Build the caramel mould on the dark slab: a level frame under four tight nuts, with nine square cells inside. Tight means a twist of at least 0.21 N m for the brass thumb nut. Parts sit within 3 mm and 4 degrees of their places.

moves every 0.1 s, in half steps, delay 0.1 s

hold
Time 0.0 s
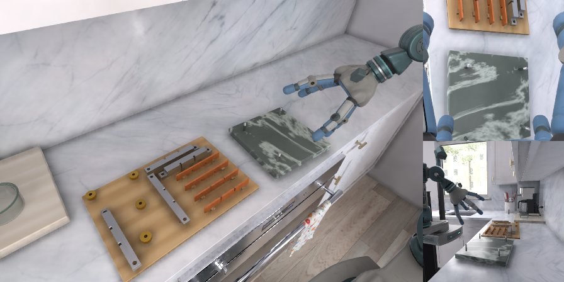C543 R567598384432573504507501600160t500407658i593500658m500593658r407500658e622546322

Ri503500499r497500499
Ri511500495r489500495
Ri518500490r482500490
Ri521500487r479500487
hold
Ri512500491r488500491
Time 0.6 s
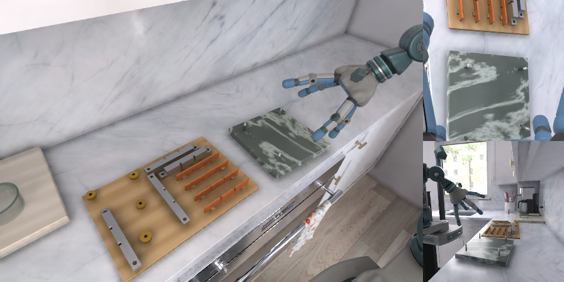C543 R567598384432573504507501600160t500407658i612500647m500593658r388500647e622546322

Ri509500493r491500493
hold
Rt500501500i504500496m500499500r496500496
R484500498500496500500t500512500m500488500
R462500493500490500500i501500499r499500499
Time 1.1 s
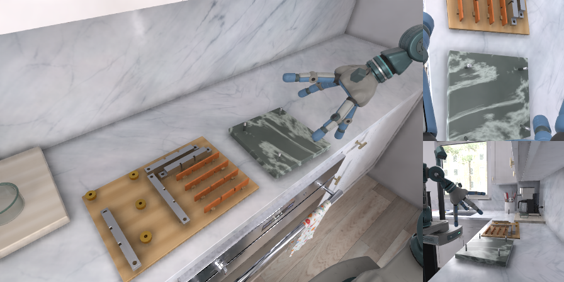C543 R567598384432573504507501600160t500408658i623500639m500592658r377500639e622546322

R460500493500488500500t500511499m500489499
R478500496t500511499m500490499
Rt500512500m500489500
Rt500512500m500488500
Rt500513500m500488500
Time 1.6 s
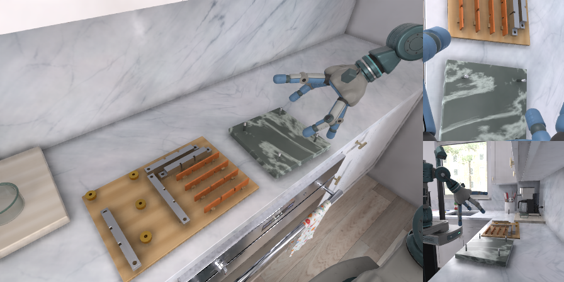C543 R561598383432573500501501600126t500429657i624500638m500573658r376500638e620546325

Rt500512500m500488500 B501500501
Rt500512500m500488500 B508500511
Rt500512500m500488500 B519500528
Rt500512500m500488500 B527501541
R494502504t500512500m500488500 B527501541
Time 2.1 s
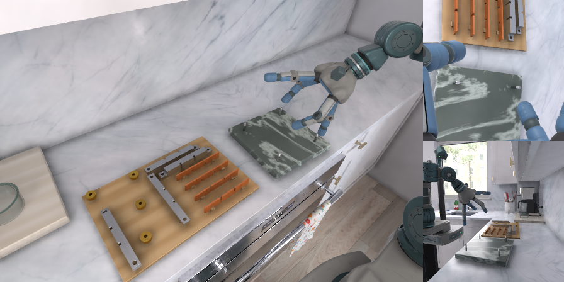C543 R552598386432573497496501600089t500448657i624500638m500556658r376500638e616546329

Rt500512500m500488500 B518501527
Rt500512500m500488500
R508498496t500512500m500488500
Rt500512500m500487500
R498500502t500505500m500487500
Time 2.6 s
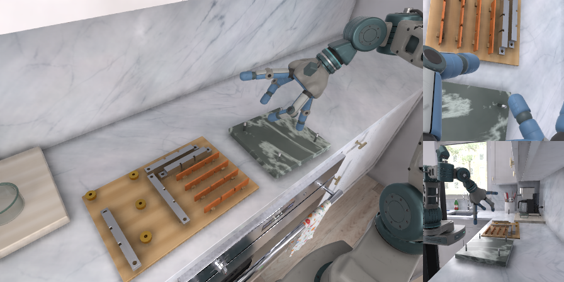C543 R542598388432573492489501599052t500467658i624500638m500538658r376500638e607546337

Rt500505500m500489500
Rt500504500m500494500
Rt500503499m500496498
Rt500508497i496500504m500490495r504500504
Rt500501500i500500501m500499500r499500500
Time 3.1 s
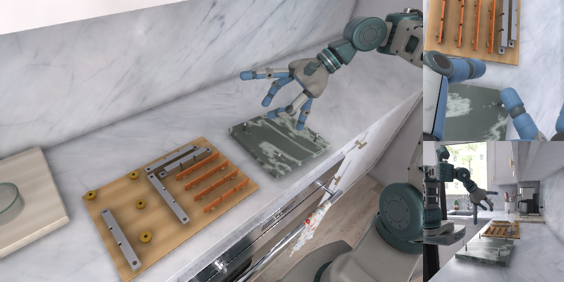C543 R541598388432573492489501599031t500475657i624500638m500525657r376500638e607546337

Rt500499501r499500499
Ri502500498
R498500500i501500499
R492500502502500498500
R484502506506498496500
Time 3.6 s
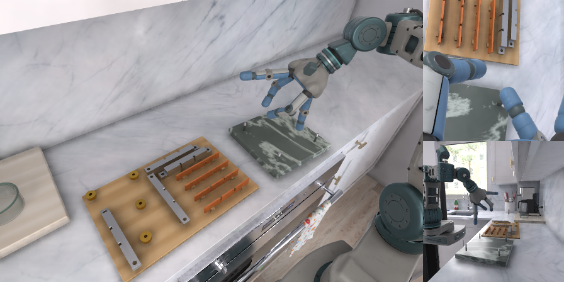C543 R541598388432573492490501599030t500476657i624500638m500525657r376500638e607546337

R474502510508496496500e478494500
R466502511510496494500e470492497
R458504511512496492500e466492493
R452504509514494490500e462494491
R444504507516492488500e456494487
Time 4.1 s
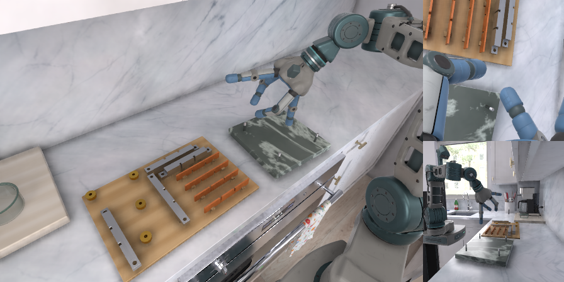C543 R533599391436577496485493599030t500475657i624500638m500525657r376500638e601544337

R438506505518492488500e450494479
R436508499520492486500e448494471
R436508491522490486500e449496465
R434508485522490484500e449500461
R436510477520490484500e449502455
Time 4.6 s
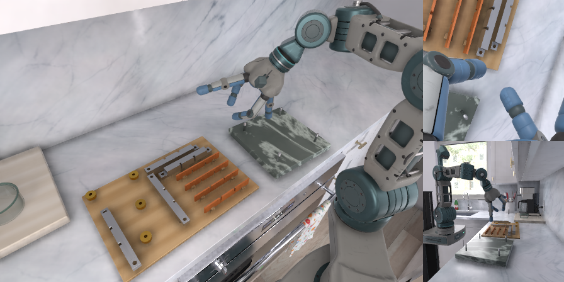C543 R516602390445583505475478594030t500475657i624500638m500525657r376500638e588543332

R441510469520488484500e451504449
R447512465520488482500e455508445
R455512463520488480500e459510445
R463512459518490478500e463512445
R471512457516490480500e467512447
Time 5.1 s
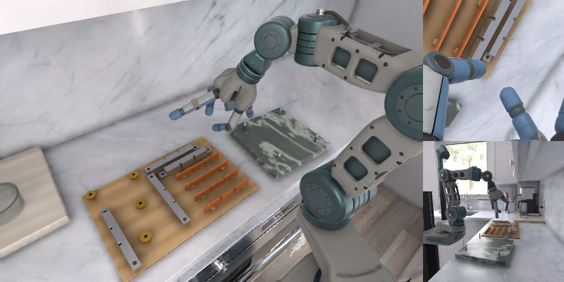C543 R503605382457589515461466586030t500475657i624500638m500525657r376500638e576544319

R477510454514490480500e473512450
R483510452512490482500e477512452
R489508452510492484500e483512454
R495508454508492486500e487512458
R497506458506494486500e491510464
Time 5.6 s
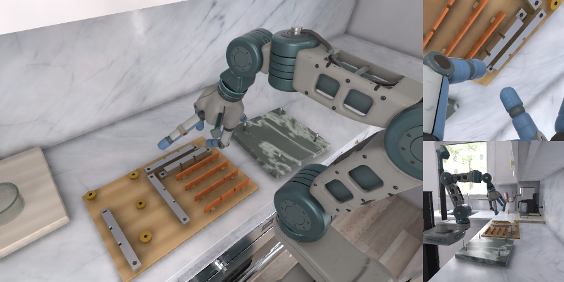C543 R498608370469593522448464577030t500475657i624500638m500525657r376500638e570548306

R499506464504494488500e492508472
R501506470502496492500e494506478
R502504480502498496500e498504484
R500500488500498496500e498502492
R500500496
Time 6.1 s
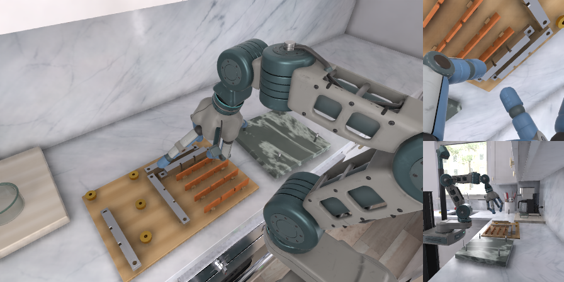C543 R499609362475594524442465574030t500475657i624500638m500525657r376500638e569550299

hold
hold
hold
R484510504498500498500m500499500
R468520511494500496500t500503499i498500502m500495498r501500501
R448530519492500492500t500499500i500500499m500499500r501500500
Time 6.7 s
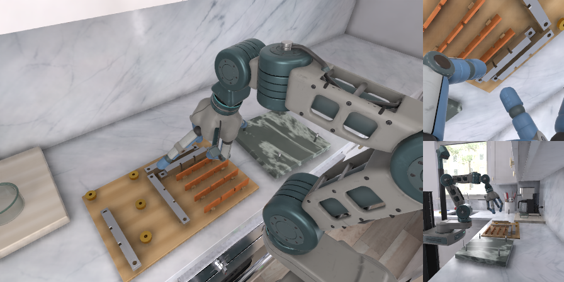C543 R498610362476594523441467574030t500475657i624500638m500525657r376500638e567549299

R434538523488500488500t500503499i499500501m500496499r501500501
R424546523486498486500t500505498i495500504m500493497r504500504
R420548527486498488500t500507497i493500506m500491496r507500506
R420548527488500488500t500498501i502500498m500504501r499500499
R422548527488500488500m500507503
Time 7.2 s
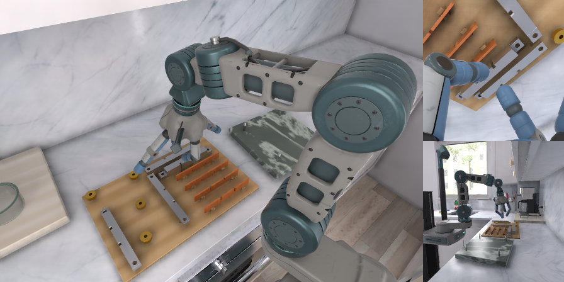C543 R481620367487598512438482577017t500481655i620500642m500517654r380500641e545543316

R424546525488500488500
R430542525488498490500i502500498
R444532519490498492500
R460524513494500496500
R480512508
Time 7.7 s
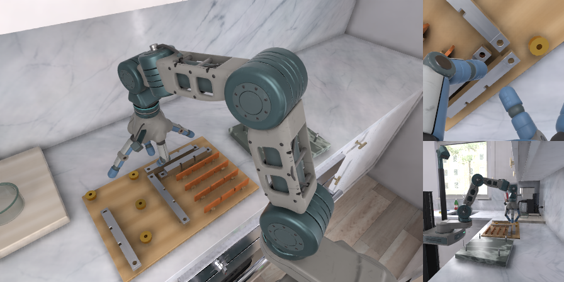C543 R462632373499600501437499577028t500477657i624500638m500523657r377500639e520550332

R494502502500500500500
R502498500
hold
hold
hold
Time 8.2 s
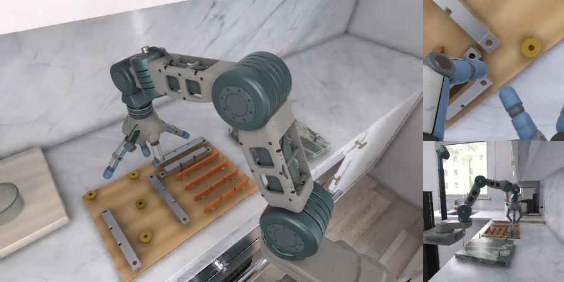C543 R460633374500600500437500577028t500477657i624500638m500523657r377500639e517552333

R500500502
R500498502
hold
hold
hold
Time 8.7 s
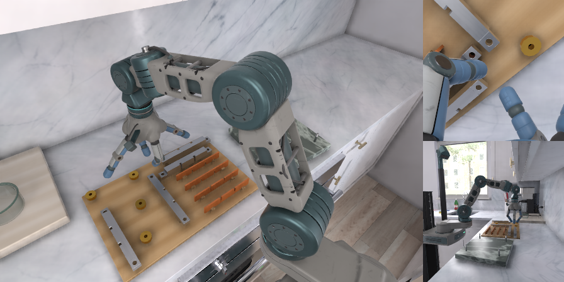C543 R460633374500600500437500577028t500477657i624500638m500523657r377500639e517552333

R516502506
R536504511
R558506519
R572508523
R578510525
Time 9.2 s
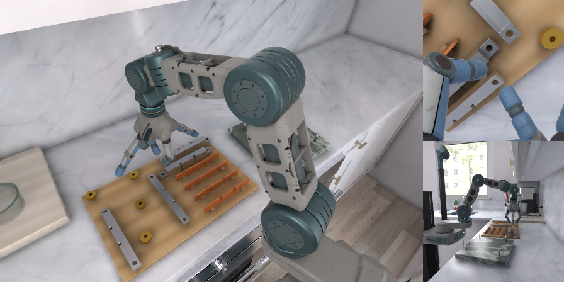C543 R468634377500600500437500577028t500477657i624500638m500523657r377500639e521550334

R576508525
R560506519500502500500
R542504513
R520502506
R508502504
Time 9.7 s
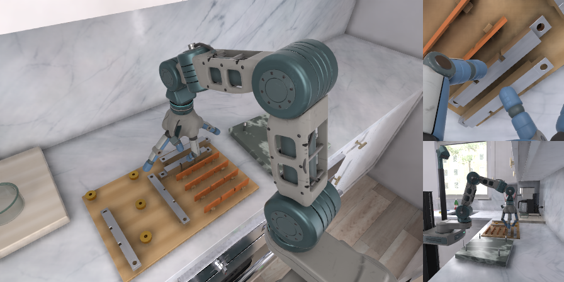C543 R484636382500600500437499578028t500477657i624500638m500523657r376500639e532547334

hold
hold
R500514498
R500530498
R498532500
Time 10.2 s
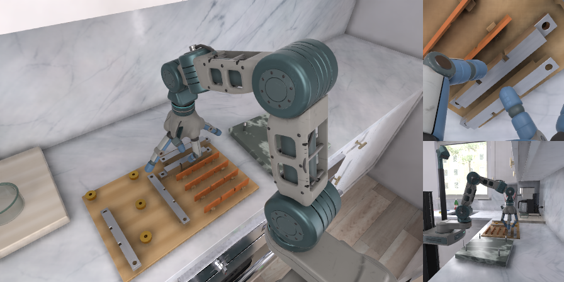C543 R484638382500600500437500578028t500477657i624500638m500523657r376500639e532547334

R498524502
R496514506
R494506508
R492500510
R494500508
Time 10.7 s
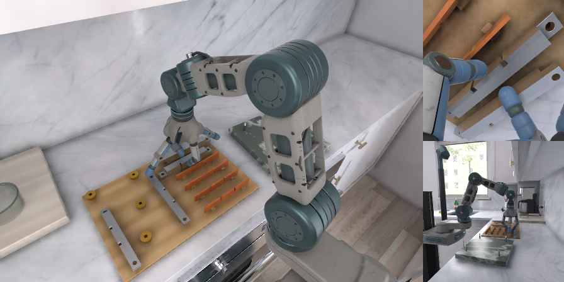C543 R483643384500600500437500578027t500477657i624500638m500522657r376500639e530548337

hold
R500500502m500502501
R504500498
R506502494
hold
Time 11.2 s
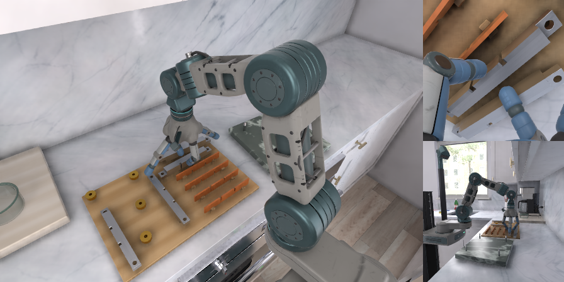C543 R483643384500600500437500578028t500476657i624500638m500524657r376500639e529548337

hold
Rm500499500
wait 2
R500504498
R502508498
hold
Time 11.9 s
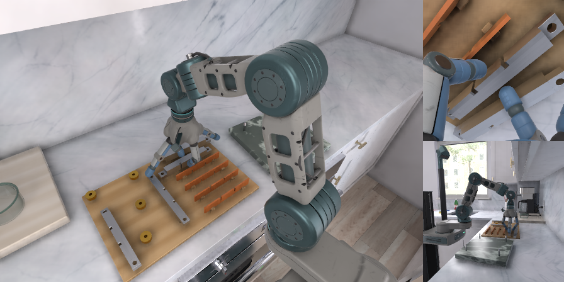C543 R483643383500600500437500578028t500476657i624500638m500523658r376500639e530548337

hold
hold
R500502500t500505500m500495500
R500504500
R500504500t500505500m500495500
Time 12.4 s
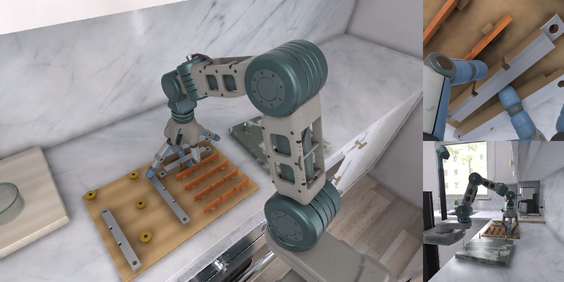C543 R483644383500600500437500578023t500479657i624500638m500521658r376500639e530548337

Rt500505500m500495500
R500502498t500504498i499500501m500493497
Rt500511494i497500503m500480489r505500504
Rt500517489i494500505m500471481r507500506
R500500500t500515491i493500506m500475484
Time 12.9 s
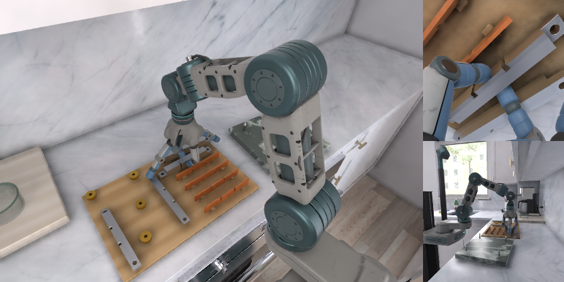C543 R483645383500600500437500578015t500483657i622500639m500517657r379500640e529548337

Rt500515493i504500497m500475485r495500495
Rt500514493i508500493
Ri510500490
Ri504500496
Ri499500501
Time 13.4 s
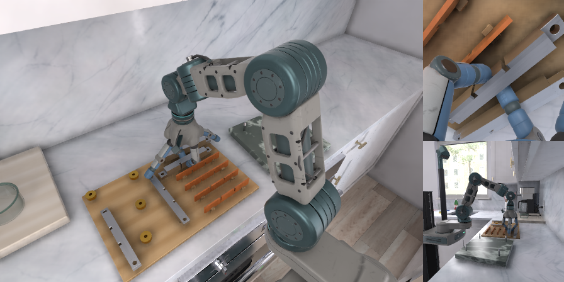C543 R483645383500600500437500578014t500483656i628500634m500516657r376500637e529548337

Ri496500504
hold
hold
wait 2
R500484500
R500466500
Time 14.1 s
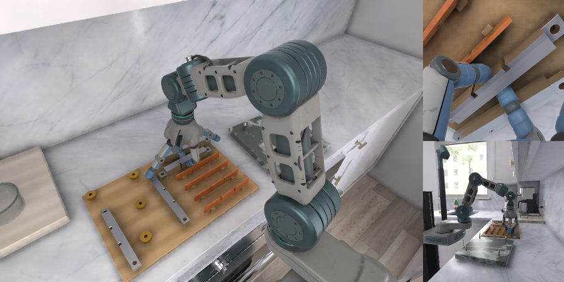C543 R483645383500600500437500578014t500483656i625500637m500516657r375500637e529548337

R500446500
R502432500
R506428500498506500500
R512436502498512500500
R514456502500514500500
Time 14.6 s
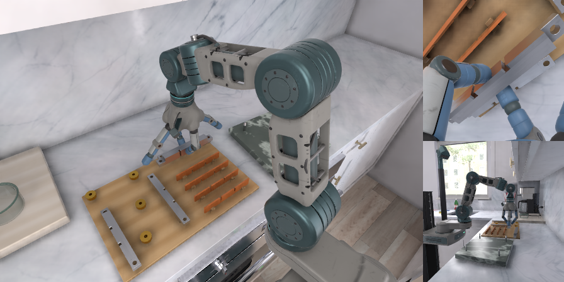C543 R484629383500600500440500580014t500483656i625500637m500516657r375500637e533546334

R512476502500512500500
hold
hold
hold
hold
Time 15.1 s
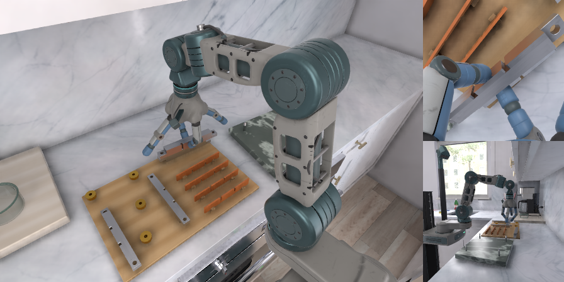C543 R486625384500600500445500583014t500483656i625500637m500516657r375500637e535546332

R508498500500514500500
R518496500500532500500
R526496502500550500500
R532496503500562500500
R536498505500568500500
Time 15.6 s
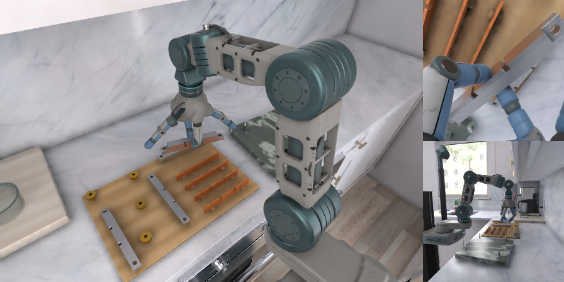C543 R490624384500600500469500595014t500483656i625500637m500516657r375500637e536545331

R540498505500570498500
R538496505500572498500
R538496505500572500500
R538496505500572500500
R538496505500570500500
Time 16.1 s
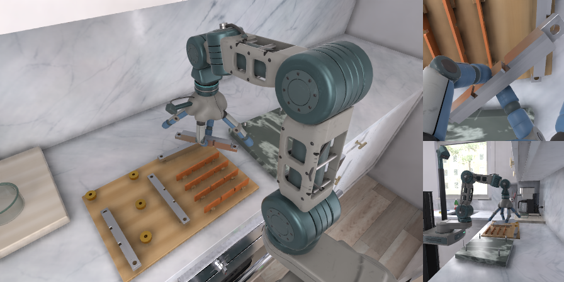C543 R500624385500600500534500594014t500483656i625500637m500516657r375500637e539544327

R536496505500570500500
R538496505500572500500
R540496503500572500500
R538496503500572500500
R536496505500570500500
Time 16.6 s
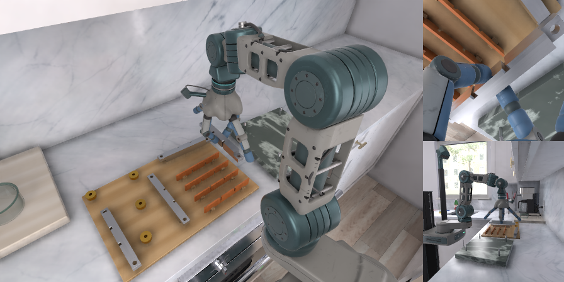C543 R510623387500600500585500553014t500483656i625500637m500516657r375500637e542544324

R536498505500570498500
R538496505500572498500
R538496503500572500500
R538496505500570500500
R538496505500570500500
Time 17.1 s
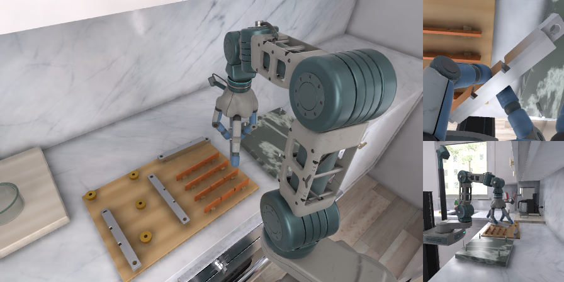C543 R520623388500600500599500490014t500483656i625500637m500516657r375500637e543543321

R536496505500572500500
R538496503500572500500
R536496503500570498500
R534496503500564498500
R528498502500552500500
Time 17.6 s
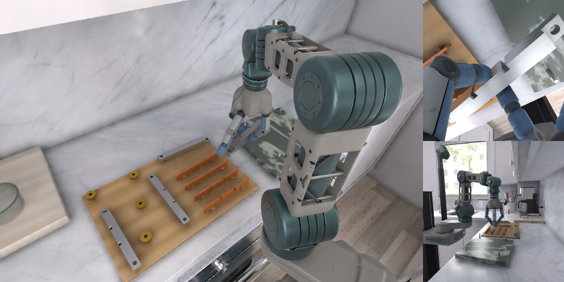C543 R530622389500600500573500431014t500483656i625500637m500516657r375500637e543543320

R520498502500538500500
R512498502500520500500
hold
hold
R500498500500500500500
hold
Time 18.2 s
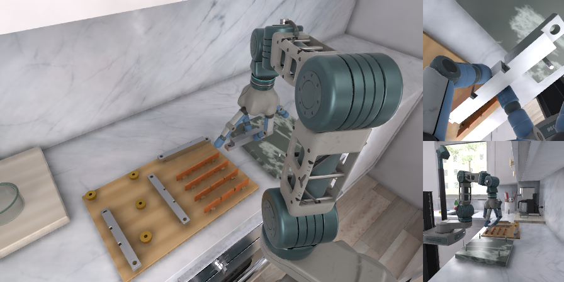C543 R533622390500600500554500416014t500483656i625500637m500516657r375500637e543543319

hold
R522500502
R546502507
R574504509
R594504512
R604504512
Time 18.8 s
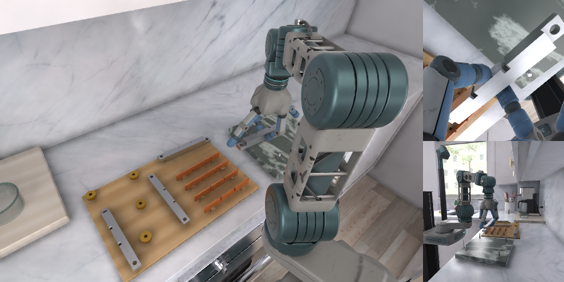C543 R544623391500600500554500416014t500483656i625500637m500516657r375500637e545543320

R606506512
R602510514
R594514512
R564524507
R530532503500502498500
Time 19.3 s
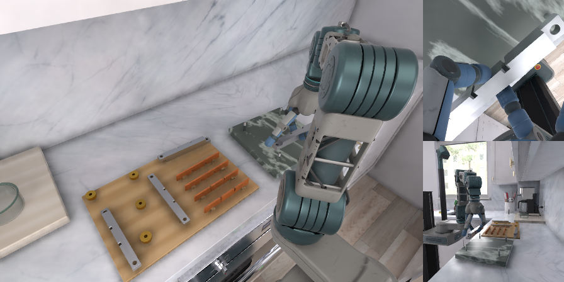C543 R571626395499600500554500416014t500483656i625500637m500516657r375500637e553543326

R506524500
R500508500
hold
hold
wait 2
R500500500
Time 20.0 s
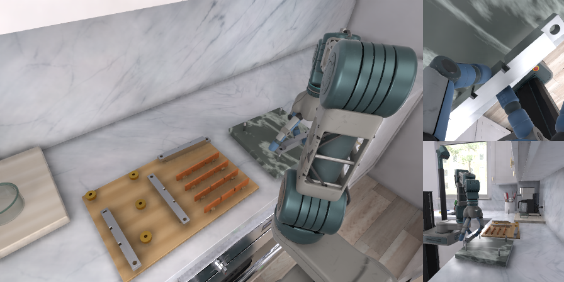C543 R573630395500600500554500416014t500483656i625500637m500516657r375500637e554543329

R500504500
R500508500
R500510500
R500506500
hold
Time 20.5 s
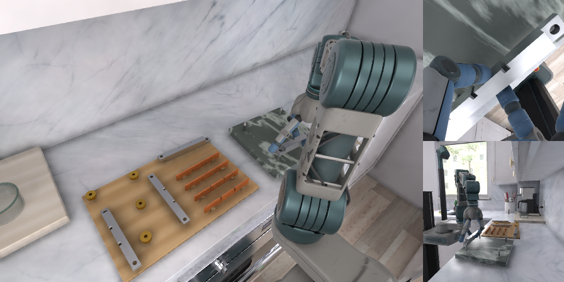C543 R573632395500600500554500416014t500483656i625500637m500516657r375500637e554543329

hold
R500502500
R502506500
R502512500
R500516500
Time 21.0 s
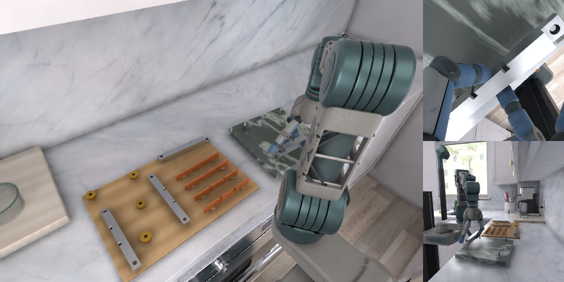C543 R573633395500600500554500416014t500483656i625500637m500516657r375500637e554543330

hold
R500504498
hold
hold
R500500502
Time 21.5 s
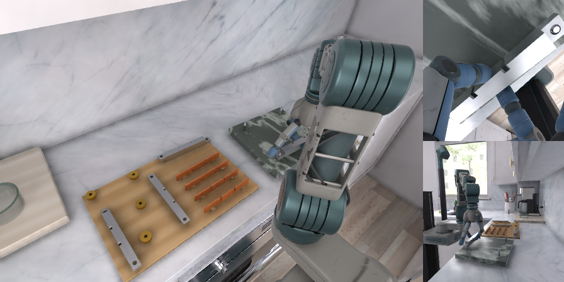C543 R573635395500600500554500416014t500483656i625500637m500516657r375500637e554544330

R500504502
R500512500
R500518498
R500518498
R500516500
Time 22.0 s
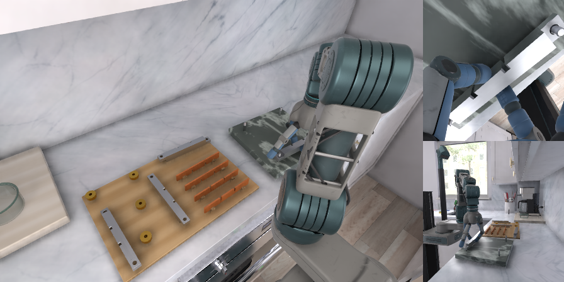C543 R573638395500600500554500416014t500483656i625500637m500516657r375500637e555544331

R500510500
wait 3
R500500500t500507496m500487493
Rt500499500m500499500
Rt500498500m500502500
Rt500496500m500504500
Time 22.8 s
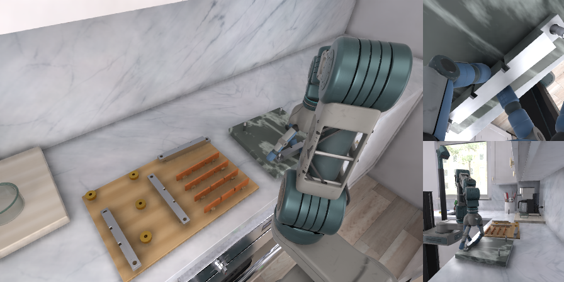C543 R573640395500600500554500416017t500482657i625500637m500517657r375500637e555544332

Rt500494500m500507500
Rt500494501m500507500r500500501
Rt500497501i499500501m500505500
Rm500502500r501500501
hold
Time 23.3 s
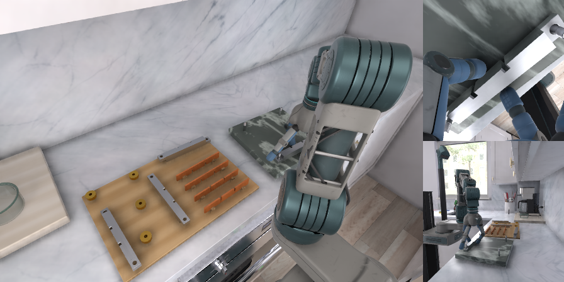C543 R573640395500600500554500416031t500475658i624500638m500525657r376500638e555544332

hold
R500478500
R498454500502498500500
R490428504506490502500
R480416508510482504500
R462422513520466504500
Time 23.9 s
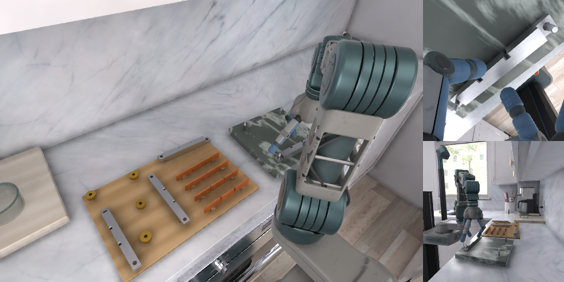C543 R571629396499600503558503418031t500475658i624500638m500525657r376500638e554543328

R446438517530450503500
R436458519534444501500
R436472523536442499500
R436478523538442495500
R434478521540444493500
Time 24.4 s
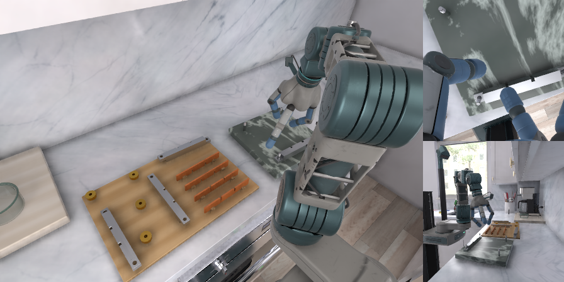C543 R556616401492595529588521456031t500475658i624500638m500525657r376500638e549544314

R434480517536444489500
R434484513532444485500
R436490505528442480500
R436492497524442476500
R436494491518440476500
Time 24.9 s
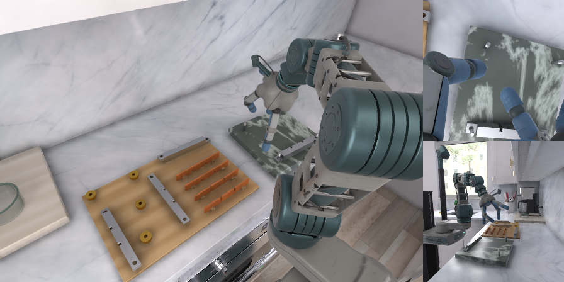C543 R539612404483585550598512513031t500475658i624500638m500525657r376500638e546546302

R438498485512440474500
R440498483510442474500
R438498483512442474500
R438500483512440474500
R438502483512440474500
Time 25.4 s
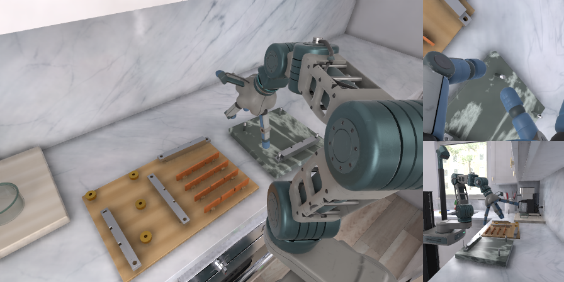C543 R522611400476584549577486562031t500475658i624500638m500525657r376500638e548546298

R438506485510442474500
R436512487507442470500
R438522493501442468500
R438530497495442466500
R438538501489444464500
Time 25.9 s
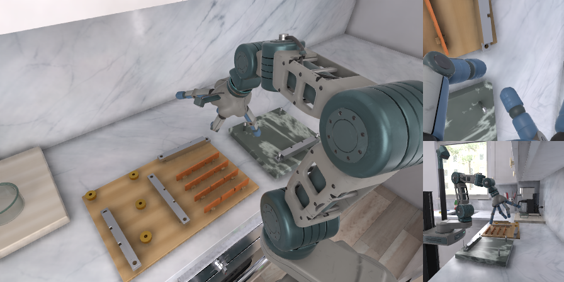C543 R505615397474588539527467591031t500475658i624500638m500525657r376500638e548544303

R438542503485446464500
R438546505481446466500
R440546505479444470500
R442546505476444474500
R446544505476448478500
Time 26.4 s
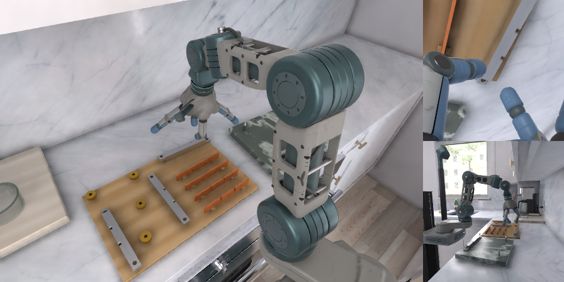C543 R490626396490598514469483594031t500475658i624500638m500525657r376500638e536545326

R458534505480458484500
R470524503486470490500
R486512502494486496500
R494504500498496498500
R500500500500500500500
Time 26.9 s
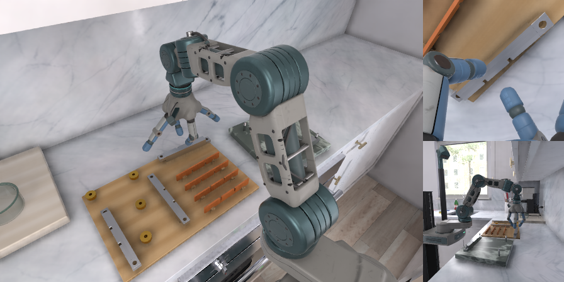C543 R481633397500600500443500582031t500475658i624500638m500525657r376500638e525552341

hold
R502502500
R502512500
R500526500
R500536500
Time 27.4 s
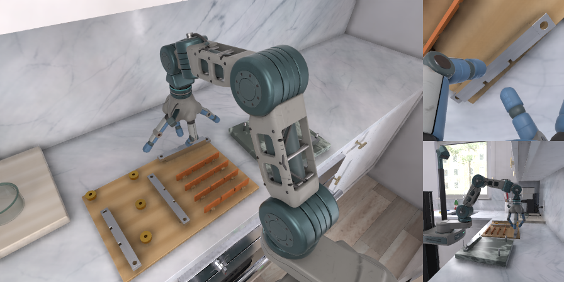C543 R482635397500600500443500582031t500475658i624500638m500525657r376500638e524552341

R500536500
R500534500
R500530500
R500520500
hold
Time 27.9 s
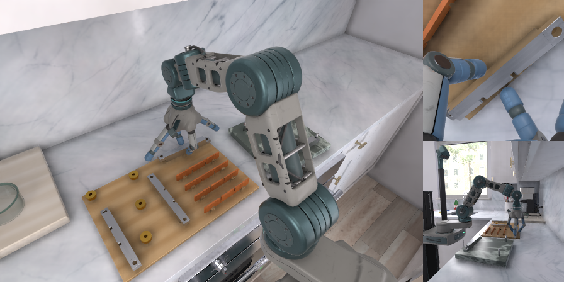C543 R481644397500600500443500582031t500475658i624500638m500525657r376500638e523553343

hold
hold
R500500500t500505500m500490500
R500502500
R500504500t500505500m500495500
Rt500505500m500499500
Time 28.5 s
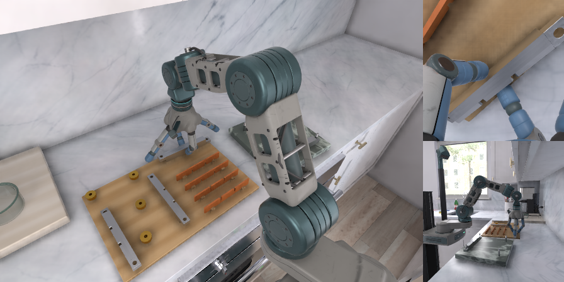C543 R481644397500600500443500582019t500480658i624500638m500518658r376500638e523554343

Rt500503498m500494497r500500501
Rt500510495i495500504m500482491r503500503
Rt500516491i493500506m500473484r507500506
Rt500517490m500473483
Rt500516492i505500495r496500496
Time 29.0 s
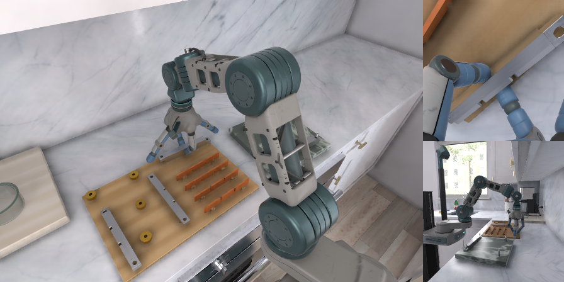C543 R481645397500600500443500582014t500482657i619500642m500515657r380500642e523554344

Rt500515492
hold
hold
hold
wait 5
R502484500
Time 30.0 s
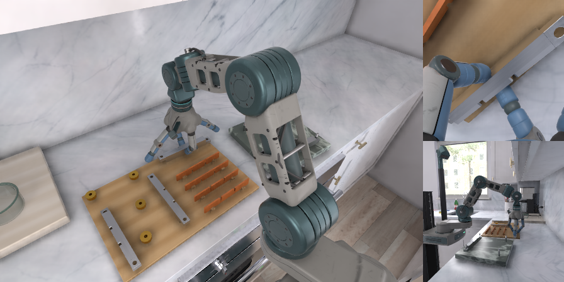C543 R481645397500600500443500582014t500483657i625500637m500515657r375500637e523554344

R502466500
R502444500
R502432500500498500500
R514428504500494500500
R526438506500488500500
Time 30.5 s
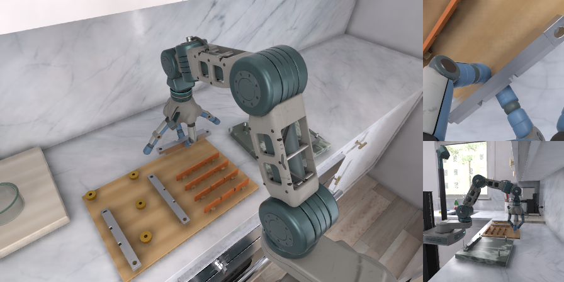C543 R482635397500600500442500582014t500483657i625500637m500515657r375500637e525552341

R530456509500488500500
R526476506500488500500
R516490504
hold
hold
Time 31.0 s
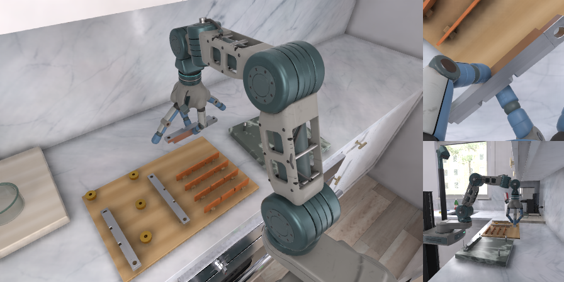C543 R488625399500600500435500576014t500483657i625500637m500515657r375500637e530549340

hold
hold
R520500504500490500500
R544500511500480500500
R572498519500470500500
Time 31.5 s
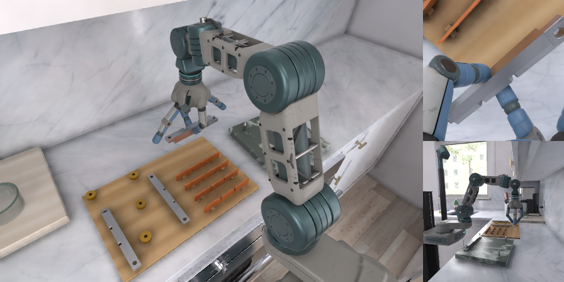C543 R489625399500600500433500574014t500483657i625500637m500515657r375500637e530549340

R590498524500462500500
R598498526500456498500
R602498528500454498500
R602498528498454498500e542494507
R604498528498456500500
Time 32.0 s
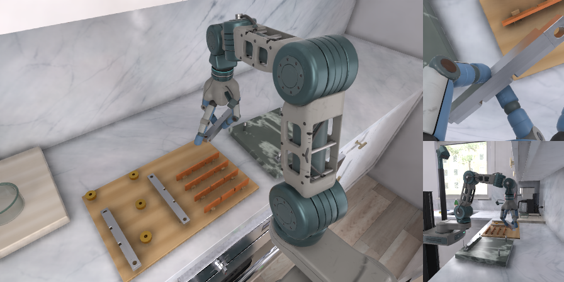C543 R512625405500600500411500546014t500483657i625500637m500515657r375500637e542546341

R602498526500456500500
R602498528500454500500
R602498526500454498500
R602498526500454498500
R602498526500454498500
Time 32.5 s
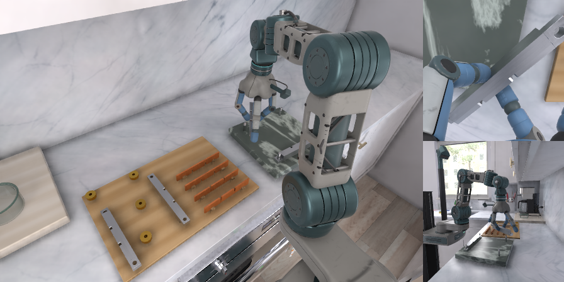C543 R539625413500600500400500506014t500483657i625500637m500515657r375500637e555545344

R602498528500454500500
R602500528500454500500
R602500528502454500500
R598502526502456498500
R588506523502462498500
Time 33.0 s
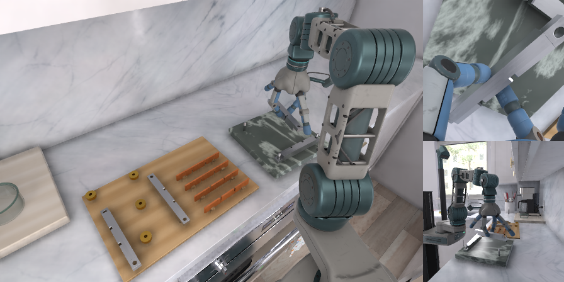C543 R566625421500600500407499464014t500483657i625500637m500515657r375500637e568546350

R558520515500474500500
R528532506500488500500
R506524502
hold
hold
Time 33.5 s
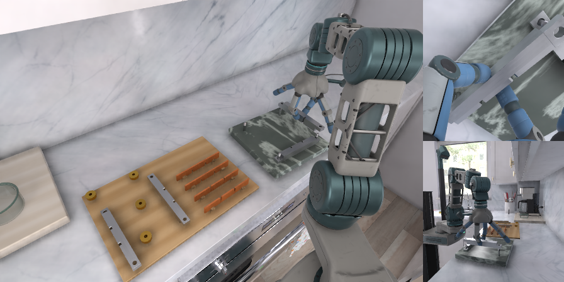C543 R579630424500600500416500446014t500483657i625500637m500515657r375500637e574547355

hold
hold
hold
R502502498
R502504498
R502510498
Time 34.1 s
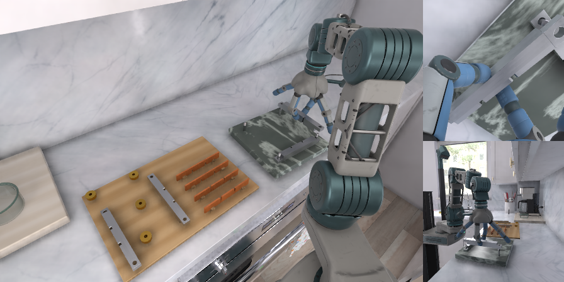C543 R579630424500600500416500446014t500483657i625500637m500515657r375500637e574547355

R500516498
R500520500
R500518500
R500512500
hold
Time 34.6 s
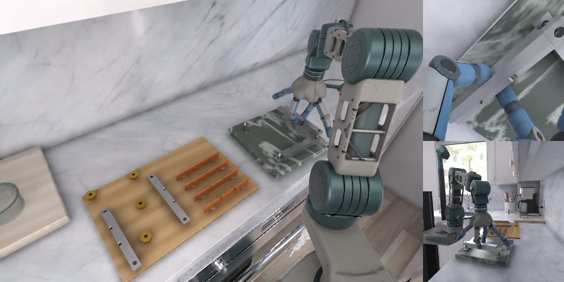C543 R579635424500600500416500446014t500483657i625500637m500515657r375500637e574548356

hold
hold
R498498498
hold
hold
R502498500
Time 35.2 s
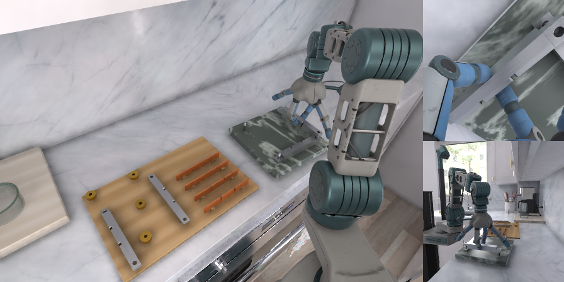C543 R579635424500600500416500446014t500483657i625500637m500515657r375500637e574548355

hold
R500498502
hold
R498500500
hold
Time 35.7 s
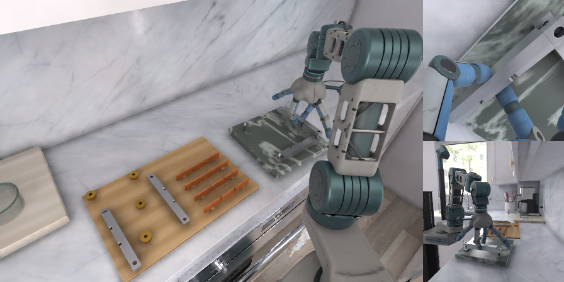C543 R579635424500600500416500446014t500483657i625500637m500515657r375500637e574548356

hold
hold
R500500500
R500504500
R500512500500498500500
R500516500
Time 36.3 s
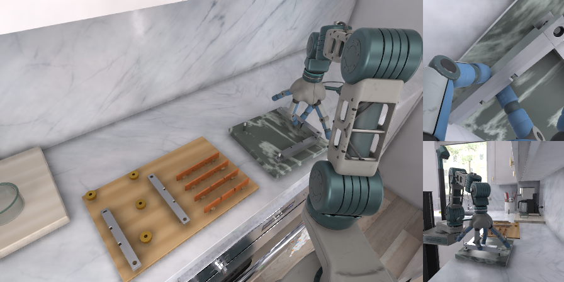C543 R579636424500600500416500446014t500483657i625500637m500515657r375500637e574548356

R500512500
hold
hold
hold
hold
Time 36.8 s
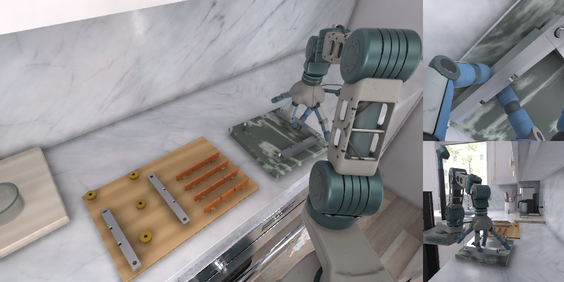C543 R579638424500600500416500445014t500483657i625500637m500515657r375500637e574548357

hold
R500498498
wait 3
R500500500
R500504500
R500508500
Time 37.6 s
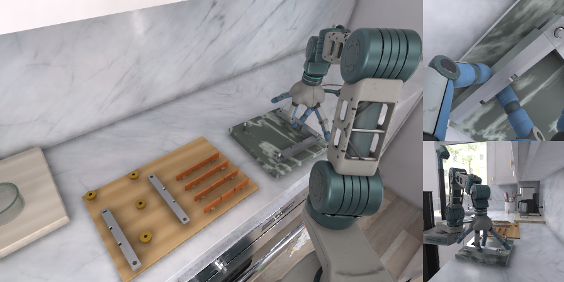C543 R579639424500600500416500445014t500483657i625500637m500515657r375500637e574548357

R500512500
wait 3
R500500500t500511494m500480488
Rt500504498m500493496
Rt500499500m500501500
Rt500497500m500503500
Rt500495500m500505500
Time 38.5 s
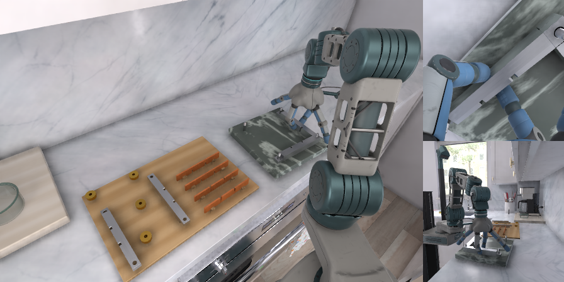C543 R579640424500600500416500445017t500481657i625500637m500517657r375500637e574548357

Rt500493500i500500501m500508500r500500501
Rt500496500r501500501
Rt500499501
Ri499500501
hold
hold
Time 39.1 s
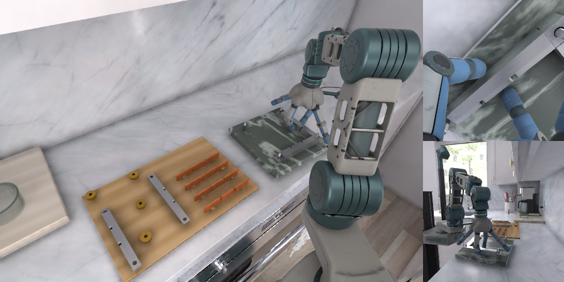C543 R579641424500600500416500445031t500475658i625500637m500525657r376500638e574548357

R500476500
R498450498502502500500
R486426492506510502500t500499500
R468414483510520504500
R442422473518534510500
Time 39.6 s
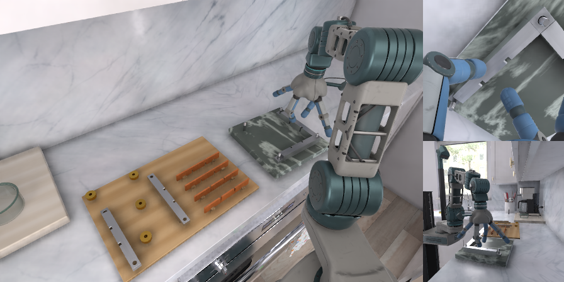C543 R577629423499600503414501450031t500475658i624500638m500525657r376500638e574547353

R423440463526546514500
R409460454530554521500e456488385
R403472452530556527500
R401476450527556530500
R403478450525556532500
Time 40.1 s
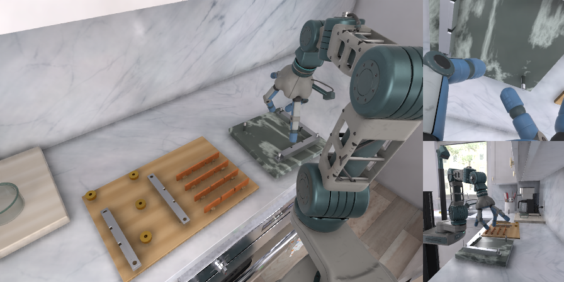C543 R555616413489595530401491492032t500475658i624500638m500525657r376500638e565543325

R401480448519552536500
R403484446511550538500
R407488442499548538500
R409494438491544538500
R409498436485542538500
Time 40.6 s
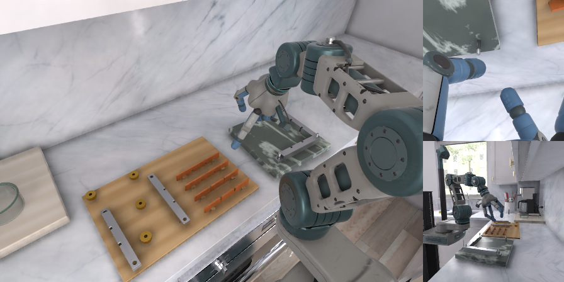C543 R529611398479585547416460535032t500475658i624500638m500525657r376500638e559548299

R411500434479540538500
R413498435475540536500
R413500435475540536500
R411500434473540534500
R411500432473540534500
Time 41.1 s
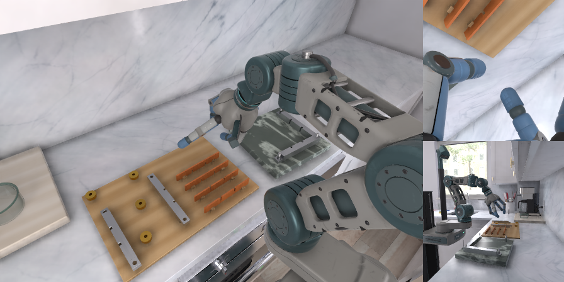C543 R506611380468585541452448570032t500475658i624500638m500525657r376500638e559550290

R411500434471540534500
R413500433471540532500
R415506433470540525500
R415512429466542519500
R419520427464546511500
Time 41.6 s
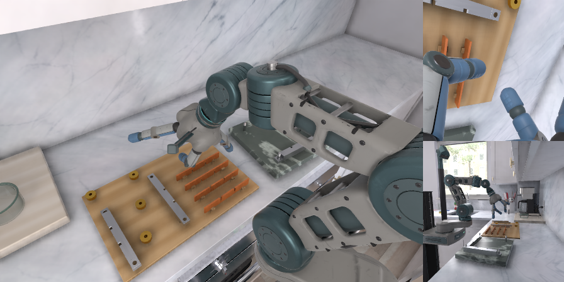C543 R483612362460586532496463593032t500475658i624500638m500525657r376500638e557549288

R425528425464548503500
R429538423464550495500
R431542423464550487500
R431544423464552483500
R433546423468552481500
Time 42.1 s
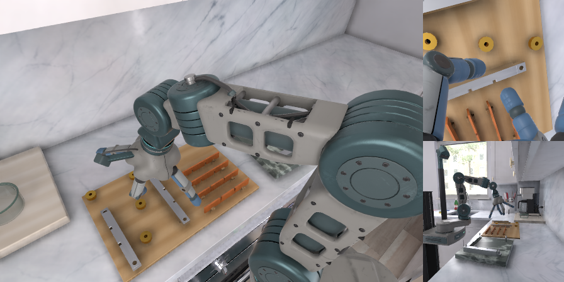C543 R464621341475595517539494592032t500475658i624500638m500525657r376500638e543543293

R435546425472552480500
R439542429476550480500
R451534443480542482500
R467524461486530486500
R482512480494514494500
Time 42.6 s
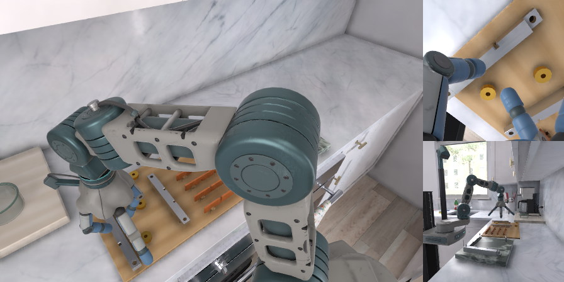C543 R449632322499600502574500567032t500475658i624500638m500525657r376500638e517546297

R494504494498504500500
hold
hold
hold
hold
hold
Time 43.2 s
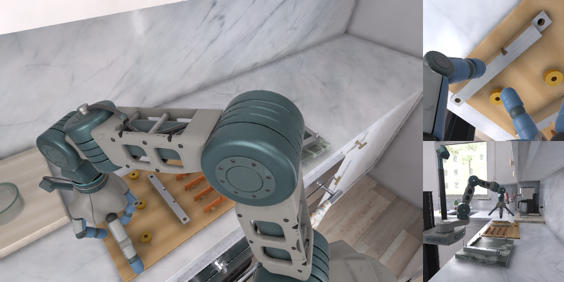C543 R448633321500600500577500564032t500475658i624500638m500525657r376500638e513547298

hold
R500498502
hold
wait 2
R500514500
R500528500
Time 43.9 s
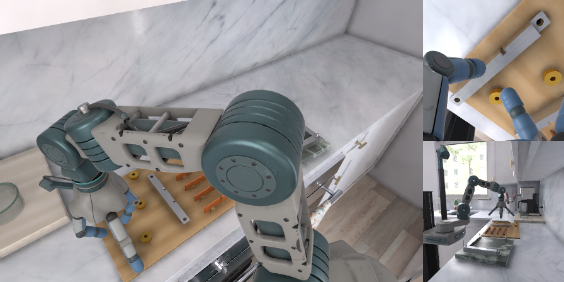C543 R448633321500600500577500564032t500475658i624500638m500525657r376500638e513547298

R500536500
R500536500
R500536500
R500532500
R502518500
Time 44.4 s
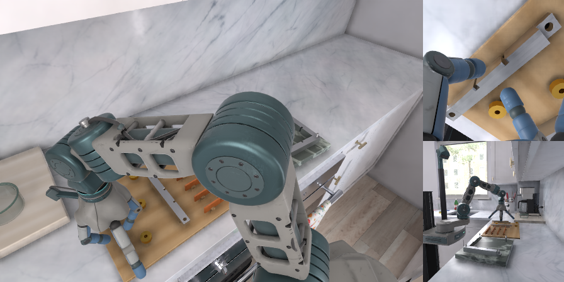C543 R448642321500600500577500564032t500475658i624500638m500525657r376500638e511549299

hold
R500500500
hold
Rt500506500m500495501
Rm500489501
R500502500t500506500m500490500
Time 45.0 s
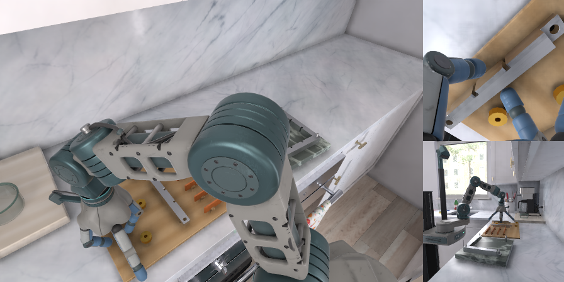C543 R448644321500600500577500564030t500476658i624500638m500525657r376500638e510549299

R500504500t500506500
R500504500t500503498i499500501m500496497r501500501
Rt500507496i496500503m500489494r503500503
Rt500510494i493500506m500483490r506500505
Rt500512494i493500506m500481489r507500506
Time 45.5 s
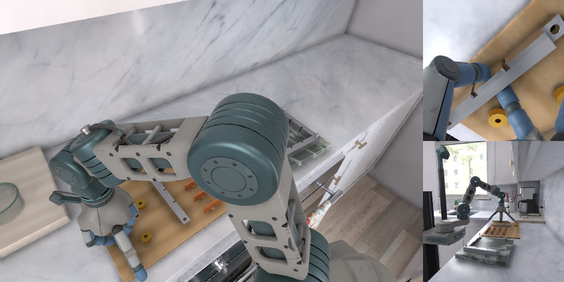C543 R448645321500600500577500564016t500482657i623500639m500517657r377500639e510549299

Rt500515491i493500505m500476485r507500505
Rt500515492i506500494m500475484r494500494
Ri507500494
Ri509500492
Rm500475484
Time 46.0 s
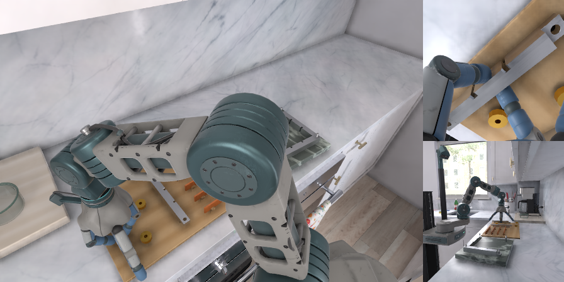C543 R448645321500600500577500564014t500483656i621500640m500516657r378500639e510549299

hold
hold
hold
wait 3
R500482500
R502464500
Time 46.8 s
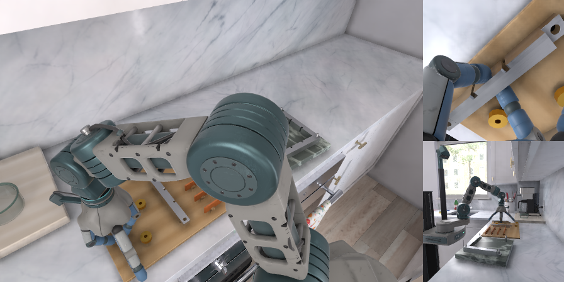C543 R448645321500600500577500564014t500483656i626500636m500516657r377500638e510549299

R502442502
R504428504500498500500
R514428516500494500500
R526440526500490500500
R527460530500490500500
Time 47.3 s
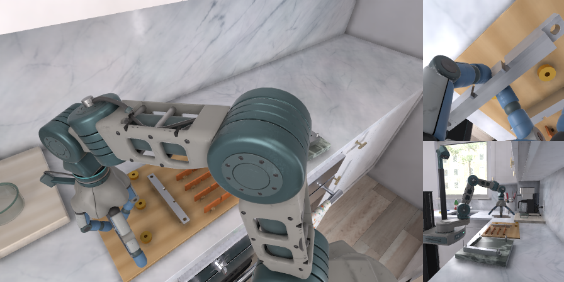C543 R450629323499600500575500566014t500483656i626500636m500516657r377500638e515547298

R524478524500490498500
R514492514
hold
hold
hold
R516498516500494500500
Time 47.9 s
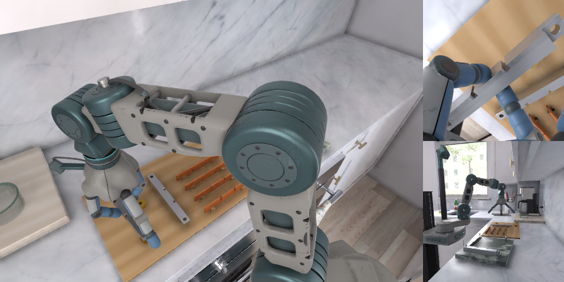C543 R454625328500600500571500570014t500483656i626500636m500516657r377500638e519546300

R531498533500486500500
R551498555500480500500
R563500567500476500500
R571500573500472500500
R575498577500470500500
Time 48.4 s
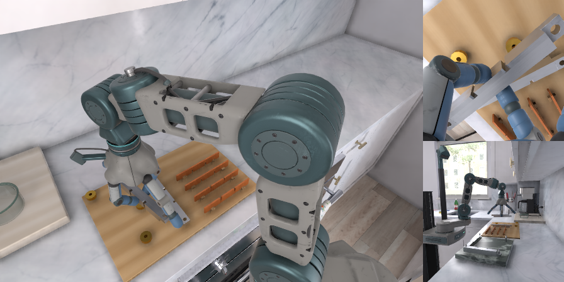C543 R463625338500600500561500579014t500483656i626500636m500516657r377500638e525544303

R575498577500470500500
R575498577500472498500e526498522
R575498577500472498500
R573498577500472498500
R573498577500470498500
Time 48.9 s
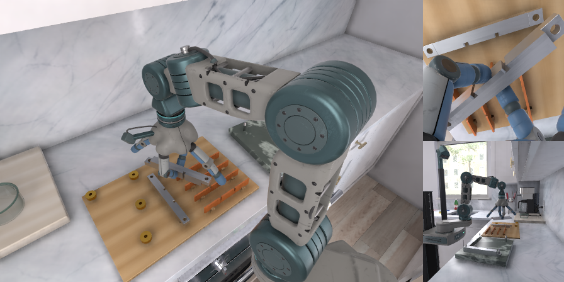C543 R482625358500600500537500593014t500483656i626500636m500516657r377500638e533543310

R573498577500470500500
R573498575500470500500
R575500575500472500500
R575500577500472498500
R573498577500470498500
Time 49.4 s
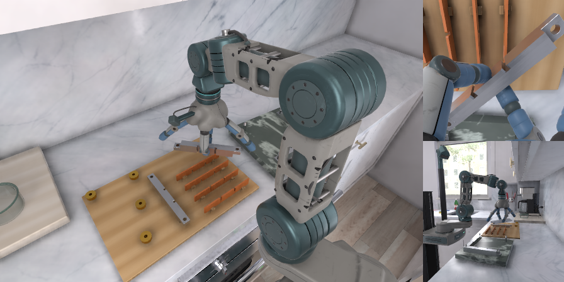C543 R502625379499600499511501599014t500483656i626500636m500516657r377500638e540543320

R573498577502470500500
R575498577502472500500
R575498577500472500500
R573498577500470500500
R573500577502470500500
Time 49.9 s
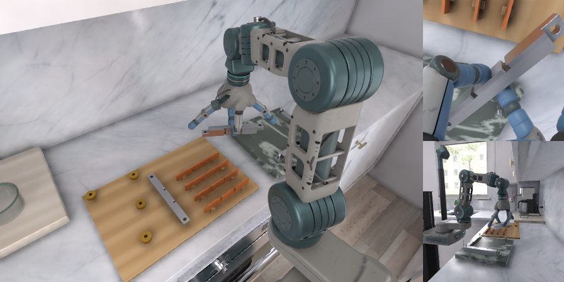C543 R521625400500600499484501599014t500483656i626500636m500516657r377500638e546544334

R573500575502470500500
R573498575502470500500
R573498577502472498500
R571502575500474498500
R563508565500474500500
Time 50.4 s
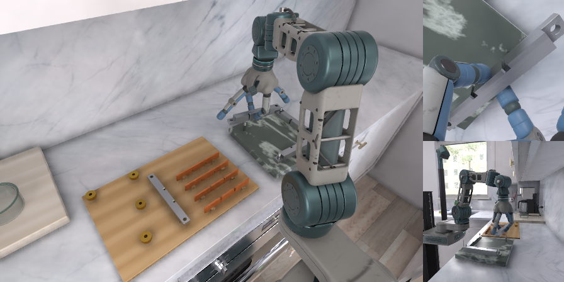C543 R540625421500600500457500590014t500483656i626500636m500516657r377500638e553548351

R543522545502482500500
R520532520502492500500
R504524504
hold
hold
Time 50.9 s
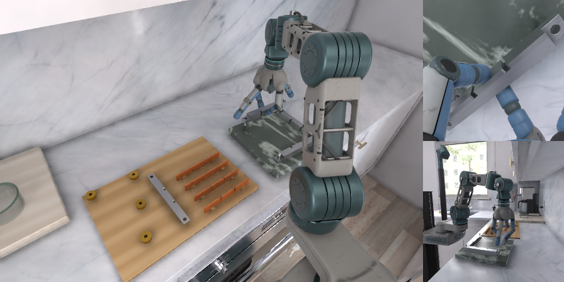C543 R549630431500600499445501584014t500483656i626500636m500516657r377500638e558552361

hold
hold
hold
R498502500
R498506500
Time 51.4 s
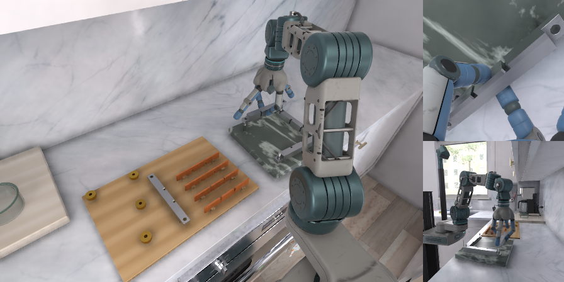C543 R550630431500600500445500584014t500483656i626500636m500516657r377500638e558551361

R500512498
R500516498
R500518500
R500516500
R500510500
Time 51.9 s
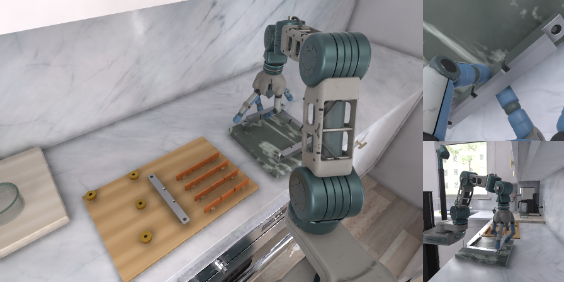C543 R549634431500600500445500584014t500483656i626500636m500516657r377500638e557552361

hold
hold
hold
R500502500
R502506500
R502512500
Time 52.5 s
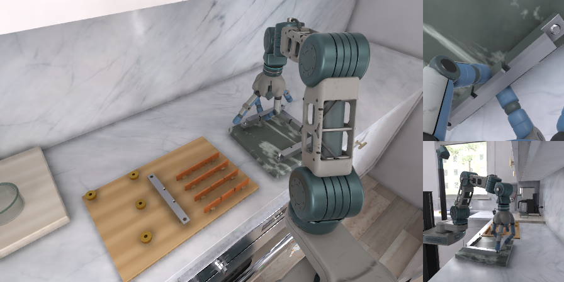C543 R549636431500600500445500584014t500483656i626500636m500516657r377500638e557552362

R500514498
R500510498
hold
hold
hold
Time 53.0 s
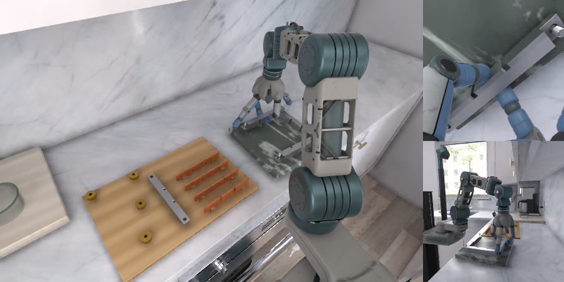C543 R550638431500600500445500584014t500483656i626500636m500516657r377500638e557552362

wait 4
R500500498
R498500498
R500498498
hold
R500498500
R500500502
hold
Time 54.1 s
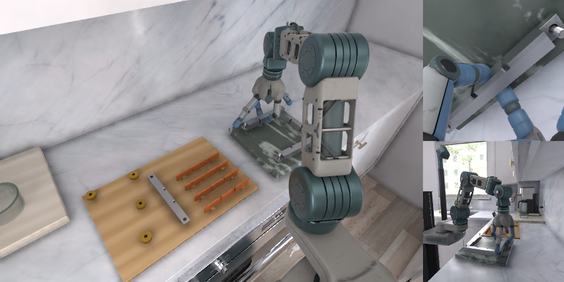C543 R550638431500600500445500584014t500483656i626500636m500516657r377500638e557552362

R498498500
hold
R500498498
hold
hold
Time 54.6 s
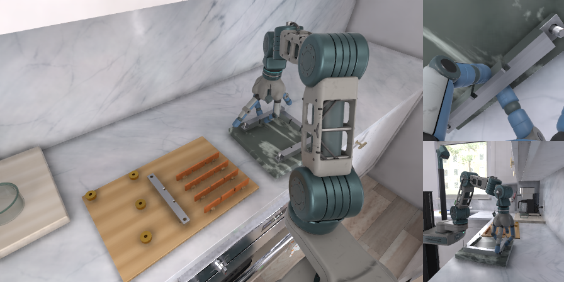C543 R550638431500600500445500584014t500483656i626500636m500516656r377500638e557552362

hold
R498500500
R498500498
hold
R500498498
hold
R502498500
R500498502
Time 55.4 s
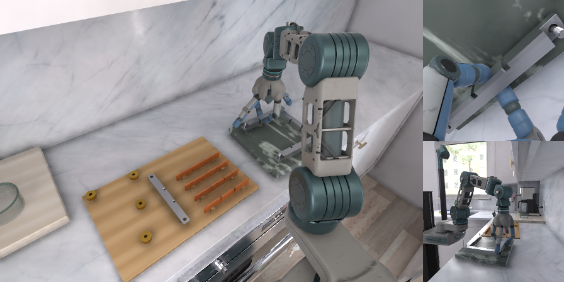C543 R550638431500600500445500584014t500483656i626500636m500516656r377500638e557552362

R498500502
R498500500
hold
R500498498
hold
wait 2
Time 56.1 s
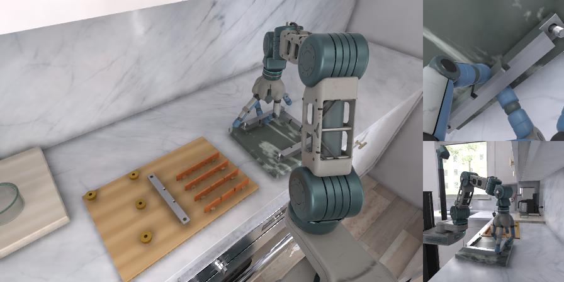C543 R549638431500600500445500584014t500483656i626500636m500516656r377500638e557552362

R498500498500502500500
R498498496
R500498496
R502498498
R502500500
R500500502
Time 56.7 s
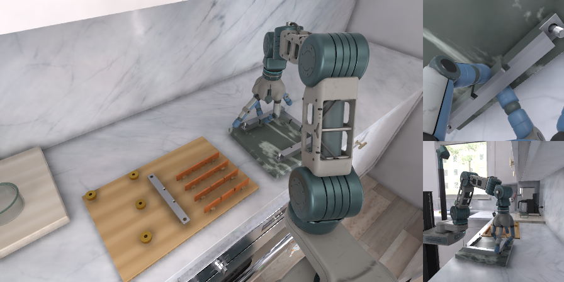C543 R550638431500600500446500584014t500483656i626500636m500516656r377500638e557552362

R498498502
R496498500
hold
R500500498
hold
hold
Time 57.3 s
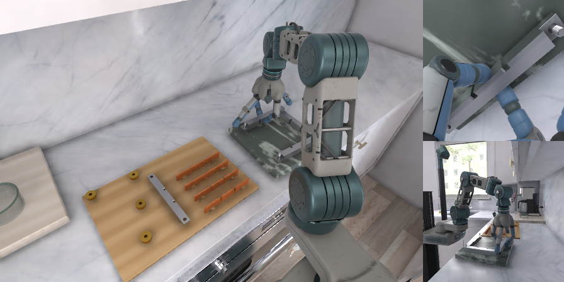C543 R549638431500600500446500584014t500483656i626500636m500516656r377500638e557552362

hold
R498498496
R496498496
R498498496
R502498498
R502498500
R500498502
R498498502
R496500500
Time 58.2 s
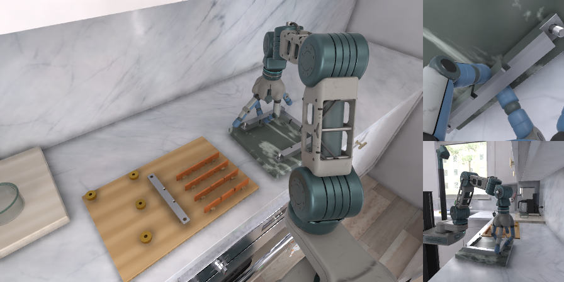C543 R549638431500600500446500584014t500483656i626500636m500516656r377500638e557552362

hold
R498500498
hold
R500498498
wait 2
R500490498500500502500
R500478498498500502500
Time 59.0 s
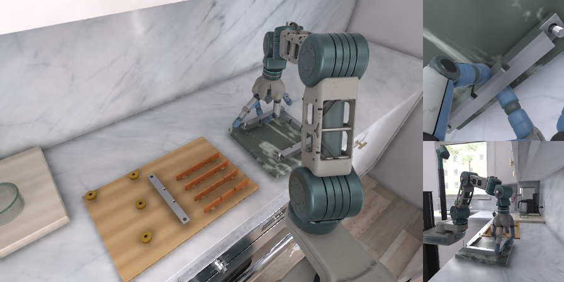C543 R549638431500600500446500584014t500483656i626500636m500516656r377500638e557552362

R500472500498500504500
R500472500
R500472500498500504500
R500476500
R502486502
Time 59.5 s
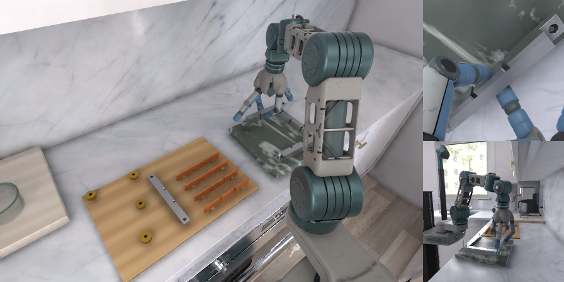C543 R549632431498600498446500584014t500483656i626500636m500516656r377500638e559552361

hold
hold
R500498500
hold
hold
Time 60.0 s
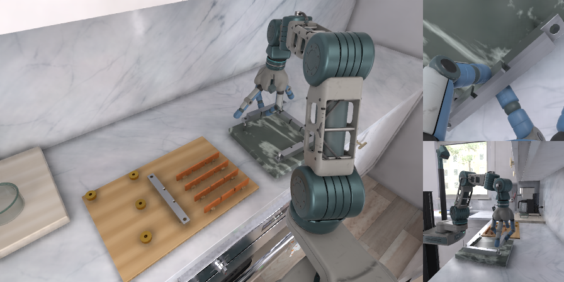C543 R550630431497600498446500584014t500483656i626500636m500516656r377500638e559552362

R500500498502500498500
hold
R500500500502500498500
R500500500502500496500
hold
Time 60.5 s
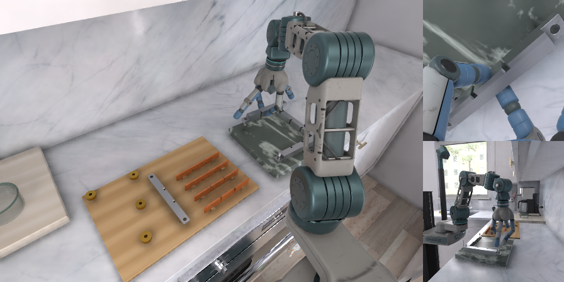C543 R550631431498600499446500584014t500483656i626500636m500516656r377500638e559551361

R498504498500498498500
R500510500
hold
hold
hold
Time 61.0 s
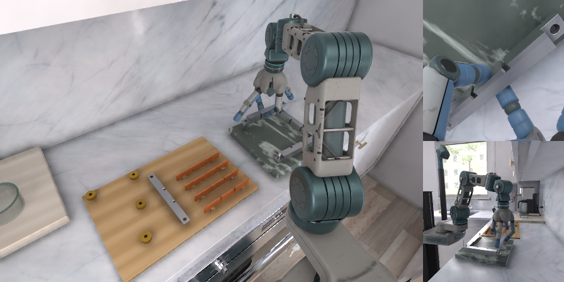C543 R550632431500600499445500584014t500483656i626500636m500516656r377500638e558552361

R500502500
R498506500
R498512500
R500516498
R502512498
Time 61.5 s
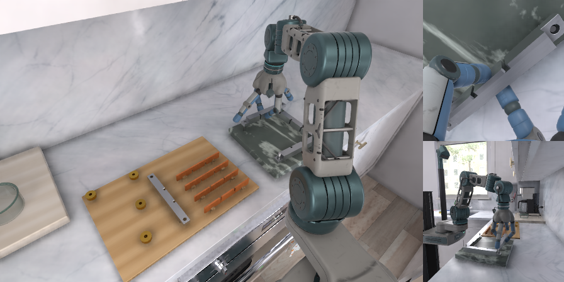C543 R549634431500600500445500584014t500483656i626500636m500516656r377500638e558552361

hold
R500498500
hold
hold
R500502500
R500506500
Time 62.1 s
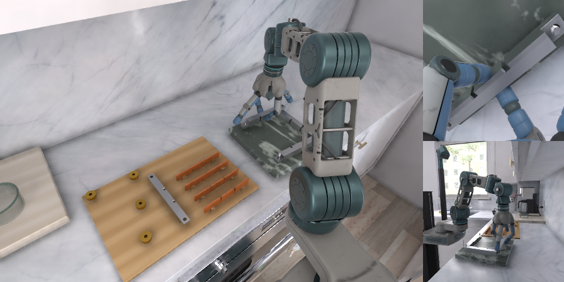C543 R550635431500600500445500584014t500483656i626500636m500516656r377500638e558552362

R500512500
R500514500
R500510500
hold
hold
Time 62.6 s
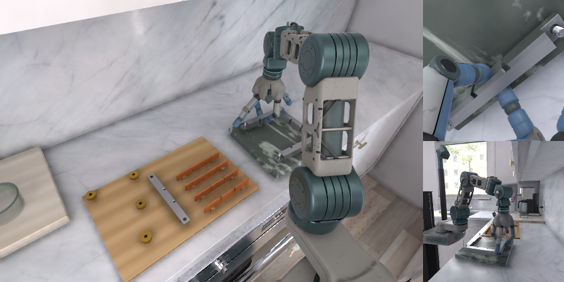C543 R549639431500600500445500584014t500483656i626500636m500516656r377500638e558552362

hold
R500500498
R500502500
R500508500
R500512502
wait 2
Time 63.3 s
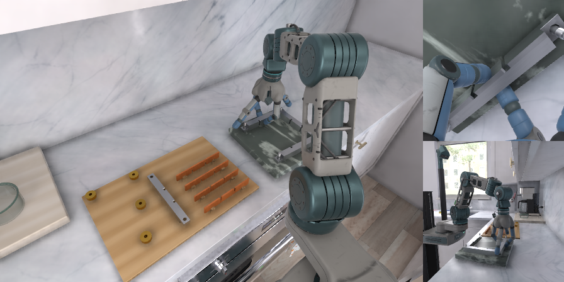C543 R550640431500600499445500584014t500483656i626500636m500516656r377500638e557553363

hold
R500500500t500511495m500481489r498500499
Rt500504499m500493497r499500500
Rt500499500m500501500r501500501
Rt500497500m500503500r500500499
Rt500495499m500505499r499500498
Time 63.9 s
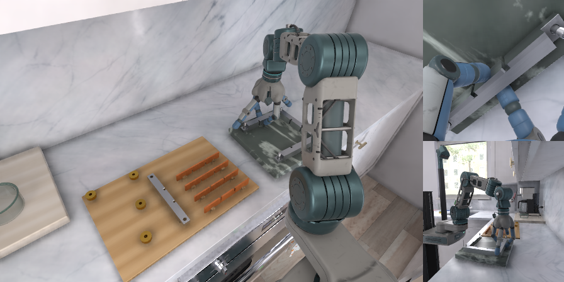C543 R549640431500600500445500584017t500481657i626500636m500518657r376500638e557553363

Rt500494500i499500501m500507500r501500500
Rr500500501
Rt500498501i499500502
hold
hold
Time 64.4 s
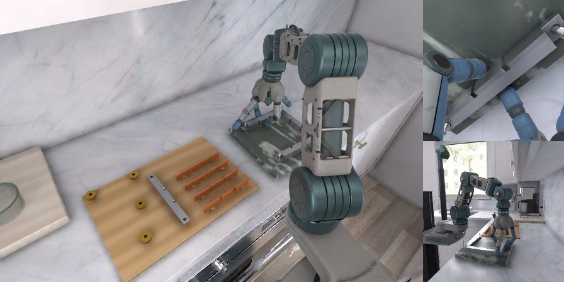C543 R549640431500600500445500584030t500475657i625500637m500525657r376500638e557553363

R500478500
R498454498502500500500
R492428488508494502500
R480414478514488504500
R465418457524478508500
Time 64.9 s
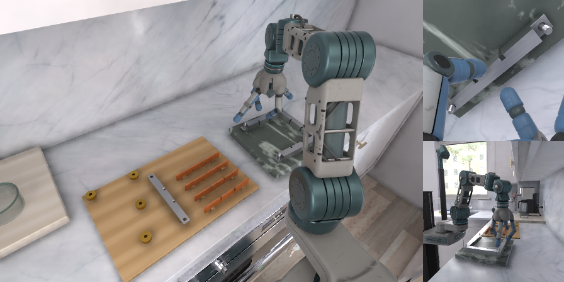C543 R548629430499600504443496582031t500475657i624500638m500525657r376500638e558550359

R451432441534468511500
R439448429544462509500
R433460423548460507500e493490340
R429472421544458505500
R427478423538458501500
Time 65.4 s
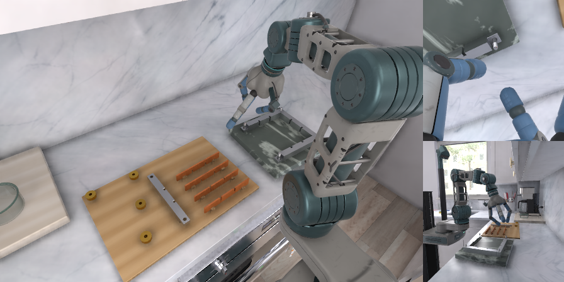C543 R533614414485592536423466554031t500475657i624500638m500525657r376500638e558543324

R425484427528460496500
R421490427520460494500
R419496429512458492500
R421498431506458490500
R419502433502458490500
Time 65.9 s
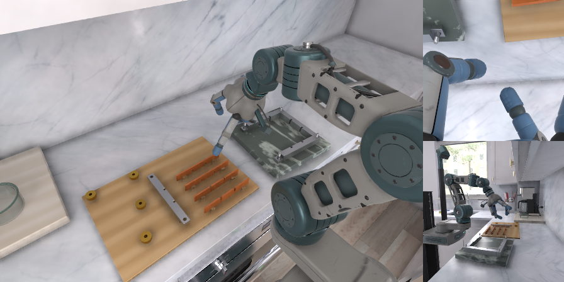C543 R513611394472584547408462513031t500475657i624500638m500525657r376500638e561548299

R419504433502458490500
R421510431500458486500
R425518429496458480500
R429530427492460474500
R433540427487462470500
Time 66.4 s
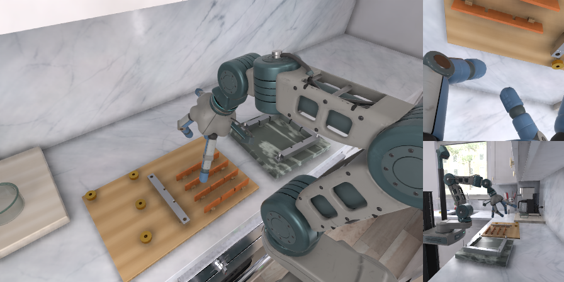C543 R492614375468588535406475476031t500475657i624500638m500525657r376500638e561548297

R439548427481462466500
R445554429477462464500
R447556431477464466500
R449552435477466470500
R459542447478472476500
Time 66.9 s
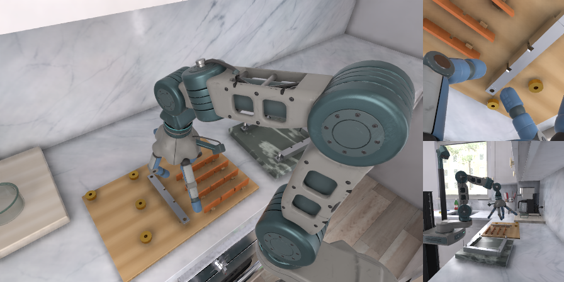C543 R478628355490599510415497447031t500475657i624500638m500525657r376500638e544543308

R473530464484480484500
R488514480490490492500
hold
hold
R500500502
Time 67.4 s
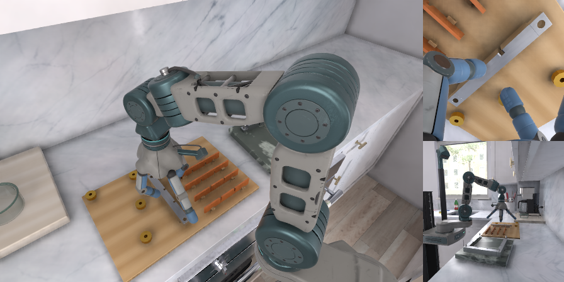C543 R473633348501600500422500437031t500475657i624500638m500525657r376500638e532544314

R500504502
R500514502
R500526502
R500534500
R500536500
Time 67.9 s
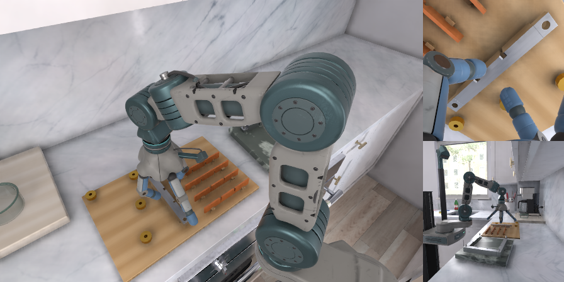C543 R473637348500600500422500438031t500475657i624500638m500525657r376500638e531544315

R500534500
R500530500
R502518500
R502506500
R500500500
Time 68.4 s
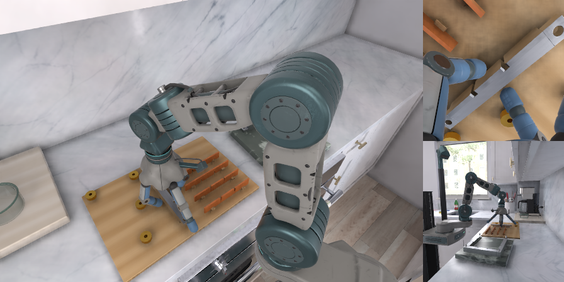C543 R473644348500600500422500438031t500475657i624500638m500525657r376500638e528545317

hold
hold
hold
Rt500510500m500490500
R500502500t500506498i499500501m500492497r501500501
R500504500t500503500i499500500m500497500r500500499
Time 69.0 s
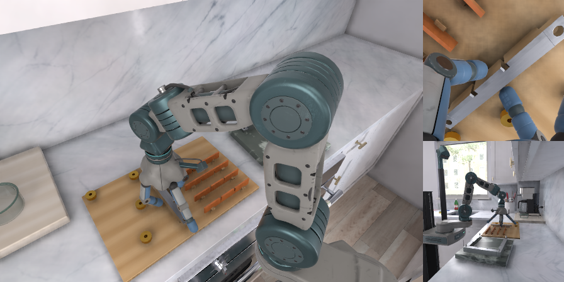C543 R473644348500600500422500438022t500480658i624500638m500521657r376500638e528545317

R500504500m500499501r500500499
Rt500510496i498500502m500487494r502500502
Rt500520490i496500503m500473484r504500503
Rt500525485i494500505m500465475r506500505
Rt500523486i493500505m500466476r507500505
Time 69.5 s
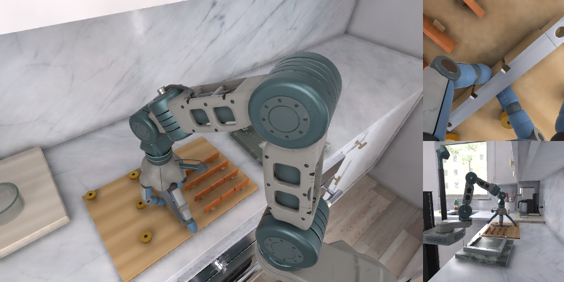C543 R473645348500600500422500438014t500484656i621500641m500517656r379500641e528545317

Rt500521488i506500495r495500495
hold
Rr493500494
hold
Ri502500497
Ri502500497
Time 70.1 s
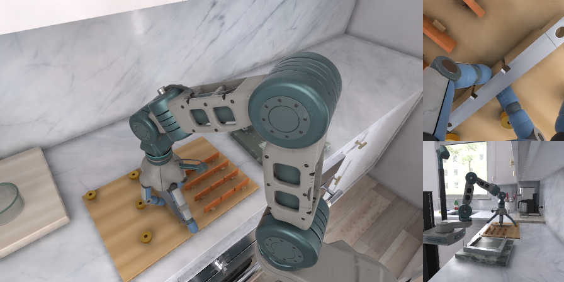C543 R473645348500600500422500438013t500484656i626500637m500516656r376500637e528545317

Ri501500499
hold
hold
hold
R502482500
R502464500
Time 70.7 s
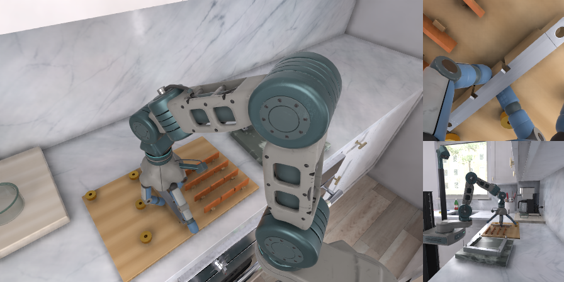C543 R473645348500600500422500438013t500484656i627500635m500516656r375500637e528545317

R502442500
R504430504e522496480
R516430512
R528440520500502500500
R534460527
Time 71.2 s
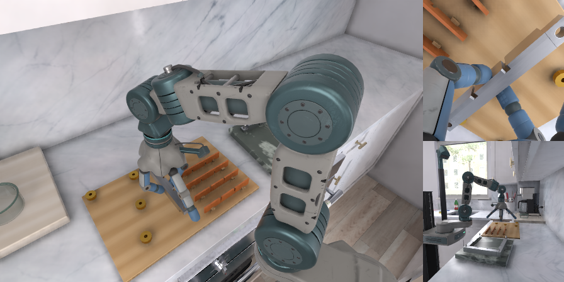C543 R475630349500600500422500437013t500484656i627500635m500516656r375500637e534544313

R528478522
R516492512
hold
hold
hold
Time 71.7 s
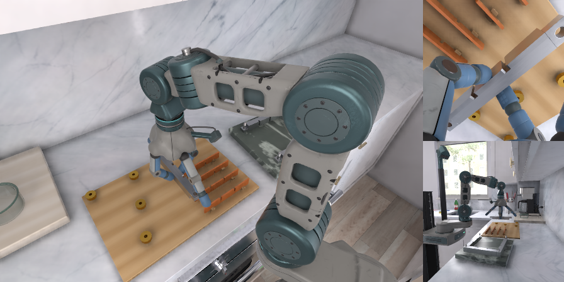C543 R480625353500600500421500438013t500484656i627500635m500516656r375500637e538543313

R518498512
R538498527500502500500
R561498545500504500500
R575498555500504500500
R583498563500504500500
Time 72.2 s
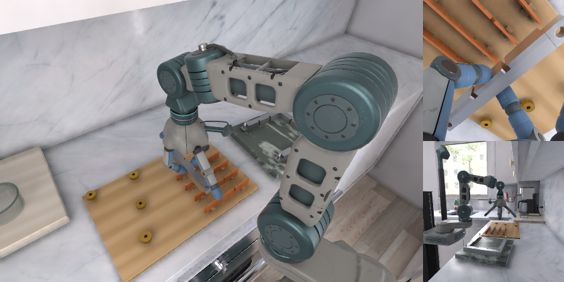C543 R489625360500600500420500439013t500484656i627500635m500516656r375500637e542543314

R587498565
R587500563500504498500
R587500563500504498500
R587498563500504500500
R587498565500504500500
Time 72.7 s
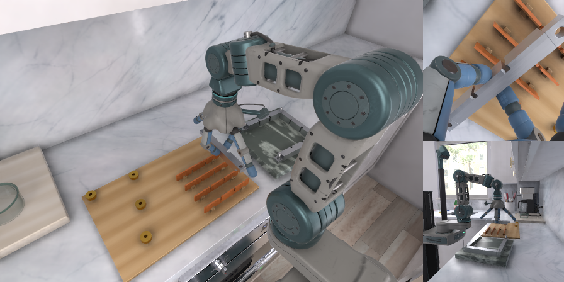C543 R512625378500600500419500442013t500484656i627500635m500516656r375500637e550543319

R587498563502504500500
R587498563502504498500e515500530
R587498563500504498500e513500536
R583502561500504500500
R567516549
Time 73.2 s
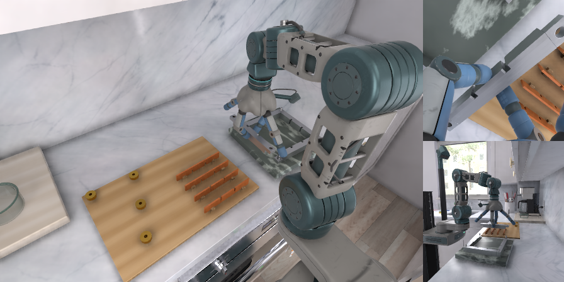C543 R535625395500600499417500444013t500484656i627500635m500516656r375500637e556543327

R547530535502502498500
R522538518502502498500
R506536504
R500520498
R500506498
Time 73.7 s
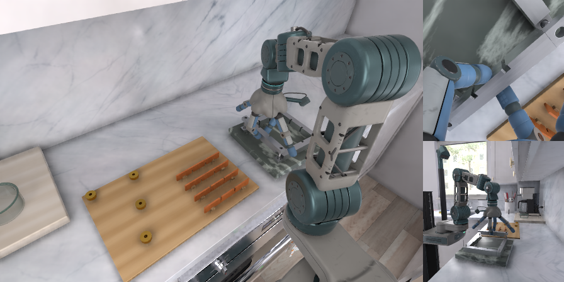C543 R543633401500600500416500446013t500484656i627500635m500516656r375500637e558544335

hold
hold
R500500500
R500506500
R500512500
R500516500
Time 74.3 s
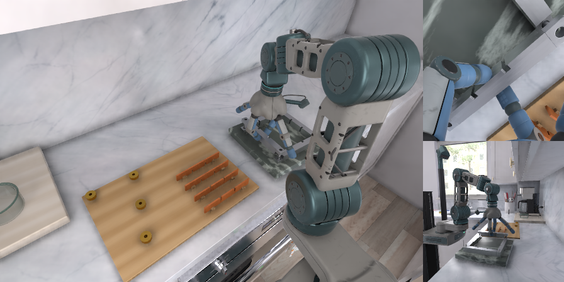C543 R543634401500600500416500446013t500484656i627500635m500516656r375500637e558544335

R500518500
R500518498
R500510500
hold
hold
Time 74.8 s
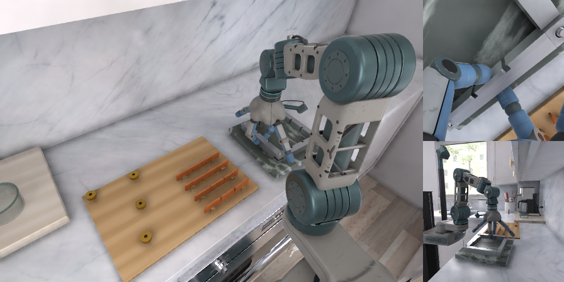C543 R543638401500600500416500446013t500484656i627500635m500516656r375500637e558544337

R500500500
R500504500
R500508500
R500512498
hold
hold
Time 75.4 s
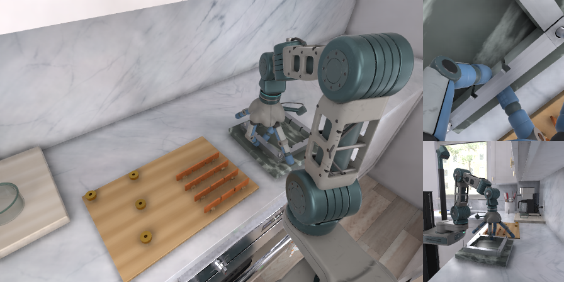C543 R543640401500600500416500446013t500484656i627500635m500516656r375500637e558544338

R498500500
hold
Rt500516491m500474483
Rt500506497m500491495
Rt500499500m500501500
Rt500497500m500503500
Rt500495500m500505500
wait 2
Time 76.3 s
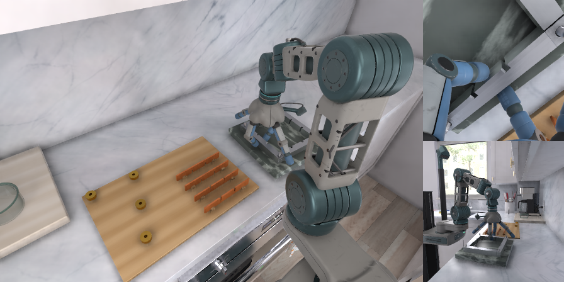C543 R543640401500600500416500446022t500479656i627500635m500520656r375500637e558544338

Rt500498500i499500501m500502500r500500501
Rt500498501i498500502m500502501
Rt500498501m500502501r501500501
Ri498500502m500502501
Rt500499500
hold
R500496500t500505500m500496500
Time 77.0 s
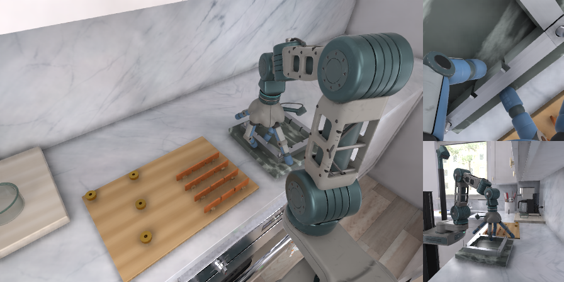C543 R543640401500600500416500446030t500476657i625500637m500524657r376500638e557544338

R500478500t500505500
R498454500t500505500m500495500
R490428496506508504500t500504500m500495500
R480412494512518508500t500503498i499500501m500496498r501500501
R462418485522534516500t500509496i496500504m500487494r503500503
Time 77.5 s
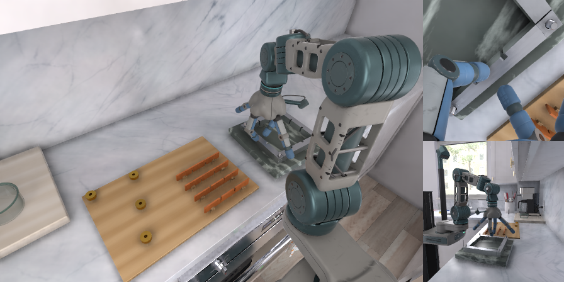C543 R542631401499600502415500448019t500481657i624500638m500519657r376500638e558543333

R444436481528548524500t500503499i499500501m500496498r501500501
R434454477529554531500t500506498i498500502m500491496r504500504
R432468477529554535500t500508496i495500504m500487493r507500505
R435482469521556536500t500495502i502500498m500507503r498500498
R437492457509558534500t500493504m500510506
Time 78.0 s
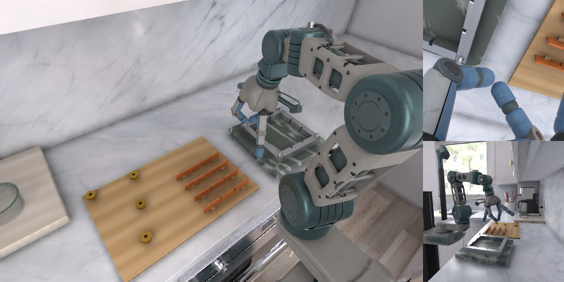C543 R528616397484594530402487485000t500490654i621500641m500507652r380500642e559545309

R441512441492560526500
R449530429476560516500
R457546421462556505500
R465552417456554497500
R469556419456554491500
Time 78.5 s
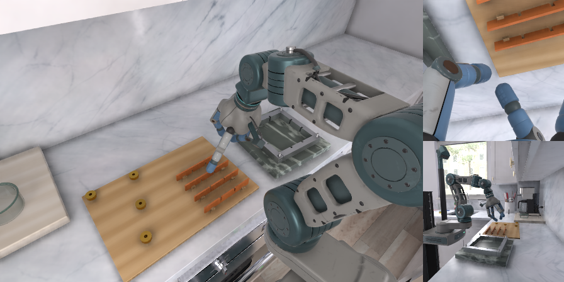C543 R513620380484594529413472540014t500483658i624500638m500517658r376500638e556547298

R473552424458550487500
R477542438468540487500
R485530456478528492500
R492516476488514496500
hold
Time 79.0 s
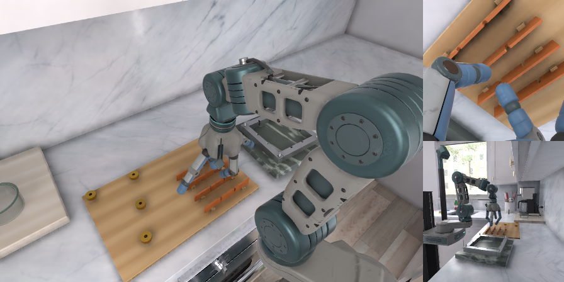C543 R508632362500600502436498577015t500483658i624500638m500517658r376500638e547544304

hold
R500500502500500500500
hold
R500500500
R500502500
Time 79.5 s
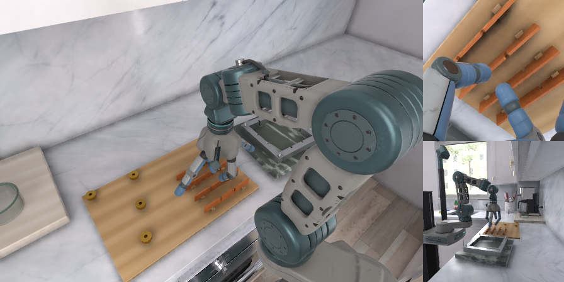C543 R507633361500600500437500578015t500483658i624500638m500517658r376500638e546543305

R500514500
R500526500
R500534500
R500536500
R502536500
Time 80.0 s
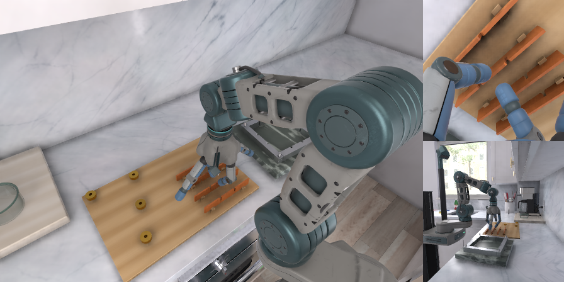C543 R507639361501600500437500578015t500483658i624500638m500517658r376500638e545543307

R502530500
R500518500
hold
hold
hold
Rt500505500m500495500
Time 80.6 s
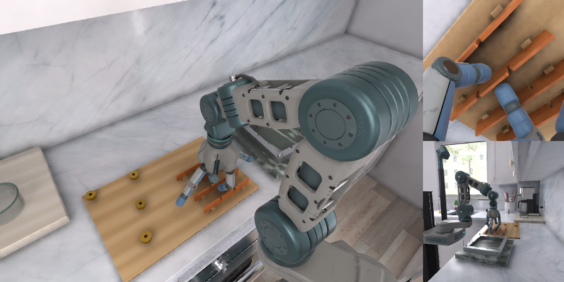C543 R507644361500600500437500578015t500483658i624500638m500517658r376500638e543543310

R500502500
R500504500t500505500m500494500
R500504500t500505500m500494500
Rt500505500m500494500
Rt500502499m500498499
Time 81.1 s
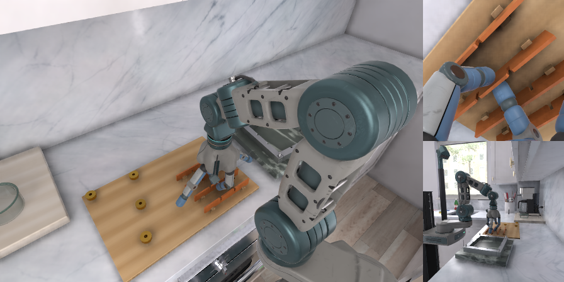C543 R507645361500600500437500578002t500490658i624500638m500510658r376500638e543543310

Rt500510494i497500503m500485490r503500503
Rt500519487i493500506m500471478r505500505
Rt500521486i502500497m500466473r498500498
Ri505500495m500467474r496500496
Ri505500495r495500495
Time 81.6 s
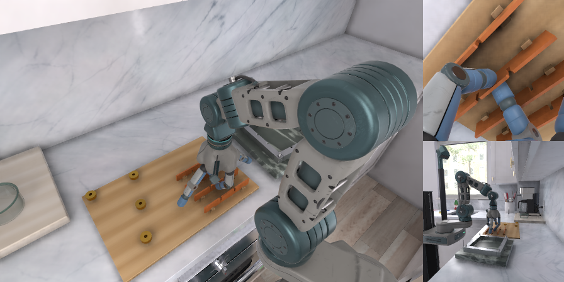C543 R507645361500600500437500578000t500492657i622500640m500508657r377500640e543543310

Rr495500495
hold
hold
hold
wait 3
R502484500
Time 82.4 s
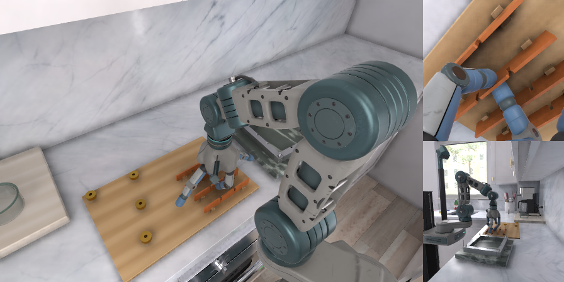C543 R507645361500600500437500578000t500492657i625500637m500508657r372500634e543543310

R502464500
R502444500
R502432504
R512432516e508502484
R524442526498502500500
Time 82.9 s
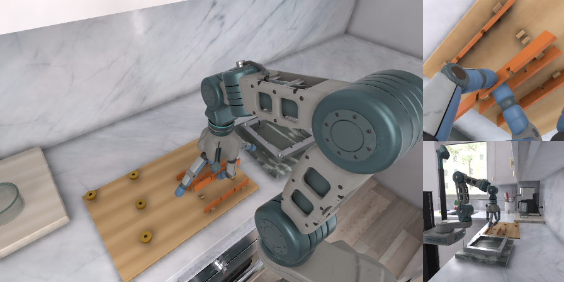C543 R508632361500600501437500578000t500492657i625500636m500508657r372500634e546543305

R527462530
R526480526
R514492516
hold
hold
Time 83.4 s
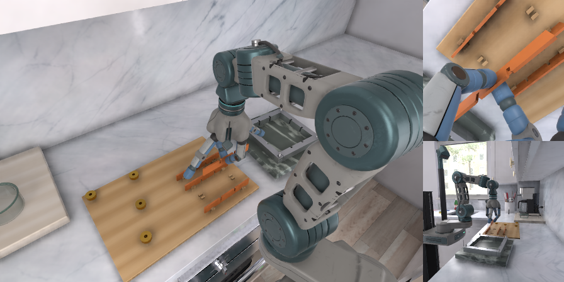C543 R513625367500600500438500578000t500492657i625500636m500508657r372500634e547544306

hold
R516500516500502500500
R533500535
R551500557500504500500
R563500571500504500500
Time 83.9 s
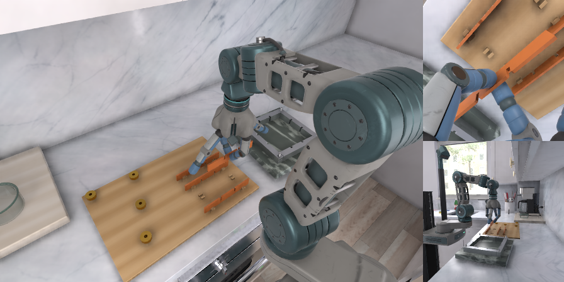C543 R518625372500600499439500579000t500492657i625500636m500508657r372500634e548544308

R571500579502506500500
R575500581
R575500579500504500500
R573500579500504500500
R573500581502506498500
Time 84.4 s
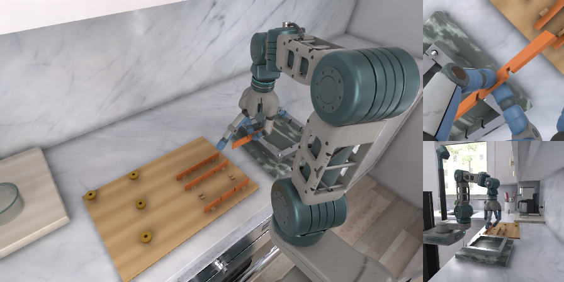C543 R536625393500600499442501582000t500492657i625500636m500508657r372500634e550543323

R573500581502506498500
R573500581
R571504577502504500500
R555518559502504500500
R533534537
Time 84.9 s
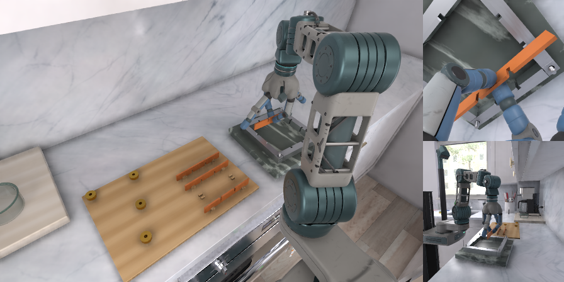C543 R555626415500600499446500584000t500492657i625500636m500508657r372500634e557545343

R514540518
R504538506
R502522500
R500508498
hold
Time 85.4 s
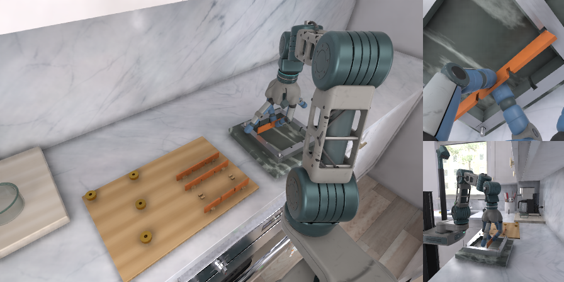C543 R558634418500600500446500584000t500492657i625500636m500508657r372500634e559547349

hold
hold
R500502500502502500500
R500510500
R500516498502500502500
hold
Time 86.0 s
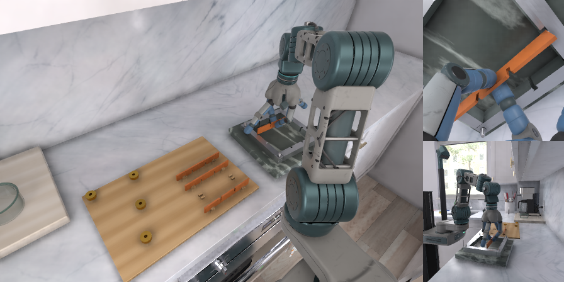C543 R558635418500600501447499585000t500492657i625500636m500508657r372500634e558547349

R500504500
hold
hold
R500502500
R500504500
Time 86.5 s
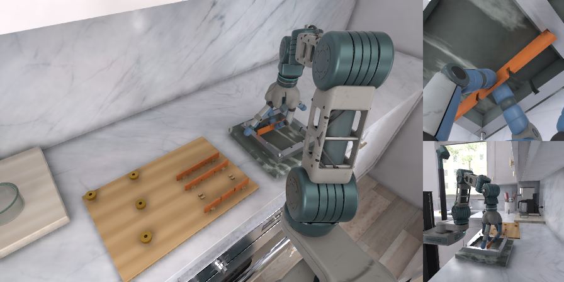C543 R558636418499600501446498584000t500492657i625500636m500508657r372500634e559547349

R500510500
R500516500
R500518500
R500516500
R500510500
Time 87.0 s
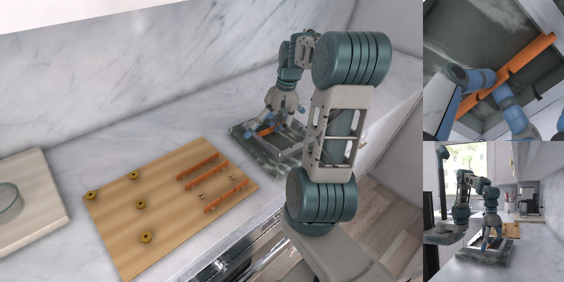C543 R558640418499600501446498584000t500492657i625500636m500508657r372500634e559547350

hold
hold
Rt500515491m500474482
Rt500505497m500491495
Rt500499500m500501500
Rt500497500m500503500
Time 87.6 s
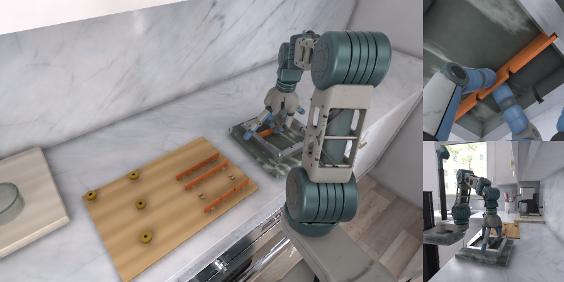C543 R558641418499600502446498584000t500491657i625500636m500509657r372500634e559547351

Rt500495500m500505500
Rt500493500i500500501m500507500r502500502
Ri499500501r503500503
Rm500503500r503500503
Ri499500501r502500502
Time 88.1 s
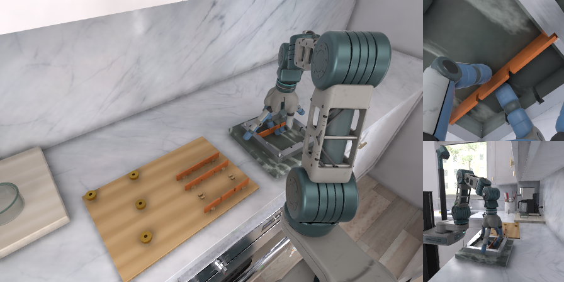C543 R558641418499600501446498584014t500483657i625500637m500517657r374500636e559547351

Rr502500502
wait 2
R500476500
R498450498502500500500
R490422492510500502500
R480408484518498504500
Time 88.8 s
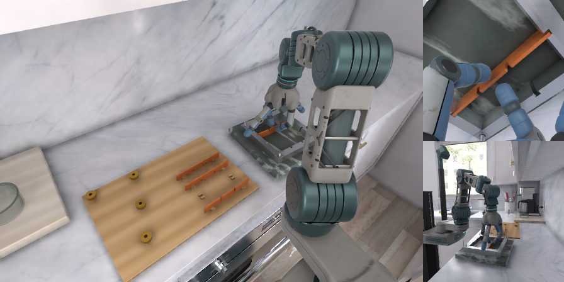C543 R558636418499600502446498584015t500483657i624500638m500517657r376500638e559547348

R465410467536498509500
R447424453550496515500
R429444437552496517500
R421466431544494517500e471522343
R417486429524494512500
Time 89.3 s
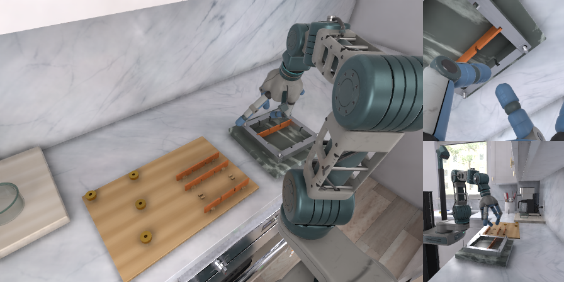C543 R546615409489593535446465577015t500483657i624500638m500517657r376500638e556544315

R417498427506494508500
R421508425490494504500
R427516421480494502500
R437526417474494496500
R449536411472494492500
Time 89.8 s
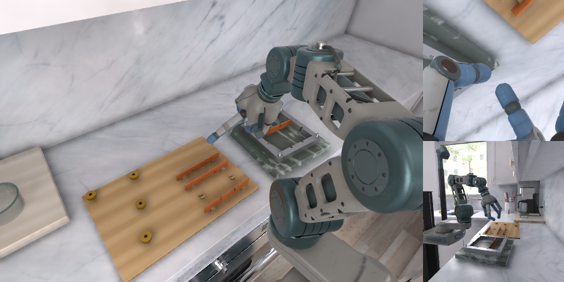C543 R525615389481590539446457572015t500483657i624500638m500517657r376500638e553549293

R462544407470496487500
R474548408468496483500
R480550410468496481500
R481550414470498481500
R485540430476498486500
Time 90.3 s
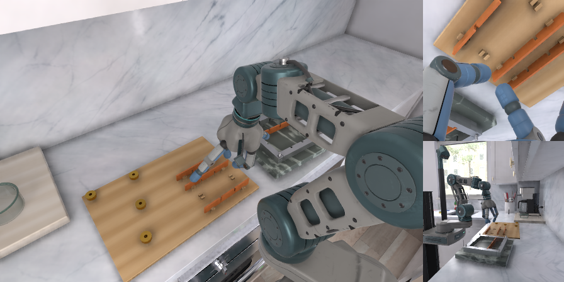C543 R516626364492599513439484578015t500483657i624500638m500517657r376500638e553547292

R491528450482498490500
R496514474
hold
R500500500498500500500
hold
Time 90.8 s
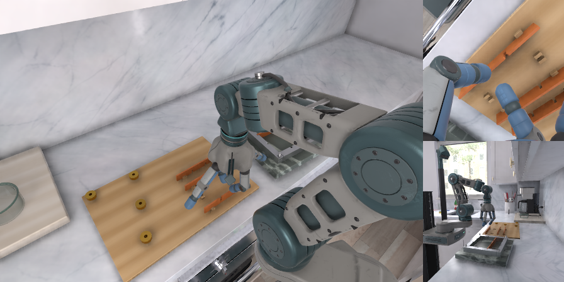C543 R514633352500600501438499578015t500483657i624500638m500517657r376500638e551546293

hold
hold
hold
R500514500
R500528500
R500536500
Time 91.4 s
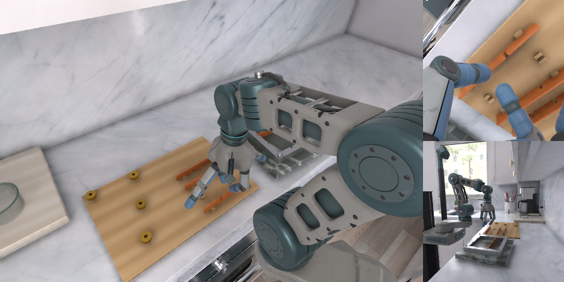C543 R514634352500600500438500578015t500483657i624500638m500517657r376500638e550545294

R500536500
R500534500
R500530500
R500518500
hold
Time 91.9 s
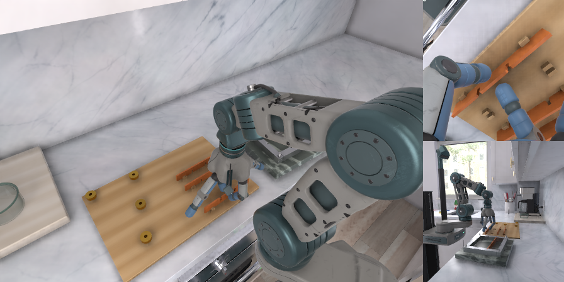C543 R514643352500600500438500578015t500483657i624500638m500517657r376500638e548544298

hold
hold
R500502500t500504500m500496500
R500504500
Rt500504500m500495500
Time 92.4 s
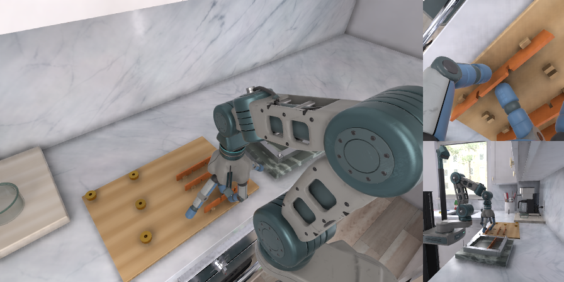C543 R514644352500600500438500578011t500485657i624500638m500515657r376500638e548544298

R500502500t500504500m500495500
R502502500t500504500m500495500
Rt500504500m500495500
Rt500501500m500499500
R500500500t500508495i497500503m500486491r503500502
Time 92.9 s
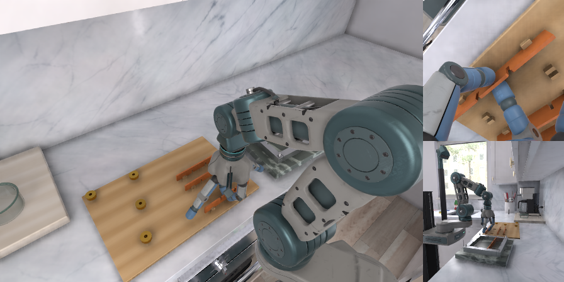C543 R514645352500600500438500578001t500490658i624500638m500510658r376500638e548544299

Rt500512492i501500498m500478485r497500497
Rm500480486r498500498
Rt500511494m500481488
hold
hold
hold
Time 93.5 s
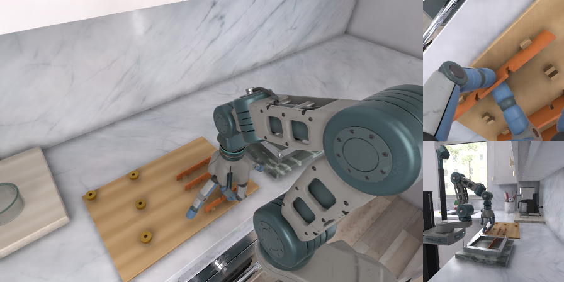C543 R514645352500600500438500578000t500491656i622500639m500508656r375500637e548544299

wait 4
R500484500
R500464500
R500444500
R504432504
R514432516
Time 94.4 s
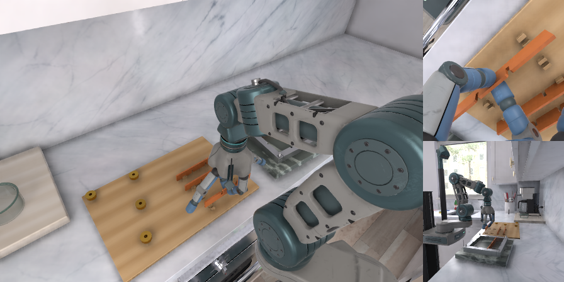C543 R514636352500600500438500578000t500491656i622500639m500508656r375500637e550545295

R526442526
R527462530
R524478526500502500500
R514492516
hold
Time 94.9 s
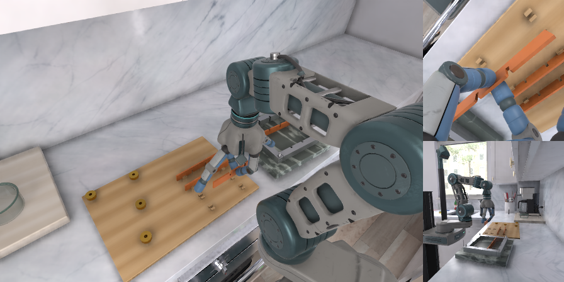C543 R520625358500600500438499579000t500491656i622500639m500508656r375500637e552546294

hold
hold
R516500516
R531500535500502500500
R551500555498504500500
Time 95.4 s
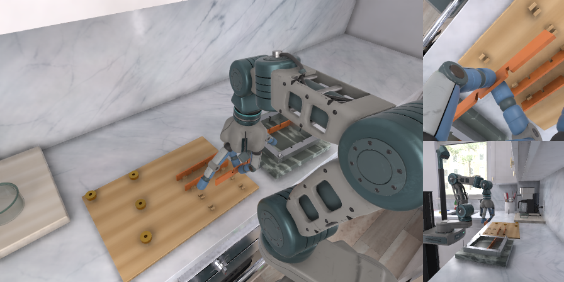C543 R522625361500600500438500579000t500491656i622500639m500508656r375500637e552546295

R563500567500504500500
R571500577500504500500e495492554
R573500579500504498500
R573500579500506498500
R573500579502506500500
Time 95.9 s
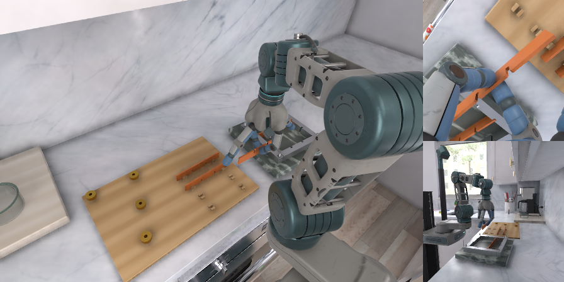C543 R539625379500600499441501581000t500491656i622500639m500508656r375500637e551544309

R573500579502504500500
R573500579502504498500
R573500577502506498500
R569502573
R553518557502504500500
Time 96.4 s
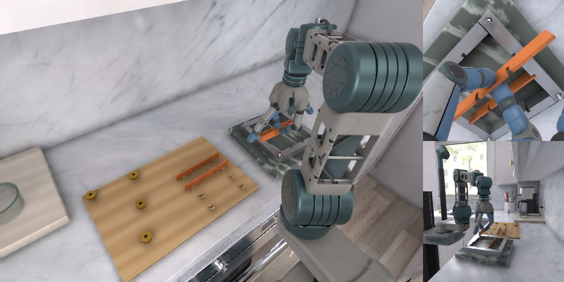C543 R558625401500600499445501584000t500491656i622500639m500508656r375500637e556543329

R533534537
R516540516
R504536504
R500522500
hold
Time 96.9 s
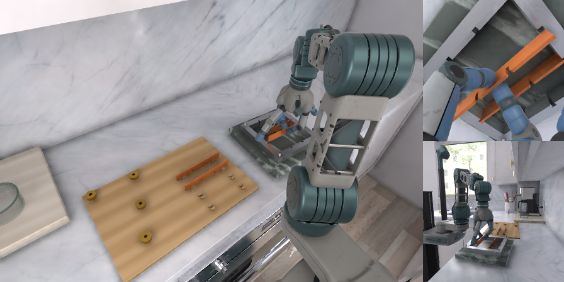C543 R564633408500600500446500584000t500491656i622500639m500508656r375500637e560544340

R500500500
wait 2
R500502500
R500506500
R500510500
R498514498
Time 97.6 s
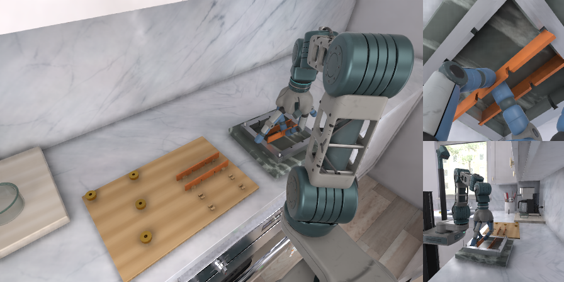C543 R564635408500600500446500584000t500491656i622500639m500508656r375500637e559544340

hold
R500504500
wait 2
R500502500
R500504500
R500510500
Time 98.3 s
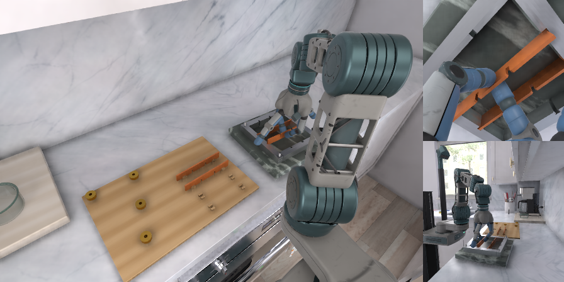C543 R564636408500600500446500584000t500491656i622500639m500508656r375500637e559545341

R500516500
R500518500
R500516500
R500510500
hold
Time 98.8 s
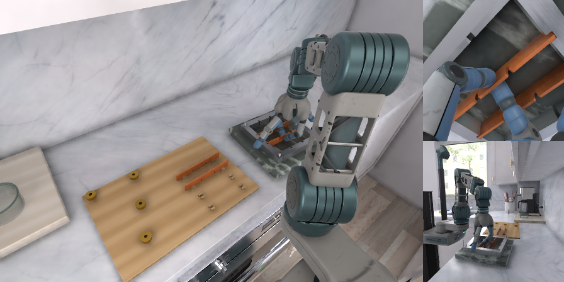C543 R564640408500600500446500584000t500491656i622500639m500508656r375500637e560545342

hold
Rt500508496i503500498m500486492
Rt500503499i501500499m500495498
Rt500499500i499500501m500501500
Rt500497500m500503500
Rt500495499m500505499
Rt500494500i501500500m500507500r501500501
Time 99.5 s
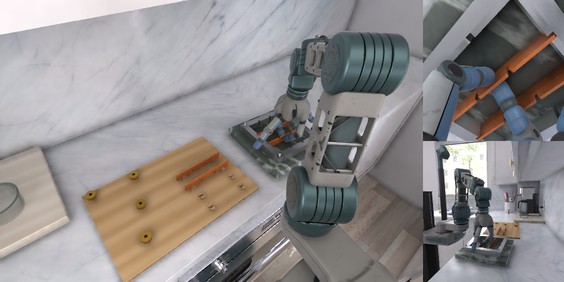C543 R564641408500600500446500584003t500488657i623500639m500510657r375500637e560545342

Rt500496501
hold
hold
hold
R500476500
R498450500
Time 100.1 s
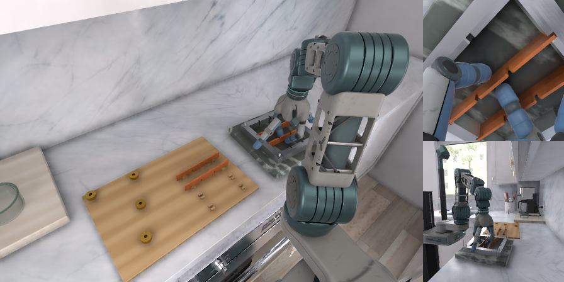C543 R564641408500600500446500584015t500483657i624500638m500517657r376500638e560545342

R488426496506500502500
R472414494510498504500
R448420487520498508500
R428438485528496512500
R416458481534496517500
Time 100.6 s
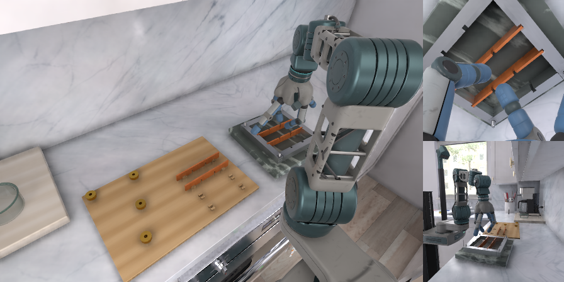C543 R558622407497600509446491584015t500483657i624500638m500517657r376500638e558543330

R414470481536496517500
R412478479534496515500
R408482474532496515500
R407494462520496508500
R409510450506496502500
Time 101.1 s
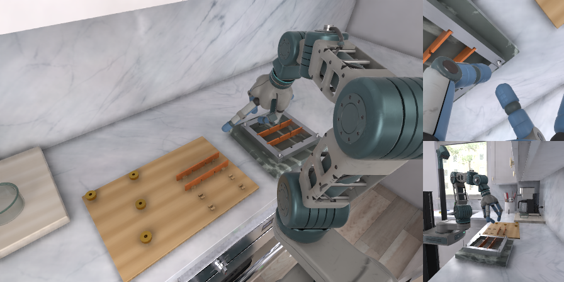C543 R535614402483591538447459574015t500483657i624500638m500517657r376500638e553545306

R415528443488494494500
R425540437476494488500
R433546435468496485500
R435548433466498483500
R437548435466496483500
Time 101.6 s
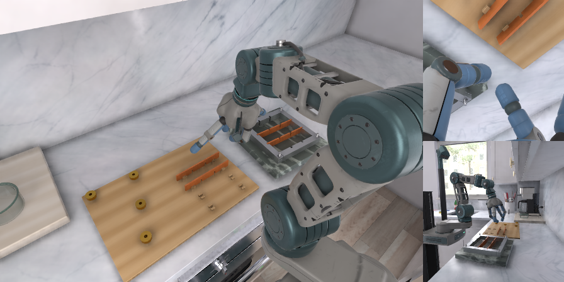C543 R514622386488596527442471576015t500483657i624500638m500517657r376500638e550544303

R441546437466496485500
R453538449472496490500
R467526465480498492500
R482514482
hold
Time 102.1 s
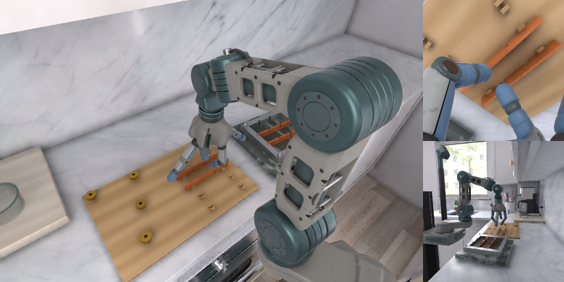C543 R501632370500600501438499578015t500483657i624500638m500517657r376500638e540543314

hold
hold
hold
hold
R502514500
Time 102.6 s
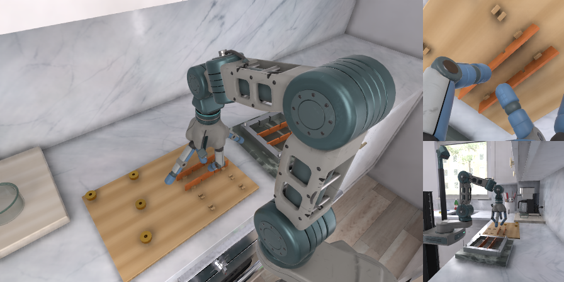C543 R500633369500600500438500578015t500483657i624500638m500517657r376500638e539543314

R500528500
R500536502
R500536500
R500534500
R500530500
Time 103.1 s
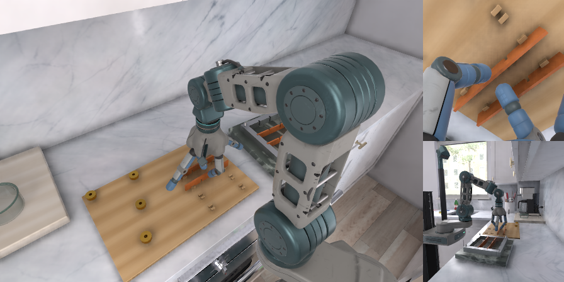C543 R500641370500600500438500578015t500483657i624500638m500517657r376500638e538543316

R500518500
hold
hold
hold
R500502500t500505500m500496500
hold
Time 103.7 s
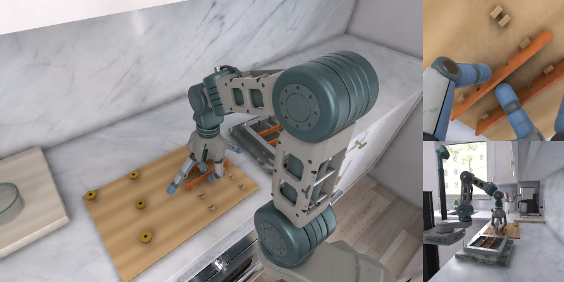C543 R500644370500600500438500578015t500483657i624500638m500517657r376500638e537544318

R500504500t500505500m500496500
Rt500505500m500496500
R500502500t500505500m500496500
Rt500505500m500496500
Rt500504498m500494497r501500501
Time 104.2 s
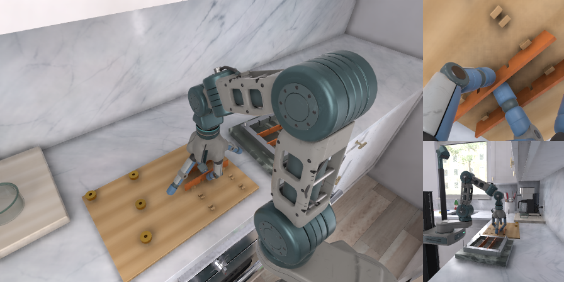C543 R500645370500600500438500578002t500491658i624500638m500512657r376500638e536544318

Rt500513491i497500502m500479487r505500505
Rt500516489i505500495m500473481r499500498
Ri504500496r497500497
Ri502500497r495500495
Ri500500499r496500496
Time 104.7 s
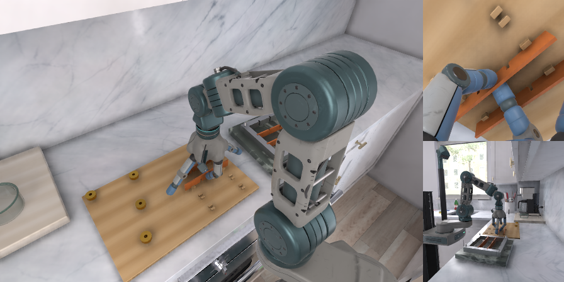C543 R500645369500600500438500578000t500493657i626500636m500510657r376500638e536544318

Ri499500500r497500497
Ri501500499
hold
hold
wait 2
R502484500
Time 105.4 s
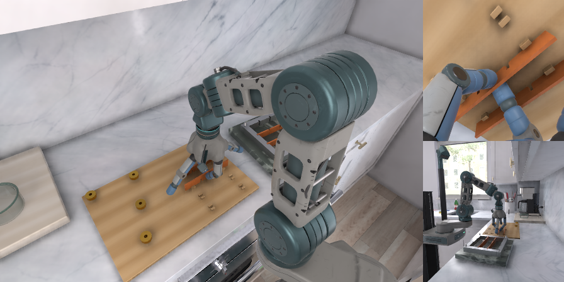C543 R500645369500600500438500578000t500493657i624500637m500509657r372500634e536544318

R502468500
R502448500e508498478
R502434502498498500500e508498476
R508430506498492500500e514498482
R520438512500488500500
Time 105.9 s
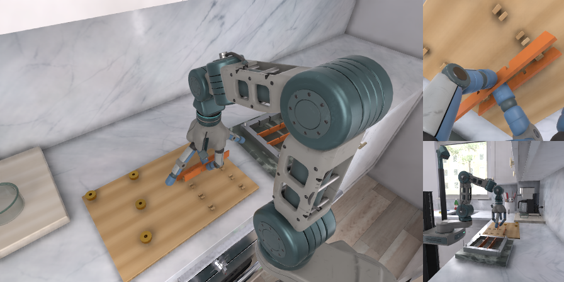C543 R501633370500600500437500577000t500493657i624500637m500509656r372500634e538543314

R522458516500488500500
R518478512500488498500
R510492508
hold
hold
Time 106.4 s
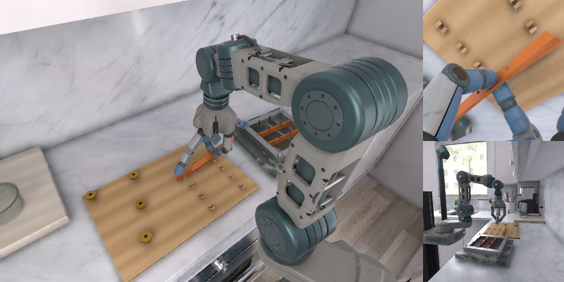C543 R505625373500600500430500571000t500493657i624500637m500509656r372500634e542543313

hold
R518500510498490500500
R538500525498476500500
R561500541500464500500
R575500551500454500500
R583500557500448500500
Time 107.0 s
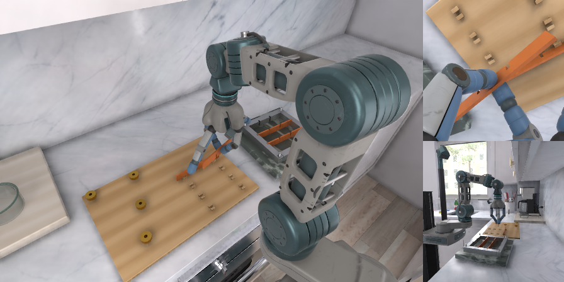C543 R512625378500600500420500560000t500493657i624500637m500509656r372500634e544543316

R587500561500446500500
R587500559500446500500
R587500557500446500500
R587500559502446500500
R587498559502444500500
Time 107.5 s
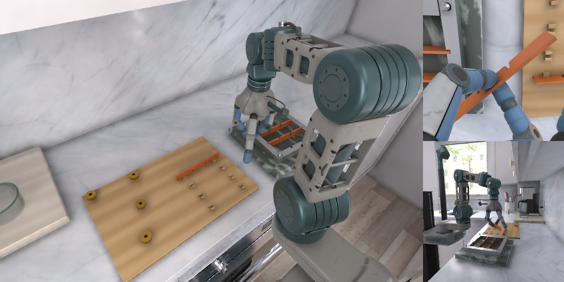C543 R534625393500600499401500514000t500493657i624500637m500509656r372500634e553543326

R587500559502444498500
R587500559502446498500
R587500559500446500500
R581502555500448500500
R561520543502462500500
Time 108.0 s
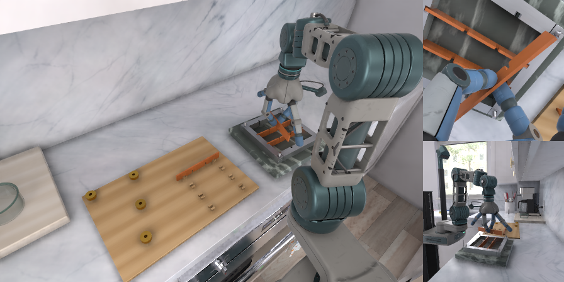C543 R557625409500600499407500464000t500493657i624500637m500509656r372500634e563544340

R538536525502476500500
R516540510
R504536504
R500522500502500498500
hold
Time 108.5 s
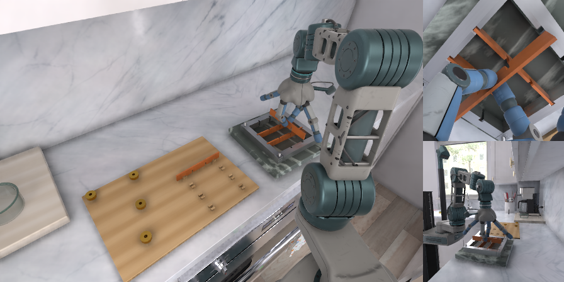C543 R566633416500600500416500446000t500493657i624500637m500509656r372500634e568545348

hold
hold
hold
R500500500498500502500
hold
R502502500
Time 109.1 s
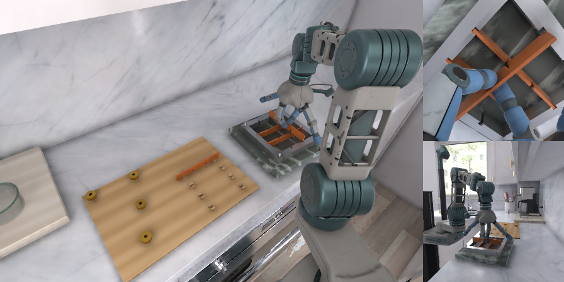C543 R566634416500600500416500446000t500493657i624500637m500509656r372500634e568545348

R502502500500500502500
R500502500
R500508500498500502500
R500516500
hold
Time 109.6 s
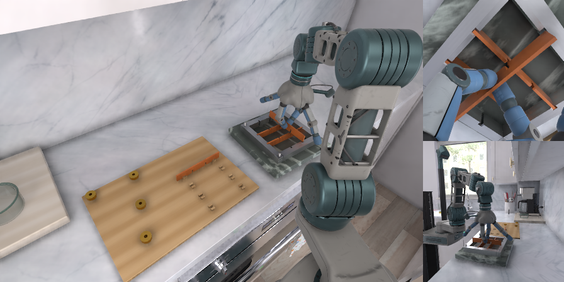C543 R566635416499600499416498446000t500493657i624500637m500509656r372500634e568546349

R500504500
hold
hold
R500502500
R500506500
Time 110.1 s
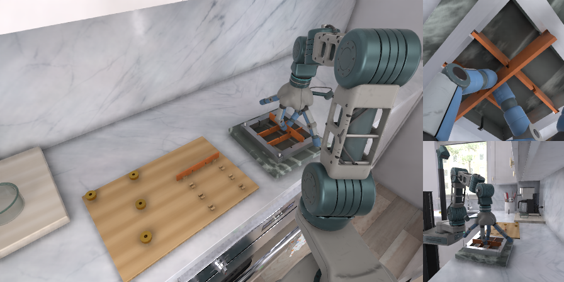C543 R567636416498600499416498446000t500493657i624500637m500509656r372500634e568546349

R500512500
R500516500
R500518500
R500516500
R500510498
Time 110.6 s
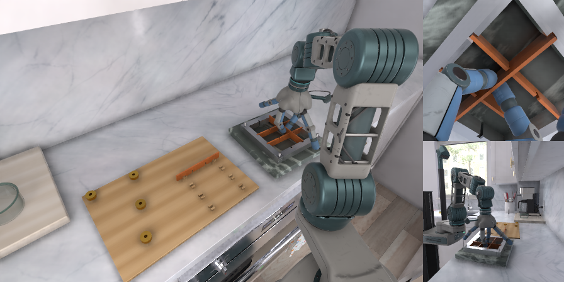C543 R567640416498600499416498446000t500493657i624500637m500509656r372500634e568546351

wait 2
Rt500508495i501500500m500487492
Rt500501500i499500500m500501500
R500500500t500498500i499500501m500502500
Rt500496500i499500500m500504500
Rt500493500m500506500r501500501
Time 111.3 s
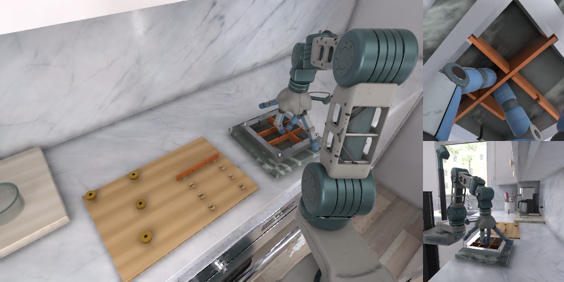C543 R567640416498600499416498446002t500491657i624500637m500512657r372500634e568546351

Rt500492500i500500501m500506500r502500502
Rt500495500i500500501m500503500r503500503
Ri501500500m500501501
Rr502500502
hold
hold
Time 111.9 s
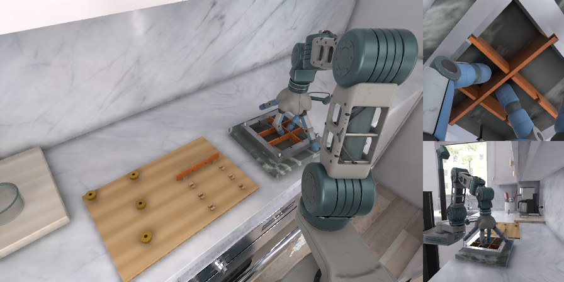C543 R567641416498600499416498446015t500483657i624500638m500517658r375500637e568546351

R500480500
R498456500502502500500
R492430496506506502500
R480414490514510504500
R462414481526520508500e480486408
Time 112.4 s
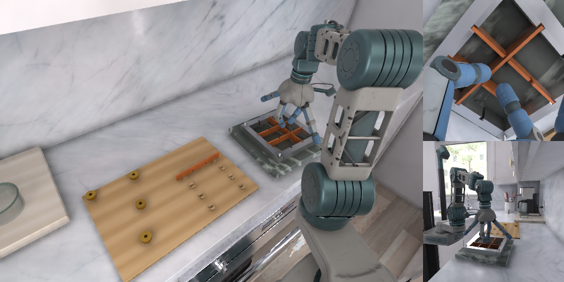C543 R565630416498600502414499448015t500483657i624500638m500517658r375500638e568545347

R444428471538532515500
R429446465544538521500
R423460463544540525500
R417472463535544531500
R409480460523544534500
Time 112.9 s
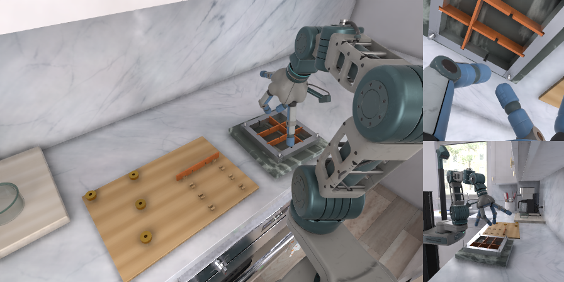C543 R549614409488591539403497477015t500483657i624500638m500517658r375500638e562544315

R407486458509544536500
R405492458497542538500
R405500458487542538500
R407508458479540534500
R409520456470540525500
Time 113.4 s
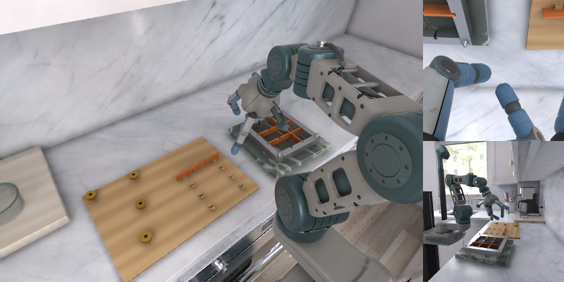C543 R523612397477585548408465517015t500483657i624500638m500517658r375500638e559549298

R413532457464542515500
R419548459458542503500
R425558459454540493500
R433562461452538487500
R439560463454536483500
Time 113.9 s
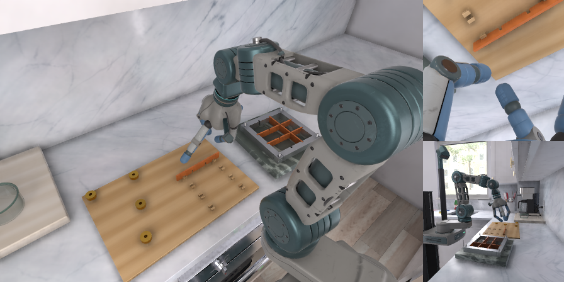C543 R502623385487597522425476562015t500483657i624500638m500517658r375500638e549544309

R451550469464528485500
R466536477476518488500
R484518488488510494500
hold
hold
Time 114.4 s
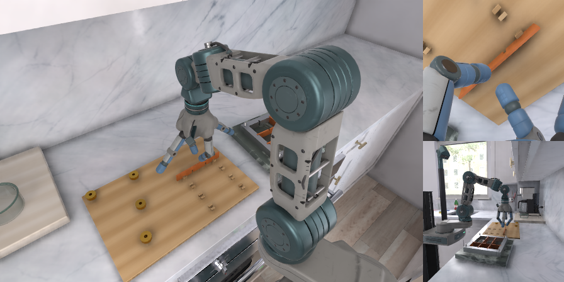C543 R493633378501600500438501578015t500483657i624500638m500517658r375500638e534545324

hold
hold
R500514500
R500528500
R500536502
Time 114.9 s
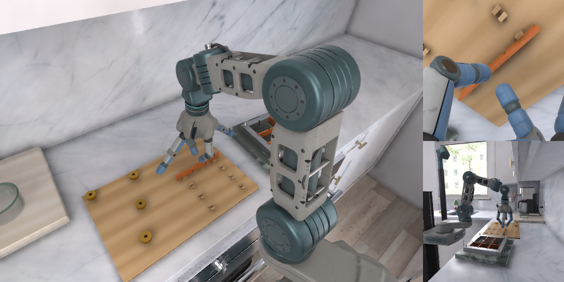C543 R493635378500600500438500578015t500483657i624500638m500517658r375500638e534545324

R500536502
R500536500
R500530500
R500518500
hold
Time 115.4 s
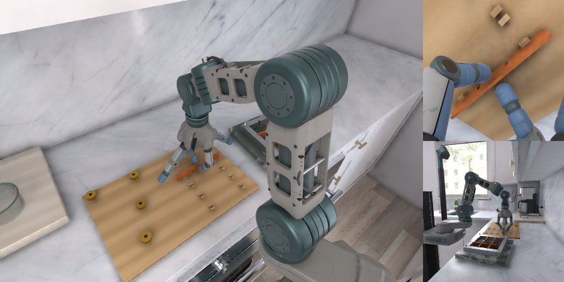C543 R493644378500600500438501578015t500483657i624500638m500517658r375500638e532546327

hold
hold
R500500500t500504501m500495500
R500502500
R500504500t500505500m500494500
Rt500506500m500494500
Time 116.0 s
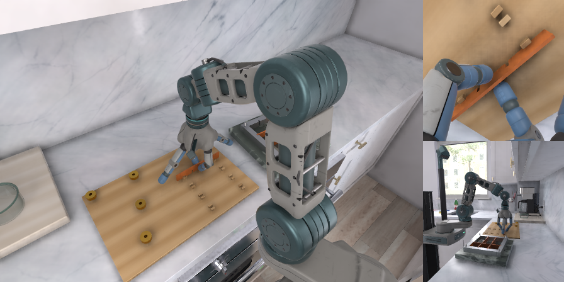C543 R493644378500600500438500578008t500486658i624500638m500513658r375500638e532546328

R500502500t500506500m500494500
Rt500505500m500495500
Rt500505497i499500501m500491495r501500501
Rt500514490i496500503m500476484r505500504
Rt500518488i504500495m500470477r498500497
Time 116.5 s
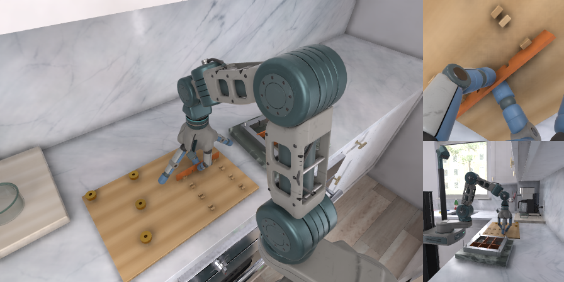C543 R493645378500600500438500578000t500491658i624500638m500509658r376500638e532546328

Ri504500496m500472479r497500497
Ri503500497r497500497
hold
hold
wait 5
R500484500
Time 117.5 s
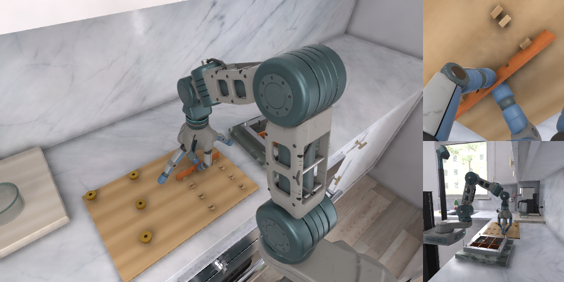C543 R493645378500600500438500578000t500491657i626500636m500508657r375500637e532546328

R500466500
R502446500
R504436500500498500500
R510432504500492500500
R518438508500488500500
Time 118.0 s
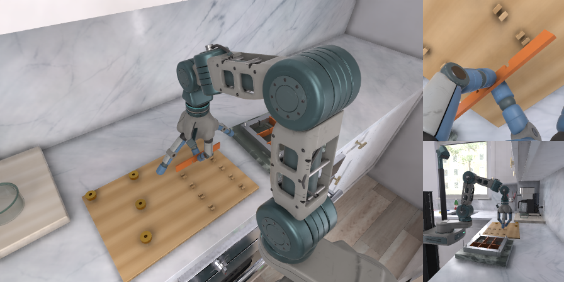C543 R494633378500600500436500577000t500491657i626500636m500508657r375500637e535545324

R520458510498488500500
R518478508498490500500
R510492506500494498500
hold
hold
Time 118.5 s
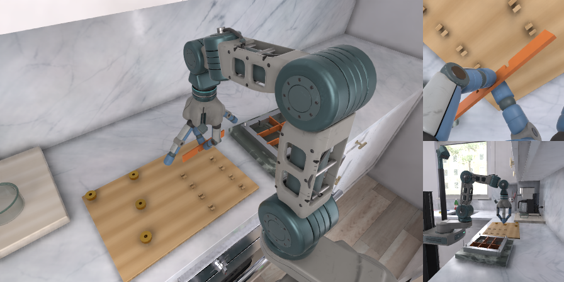C543 R498625380500600500430500572000t500491657i626500636m500508657r375500637e538544323

hold
hold
R518500508500486500500
R540500519500472500500
R565500533500458502500
R583500539500446500500
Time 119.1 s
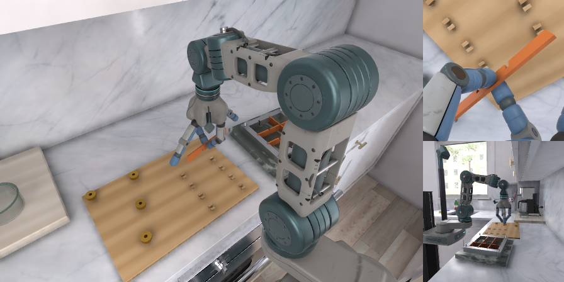C543 R501625382500600500423500564000t500491657i626500636m500508657r375500637e540544324

R593498544500440500500
R595498546498436500500
R595500546500436498500
R595500546500436498500e534500523
R595500546500436500500
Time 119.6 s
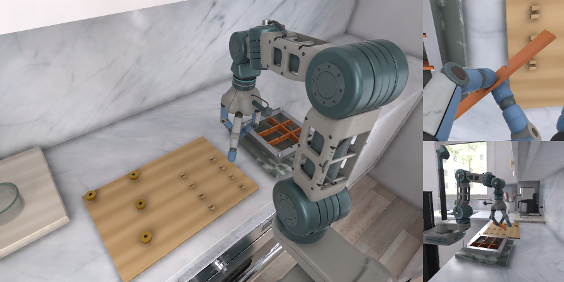C543 R525625394500600500401500515000t500491657i626500636m500508657r375500637e551543329

R595500546500436500500
R595500546500436498500
R591502544502440498500
R569518533502454500500
R546534521500470500500
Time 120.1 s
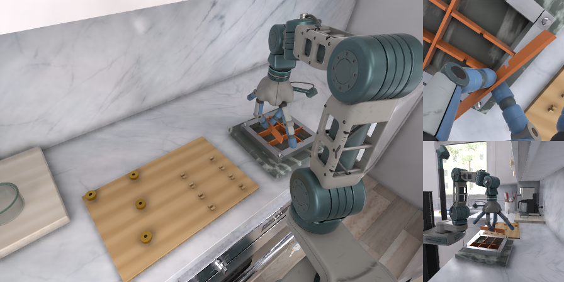C543 R550625406500600500409500458000t500491657i626500636m500508657r375500637e562544337

R520540510500486498500
R504536502
R500522498502500500500
hold
hold
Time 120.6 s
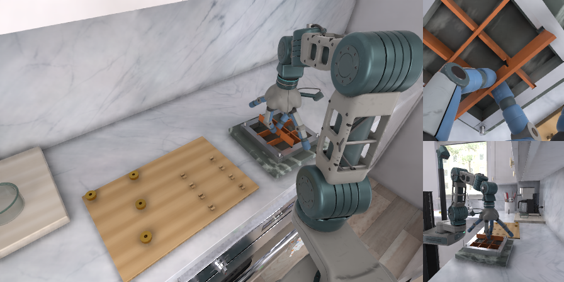C543 R556633409500600500416500446000t500491657i626500636m500508657r375500637e564544342

hold
R500502502
R500504502
R500510500498500502500
R500514498
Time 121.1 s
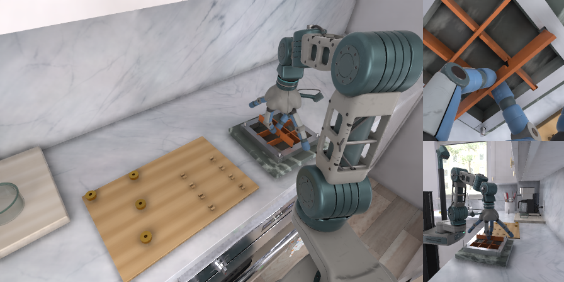C543 R556634410500600500416500446000t500491657i626500636m500508657r375500637e564544342

R502512500500500500500
R500504500
hold
hold
R500502500
R500506500
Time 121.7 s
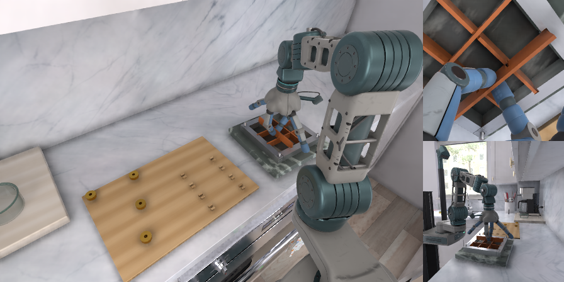C543 R556636409500600500416500446000t500491657i626500636m500508657r375500637e565544343

R500512500
R500516500
R500518500
R500516500
R500510500
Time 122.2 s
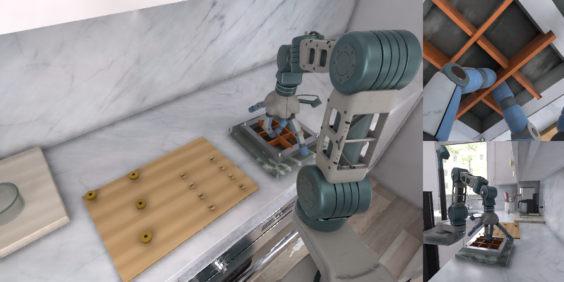C543 R556639409500600500416500446000t500491657i626500636m500508657r375500637e564545344

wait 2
Rt500509495m500485491
Rt500501500m500500501
R500500500t500498500m500502500
Rt500496500m500504500
Rt500493500m500507499
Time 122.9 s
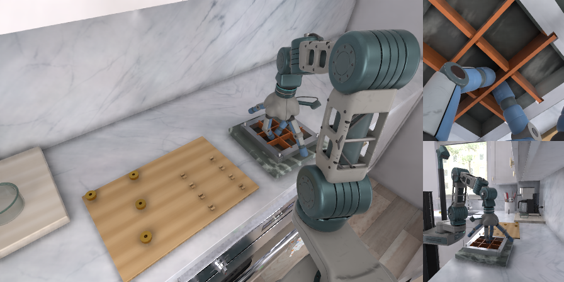C543 R556640409500600500416500446002t500489658i626500636m500510658r375500637e564545345

Rt500492500i499500501m500508499r501500501
Rt500496500m500505500
Ri499500502m500502500
Rt500501500
hold
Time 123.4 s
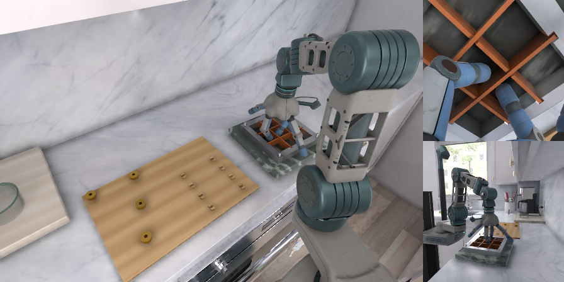C543 R556641409500600500416500446016t500482657i625500637m500517657r376500637e564545345

hold
R500478500
R500454500
R500444500
R500452498
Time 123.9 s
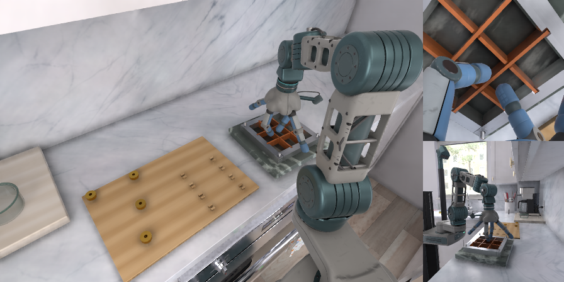C543 R556634409500600500416500446015t500483657i624500638m500517657r376500638e565544343

R500472500
hold
hold
hold
hold
Rt500489504i496500504m500511504r504500504
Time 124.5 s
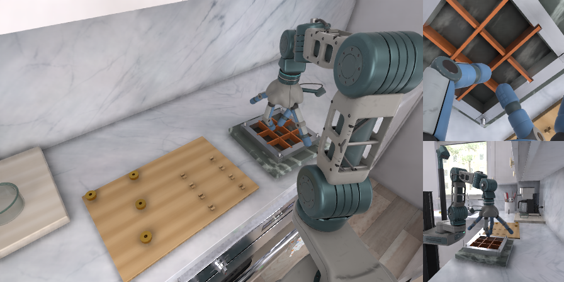C543 R556629409500600500416500446015t500483657i624500638m500517657r376500638e565544341

Rt500464508i486500511m500536508r514500511
Rt500441504i476500516m500560504r524500516
Rt500444497i474500515m500564496r526500515
Rt500459492i481500510m500545492r519500510
Rt500479494r510500505
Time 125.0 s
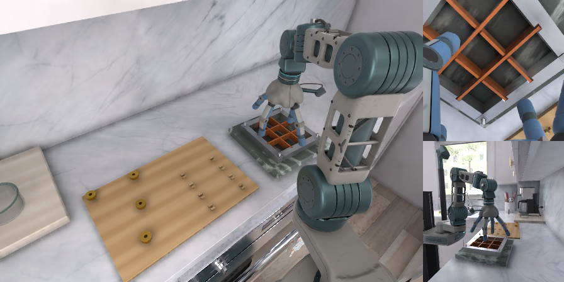C543 R556629409500600500416500446124t500427664i603500653m500570664r397500652e565544341

hold
hold
R494478498502498502500t500506500i494500501m500495500r507500501
R482456494508498504500t500512500i488500500m500488500r513500500
R454446483522494508500t500511500i489500500m500488500r512500500
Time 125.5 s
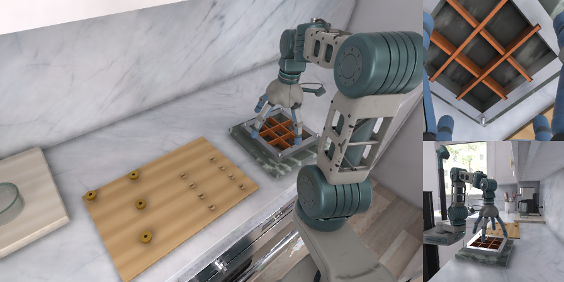C543 R555628409499600500416499445160t500408658i592500658m500592658r408500658e565544340

R426450473534488515500t500510499i490500499m500489499r511500499
R409458464542484517500t500511500i490500500m500489500r511500500
R403464462544484519500t500511500i489500500m500489500r512500500
R399472462542484517500t500512500i489500500m500488500r512500500e500520396
R399476462536484515500t500511500i489500500m500489500r512500500
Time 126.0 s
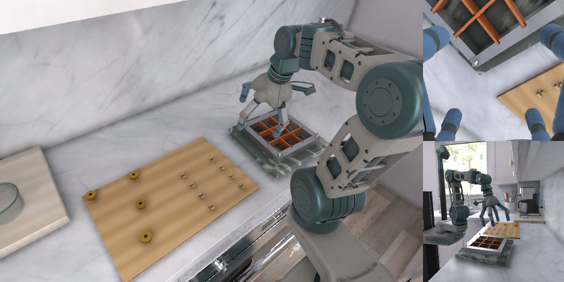C543 R536616403485595529422507438127t500427658i575500658m500573658r427500658e566545315

R397482462526484512500t500511500i489500500m500489500r512500500
R397486460518484510500t500512500i489500500m500488500r512500500
R397492460508482508500t500512500i489500500m500488500r512500500
R397498458502482506500t500512500i489500500m500488500r512500500
R399500462500482504500t500512500i488500500m500488500r512500500
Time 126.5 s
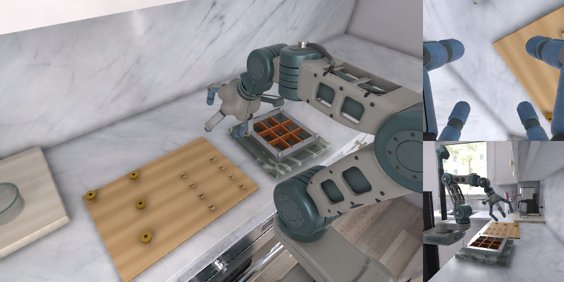C543 R508611392470584545431513429091t500446658i559500658m500556658r445500658e566548302

R397500460498482504500t500512500i488500500m500488500r512500500
R395506460496482500500t500513500i487500500m500488500r512500500
R397516462492482494500t500513500i487500500m500487500r513500500
R399528464486484484500t500506500i487500500m500487500r512500500
R401538466480484478500t500505500i488500500m500494500r506500500
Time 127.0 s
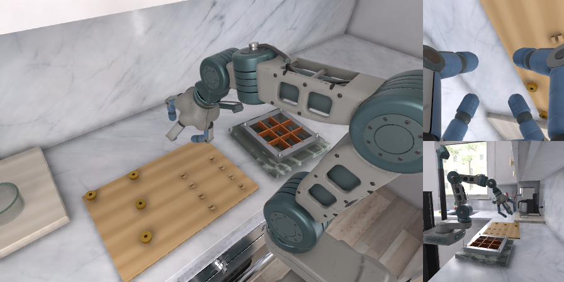C543 R481612382464586537443511418054t500466658i541500658m500538658r462500658e556544309

R405550468476486472500i493500500m500495500r505500500
R408556472473486466500t500503499i497500499m500496499r504500499
R410558472473486466500t500501500i498500500m500498500r502500500
R412556475473486468500i499500500m500499500
R430546479476490476500i499500500
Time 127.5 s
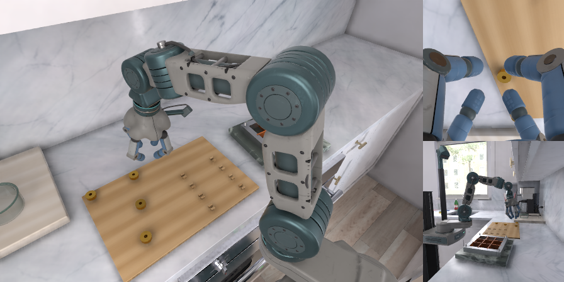C543 R457626372486598513457506410039t500471657i530500658m500529657r471500657e525547325

R450534485484492484500
R476516494492496492500
hold
hold
hold
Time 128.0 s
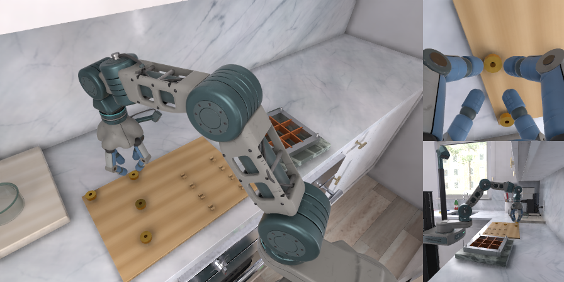C543 R446633368501600500463501407039t500471658i529500658m500529658r471500658e507557333

hold
hold
R500500502
hold
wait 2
R500516500
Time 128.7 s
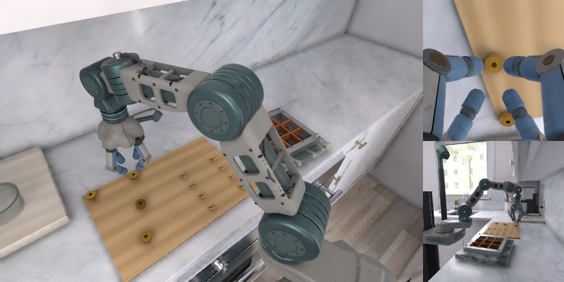C543 R446633369500600500463500407039t500471658i529500658m500529658r471500658e507557333

R500532500
R500542500
R500542500
R502542498
R500536500
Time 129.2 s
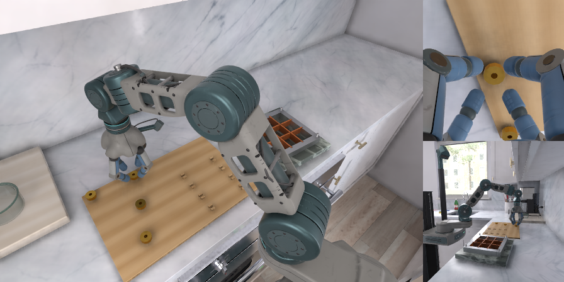C543 R446642369501600500463500407039t500471658i529500658m500529658r471500658e506558334

R500522500
hold
hold
hold
Rt500506500i494500500m500495500r505500500
hold
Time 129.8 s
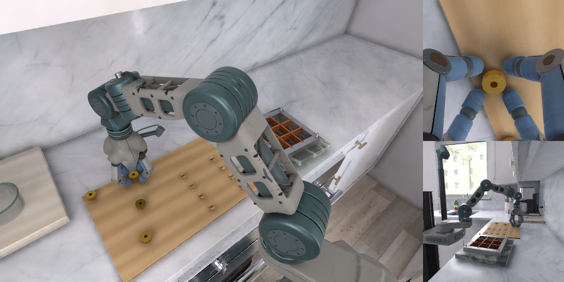C543 R446646368500600500463500407039t500471658i529500658m500529658r471500658e505559334

Rt500506500i494500500m500495500r506500500
Rt500506500i494500500m500495500r506500500
Rt500506500i494500500m500495500r506500500
Rt500504500i499500500m500495500r506500500
Rt500504498i494500497m500494497r506500497
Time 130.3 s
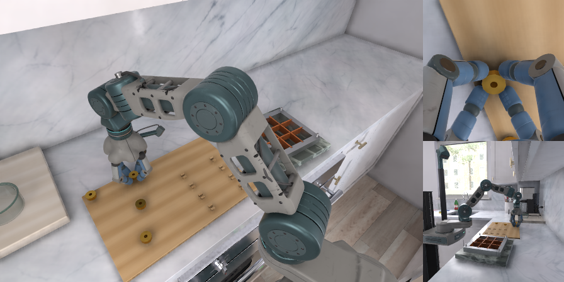C543 R446646369500600500463500407025t500479659i522500659m500523658r478500658e505559334

Rt500509495i486500493m500486493r514500493
Rt500514492i478500488m500479488r521500488
Rt500514492i478500488m500479488r521500488
R500498500t500513493
R500484500m500480489r520500489
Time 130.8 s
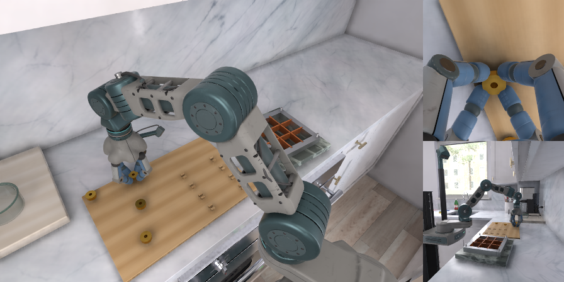C543 R446646368500600500463500407021t500481657i520500657m500521657r480500657e505559334

R500466500
R502444500
R506430502
R520430502500496500500
R536440505500494500500
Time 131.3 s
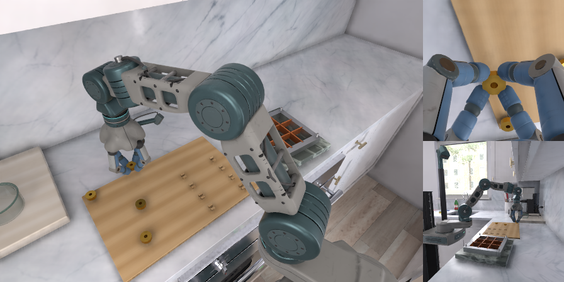C543 R447633369500600500463500407021t500481657i520500657m500521657r480500657e508557333

R540460505498494500500
R534478505498496500500
R520492502
R508498500
hold
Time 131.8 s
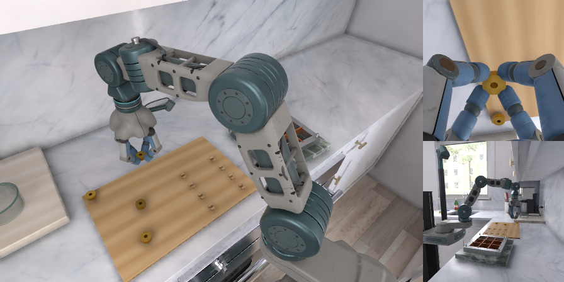C543 R454626370500600500466500406021t500481657i520500657m500521657r480500657e515552332

hold
R522500504500496498500
R548500507500492500500
R578498511500490500500
R598498512500488500500e568472481
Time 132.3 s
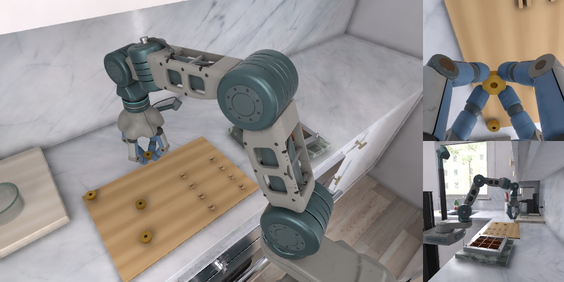C543 R461626371500600500470500405021t500481657i520500657m500521657r480500657e519550332

R608498514500486500500
R610498512500484500500
R612498516500484498500
R612498514500484498500
R610498514500484498500
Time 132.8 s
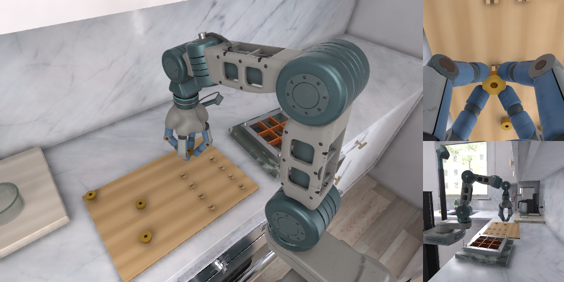C543 R490626375500600500483500401021t500481657i520500657m500521657r480500657e539544327

R612498514500484498500
R612500514498486498500
R610500514498486498500
R610500514500484498500
R610498514500484498500e546504475
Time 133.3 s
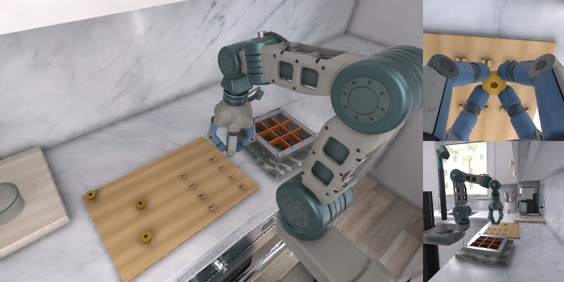C543 R519626379500600500498500400021t500481657i520500657m500521657r480500657e557543322

R612498514500486498500
R610500514500486498500
R608502516500486500500
R598506514500486500500e556504499
R566522507500490498500e554500511
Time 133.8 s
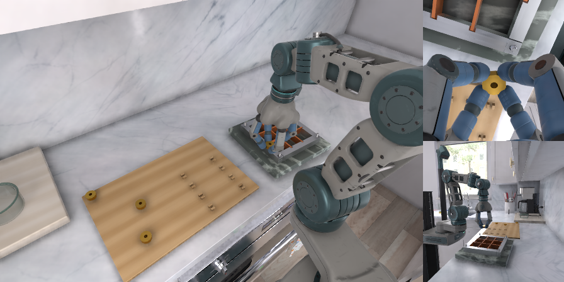C543 R548626383499600500511500401021t500481657i520500657m500521657r480500657e570545316

R534534505e536498517
R510526502
hold
hold
hold
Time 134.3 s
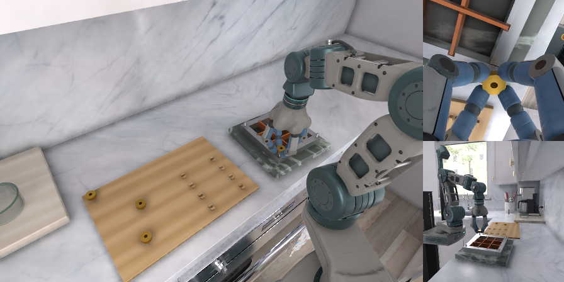C543 R555631384500600500515500401021t500481657i520500657m500521657r480500657e577544319

R498502500
R498506498e510498504
R498510498e514498508
R500512500e510498508
R500512500e508498508
R500512500e508498508
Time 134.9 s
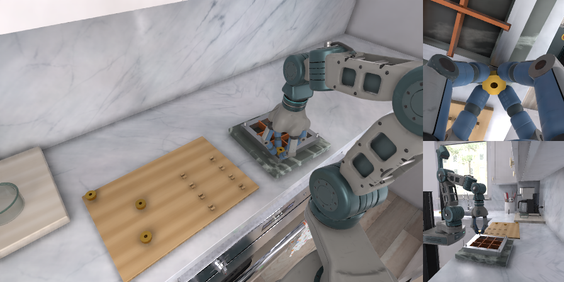C543 R555633384501600500514500401021t500481657i520500657m500521657r480500657e579544320

R500508500
hold
hold
R500502500500544502500t500512494m501480489e504500502
R500502502500590500500
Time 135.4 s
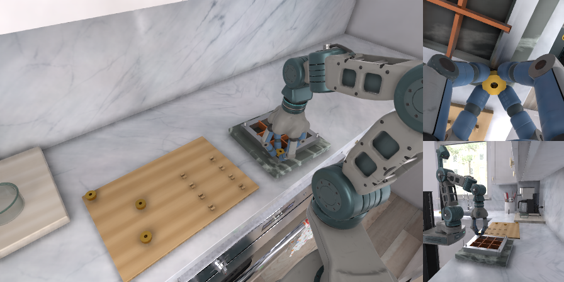C543 R555635384500600500514500401021t500481657i520500657m500521657r480500657e580544321

R500502502500610500500
R500502502500614500500
R500502502500614500500
R500502502500612500500
R500502502500612500500
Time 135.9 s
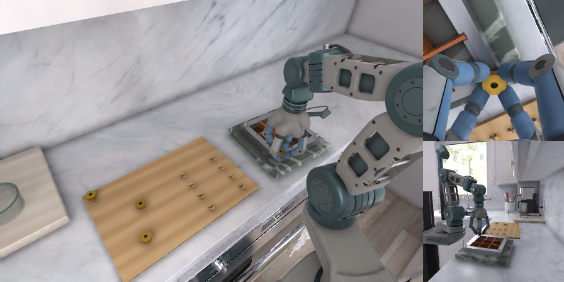C543 R555635384500600500430500429021t500481657i520500657m500521657r480500657e576544320

R500502502500614500500e462502491
R500502500500614500500
R500502500500614500500m501480490
R500502500500612500500m501480490
R500502500500612500500m501480490
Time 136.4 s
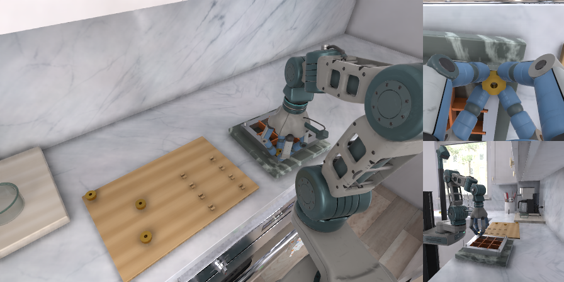C543 R555635384500600500403500523021t500481657i520500657m500521657r480500657e567544317

R500502500500614500500m501480490
R500502500498614500500t500512495m501480490
R500502500498612500500m501480489
R500502500500612500500m501480490
R500502500500614500500m501480489
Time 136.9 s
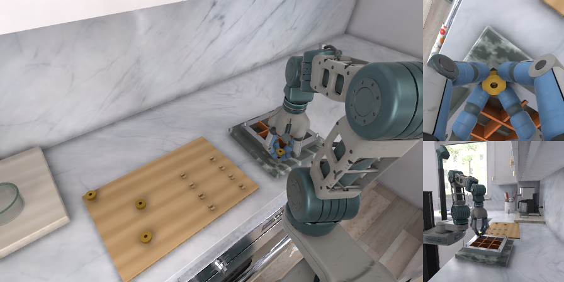C543 R555635383499600500468500595021t500481657i520500657m500521657r480500657e560544316

R500502500500614500500m501480489
R500502500500614500500m502480489
R500502500500612500500m502480490
R500502500500612500500m502480490
R500502500500614500500m502480490
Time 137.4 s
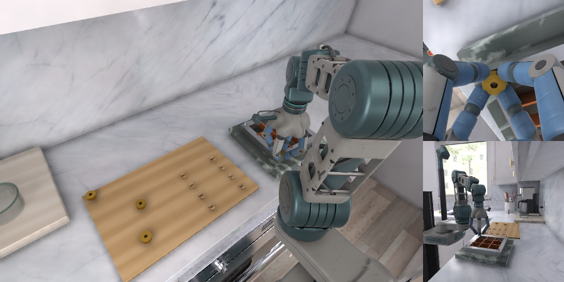C543 R555635383499600500564500577021t500481657i520500657m500521657r480500657e553544316

R498502500500614500500m502480490
R498502500500612500500m502480490
R500502500500612500500m502480489
R500502500500614500500m502480489
R500502502500614500500m502480489
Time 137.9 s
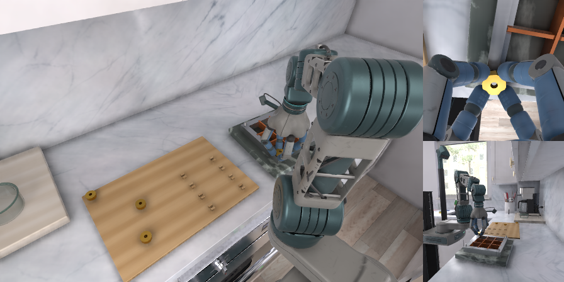C543 R555635383499600500599501485021t500481657i520500657m500521657r480500657e549543316

R498502502500612500500m502480490
R500502502500612500500m502480490
R500502500500606500500m502480489
R500502500500568500500m502480489
R498502500500526500500m502480489
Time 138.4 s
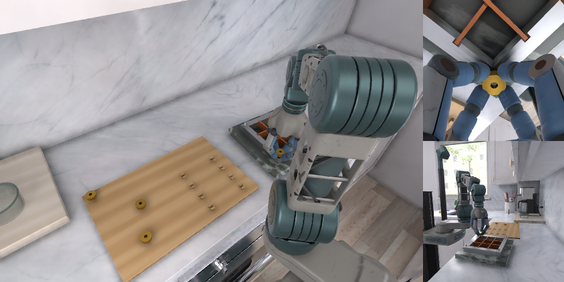C543 R555635384500600501540501408021t500481657i520500657m500521657r480500657e546543317

Rm502480490
Rm502480489
Rt500509496i484500492m501485493r516500492
R500502500498498500500t500503499i494500498m501495498r505500498
R500502500498496500500t500499500i501500500m500501500r499500500
R500502500500494500500t500497500i503500500m500503500r497500500
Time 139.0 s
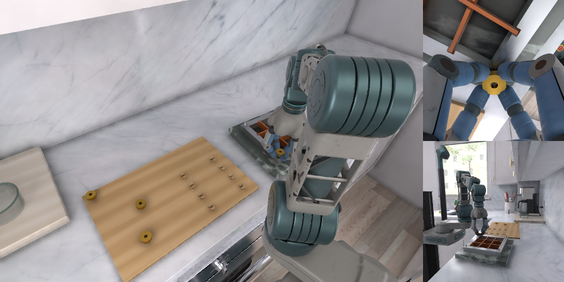C543 R555635384500600500530500405022t500480657i521500657m500521657r480500657e546543317

R500502500500488500500t500495500i505500500m500505500r495500500
R500502498500458500500t500493500i506500500m500506500r494500500
R502500500500424500500t500495500m500504500
R502498500500402500500i502500500m500501500
R500500500500396500500r499500500
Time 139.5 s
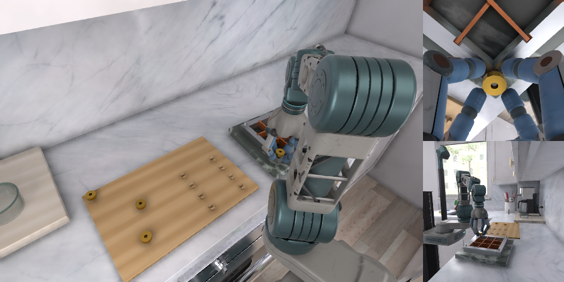C543 R555635384500600500558500419036t500473657i527500658m500528657r473500657e546543317

R500500500500392500500
R500500500500392500500
R500500500500392500500
R500500500500392500500
R502500500500392500500
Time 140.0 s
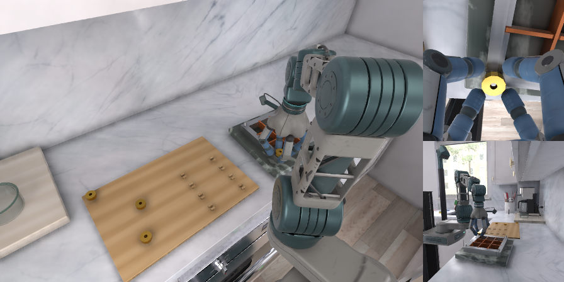C543 R555635384500600500600500503036t500473657i527500658m500527657r472500657e549543317

R502500500500394500500
R500500500498394500500
R500500500498392500500
R500500500500392500500
R500500500500392500500
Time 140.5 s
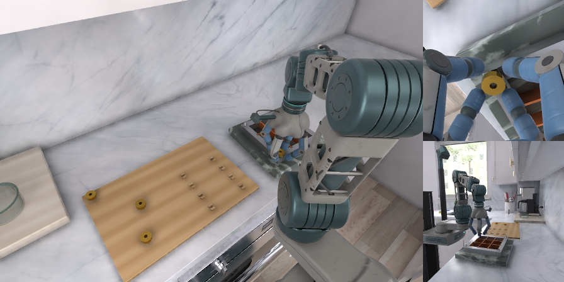C543 R555635384500600500553500585036t500473657i527500658m500527657r472500657e554543317

R500500500500392500500
R500500500500394500500
R500500500500394500500
R500500500500392500500
R500500500498392500500
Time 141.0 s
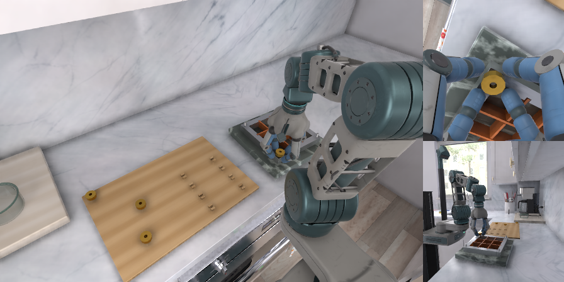C543 R555635384500600500458500591036t500473657i527500658m500527657r472500657e560544316

R500500500498392500500
R500500500500394500500
R500500500500394500500
R500500500500392500500
R500500500500392500500
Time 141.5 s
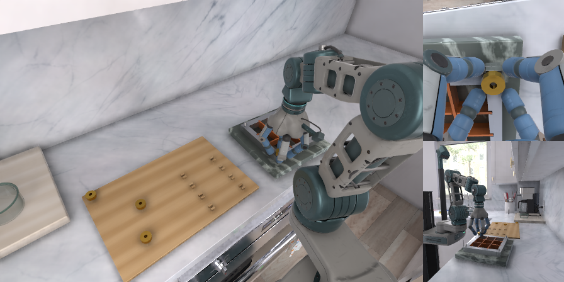C543 R555635384500600500401501515036t500473657i527500658m500527657r472500657e567544318

R500500500500392500500
R500500500500392500500
R500500500500394500500
R500500500500394502500
R500500500500392502500
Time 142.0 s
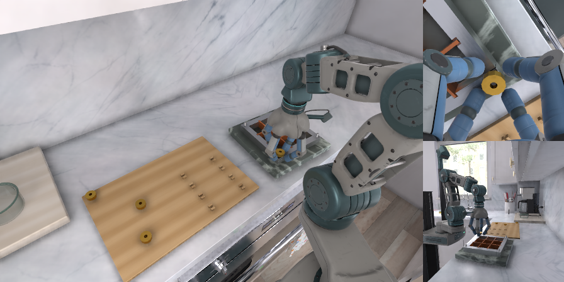C543 R555635384501600500434501425036t500473657i527500658m500527657r472500657e576544319

R502500502500400500500
R500500500500436500500
R500500500
hold
hold
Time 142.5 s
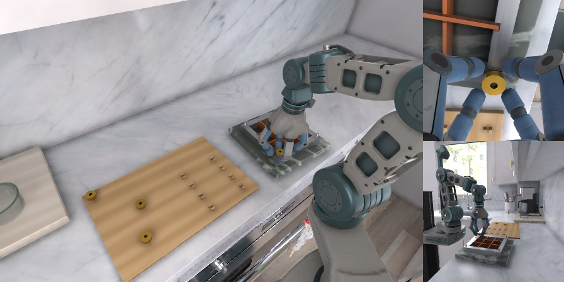C543 R555635384500600500496500400036t500473657i527500658m500527657r472500657e581544322

Rt500505500i495500500m500496500r505500500
hold
Rt500505500i495500500m500496500r505500500
Rt500505500i495500500m500496500r505500500
Rt500505500i495500500m500496500r505500500
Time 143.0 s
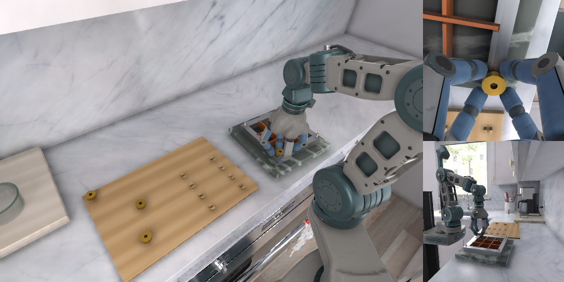C543 R555635384500600500495500400028t500477657i523500658m500524657r477500657e581544322

Rt500501500i499500500m500495500r502500500
Rt500505497i492500496m500493497r507500496
Rt500510495i484500492m500485493r515500492
Rt500514492i478500488m500480488r521500488
Rt500513493r520500489
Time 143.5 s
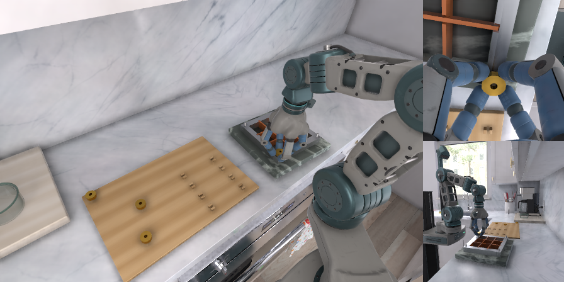C543 R555635384500600500495500400022t500480657i520500657m500521657r480500657e581544322

R500498500500522500500e488500494
R500498500500564500500m500481490
R498498500500596500500
R498498500500608500500
R498498500500608500500
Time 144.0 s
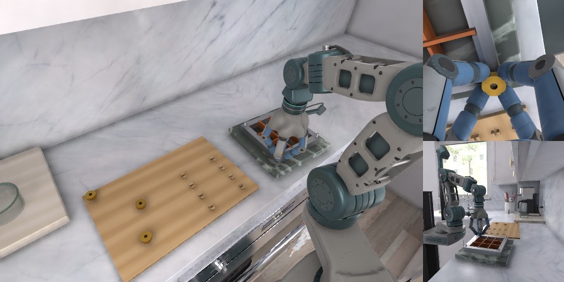C543 R555635384500600500448500415021t500481656i520500657m500521657r480500657e577544320

R498498500500608500500
R498498500500608500500
R498498500500606498500
R498498500500606498500
R498498500500608500500
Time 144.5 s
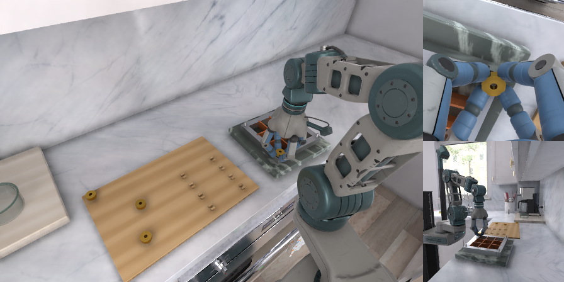C543 R555636384500600500400500497021t500481656i520500657m500520657r480500657e570544318

R498498502500608500500
R498498502500608500500
R498498502500608500500
R500498502500606500500
R500498502500606500500
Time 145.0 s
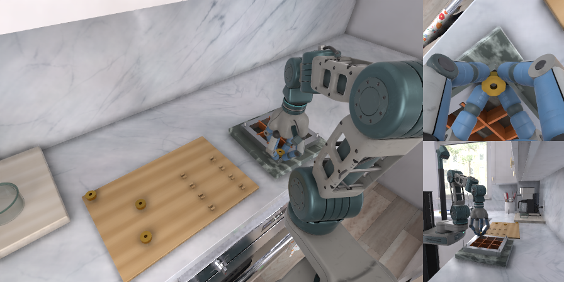C543 R555636383500600499443500582021t500481656i520500657m500520657r480500657e562544317

R500498502500608500500
R500498502500608500500
R500498502500608500500
R500498502500608500500
R500496502500608500500
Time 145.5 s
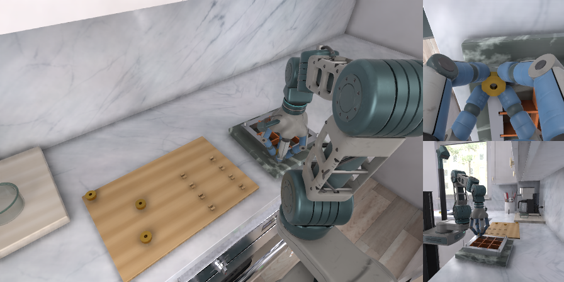C543 R554635384499600500536501593021t500481656i519500657m500521657r479500657e556544317

R500498500500608500500
R502498500500608500500
R502498500500608500500
R500498500500608500500
R500498500500608498500i482499490r521499489
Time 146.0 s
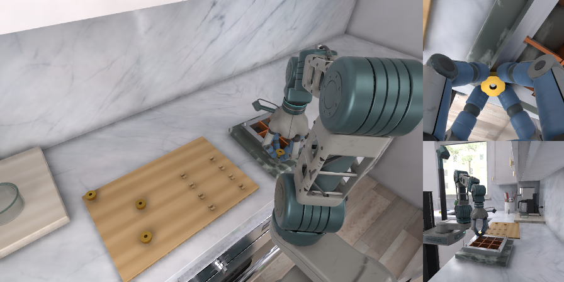C543 R555636384499600500598501520021t500481656i519500657m500520656r479500657e551543317

R500498500500608500500
R500498498500608500500
R500498498500608500500
R500498498500608500500
R500498498500608500500
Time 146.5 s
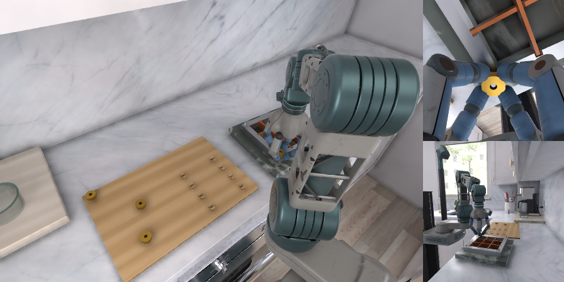C543 R555636384500600500571500429021t500481656i519500657m500521657r480500657e547543317

R500498500500584500500
R500498500500542500500
Rt500511495m499480489r521499489
hold
hold
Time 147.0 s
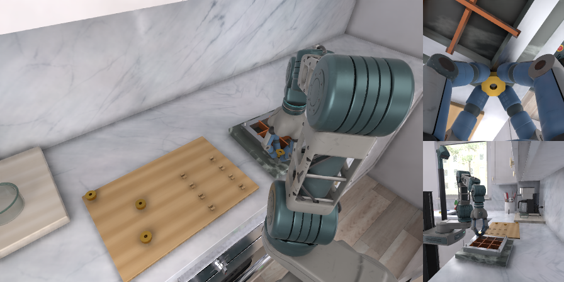C543 R555636384500600500530500405021t500481656i519500657m500521657r480500657e546543317

hold
R498496500m499480489
R498496498i482499490m499480489
Rm499480489
Ri481499490m499480489
Ri481499490m499480489r520499489
Ri481499490m498480489r520499489
Rt500509496i486499493m499485492r516499492
R498496498500498500500t500503499i495500498m500495498r505500498
R498496498500496500500t500499500i501500500m500501500r499500500
R498496498500494500500t500497500i503500500m500503500r497500500
R500496498498488500500t500495500i504500500m500505500r495500500
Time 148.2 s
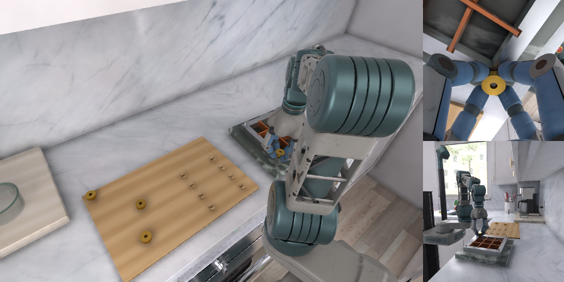C543 R555635384500600501532501405024t500479657i521500657m500522657r478500657e546543317

R500498500498458500500
R500500500500424500500m500502500
R500502500500402500500t500498500i502500500m500501500
R500500500500394500500i502500500m500501500r499500500
R500500500500392500500i502500500r499500500
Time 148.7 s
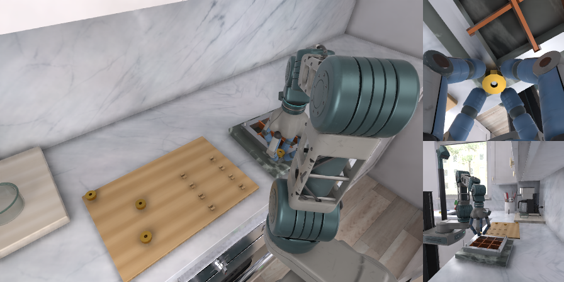C543 R555635383500600500579500439033t500474657i525500657m500526657r474500657e547543317

R500500500500392500500t500499500i502500500r499500500
R500500500500392500500m500501500
R500500500498394500500
R502500500498394500500
R502500500500392500500
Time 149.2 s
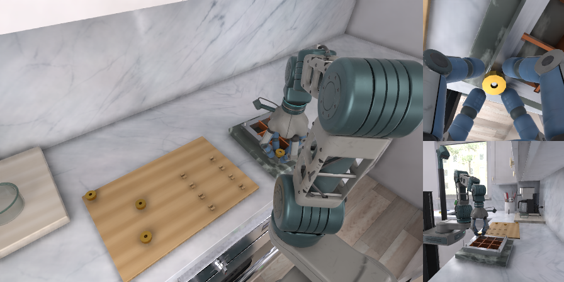C543 R555635383500600500595500532035t500473657i527500657m500527657r473500657e550543316

R500500500500392502500
R500500500500392500500
R500500500500394500500
R500500500500394500500
R500500500498392500500
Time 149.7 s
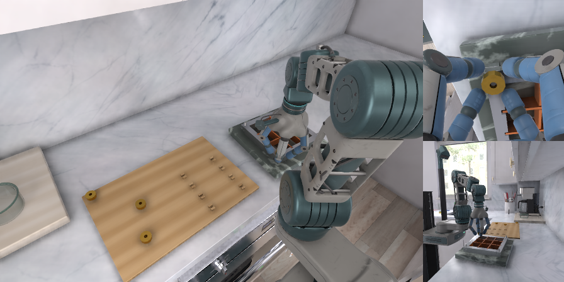C543 R555635383500600500526500597035t500473657i527500657m500527657r473500657e555544316

R500500500498392500500
R500500500500394500500
R500498500500394500500
R500500500500392500500
R500500502500392500500
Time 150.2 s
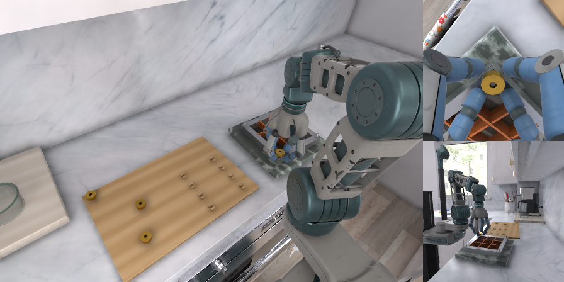C543 R555635383500600500433500574035t500473657i527500657m500527657r473500657e561544317

R500500500500394500500
R500500500500394500500
R500500500500392500500
R500500500500392500500
R500500500500392500500
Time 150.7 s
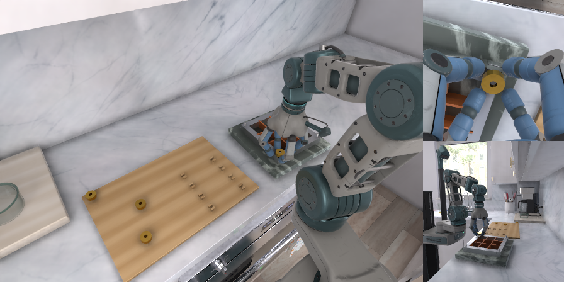C543 R555635384501600500401500485035t500473657i527500657m500527657r473500657e569544318

R500500500500394500500
R500500500500394500500
R500500500500392500500e524500506
R500498500500392500500
R500498500500400500500
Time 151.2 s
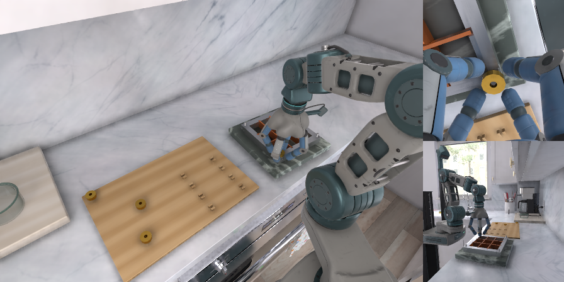C543 R555635384501600500458501409035t500473657i527500657m500527657r473500657e577544320

R500500500500438502500
R500500500500476502500
hold
hold
hold
hold
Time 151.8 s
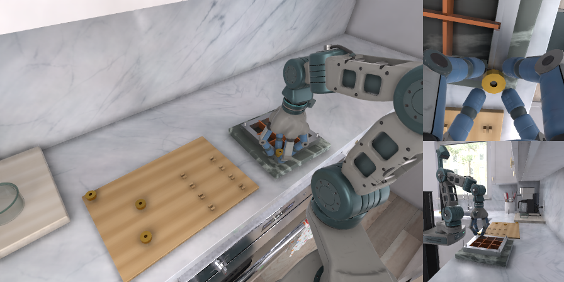C543 R555635383500600500495500400035t500473657i527500657m500527657r473500657e580544321

R500502500
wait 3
Rt500504500i495500500m500496500r504500500
hold
Rt500504500m500496500r504500500
Rt500504500i495500500m500496500r505500500
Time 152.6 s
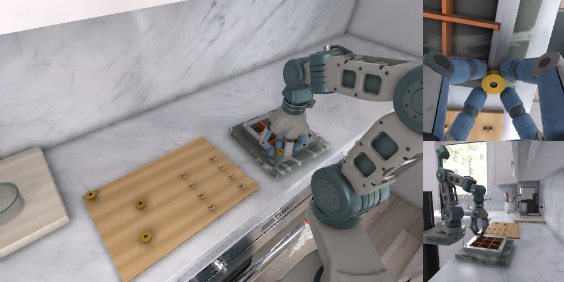C543 R555635383500600500495500400029t500476657i524500657m500524657r476500657e580544321

Rt500504500i495500500m500496500
Rt500499500i501500500m500496500r505500500
Rt500502499i496500498m500497499r504500498
Rt500508496i487500494m500489495r511500494
Rt500511495i483500492m500486493r514500492
Rt500509496
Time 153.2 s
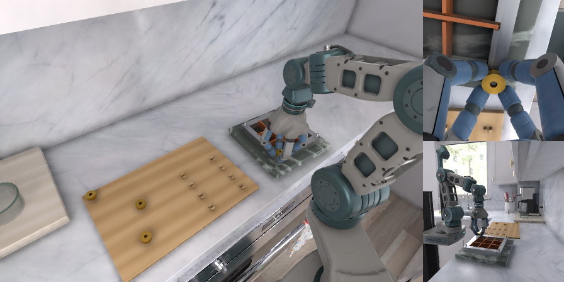C543 R555635383500600500495500400023t500479657i522500657m500521657r480500657e580544321

R500500500500524500500
R500500500500566500500r513500494
R500498500500596500500t500509496i484500492m500486493r514500493
R500498500500608500500t500510495i482500491m500484492r516500492
R500500500500608500500t500512495i480500490m500482491r518500491
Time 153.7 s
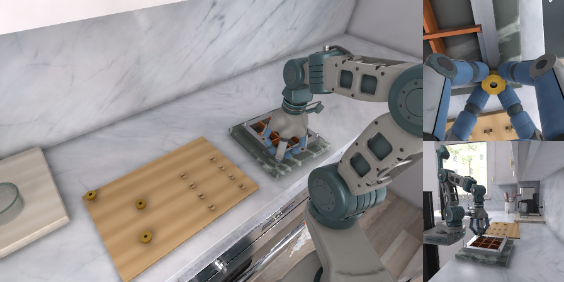C543 R555635384500600500456500410022t500480656i521500657m500520657r480500657e577544320

R500498500500608500500t500512494i479500489m500481490r519500490
R500498500500608500500e462500493
R500498500498608500500
R500498500498608500500
R500498500500608500500
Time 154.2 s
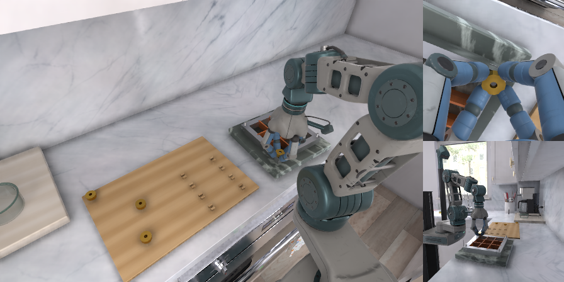C543 R555635384500600500401500488021t500480656i520500657m500520657r480500657e569544318

R500498498500608498500
R500498498500606498500
R500498500500606500500
R500498500500608500500
R500498500500608500500
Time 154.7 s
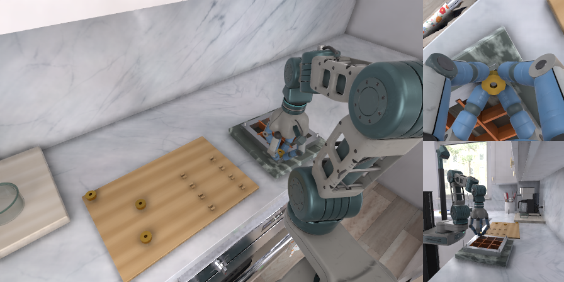C543 R555635384500600500435500576021t500480656i520500657m500520657r480500657e561544317

R500498500500608500500
R500498500500608500500
R498498500500608500500
R498498500500608500500
R500498500500608500500
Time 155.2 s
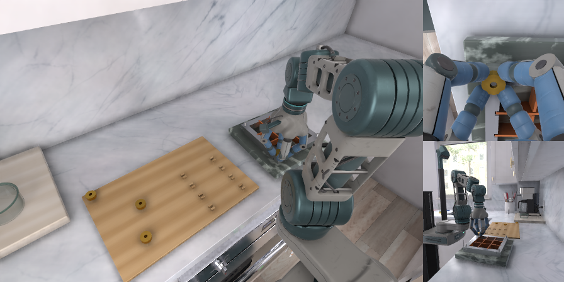C543 R555636384500600500528500596021t500480656i520500657m500520657r480500657e555543317

R500498500500608500500
R500498500500608500500
R500498500500606500500
R500498500500606500500
R500498500500608500500
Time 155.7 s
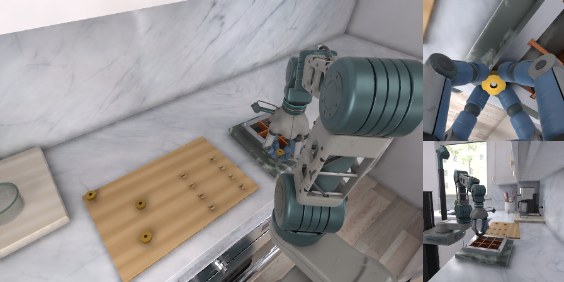C543 R555635383500600500596500529021t500480656i520500657m500520657r480500657e550543317

R500498500500608500500
R500498500500608500500
R500498500500608500500
R506498498498612500500t500507497m500477488r520500489
R512500492498614500500t500502500m500473486
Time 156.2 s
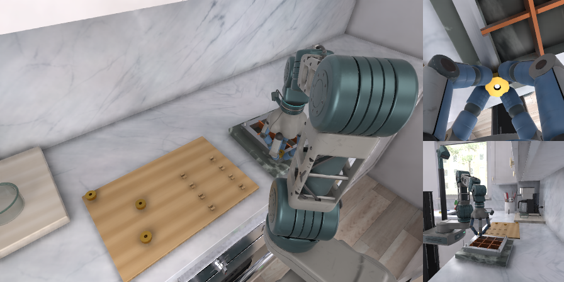C543 R553635384500600501579501438021t500487653i521500658m500527659r481500656e547543317

R514500484496592500500t500502499m500470486r515500491
R512498480496550498500r512500493
R506498484r514500492
R504498482
hold
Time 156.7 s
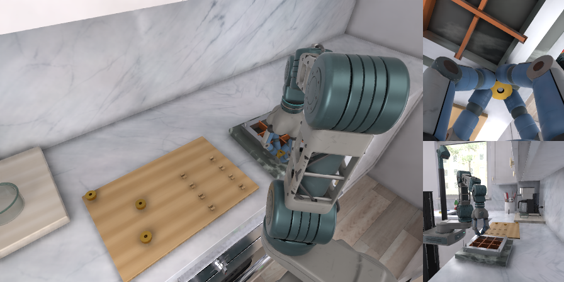C543 R554635386500600502529502404022t500490652i517500656m500531660r485500654e546543318

Rt500501500i491500496m500484495r507500497
Rt500500501i499500500m500501500r499500500
Rt500498500i502500500m500502500r498500500
Rt500496500i504500500m500504500r496500500
Rt500490501i507500499m500504499r494500500
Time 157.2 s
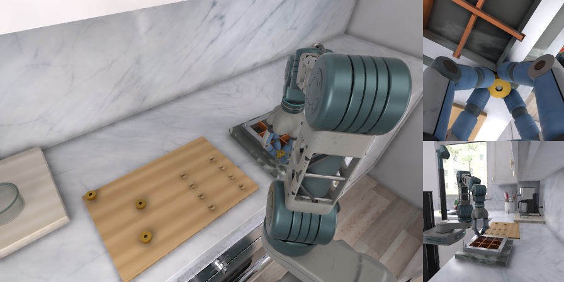C543 R555635385500600501529501404026t500487653i521500658m500532660r480500656e545543317

Rt500488502i508500499m500499498r492500500
Rt500487503i507500500m500496498r492500501
R500500500t500491503i504500500r495500501
Rt500497502i501500501m500497499r498500501
hold
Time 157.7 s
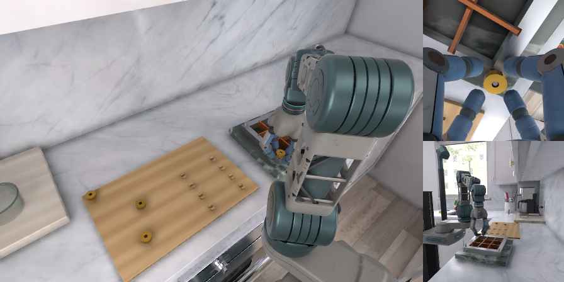C543 R555635383500600500529500404042t500470657i529500657m500531658r472500656e545543317

Rm500498500
hold
Rm500499500
R500488500
R498468500
R486446500504490502500
R464432499510472506500
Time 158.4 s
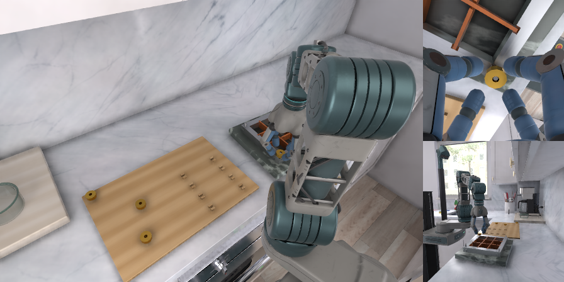C543 R554631384500600501530501405039t500471657i529500658m500529658r471500657e545543316

R444436499518454508500
R428456501524442508500
R420476501526438508500
R418484501528438506500
R418486501532436503500
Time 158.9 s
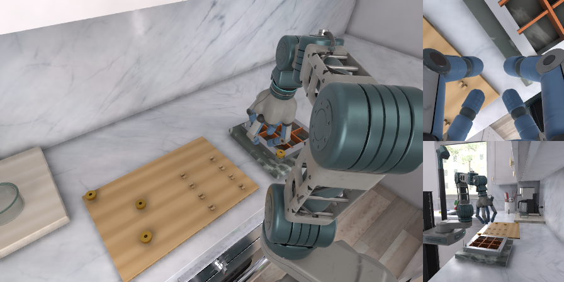C543 R537618384490598517568520430039t500471657i529500658m500529658r471500657e543544303

R420486499532436501500
R420486493530438499500
R422488487528438494500
R424490479526436492500
R428492471524436490500
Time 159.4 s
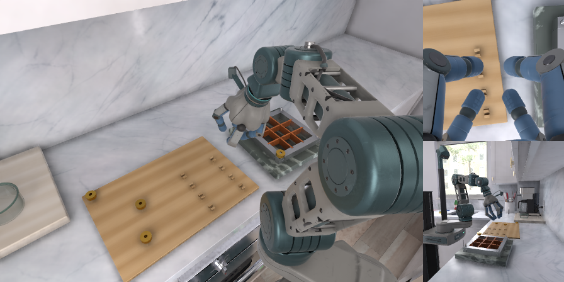C543 R516615382477591533595529486039t500471657i529500658m500529658r471500657e544546291

R433492467520438490500
R433494461520438488500
R433494461520436488500
R433494461520436488500
R435494461522438488500
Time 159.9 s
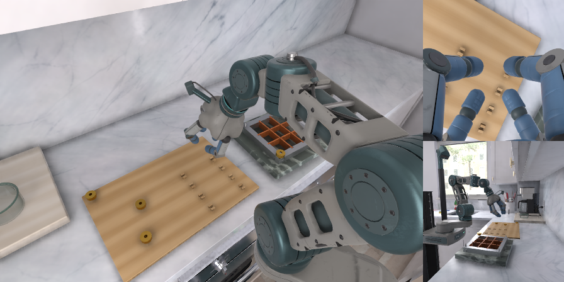C543 R497613372466588534587516546039t500471657i529500658m500529658r471500657e547548285

R435496459522438488500
R435500459522438486500
R437506461520440482500
R437514463516440476500
R441524463513440468500
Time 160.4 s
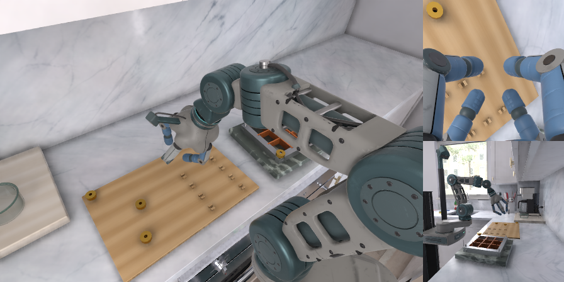C543 R480613361460587530549493587039t500471657i529500658m500529658r471500657e550547285

R445534467507442464500
R449540467501442462500
R449542467497442462500
R449544467495442464500
R451544469491442466500
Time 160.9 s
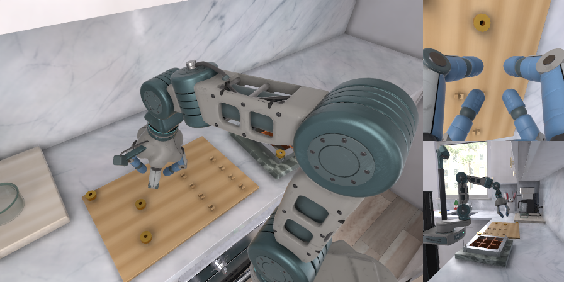C543 R466623352479597515492483598039t500471657i529500658m500529658r471500657e538543298

R453542469489444470500
R458536475488450474500
R468528479488462482500
R482518488492476490500
R494508496
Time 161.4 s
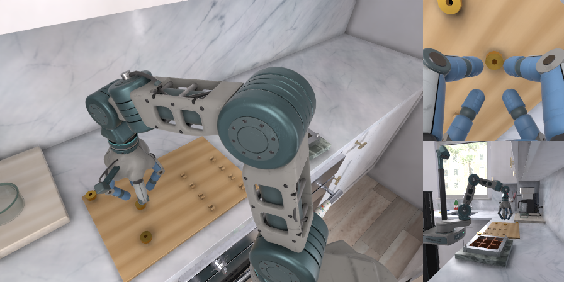C543 R456633344499600500449499586039t500471657i529500658m500529658r471500657e518547310

hold
hold
hold
R500516500
R500532500
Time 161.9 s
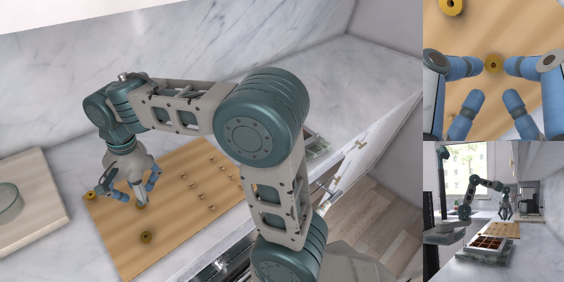C543 R456633344500600500447500585039t500471657i529500658m500529658r471500657e517547311

R500542500
R500542500
R500540500500500500500
R500536500
R500522500
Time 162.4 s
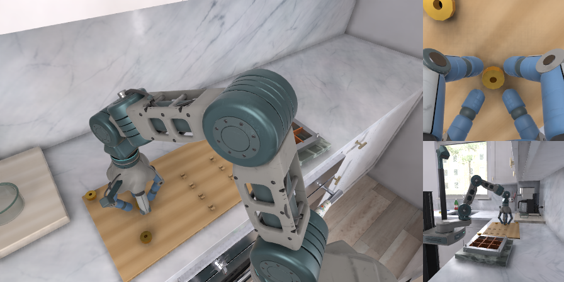C543 R456644344500600500447500585039t500471657i529500658m500529658r471500657e514549313

hold
hold
hold
Rt500505500i495500500m500495500r504500500
hold
Rt500505500i495500500m500495500r504500500
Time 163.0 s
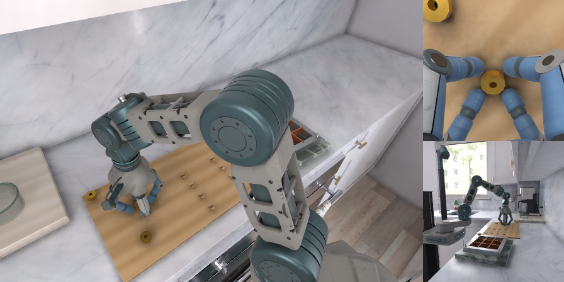C543 R456646344500600500447500585034t500473657i527500658m500527658r473500657e513549313

Rt500505500i495500500m500495500r504500500
Rt500505500i495500500m500495500r504500500
Rt500505500i495500500m500495500r504500500
Rt500500499i495500500m500499500r504500501
Rt500503499i496500498m500496498r503500499
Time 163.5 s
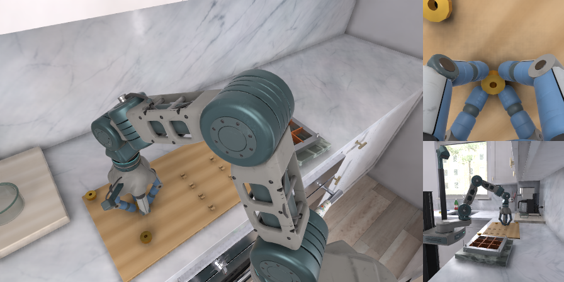C543 R456646344500600500447500585023t500479658i521500658m500522658r478500657e513549313

Rt500508496i489500494m500487494r510500495
Rt500513494i481500490m500480490r518500490
Rt500514493i479500489m500478488r520500489
R500486500i480500489
R500468500
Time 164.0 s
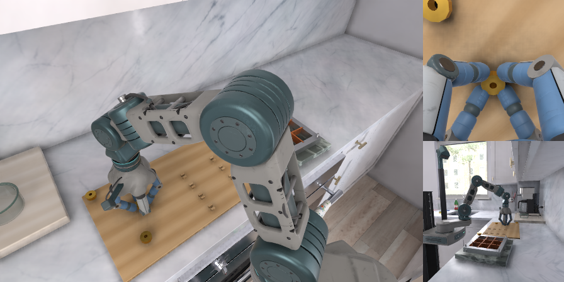C543 R456646344500600500447500585020t500481657i519500657m500520657r479500657e513549313

R502446500m500479489
R502434502500498500500
R506432506500494500500
R510438510500488500500
R514456512500486500500
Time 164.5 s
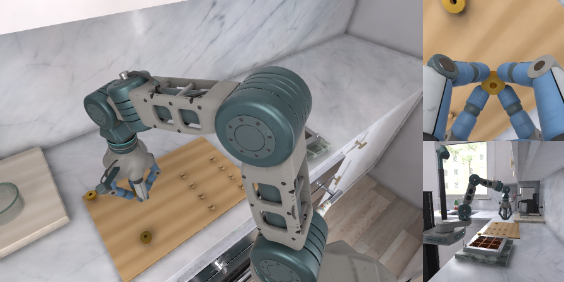C543 R457631345500600500444500583020t500481657i519500657m500520657r479500657e518547311

R512476512498488498500
hold
R502498502500498500500
hold
hold
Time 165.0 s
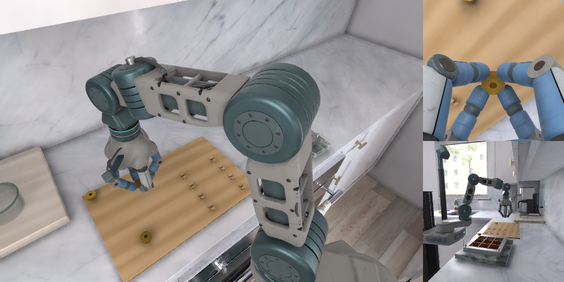C543 R459626346500600500438500579020t500481657i519500657m500520657r479500657e520546312

R514502514500486500500
R528502528500470500500
R547498545500454500500
R557498555500440500500
R565500561500432498500e532496523
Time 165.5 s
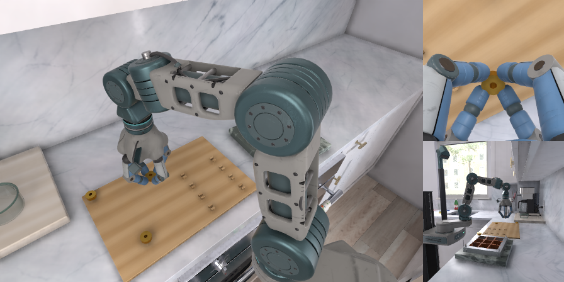C543 R466626353500600500421500561020t500481657i519500657m500520657r479500657e524545314

R567500565500430498500
R567498563500430500500
R567498563500430500500
R567500565500430498500
R567500563500430498500
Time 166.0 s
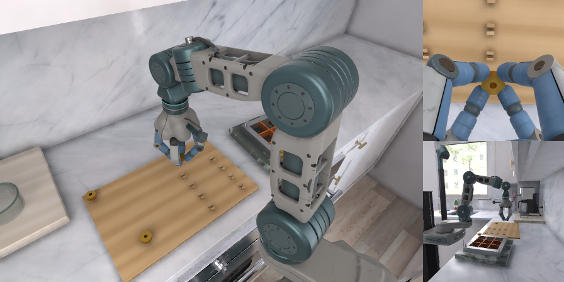C543 R483626370500600500400500501020t500481657i519500657m500520657r479500657e533544321

R567500563500430500500
R567498563500430500500
R567498565502430500500
R565500565502428500500
R567500563500428500500
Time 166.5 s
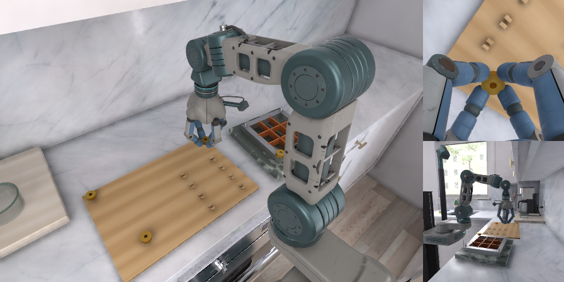C543 R500626388500600500420500441020t500481657i519500657m500520657r480500657e542544331

R567500563500430498500
R567500563500430500500
R567498563500430500500
R567498563502430500500
R565500563502430500500
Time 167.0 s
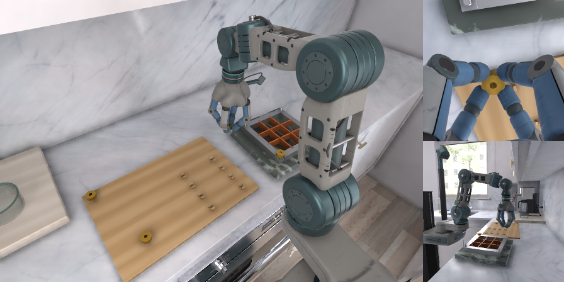C543 R518626405500600500472500404020t500481657i519500657m500520657r480500657e551545342

R565502561500430500500
R561508557500436500500
R541522539502458500500
R518534518502480500500
R504526504
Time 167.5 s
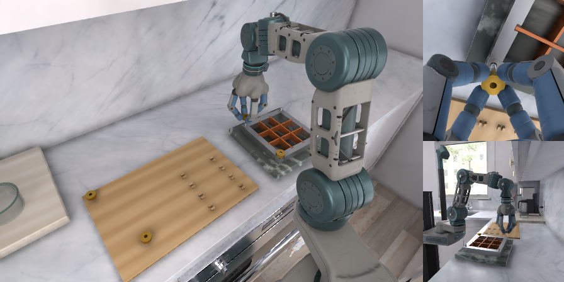C543 R532629418500600500522500403020t500481657i519500657m500520657r480500657e558548353

R500508500500498500500
hold
R500498500
hold
R500504500
R500506500
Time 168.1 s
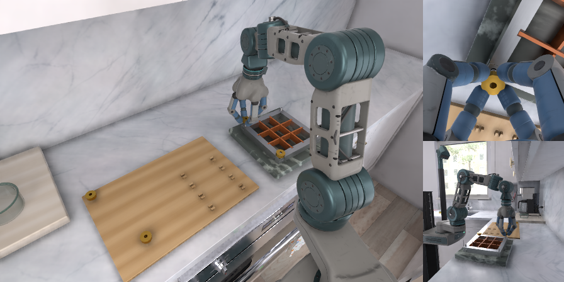C543 R532631419500600500524500403020t500481657i519500657m500520657r480500657e558548354

R500510500
R500512500t500512495r520500489
R500514500
R500512500
hold
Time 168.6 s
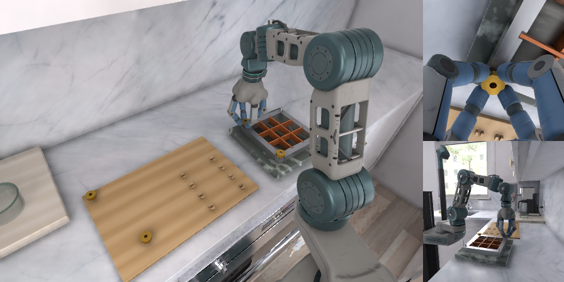C543 R532634419500600500524500403020t500481657i519500657m500520657r480500657e558548355

hold
R500504500500546500500
R500504500500592500500
R498504500500612500500
R498504500500614500500
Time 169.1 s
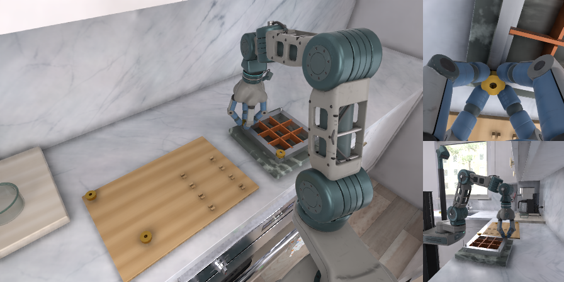C543 R532635419500600500493500400020t500481657i519500657m500520657r480500657e557548354

R498502500500616500500
R498504500500616500500
R498504502500614500500
R498502502500614500500
R498502502500616500500
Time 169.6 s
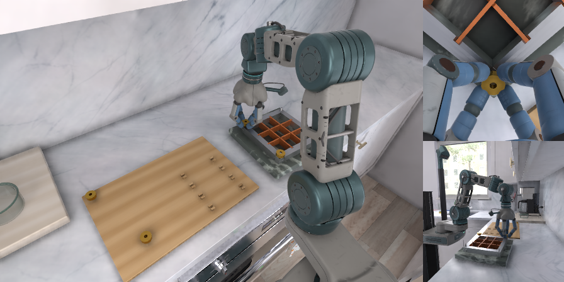C543 R532635419500600500410500455020t500481657i519500657m500520657r480500657e553548353

R500504502500616500500
R500504502500616500500
R500502502500616500500
R500502502500614500500
R500504502500614500500
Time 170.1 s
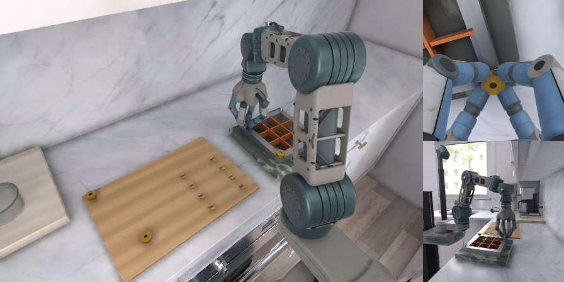C543 R532635419500600500417500555020t500481657i519500657m500520657r480500657e549549352

R500504502500616500500
R500502502500616500500
R500502502500616500500
R502504502500616500500
R502504502500616500500
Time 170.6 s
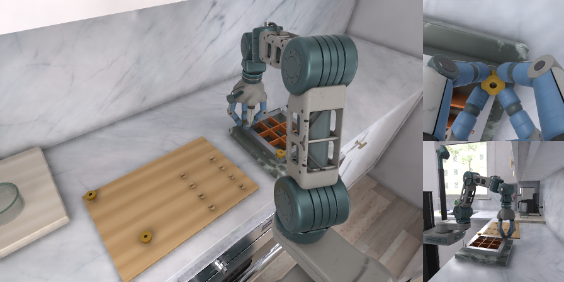C543 R532635419500600500505500600020t500481657i519500657m500520657r480500657e546550351

R502502500500616500500
R502502500500614500500
R502502500500614500500
R502502500500616500500
R500504500500616500500
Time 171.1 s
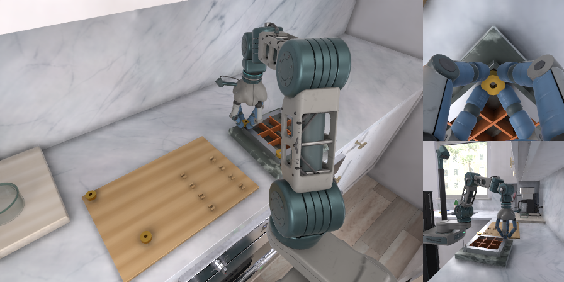C543 R532635419499600500589501546020t500481657i519500657m500520657r480500657e544551350

R500504500500616500500
R500502500500614500500
R500502500500614500500
R500502500500616498500
R500502500500616498500
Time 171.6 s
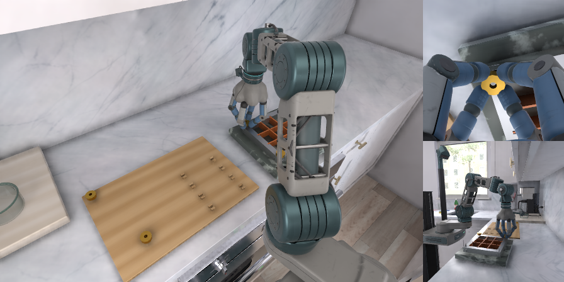C543 R532635419499600500584501446020t500481657i519500657m500520657r480500657e542552350

R500502500500608500500
R500502500500568500500
R500502500500526500500
hold
hold
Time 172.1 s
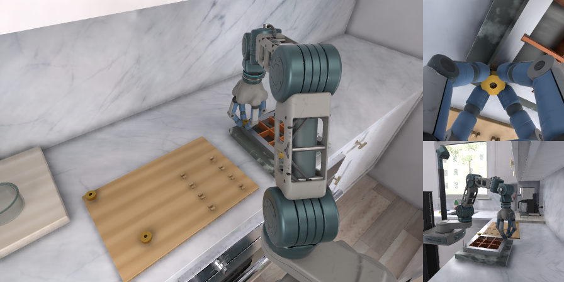C543 R532635419500600500528500404020t500481657i519500657m500520657r480500657e540552349

R498502500500498500500t500509496i485499493m499484492r515499492
R498502500500496500500t500503499i495500498m500495498r505500498
R498502500500494500500t500499500i501500500m500501500r499500500
R500504500500488500500t500497500i503500500m500503500r497500500
R500504500500454500500t500495500i505500500m500505500r495500500
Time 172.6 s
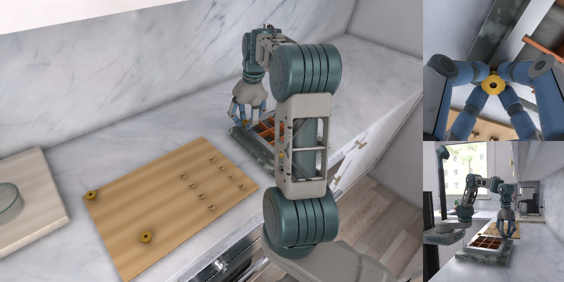C543 R532635419500600501531501405023t500479657i521500658m500522658r478500657e540552349

R500502500500418500500t500493500i507500500m500506500r493500500
R500500500500398500500i507500500m500506500r495500501
R500500500500390500500t500497500i503500500m500505500r498500501
R500500500500388500500m500502500
R500500500500386500500r501500500e502500502
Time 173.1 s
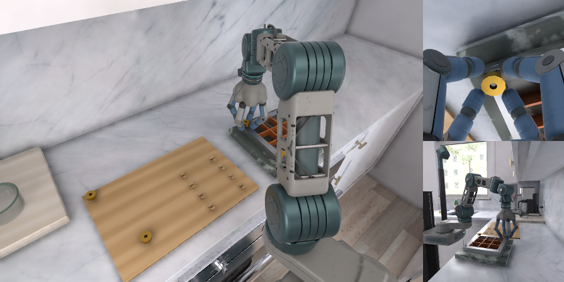C543 R532635419500600500590500457038t500472657i528500658m500529657r472500658e542552349

R500500500500386500500m500499500
R498500500500388500500
R500498500500388500500
R502502508500386500500m500497500
R500502502500386500500
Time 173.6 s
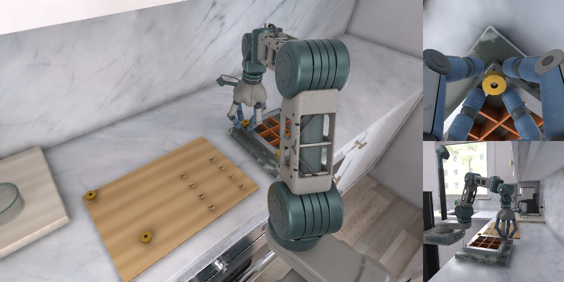C543 R532635419500600500583500555038t500472657i528500657m500529658r472500658e543551350

R500500498500386500500m500499500
R502500500500388500500
R500500500498388500500
R500500500500388500500
R500500500500388500500
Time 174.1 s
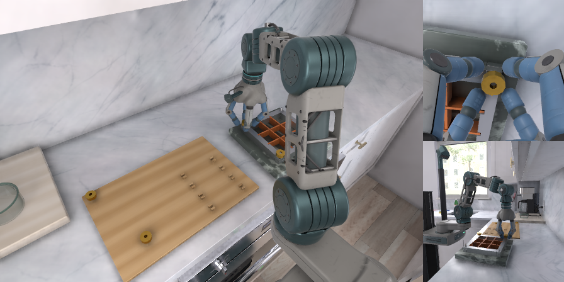C543 R532635419500600500495500600036t500472657i528500657m500527658r473500657e546550351

R500500500500386500500
R500500500500386500500
R500500500500388500500
R500500500500388500500
R500500500500388500500
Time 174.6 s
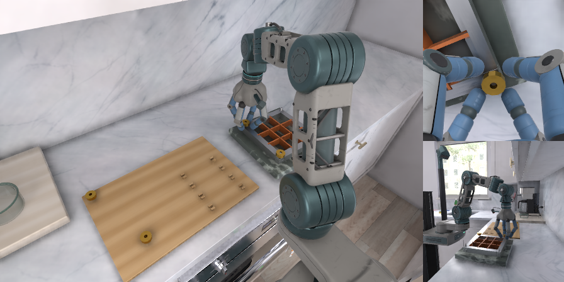C543 R532635419500600500411500546036t500472657i528500657m500527658r473500657e549549352

R500500500500388500500
R500498500500386500500
R500500500500386500500
R500500500500388500500
R500500500500388500500e508498502
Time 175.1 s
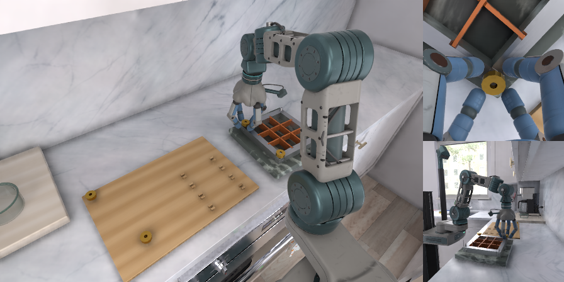C543 R532635419500600500415500447036t500472657i528500657m500527658r473500657e553549353

R500500500500388500500
R500500500500388500500
R502500500502388500500
R502500500502394500500
R500500500500432500500
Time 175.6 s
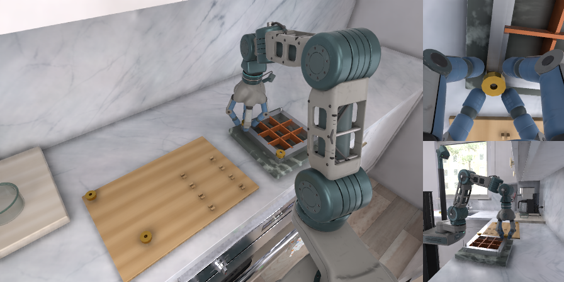C543 R532635419500600501501501400036t500472657i528500657m500527658r473500657e557548354

R500500500
hold
R500500500500500500500
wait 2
Rt500505500i495500500m500495500r505500500
hold
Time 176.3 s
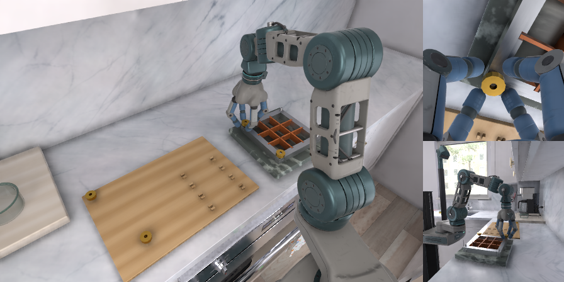C543 R532635419500600500522500402036t500472657i528500657m500527657r473500657e558548355

Rt500505500i495500500m500495500r505500500
Rt500505500i495500500m500495500r505500500
Rt500505500i495500500m500495500r505500500
Rt500505500i495500500m500499500r501500500
R500500500t500503499i496500498m500495498r505500498
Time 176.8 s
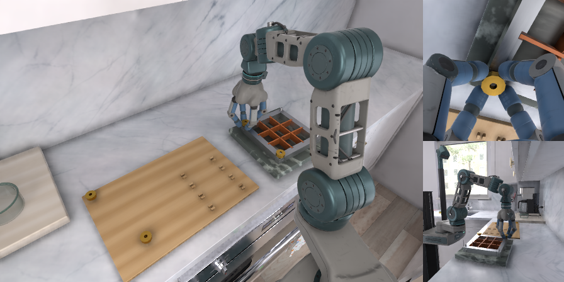C543 R532635419500600500522500402023t500479658i521500658m500521658r478500658e558548355

Rt500507496i488500494m500487494r513500494
Rt500512493i482500489m500480489r520500489
Rt500509495i486500492m500484492r516500492
R500500500500508500500i486500493
R500498500500546500500
R500498500500588500500
R500498500502610500500t500510496i485500493m500484492r516500492
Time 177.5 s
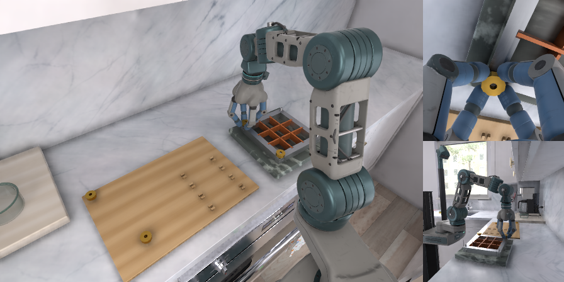C543 R532635419500600500508500400021t500480657i519500657m500520657r480500657e557548355

R500498500502612500500t500511495i483500492m500482491r518500491
R500498500500612500500t500512494i481500490m500480489r520500489
R500498500500614500500t500513493i480500489m500479488r521500488
R500498500500614500500
R500498500500614500500m500479489r521500489
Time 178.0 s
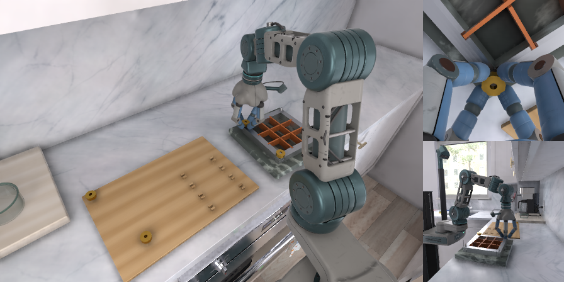C543 R532635419500600500420500441020t500481657i519500657m500520657r480500657e554548353

R500498502500612500500
R500498502500612500500
R500498502500614500500
R500498502500614500500
R502498500500614500500m500481490
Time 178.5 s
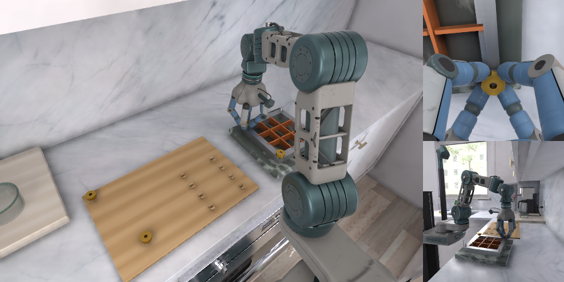C543 R532635419500600500408500539020t500480657i519500657m500519657r480500657e550549352

R502498500500614500500
R500498500500614500500
R500498500500614500500
R500498500500612500500
R500498500500612502500
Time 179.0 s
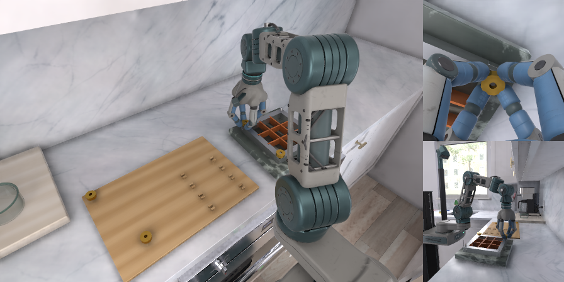C543 R532635419500600500487500599020t500480657i519500657m500519657r480500657e547549351

R500498500500614502500
R500498500500614500500
R500498500500614500500
R500498500500612502500
R500498500500612502500
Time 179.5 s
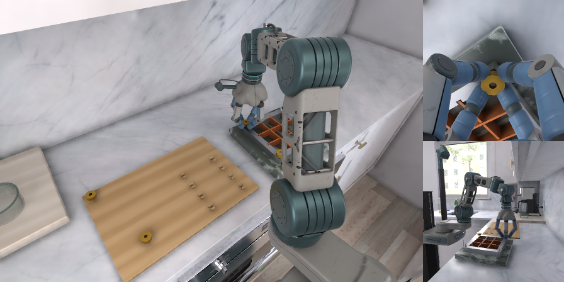C543 R532635419500600500579500561020t500480657i519500657m500519657r480500657e544550351

R500498500500614500500
R500498500502614500500
R500498500502614500500
R500498500502614500500
R498498500500614500500
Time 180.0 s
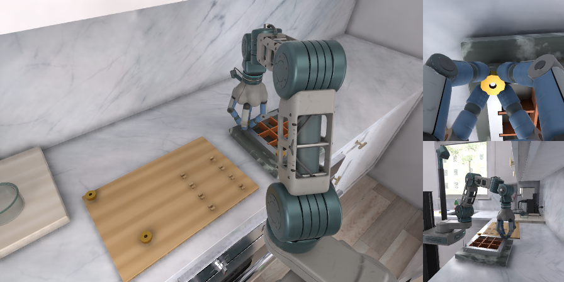C543 R532635419500600500593500464020t500480657i519500657m500519657r480500657e542551350

R498498500500612502500
R498498500502606502500
R498498500502568500500i481499489r521499488
Ri481499489r521499488
Ri481499489r521499488
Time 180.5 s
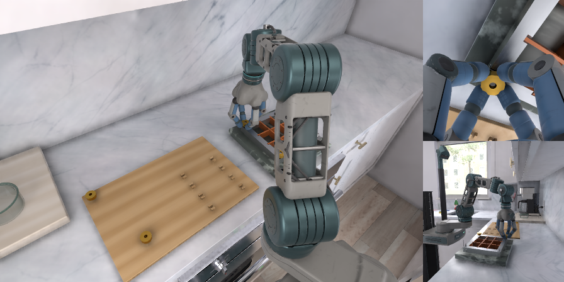C543 R532635419500600500529500404020t500480657i519500657m500519657r480500657e540552349

Ri481499490r521499489
Rt500510496i485499493m500485493r516499492
Rt500503499i495500498m500495498r506500498
R500498502500496500500t500499500i501500500m500501500r499500500
R500500502500494500500t500497500i503500500m500503500r497500500
R500500500500486500500t500495499i505500499m500505499r495500499e496504496
R500500500502454502500t500494500i506500500m500507500r494500500
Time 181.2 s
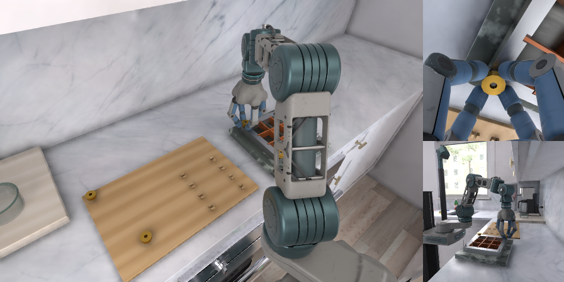C543 R532635419500600500530500405025t500478657i522500657m500522658r477500658e540552349

R500500500500418500500t500496500m500506500
R502500500500398500500m500503500r498500500
R500500500500390500500
R500500498500388500500
R500500500500386500500
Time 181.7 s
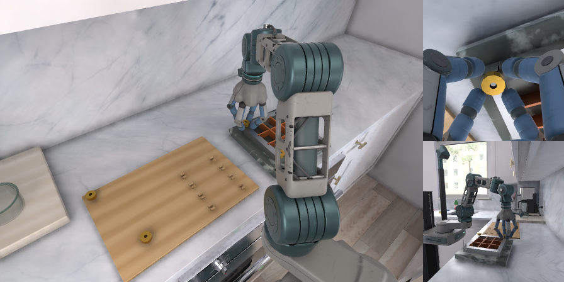C543 R532635419500600500590500456036t500473657i527500657m500528657r473500657e541552349

R500500500500386500500
R500500500500388500500
R500500500500388500500
R500500500498386500500
R500500500500386500500
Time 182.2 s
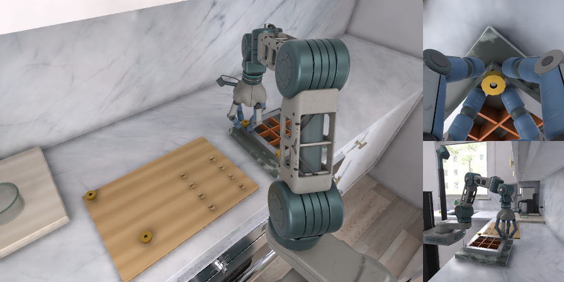C543 R532635419500600500583500555036t500473657i527500657m500528657r473500657e543551350

R504500504500388500500
R502500502500388500500
R500500500500388500500
R500500498500386500500
R500500498498386500500
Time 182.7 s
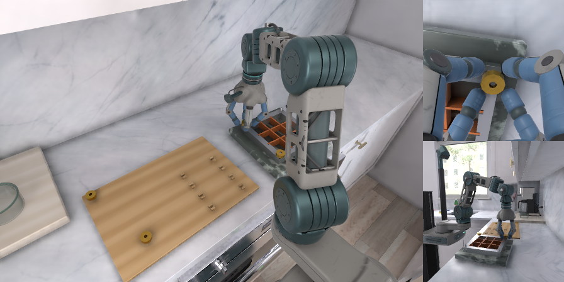C543 R532635419500600500495500600036t500473657i527500657m500527657r473500657e546550351

R500500500498388500500
R500500502500388500500e504498502
R500500500500388500500
R498500498500386500500
R500500500500386500500
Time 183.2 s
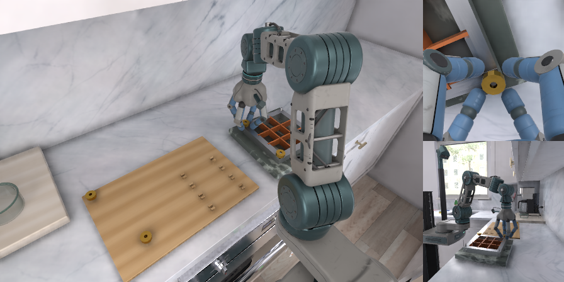C543 R532635419500600500411500546036t500473657i527500657m500527657r473500657e548549352

R502500500500388500500
R500500500500388500500
R500500500500388500500
R500500502500388500500
R500500500500386500500
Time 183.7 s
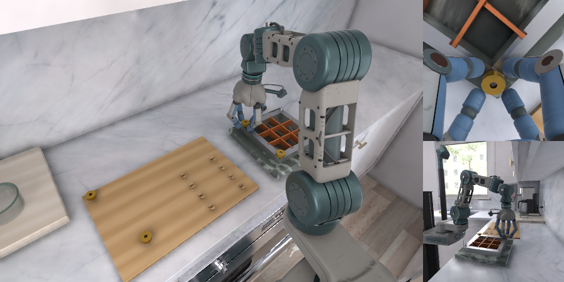C543 R532635419500600500415500447036t500473657i527500657m500527657r473500657e552548353

R500500500500386500500
R500500500500388502500
R500500500500388502500
R500500500502394500500
R500498500502432500500
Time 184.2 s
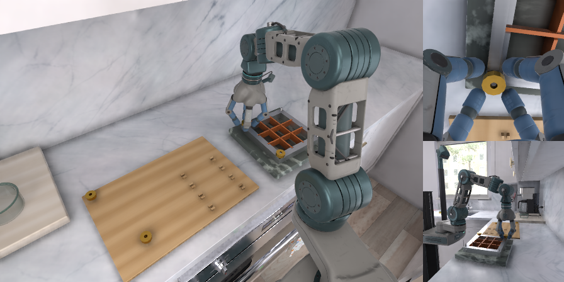C543 R532635419500600500502500400036t500473657i527500657m500527657r473500657e557548355

hold
hold
Ri498500499
Rt500504500i493500499m500496500r505500500
hold
Rt500504500
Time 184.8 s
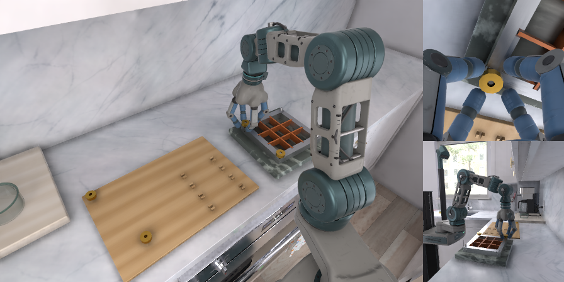C543 R532635418500600500521500402034t500473657i529500658m500527657r474500657e558548355

Rt500499500i492500499m500496500r505500500
Rm500496501r505500500
Ri491500499r499500500
R496502506i490500498m500495500r499500499
Ri489500498m500494500
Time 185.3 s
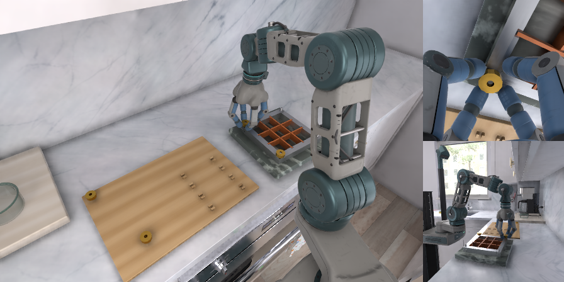C543 R533635418501600500521500402028t500474657i527500660m500521658r477500658e558548355

Ri488500497m500494499
Ri488500497m500499500
Ri487500497
Ri487500497
Ri486500496
Ri485500496
Ri484500496
hold
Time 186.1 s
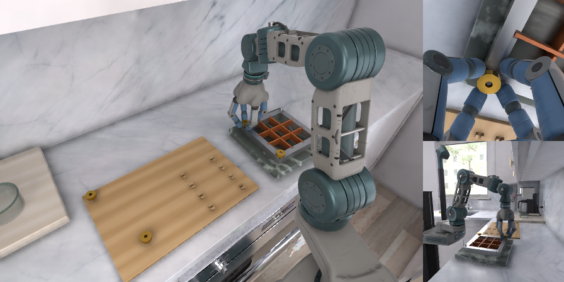C543 R533635418501600500521500402025t500474657i523500662m500518658r475500658e558548355

Ri483500495
Rt500505498i480500491m500491496r508500497
Rt500510496i473500486m500484492r517500493
Rt500514494i466500480m500478488r523500489
R492502508502504502500m500480489r522500489
R492502510502542502500i469500482
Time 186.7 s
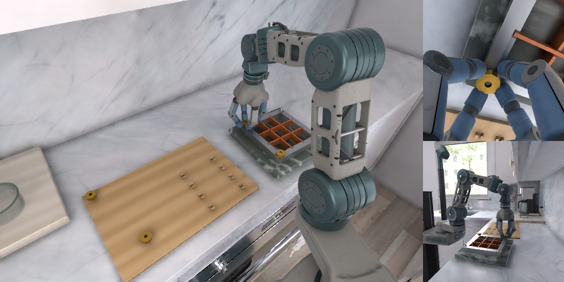C543 R533635418501600499520499402021t500475657i520500662m500514657r477500657e558548355

R492500510504586502500i471500483m500482489
R492500508504608502500i474500485m500481488
R494500508502614502500
R494502504500616502500
R492502498500618500500t500503499i470500483m499472486r521500489
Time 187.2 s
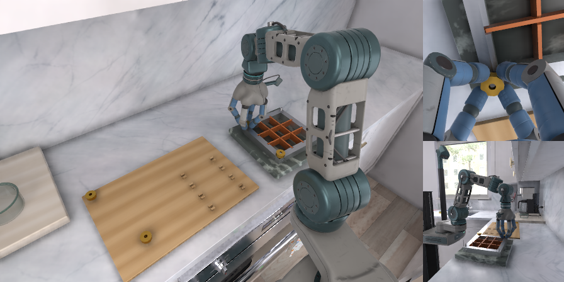C543 R533635419500600500452500412021t500483654i519500661m500522659r478500657e555548354

R488502492500618500500t500501499i469500482m500467484r519500490
R480502492500616502500
R470502491500616502500m500457481r511500494
R474502498500616502500i479500486m500460481e470504493
R474502504502614502500
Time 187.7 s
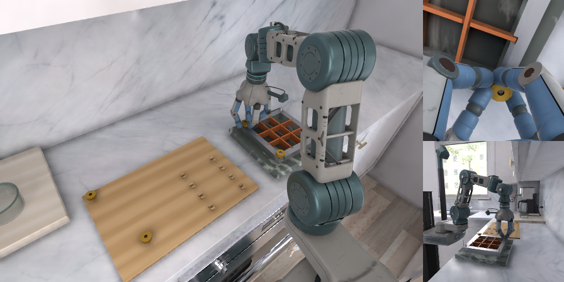C543 R535635418501600499400501497027t500487651i511500658m500533663r485500654e553548353

R474502508502614500500i478500486
R478500514502614500500
R482500518504616500500r513500493
R488502518504616500500
R494500518504616500500
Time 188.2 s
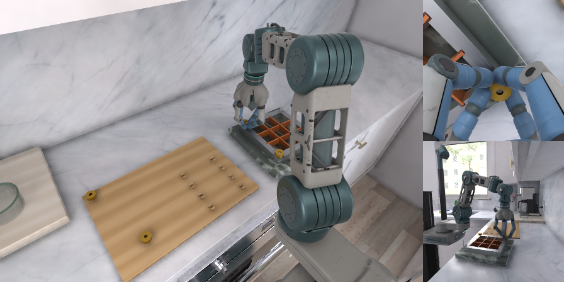C543 R533635416500600498446502584026t500487651i512500658m500532662r483500654e547549351

R498500520502616500500
R504500520502618500500
R510500520504618500500
R514500518504620498500
R520500514502620500500
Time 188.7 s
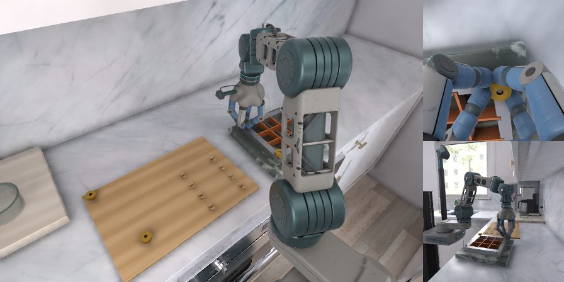C543 R530635417500600499544501590026t500487651i511500658m500532662r483500655e544550350

R526502504498622500500r518500491
R532502495496626500500t500495503i491500494m500471488r515500494
R526504484494626500500t500490505i501500500m500485494r511500497
R510504482496622500500m500491496
R504504486496618498500t500496501i492500496m500487494r514500495
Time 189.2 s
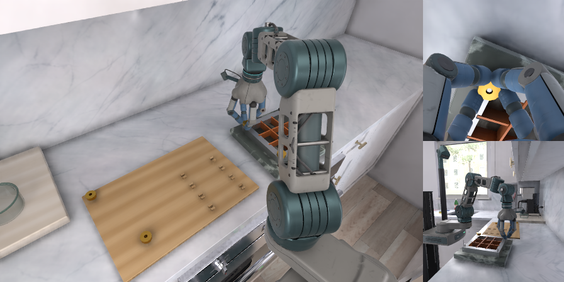C543 R532635421499600501600501507020t500482654i510500657m500521659r471500659e543551351

R494504488496616500500t500505497i482500490m500479489r520500491
R490504490498616500500t500510495i475500485m500474485r525500488
R488504492498614500500
R486502494498606500500t500507497r523500489
R484502494498568500500m500475486
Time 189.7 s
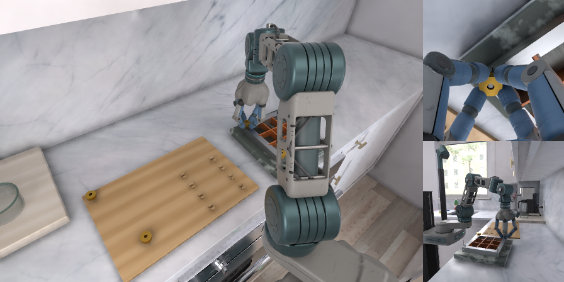C543 R534635419500600501555501417020t500480654i514500659m500520659r475500658e541552349

R484502496500526500500t500507497
hold
hold
R488502498t500504498i486500493m500487494r512500495
R492502496500494502500t500500499i499500500m500499500r499500500
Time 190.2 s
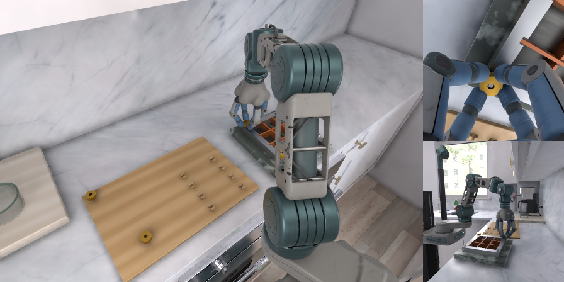C543 R534635419501600501528500404020t500480654i515500659m500520659r476500657e541552349

R492502496500494502500t500498500i502500500m500502500r498500500
R490504496498488502500t500496501i504500500m500504500r496500500
R494504498498458500500t500496500m500504499r496500500
R498504500500426500500t500497500i500500499r499500500
R500504500500404500500t500502500
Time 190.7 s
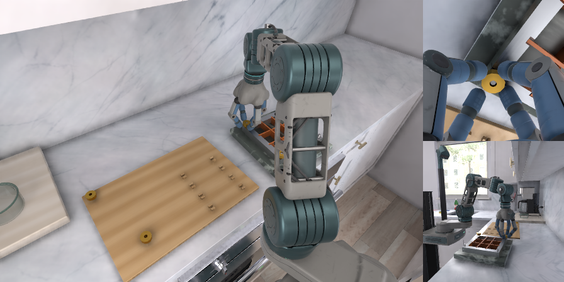C543 R533635419500600500543500410028t500476655i520500659m500523659r472500658e541552349

R500502500500396500500t500504500i499500499
R498502500498394502500i499500499
R498502498498394502500
R500502500500392500500t500502499
R500500500500392500500e502500500
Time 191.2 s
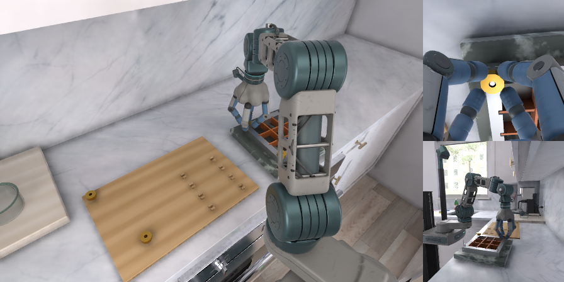C543 R533635419500600500598500480028t500478655i521500659m500525658r472500658e543551350

R500500498500394500500
R498500506502394502500t500503499i495500498m500497499
R494502514502390502500i489500496m500496499
R486500520504392502500t500500501i482500494
R476500522506426502500t500499500i474500492m500499500
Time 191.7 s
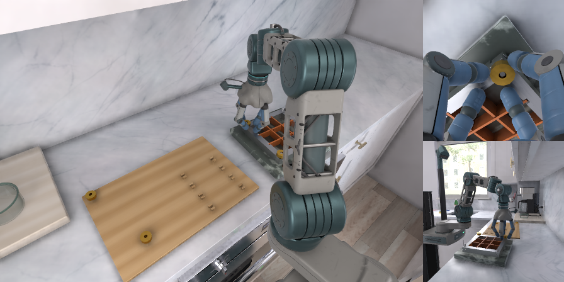C543 R536635416500600497575502566025t500480654i538500663m500524658r473500658e545550350

Rt500499500i479500493m500501501
R502500498500494500500i487500495m500502501
R504500498500498500500
R504502500
Ri489500496m500502501
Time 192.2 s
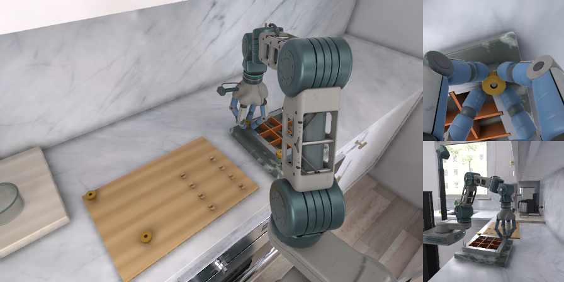C543 R532635419500600500548500588026t500479654i519500658m500524658r472500658e544550350

R506500498500510500500
R506500498500548500500m500503501
R506502498498592500500t500501500
R506502498498614500500
R508502498498618500500
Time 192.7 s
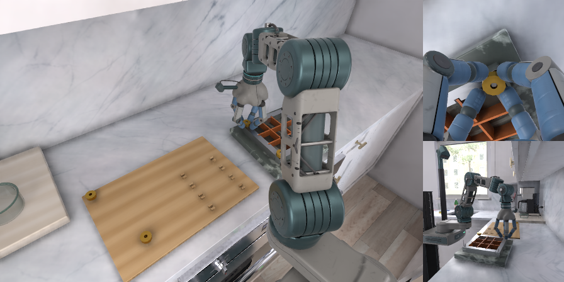C543 R532635419500600500573500568027t500479654i519500659m500525659r472500658e544550350

R506502496500618500500i490500496m500502501
R504502494500610500500
R504502494500570500500i490500495
R504502494498528500500i490500495
R504500494498508500500t500501499m500500499
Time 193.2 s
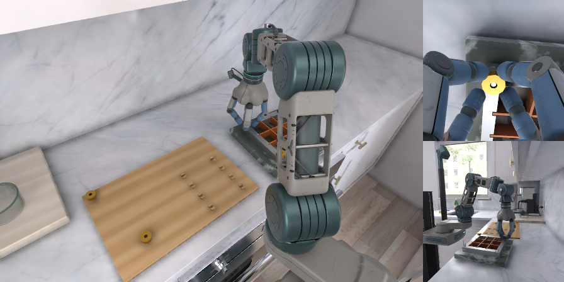C543 R533635419500600501599500484028t500479655i519500659m500526659r472500658e542551350

Ri491500495m500499499
hold
hold
R502500496498504500500t500502499i491500496
R500500498500512500500
R500500498500546500500
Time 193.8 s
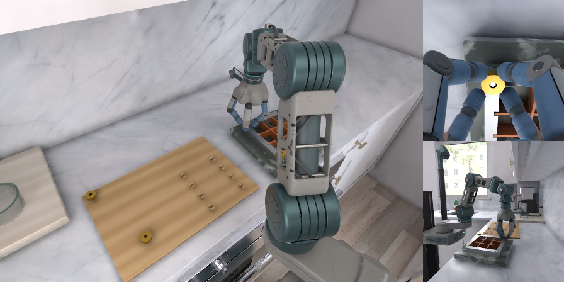C543 R533635419500600500598500481028t500479654i519500658m500525658r472500658e542552350

R502500496500576500500
R502500496498560500500i492500497
R504500494498528500500m500499500
Rt500499501i494500498
Ri495500498m500498500
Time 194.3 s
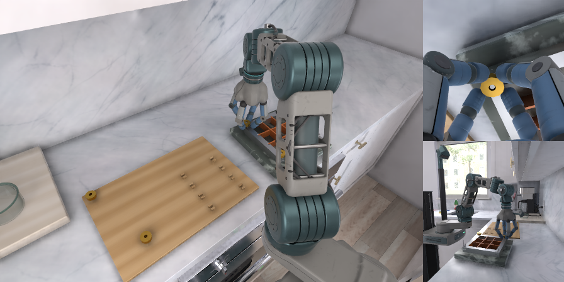C543 R533635420500600501583501445027t500480654i517500657m500526659r472500658e542552350

Rt500492504i496500498m500492499r505500500
Rt500493503i499500499
Ri499500500m500491499r502500500
Ri499500500m500490498r500500499
Ri499500500m500490498
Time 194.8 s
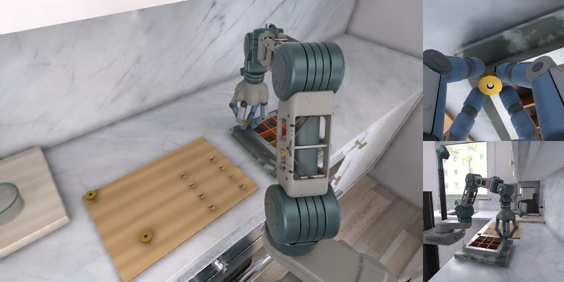C543 R534635420500600501583500444031t500472657i518500658m500523660r473500658e542552350

Rm500489497
Rm500488497
Rm500488497
Rm500487497
Rm500487497
Rm500486496
Rt500505498i491500496m500483491r508500497
Rt500515494i477500487m500468481r523500489
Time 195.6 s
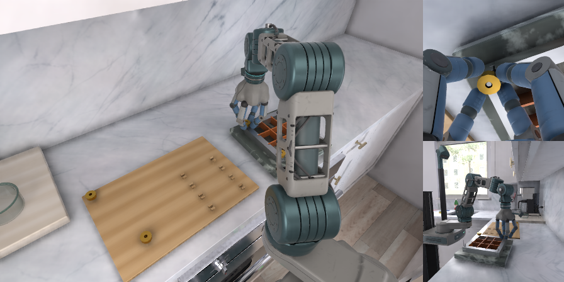C543 R534635420500600501583500444028t500472657i518500658m500519662r473500658e542552350

Rt500523488i466500476m500456468r536500479
Rt500522488i465500473m500454465r539500475
Ri467500475m500457467
R486498496500506502500m500459468
R486498496500526502500i468500476r539500474
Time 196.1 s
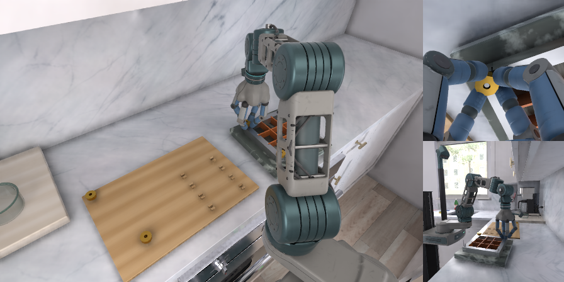C543 R535636420501600500583500444018t500478655i512500655m500514660r474500657e542552350

R486498494500544502500r538500475
R484498494500536502500i469500476m500458467
hold
hold
hold
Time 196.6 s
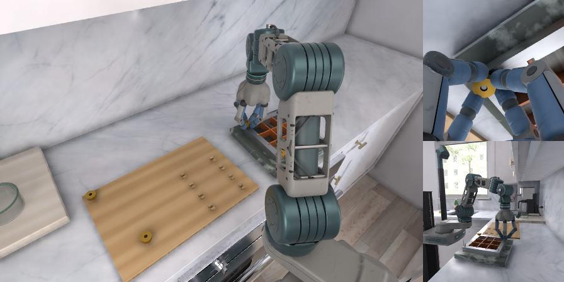C543 R536636420501600500569500428015t500479655i508500654m500513659r471500658e542552350

R480498494500526504500
R480498494500548504500
R478496494500538502500
R474496494
Rt500517490i476500480
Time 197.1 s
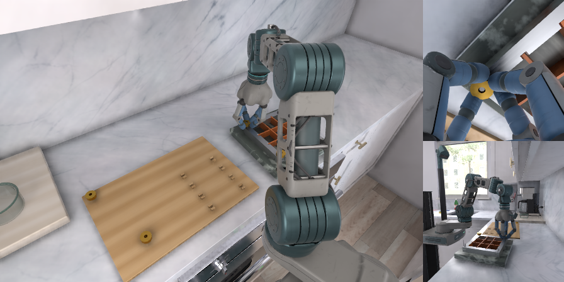C543 R536636420501600500553500415012t500481654i505500652m500512659r467500658e541553350

hold
hold
hold
R474496494500506502500
R472496494500512502500
R470496493500530504500
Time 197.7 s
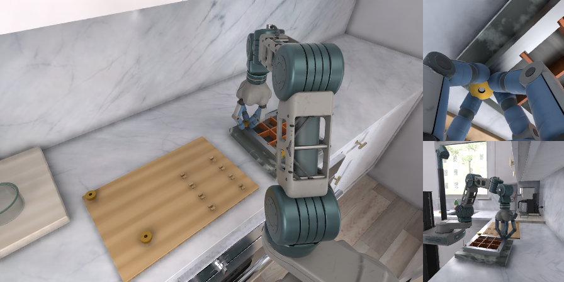C543 R536636420501600500552499415011t500481654i505500652m500511658r467500658e541553350

R472496494502544504500
R472496496502534502500
R472498496500518500500t500511494m500463470r549500473
hold
Ri477500482
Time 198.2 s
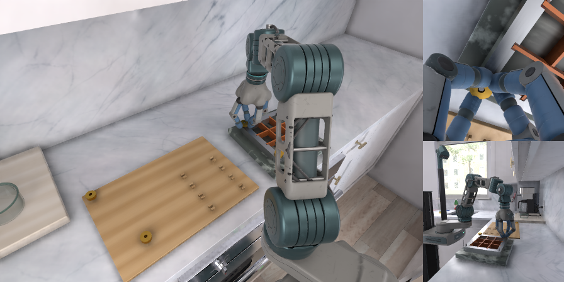C543 R535635419501600500532500405005t500486651i504500651m500510658r466500659e541553349

Rt500511494i478500482m500464470r545500474
R472502500500496502500t500506497i487500490m500475480r539500480
R468502499500494502500t500495503i507500501m500498494r522500492
R466502499500492502500t500488506i522500506m500515500r509500498
R468502499502488502500t500487506i523500507m500516501r507500498
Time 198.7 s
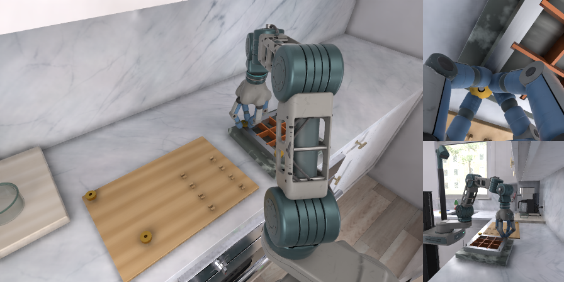C543 R535635419501600500531499405008t500485652i505500651m500511657r466500659e541553349

R478506496500466502500t500488505i518500505m500513501r506500498
R496502500500442502500i509500502m500507500r500500499
R506500502500426500500t500499500i504500501m500503500r499500500
R504500502500418500500t500502499i501500500
R502500500500416500500i499500500m500499500
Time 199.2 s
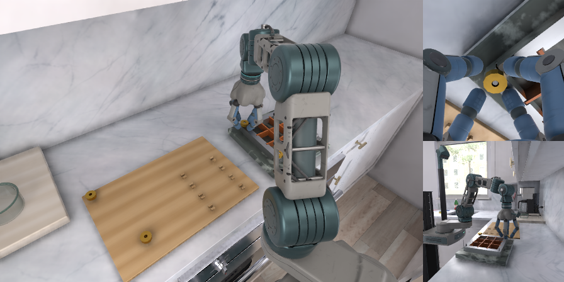C543 R531635419500600501566500425039t500470658i529500658m500528658r473500657e540552349

R502500500500414500500
R500500500500414500500i498500500
R498500500498420500500
R500500500498450500500
hold
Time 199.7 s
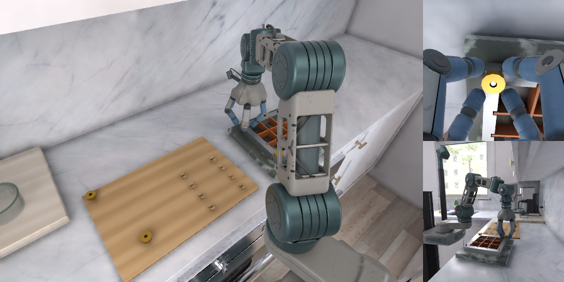C543 R531635419500600500600500492036t500472657i528500658m500527657r473500657e542551350

R498500498
hold
hold
hold
R500498500t500504500i494500500m500495500r504500500
hold
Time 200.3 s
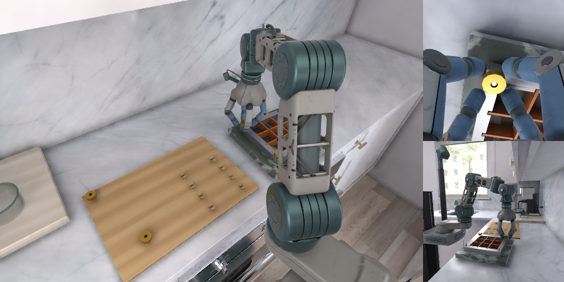C543 R531635419500600500600500499036t500472657i527500658m500527657r473500657e542551350

Rt500504500i494500500m500495500r504500500
Rt500504500i494500499m500494499r504500500
Rt500504500i499500499m500495499r504500500
Rt500504500m500499500r504500500
Rt500499500r505500500
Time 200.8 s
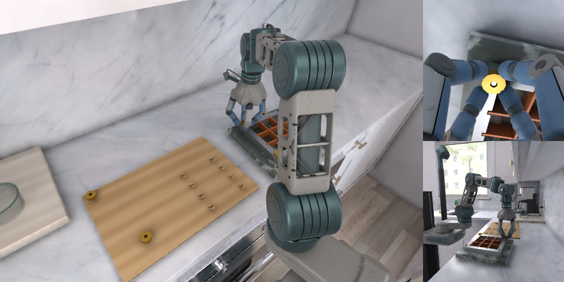C543 R531635419500600500600500499024t500479657i522500658m500521658r479500657e542551350

Rt500504498i490500497m500492497r507500497
Rt500514492i476500487m500476487r521500488
Rt500519490i470500483m500471483r526500484
R500500500502512500500t500517491
R500500500502536500500t500519490i469500481m500469481r529500482
R500498500500540500500t500521488i466500477m500466477r532500478
R500498500500524500500t500523486i463500474m500463474r535500475
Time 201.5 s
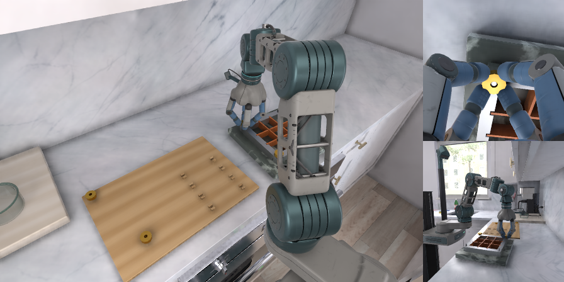C543 R531635419500600500599500488020t500481656i520500657m500520657r481500657e542551350

hold
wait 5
R500496500
hold
hold
R500496500500526502500
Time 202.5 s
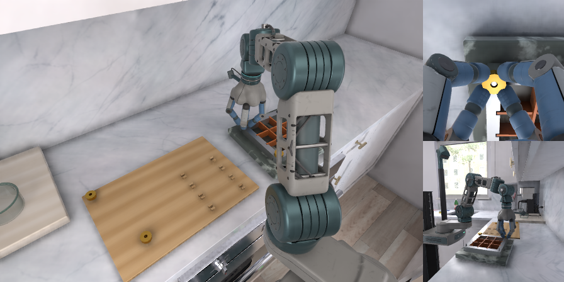C543 R531635419500600500598500479019t500481656i520500657m500519657r481500657e542551350

R500496500500546502500
R500496500500536500500
R500496500500516500500
hold
hold
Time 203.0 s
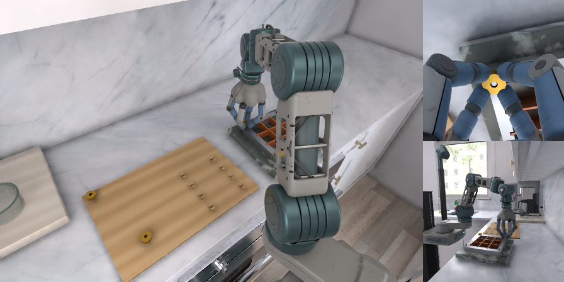C543 R531635419500600500591500458019t500481656i520500657m500520657r481500657e541552350

R500496500500526500500
R500496500500548500500
R500496500500538500500
hold
Rt500522487m501463473
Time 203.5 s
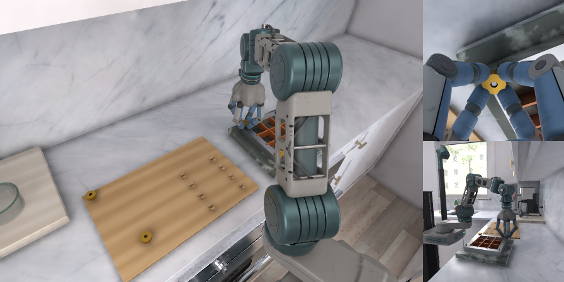C543 R531635419500600500580500440019t500481656i520500657m500520657r481500657e541552350

hold
R500496500500508500500
R500496500500530500500i463501474m501463473
R500496500502548500500i463501474m501463473
R500496498502538500500i463501474m501463473
Ri463501474m501463473r535501474
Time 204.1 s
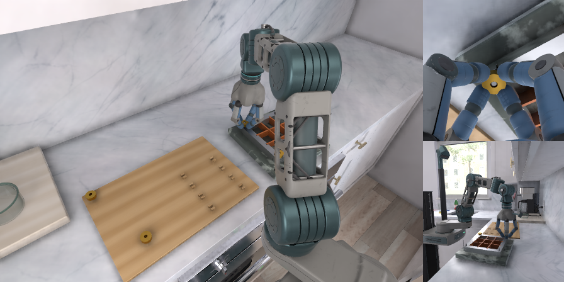C543 R531635419500600500569500428020t500481656i520500657m500520657r481500657e541552349

Ri463501474m501463473r535501474
Ri463501474m501463473r535501474
R500498500500510502500i463501474m501463473r535501474
R500498500500530502500i463501474m502463473r535501474
R500496500500548500500i463501474m502463473r535501474
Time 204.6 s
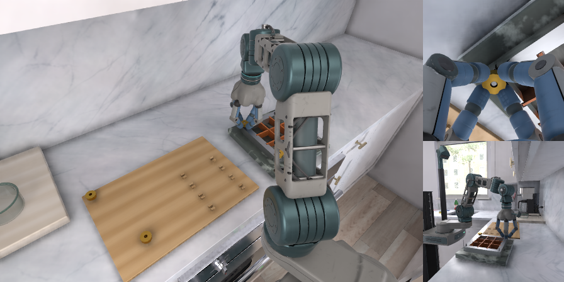C543 R531635419500600500563500422020t500481656i520500657m500520657r481500657e541552349

R500496500500538500500i463501474m502463473r535501474
Ri463501474m502463473r536501474
R500498498500508500500i463501474m502463473r536501474
Ri463501474m502463473r536501474
Ri463501474m502463473r536501474
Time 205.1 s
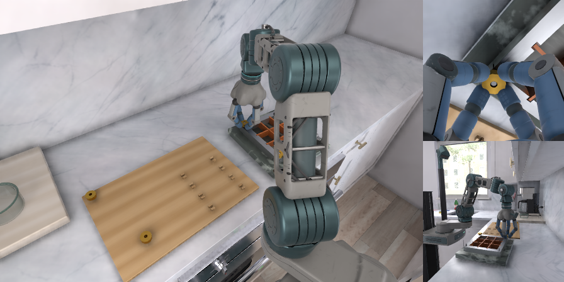C543 R531635419500600500548500412020t500481656i520500657m500520657r481500657e540552349

Rt500517491i471501482m501471481r528501482
R500496500t500506497i489500495m501489495r510500495
Rt500499500i501500500m500501500r499500500
Rt500497500i503500500m500503500r497500500
Rt500495500i505500500m500504500r496500500
Rt500493500i507500499m500507499r492500499
Rt500494501i506500500m500506500r493500500
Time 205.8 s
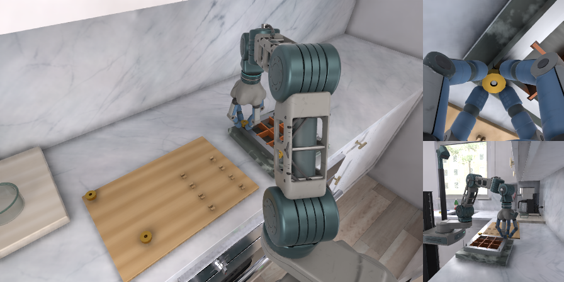C543 R531635419500600500546500411028t500477656i524500658m500523657r477500657e540552349

Rt500497501i503500500r496500500
hold
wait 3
R500502500
hold
hold
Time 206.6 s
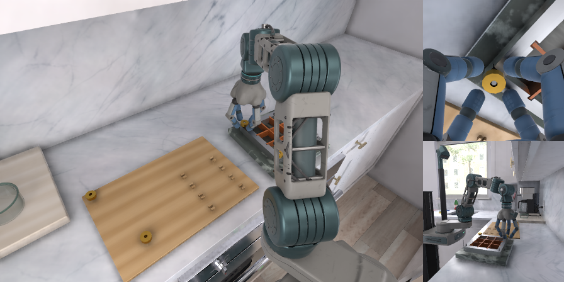C543 R531635419500600500546500411039t500471657i529500657m500529657r471500657e540552349

hold
R500476498
R496452494502496502500
R486432480510482506500
R475428462520464510500
R463440445528450510500
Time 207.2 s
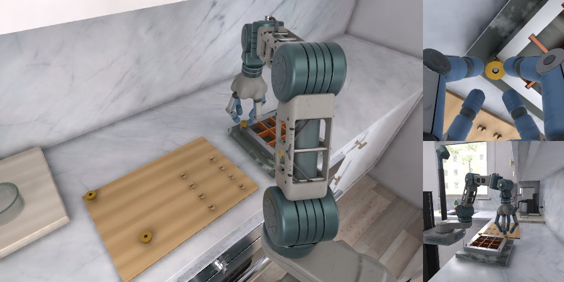C543 R530627417498600503550504414039t500471657i529500657m500529657r471500657e541550344

R455460437534444511500
R453472435536440509500e490480376
R453476435538440507500
R451478435540442503500
R451480435540442499500
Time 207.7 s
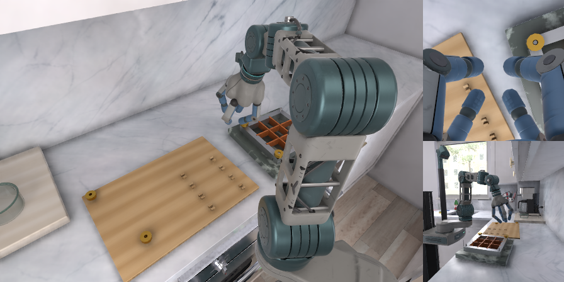C543 R518615402481594529584531455039t500471657i529500657m500529657r471500657e540543313

R447484433536440493500
R441488433530440489500
R439492435524438484500
R437496435518436480500
R435498433516438480500
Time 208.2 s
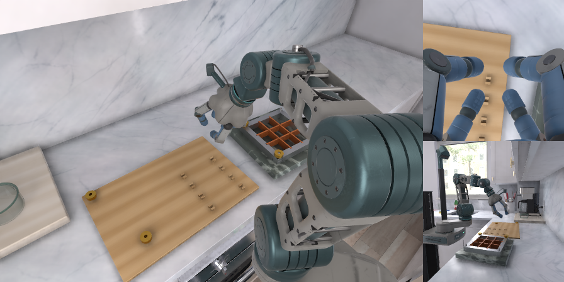C543 R503611385466584542594530516039t500471657i529500657m500529657r471500657e540545289

R433500433516438482500
R433500435516436482500
R435502435518436482500
R437504433518438482500
R439508431516438478500
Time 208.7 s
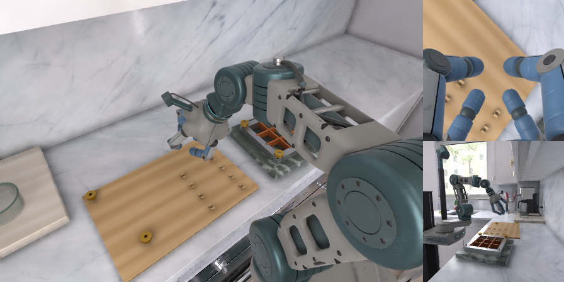C543 R486611367459584534572507569039t500471657i529500657m500529657r471500657e544546281

R445516429512438472500
R451526427511438468500
R459536425505440464500
R465542423501442460500
R469546425497442460500
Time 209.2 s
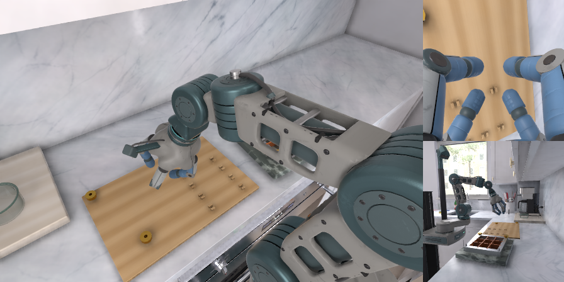C543 R473617347465591521522485597039t500471657i529500657m500529657r471500657e545544283

R469548425495442462500
R471548428491442464500
R473544432489444466500
R479536444488456474500
R485526460490468484500
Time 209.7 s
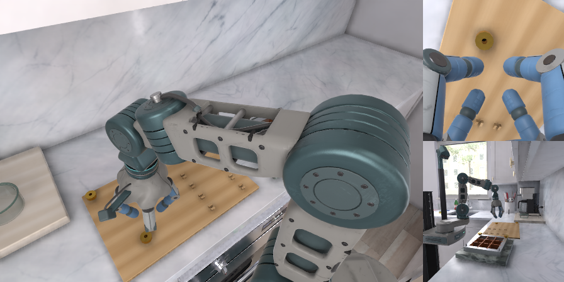C543 R466630327493600505465493593039t500471657i529500657m500529657r471500657e531543291

R492512480494482492500
hold
hold
hold
hold
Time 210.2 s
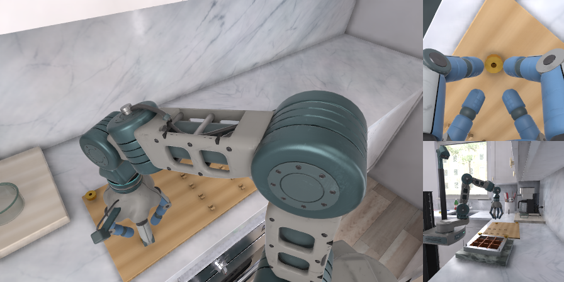C543 R464633321500600500451500587039t500471657i529500657m500529657r471500657e526544293

R500518500
R500534500
R500542500
R500542500
R500540500
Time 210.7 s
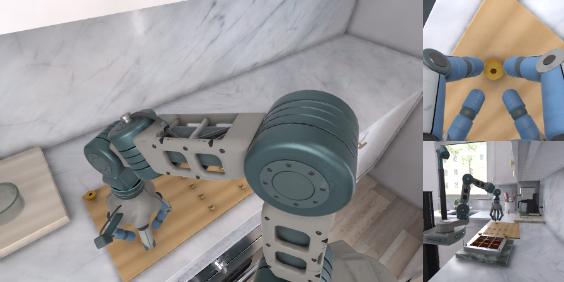C543 R464639321501600500451500587039t500471657i529500657m500529657r471500657e524544294

R500536500
R500522500
hold
hold
Rt500504500i496500500m500496500r504500500
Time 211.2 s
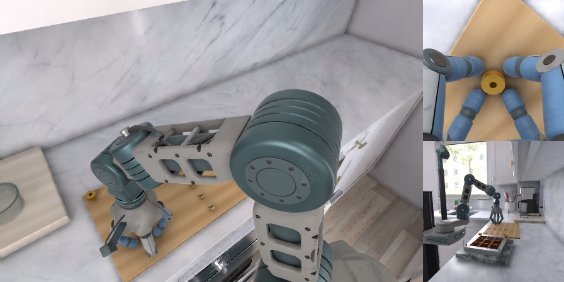C543 R464646321500600500451500587038t500472657i529500657m500529657r471500657e521545295

hold
Rt500505500i496500500m500495500
Rt500505500i496500500m500495500r504500500
Rt500505500i496500500
Rt500503500i496500500m500496500r504500500
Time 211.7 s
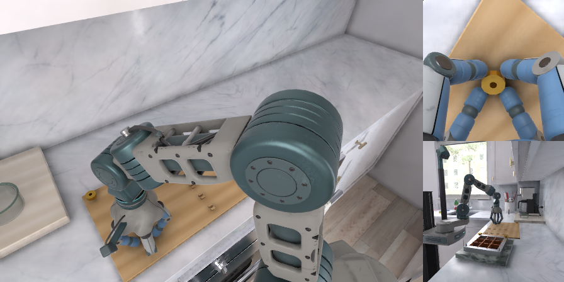C543 R464646321500600500451500587027t500478657i524500657m500524657r476500657e521545295

Rt500504498i494500497m500493497r506500497
Rt500509495i486500493m500485493r514500493
R500498500t500512494i482500491m500481490r518500491
R502484500
R500468500t500512494i482500490m500480489r519500490
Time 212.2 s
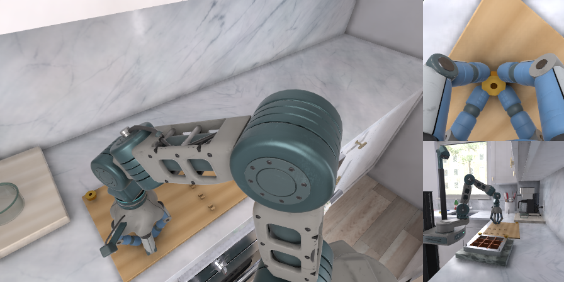C543 R464646321500600500451500587021t500481656i519500656m500521656r480500656e521545295

R500448500
R502434502
R510430510500494500500i481500490m500480489e524496488
R518438520500488500500
R518458522500486500500
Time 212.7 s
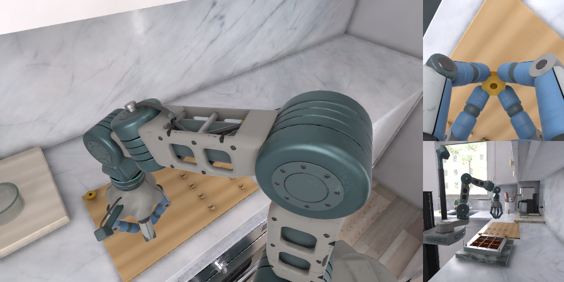C543 R465631322500600500448500586020t500481656i519500656m500520656r480500656e527544292

R516478520498488498500
R510492512
R504498504500498500500
hold
hold
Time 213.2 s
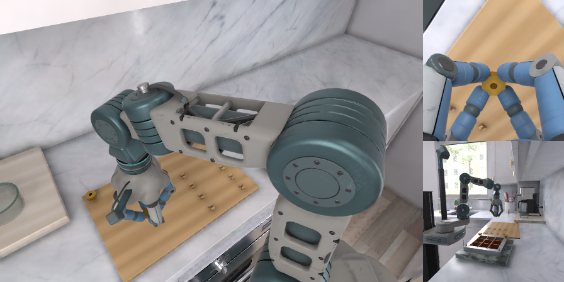C543 R468626326500600500443500582020t500481656i519500656m500520656r480500656e530543293

R514500516500490500500
R529500535500478500500
R549498555500466500500
R561498569500458500500
R567500577500452498500
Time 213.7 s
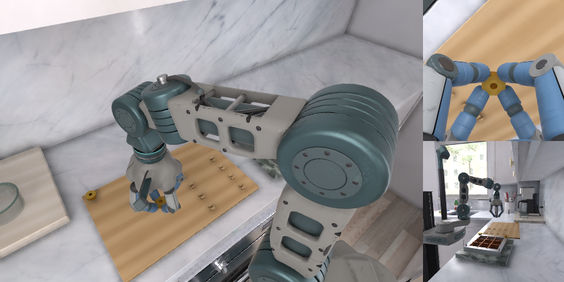C543 R475626334500600500428500570020t500481656i519500656m500520656r480500656e533543295

R571500579500450498500
R571500579500450500500
R571500579500450500500
R571500581502450498500
R571500581502450498500e513500534
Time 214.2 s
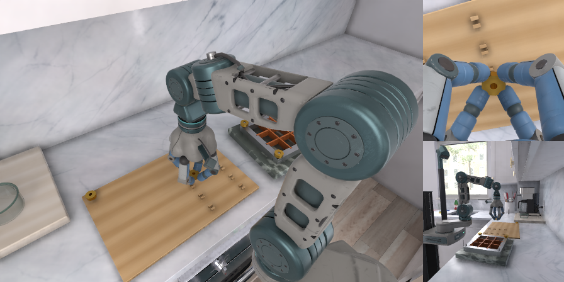C543 R493626356500600499405500531020t500481656i519500656m500520656r480500656e540543303

R571498579500450500500
R571498579500450500500
R571500581502448498500
R571500579502448498500
R569500579500450500500
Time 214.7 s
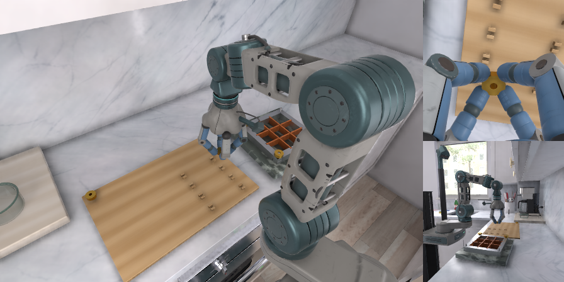C543 R512626377500600500401500485020t500481656i519500656m500520656r480500656e544543314

R571500579500450500500
R571500581502450500500m500479489r520500490
R571498579502450500500
R571498579502450500500
R571500581502450500500
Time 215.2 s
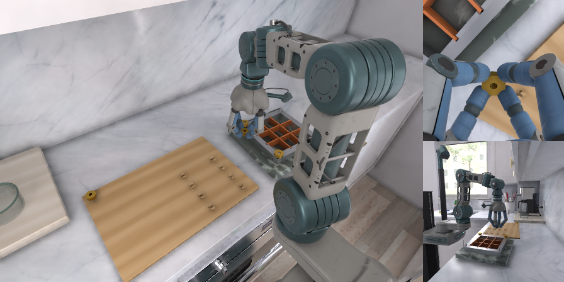C543 R530626399500600500418500442020t500481656i519500656m500520656r480500656e550543330

R571500579500450500500
R571500579500450500500
R571500579502450500500
R571500579502448500500i482499491r519499490
R571500579502448500500
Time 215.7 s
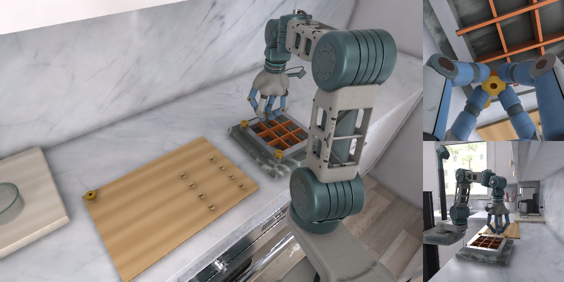C543 R549626420500600500453500412020t500481656i519500656m500520656r480500656e559546349

R569500577502452500500
R553502561502462500500
R537504545502472500500
R529504535502478500500
R529504535502480500500e533516531
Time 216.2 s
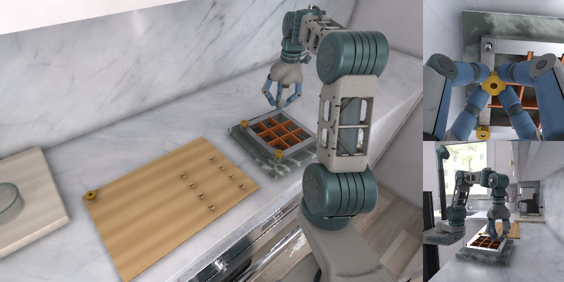C543 R563627437500600500487500401020t500481656i519500656m500520656r480500656e567552364

R524516526500484500500e544514525
R516530514500490500500e536512517
R506526506
hold
R500500500502500502500
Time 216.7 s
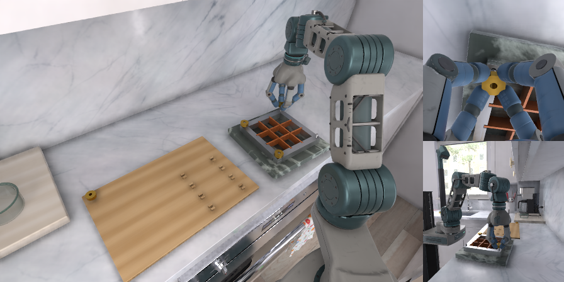C543 R567632442501600500497500400020t500481656i519500656m500520656r480500656e574556371

hold
hold
R500502500
R500506500
R500510500
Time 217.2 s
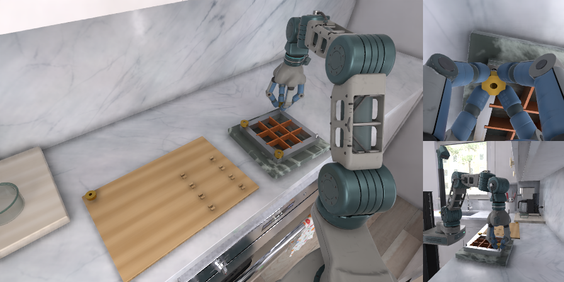C543 R567632442500600501497501400020t500481656i519500656m500520656r480500656e575556370

R500512500
R500512500
R500512500
R500508500
hold
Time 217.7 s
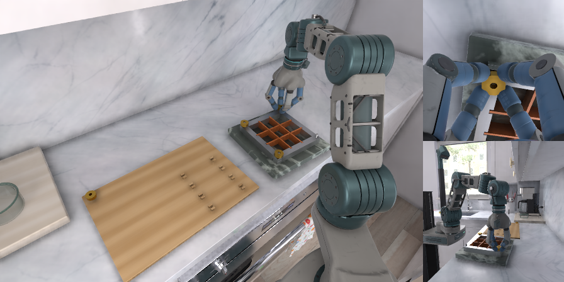C543 R567635442500600501497501400020t500481656i519500656m500520656r480500656e575556371

hold
R500502500500546500500
R500502500500592500500
R500502500498612500500i483499491m500480489r519499490
R500502500498614500500
R500502500500616500500
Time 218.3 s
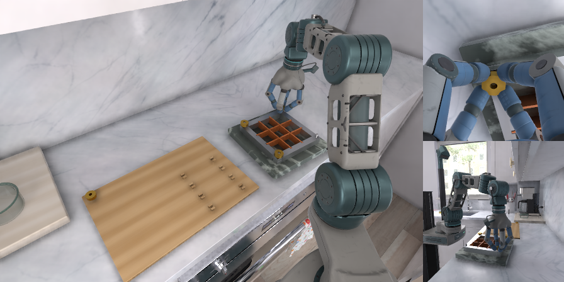C543 R567635442500600500448500415020t500481656i519500656m500520656r480500656e573556371

R500502500500616498500
R500502500500614500500i482499491r519499490
R500502500500614500500i482499491r519499490
R500502500500614500500i482499491r519499490
R500502500498614500500t500511495i482499491r519499490
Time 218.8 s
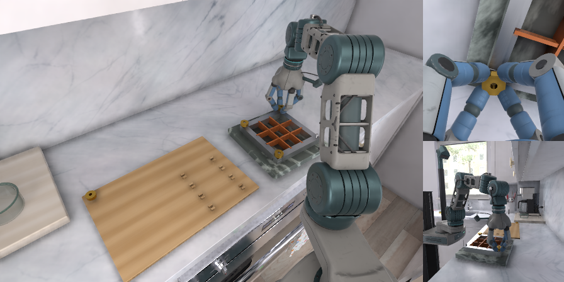C543 R567635442500600500400500503020t500481656i519500656m500520656r480500656e570556371

R500502500500612500500i482499491r519499490
R500502500500612500500i482499491r519499490
R500502500500614500500i483499491r519499490
R500502500500614500500i483499491r519499490
R500502500500614500500i483499491r518499490
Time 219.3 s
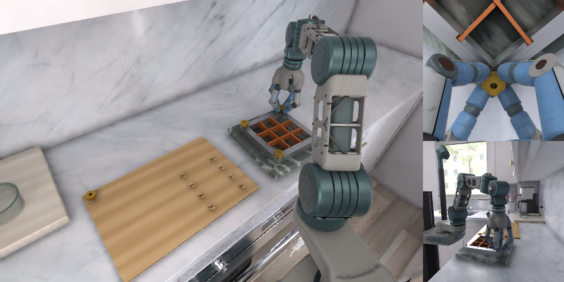C543 R567635441500600500452500587020t500481656i519500656m500520656r480500656e567557370

R500502500500614500500i483499491r518499490
R500502500500614500500i483499491r518499490
R500502500500614500500i483499491r518499490
R500502500500614502500i483499491r518499490
R500502500500612502500i483498491r518499490
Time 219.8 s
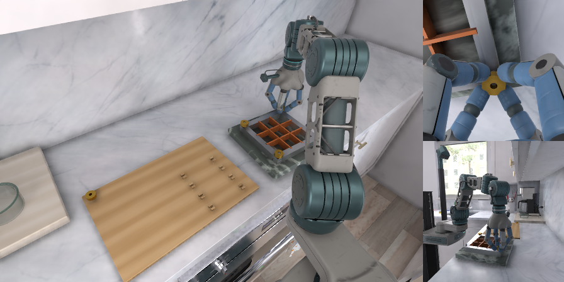C543 R567635442500600500551500586020t500481656i519500656m500520656r480500656e564558370

R500502500500612500500i483498491r519498490
R500502500500614500500i483498491r518498490
R500502500500614500500i482498491r518498490
R500502500500614500500i482498491r518498490
R500502500500614500500i483498491r518498490
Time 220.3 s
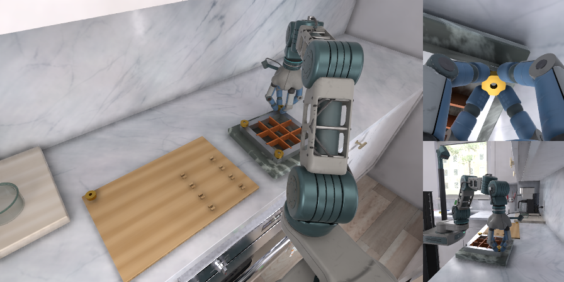C543 R567635442500600500600500499020t500481656i519500656m500520656r480500656e562559370

R500502500500614500500i483498491r518498490
R500502500500612500500i483498491r518498490
R500502500500612500500i483498491r518498490
R500502500500614500500i483498491r518498490
R500502500500606500500i483498491r519498490
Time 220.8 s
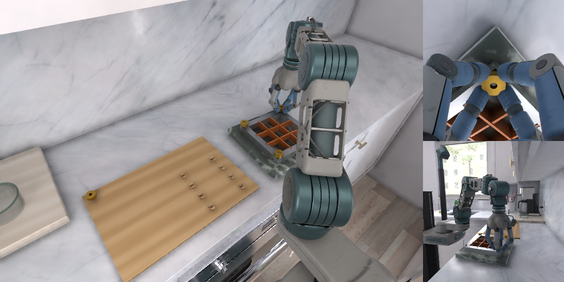C543 R567635442500600500550500413020t500481656i519500656m500520656r480500656e560561370

R500500500500568500500i483498491r518498490
Ri483498491m501480489r519498490
Ri483498491m501480489r518498490
Ri483498491m501480489r518498490
R500502500t500509496i487498493m501485492r514498493
R500502498500498500500t500503499i495499498m500495498r505499498
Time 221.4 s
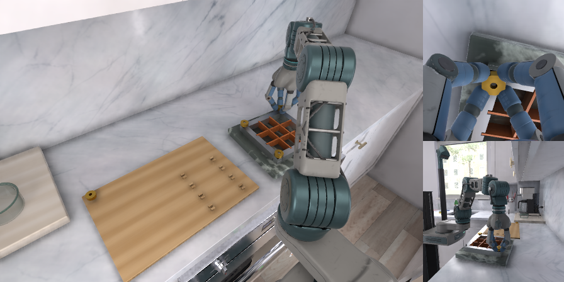C543 R567635442500600500501500400020t500481656i519500656m500520656r480500656e559562370

R500502498500496500500t500499500i501500500m500501500r499500500
R500502498500494500500t500497500i503500500m500503500r497500500
R500502498500488500500t500496500i504500500m500504500r496500500
R500500500500454500500
R500498500500418500500r499500500
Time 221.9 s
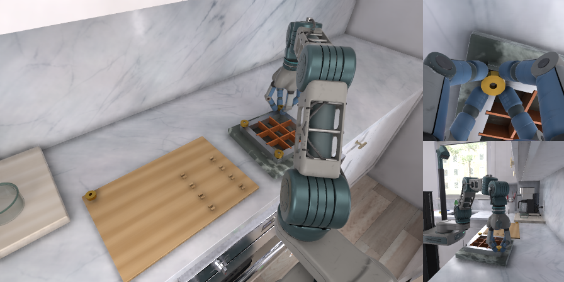C543 R567635441500600501507501400027t500477657i522500656m500523656r477500656e559561370

R500500500500396500500t500498500i502500500m500502500r499500500e500500502
R500500500500390500500t500497501i503500501m500502501r498500501
R500500500500386500500
R500500500500386500500r498500501
R500500500500386500500m500501500
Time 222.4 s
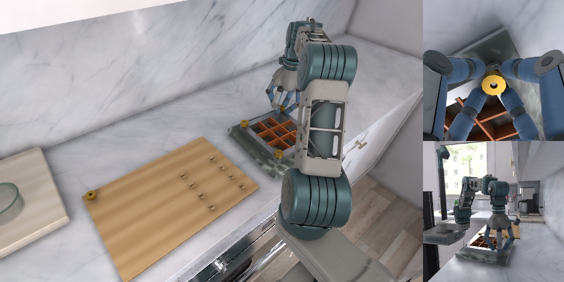C543 R567635442500600500582500443034t500474657i526500657m500526657r474500657e560561370

R498500500500386500500
R500500500500386500500i501500500r499500500
R502500500500386500500
R502500500500386500500
R500500500500386500500
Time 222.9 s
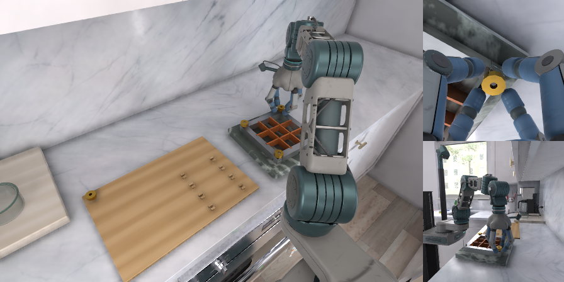C543 R567635442500600500590500543035t500473658i527500657m500527657r473500657e562559370

R500500500500386500500
R500500500500388500500
R500500500500388500500t500499500
R500500500500386500500
R500500500500386500500
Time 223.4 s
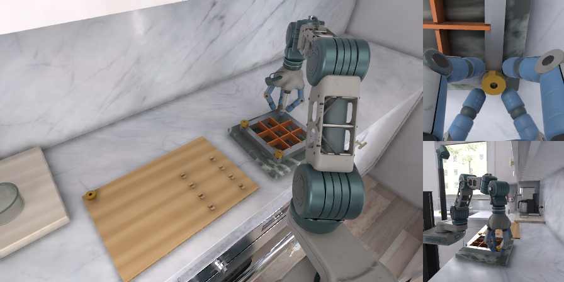C543 R567635442500600500509500600035t500473658i527500657m500527657r473500657e565557370

R502500500500386500500
R500500500500386500500
R498500500500386500500
R500500500500386498500
R500500500500386500500
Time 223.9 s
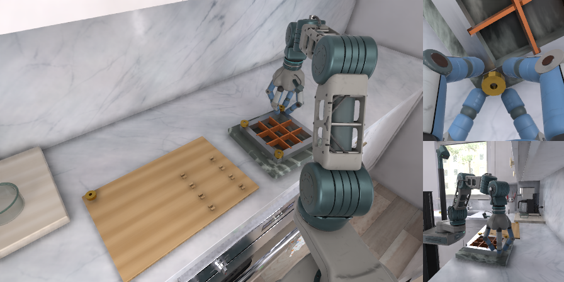C543 R567635441500600500418500557036t500472658i527500657m500527657r473500657e568556371

R500500500500388500500
R500500500500388500500
R500500500500386500500
R500500500500386500500
R500500500500386500500
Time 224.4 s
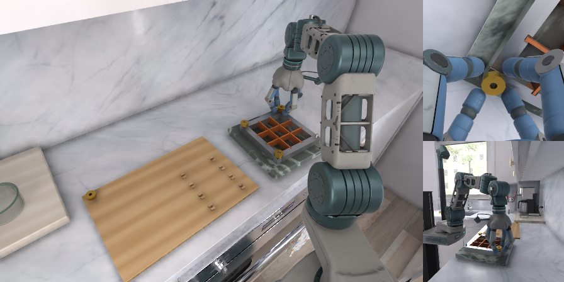C543 R567635442500600500409500458036t500472658i527500657m500527657r473500657e571556371

R500500498500390500500
R500500498500410500500
R500500500500430500500
R500500502500440500500
R500500500500448500500e518504500
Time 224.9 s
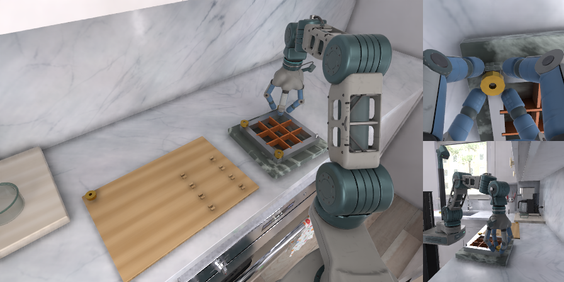C543 R567635441500600500475500403036t500472658i527500657m500527657r473500657e574556371

R500498500500468502500
R502498500
hold
hold
Rt500505500i496500500m500496500r504500500
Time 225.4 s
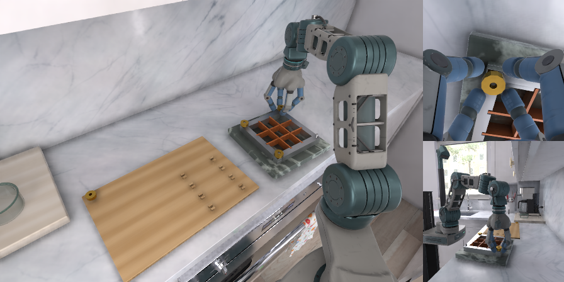C543 R567635442500600500500500400036t500472658i527500657m500527657r473500657e576557371

hold
Rt500505500i496500500m500496500r504500500
Rt500504500i496500500m500496500r504500500
Rt500503499i496500499m500496499r504500499
Rt500509496i486500494m500487494r513500494
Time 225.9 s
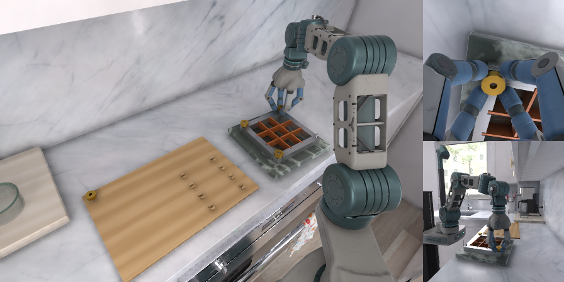C543 R567635442500600500500500400025t500478658i522500657m500522657r478500657e576557371

R500500498500510500500t500512494i483500492m500483492r517500492
R500500498500550500500t500510495i486500493m500485493r515500493
R500498500500592498500t500507497i490500495m500490495r511500495
R500498500500610498500t500508497i489500495m500489495r512500495
R500498500500614500500t500509495i487500493m500487493r514500493
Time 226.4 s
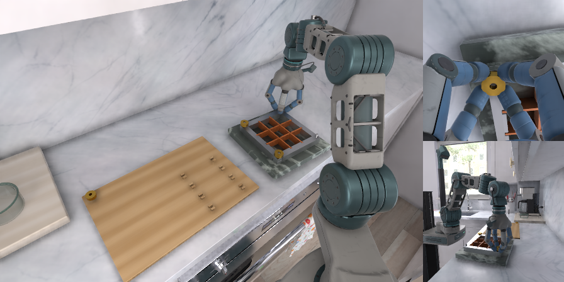C543 R567635442500600500456500410021t500480657i520500656m500520656r480500656e575556371

R500498500500614500500t500511495i485500492m500485492r516500492
R500498500500614500500i484500492m500484492
R500498500500614500500t500511495r517500492
R500498500500614500500i484500491m500483491r517500491
R500498500500614500500
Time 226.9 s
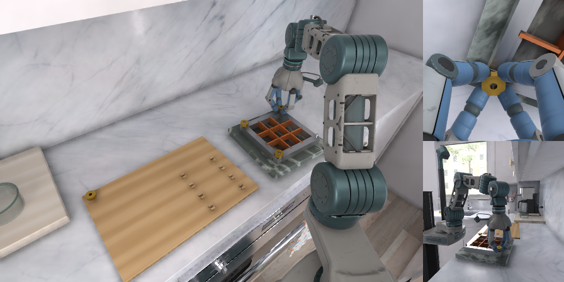C543 R567635442500600500400500492021t500480656i520500656m500520656r480500656e572556371

R500498500500614500500
R500498500500612500500
R500498500500612500500
R500498500500614500500
R500498500498614500500
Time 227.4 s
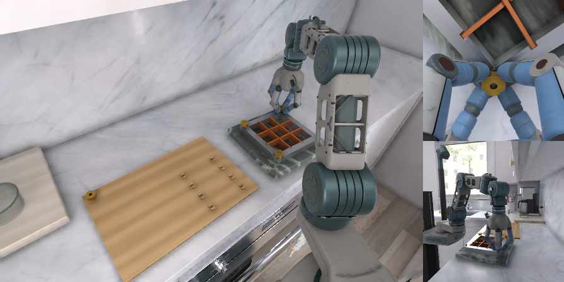C543 R567636442500600500443500582021t500480656i520500656m500520656r480500656e568556371

R500498500498614500500
R500498500500614500500
R500498500502614500500
R500498500502614500500
R500498500500614500500
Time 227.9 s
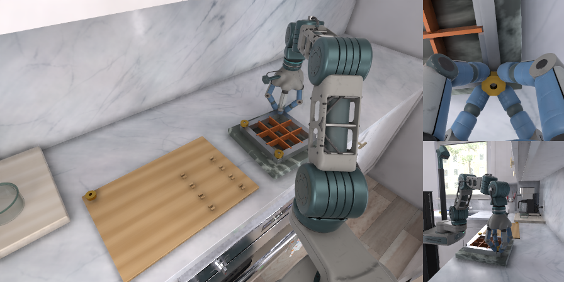C543 R567636442500600500542500591021t500480656i520500656m500520656r480500656e565557371

R500498500500614500500
R500498500500614500500
R500498500500614500500
R500498500500612500500
R500498498502612500500
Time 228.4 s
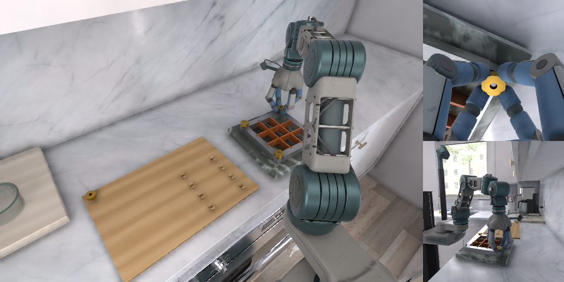C543 R567636442499600499600501509021t500480656i520500656m500520656r480500656e563559371

R500498498502614498500
R500498500500614498500
R500498500500614500500
R500498500500614500500
R500498500500614500500
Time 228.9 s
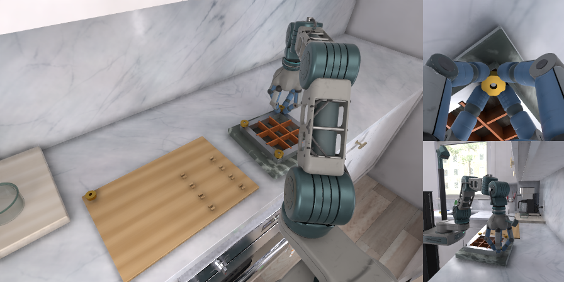C543 R567636442500600500558500419021t500480657i520500656m500520656r480500656e561560370

R500498500500604500500
R500498498500564498500
hold
hold
Ri484500492m500484492r516500492
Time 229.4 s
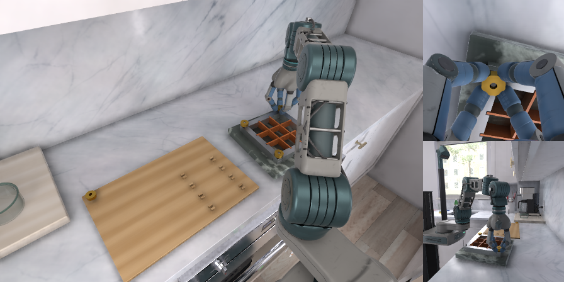C543 R567636442500600500503500400021t500480657i520500656m500520656r480500656e560561370

R500498500502498500500t500505498i492500497m500492497r508500497
R500498500502496500500t500499500i501500500m500501500r499500500
R500498500500494500500t500498500i502500500m500502500r498500500
R500498500500488500500t500496500i504500500m500504500r496500500
R500498500500456500500
R500498498500418500500
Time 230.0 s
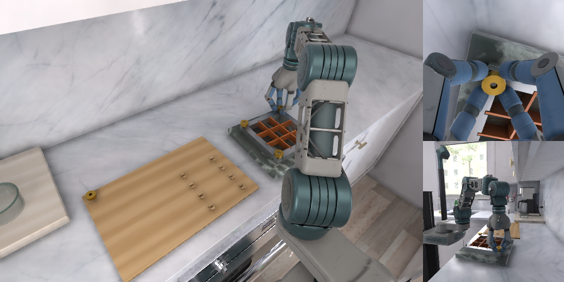C543 R567635442500600500508500400026t500478657i523500657m500523657r478500657e560561370

R500500500500396500500t500497500i502500500m500502500r498500500
R500502500500390500500i502500500m500502500r498500500
R500500500500386500500i502500501m500502501r497500501
R500500500500386500500i502500501m500502501
R502500500500386500500
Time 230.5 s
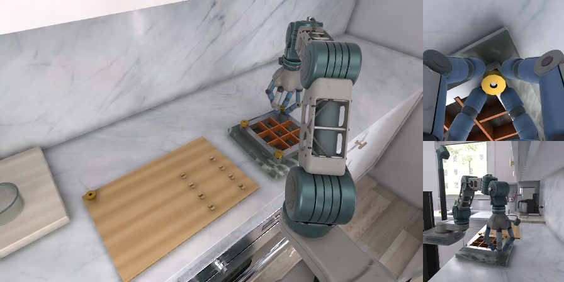C543 R567635442500600500583500444033t500473657i526500657m500526657r474500657e561559370

R500500500500386500500
R500500500500386500500t500499500
R500500500500388500500
R502500500500388500500
R500500500500386500500
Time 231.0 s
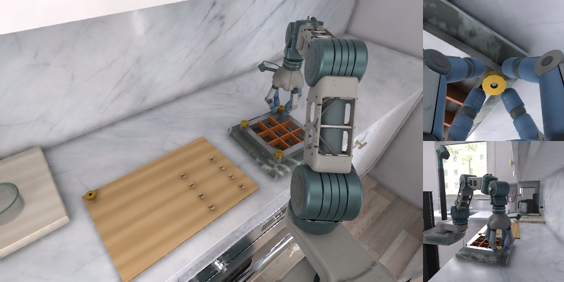C543 R567635442500600500590500544035t500473657i527500657m500527657r473500657e564558370

R500500500500386500500
R500500500500386500500
R500500500498388500500
R500500500498388500500
R500500500500386500500
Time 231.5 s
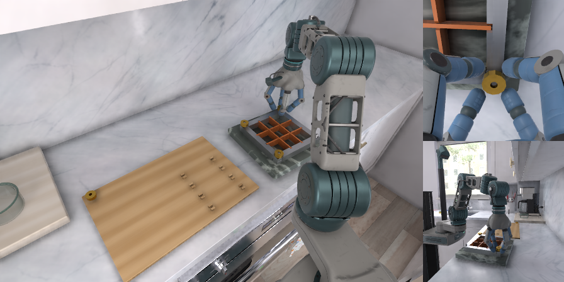C543 R567635441500600500508500600035t500472657i527500657m500527657r473500658e567557371

R500500500500386500500
R500500500500386500500
R500500500500388500500
R500500500500388500500
R500500498500386500500
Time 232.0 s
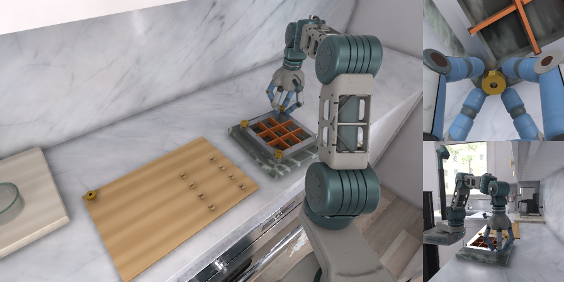C543 R567635442500600500418500557035t500472657i527500657m500527657r473500658e570556371

R500500500500386500500
R500500500500386500500
R500500500500388500500
R500500500500388500500
R500500500500386500500
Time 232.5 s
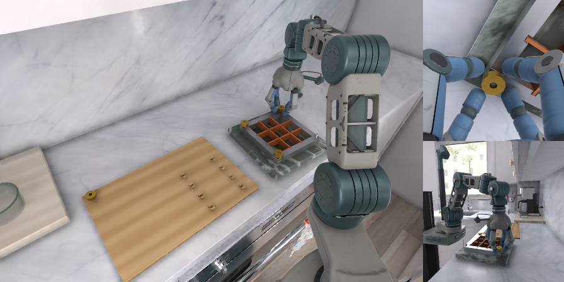C543 R567635442500600500409500458036t500472657i527500657m500527657r473500658e573556371

R500500500500386500500
R500500500500386500500
R500500500500394500500
R500500500502434500500
R500500500502476500500
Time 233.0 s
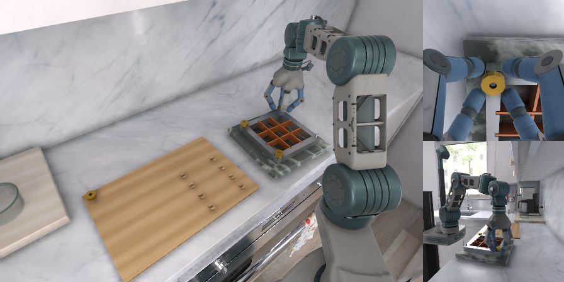C543 R567635442500600500489500401036t500472657i527500658m500527657r473500658e576557371

R498500500500496500500
hold
R500500500
Rt500504500i495500500m500495500r505500500
hold
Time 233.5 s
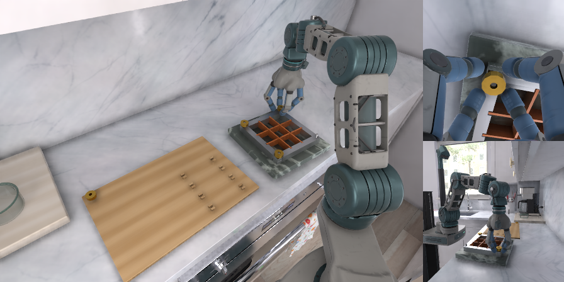C543 R567635442500600500500500400036t500472657i527500658m500527657r473500658e577557371

Rt500504501i495500500m500495500r505500500
Rt500504501i496500500m500500499r500500499
Rt500500499i498500499m500497499r503500499
Rt500503497i492500496m500491496r510500496
Rt500508496i485500493m500483493r517500493
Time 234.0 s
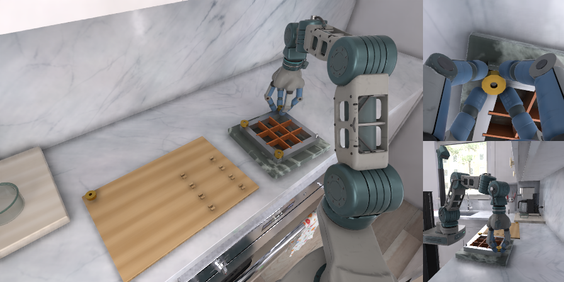C543 R567635442500600500499500400028t500478658i522500658m500525658r475500658e577557371

Rt500513493i477500487m500475487r525500487
R502498498500506500500t500518490i468500480m500467480r533500480
R504498498500544500500t500516491i469500481
R504498498500586500500m500469481r526500484
R502498498500610500500m500472483r525500485
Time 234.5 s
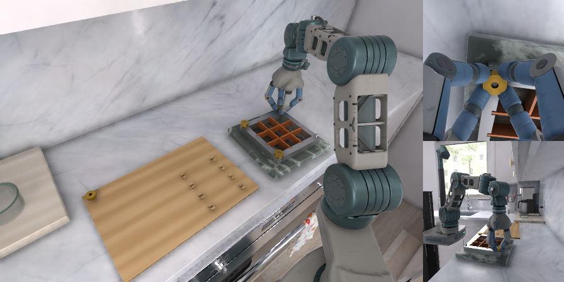C543 R567636442500600500486500401020t500481655i521500657m500520657r482500656e576557371

R498498498500616500500i472500483r527500484
R500498498500614498500t500515492i473500483m500473483r526500484
R500498498500614498500
R500498498500614500500
R500498498500614500500
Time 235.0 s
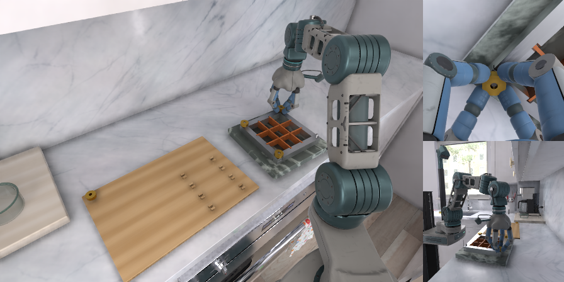C543 R567636442500600500408500460020t500481655i519500656m500520656r481500656e573556371

R500498498500614500500
R500498500500614500500
R500498500500614500500
R500498500500614500500
R498498500500614500500i473499484m500473484r525499485
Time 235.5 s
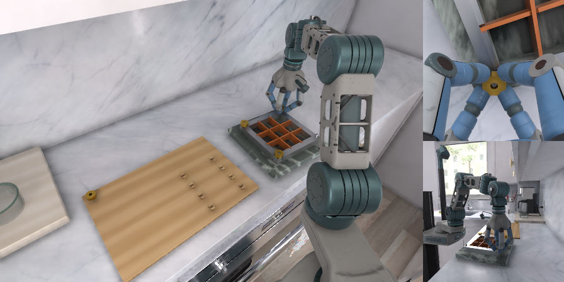C543 R567636442500600500420500559020t500481655i519500656m500520656r481500656e570556371

R498498500500612498500
R500498500500612498500
R500498500500614500500
R500498500500614500500i473499484r525499485
R500498500500614500500i473499484r525499485
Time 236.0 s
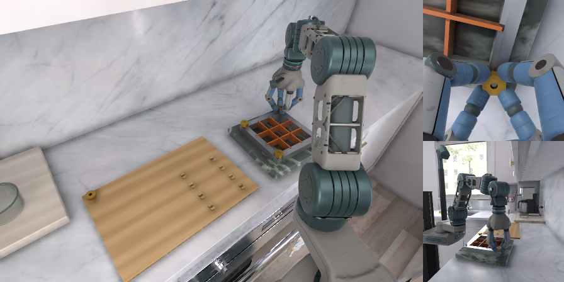C543 R567636441500600499510501599020t500481655i519500656m500520656r481500656e567557371

R500498500500614498500i473499484m500474484r525499485
R500496500500614498500i473498484r525498486
R500496500500614500500i473498484r525498486
R500496500502614500500i473498484r525498486
R502496500502614500500i473498484r525498486
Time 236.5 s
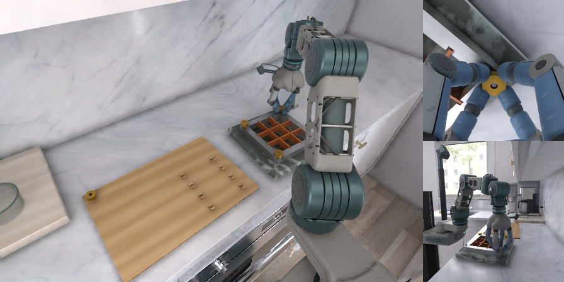C543 R567636441500600499591500541020t500481655i520500657m500520656r481500656e564558371

R502496500500614500500i473498484m501474485r524498486
R502496500500614500500i473498484r524498486
R502496500500614500500i473498484r524498486
R500498494500616500500i477498486r527498485
R494500488498616500500t500514492i484498490m500472483r531498483
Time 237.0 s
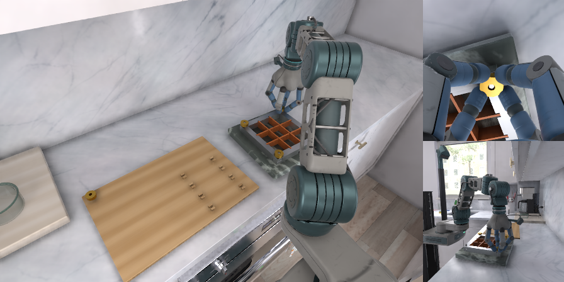C543 R568635443500600501582501443021t500481655i514500655m500521657r475500658e562560371

R496500492500614500500i482498489m500475485r532498482
R496500494500606500500i482498489r531498482
R494500496500568500500i482497489m499475485r530497483
Rt500515492i482497489m499475485r530497483
Ri481497489m498474485r531497482
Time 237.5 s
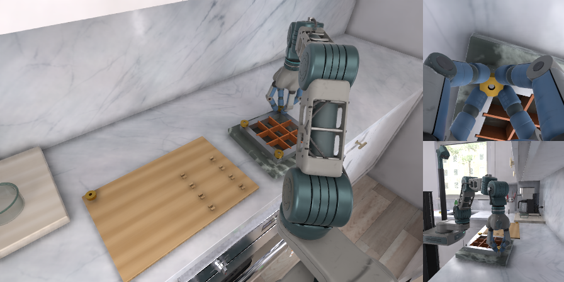C543 R568635442500600501504501400020t500481655i516500655m500520657r477500657e560561370

Ri481497489m498474484r531497482
Rt500511494i486498492m498480489r524498488
Rt500504498i495499498m499493497r508499497
R492500498500494500500t500499500i501500500m500501500r499500500
R492500498498492500500t500497500i503500500m500503500r497500500
R494500498498486500500t500497500m500503500r497500500
R496502498500458500500
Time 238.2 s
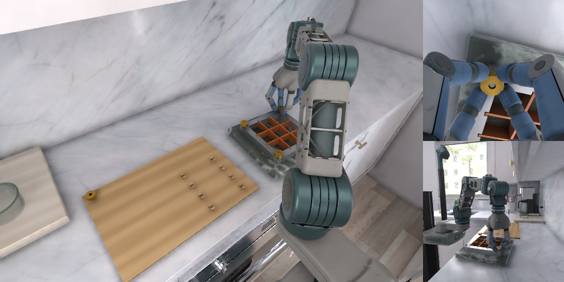C543 R567635442500600500504500400024t500479655i519500656m500522657r475500658e560561370

R498502498500426500500i499500499
R500500500500408500500t500501500
R500500502500400500500
R500500500500398500500t500502500
R500500498500398500500i497500499
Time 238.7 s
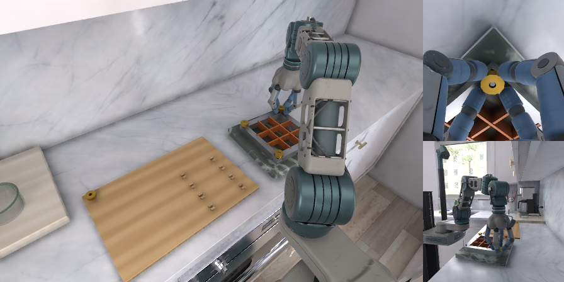C543 R567635442500600500564500423028t500477655i521500656m500524657r473500658e561560370

R500500498500400500500
R500500500500400500500t500501499i497500498
R498500498498398500500t500502499
R498500498498398500500
R500500498500398500500
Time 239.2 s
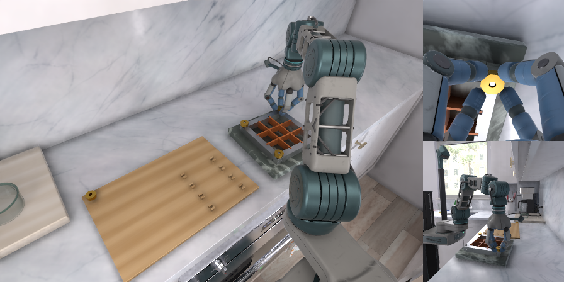C543 R567635442500600500600500505027t500478655i521500655m500524657r473500658e563558370

R502500498500406500500i496500499
R502500498500440500500
R500500500i495500498
hold
Ri495500498
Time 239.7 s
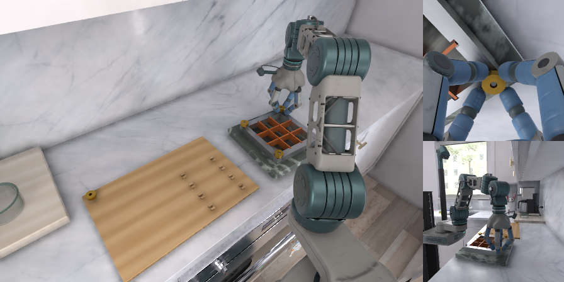C543 R567635442500600500577500564027t500479655i521500656m500524657r473500658e565557370

hold
Rt500495502i503500501m500496500r505500499
Ri504500502r505500500
Rt500495502i504500502m500496500r505500500
Rm500501500r504500500
Rm500501500r505500500
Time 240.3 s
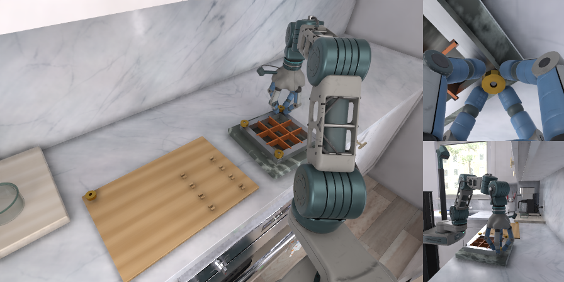C543 R567635442500600500577500563029t500474657i524500657m500522658r478500657e565558371

Rr505500500
Rt500507497i488500495m500487494r511500494
Rt500517492i474500486m500473485r525500485
Rt500524487i464500476m500463475r536500474
Ri465500476m500464475
R498498500500514500500i466500477r535500475
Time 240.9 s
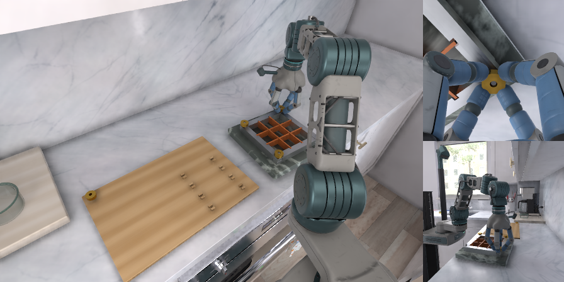C543 R567635442500600500578500563020t500479654i520500656m500519656r481500657e565558371

R498498500500550500500t500518490
R498498500500582500500
R498498500500596502500
R498498500500598502500
R498498500500596500500
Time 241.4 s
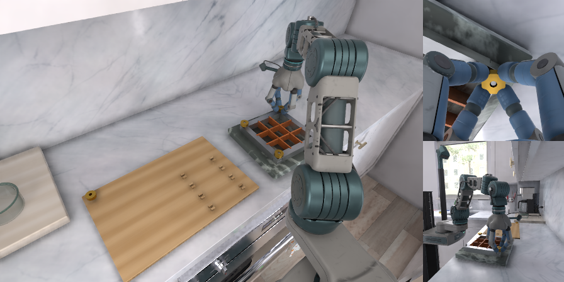C543 R567636441500600500598500518020t500480654i520500656m500518656r482500656e564558371

R498498502502582500500
R498498502502546500500
hold
hold
R500498502500524500500
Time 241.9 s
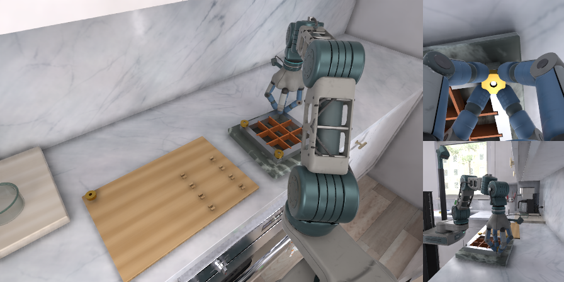C543 R567636441500600500593500462020t500480654i520500656m500518656r482500656e562559370

R500498502500544500500
R500498502500534500500
hold
hold
hold
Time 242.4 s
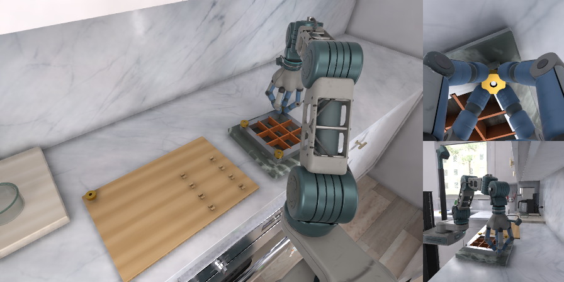C543 R567636441500600499582500443020t500480654i520500656m500518656r482500656e562559371

R500498502502544500500
R500498502502580500500
R500498502502564500500
hold
hold
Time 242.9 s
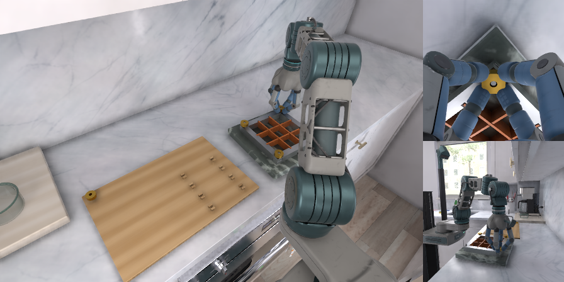C543 R567636441500600500556500417020t500480654i520500656m500518656r482500656e561560370

hold
R500498502500524500500
R500498502500544500500
R500498502502534500500
R502498502502514500500
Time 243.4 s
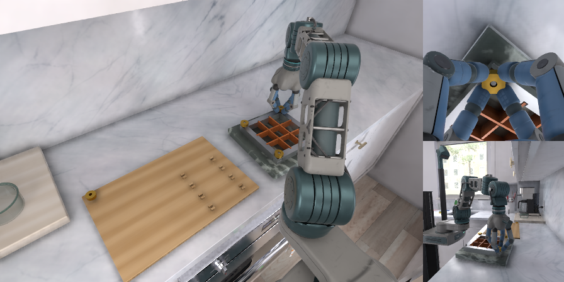C543 R567636441500600500540500408020t500480654i520500656m500518656r482500656e561560370

hold
hold
R502498502500524500500
R502498502500544500500
R502498502500536500500
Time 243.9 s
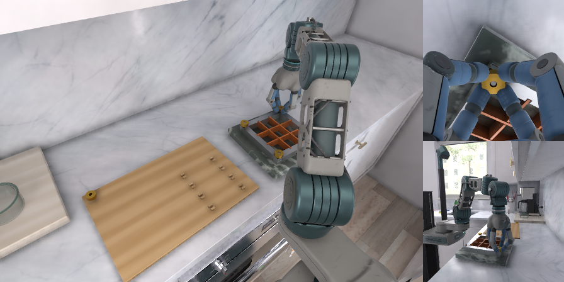C543 R567636441500600500529500404020t500480654i520500656m500518656r482500656e561560370

hold
hold
Rt500517491i466501477m499465475r535501475
Rt500513494i473501484m499472483r527501483
R502498502502498498500t500505498i490500496m500490495r510500495
R502498502502496498500t500499500i501500500m500501500r499500500
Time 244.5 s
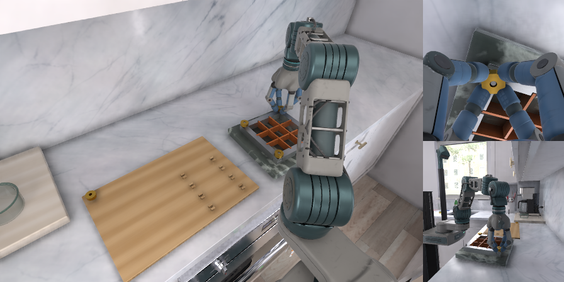C543 R567636441500600500514500401020t500479654i520500656m500518656r481500656e561561370

R502498502500496500500t500498500i502500500m500502500r498500500
R502498500500490500500
R500500500500466500500
R500500500500440500500m500499499
R502500500500422500500t500501500r501500499e500500500
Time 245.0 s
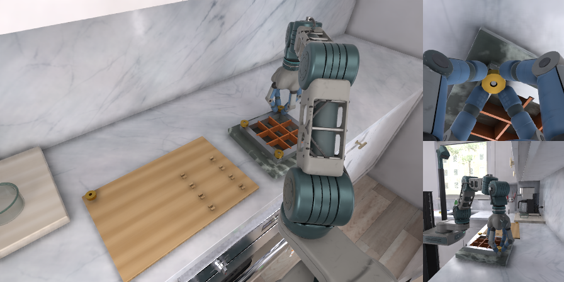C543 R567635441500600500532500405026t500477655i523500656m500522657r478500657e560560370

R502500500500414500500
R500500500500412500500m500498499
R500500500500414500500
R500500500500414500500
R500500500500418500500
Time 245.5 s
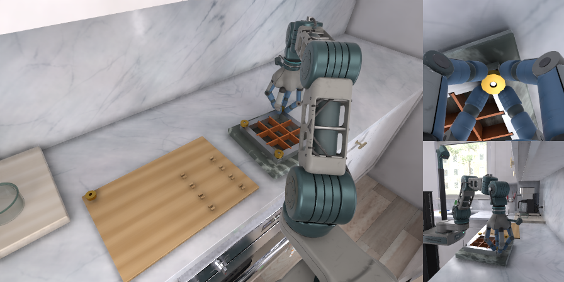C543 R567635442500600500589500455025t500478655i523500656m500522656r478500657e561559370

R500500500500448500500t500500499m500498499
hold
R500500500500498500500m500497499r502500500
Rt500501500
Rt500495503i498500501m500502501r498500501
Rt500493503m500503501
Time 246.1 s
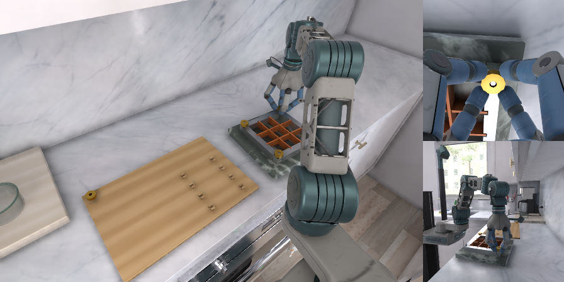C543 R567635442500600500599500484025t500477654i523500656m500521656r478500657e562559370

Ri498500501m500503501
Rt500503499i495500497m500494498r508500497
Rt500515494i480500489m500478489r523500488
Rt500524488i468500479m500467479r534500478
Rt500520489i466500477m500466477r536500476
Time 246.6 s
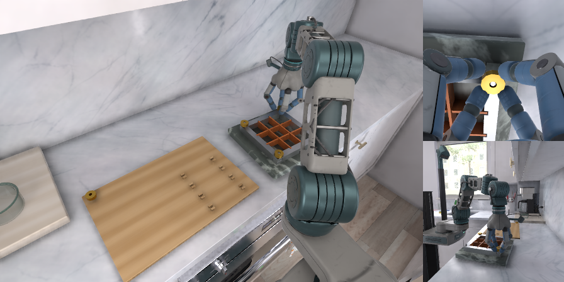C543 R567636442500600500599500484024t500477655i521500656m500520656r480500656e562559370

Ri466500477r535500476
R498496500500504500500
R498496500500524500500
R498498500500542502500
R498496500500534502500
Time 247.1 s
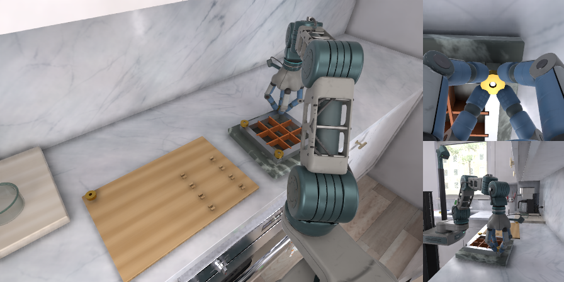C543 R567636442500600500598500478020t500479654i520500656m500518655r481500656e562559370

R498496500500516500500
hold
hold
hold
R498496500502506500500
R498496500502526500500
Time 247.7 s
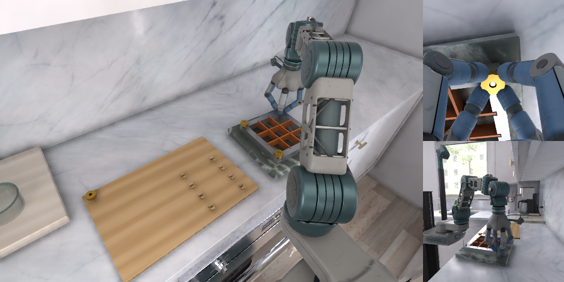C543 R567636442500600500593500464020t500479654i520500656m500519655r481500656e562559371

R498496500500544500500
R498498500500534500500
hold
hold
R498496500500504500500
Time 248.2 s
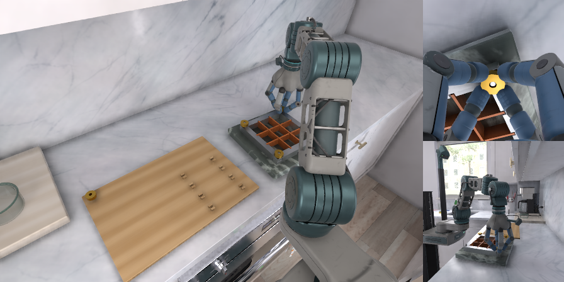C543 R567636441500600500584500445020t500479654i520500656m500519655r481500656e561559370

R498496500500508500500
R498496500500528502500t500517491i466501476r535501476
R498496500502544502500
R498496500502536500500
hold
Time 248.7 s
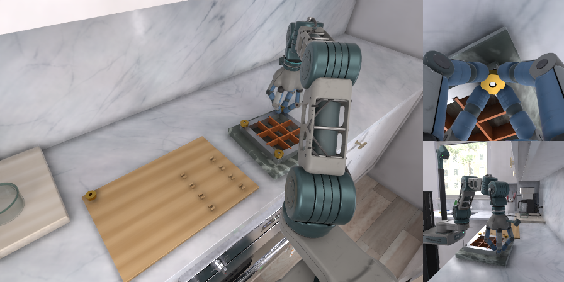C543 R567636441500600500574500432020t500479654i520500656m500519655r481500656e561560370

R498498502500506500500
hold
hold
hold
R498496500500508500500
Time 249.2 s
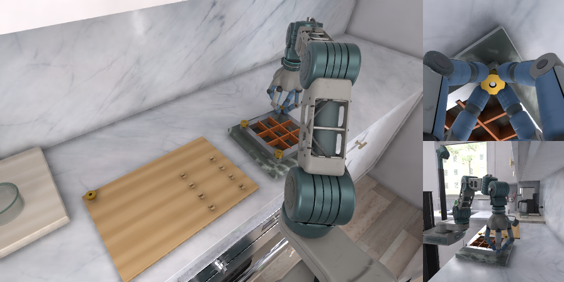C543 R567636441500600500570500428020t500479654i520500656m500519655r481500656e561560370

R498496500500528500500
R498498500500546500500
R498498500502538500500
Ri466501476r535501476
Ri466501476m500469478r535501476
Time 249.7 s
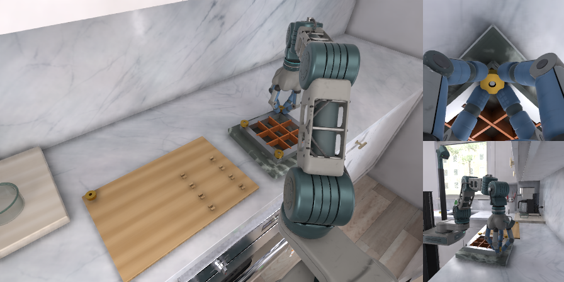C543 R567636441500600500553500415021t500478655i520500656m500518655r481500656e561560370

Ri466501477m500470479r534501477
Rt500515493i473501484m500476486r526501484
R498496506t500505498i490500496m500492496r509500496
Rt500499500i501500500m500501500r499500500
Rt500497500i502500500m500502500r497500500
hold
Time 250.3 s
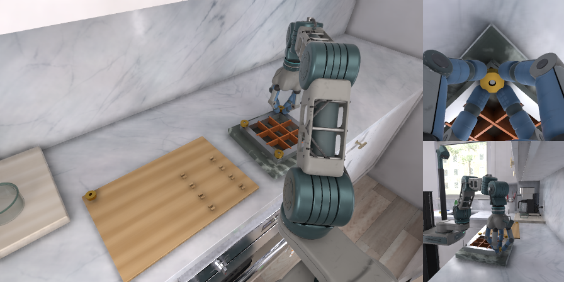C543 R567635441500600500551500414024t500476655i521500657m500519656r480500657e560560370

Rt500499500r500500499
R500500500t500503500i500500499
Rt500503500m500498498
Rm500497498
Rm500497498
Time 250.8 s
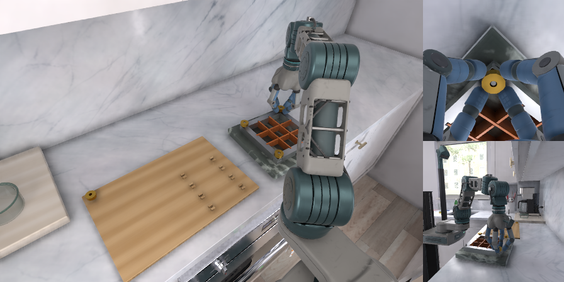C543 R567635442500600501551500414027t500476655i523500656m500522656r477500656e560560370

Rr501500499
Rm500496498
hold
Rr502500500
Rm500496498
hold
Rm500495498
hold
hold
Rt500500499
Rm500495498r502500499
hold
Rt500501500
Rm500494498
hold
hold
Rm500494497
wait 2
Rt500491502i510500501m500507499r489500500
Rt500487502i511500501m500511500r486500500
Rt500489502i510500501m500513501r486500501
Rt500495501m500510502r493500501
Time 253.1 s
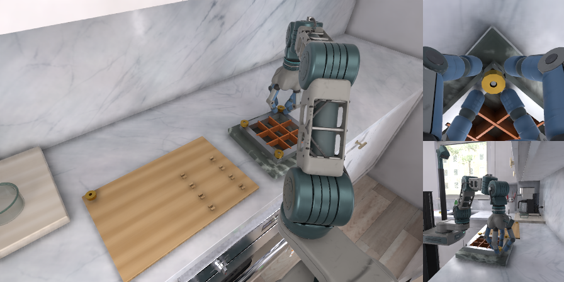C543 R567635442500600501551501414042t500467657i532500657m500528655r468500656e560560370

Rr498500501
hold
Ri501500500m500501501
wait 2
R498478500t500505500i496500500m500496500r505500500
R494452496502496500500
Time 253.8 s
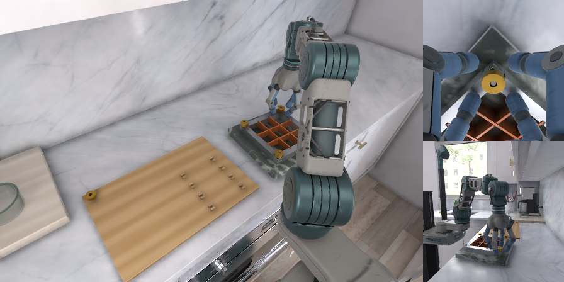C543 R567635442500600501551500414052t500464657i535500657m500536657r464500657e560560370

R476434482510484504500t500505500i496500500m500496500r505500500
R453428467518472506500t500501500i499500500m500499500r501500500
R429440453526460506500t500505498i492500497m500492497r508500497
R415458445532450507500t500501500i497500500m500497500r502500500
R409472440536448505500t500505499i493500498m500493498r508500498
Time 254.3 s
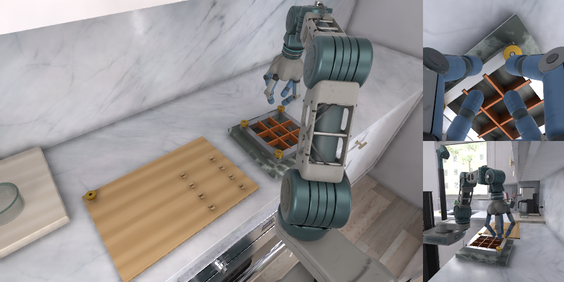C543 R558620436495599513566512426041t500470657i530500657m500530657r470500657e557551356

R409476440538448501500t500509497i487500495m500487495r514500495
R407476440540448497500t500501500i498500500m500498500r502500500
R409478440538450495500t500496502i506500503m500506503r493500503
R409482440534450493500i509500504m500509504r490500504
R407486440530450491500
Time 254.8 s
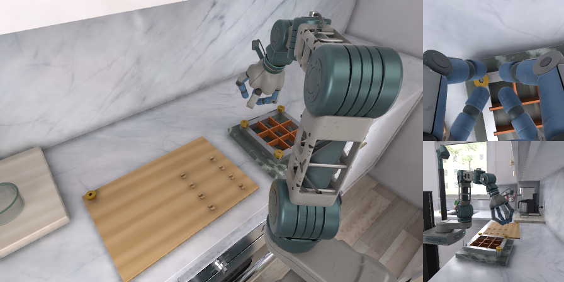C543 R533613421482589541591530473030t500474656i523500655m500523655r477500655e547543323

R407488440524450486500
R407492442518450484500t500499500
R407496444512450484500
R407500444508450484500
R405500442508450486500e490500476
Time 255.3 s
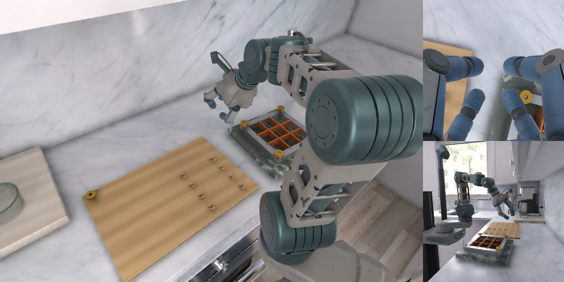C543 R509610405471582549595520523039t500471658i529500657m500529657r471500658e543543305

R405498442510450486500
R405498442512450486500
R407500444512450488500
R407502444512450488500
R405502444512450486500
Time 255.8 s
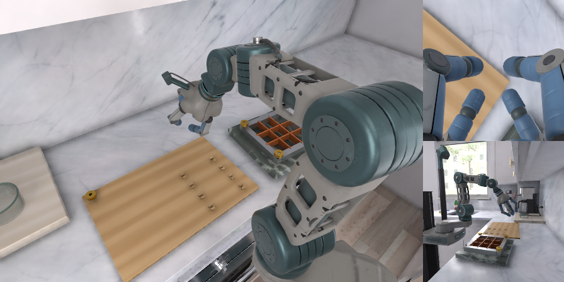C543 R483610389461582541576504564039t500471658i529500658m500529657r471500658e542543300

R405508442510450482500
R407516444508452476500
R407526446505454470500
R407534448501454466500
R409540448497452464500
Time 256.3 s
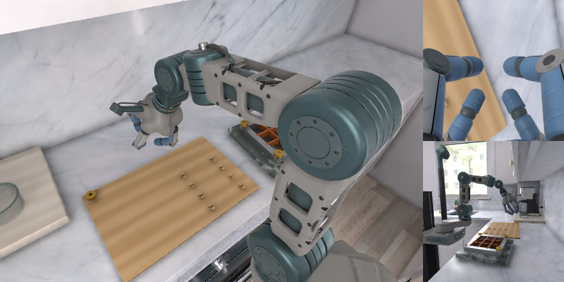C543 R459614374462587530539486591039t500471658i529500658m500529657r471500658e534543304

R411544448495452464500
R411544450493452464500
R409544450489450466500
R411544452487452468500
R417542457486454472500
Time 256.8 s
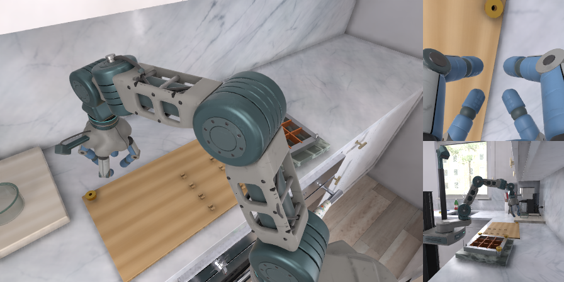C543 R435625359484598512490486599039t500471658i529500658m500529657r471500658e508552315

R433534463486462480500
R452524473488472486500
R478510490494486494500
R492502500
R500498504
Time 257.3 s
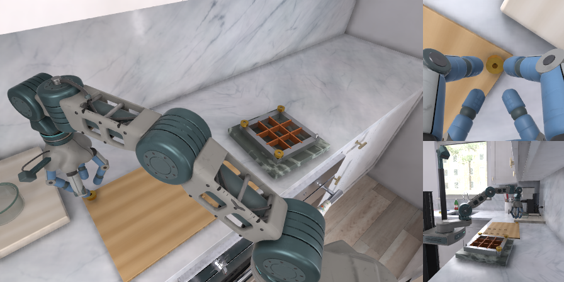C543 R421633350501600500460501592039t500471658i529500658m500529657r471500658e487572323

hold
hold
hold
hold
R500498502
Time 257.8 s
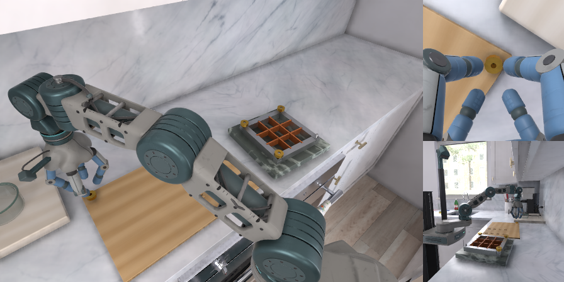C543 R421633350500600500460500592039t500471658i529500658m500529657r471500658e487572323

hold
hold
hold
R502516500
R500534500
R500542500
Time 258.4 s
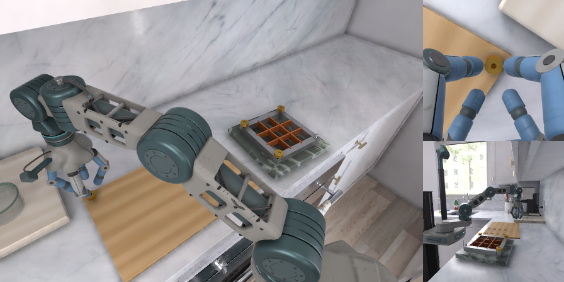C543 R421635350500600500460500592039t500471658i529500658m500529657r471500658e488572323

R500542500
R500540500
R500536500
R500522500
hold
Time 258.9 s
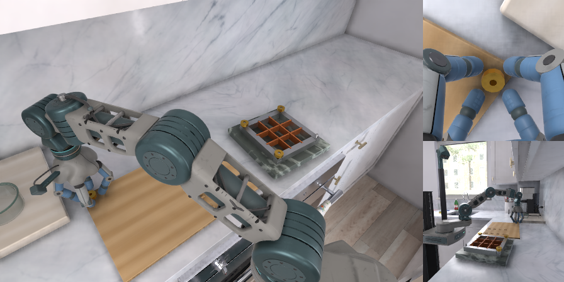C543 R421646350500600500460500592039t500471658i529500658m500529657r471500658e487572323

hold
hold
R500500500
R500502498
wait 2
Rt500505500i495500500m500495500r505500500
hold
Rt500505500i495500500m500495500r505500500
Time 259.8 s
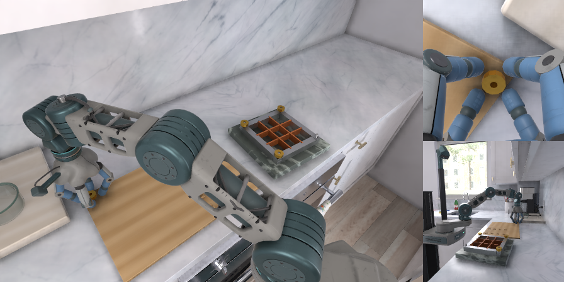C543 R421646350500600500460500592035t500473658i527500658m500527658r473500658e487572323

Rt500505500i495500500m500495500r505500500
Rt500505498i493500497m500493497r507500497
Rt500505497i491500496m500491496r509500496
R500494500t500503498i493500496m500492496r506500497
R500478500i494500497m500492497r506500498
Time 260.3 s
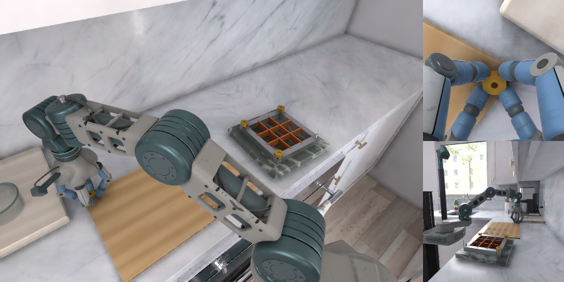C543 R421646350500600500460500592023t500480656i521500657m500522657r479500656e487572323

R500456500t500503499i493500497m500492497r507500497
R502438502t500504498i491500496m500491496r508500496
R510428504500496500500t500505498i490500496m500490496r509500496
R524432506500490500500t500506498i489500495m500489495r510500495
R532448509500488498500t500506497i488500494m500488494r511500494
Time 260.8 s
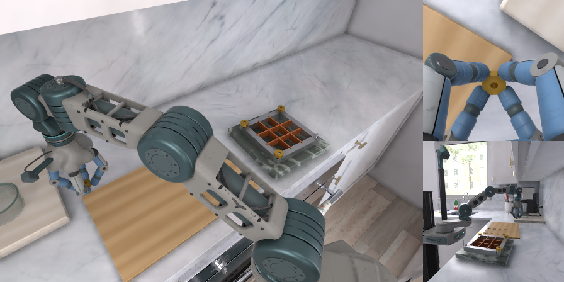C543 R422632351500600500458500591022t500480656i521500656m500521657r480500656e488571323

R532470511500488498500t500507497i487500494m500487494r513500494
R522486506500490498500i486500493m500486493r513500493
Rt500508497i485500493m500485493r514500493
R504498500t500509496i484500492m500484492r516500492
Rt500509495i483500491m500482491
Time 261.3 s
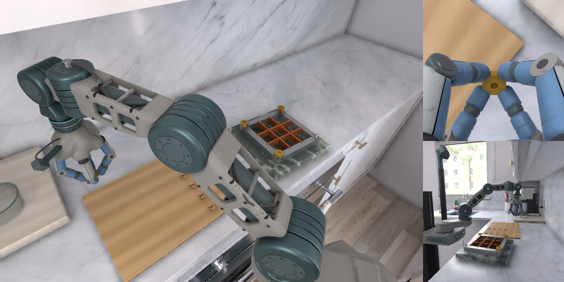C543 R427626352500600500451500587021t500481656i520500656m500521656r480500656e493565323

Rt500510495i481500490m500481490r518500491
R512500504500496500500i480500490m500480490r519500490
R532500511500486500500t500511494i479500489m500479488r520500489e526474494
R560498519500476500500e546458493
R584498525500464500500t500513493i477499487m500477487r522499487e566448495
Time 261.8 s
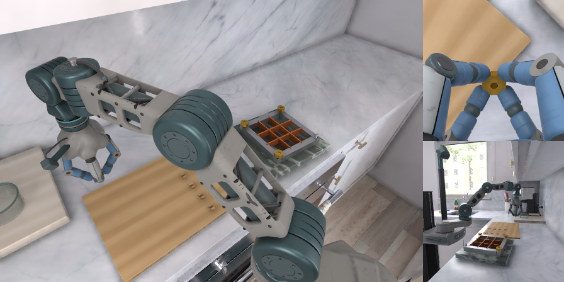C543 R432626354500600500445500584020t500481655i520500656m500520656r481500656e495563323

R599498532500458500500e576448497
R605498534500456500500t500514493i475499486m500475486r524499486e578454499
R605498532498456500500i474499485m500474485r525499486e574462497
R605498534498456498500t500515492i473499484m500473484r526499485e570468499
R607498534500454498500t500516492i472499483m500472483r527499484
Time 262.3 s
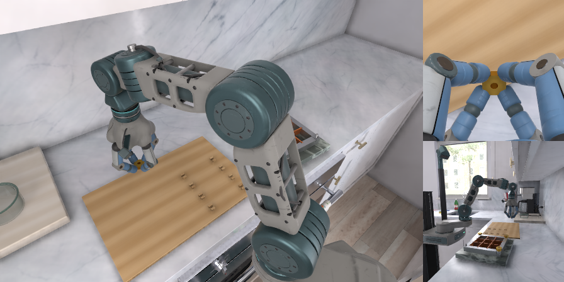C543 R458626362499600500418499557020t500481655i520500656m500520656r481500655e515550322

R607500534500454498500
R607500532500454498500
R605498534500456498500
R605498534500456498500t500515492i473499484m500473484r526499484
R605498534500454498500
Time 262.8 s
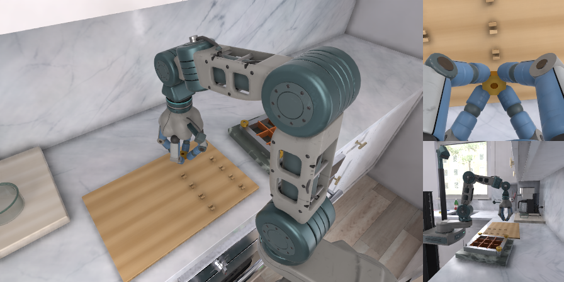C543 R486626372499600500402499519020t500481655i520500656m500520656r481500655e534544321

R605500534500454498500i474499484m500474484r525499485
R605500534500454498500
R605498534500454498500
R605498534500456498500
R605500534500456498500
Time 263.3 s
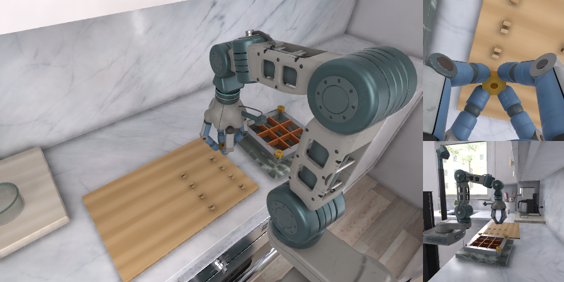C543 R514626381499600500403499476020t500481655i520500656m500520656r481500655e549543321

R605500534500454498500
R605500532500454498500
R605498532500454498500
R605498534500454498500
R605500534500456498500i473499484m500473484r526499485
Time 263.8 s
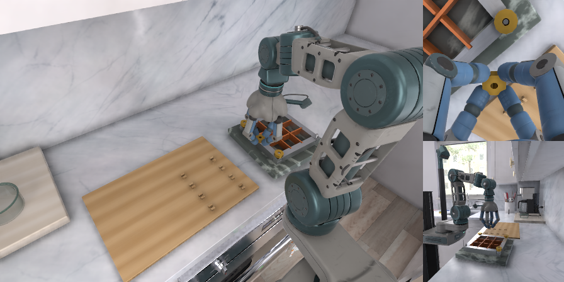C543 R542626390500600500421500439020t500481655i520500656m500520656r481500655e561543323

R605500534500456500500i473499484r526499485e534500519
R605500534500454500500i473499484r526499485
R605500534500454498500i473499484r526499485
R605498534502454498500i474499484r525499484
R603500532502456500500i474499484m500474484r525499484
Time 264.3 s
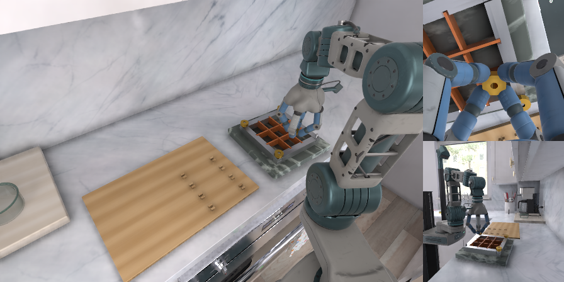C543 R570626400500600500452500412020t500481655i520500656m500520656r481500656e572543329

R601504532500456500500t500514493i474499484r525499485
R582514525500466500500i473499484r525499485e548502529
R546530515502480500500i473499484r525499485e542502519
R518530504502492498500i473499484r525499485e526500508
R504516500i473499484r525499485
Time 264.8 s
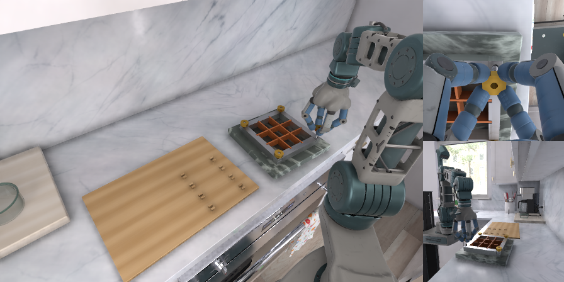C543 R590630406500600500480500402020t500481655i520500656m500520656r481500655e584543337

Ri473499484r525499485
Ri473498484r525498485
Ri473498484r525498485
R498502500i473498484r525498485
R498504500i473498484r525498485
R500508500i473498484r525498485
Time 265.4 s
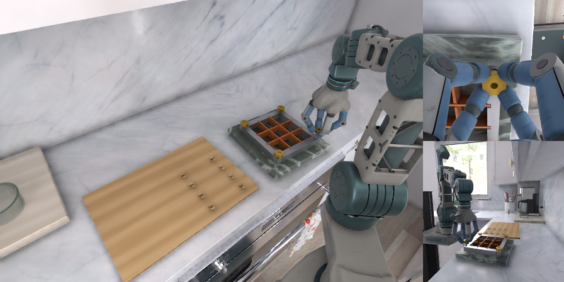C543 R590632406501600500480500402020t500481655i520500656m500520656r481500655e585543338

R500510500i473498484r525498485
R500512500i473498484r525498485
R500514500i473498484r525498485
R500512500i473498484r525498485
Ri473498484r525498485
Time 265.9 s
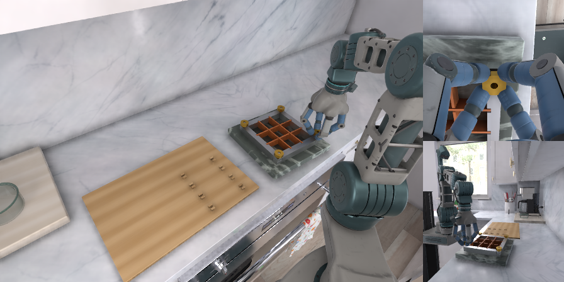C543 R590634406501600500480500402020t500481655i520500656m500520656r481500655e585543339

Ri473498484r525498485
Ri473498484r525498485
Ri473498484r525498485
R500502500500524502500i473498484r525498485
R500502500500568502500i473498484r525498485
R500502500500602500500i473498484r525498485
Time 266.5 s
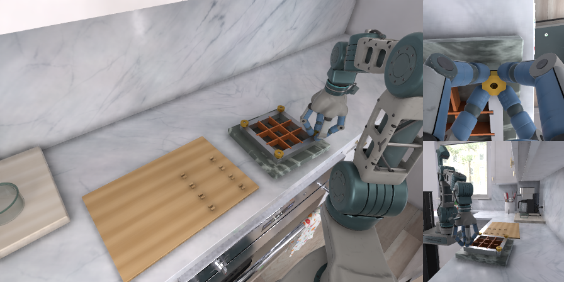C543 R590635406500600500468500405020t500481655i520500656m500520656r481500655e585543339

R500502500500614498500i473498484r525498485
R500502500500616500500i473498484r525498485
R500502500500616500500i473498484r525498485
R500500500500614500500i473498484r525498485
R500502500500614500500i473498484r525498485
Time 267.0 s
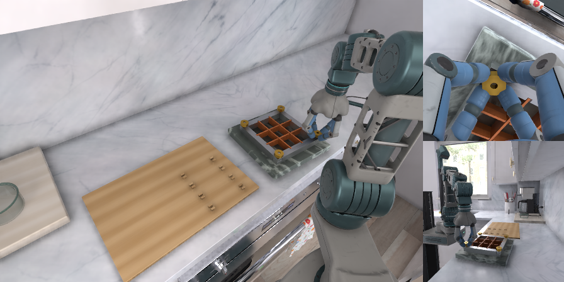C543 R590635406500600500402500478020t500481655i520500656m500520656r481500655e580543339

R500502500500614500500i473498484r525498485
R500500498500614500500i473498484m500474485r525498485
R500500498500614500500i473498484r525498485
R500500498498614500500i473498484r525497485
R500500500498614500500i473497484r525497485
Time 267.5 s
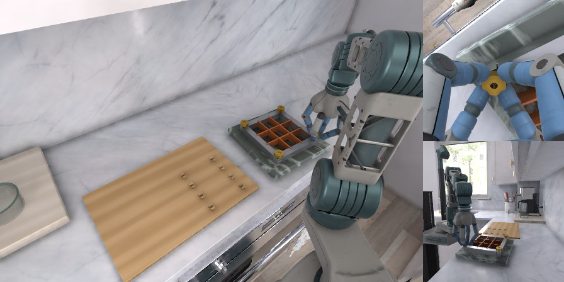C543 R590635406500600500432500574020t500481655i520500656m500520656r481500656e575544340

R500502500500614500500i474497484r525497485
R500500498500614500500i474497484r525497485
R500500498500614500500i474497484r525497485
R500500500500614500500i474497484r525497485
R500500500500614500500i474497484r525497485
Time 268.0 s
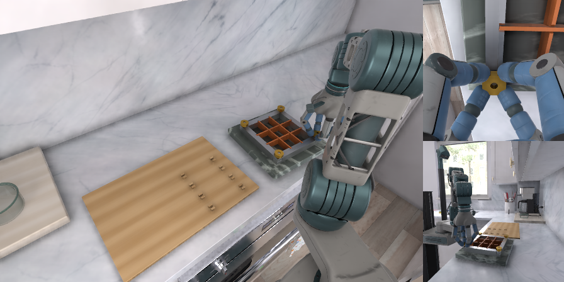C543 R590635406500600500530500595020t500481655i520500656m500520656r481500655e570544341

R500500500500612500500i473497484r525497485
R498500500500612500500i473497484r525497485
R498500500500614500500i473497484r525497485
R500500500500614500500i474497484r525497485
R500500500500614500500i474497484r525497485
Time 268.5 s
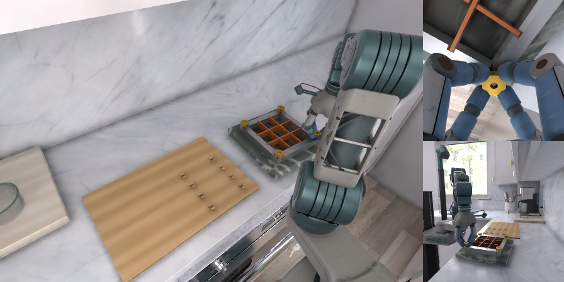C543 R590635406500600500597500523020t500481655i520500656m500520656r481500655e567544342

R500500500500614500500i473497484m500475485r525497485
R500500500500614500500i473497484r525497485
R500500500500612500500i473497484r525497485
R500500500500612500500i473497484r525497485
R500500500500614500500i473497484r525497485
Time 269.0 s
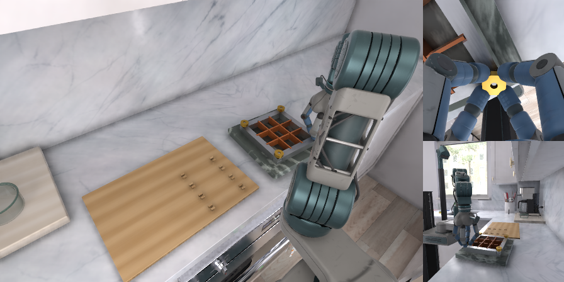C543 R590635406500600500569500428020t500481655i520500656m500520656r481500655e564545343

R500500500500614500500i473497484r525497485
R500500500500614500500i473497484r525497485
R500500500500588500500i473497484r525497485
R500500500500544500500i473497484r525497485
Ri473497484r525497485
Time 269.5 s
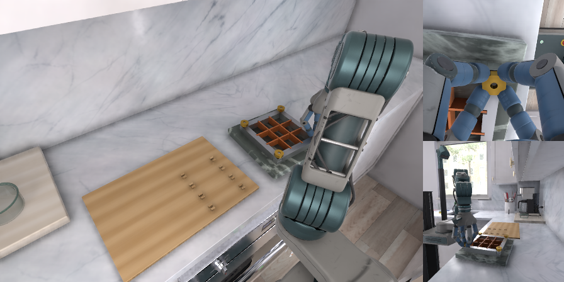C543 R590635406500600500485500401020t500481655i520500656m500520656r481500656e563546343

Ri473497484r525497485
Ri473497484r525497485
Rt500507497i486498493m500487494r513498494
R500500498500498500500t500499500i499500500m500501500r499500500
R500500498500496500500t500498500i502500500m500502500r498500500
R500502498500494500500t500496500i504500500m500504500r496500500
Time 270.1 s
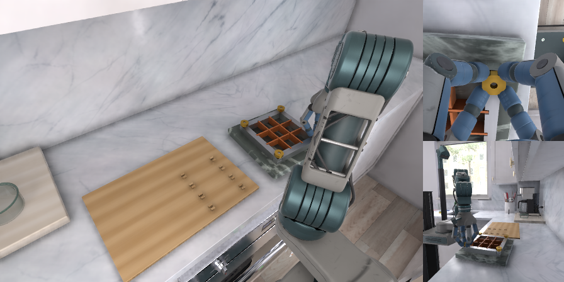C543 R590635406500600500485500401023t500479656i521500656m500521656r479500656e563546343

R500502498500474500500i504500500m500504500
R500500500500436500500t500498500i503500500m500503500
R500498502502406500500
R500500500502394500500t500497500i502500500m500502500r497500500
R500500500500390500500t500496501i503500501m500503501r496500501
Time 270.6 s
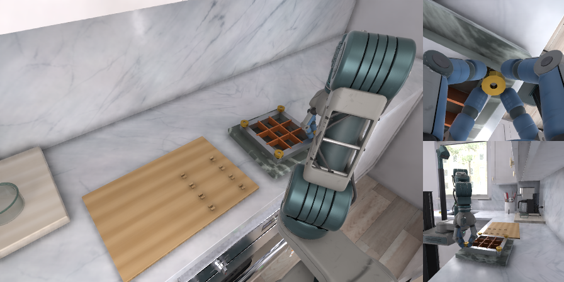C543 R590635406500600500535501406030t500476656i525500656m500525656r476500656e563546343

R500500500500388500500i503500501r496500501
R500500500500388500500t500498501m500502501
R500500500500390500500
R500498500500390500500i501500500
R500500500500388500500m500501500
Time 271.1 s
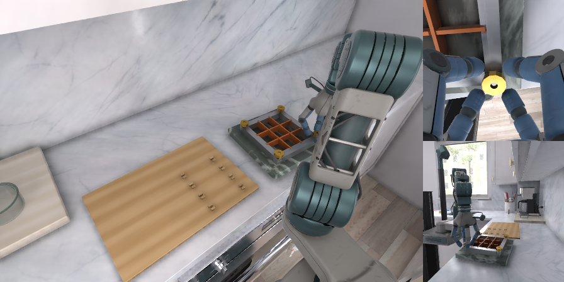C543 R590635406500600500598500481037t500472657i528500657m500528657r472500657e565545342

R502500500500388500500
R500500500500388500500
R500500500500388500500
R500500500500390500500
R500500500500390500500
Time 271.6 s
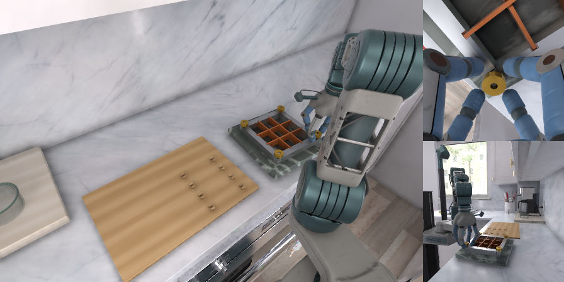C543 R590635406500600500567500574038t500472657i529500657m500529657r472500657e568544342

R500500500498388500500
R500500500498388500500
R500500500500390500500
R500500500500390500500
R500500500500388500500
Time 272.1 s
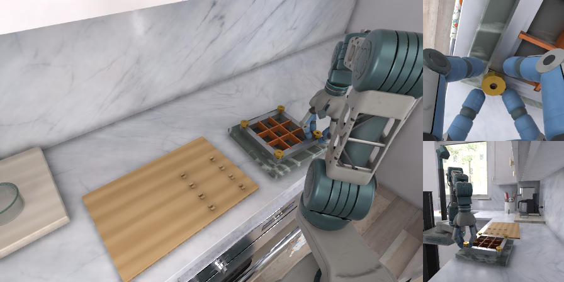C543 R590635406500600500472500596038t500472657i529500657m500529657r472500657e572544341

R500500500500388500500
R500500500500388500500
R500500500500390500500
R500500500500390500500
R500500500500388500500
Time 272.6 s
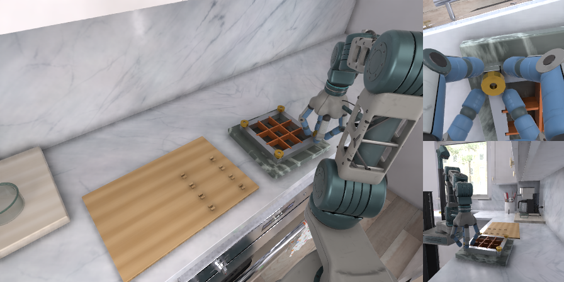C543 R590635406500600500403500526038t500472657i529500657m500529657r472500657e576544340

R500500500500388500500
R500500500500390500500
R500500500500390500500
R500500500500388500500
R500500500500388500500e514500496
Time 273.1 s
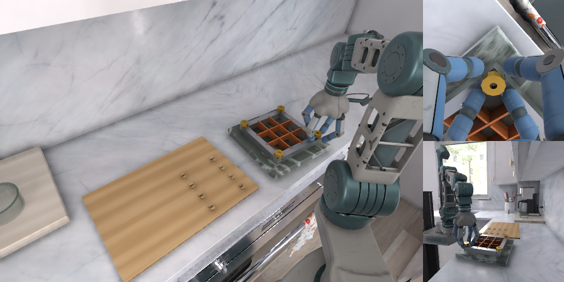C543 R590635406500600500427500431038t500472657i529500657m500529657r472500657e582543339

R500500500500414500500
R500500500500458500500
R500500500500488500500
hold
hold
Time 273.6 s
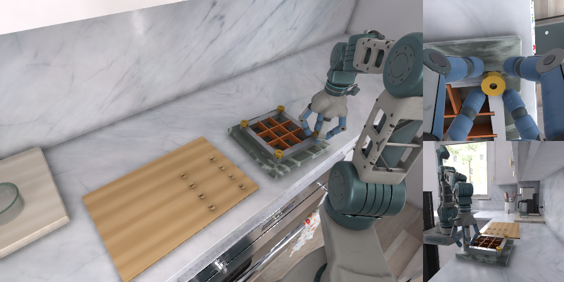C543 R590635406500600500470500405038t500472657i529500657m500529657r472500657e584543339

Rt500504500i496500500m500496500r504500500
hold
Ri496500500m500495500
Rt500504500i496500500m500495500r504500500
Ri496500500m500495500
Rt500504500i496500500r504500500
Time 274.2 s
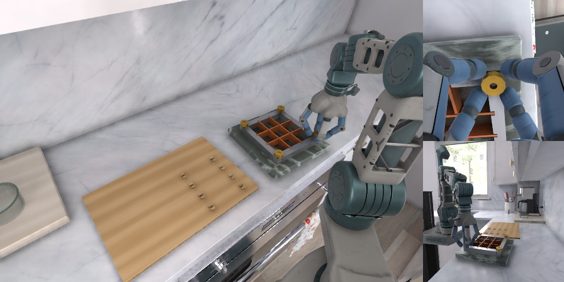C543 R590635406500600500470500405028t500476657i524500657m500524657r476500657e584543339

Rt500504498i492500496m500492496r508500497
Rt500511494i482500490m500481489r518500490
R500500500500524500500t500516491i476500486m500474485r524500486
R500498500500568500500t500514493i478500488m500477487r522500488
R498498500502600500500t500515492i478500488m500475486r525500486
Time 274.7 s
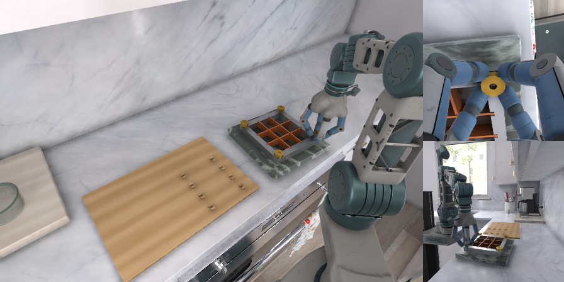C543 R590636406500600500464500407022t500480656i519500656m500521656r479500656e584543339

R498498500502612500500t500515492i479500488m500476486r526500485
R498498502500614500500i478500487
R498498502500614500500
R500496502500612500500
R500496502500612500500
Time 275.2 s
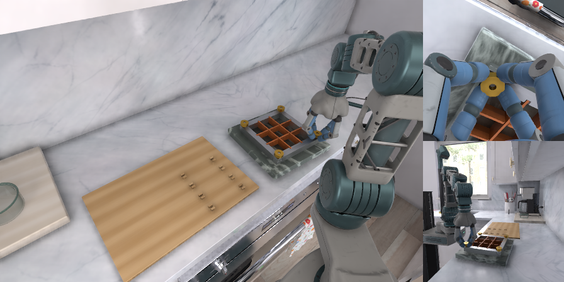C543 R590636405500600500402500478020t500480656i518500656m500519656r479500656e579543339

R500498502500612500500
R500496502500612498500
R500496502500612498500
R502498502500612500500m499475485r526500484
R502496500500612500500m499475485
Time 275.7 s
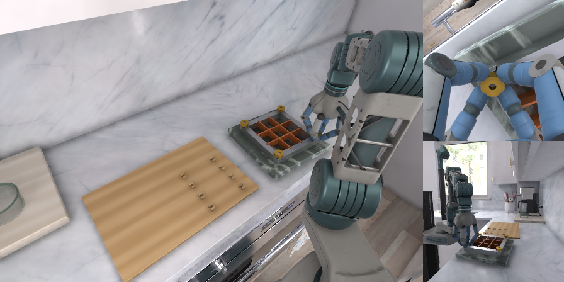C543 R590636406500600500430500572020t500480656i518500656m500519656r479500656e574544340

R502496500500612500500m499475485
R502496500500612500500m499475485r527500484
R502496500500612500500m499475485
R502496500500612500500m498475485
R502496498500612500500m498475485
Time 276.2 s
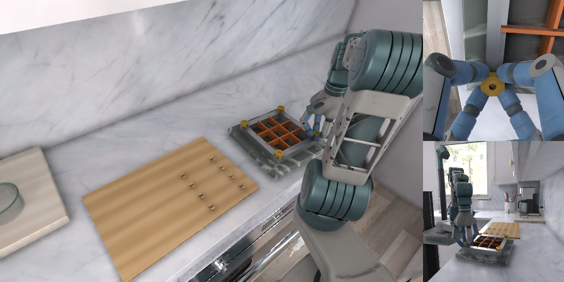C543 R590636406500600500525500597020t500480656i518500656m500519656r479500656e570544342

R502496498500612500500m498475485
R502496498500612500500m498475485
R502496498500612500500m498475486r527499484
R500496498500612500500m498475486r527499484
R500496498500612500500m498475486r527499484
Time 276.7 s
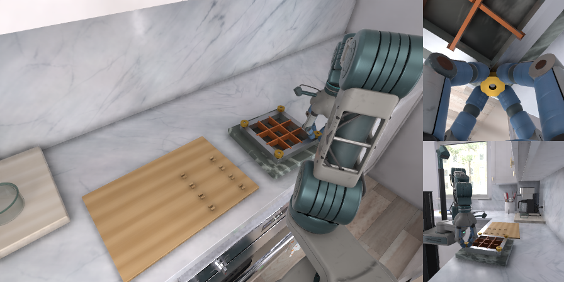C543 R590636406500600500596500529020t500480656i518500656m500519656r479500656e567545343

R500496496500612500500i478499488m498475486r527499484
R500496496500612500500i479499488m498476485r527499484
R498496498500612500500i478499488m498477486r526499484
R492498502500612500500t500520490i477499487m497482489r528499483
R494498502500614500500t500522488i475499485m497479487r529499481
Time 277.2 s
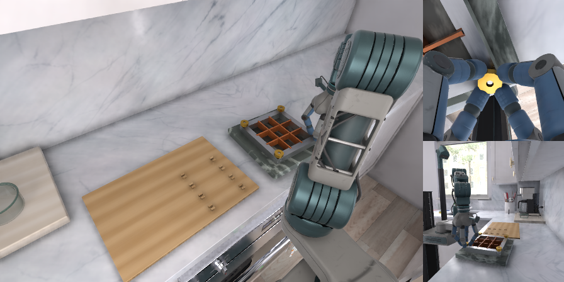C543 R591636405500600500574500433020t500477657i519500656m500516655r480500656e565545343

R496498504500612500500i475498485m497478487r529498482
R496498504500612498500i475498485m497479487r529498482
R496498504502586498500i475498485m497478487r529498482
R498498506502544500500i475497484m497478486r529498481
Ri475497484m497478486r529497481
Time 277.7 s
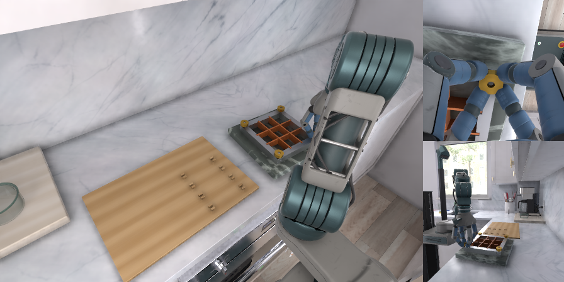C543 R590636405500600500487500401020t500478656i519500656m500516655r480500656e563546343

Ri475497485m497478487r529497481
Rt499522488i475497484m497478486r530497480
Rt500511495i487498493m499488494r516498492
R500498506502494500500t500499500i500500499m500500499r499500500
R498498506502492500500t500498500i502500500m500502500r498500500
R498498506500492498500t500496500i504500500m500504500r496500500
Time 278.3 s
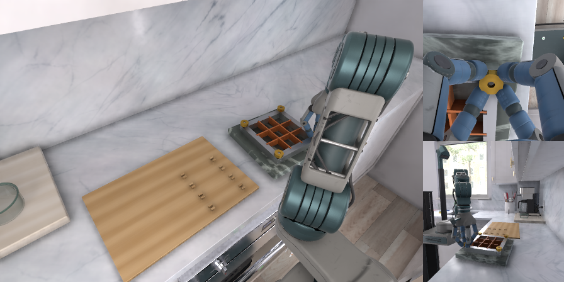C543 R590635405500600500483500402023t500477656i520500656m500518655r478500656e563546343

R498498504500472498500t500496500r497500500
R500500502500434500500t500498500r497500500
R500500500500406502500i501500500m500500499
R500500500500392500500t500501500
R500500500500388500500
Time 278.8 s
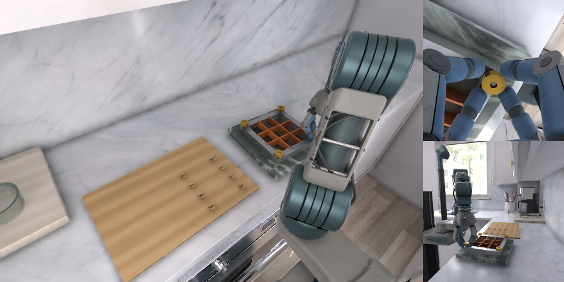C543 R590635406500600500534500406030t500473656i524500656m500523656r475500656e563546343

R500500498500388500500
R500500500500388500500
R500500500500388500500
R500500500500390500500
R500500500500390500500m500499500
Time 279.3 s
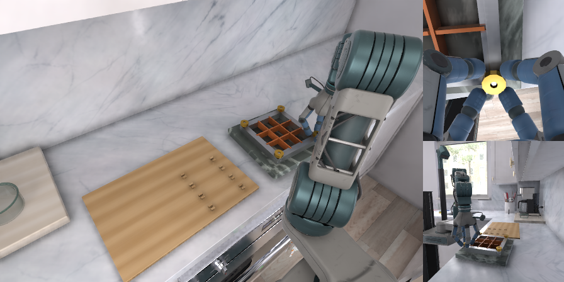C543 R590635406500600500598500480030t500474656i524500656m500522655r474500656e565545342

R500500500500388500500
R500500500500388500500
R500500500498388500500
R500500500498388500500
R500500500500388500500
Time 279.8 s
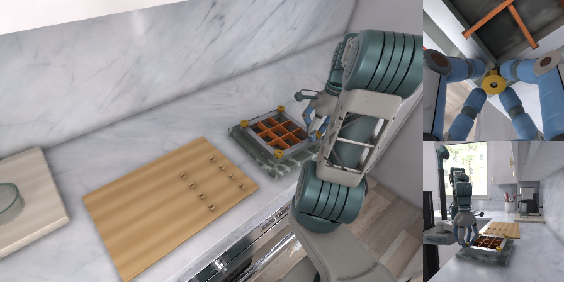C543 R590635406500600500568500574029t500474656i524500656m500522655r474500656e568544342

R500500500500388500500
R500500500500388500500
R500500500500388500500
R500500500500390500500
R500500500498390500500m500498499
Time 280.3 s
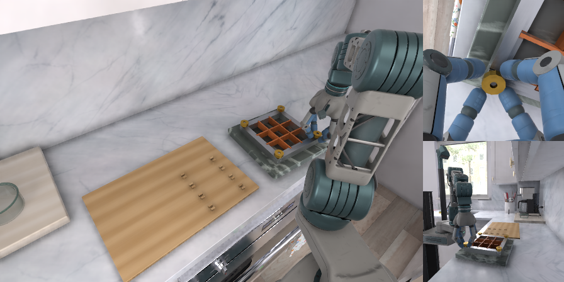C543 R590635406500600500472500596030t500474656i524500656m500522656r474500656e571544341

R500500500498388500500
R500500500500388500500m500499500
R500500498500388500500
R500498498500388500500
R500498500500388500500m500499499
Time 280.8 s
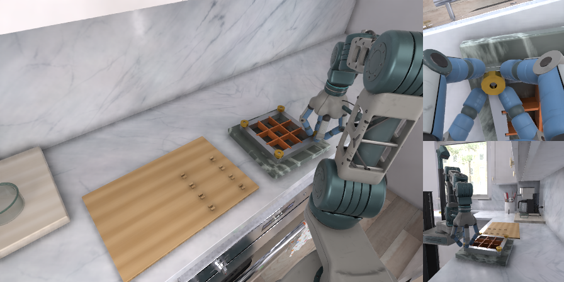C543 R590635406500600500403500526029t500474656i524500656m500522656r474500656e576544340

R500500500500388500500
R500500500500388500500
R500500500500390500500e514500496
R500500500500390500500
R500500500500388500500
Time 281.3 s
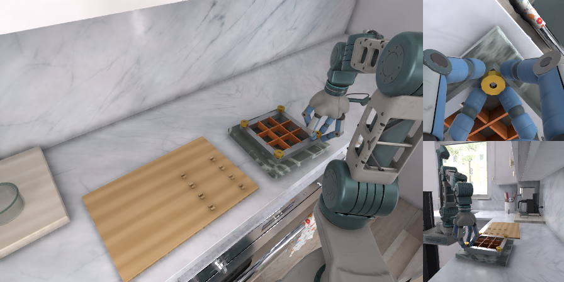C543 R590635406500600500428500431029t500474656i524500656m500522655r474500656e581543339

R502500500500412500500
R500500500500456502500
R498500500m500499500
hold
hold
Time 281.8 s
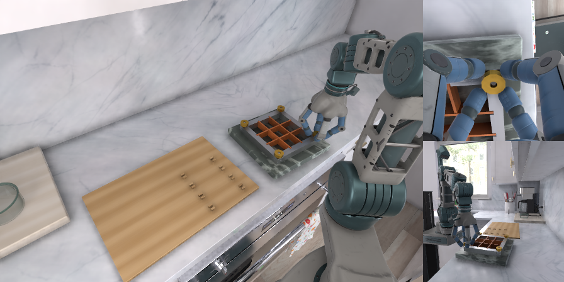C543 R590635406500600500470500404029t500474656i524500656m500522655r474500656e584543339

hold
Rt500502501i498500501m500500502r502500501
hold
Rt500503501i498500501m500499502r503500501
Rt500504501i496500501m500497501r504500501
Rt500505500i496500500m500496500r505500500
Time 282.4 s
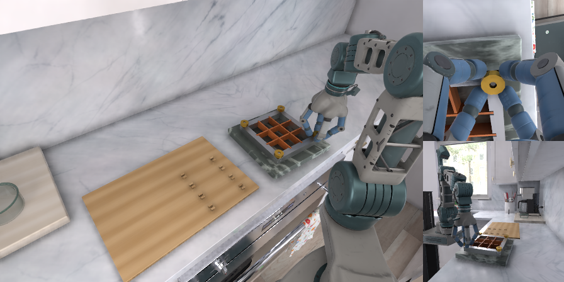C543 R590635406500600500470500405026t500476657i522500657m500522657r477500657e585543339

Rt500506500i501500500m500501500r505500500
Rt500506497i492500496m500492496r508500496
Rt500514492i477500488m500478488r522500488
R500500500500508500500t500519489i470500483m500470483r528500483
R500500500500546500500t500519489i470500482m500470482r529500482
R500498500500588498500t500521488i468500479m500468480r532500479
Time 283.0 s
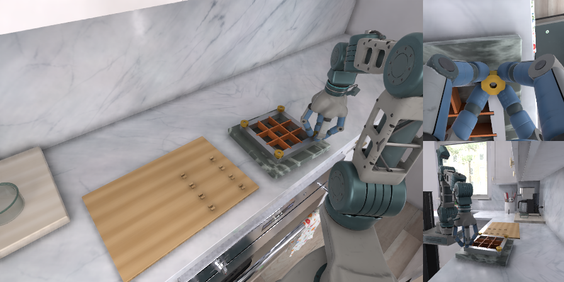C543 R590635406500600500468500405020t500480657i520500657m500519657r480500657e584544339

R500498500500608498500t500523486i465500476m500465476r535500476
R500498500500612500500t500524485i463500474m500463474r536500474
R500498500500612500500r536500475
R500498500500612498500
R500498500500612498500
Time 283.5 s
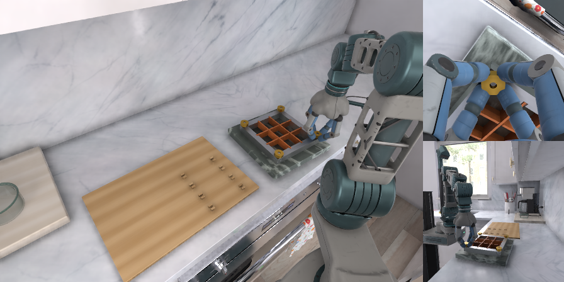C543 R590635406500600500405500468019t500481657i519500657m500519657r481500657e580544339

R500498500500612500500
R500498500500612500500
R500498500500612500500
R500498500498612500500
R500498500498612500500
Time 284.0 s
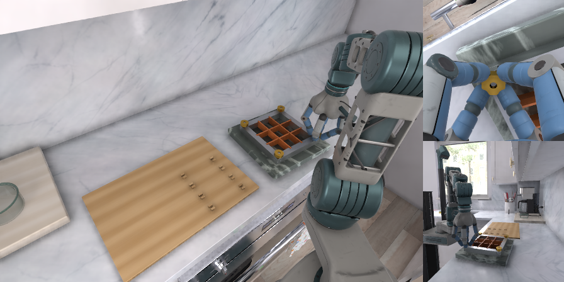C543 R590635406500600500423500564019t500481656i519500657m500519657r481500657e575544340

R500498500500612498500
R500498500500612498500
R500498500500612500500
R500498500498612500500
R500498500498612500500
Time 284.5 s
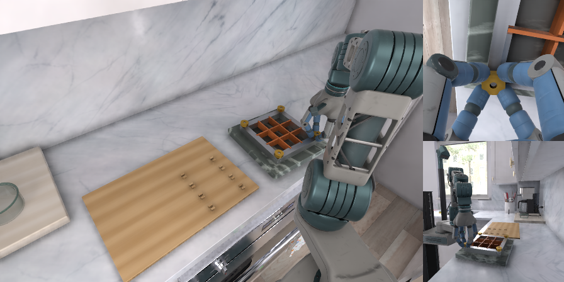C543 R590636406500600500515500599019t500481656i519500657m500519657r481500657e570544341

R500498500500612500500
R500498500500612498500
R500498500500612500500
R500498500500612500500t500523487i464501475m501463473r536501474
R500498500498612500500
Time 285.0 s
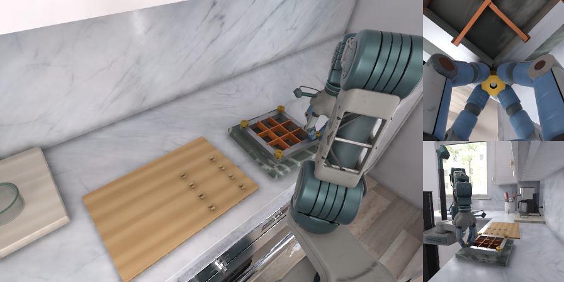C543 R590636406500600500592500539019t500481656i519500657m500519657r481500657e567545342

R500498500498612500500
R500498498500612500500
R500498498500612500500
R496498502500612500500i463501475m501467477r537501474
R490500506500614500500t500530484i465501475m501474482r537501473
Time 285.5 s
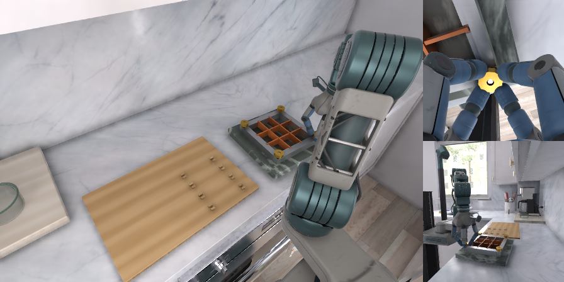C543 R591635405499600500581501442019t500475658i519500657m500513654r480500658e565545343

R492500506500614498500
R494500506500612500500
R496500508500604500500
R498500508500566500500
R500500508500526498500
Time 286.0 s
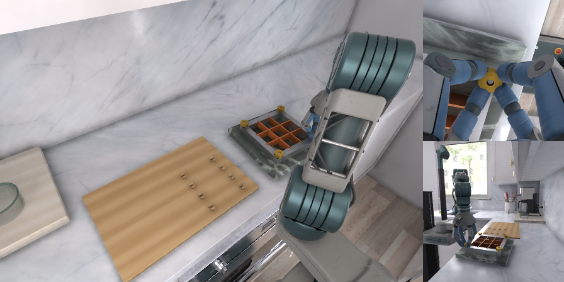C543 R590635405499600500494500400019t500477658i519500657m500515655r481500657e563546343

R500500508
Ri465499475m501472481r536499474
R500500508502498500500t500522489i472499482m501478486r529499482
R502500508502496500500t500508497i490500495m500492496r510500495
R502500508502494500500t500499500i501500500m500501500r499500500
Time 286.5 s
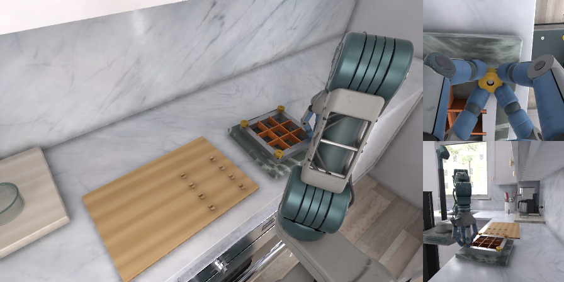C543 R590635405500600500482500402019t500477658i519500657m500515655r481500657e563546343

R500500508500494500500t500497500i503500500m500503500r497500500
R500500506500492500500t500495500i505500500m500504500r496500500
R500502504500492500500t500490500i512500500m500513501r488500500
R500502502500488500500t500494500m500515501r490500500
R500500500500456500500
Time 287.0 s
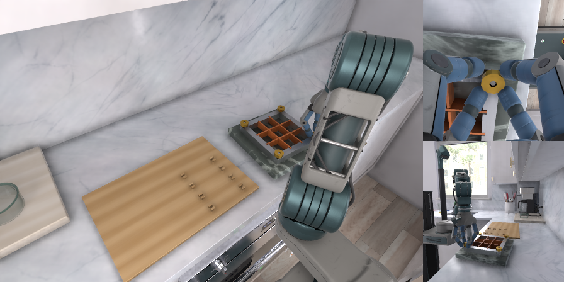C543 R590635406500600500487500401033t500471658i525500657m500523656r474500658e563546343

R500500498500422500500i503500500m500505500
R500500500500400500500m500500501
R500500500500390500500m500499500
R500500500500386500500m500499500
R500500498500386500500
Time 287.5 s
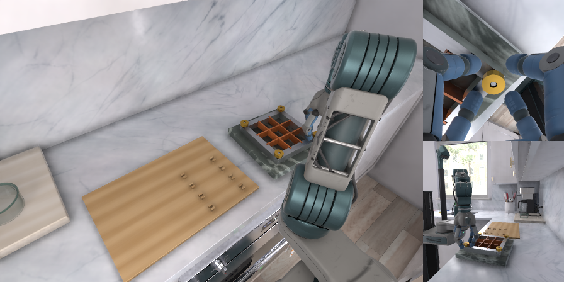C543 R590635406500600500554500416047t500468658i533500657m500533658r467500658e564546343

R500500500500386500500
R500500500500394500500
R500500500500434500500
R500500500500474500500
hold
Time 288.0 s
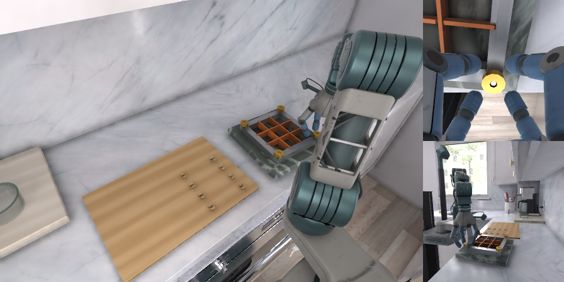C543 R590635406500600500600500491046t500468658i533500657m500533657r467500658e566545342

hold
Rt500505500i495500500m500495500r505500500
hold
Rt500506500r505500500
Rt500506500i495500500m500495500r505500500
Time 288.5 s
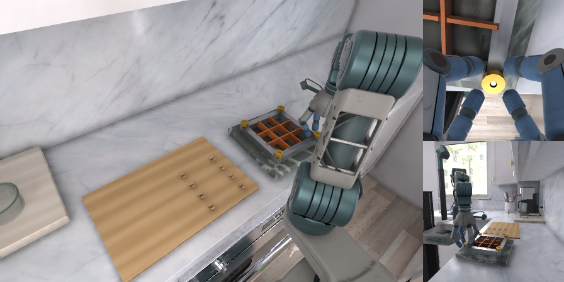C543 R590635406500600500600500493038t500472658i529500657m500529657r471500658e566545342

Rt500505500i495500500m500495500r505500500
Rt500506500i495500500m500495500r505500500
Rt500501500i495500500m500495500r505500500
Ri495500500m500495500r505500500
Rt500499499i495500500m500495500r505500500
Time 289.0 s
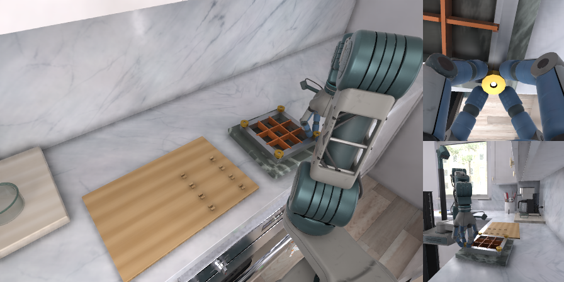C543 R590635406500600500600500493026t500477658i522500657m500522657r478500658e566545342

Rt500502499i499500500m500499500r501500500
Rt500509496i491500495m500491495r510500495
Rt500517492i477500487m500477487r523500486
Rt500523487i465500477m500466477r535500476
Rt500524486i463500474m500464475r537500474
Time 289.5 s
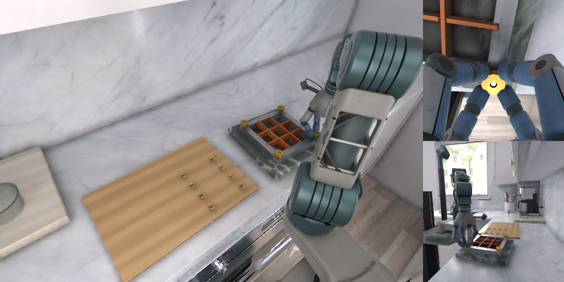C543 R590635406500600500600500493020t500480656i520500657m500520657r481500657e566545342

R500498500500506500500
R500498500500540500500i464500475r536500475
R500498500500568500500
R500498500500552500500
R500498500500522500500
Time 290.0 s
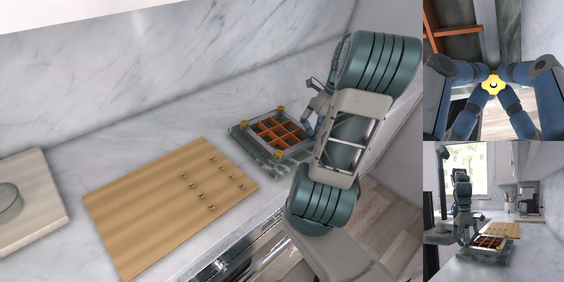C543 R590635406500600500593500462019t500481656i519500657m500519657r481500657e565545343

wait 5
R500496498
hold
hold
R500496498500524500500
R500496498500544500500
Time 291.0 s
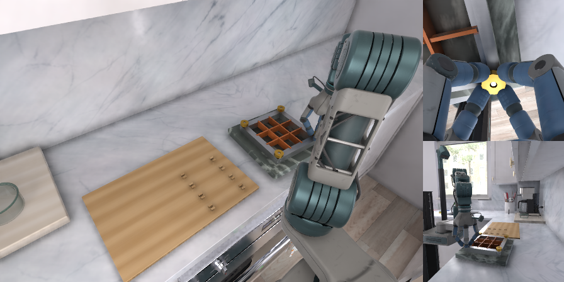C543 R590635406500600500591500459019t500481656i519500657m500519656r481500657e565545343

R500496498500534500500
R500496498500514500500
hold
hold
R500496498500524500500
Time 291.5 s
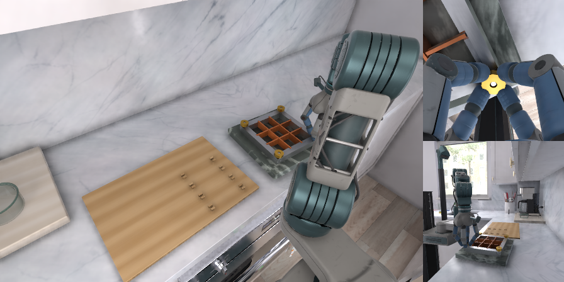C543 R590635406500600500580500440019t500481656i519500657m500519656r481500657e564545343

R500496498500546500500
R500496498500536500500
hold
hold
R500496498500526500500
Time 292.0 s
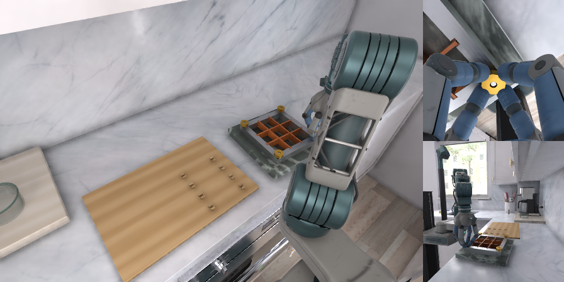C543 R590635406500600500565500424019t500481656i519500657m500519656r481500657e564545343

R500496498500546500500
R500496498502536500500
hold
R500496500500504500500
hold
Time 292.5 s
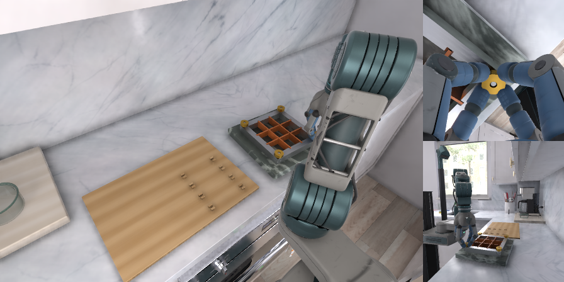C543 R590635406500600501548500412019t500481656i519500657m500519656r481500657e564546343

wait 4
R500494498i464501474r536501475
Ri464501474r536501475
Ri464501474r536501475
Ri464501474r535501475
Ri464501474r535501475
R500494498500516500500i464501474r535501475
R500494498500538500500i464501474r536501475
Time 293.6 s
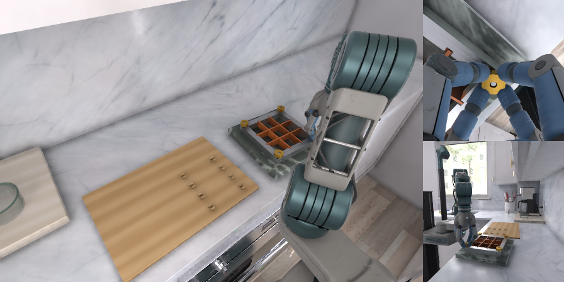C543 R590635406500600500547500411019t500481656i519500657m500519656r481500657e564546343

R500494498500542500500i464501474r536501475
R500494498500526500500i464501474r535501475
Ri464501474r535502475
Ri464502474r535502475
Ri464502474r536502475
R500494498500514500500i464502474r536502475
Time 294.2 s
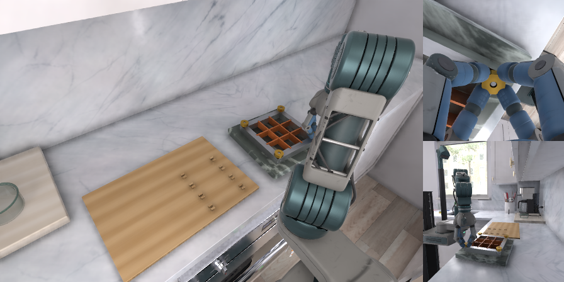C543 R590635406500600500527500404019t500481656i519500657m500519656r481500657e563546343

R500494498500538500500i464502474r535502475
R500494498500544500500i464502474r535502475
Ri464502474r535502475
Ri464502474r535502475
R500494498502504500500i464502474r535502475
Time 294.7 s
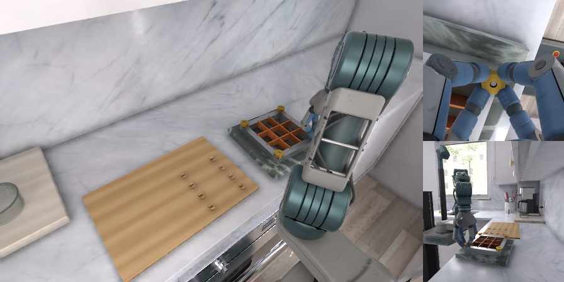C543 R590635406500600500506500400019t500481656i519500657m500519656r481500657e563546343

Ri464502474r535502475
R500494498500504500500i464502474r536502475
Rt500512494i480501489m500481490r519501490
Rt500501500i499500500m500501500r499500500
Rt500498500i502500500m500502500r498500500
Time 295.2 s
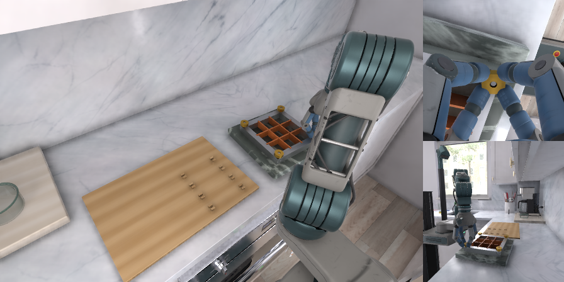C543 R590635406500600500506500400020t500481656i519500657m500519657r481500657e563546343

Rt500496500i504500500m500504500r496500500
Rt500493499i507500499m500507499r493500499
Rt500492500i507500500m500507500r493500500
Rt500496501
hold
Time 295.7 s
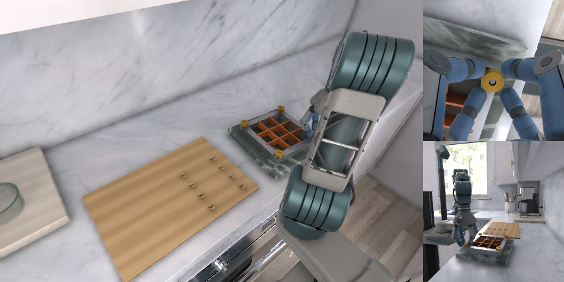C543 R590635405500600500504500400035t500472656i527500657m500526657r473500657e563546343

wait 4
R500502500
hold
R500502500
hold
hold
hold
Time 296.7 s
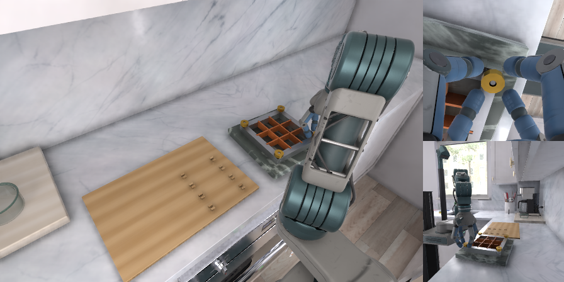C543 R590635405500600500504500400038t500471657i529500657m500529657r471500657e563546343

R500478500
R500456500500498500500
R494442496500484500500
R488442492500468500500
R482462490500450500500
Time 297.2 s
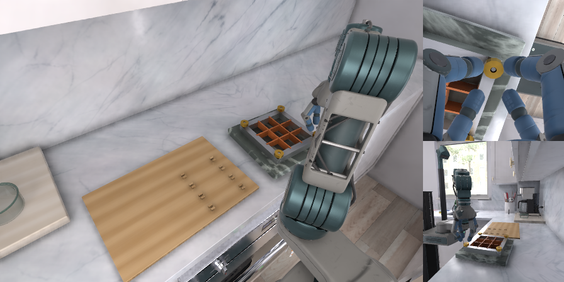C543 R589626405500600501512500401038t500471657i529500657m500529657r471500657e562545340

R476486488500438500500
R474500486498432500500
R474500484498432500500
R474500484500432500500
R476500484500432500500
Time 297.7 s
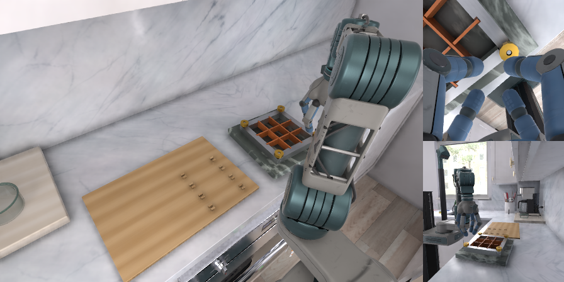C543 R583623401500600500564500424038t500471657i529500657m500529657r471500657e559544335

R476500484498432500500
R474500486498432502500
R474500486500430502500
R476500484500430500500
R476498486500432500500
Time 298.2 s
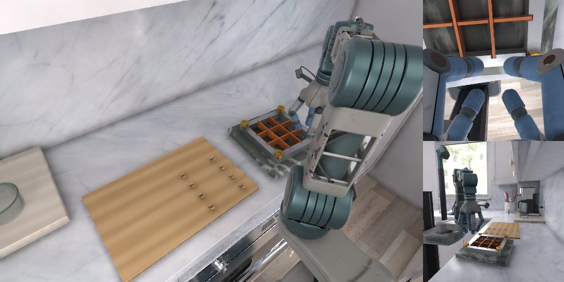C543 R576623397500600500597500477038t500471657i529500657m500529657r471500657e557543329

R474500486500432500500
R476500486500432500500
R476500484498432500500
R476500484498432500500
R474500486500432500500
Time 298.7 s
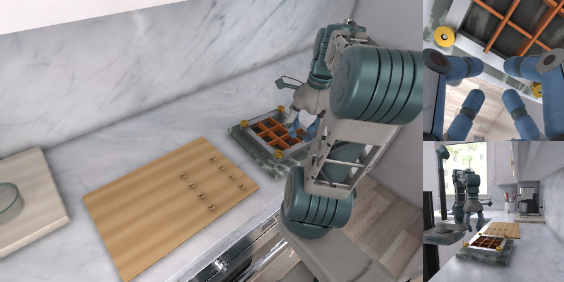C543 R570623393500600500592500539038t500471657i529500657m500529657r471500657e556543324

R474500486500432502500
R474500486500432502500
R476500484498432500500
R474500484498432500500
R474500484500432500500
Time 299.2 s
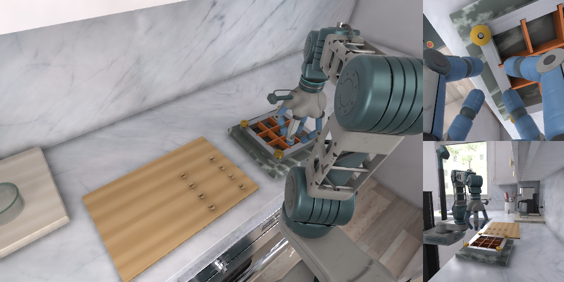C543 R563623389500600500551500586038t500471657i529500657m500529657r471500657e556544319

R476500486500432500500
R476500486500432500500
R476500486500432500500
R476504486498434500500
R476512486498440500500
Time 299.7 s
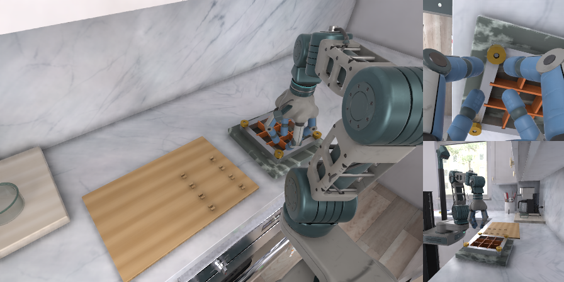C543 R557623385500600500491500600038t500471657i529500657m500529657r471500657e558544314

R484526492500460500500
R494536496500480502500
R498526498
R500510500500500500500
hold
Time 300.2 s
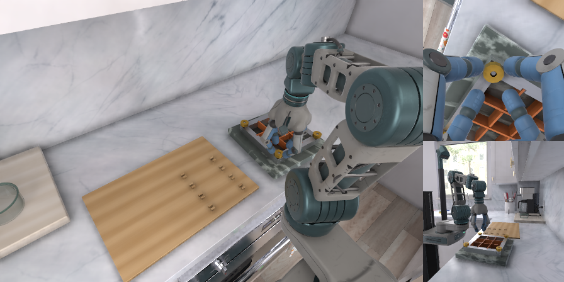C543 R554629383500600500465500594038t500471657i529500657m500529657r471500657e560544314

hold
R500512502
R500524500
R500528500
R500526500
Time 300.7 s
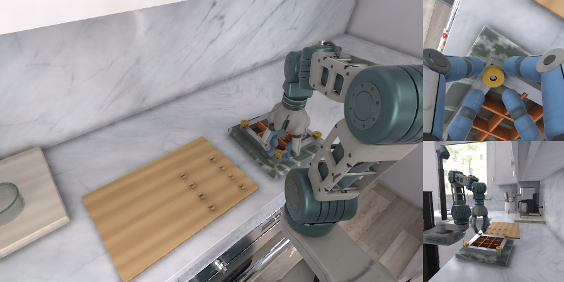C543 R554632383500600500466500594038t500471657i529500657m500529657r471500657e560544315

R500516500
hold
hold
hold
Rt500505500i495500500m500496500r505500500
hold
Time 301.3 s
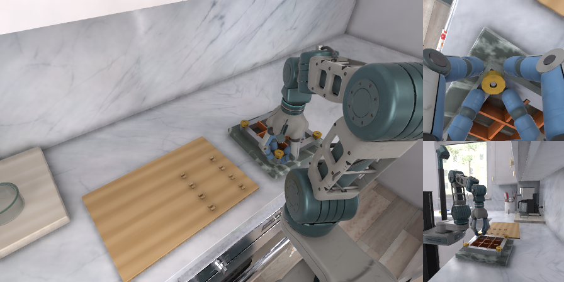C543 R554635383500600500466500594038t500472657i529500657m500528657r471500657e559544316

Rt500505500i495500500
Rt500505500i495500500m500496500r505500500
Rt500505500i495500500r505500500
Rt500505500i495500500m500496500r505500500
Rt500499500i495500500m500496501r501500500
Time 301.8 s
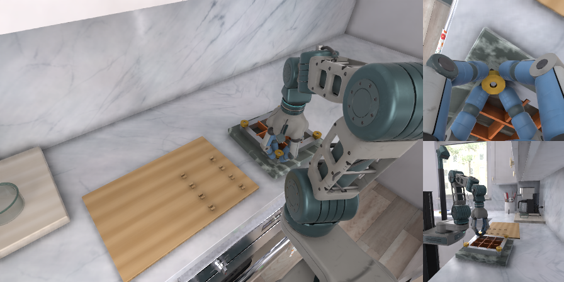C543 R554635383500600500466500594024t500479658i521500658m500523657r478500658e559544316

Rt500499500i500500499m500499501r499500500
Rt500511495i485500493m500487494r516500493
Rt500521489i472500483m500474484r529500483
Ri472500483m500473483r529500483
R500500500m500474484
R500500500500522500500
R500500500500562500500m500475485
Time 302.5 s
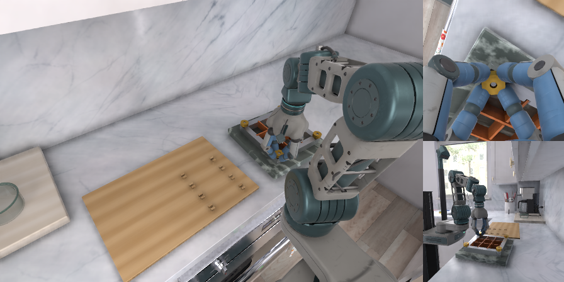C543 R554635383500600500466500594020t500481657i519500657m500520657r480500657e559544316

R500500500500592500500
R500500500500602500500t500519489i472500482m500473483r529500482
R502500500500604500500t500521488i468500479m500470480r533500479
R502500500500604500500t500524486i465500476m500467477r536500476
R502498500500604500500t500525485i464500474m500465475r537500474
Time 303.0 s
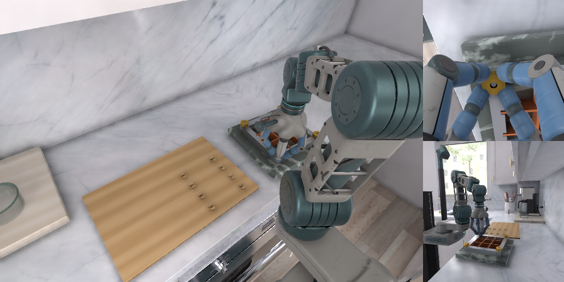C543 R554635383500600500540500591019t500482657i519500657m500520657r480500657e554544316

R502498500500604500500
R502498500500604500500
R502498498500604500500
R502498498500582500500
R500498498500542498500
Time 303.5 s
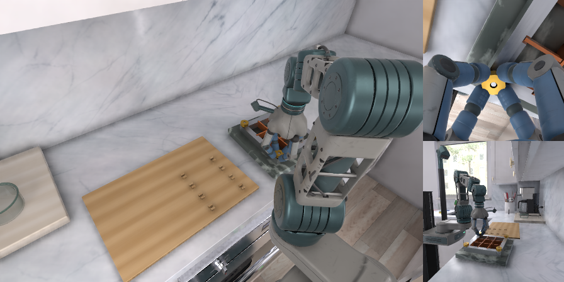C543 R554635383499600500598501521019t500482657i519500657m500520657r481500657e550543316

hold
hold
R502498498500538500500
R502498498500572500500
R502498498500558500500
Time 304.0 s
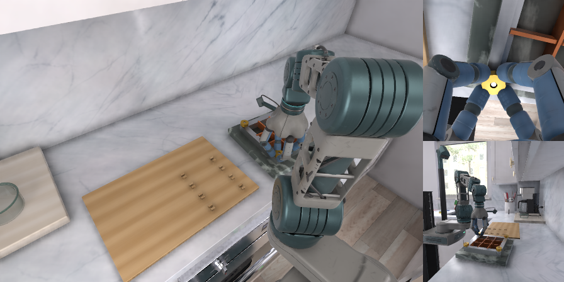C543 R554635383500600500600500493019t500482657i519500657m500520657r481500657e549543316

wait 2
R500498498500504500500
Ri464501474m501466476r537501474
hold
R502498498500508500500
R502498498500530500500
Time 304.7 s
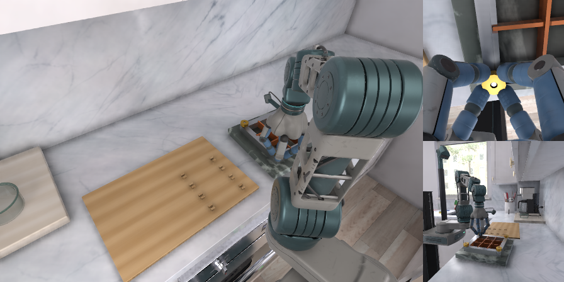C543 R554635383500600500595500469019t500482657i519500657m500520657r481500657e548543316

R502498498500550500500
R502498498500540500500
R500498498500520500500
hold
Ri463501474m501466476r537501474
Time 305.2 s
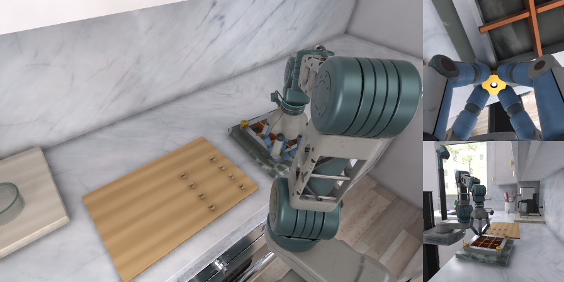C543 R554635383500600500586500449019t500482657i519500657m500520657r481500657e547543316

Rt500519490i471501482m501473484r529501482
Rt500507497i490500495m500490495r511500495
Rt500499500i501500500m500501500r499500500
Rt500497500i503500500m500503500r497500500
Rt500495500i504500500m500505500r495500500
Rt500492500i507500500m500508500r492500500
Rt500492500i507500500m500506500
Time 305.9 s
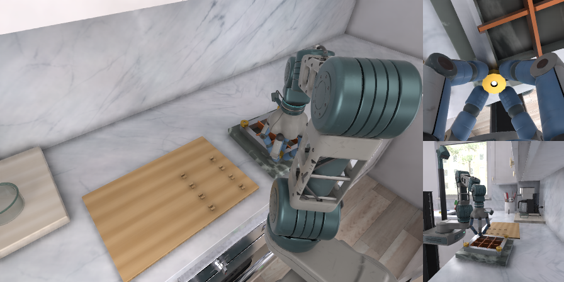C543 R554635383500600500585500447027t500478657i523500658m500524657r477500657e547543316

Rt500495500i504500500m500503500r496500500
Rt500499500
hold
hold
R500476500t500488500i513500500m500512500r487500500
R500452500t500475500i525500500m500524500r475500500
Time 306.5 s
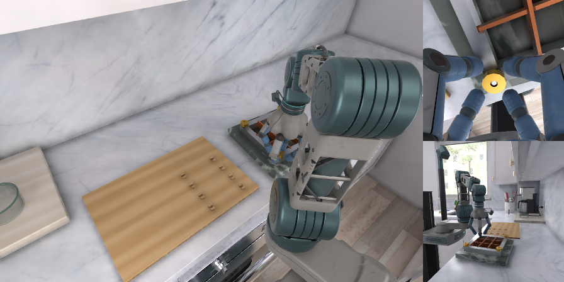C543 R554635383500600500584500446040t500471657i529500658m500529657r471500657e547543316

R490428500504494502500t500467500i534500500m500534500r466500500
R472416502506488504500t500464500i538500500m500538500r462500500
R442426503514474508500t500464500i539500500m500539500r461500500
R416448507522462512500t500470499i532500499m500532499r468500499
R400464506528456514500
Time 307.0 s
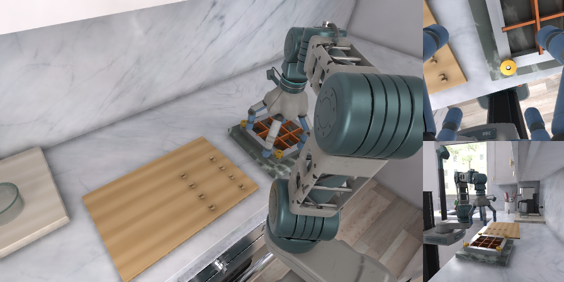C543 R545616383495600508591508459143t500418658i580500659m500580659r420500659e546544308

R394472506530454515500m500509499
R392478504532452513500
R392478506534454511500
R394478506536456509500
R400480504534458507500
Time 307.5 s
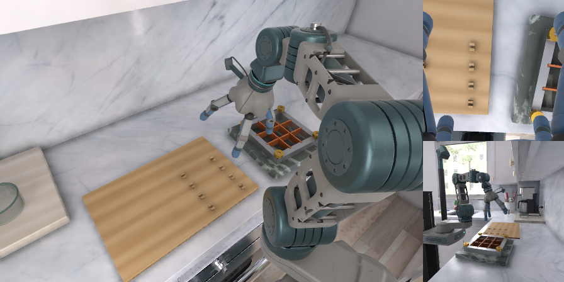C543 R517609385478593530597522502160t500406657i594500657m500594657r406500657e545545297

R418482505530466505500
R442488503522476502500
R468494501512488502500
hold
hold
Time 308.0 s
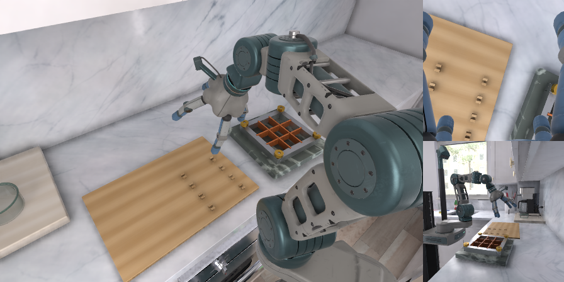C543 R502606386468586541594522528160t500406657i594500657m500594657r406500657e546546293

hold
hold
hold
hold
hold
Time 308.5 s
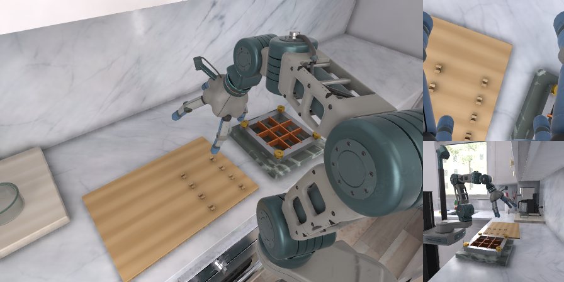C543 R502606386468585541593522528160t500406657i594500657m500594657r406500657e546546292

hold
hold
hold
hold
hold
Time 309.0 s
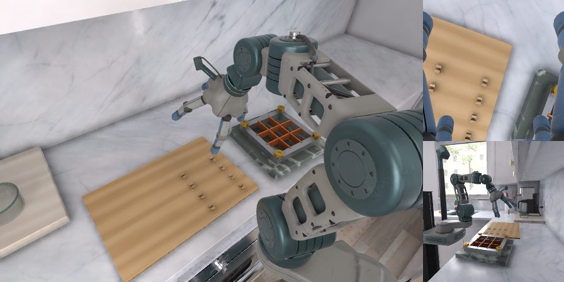C543 R502606386468585541593522528160t500406657i594500657m500594657r406500657e546546292

done
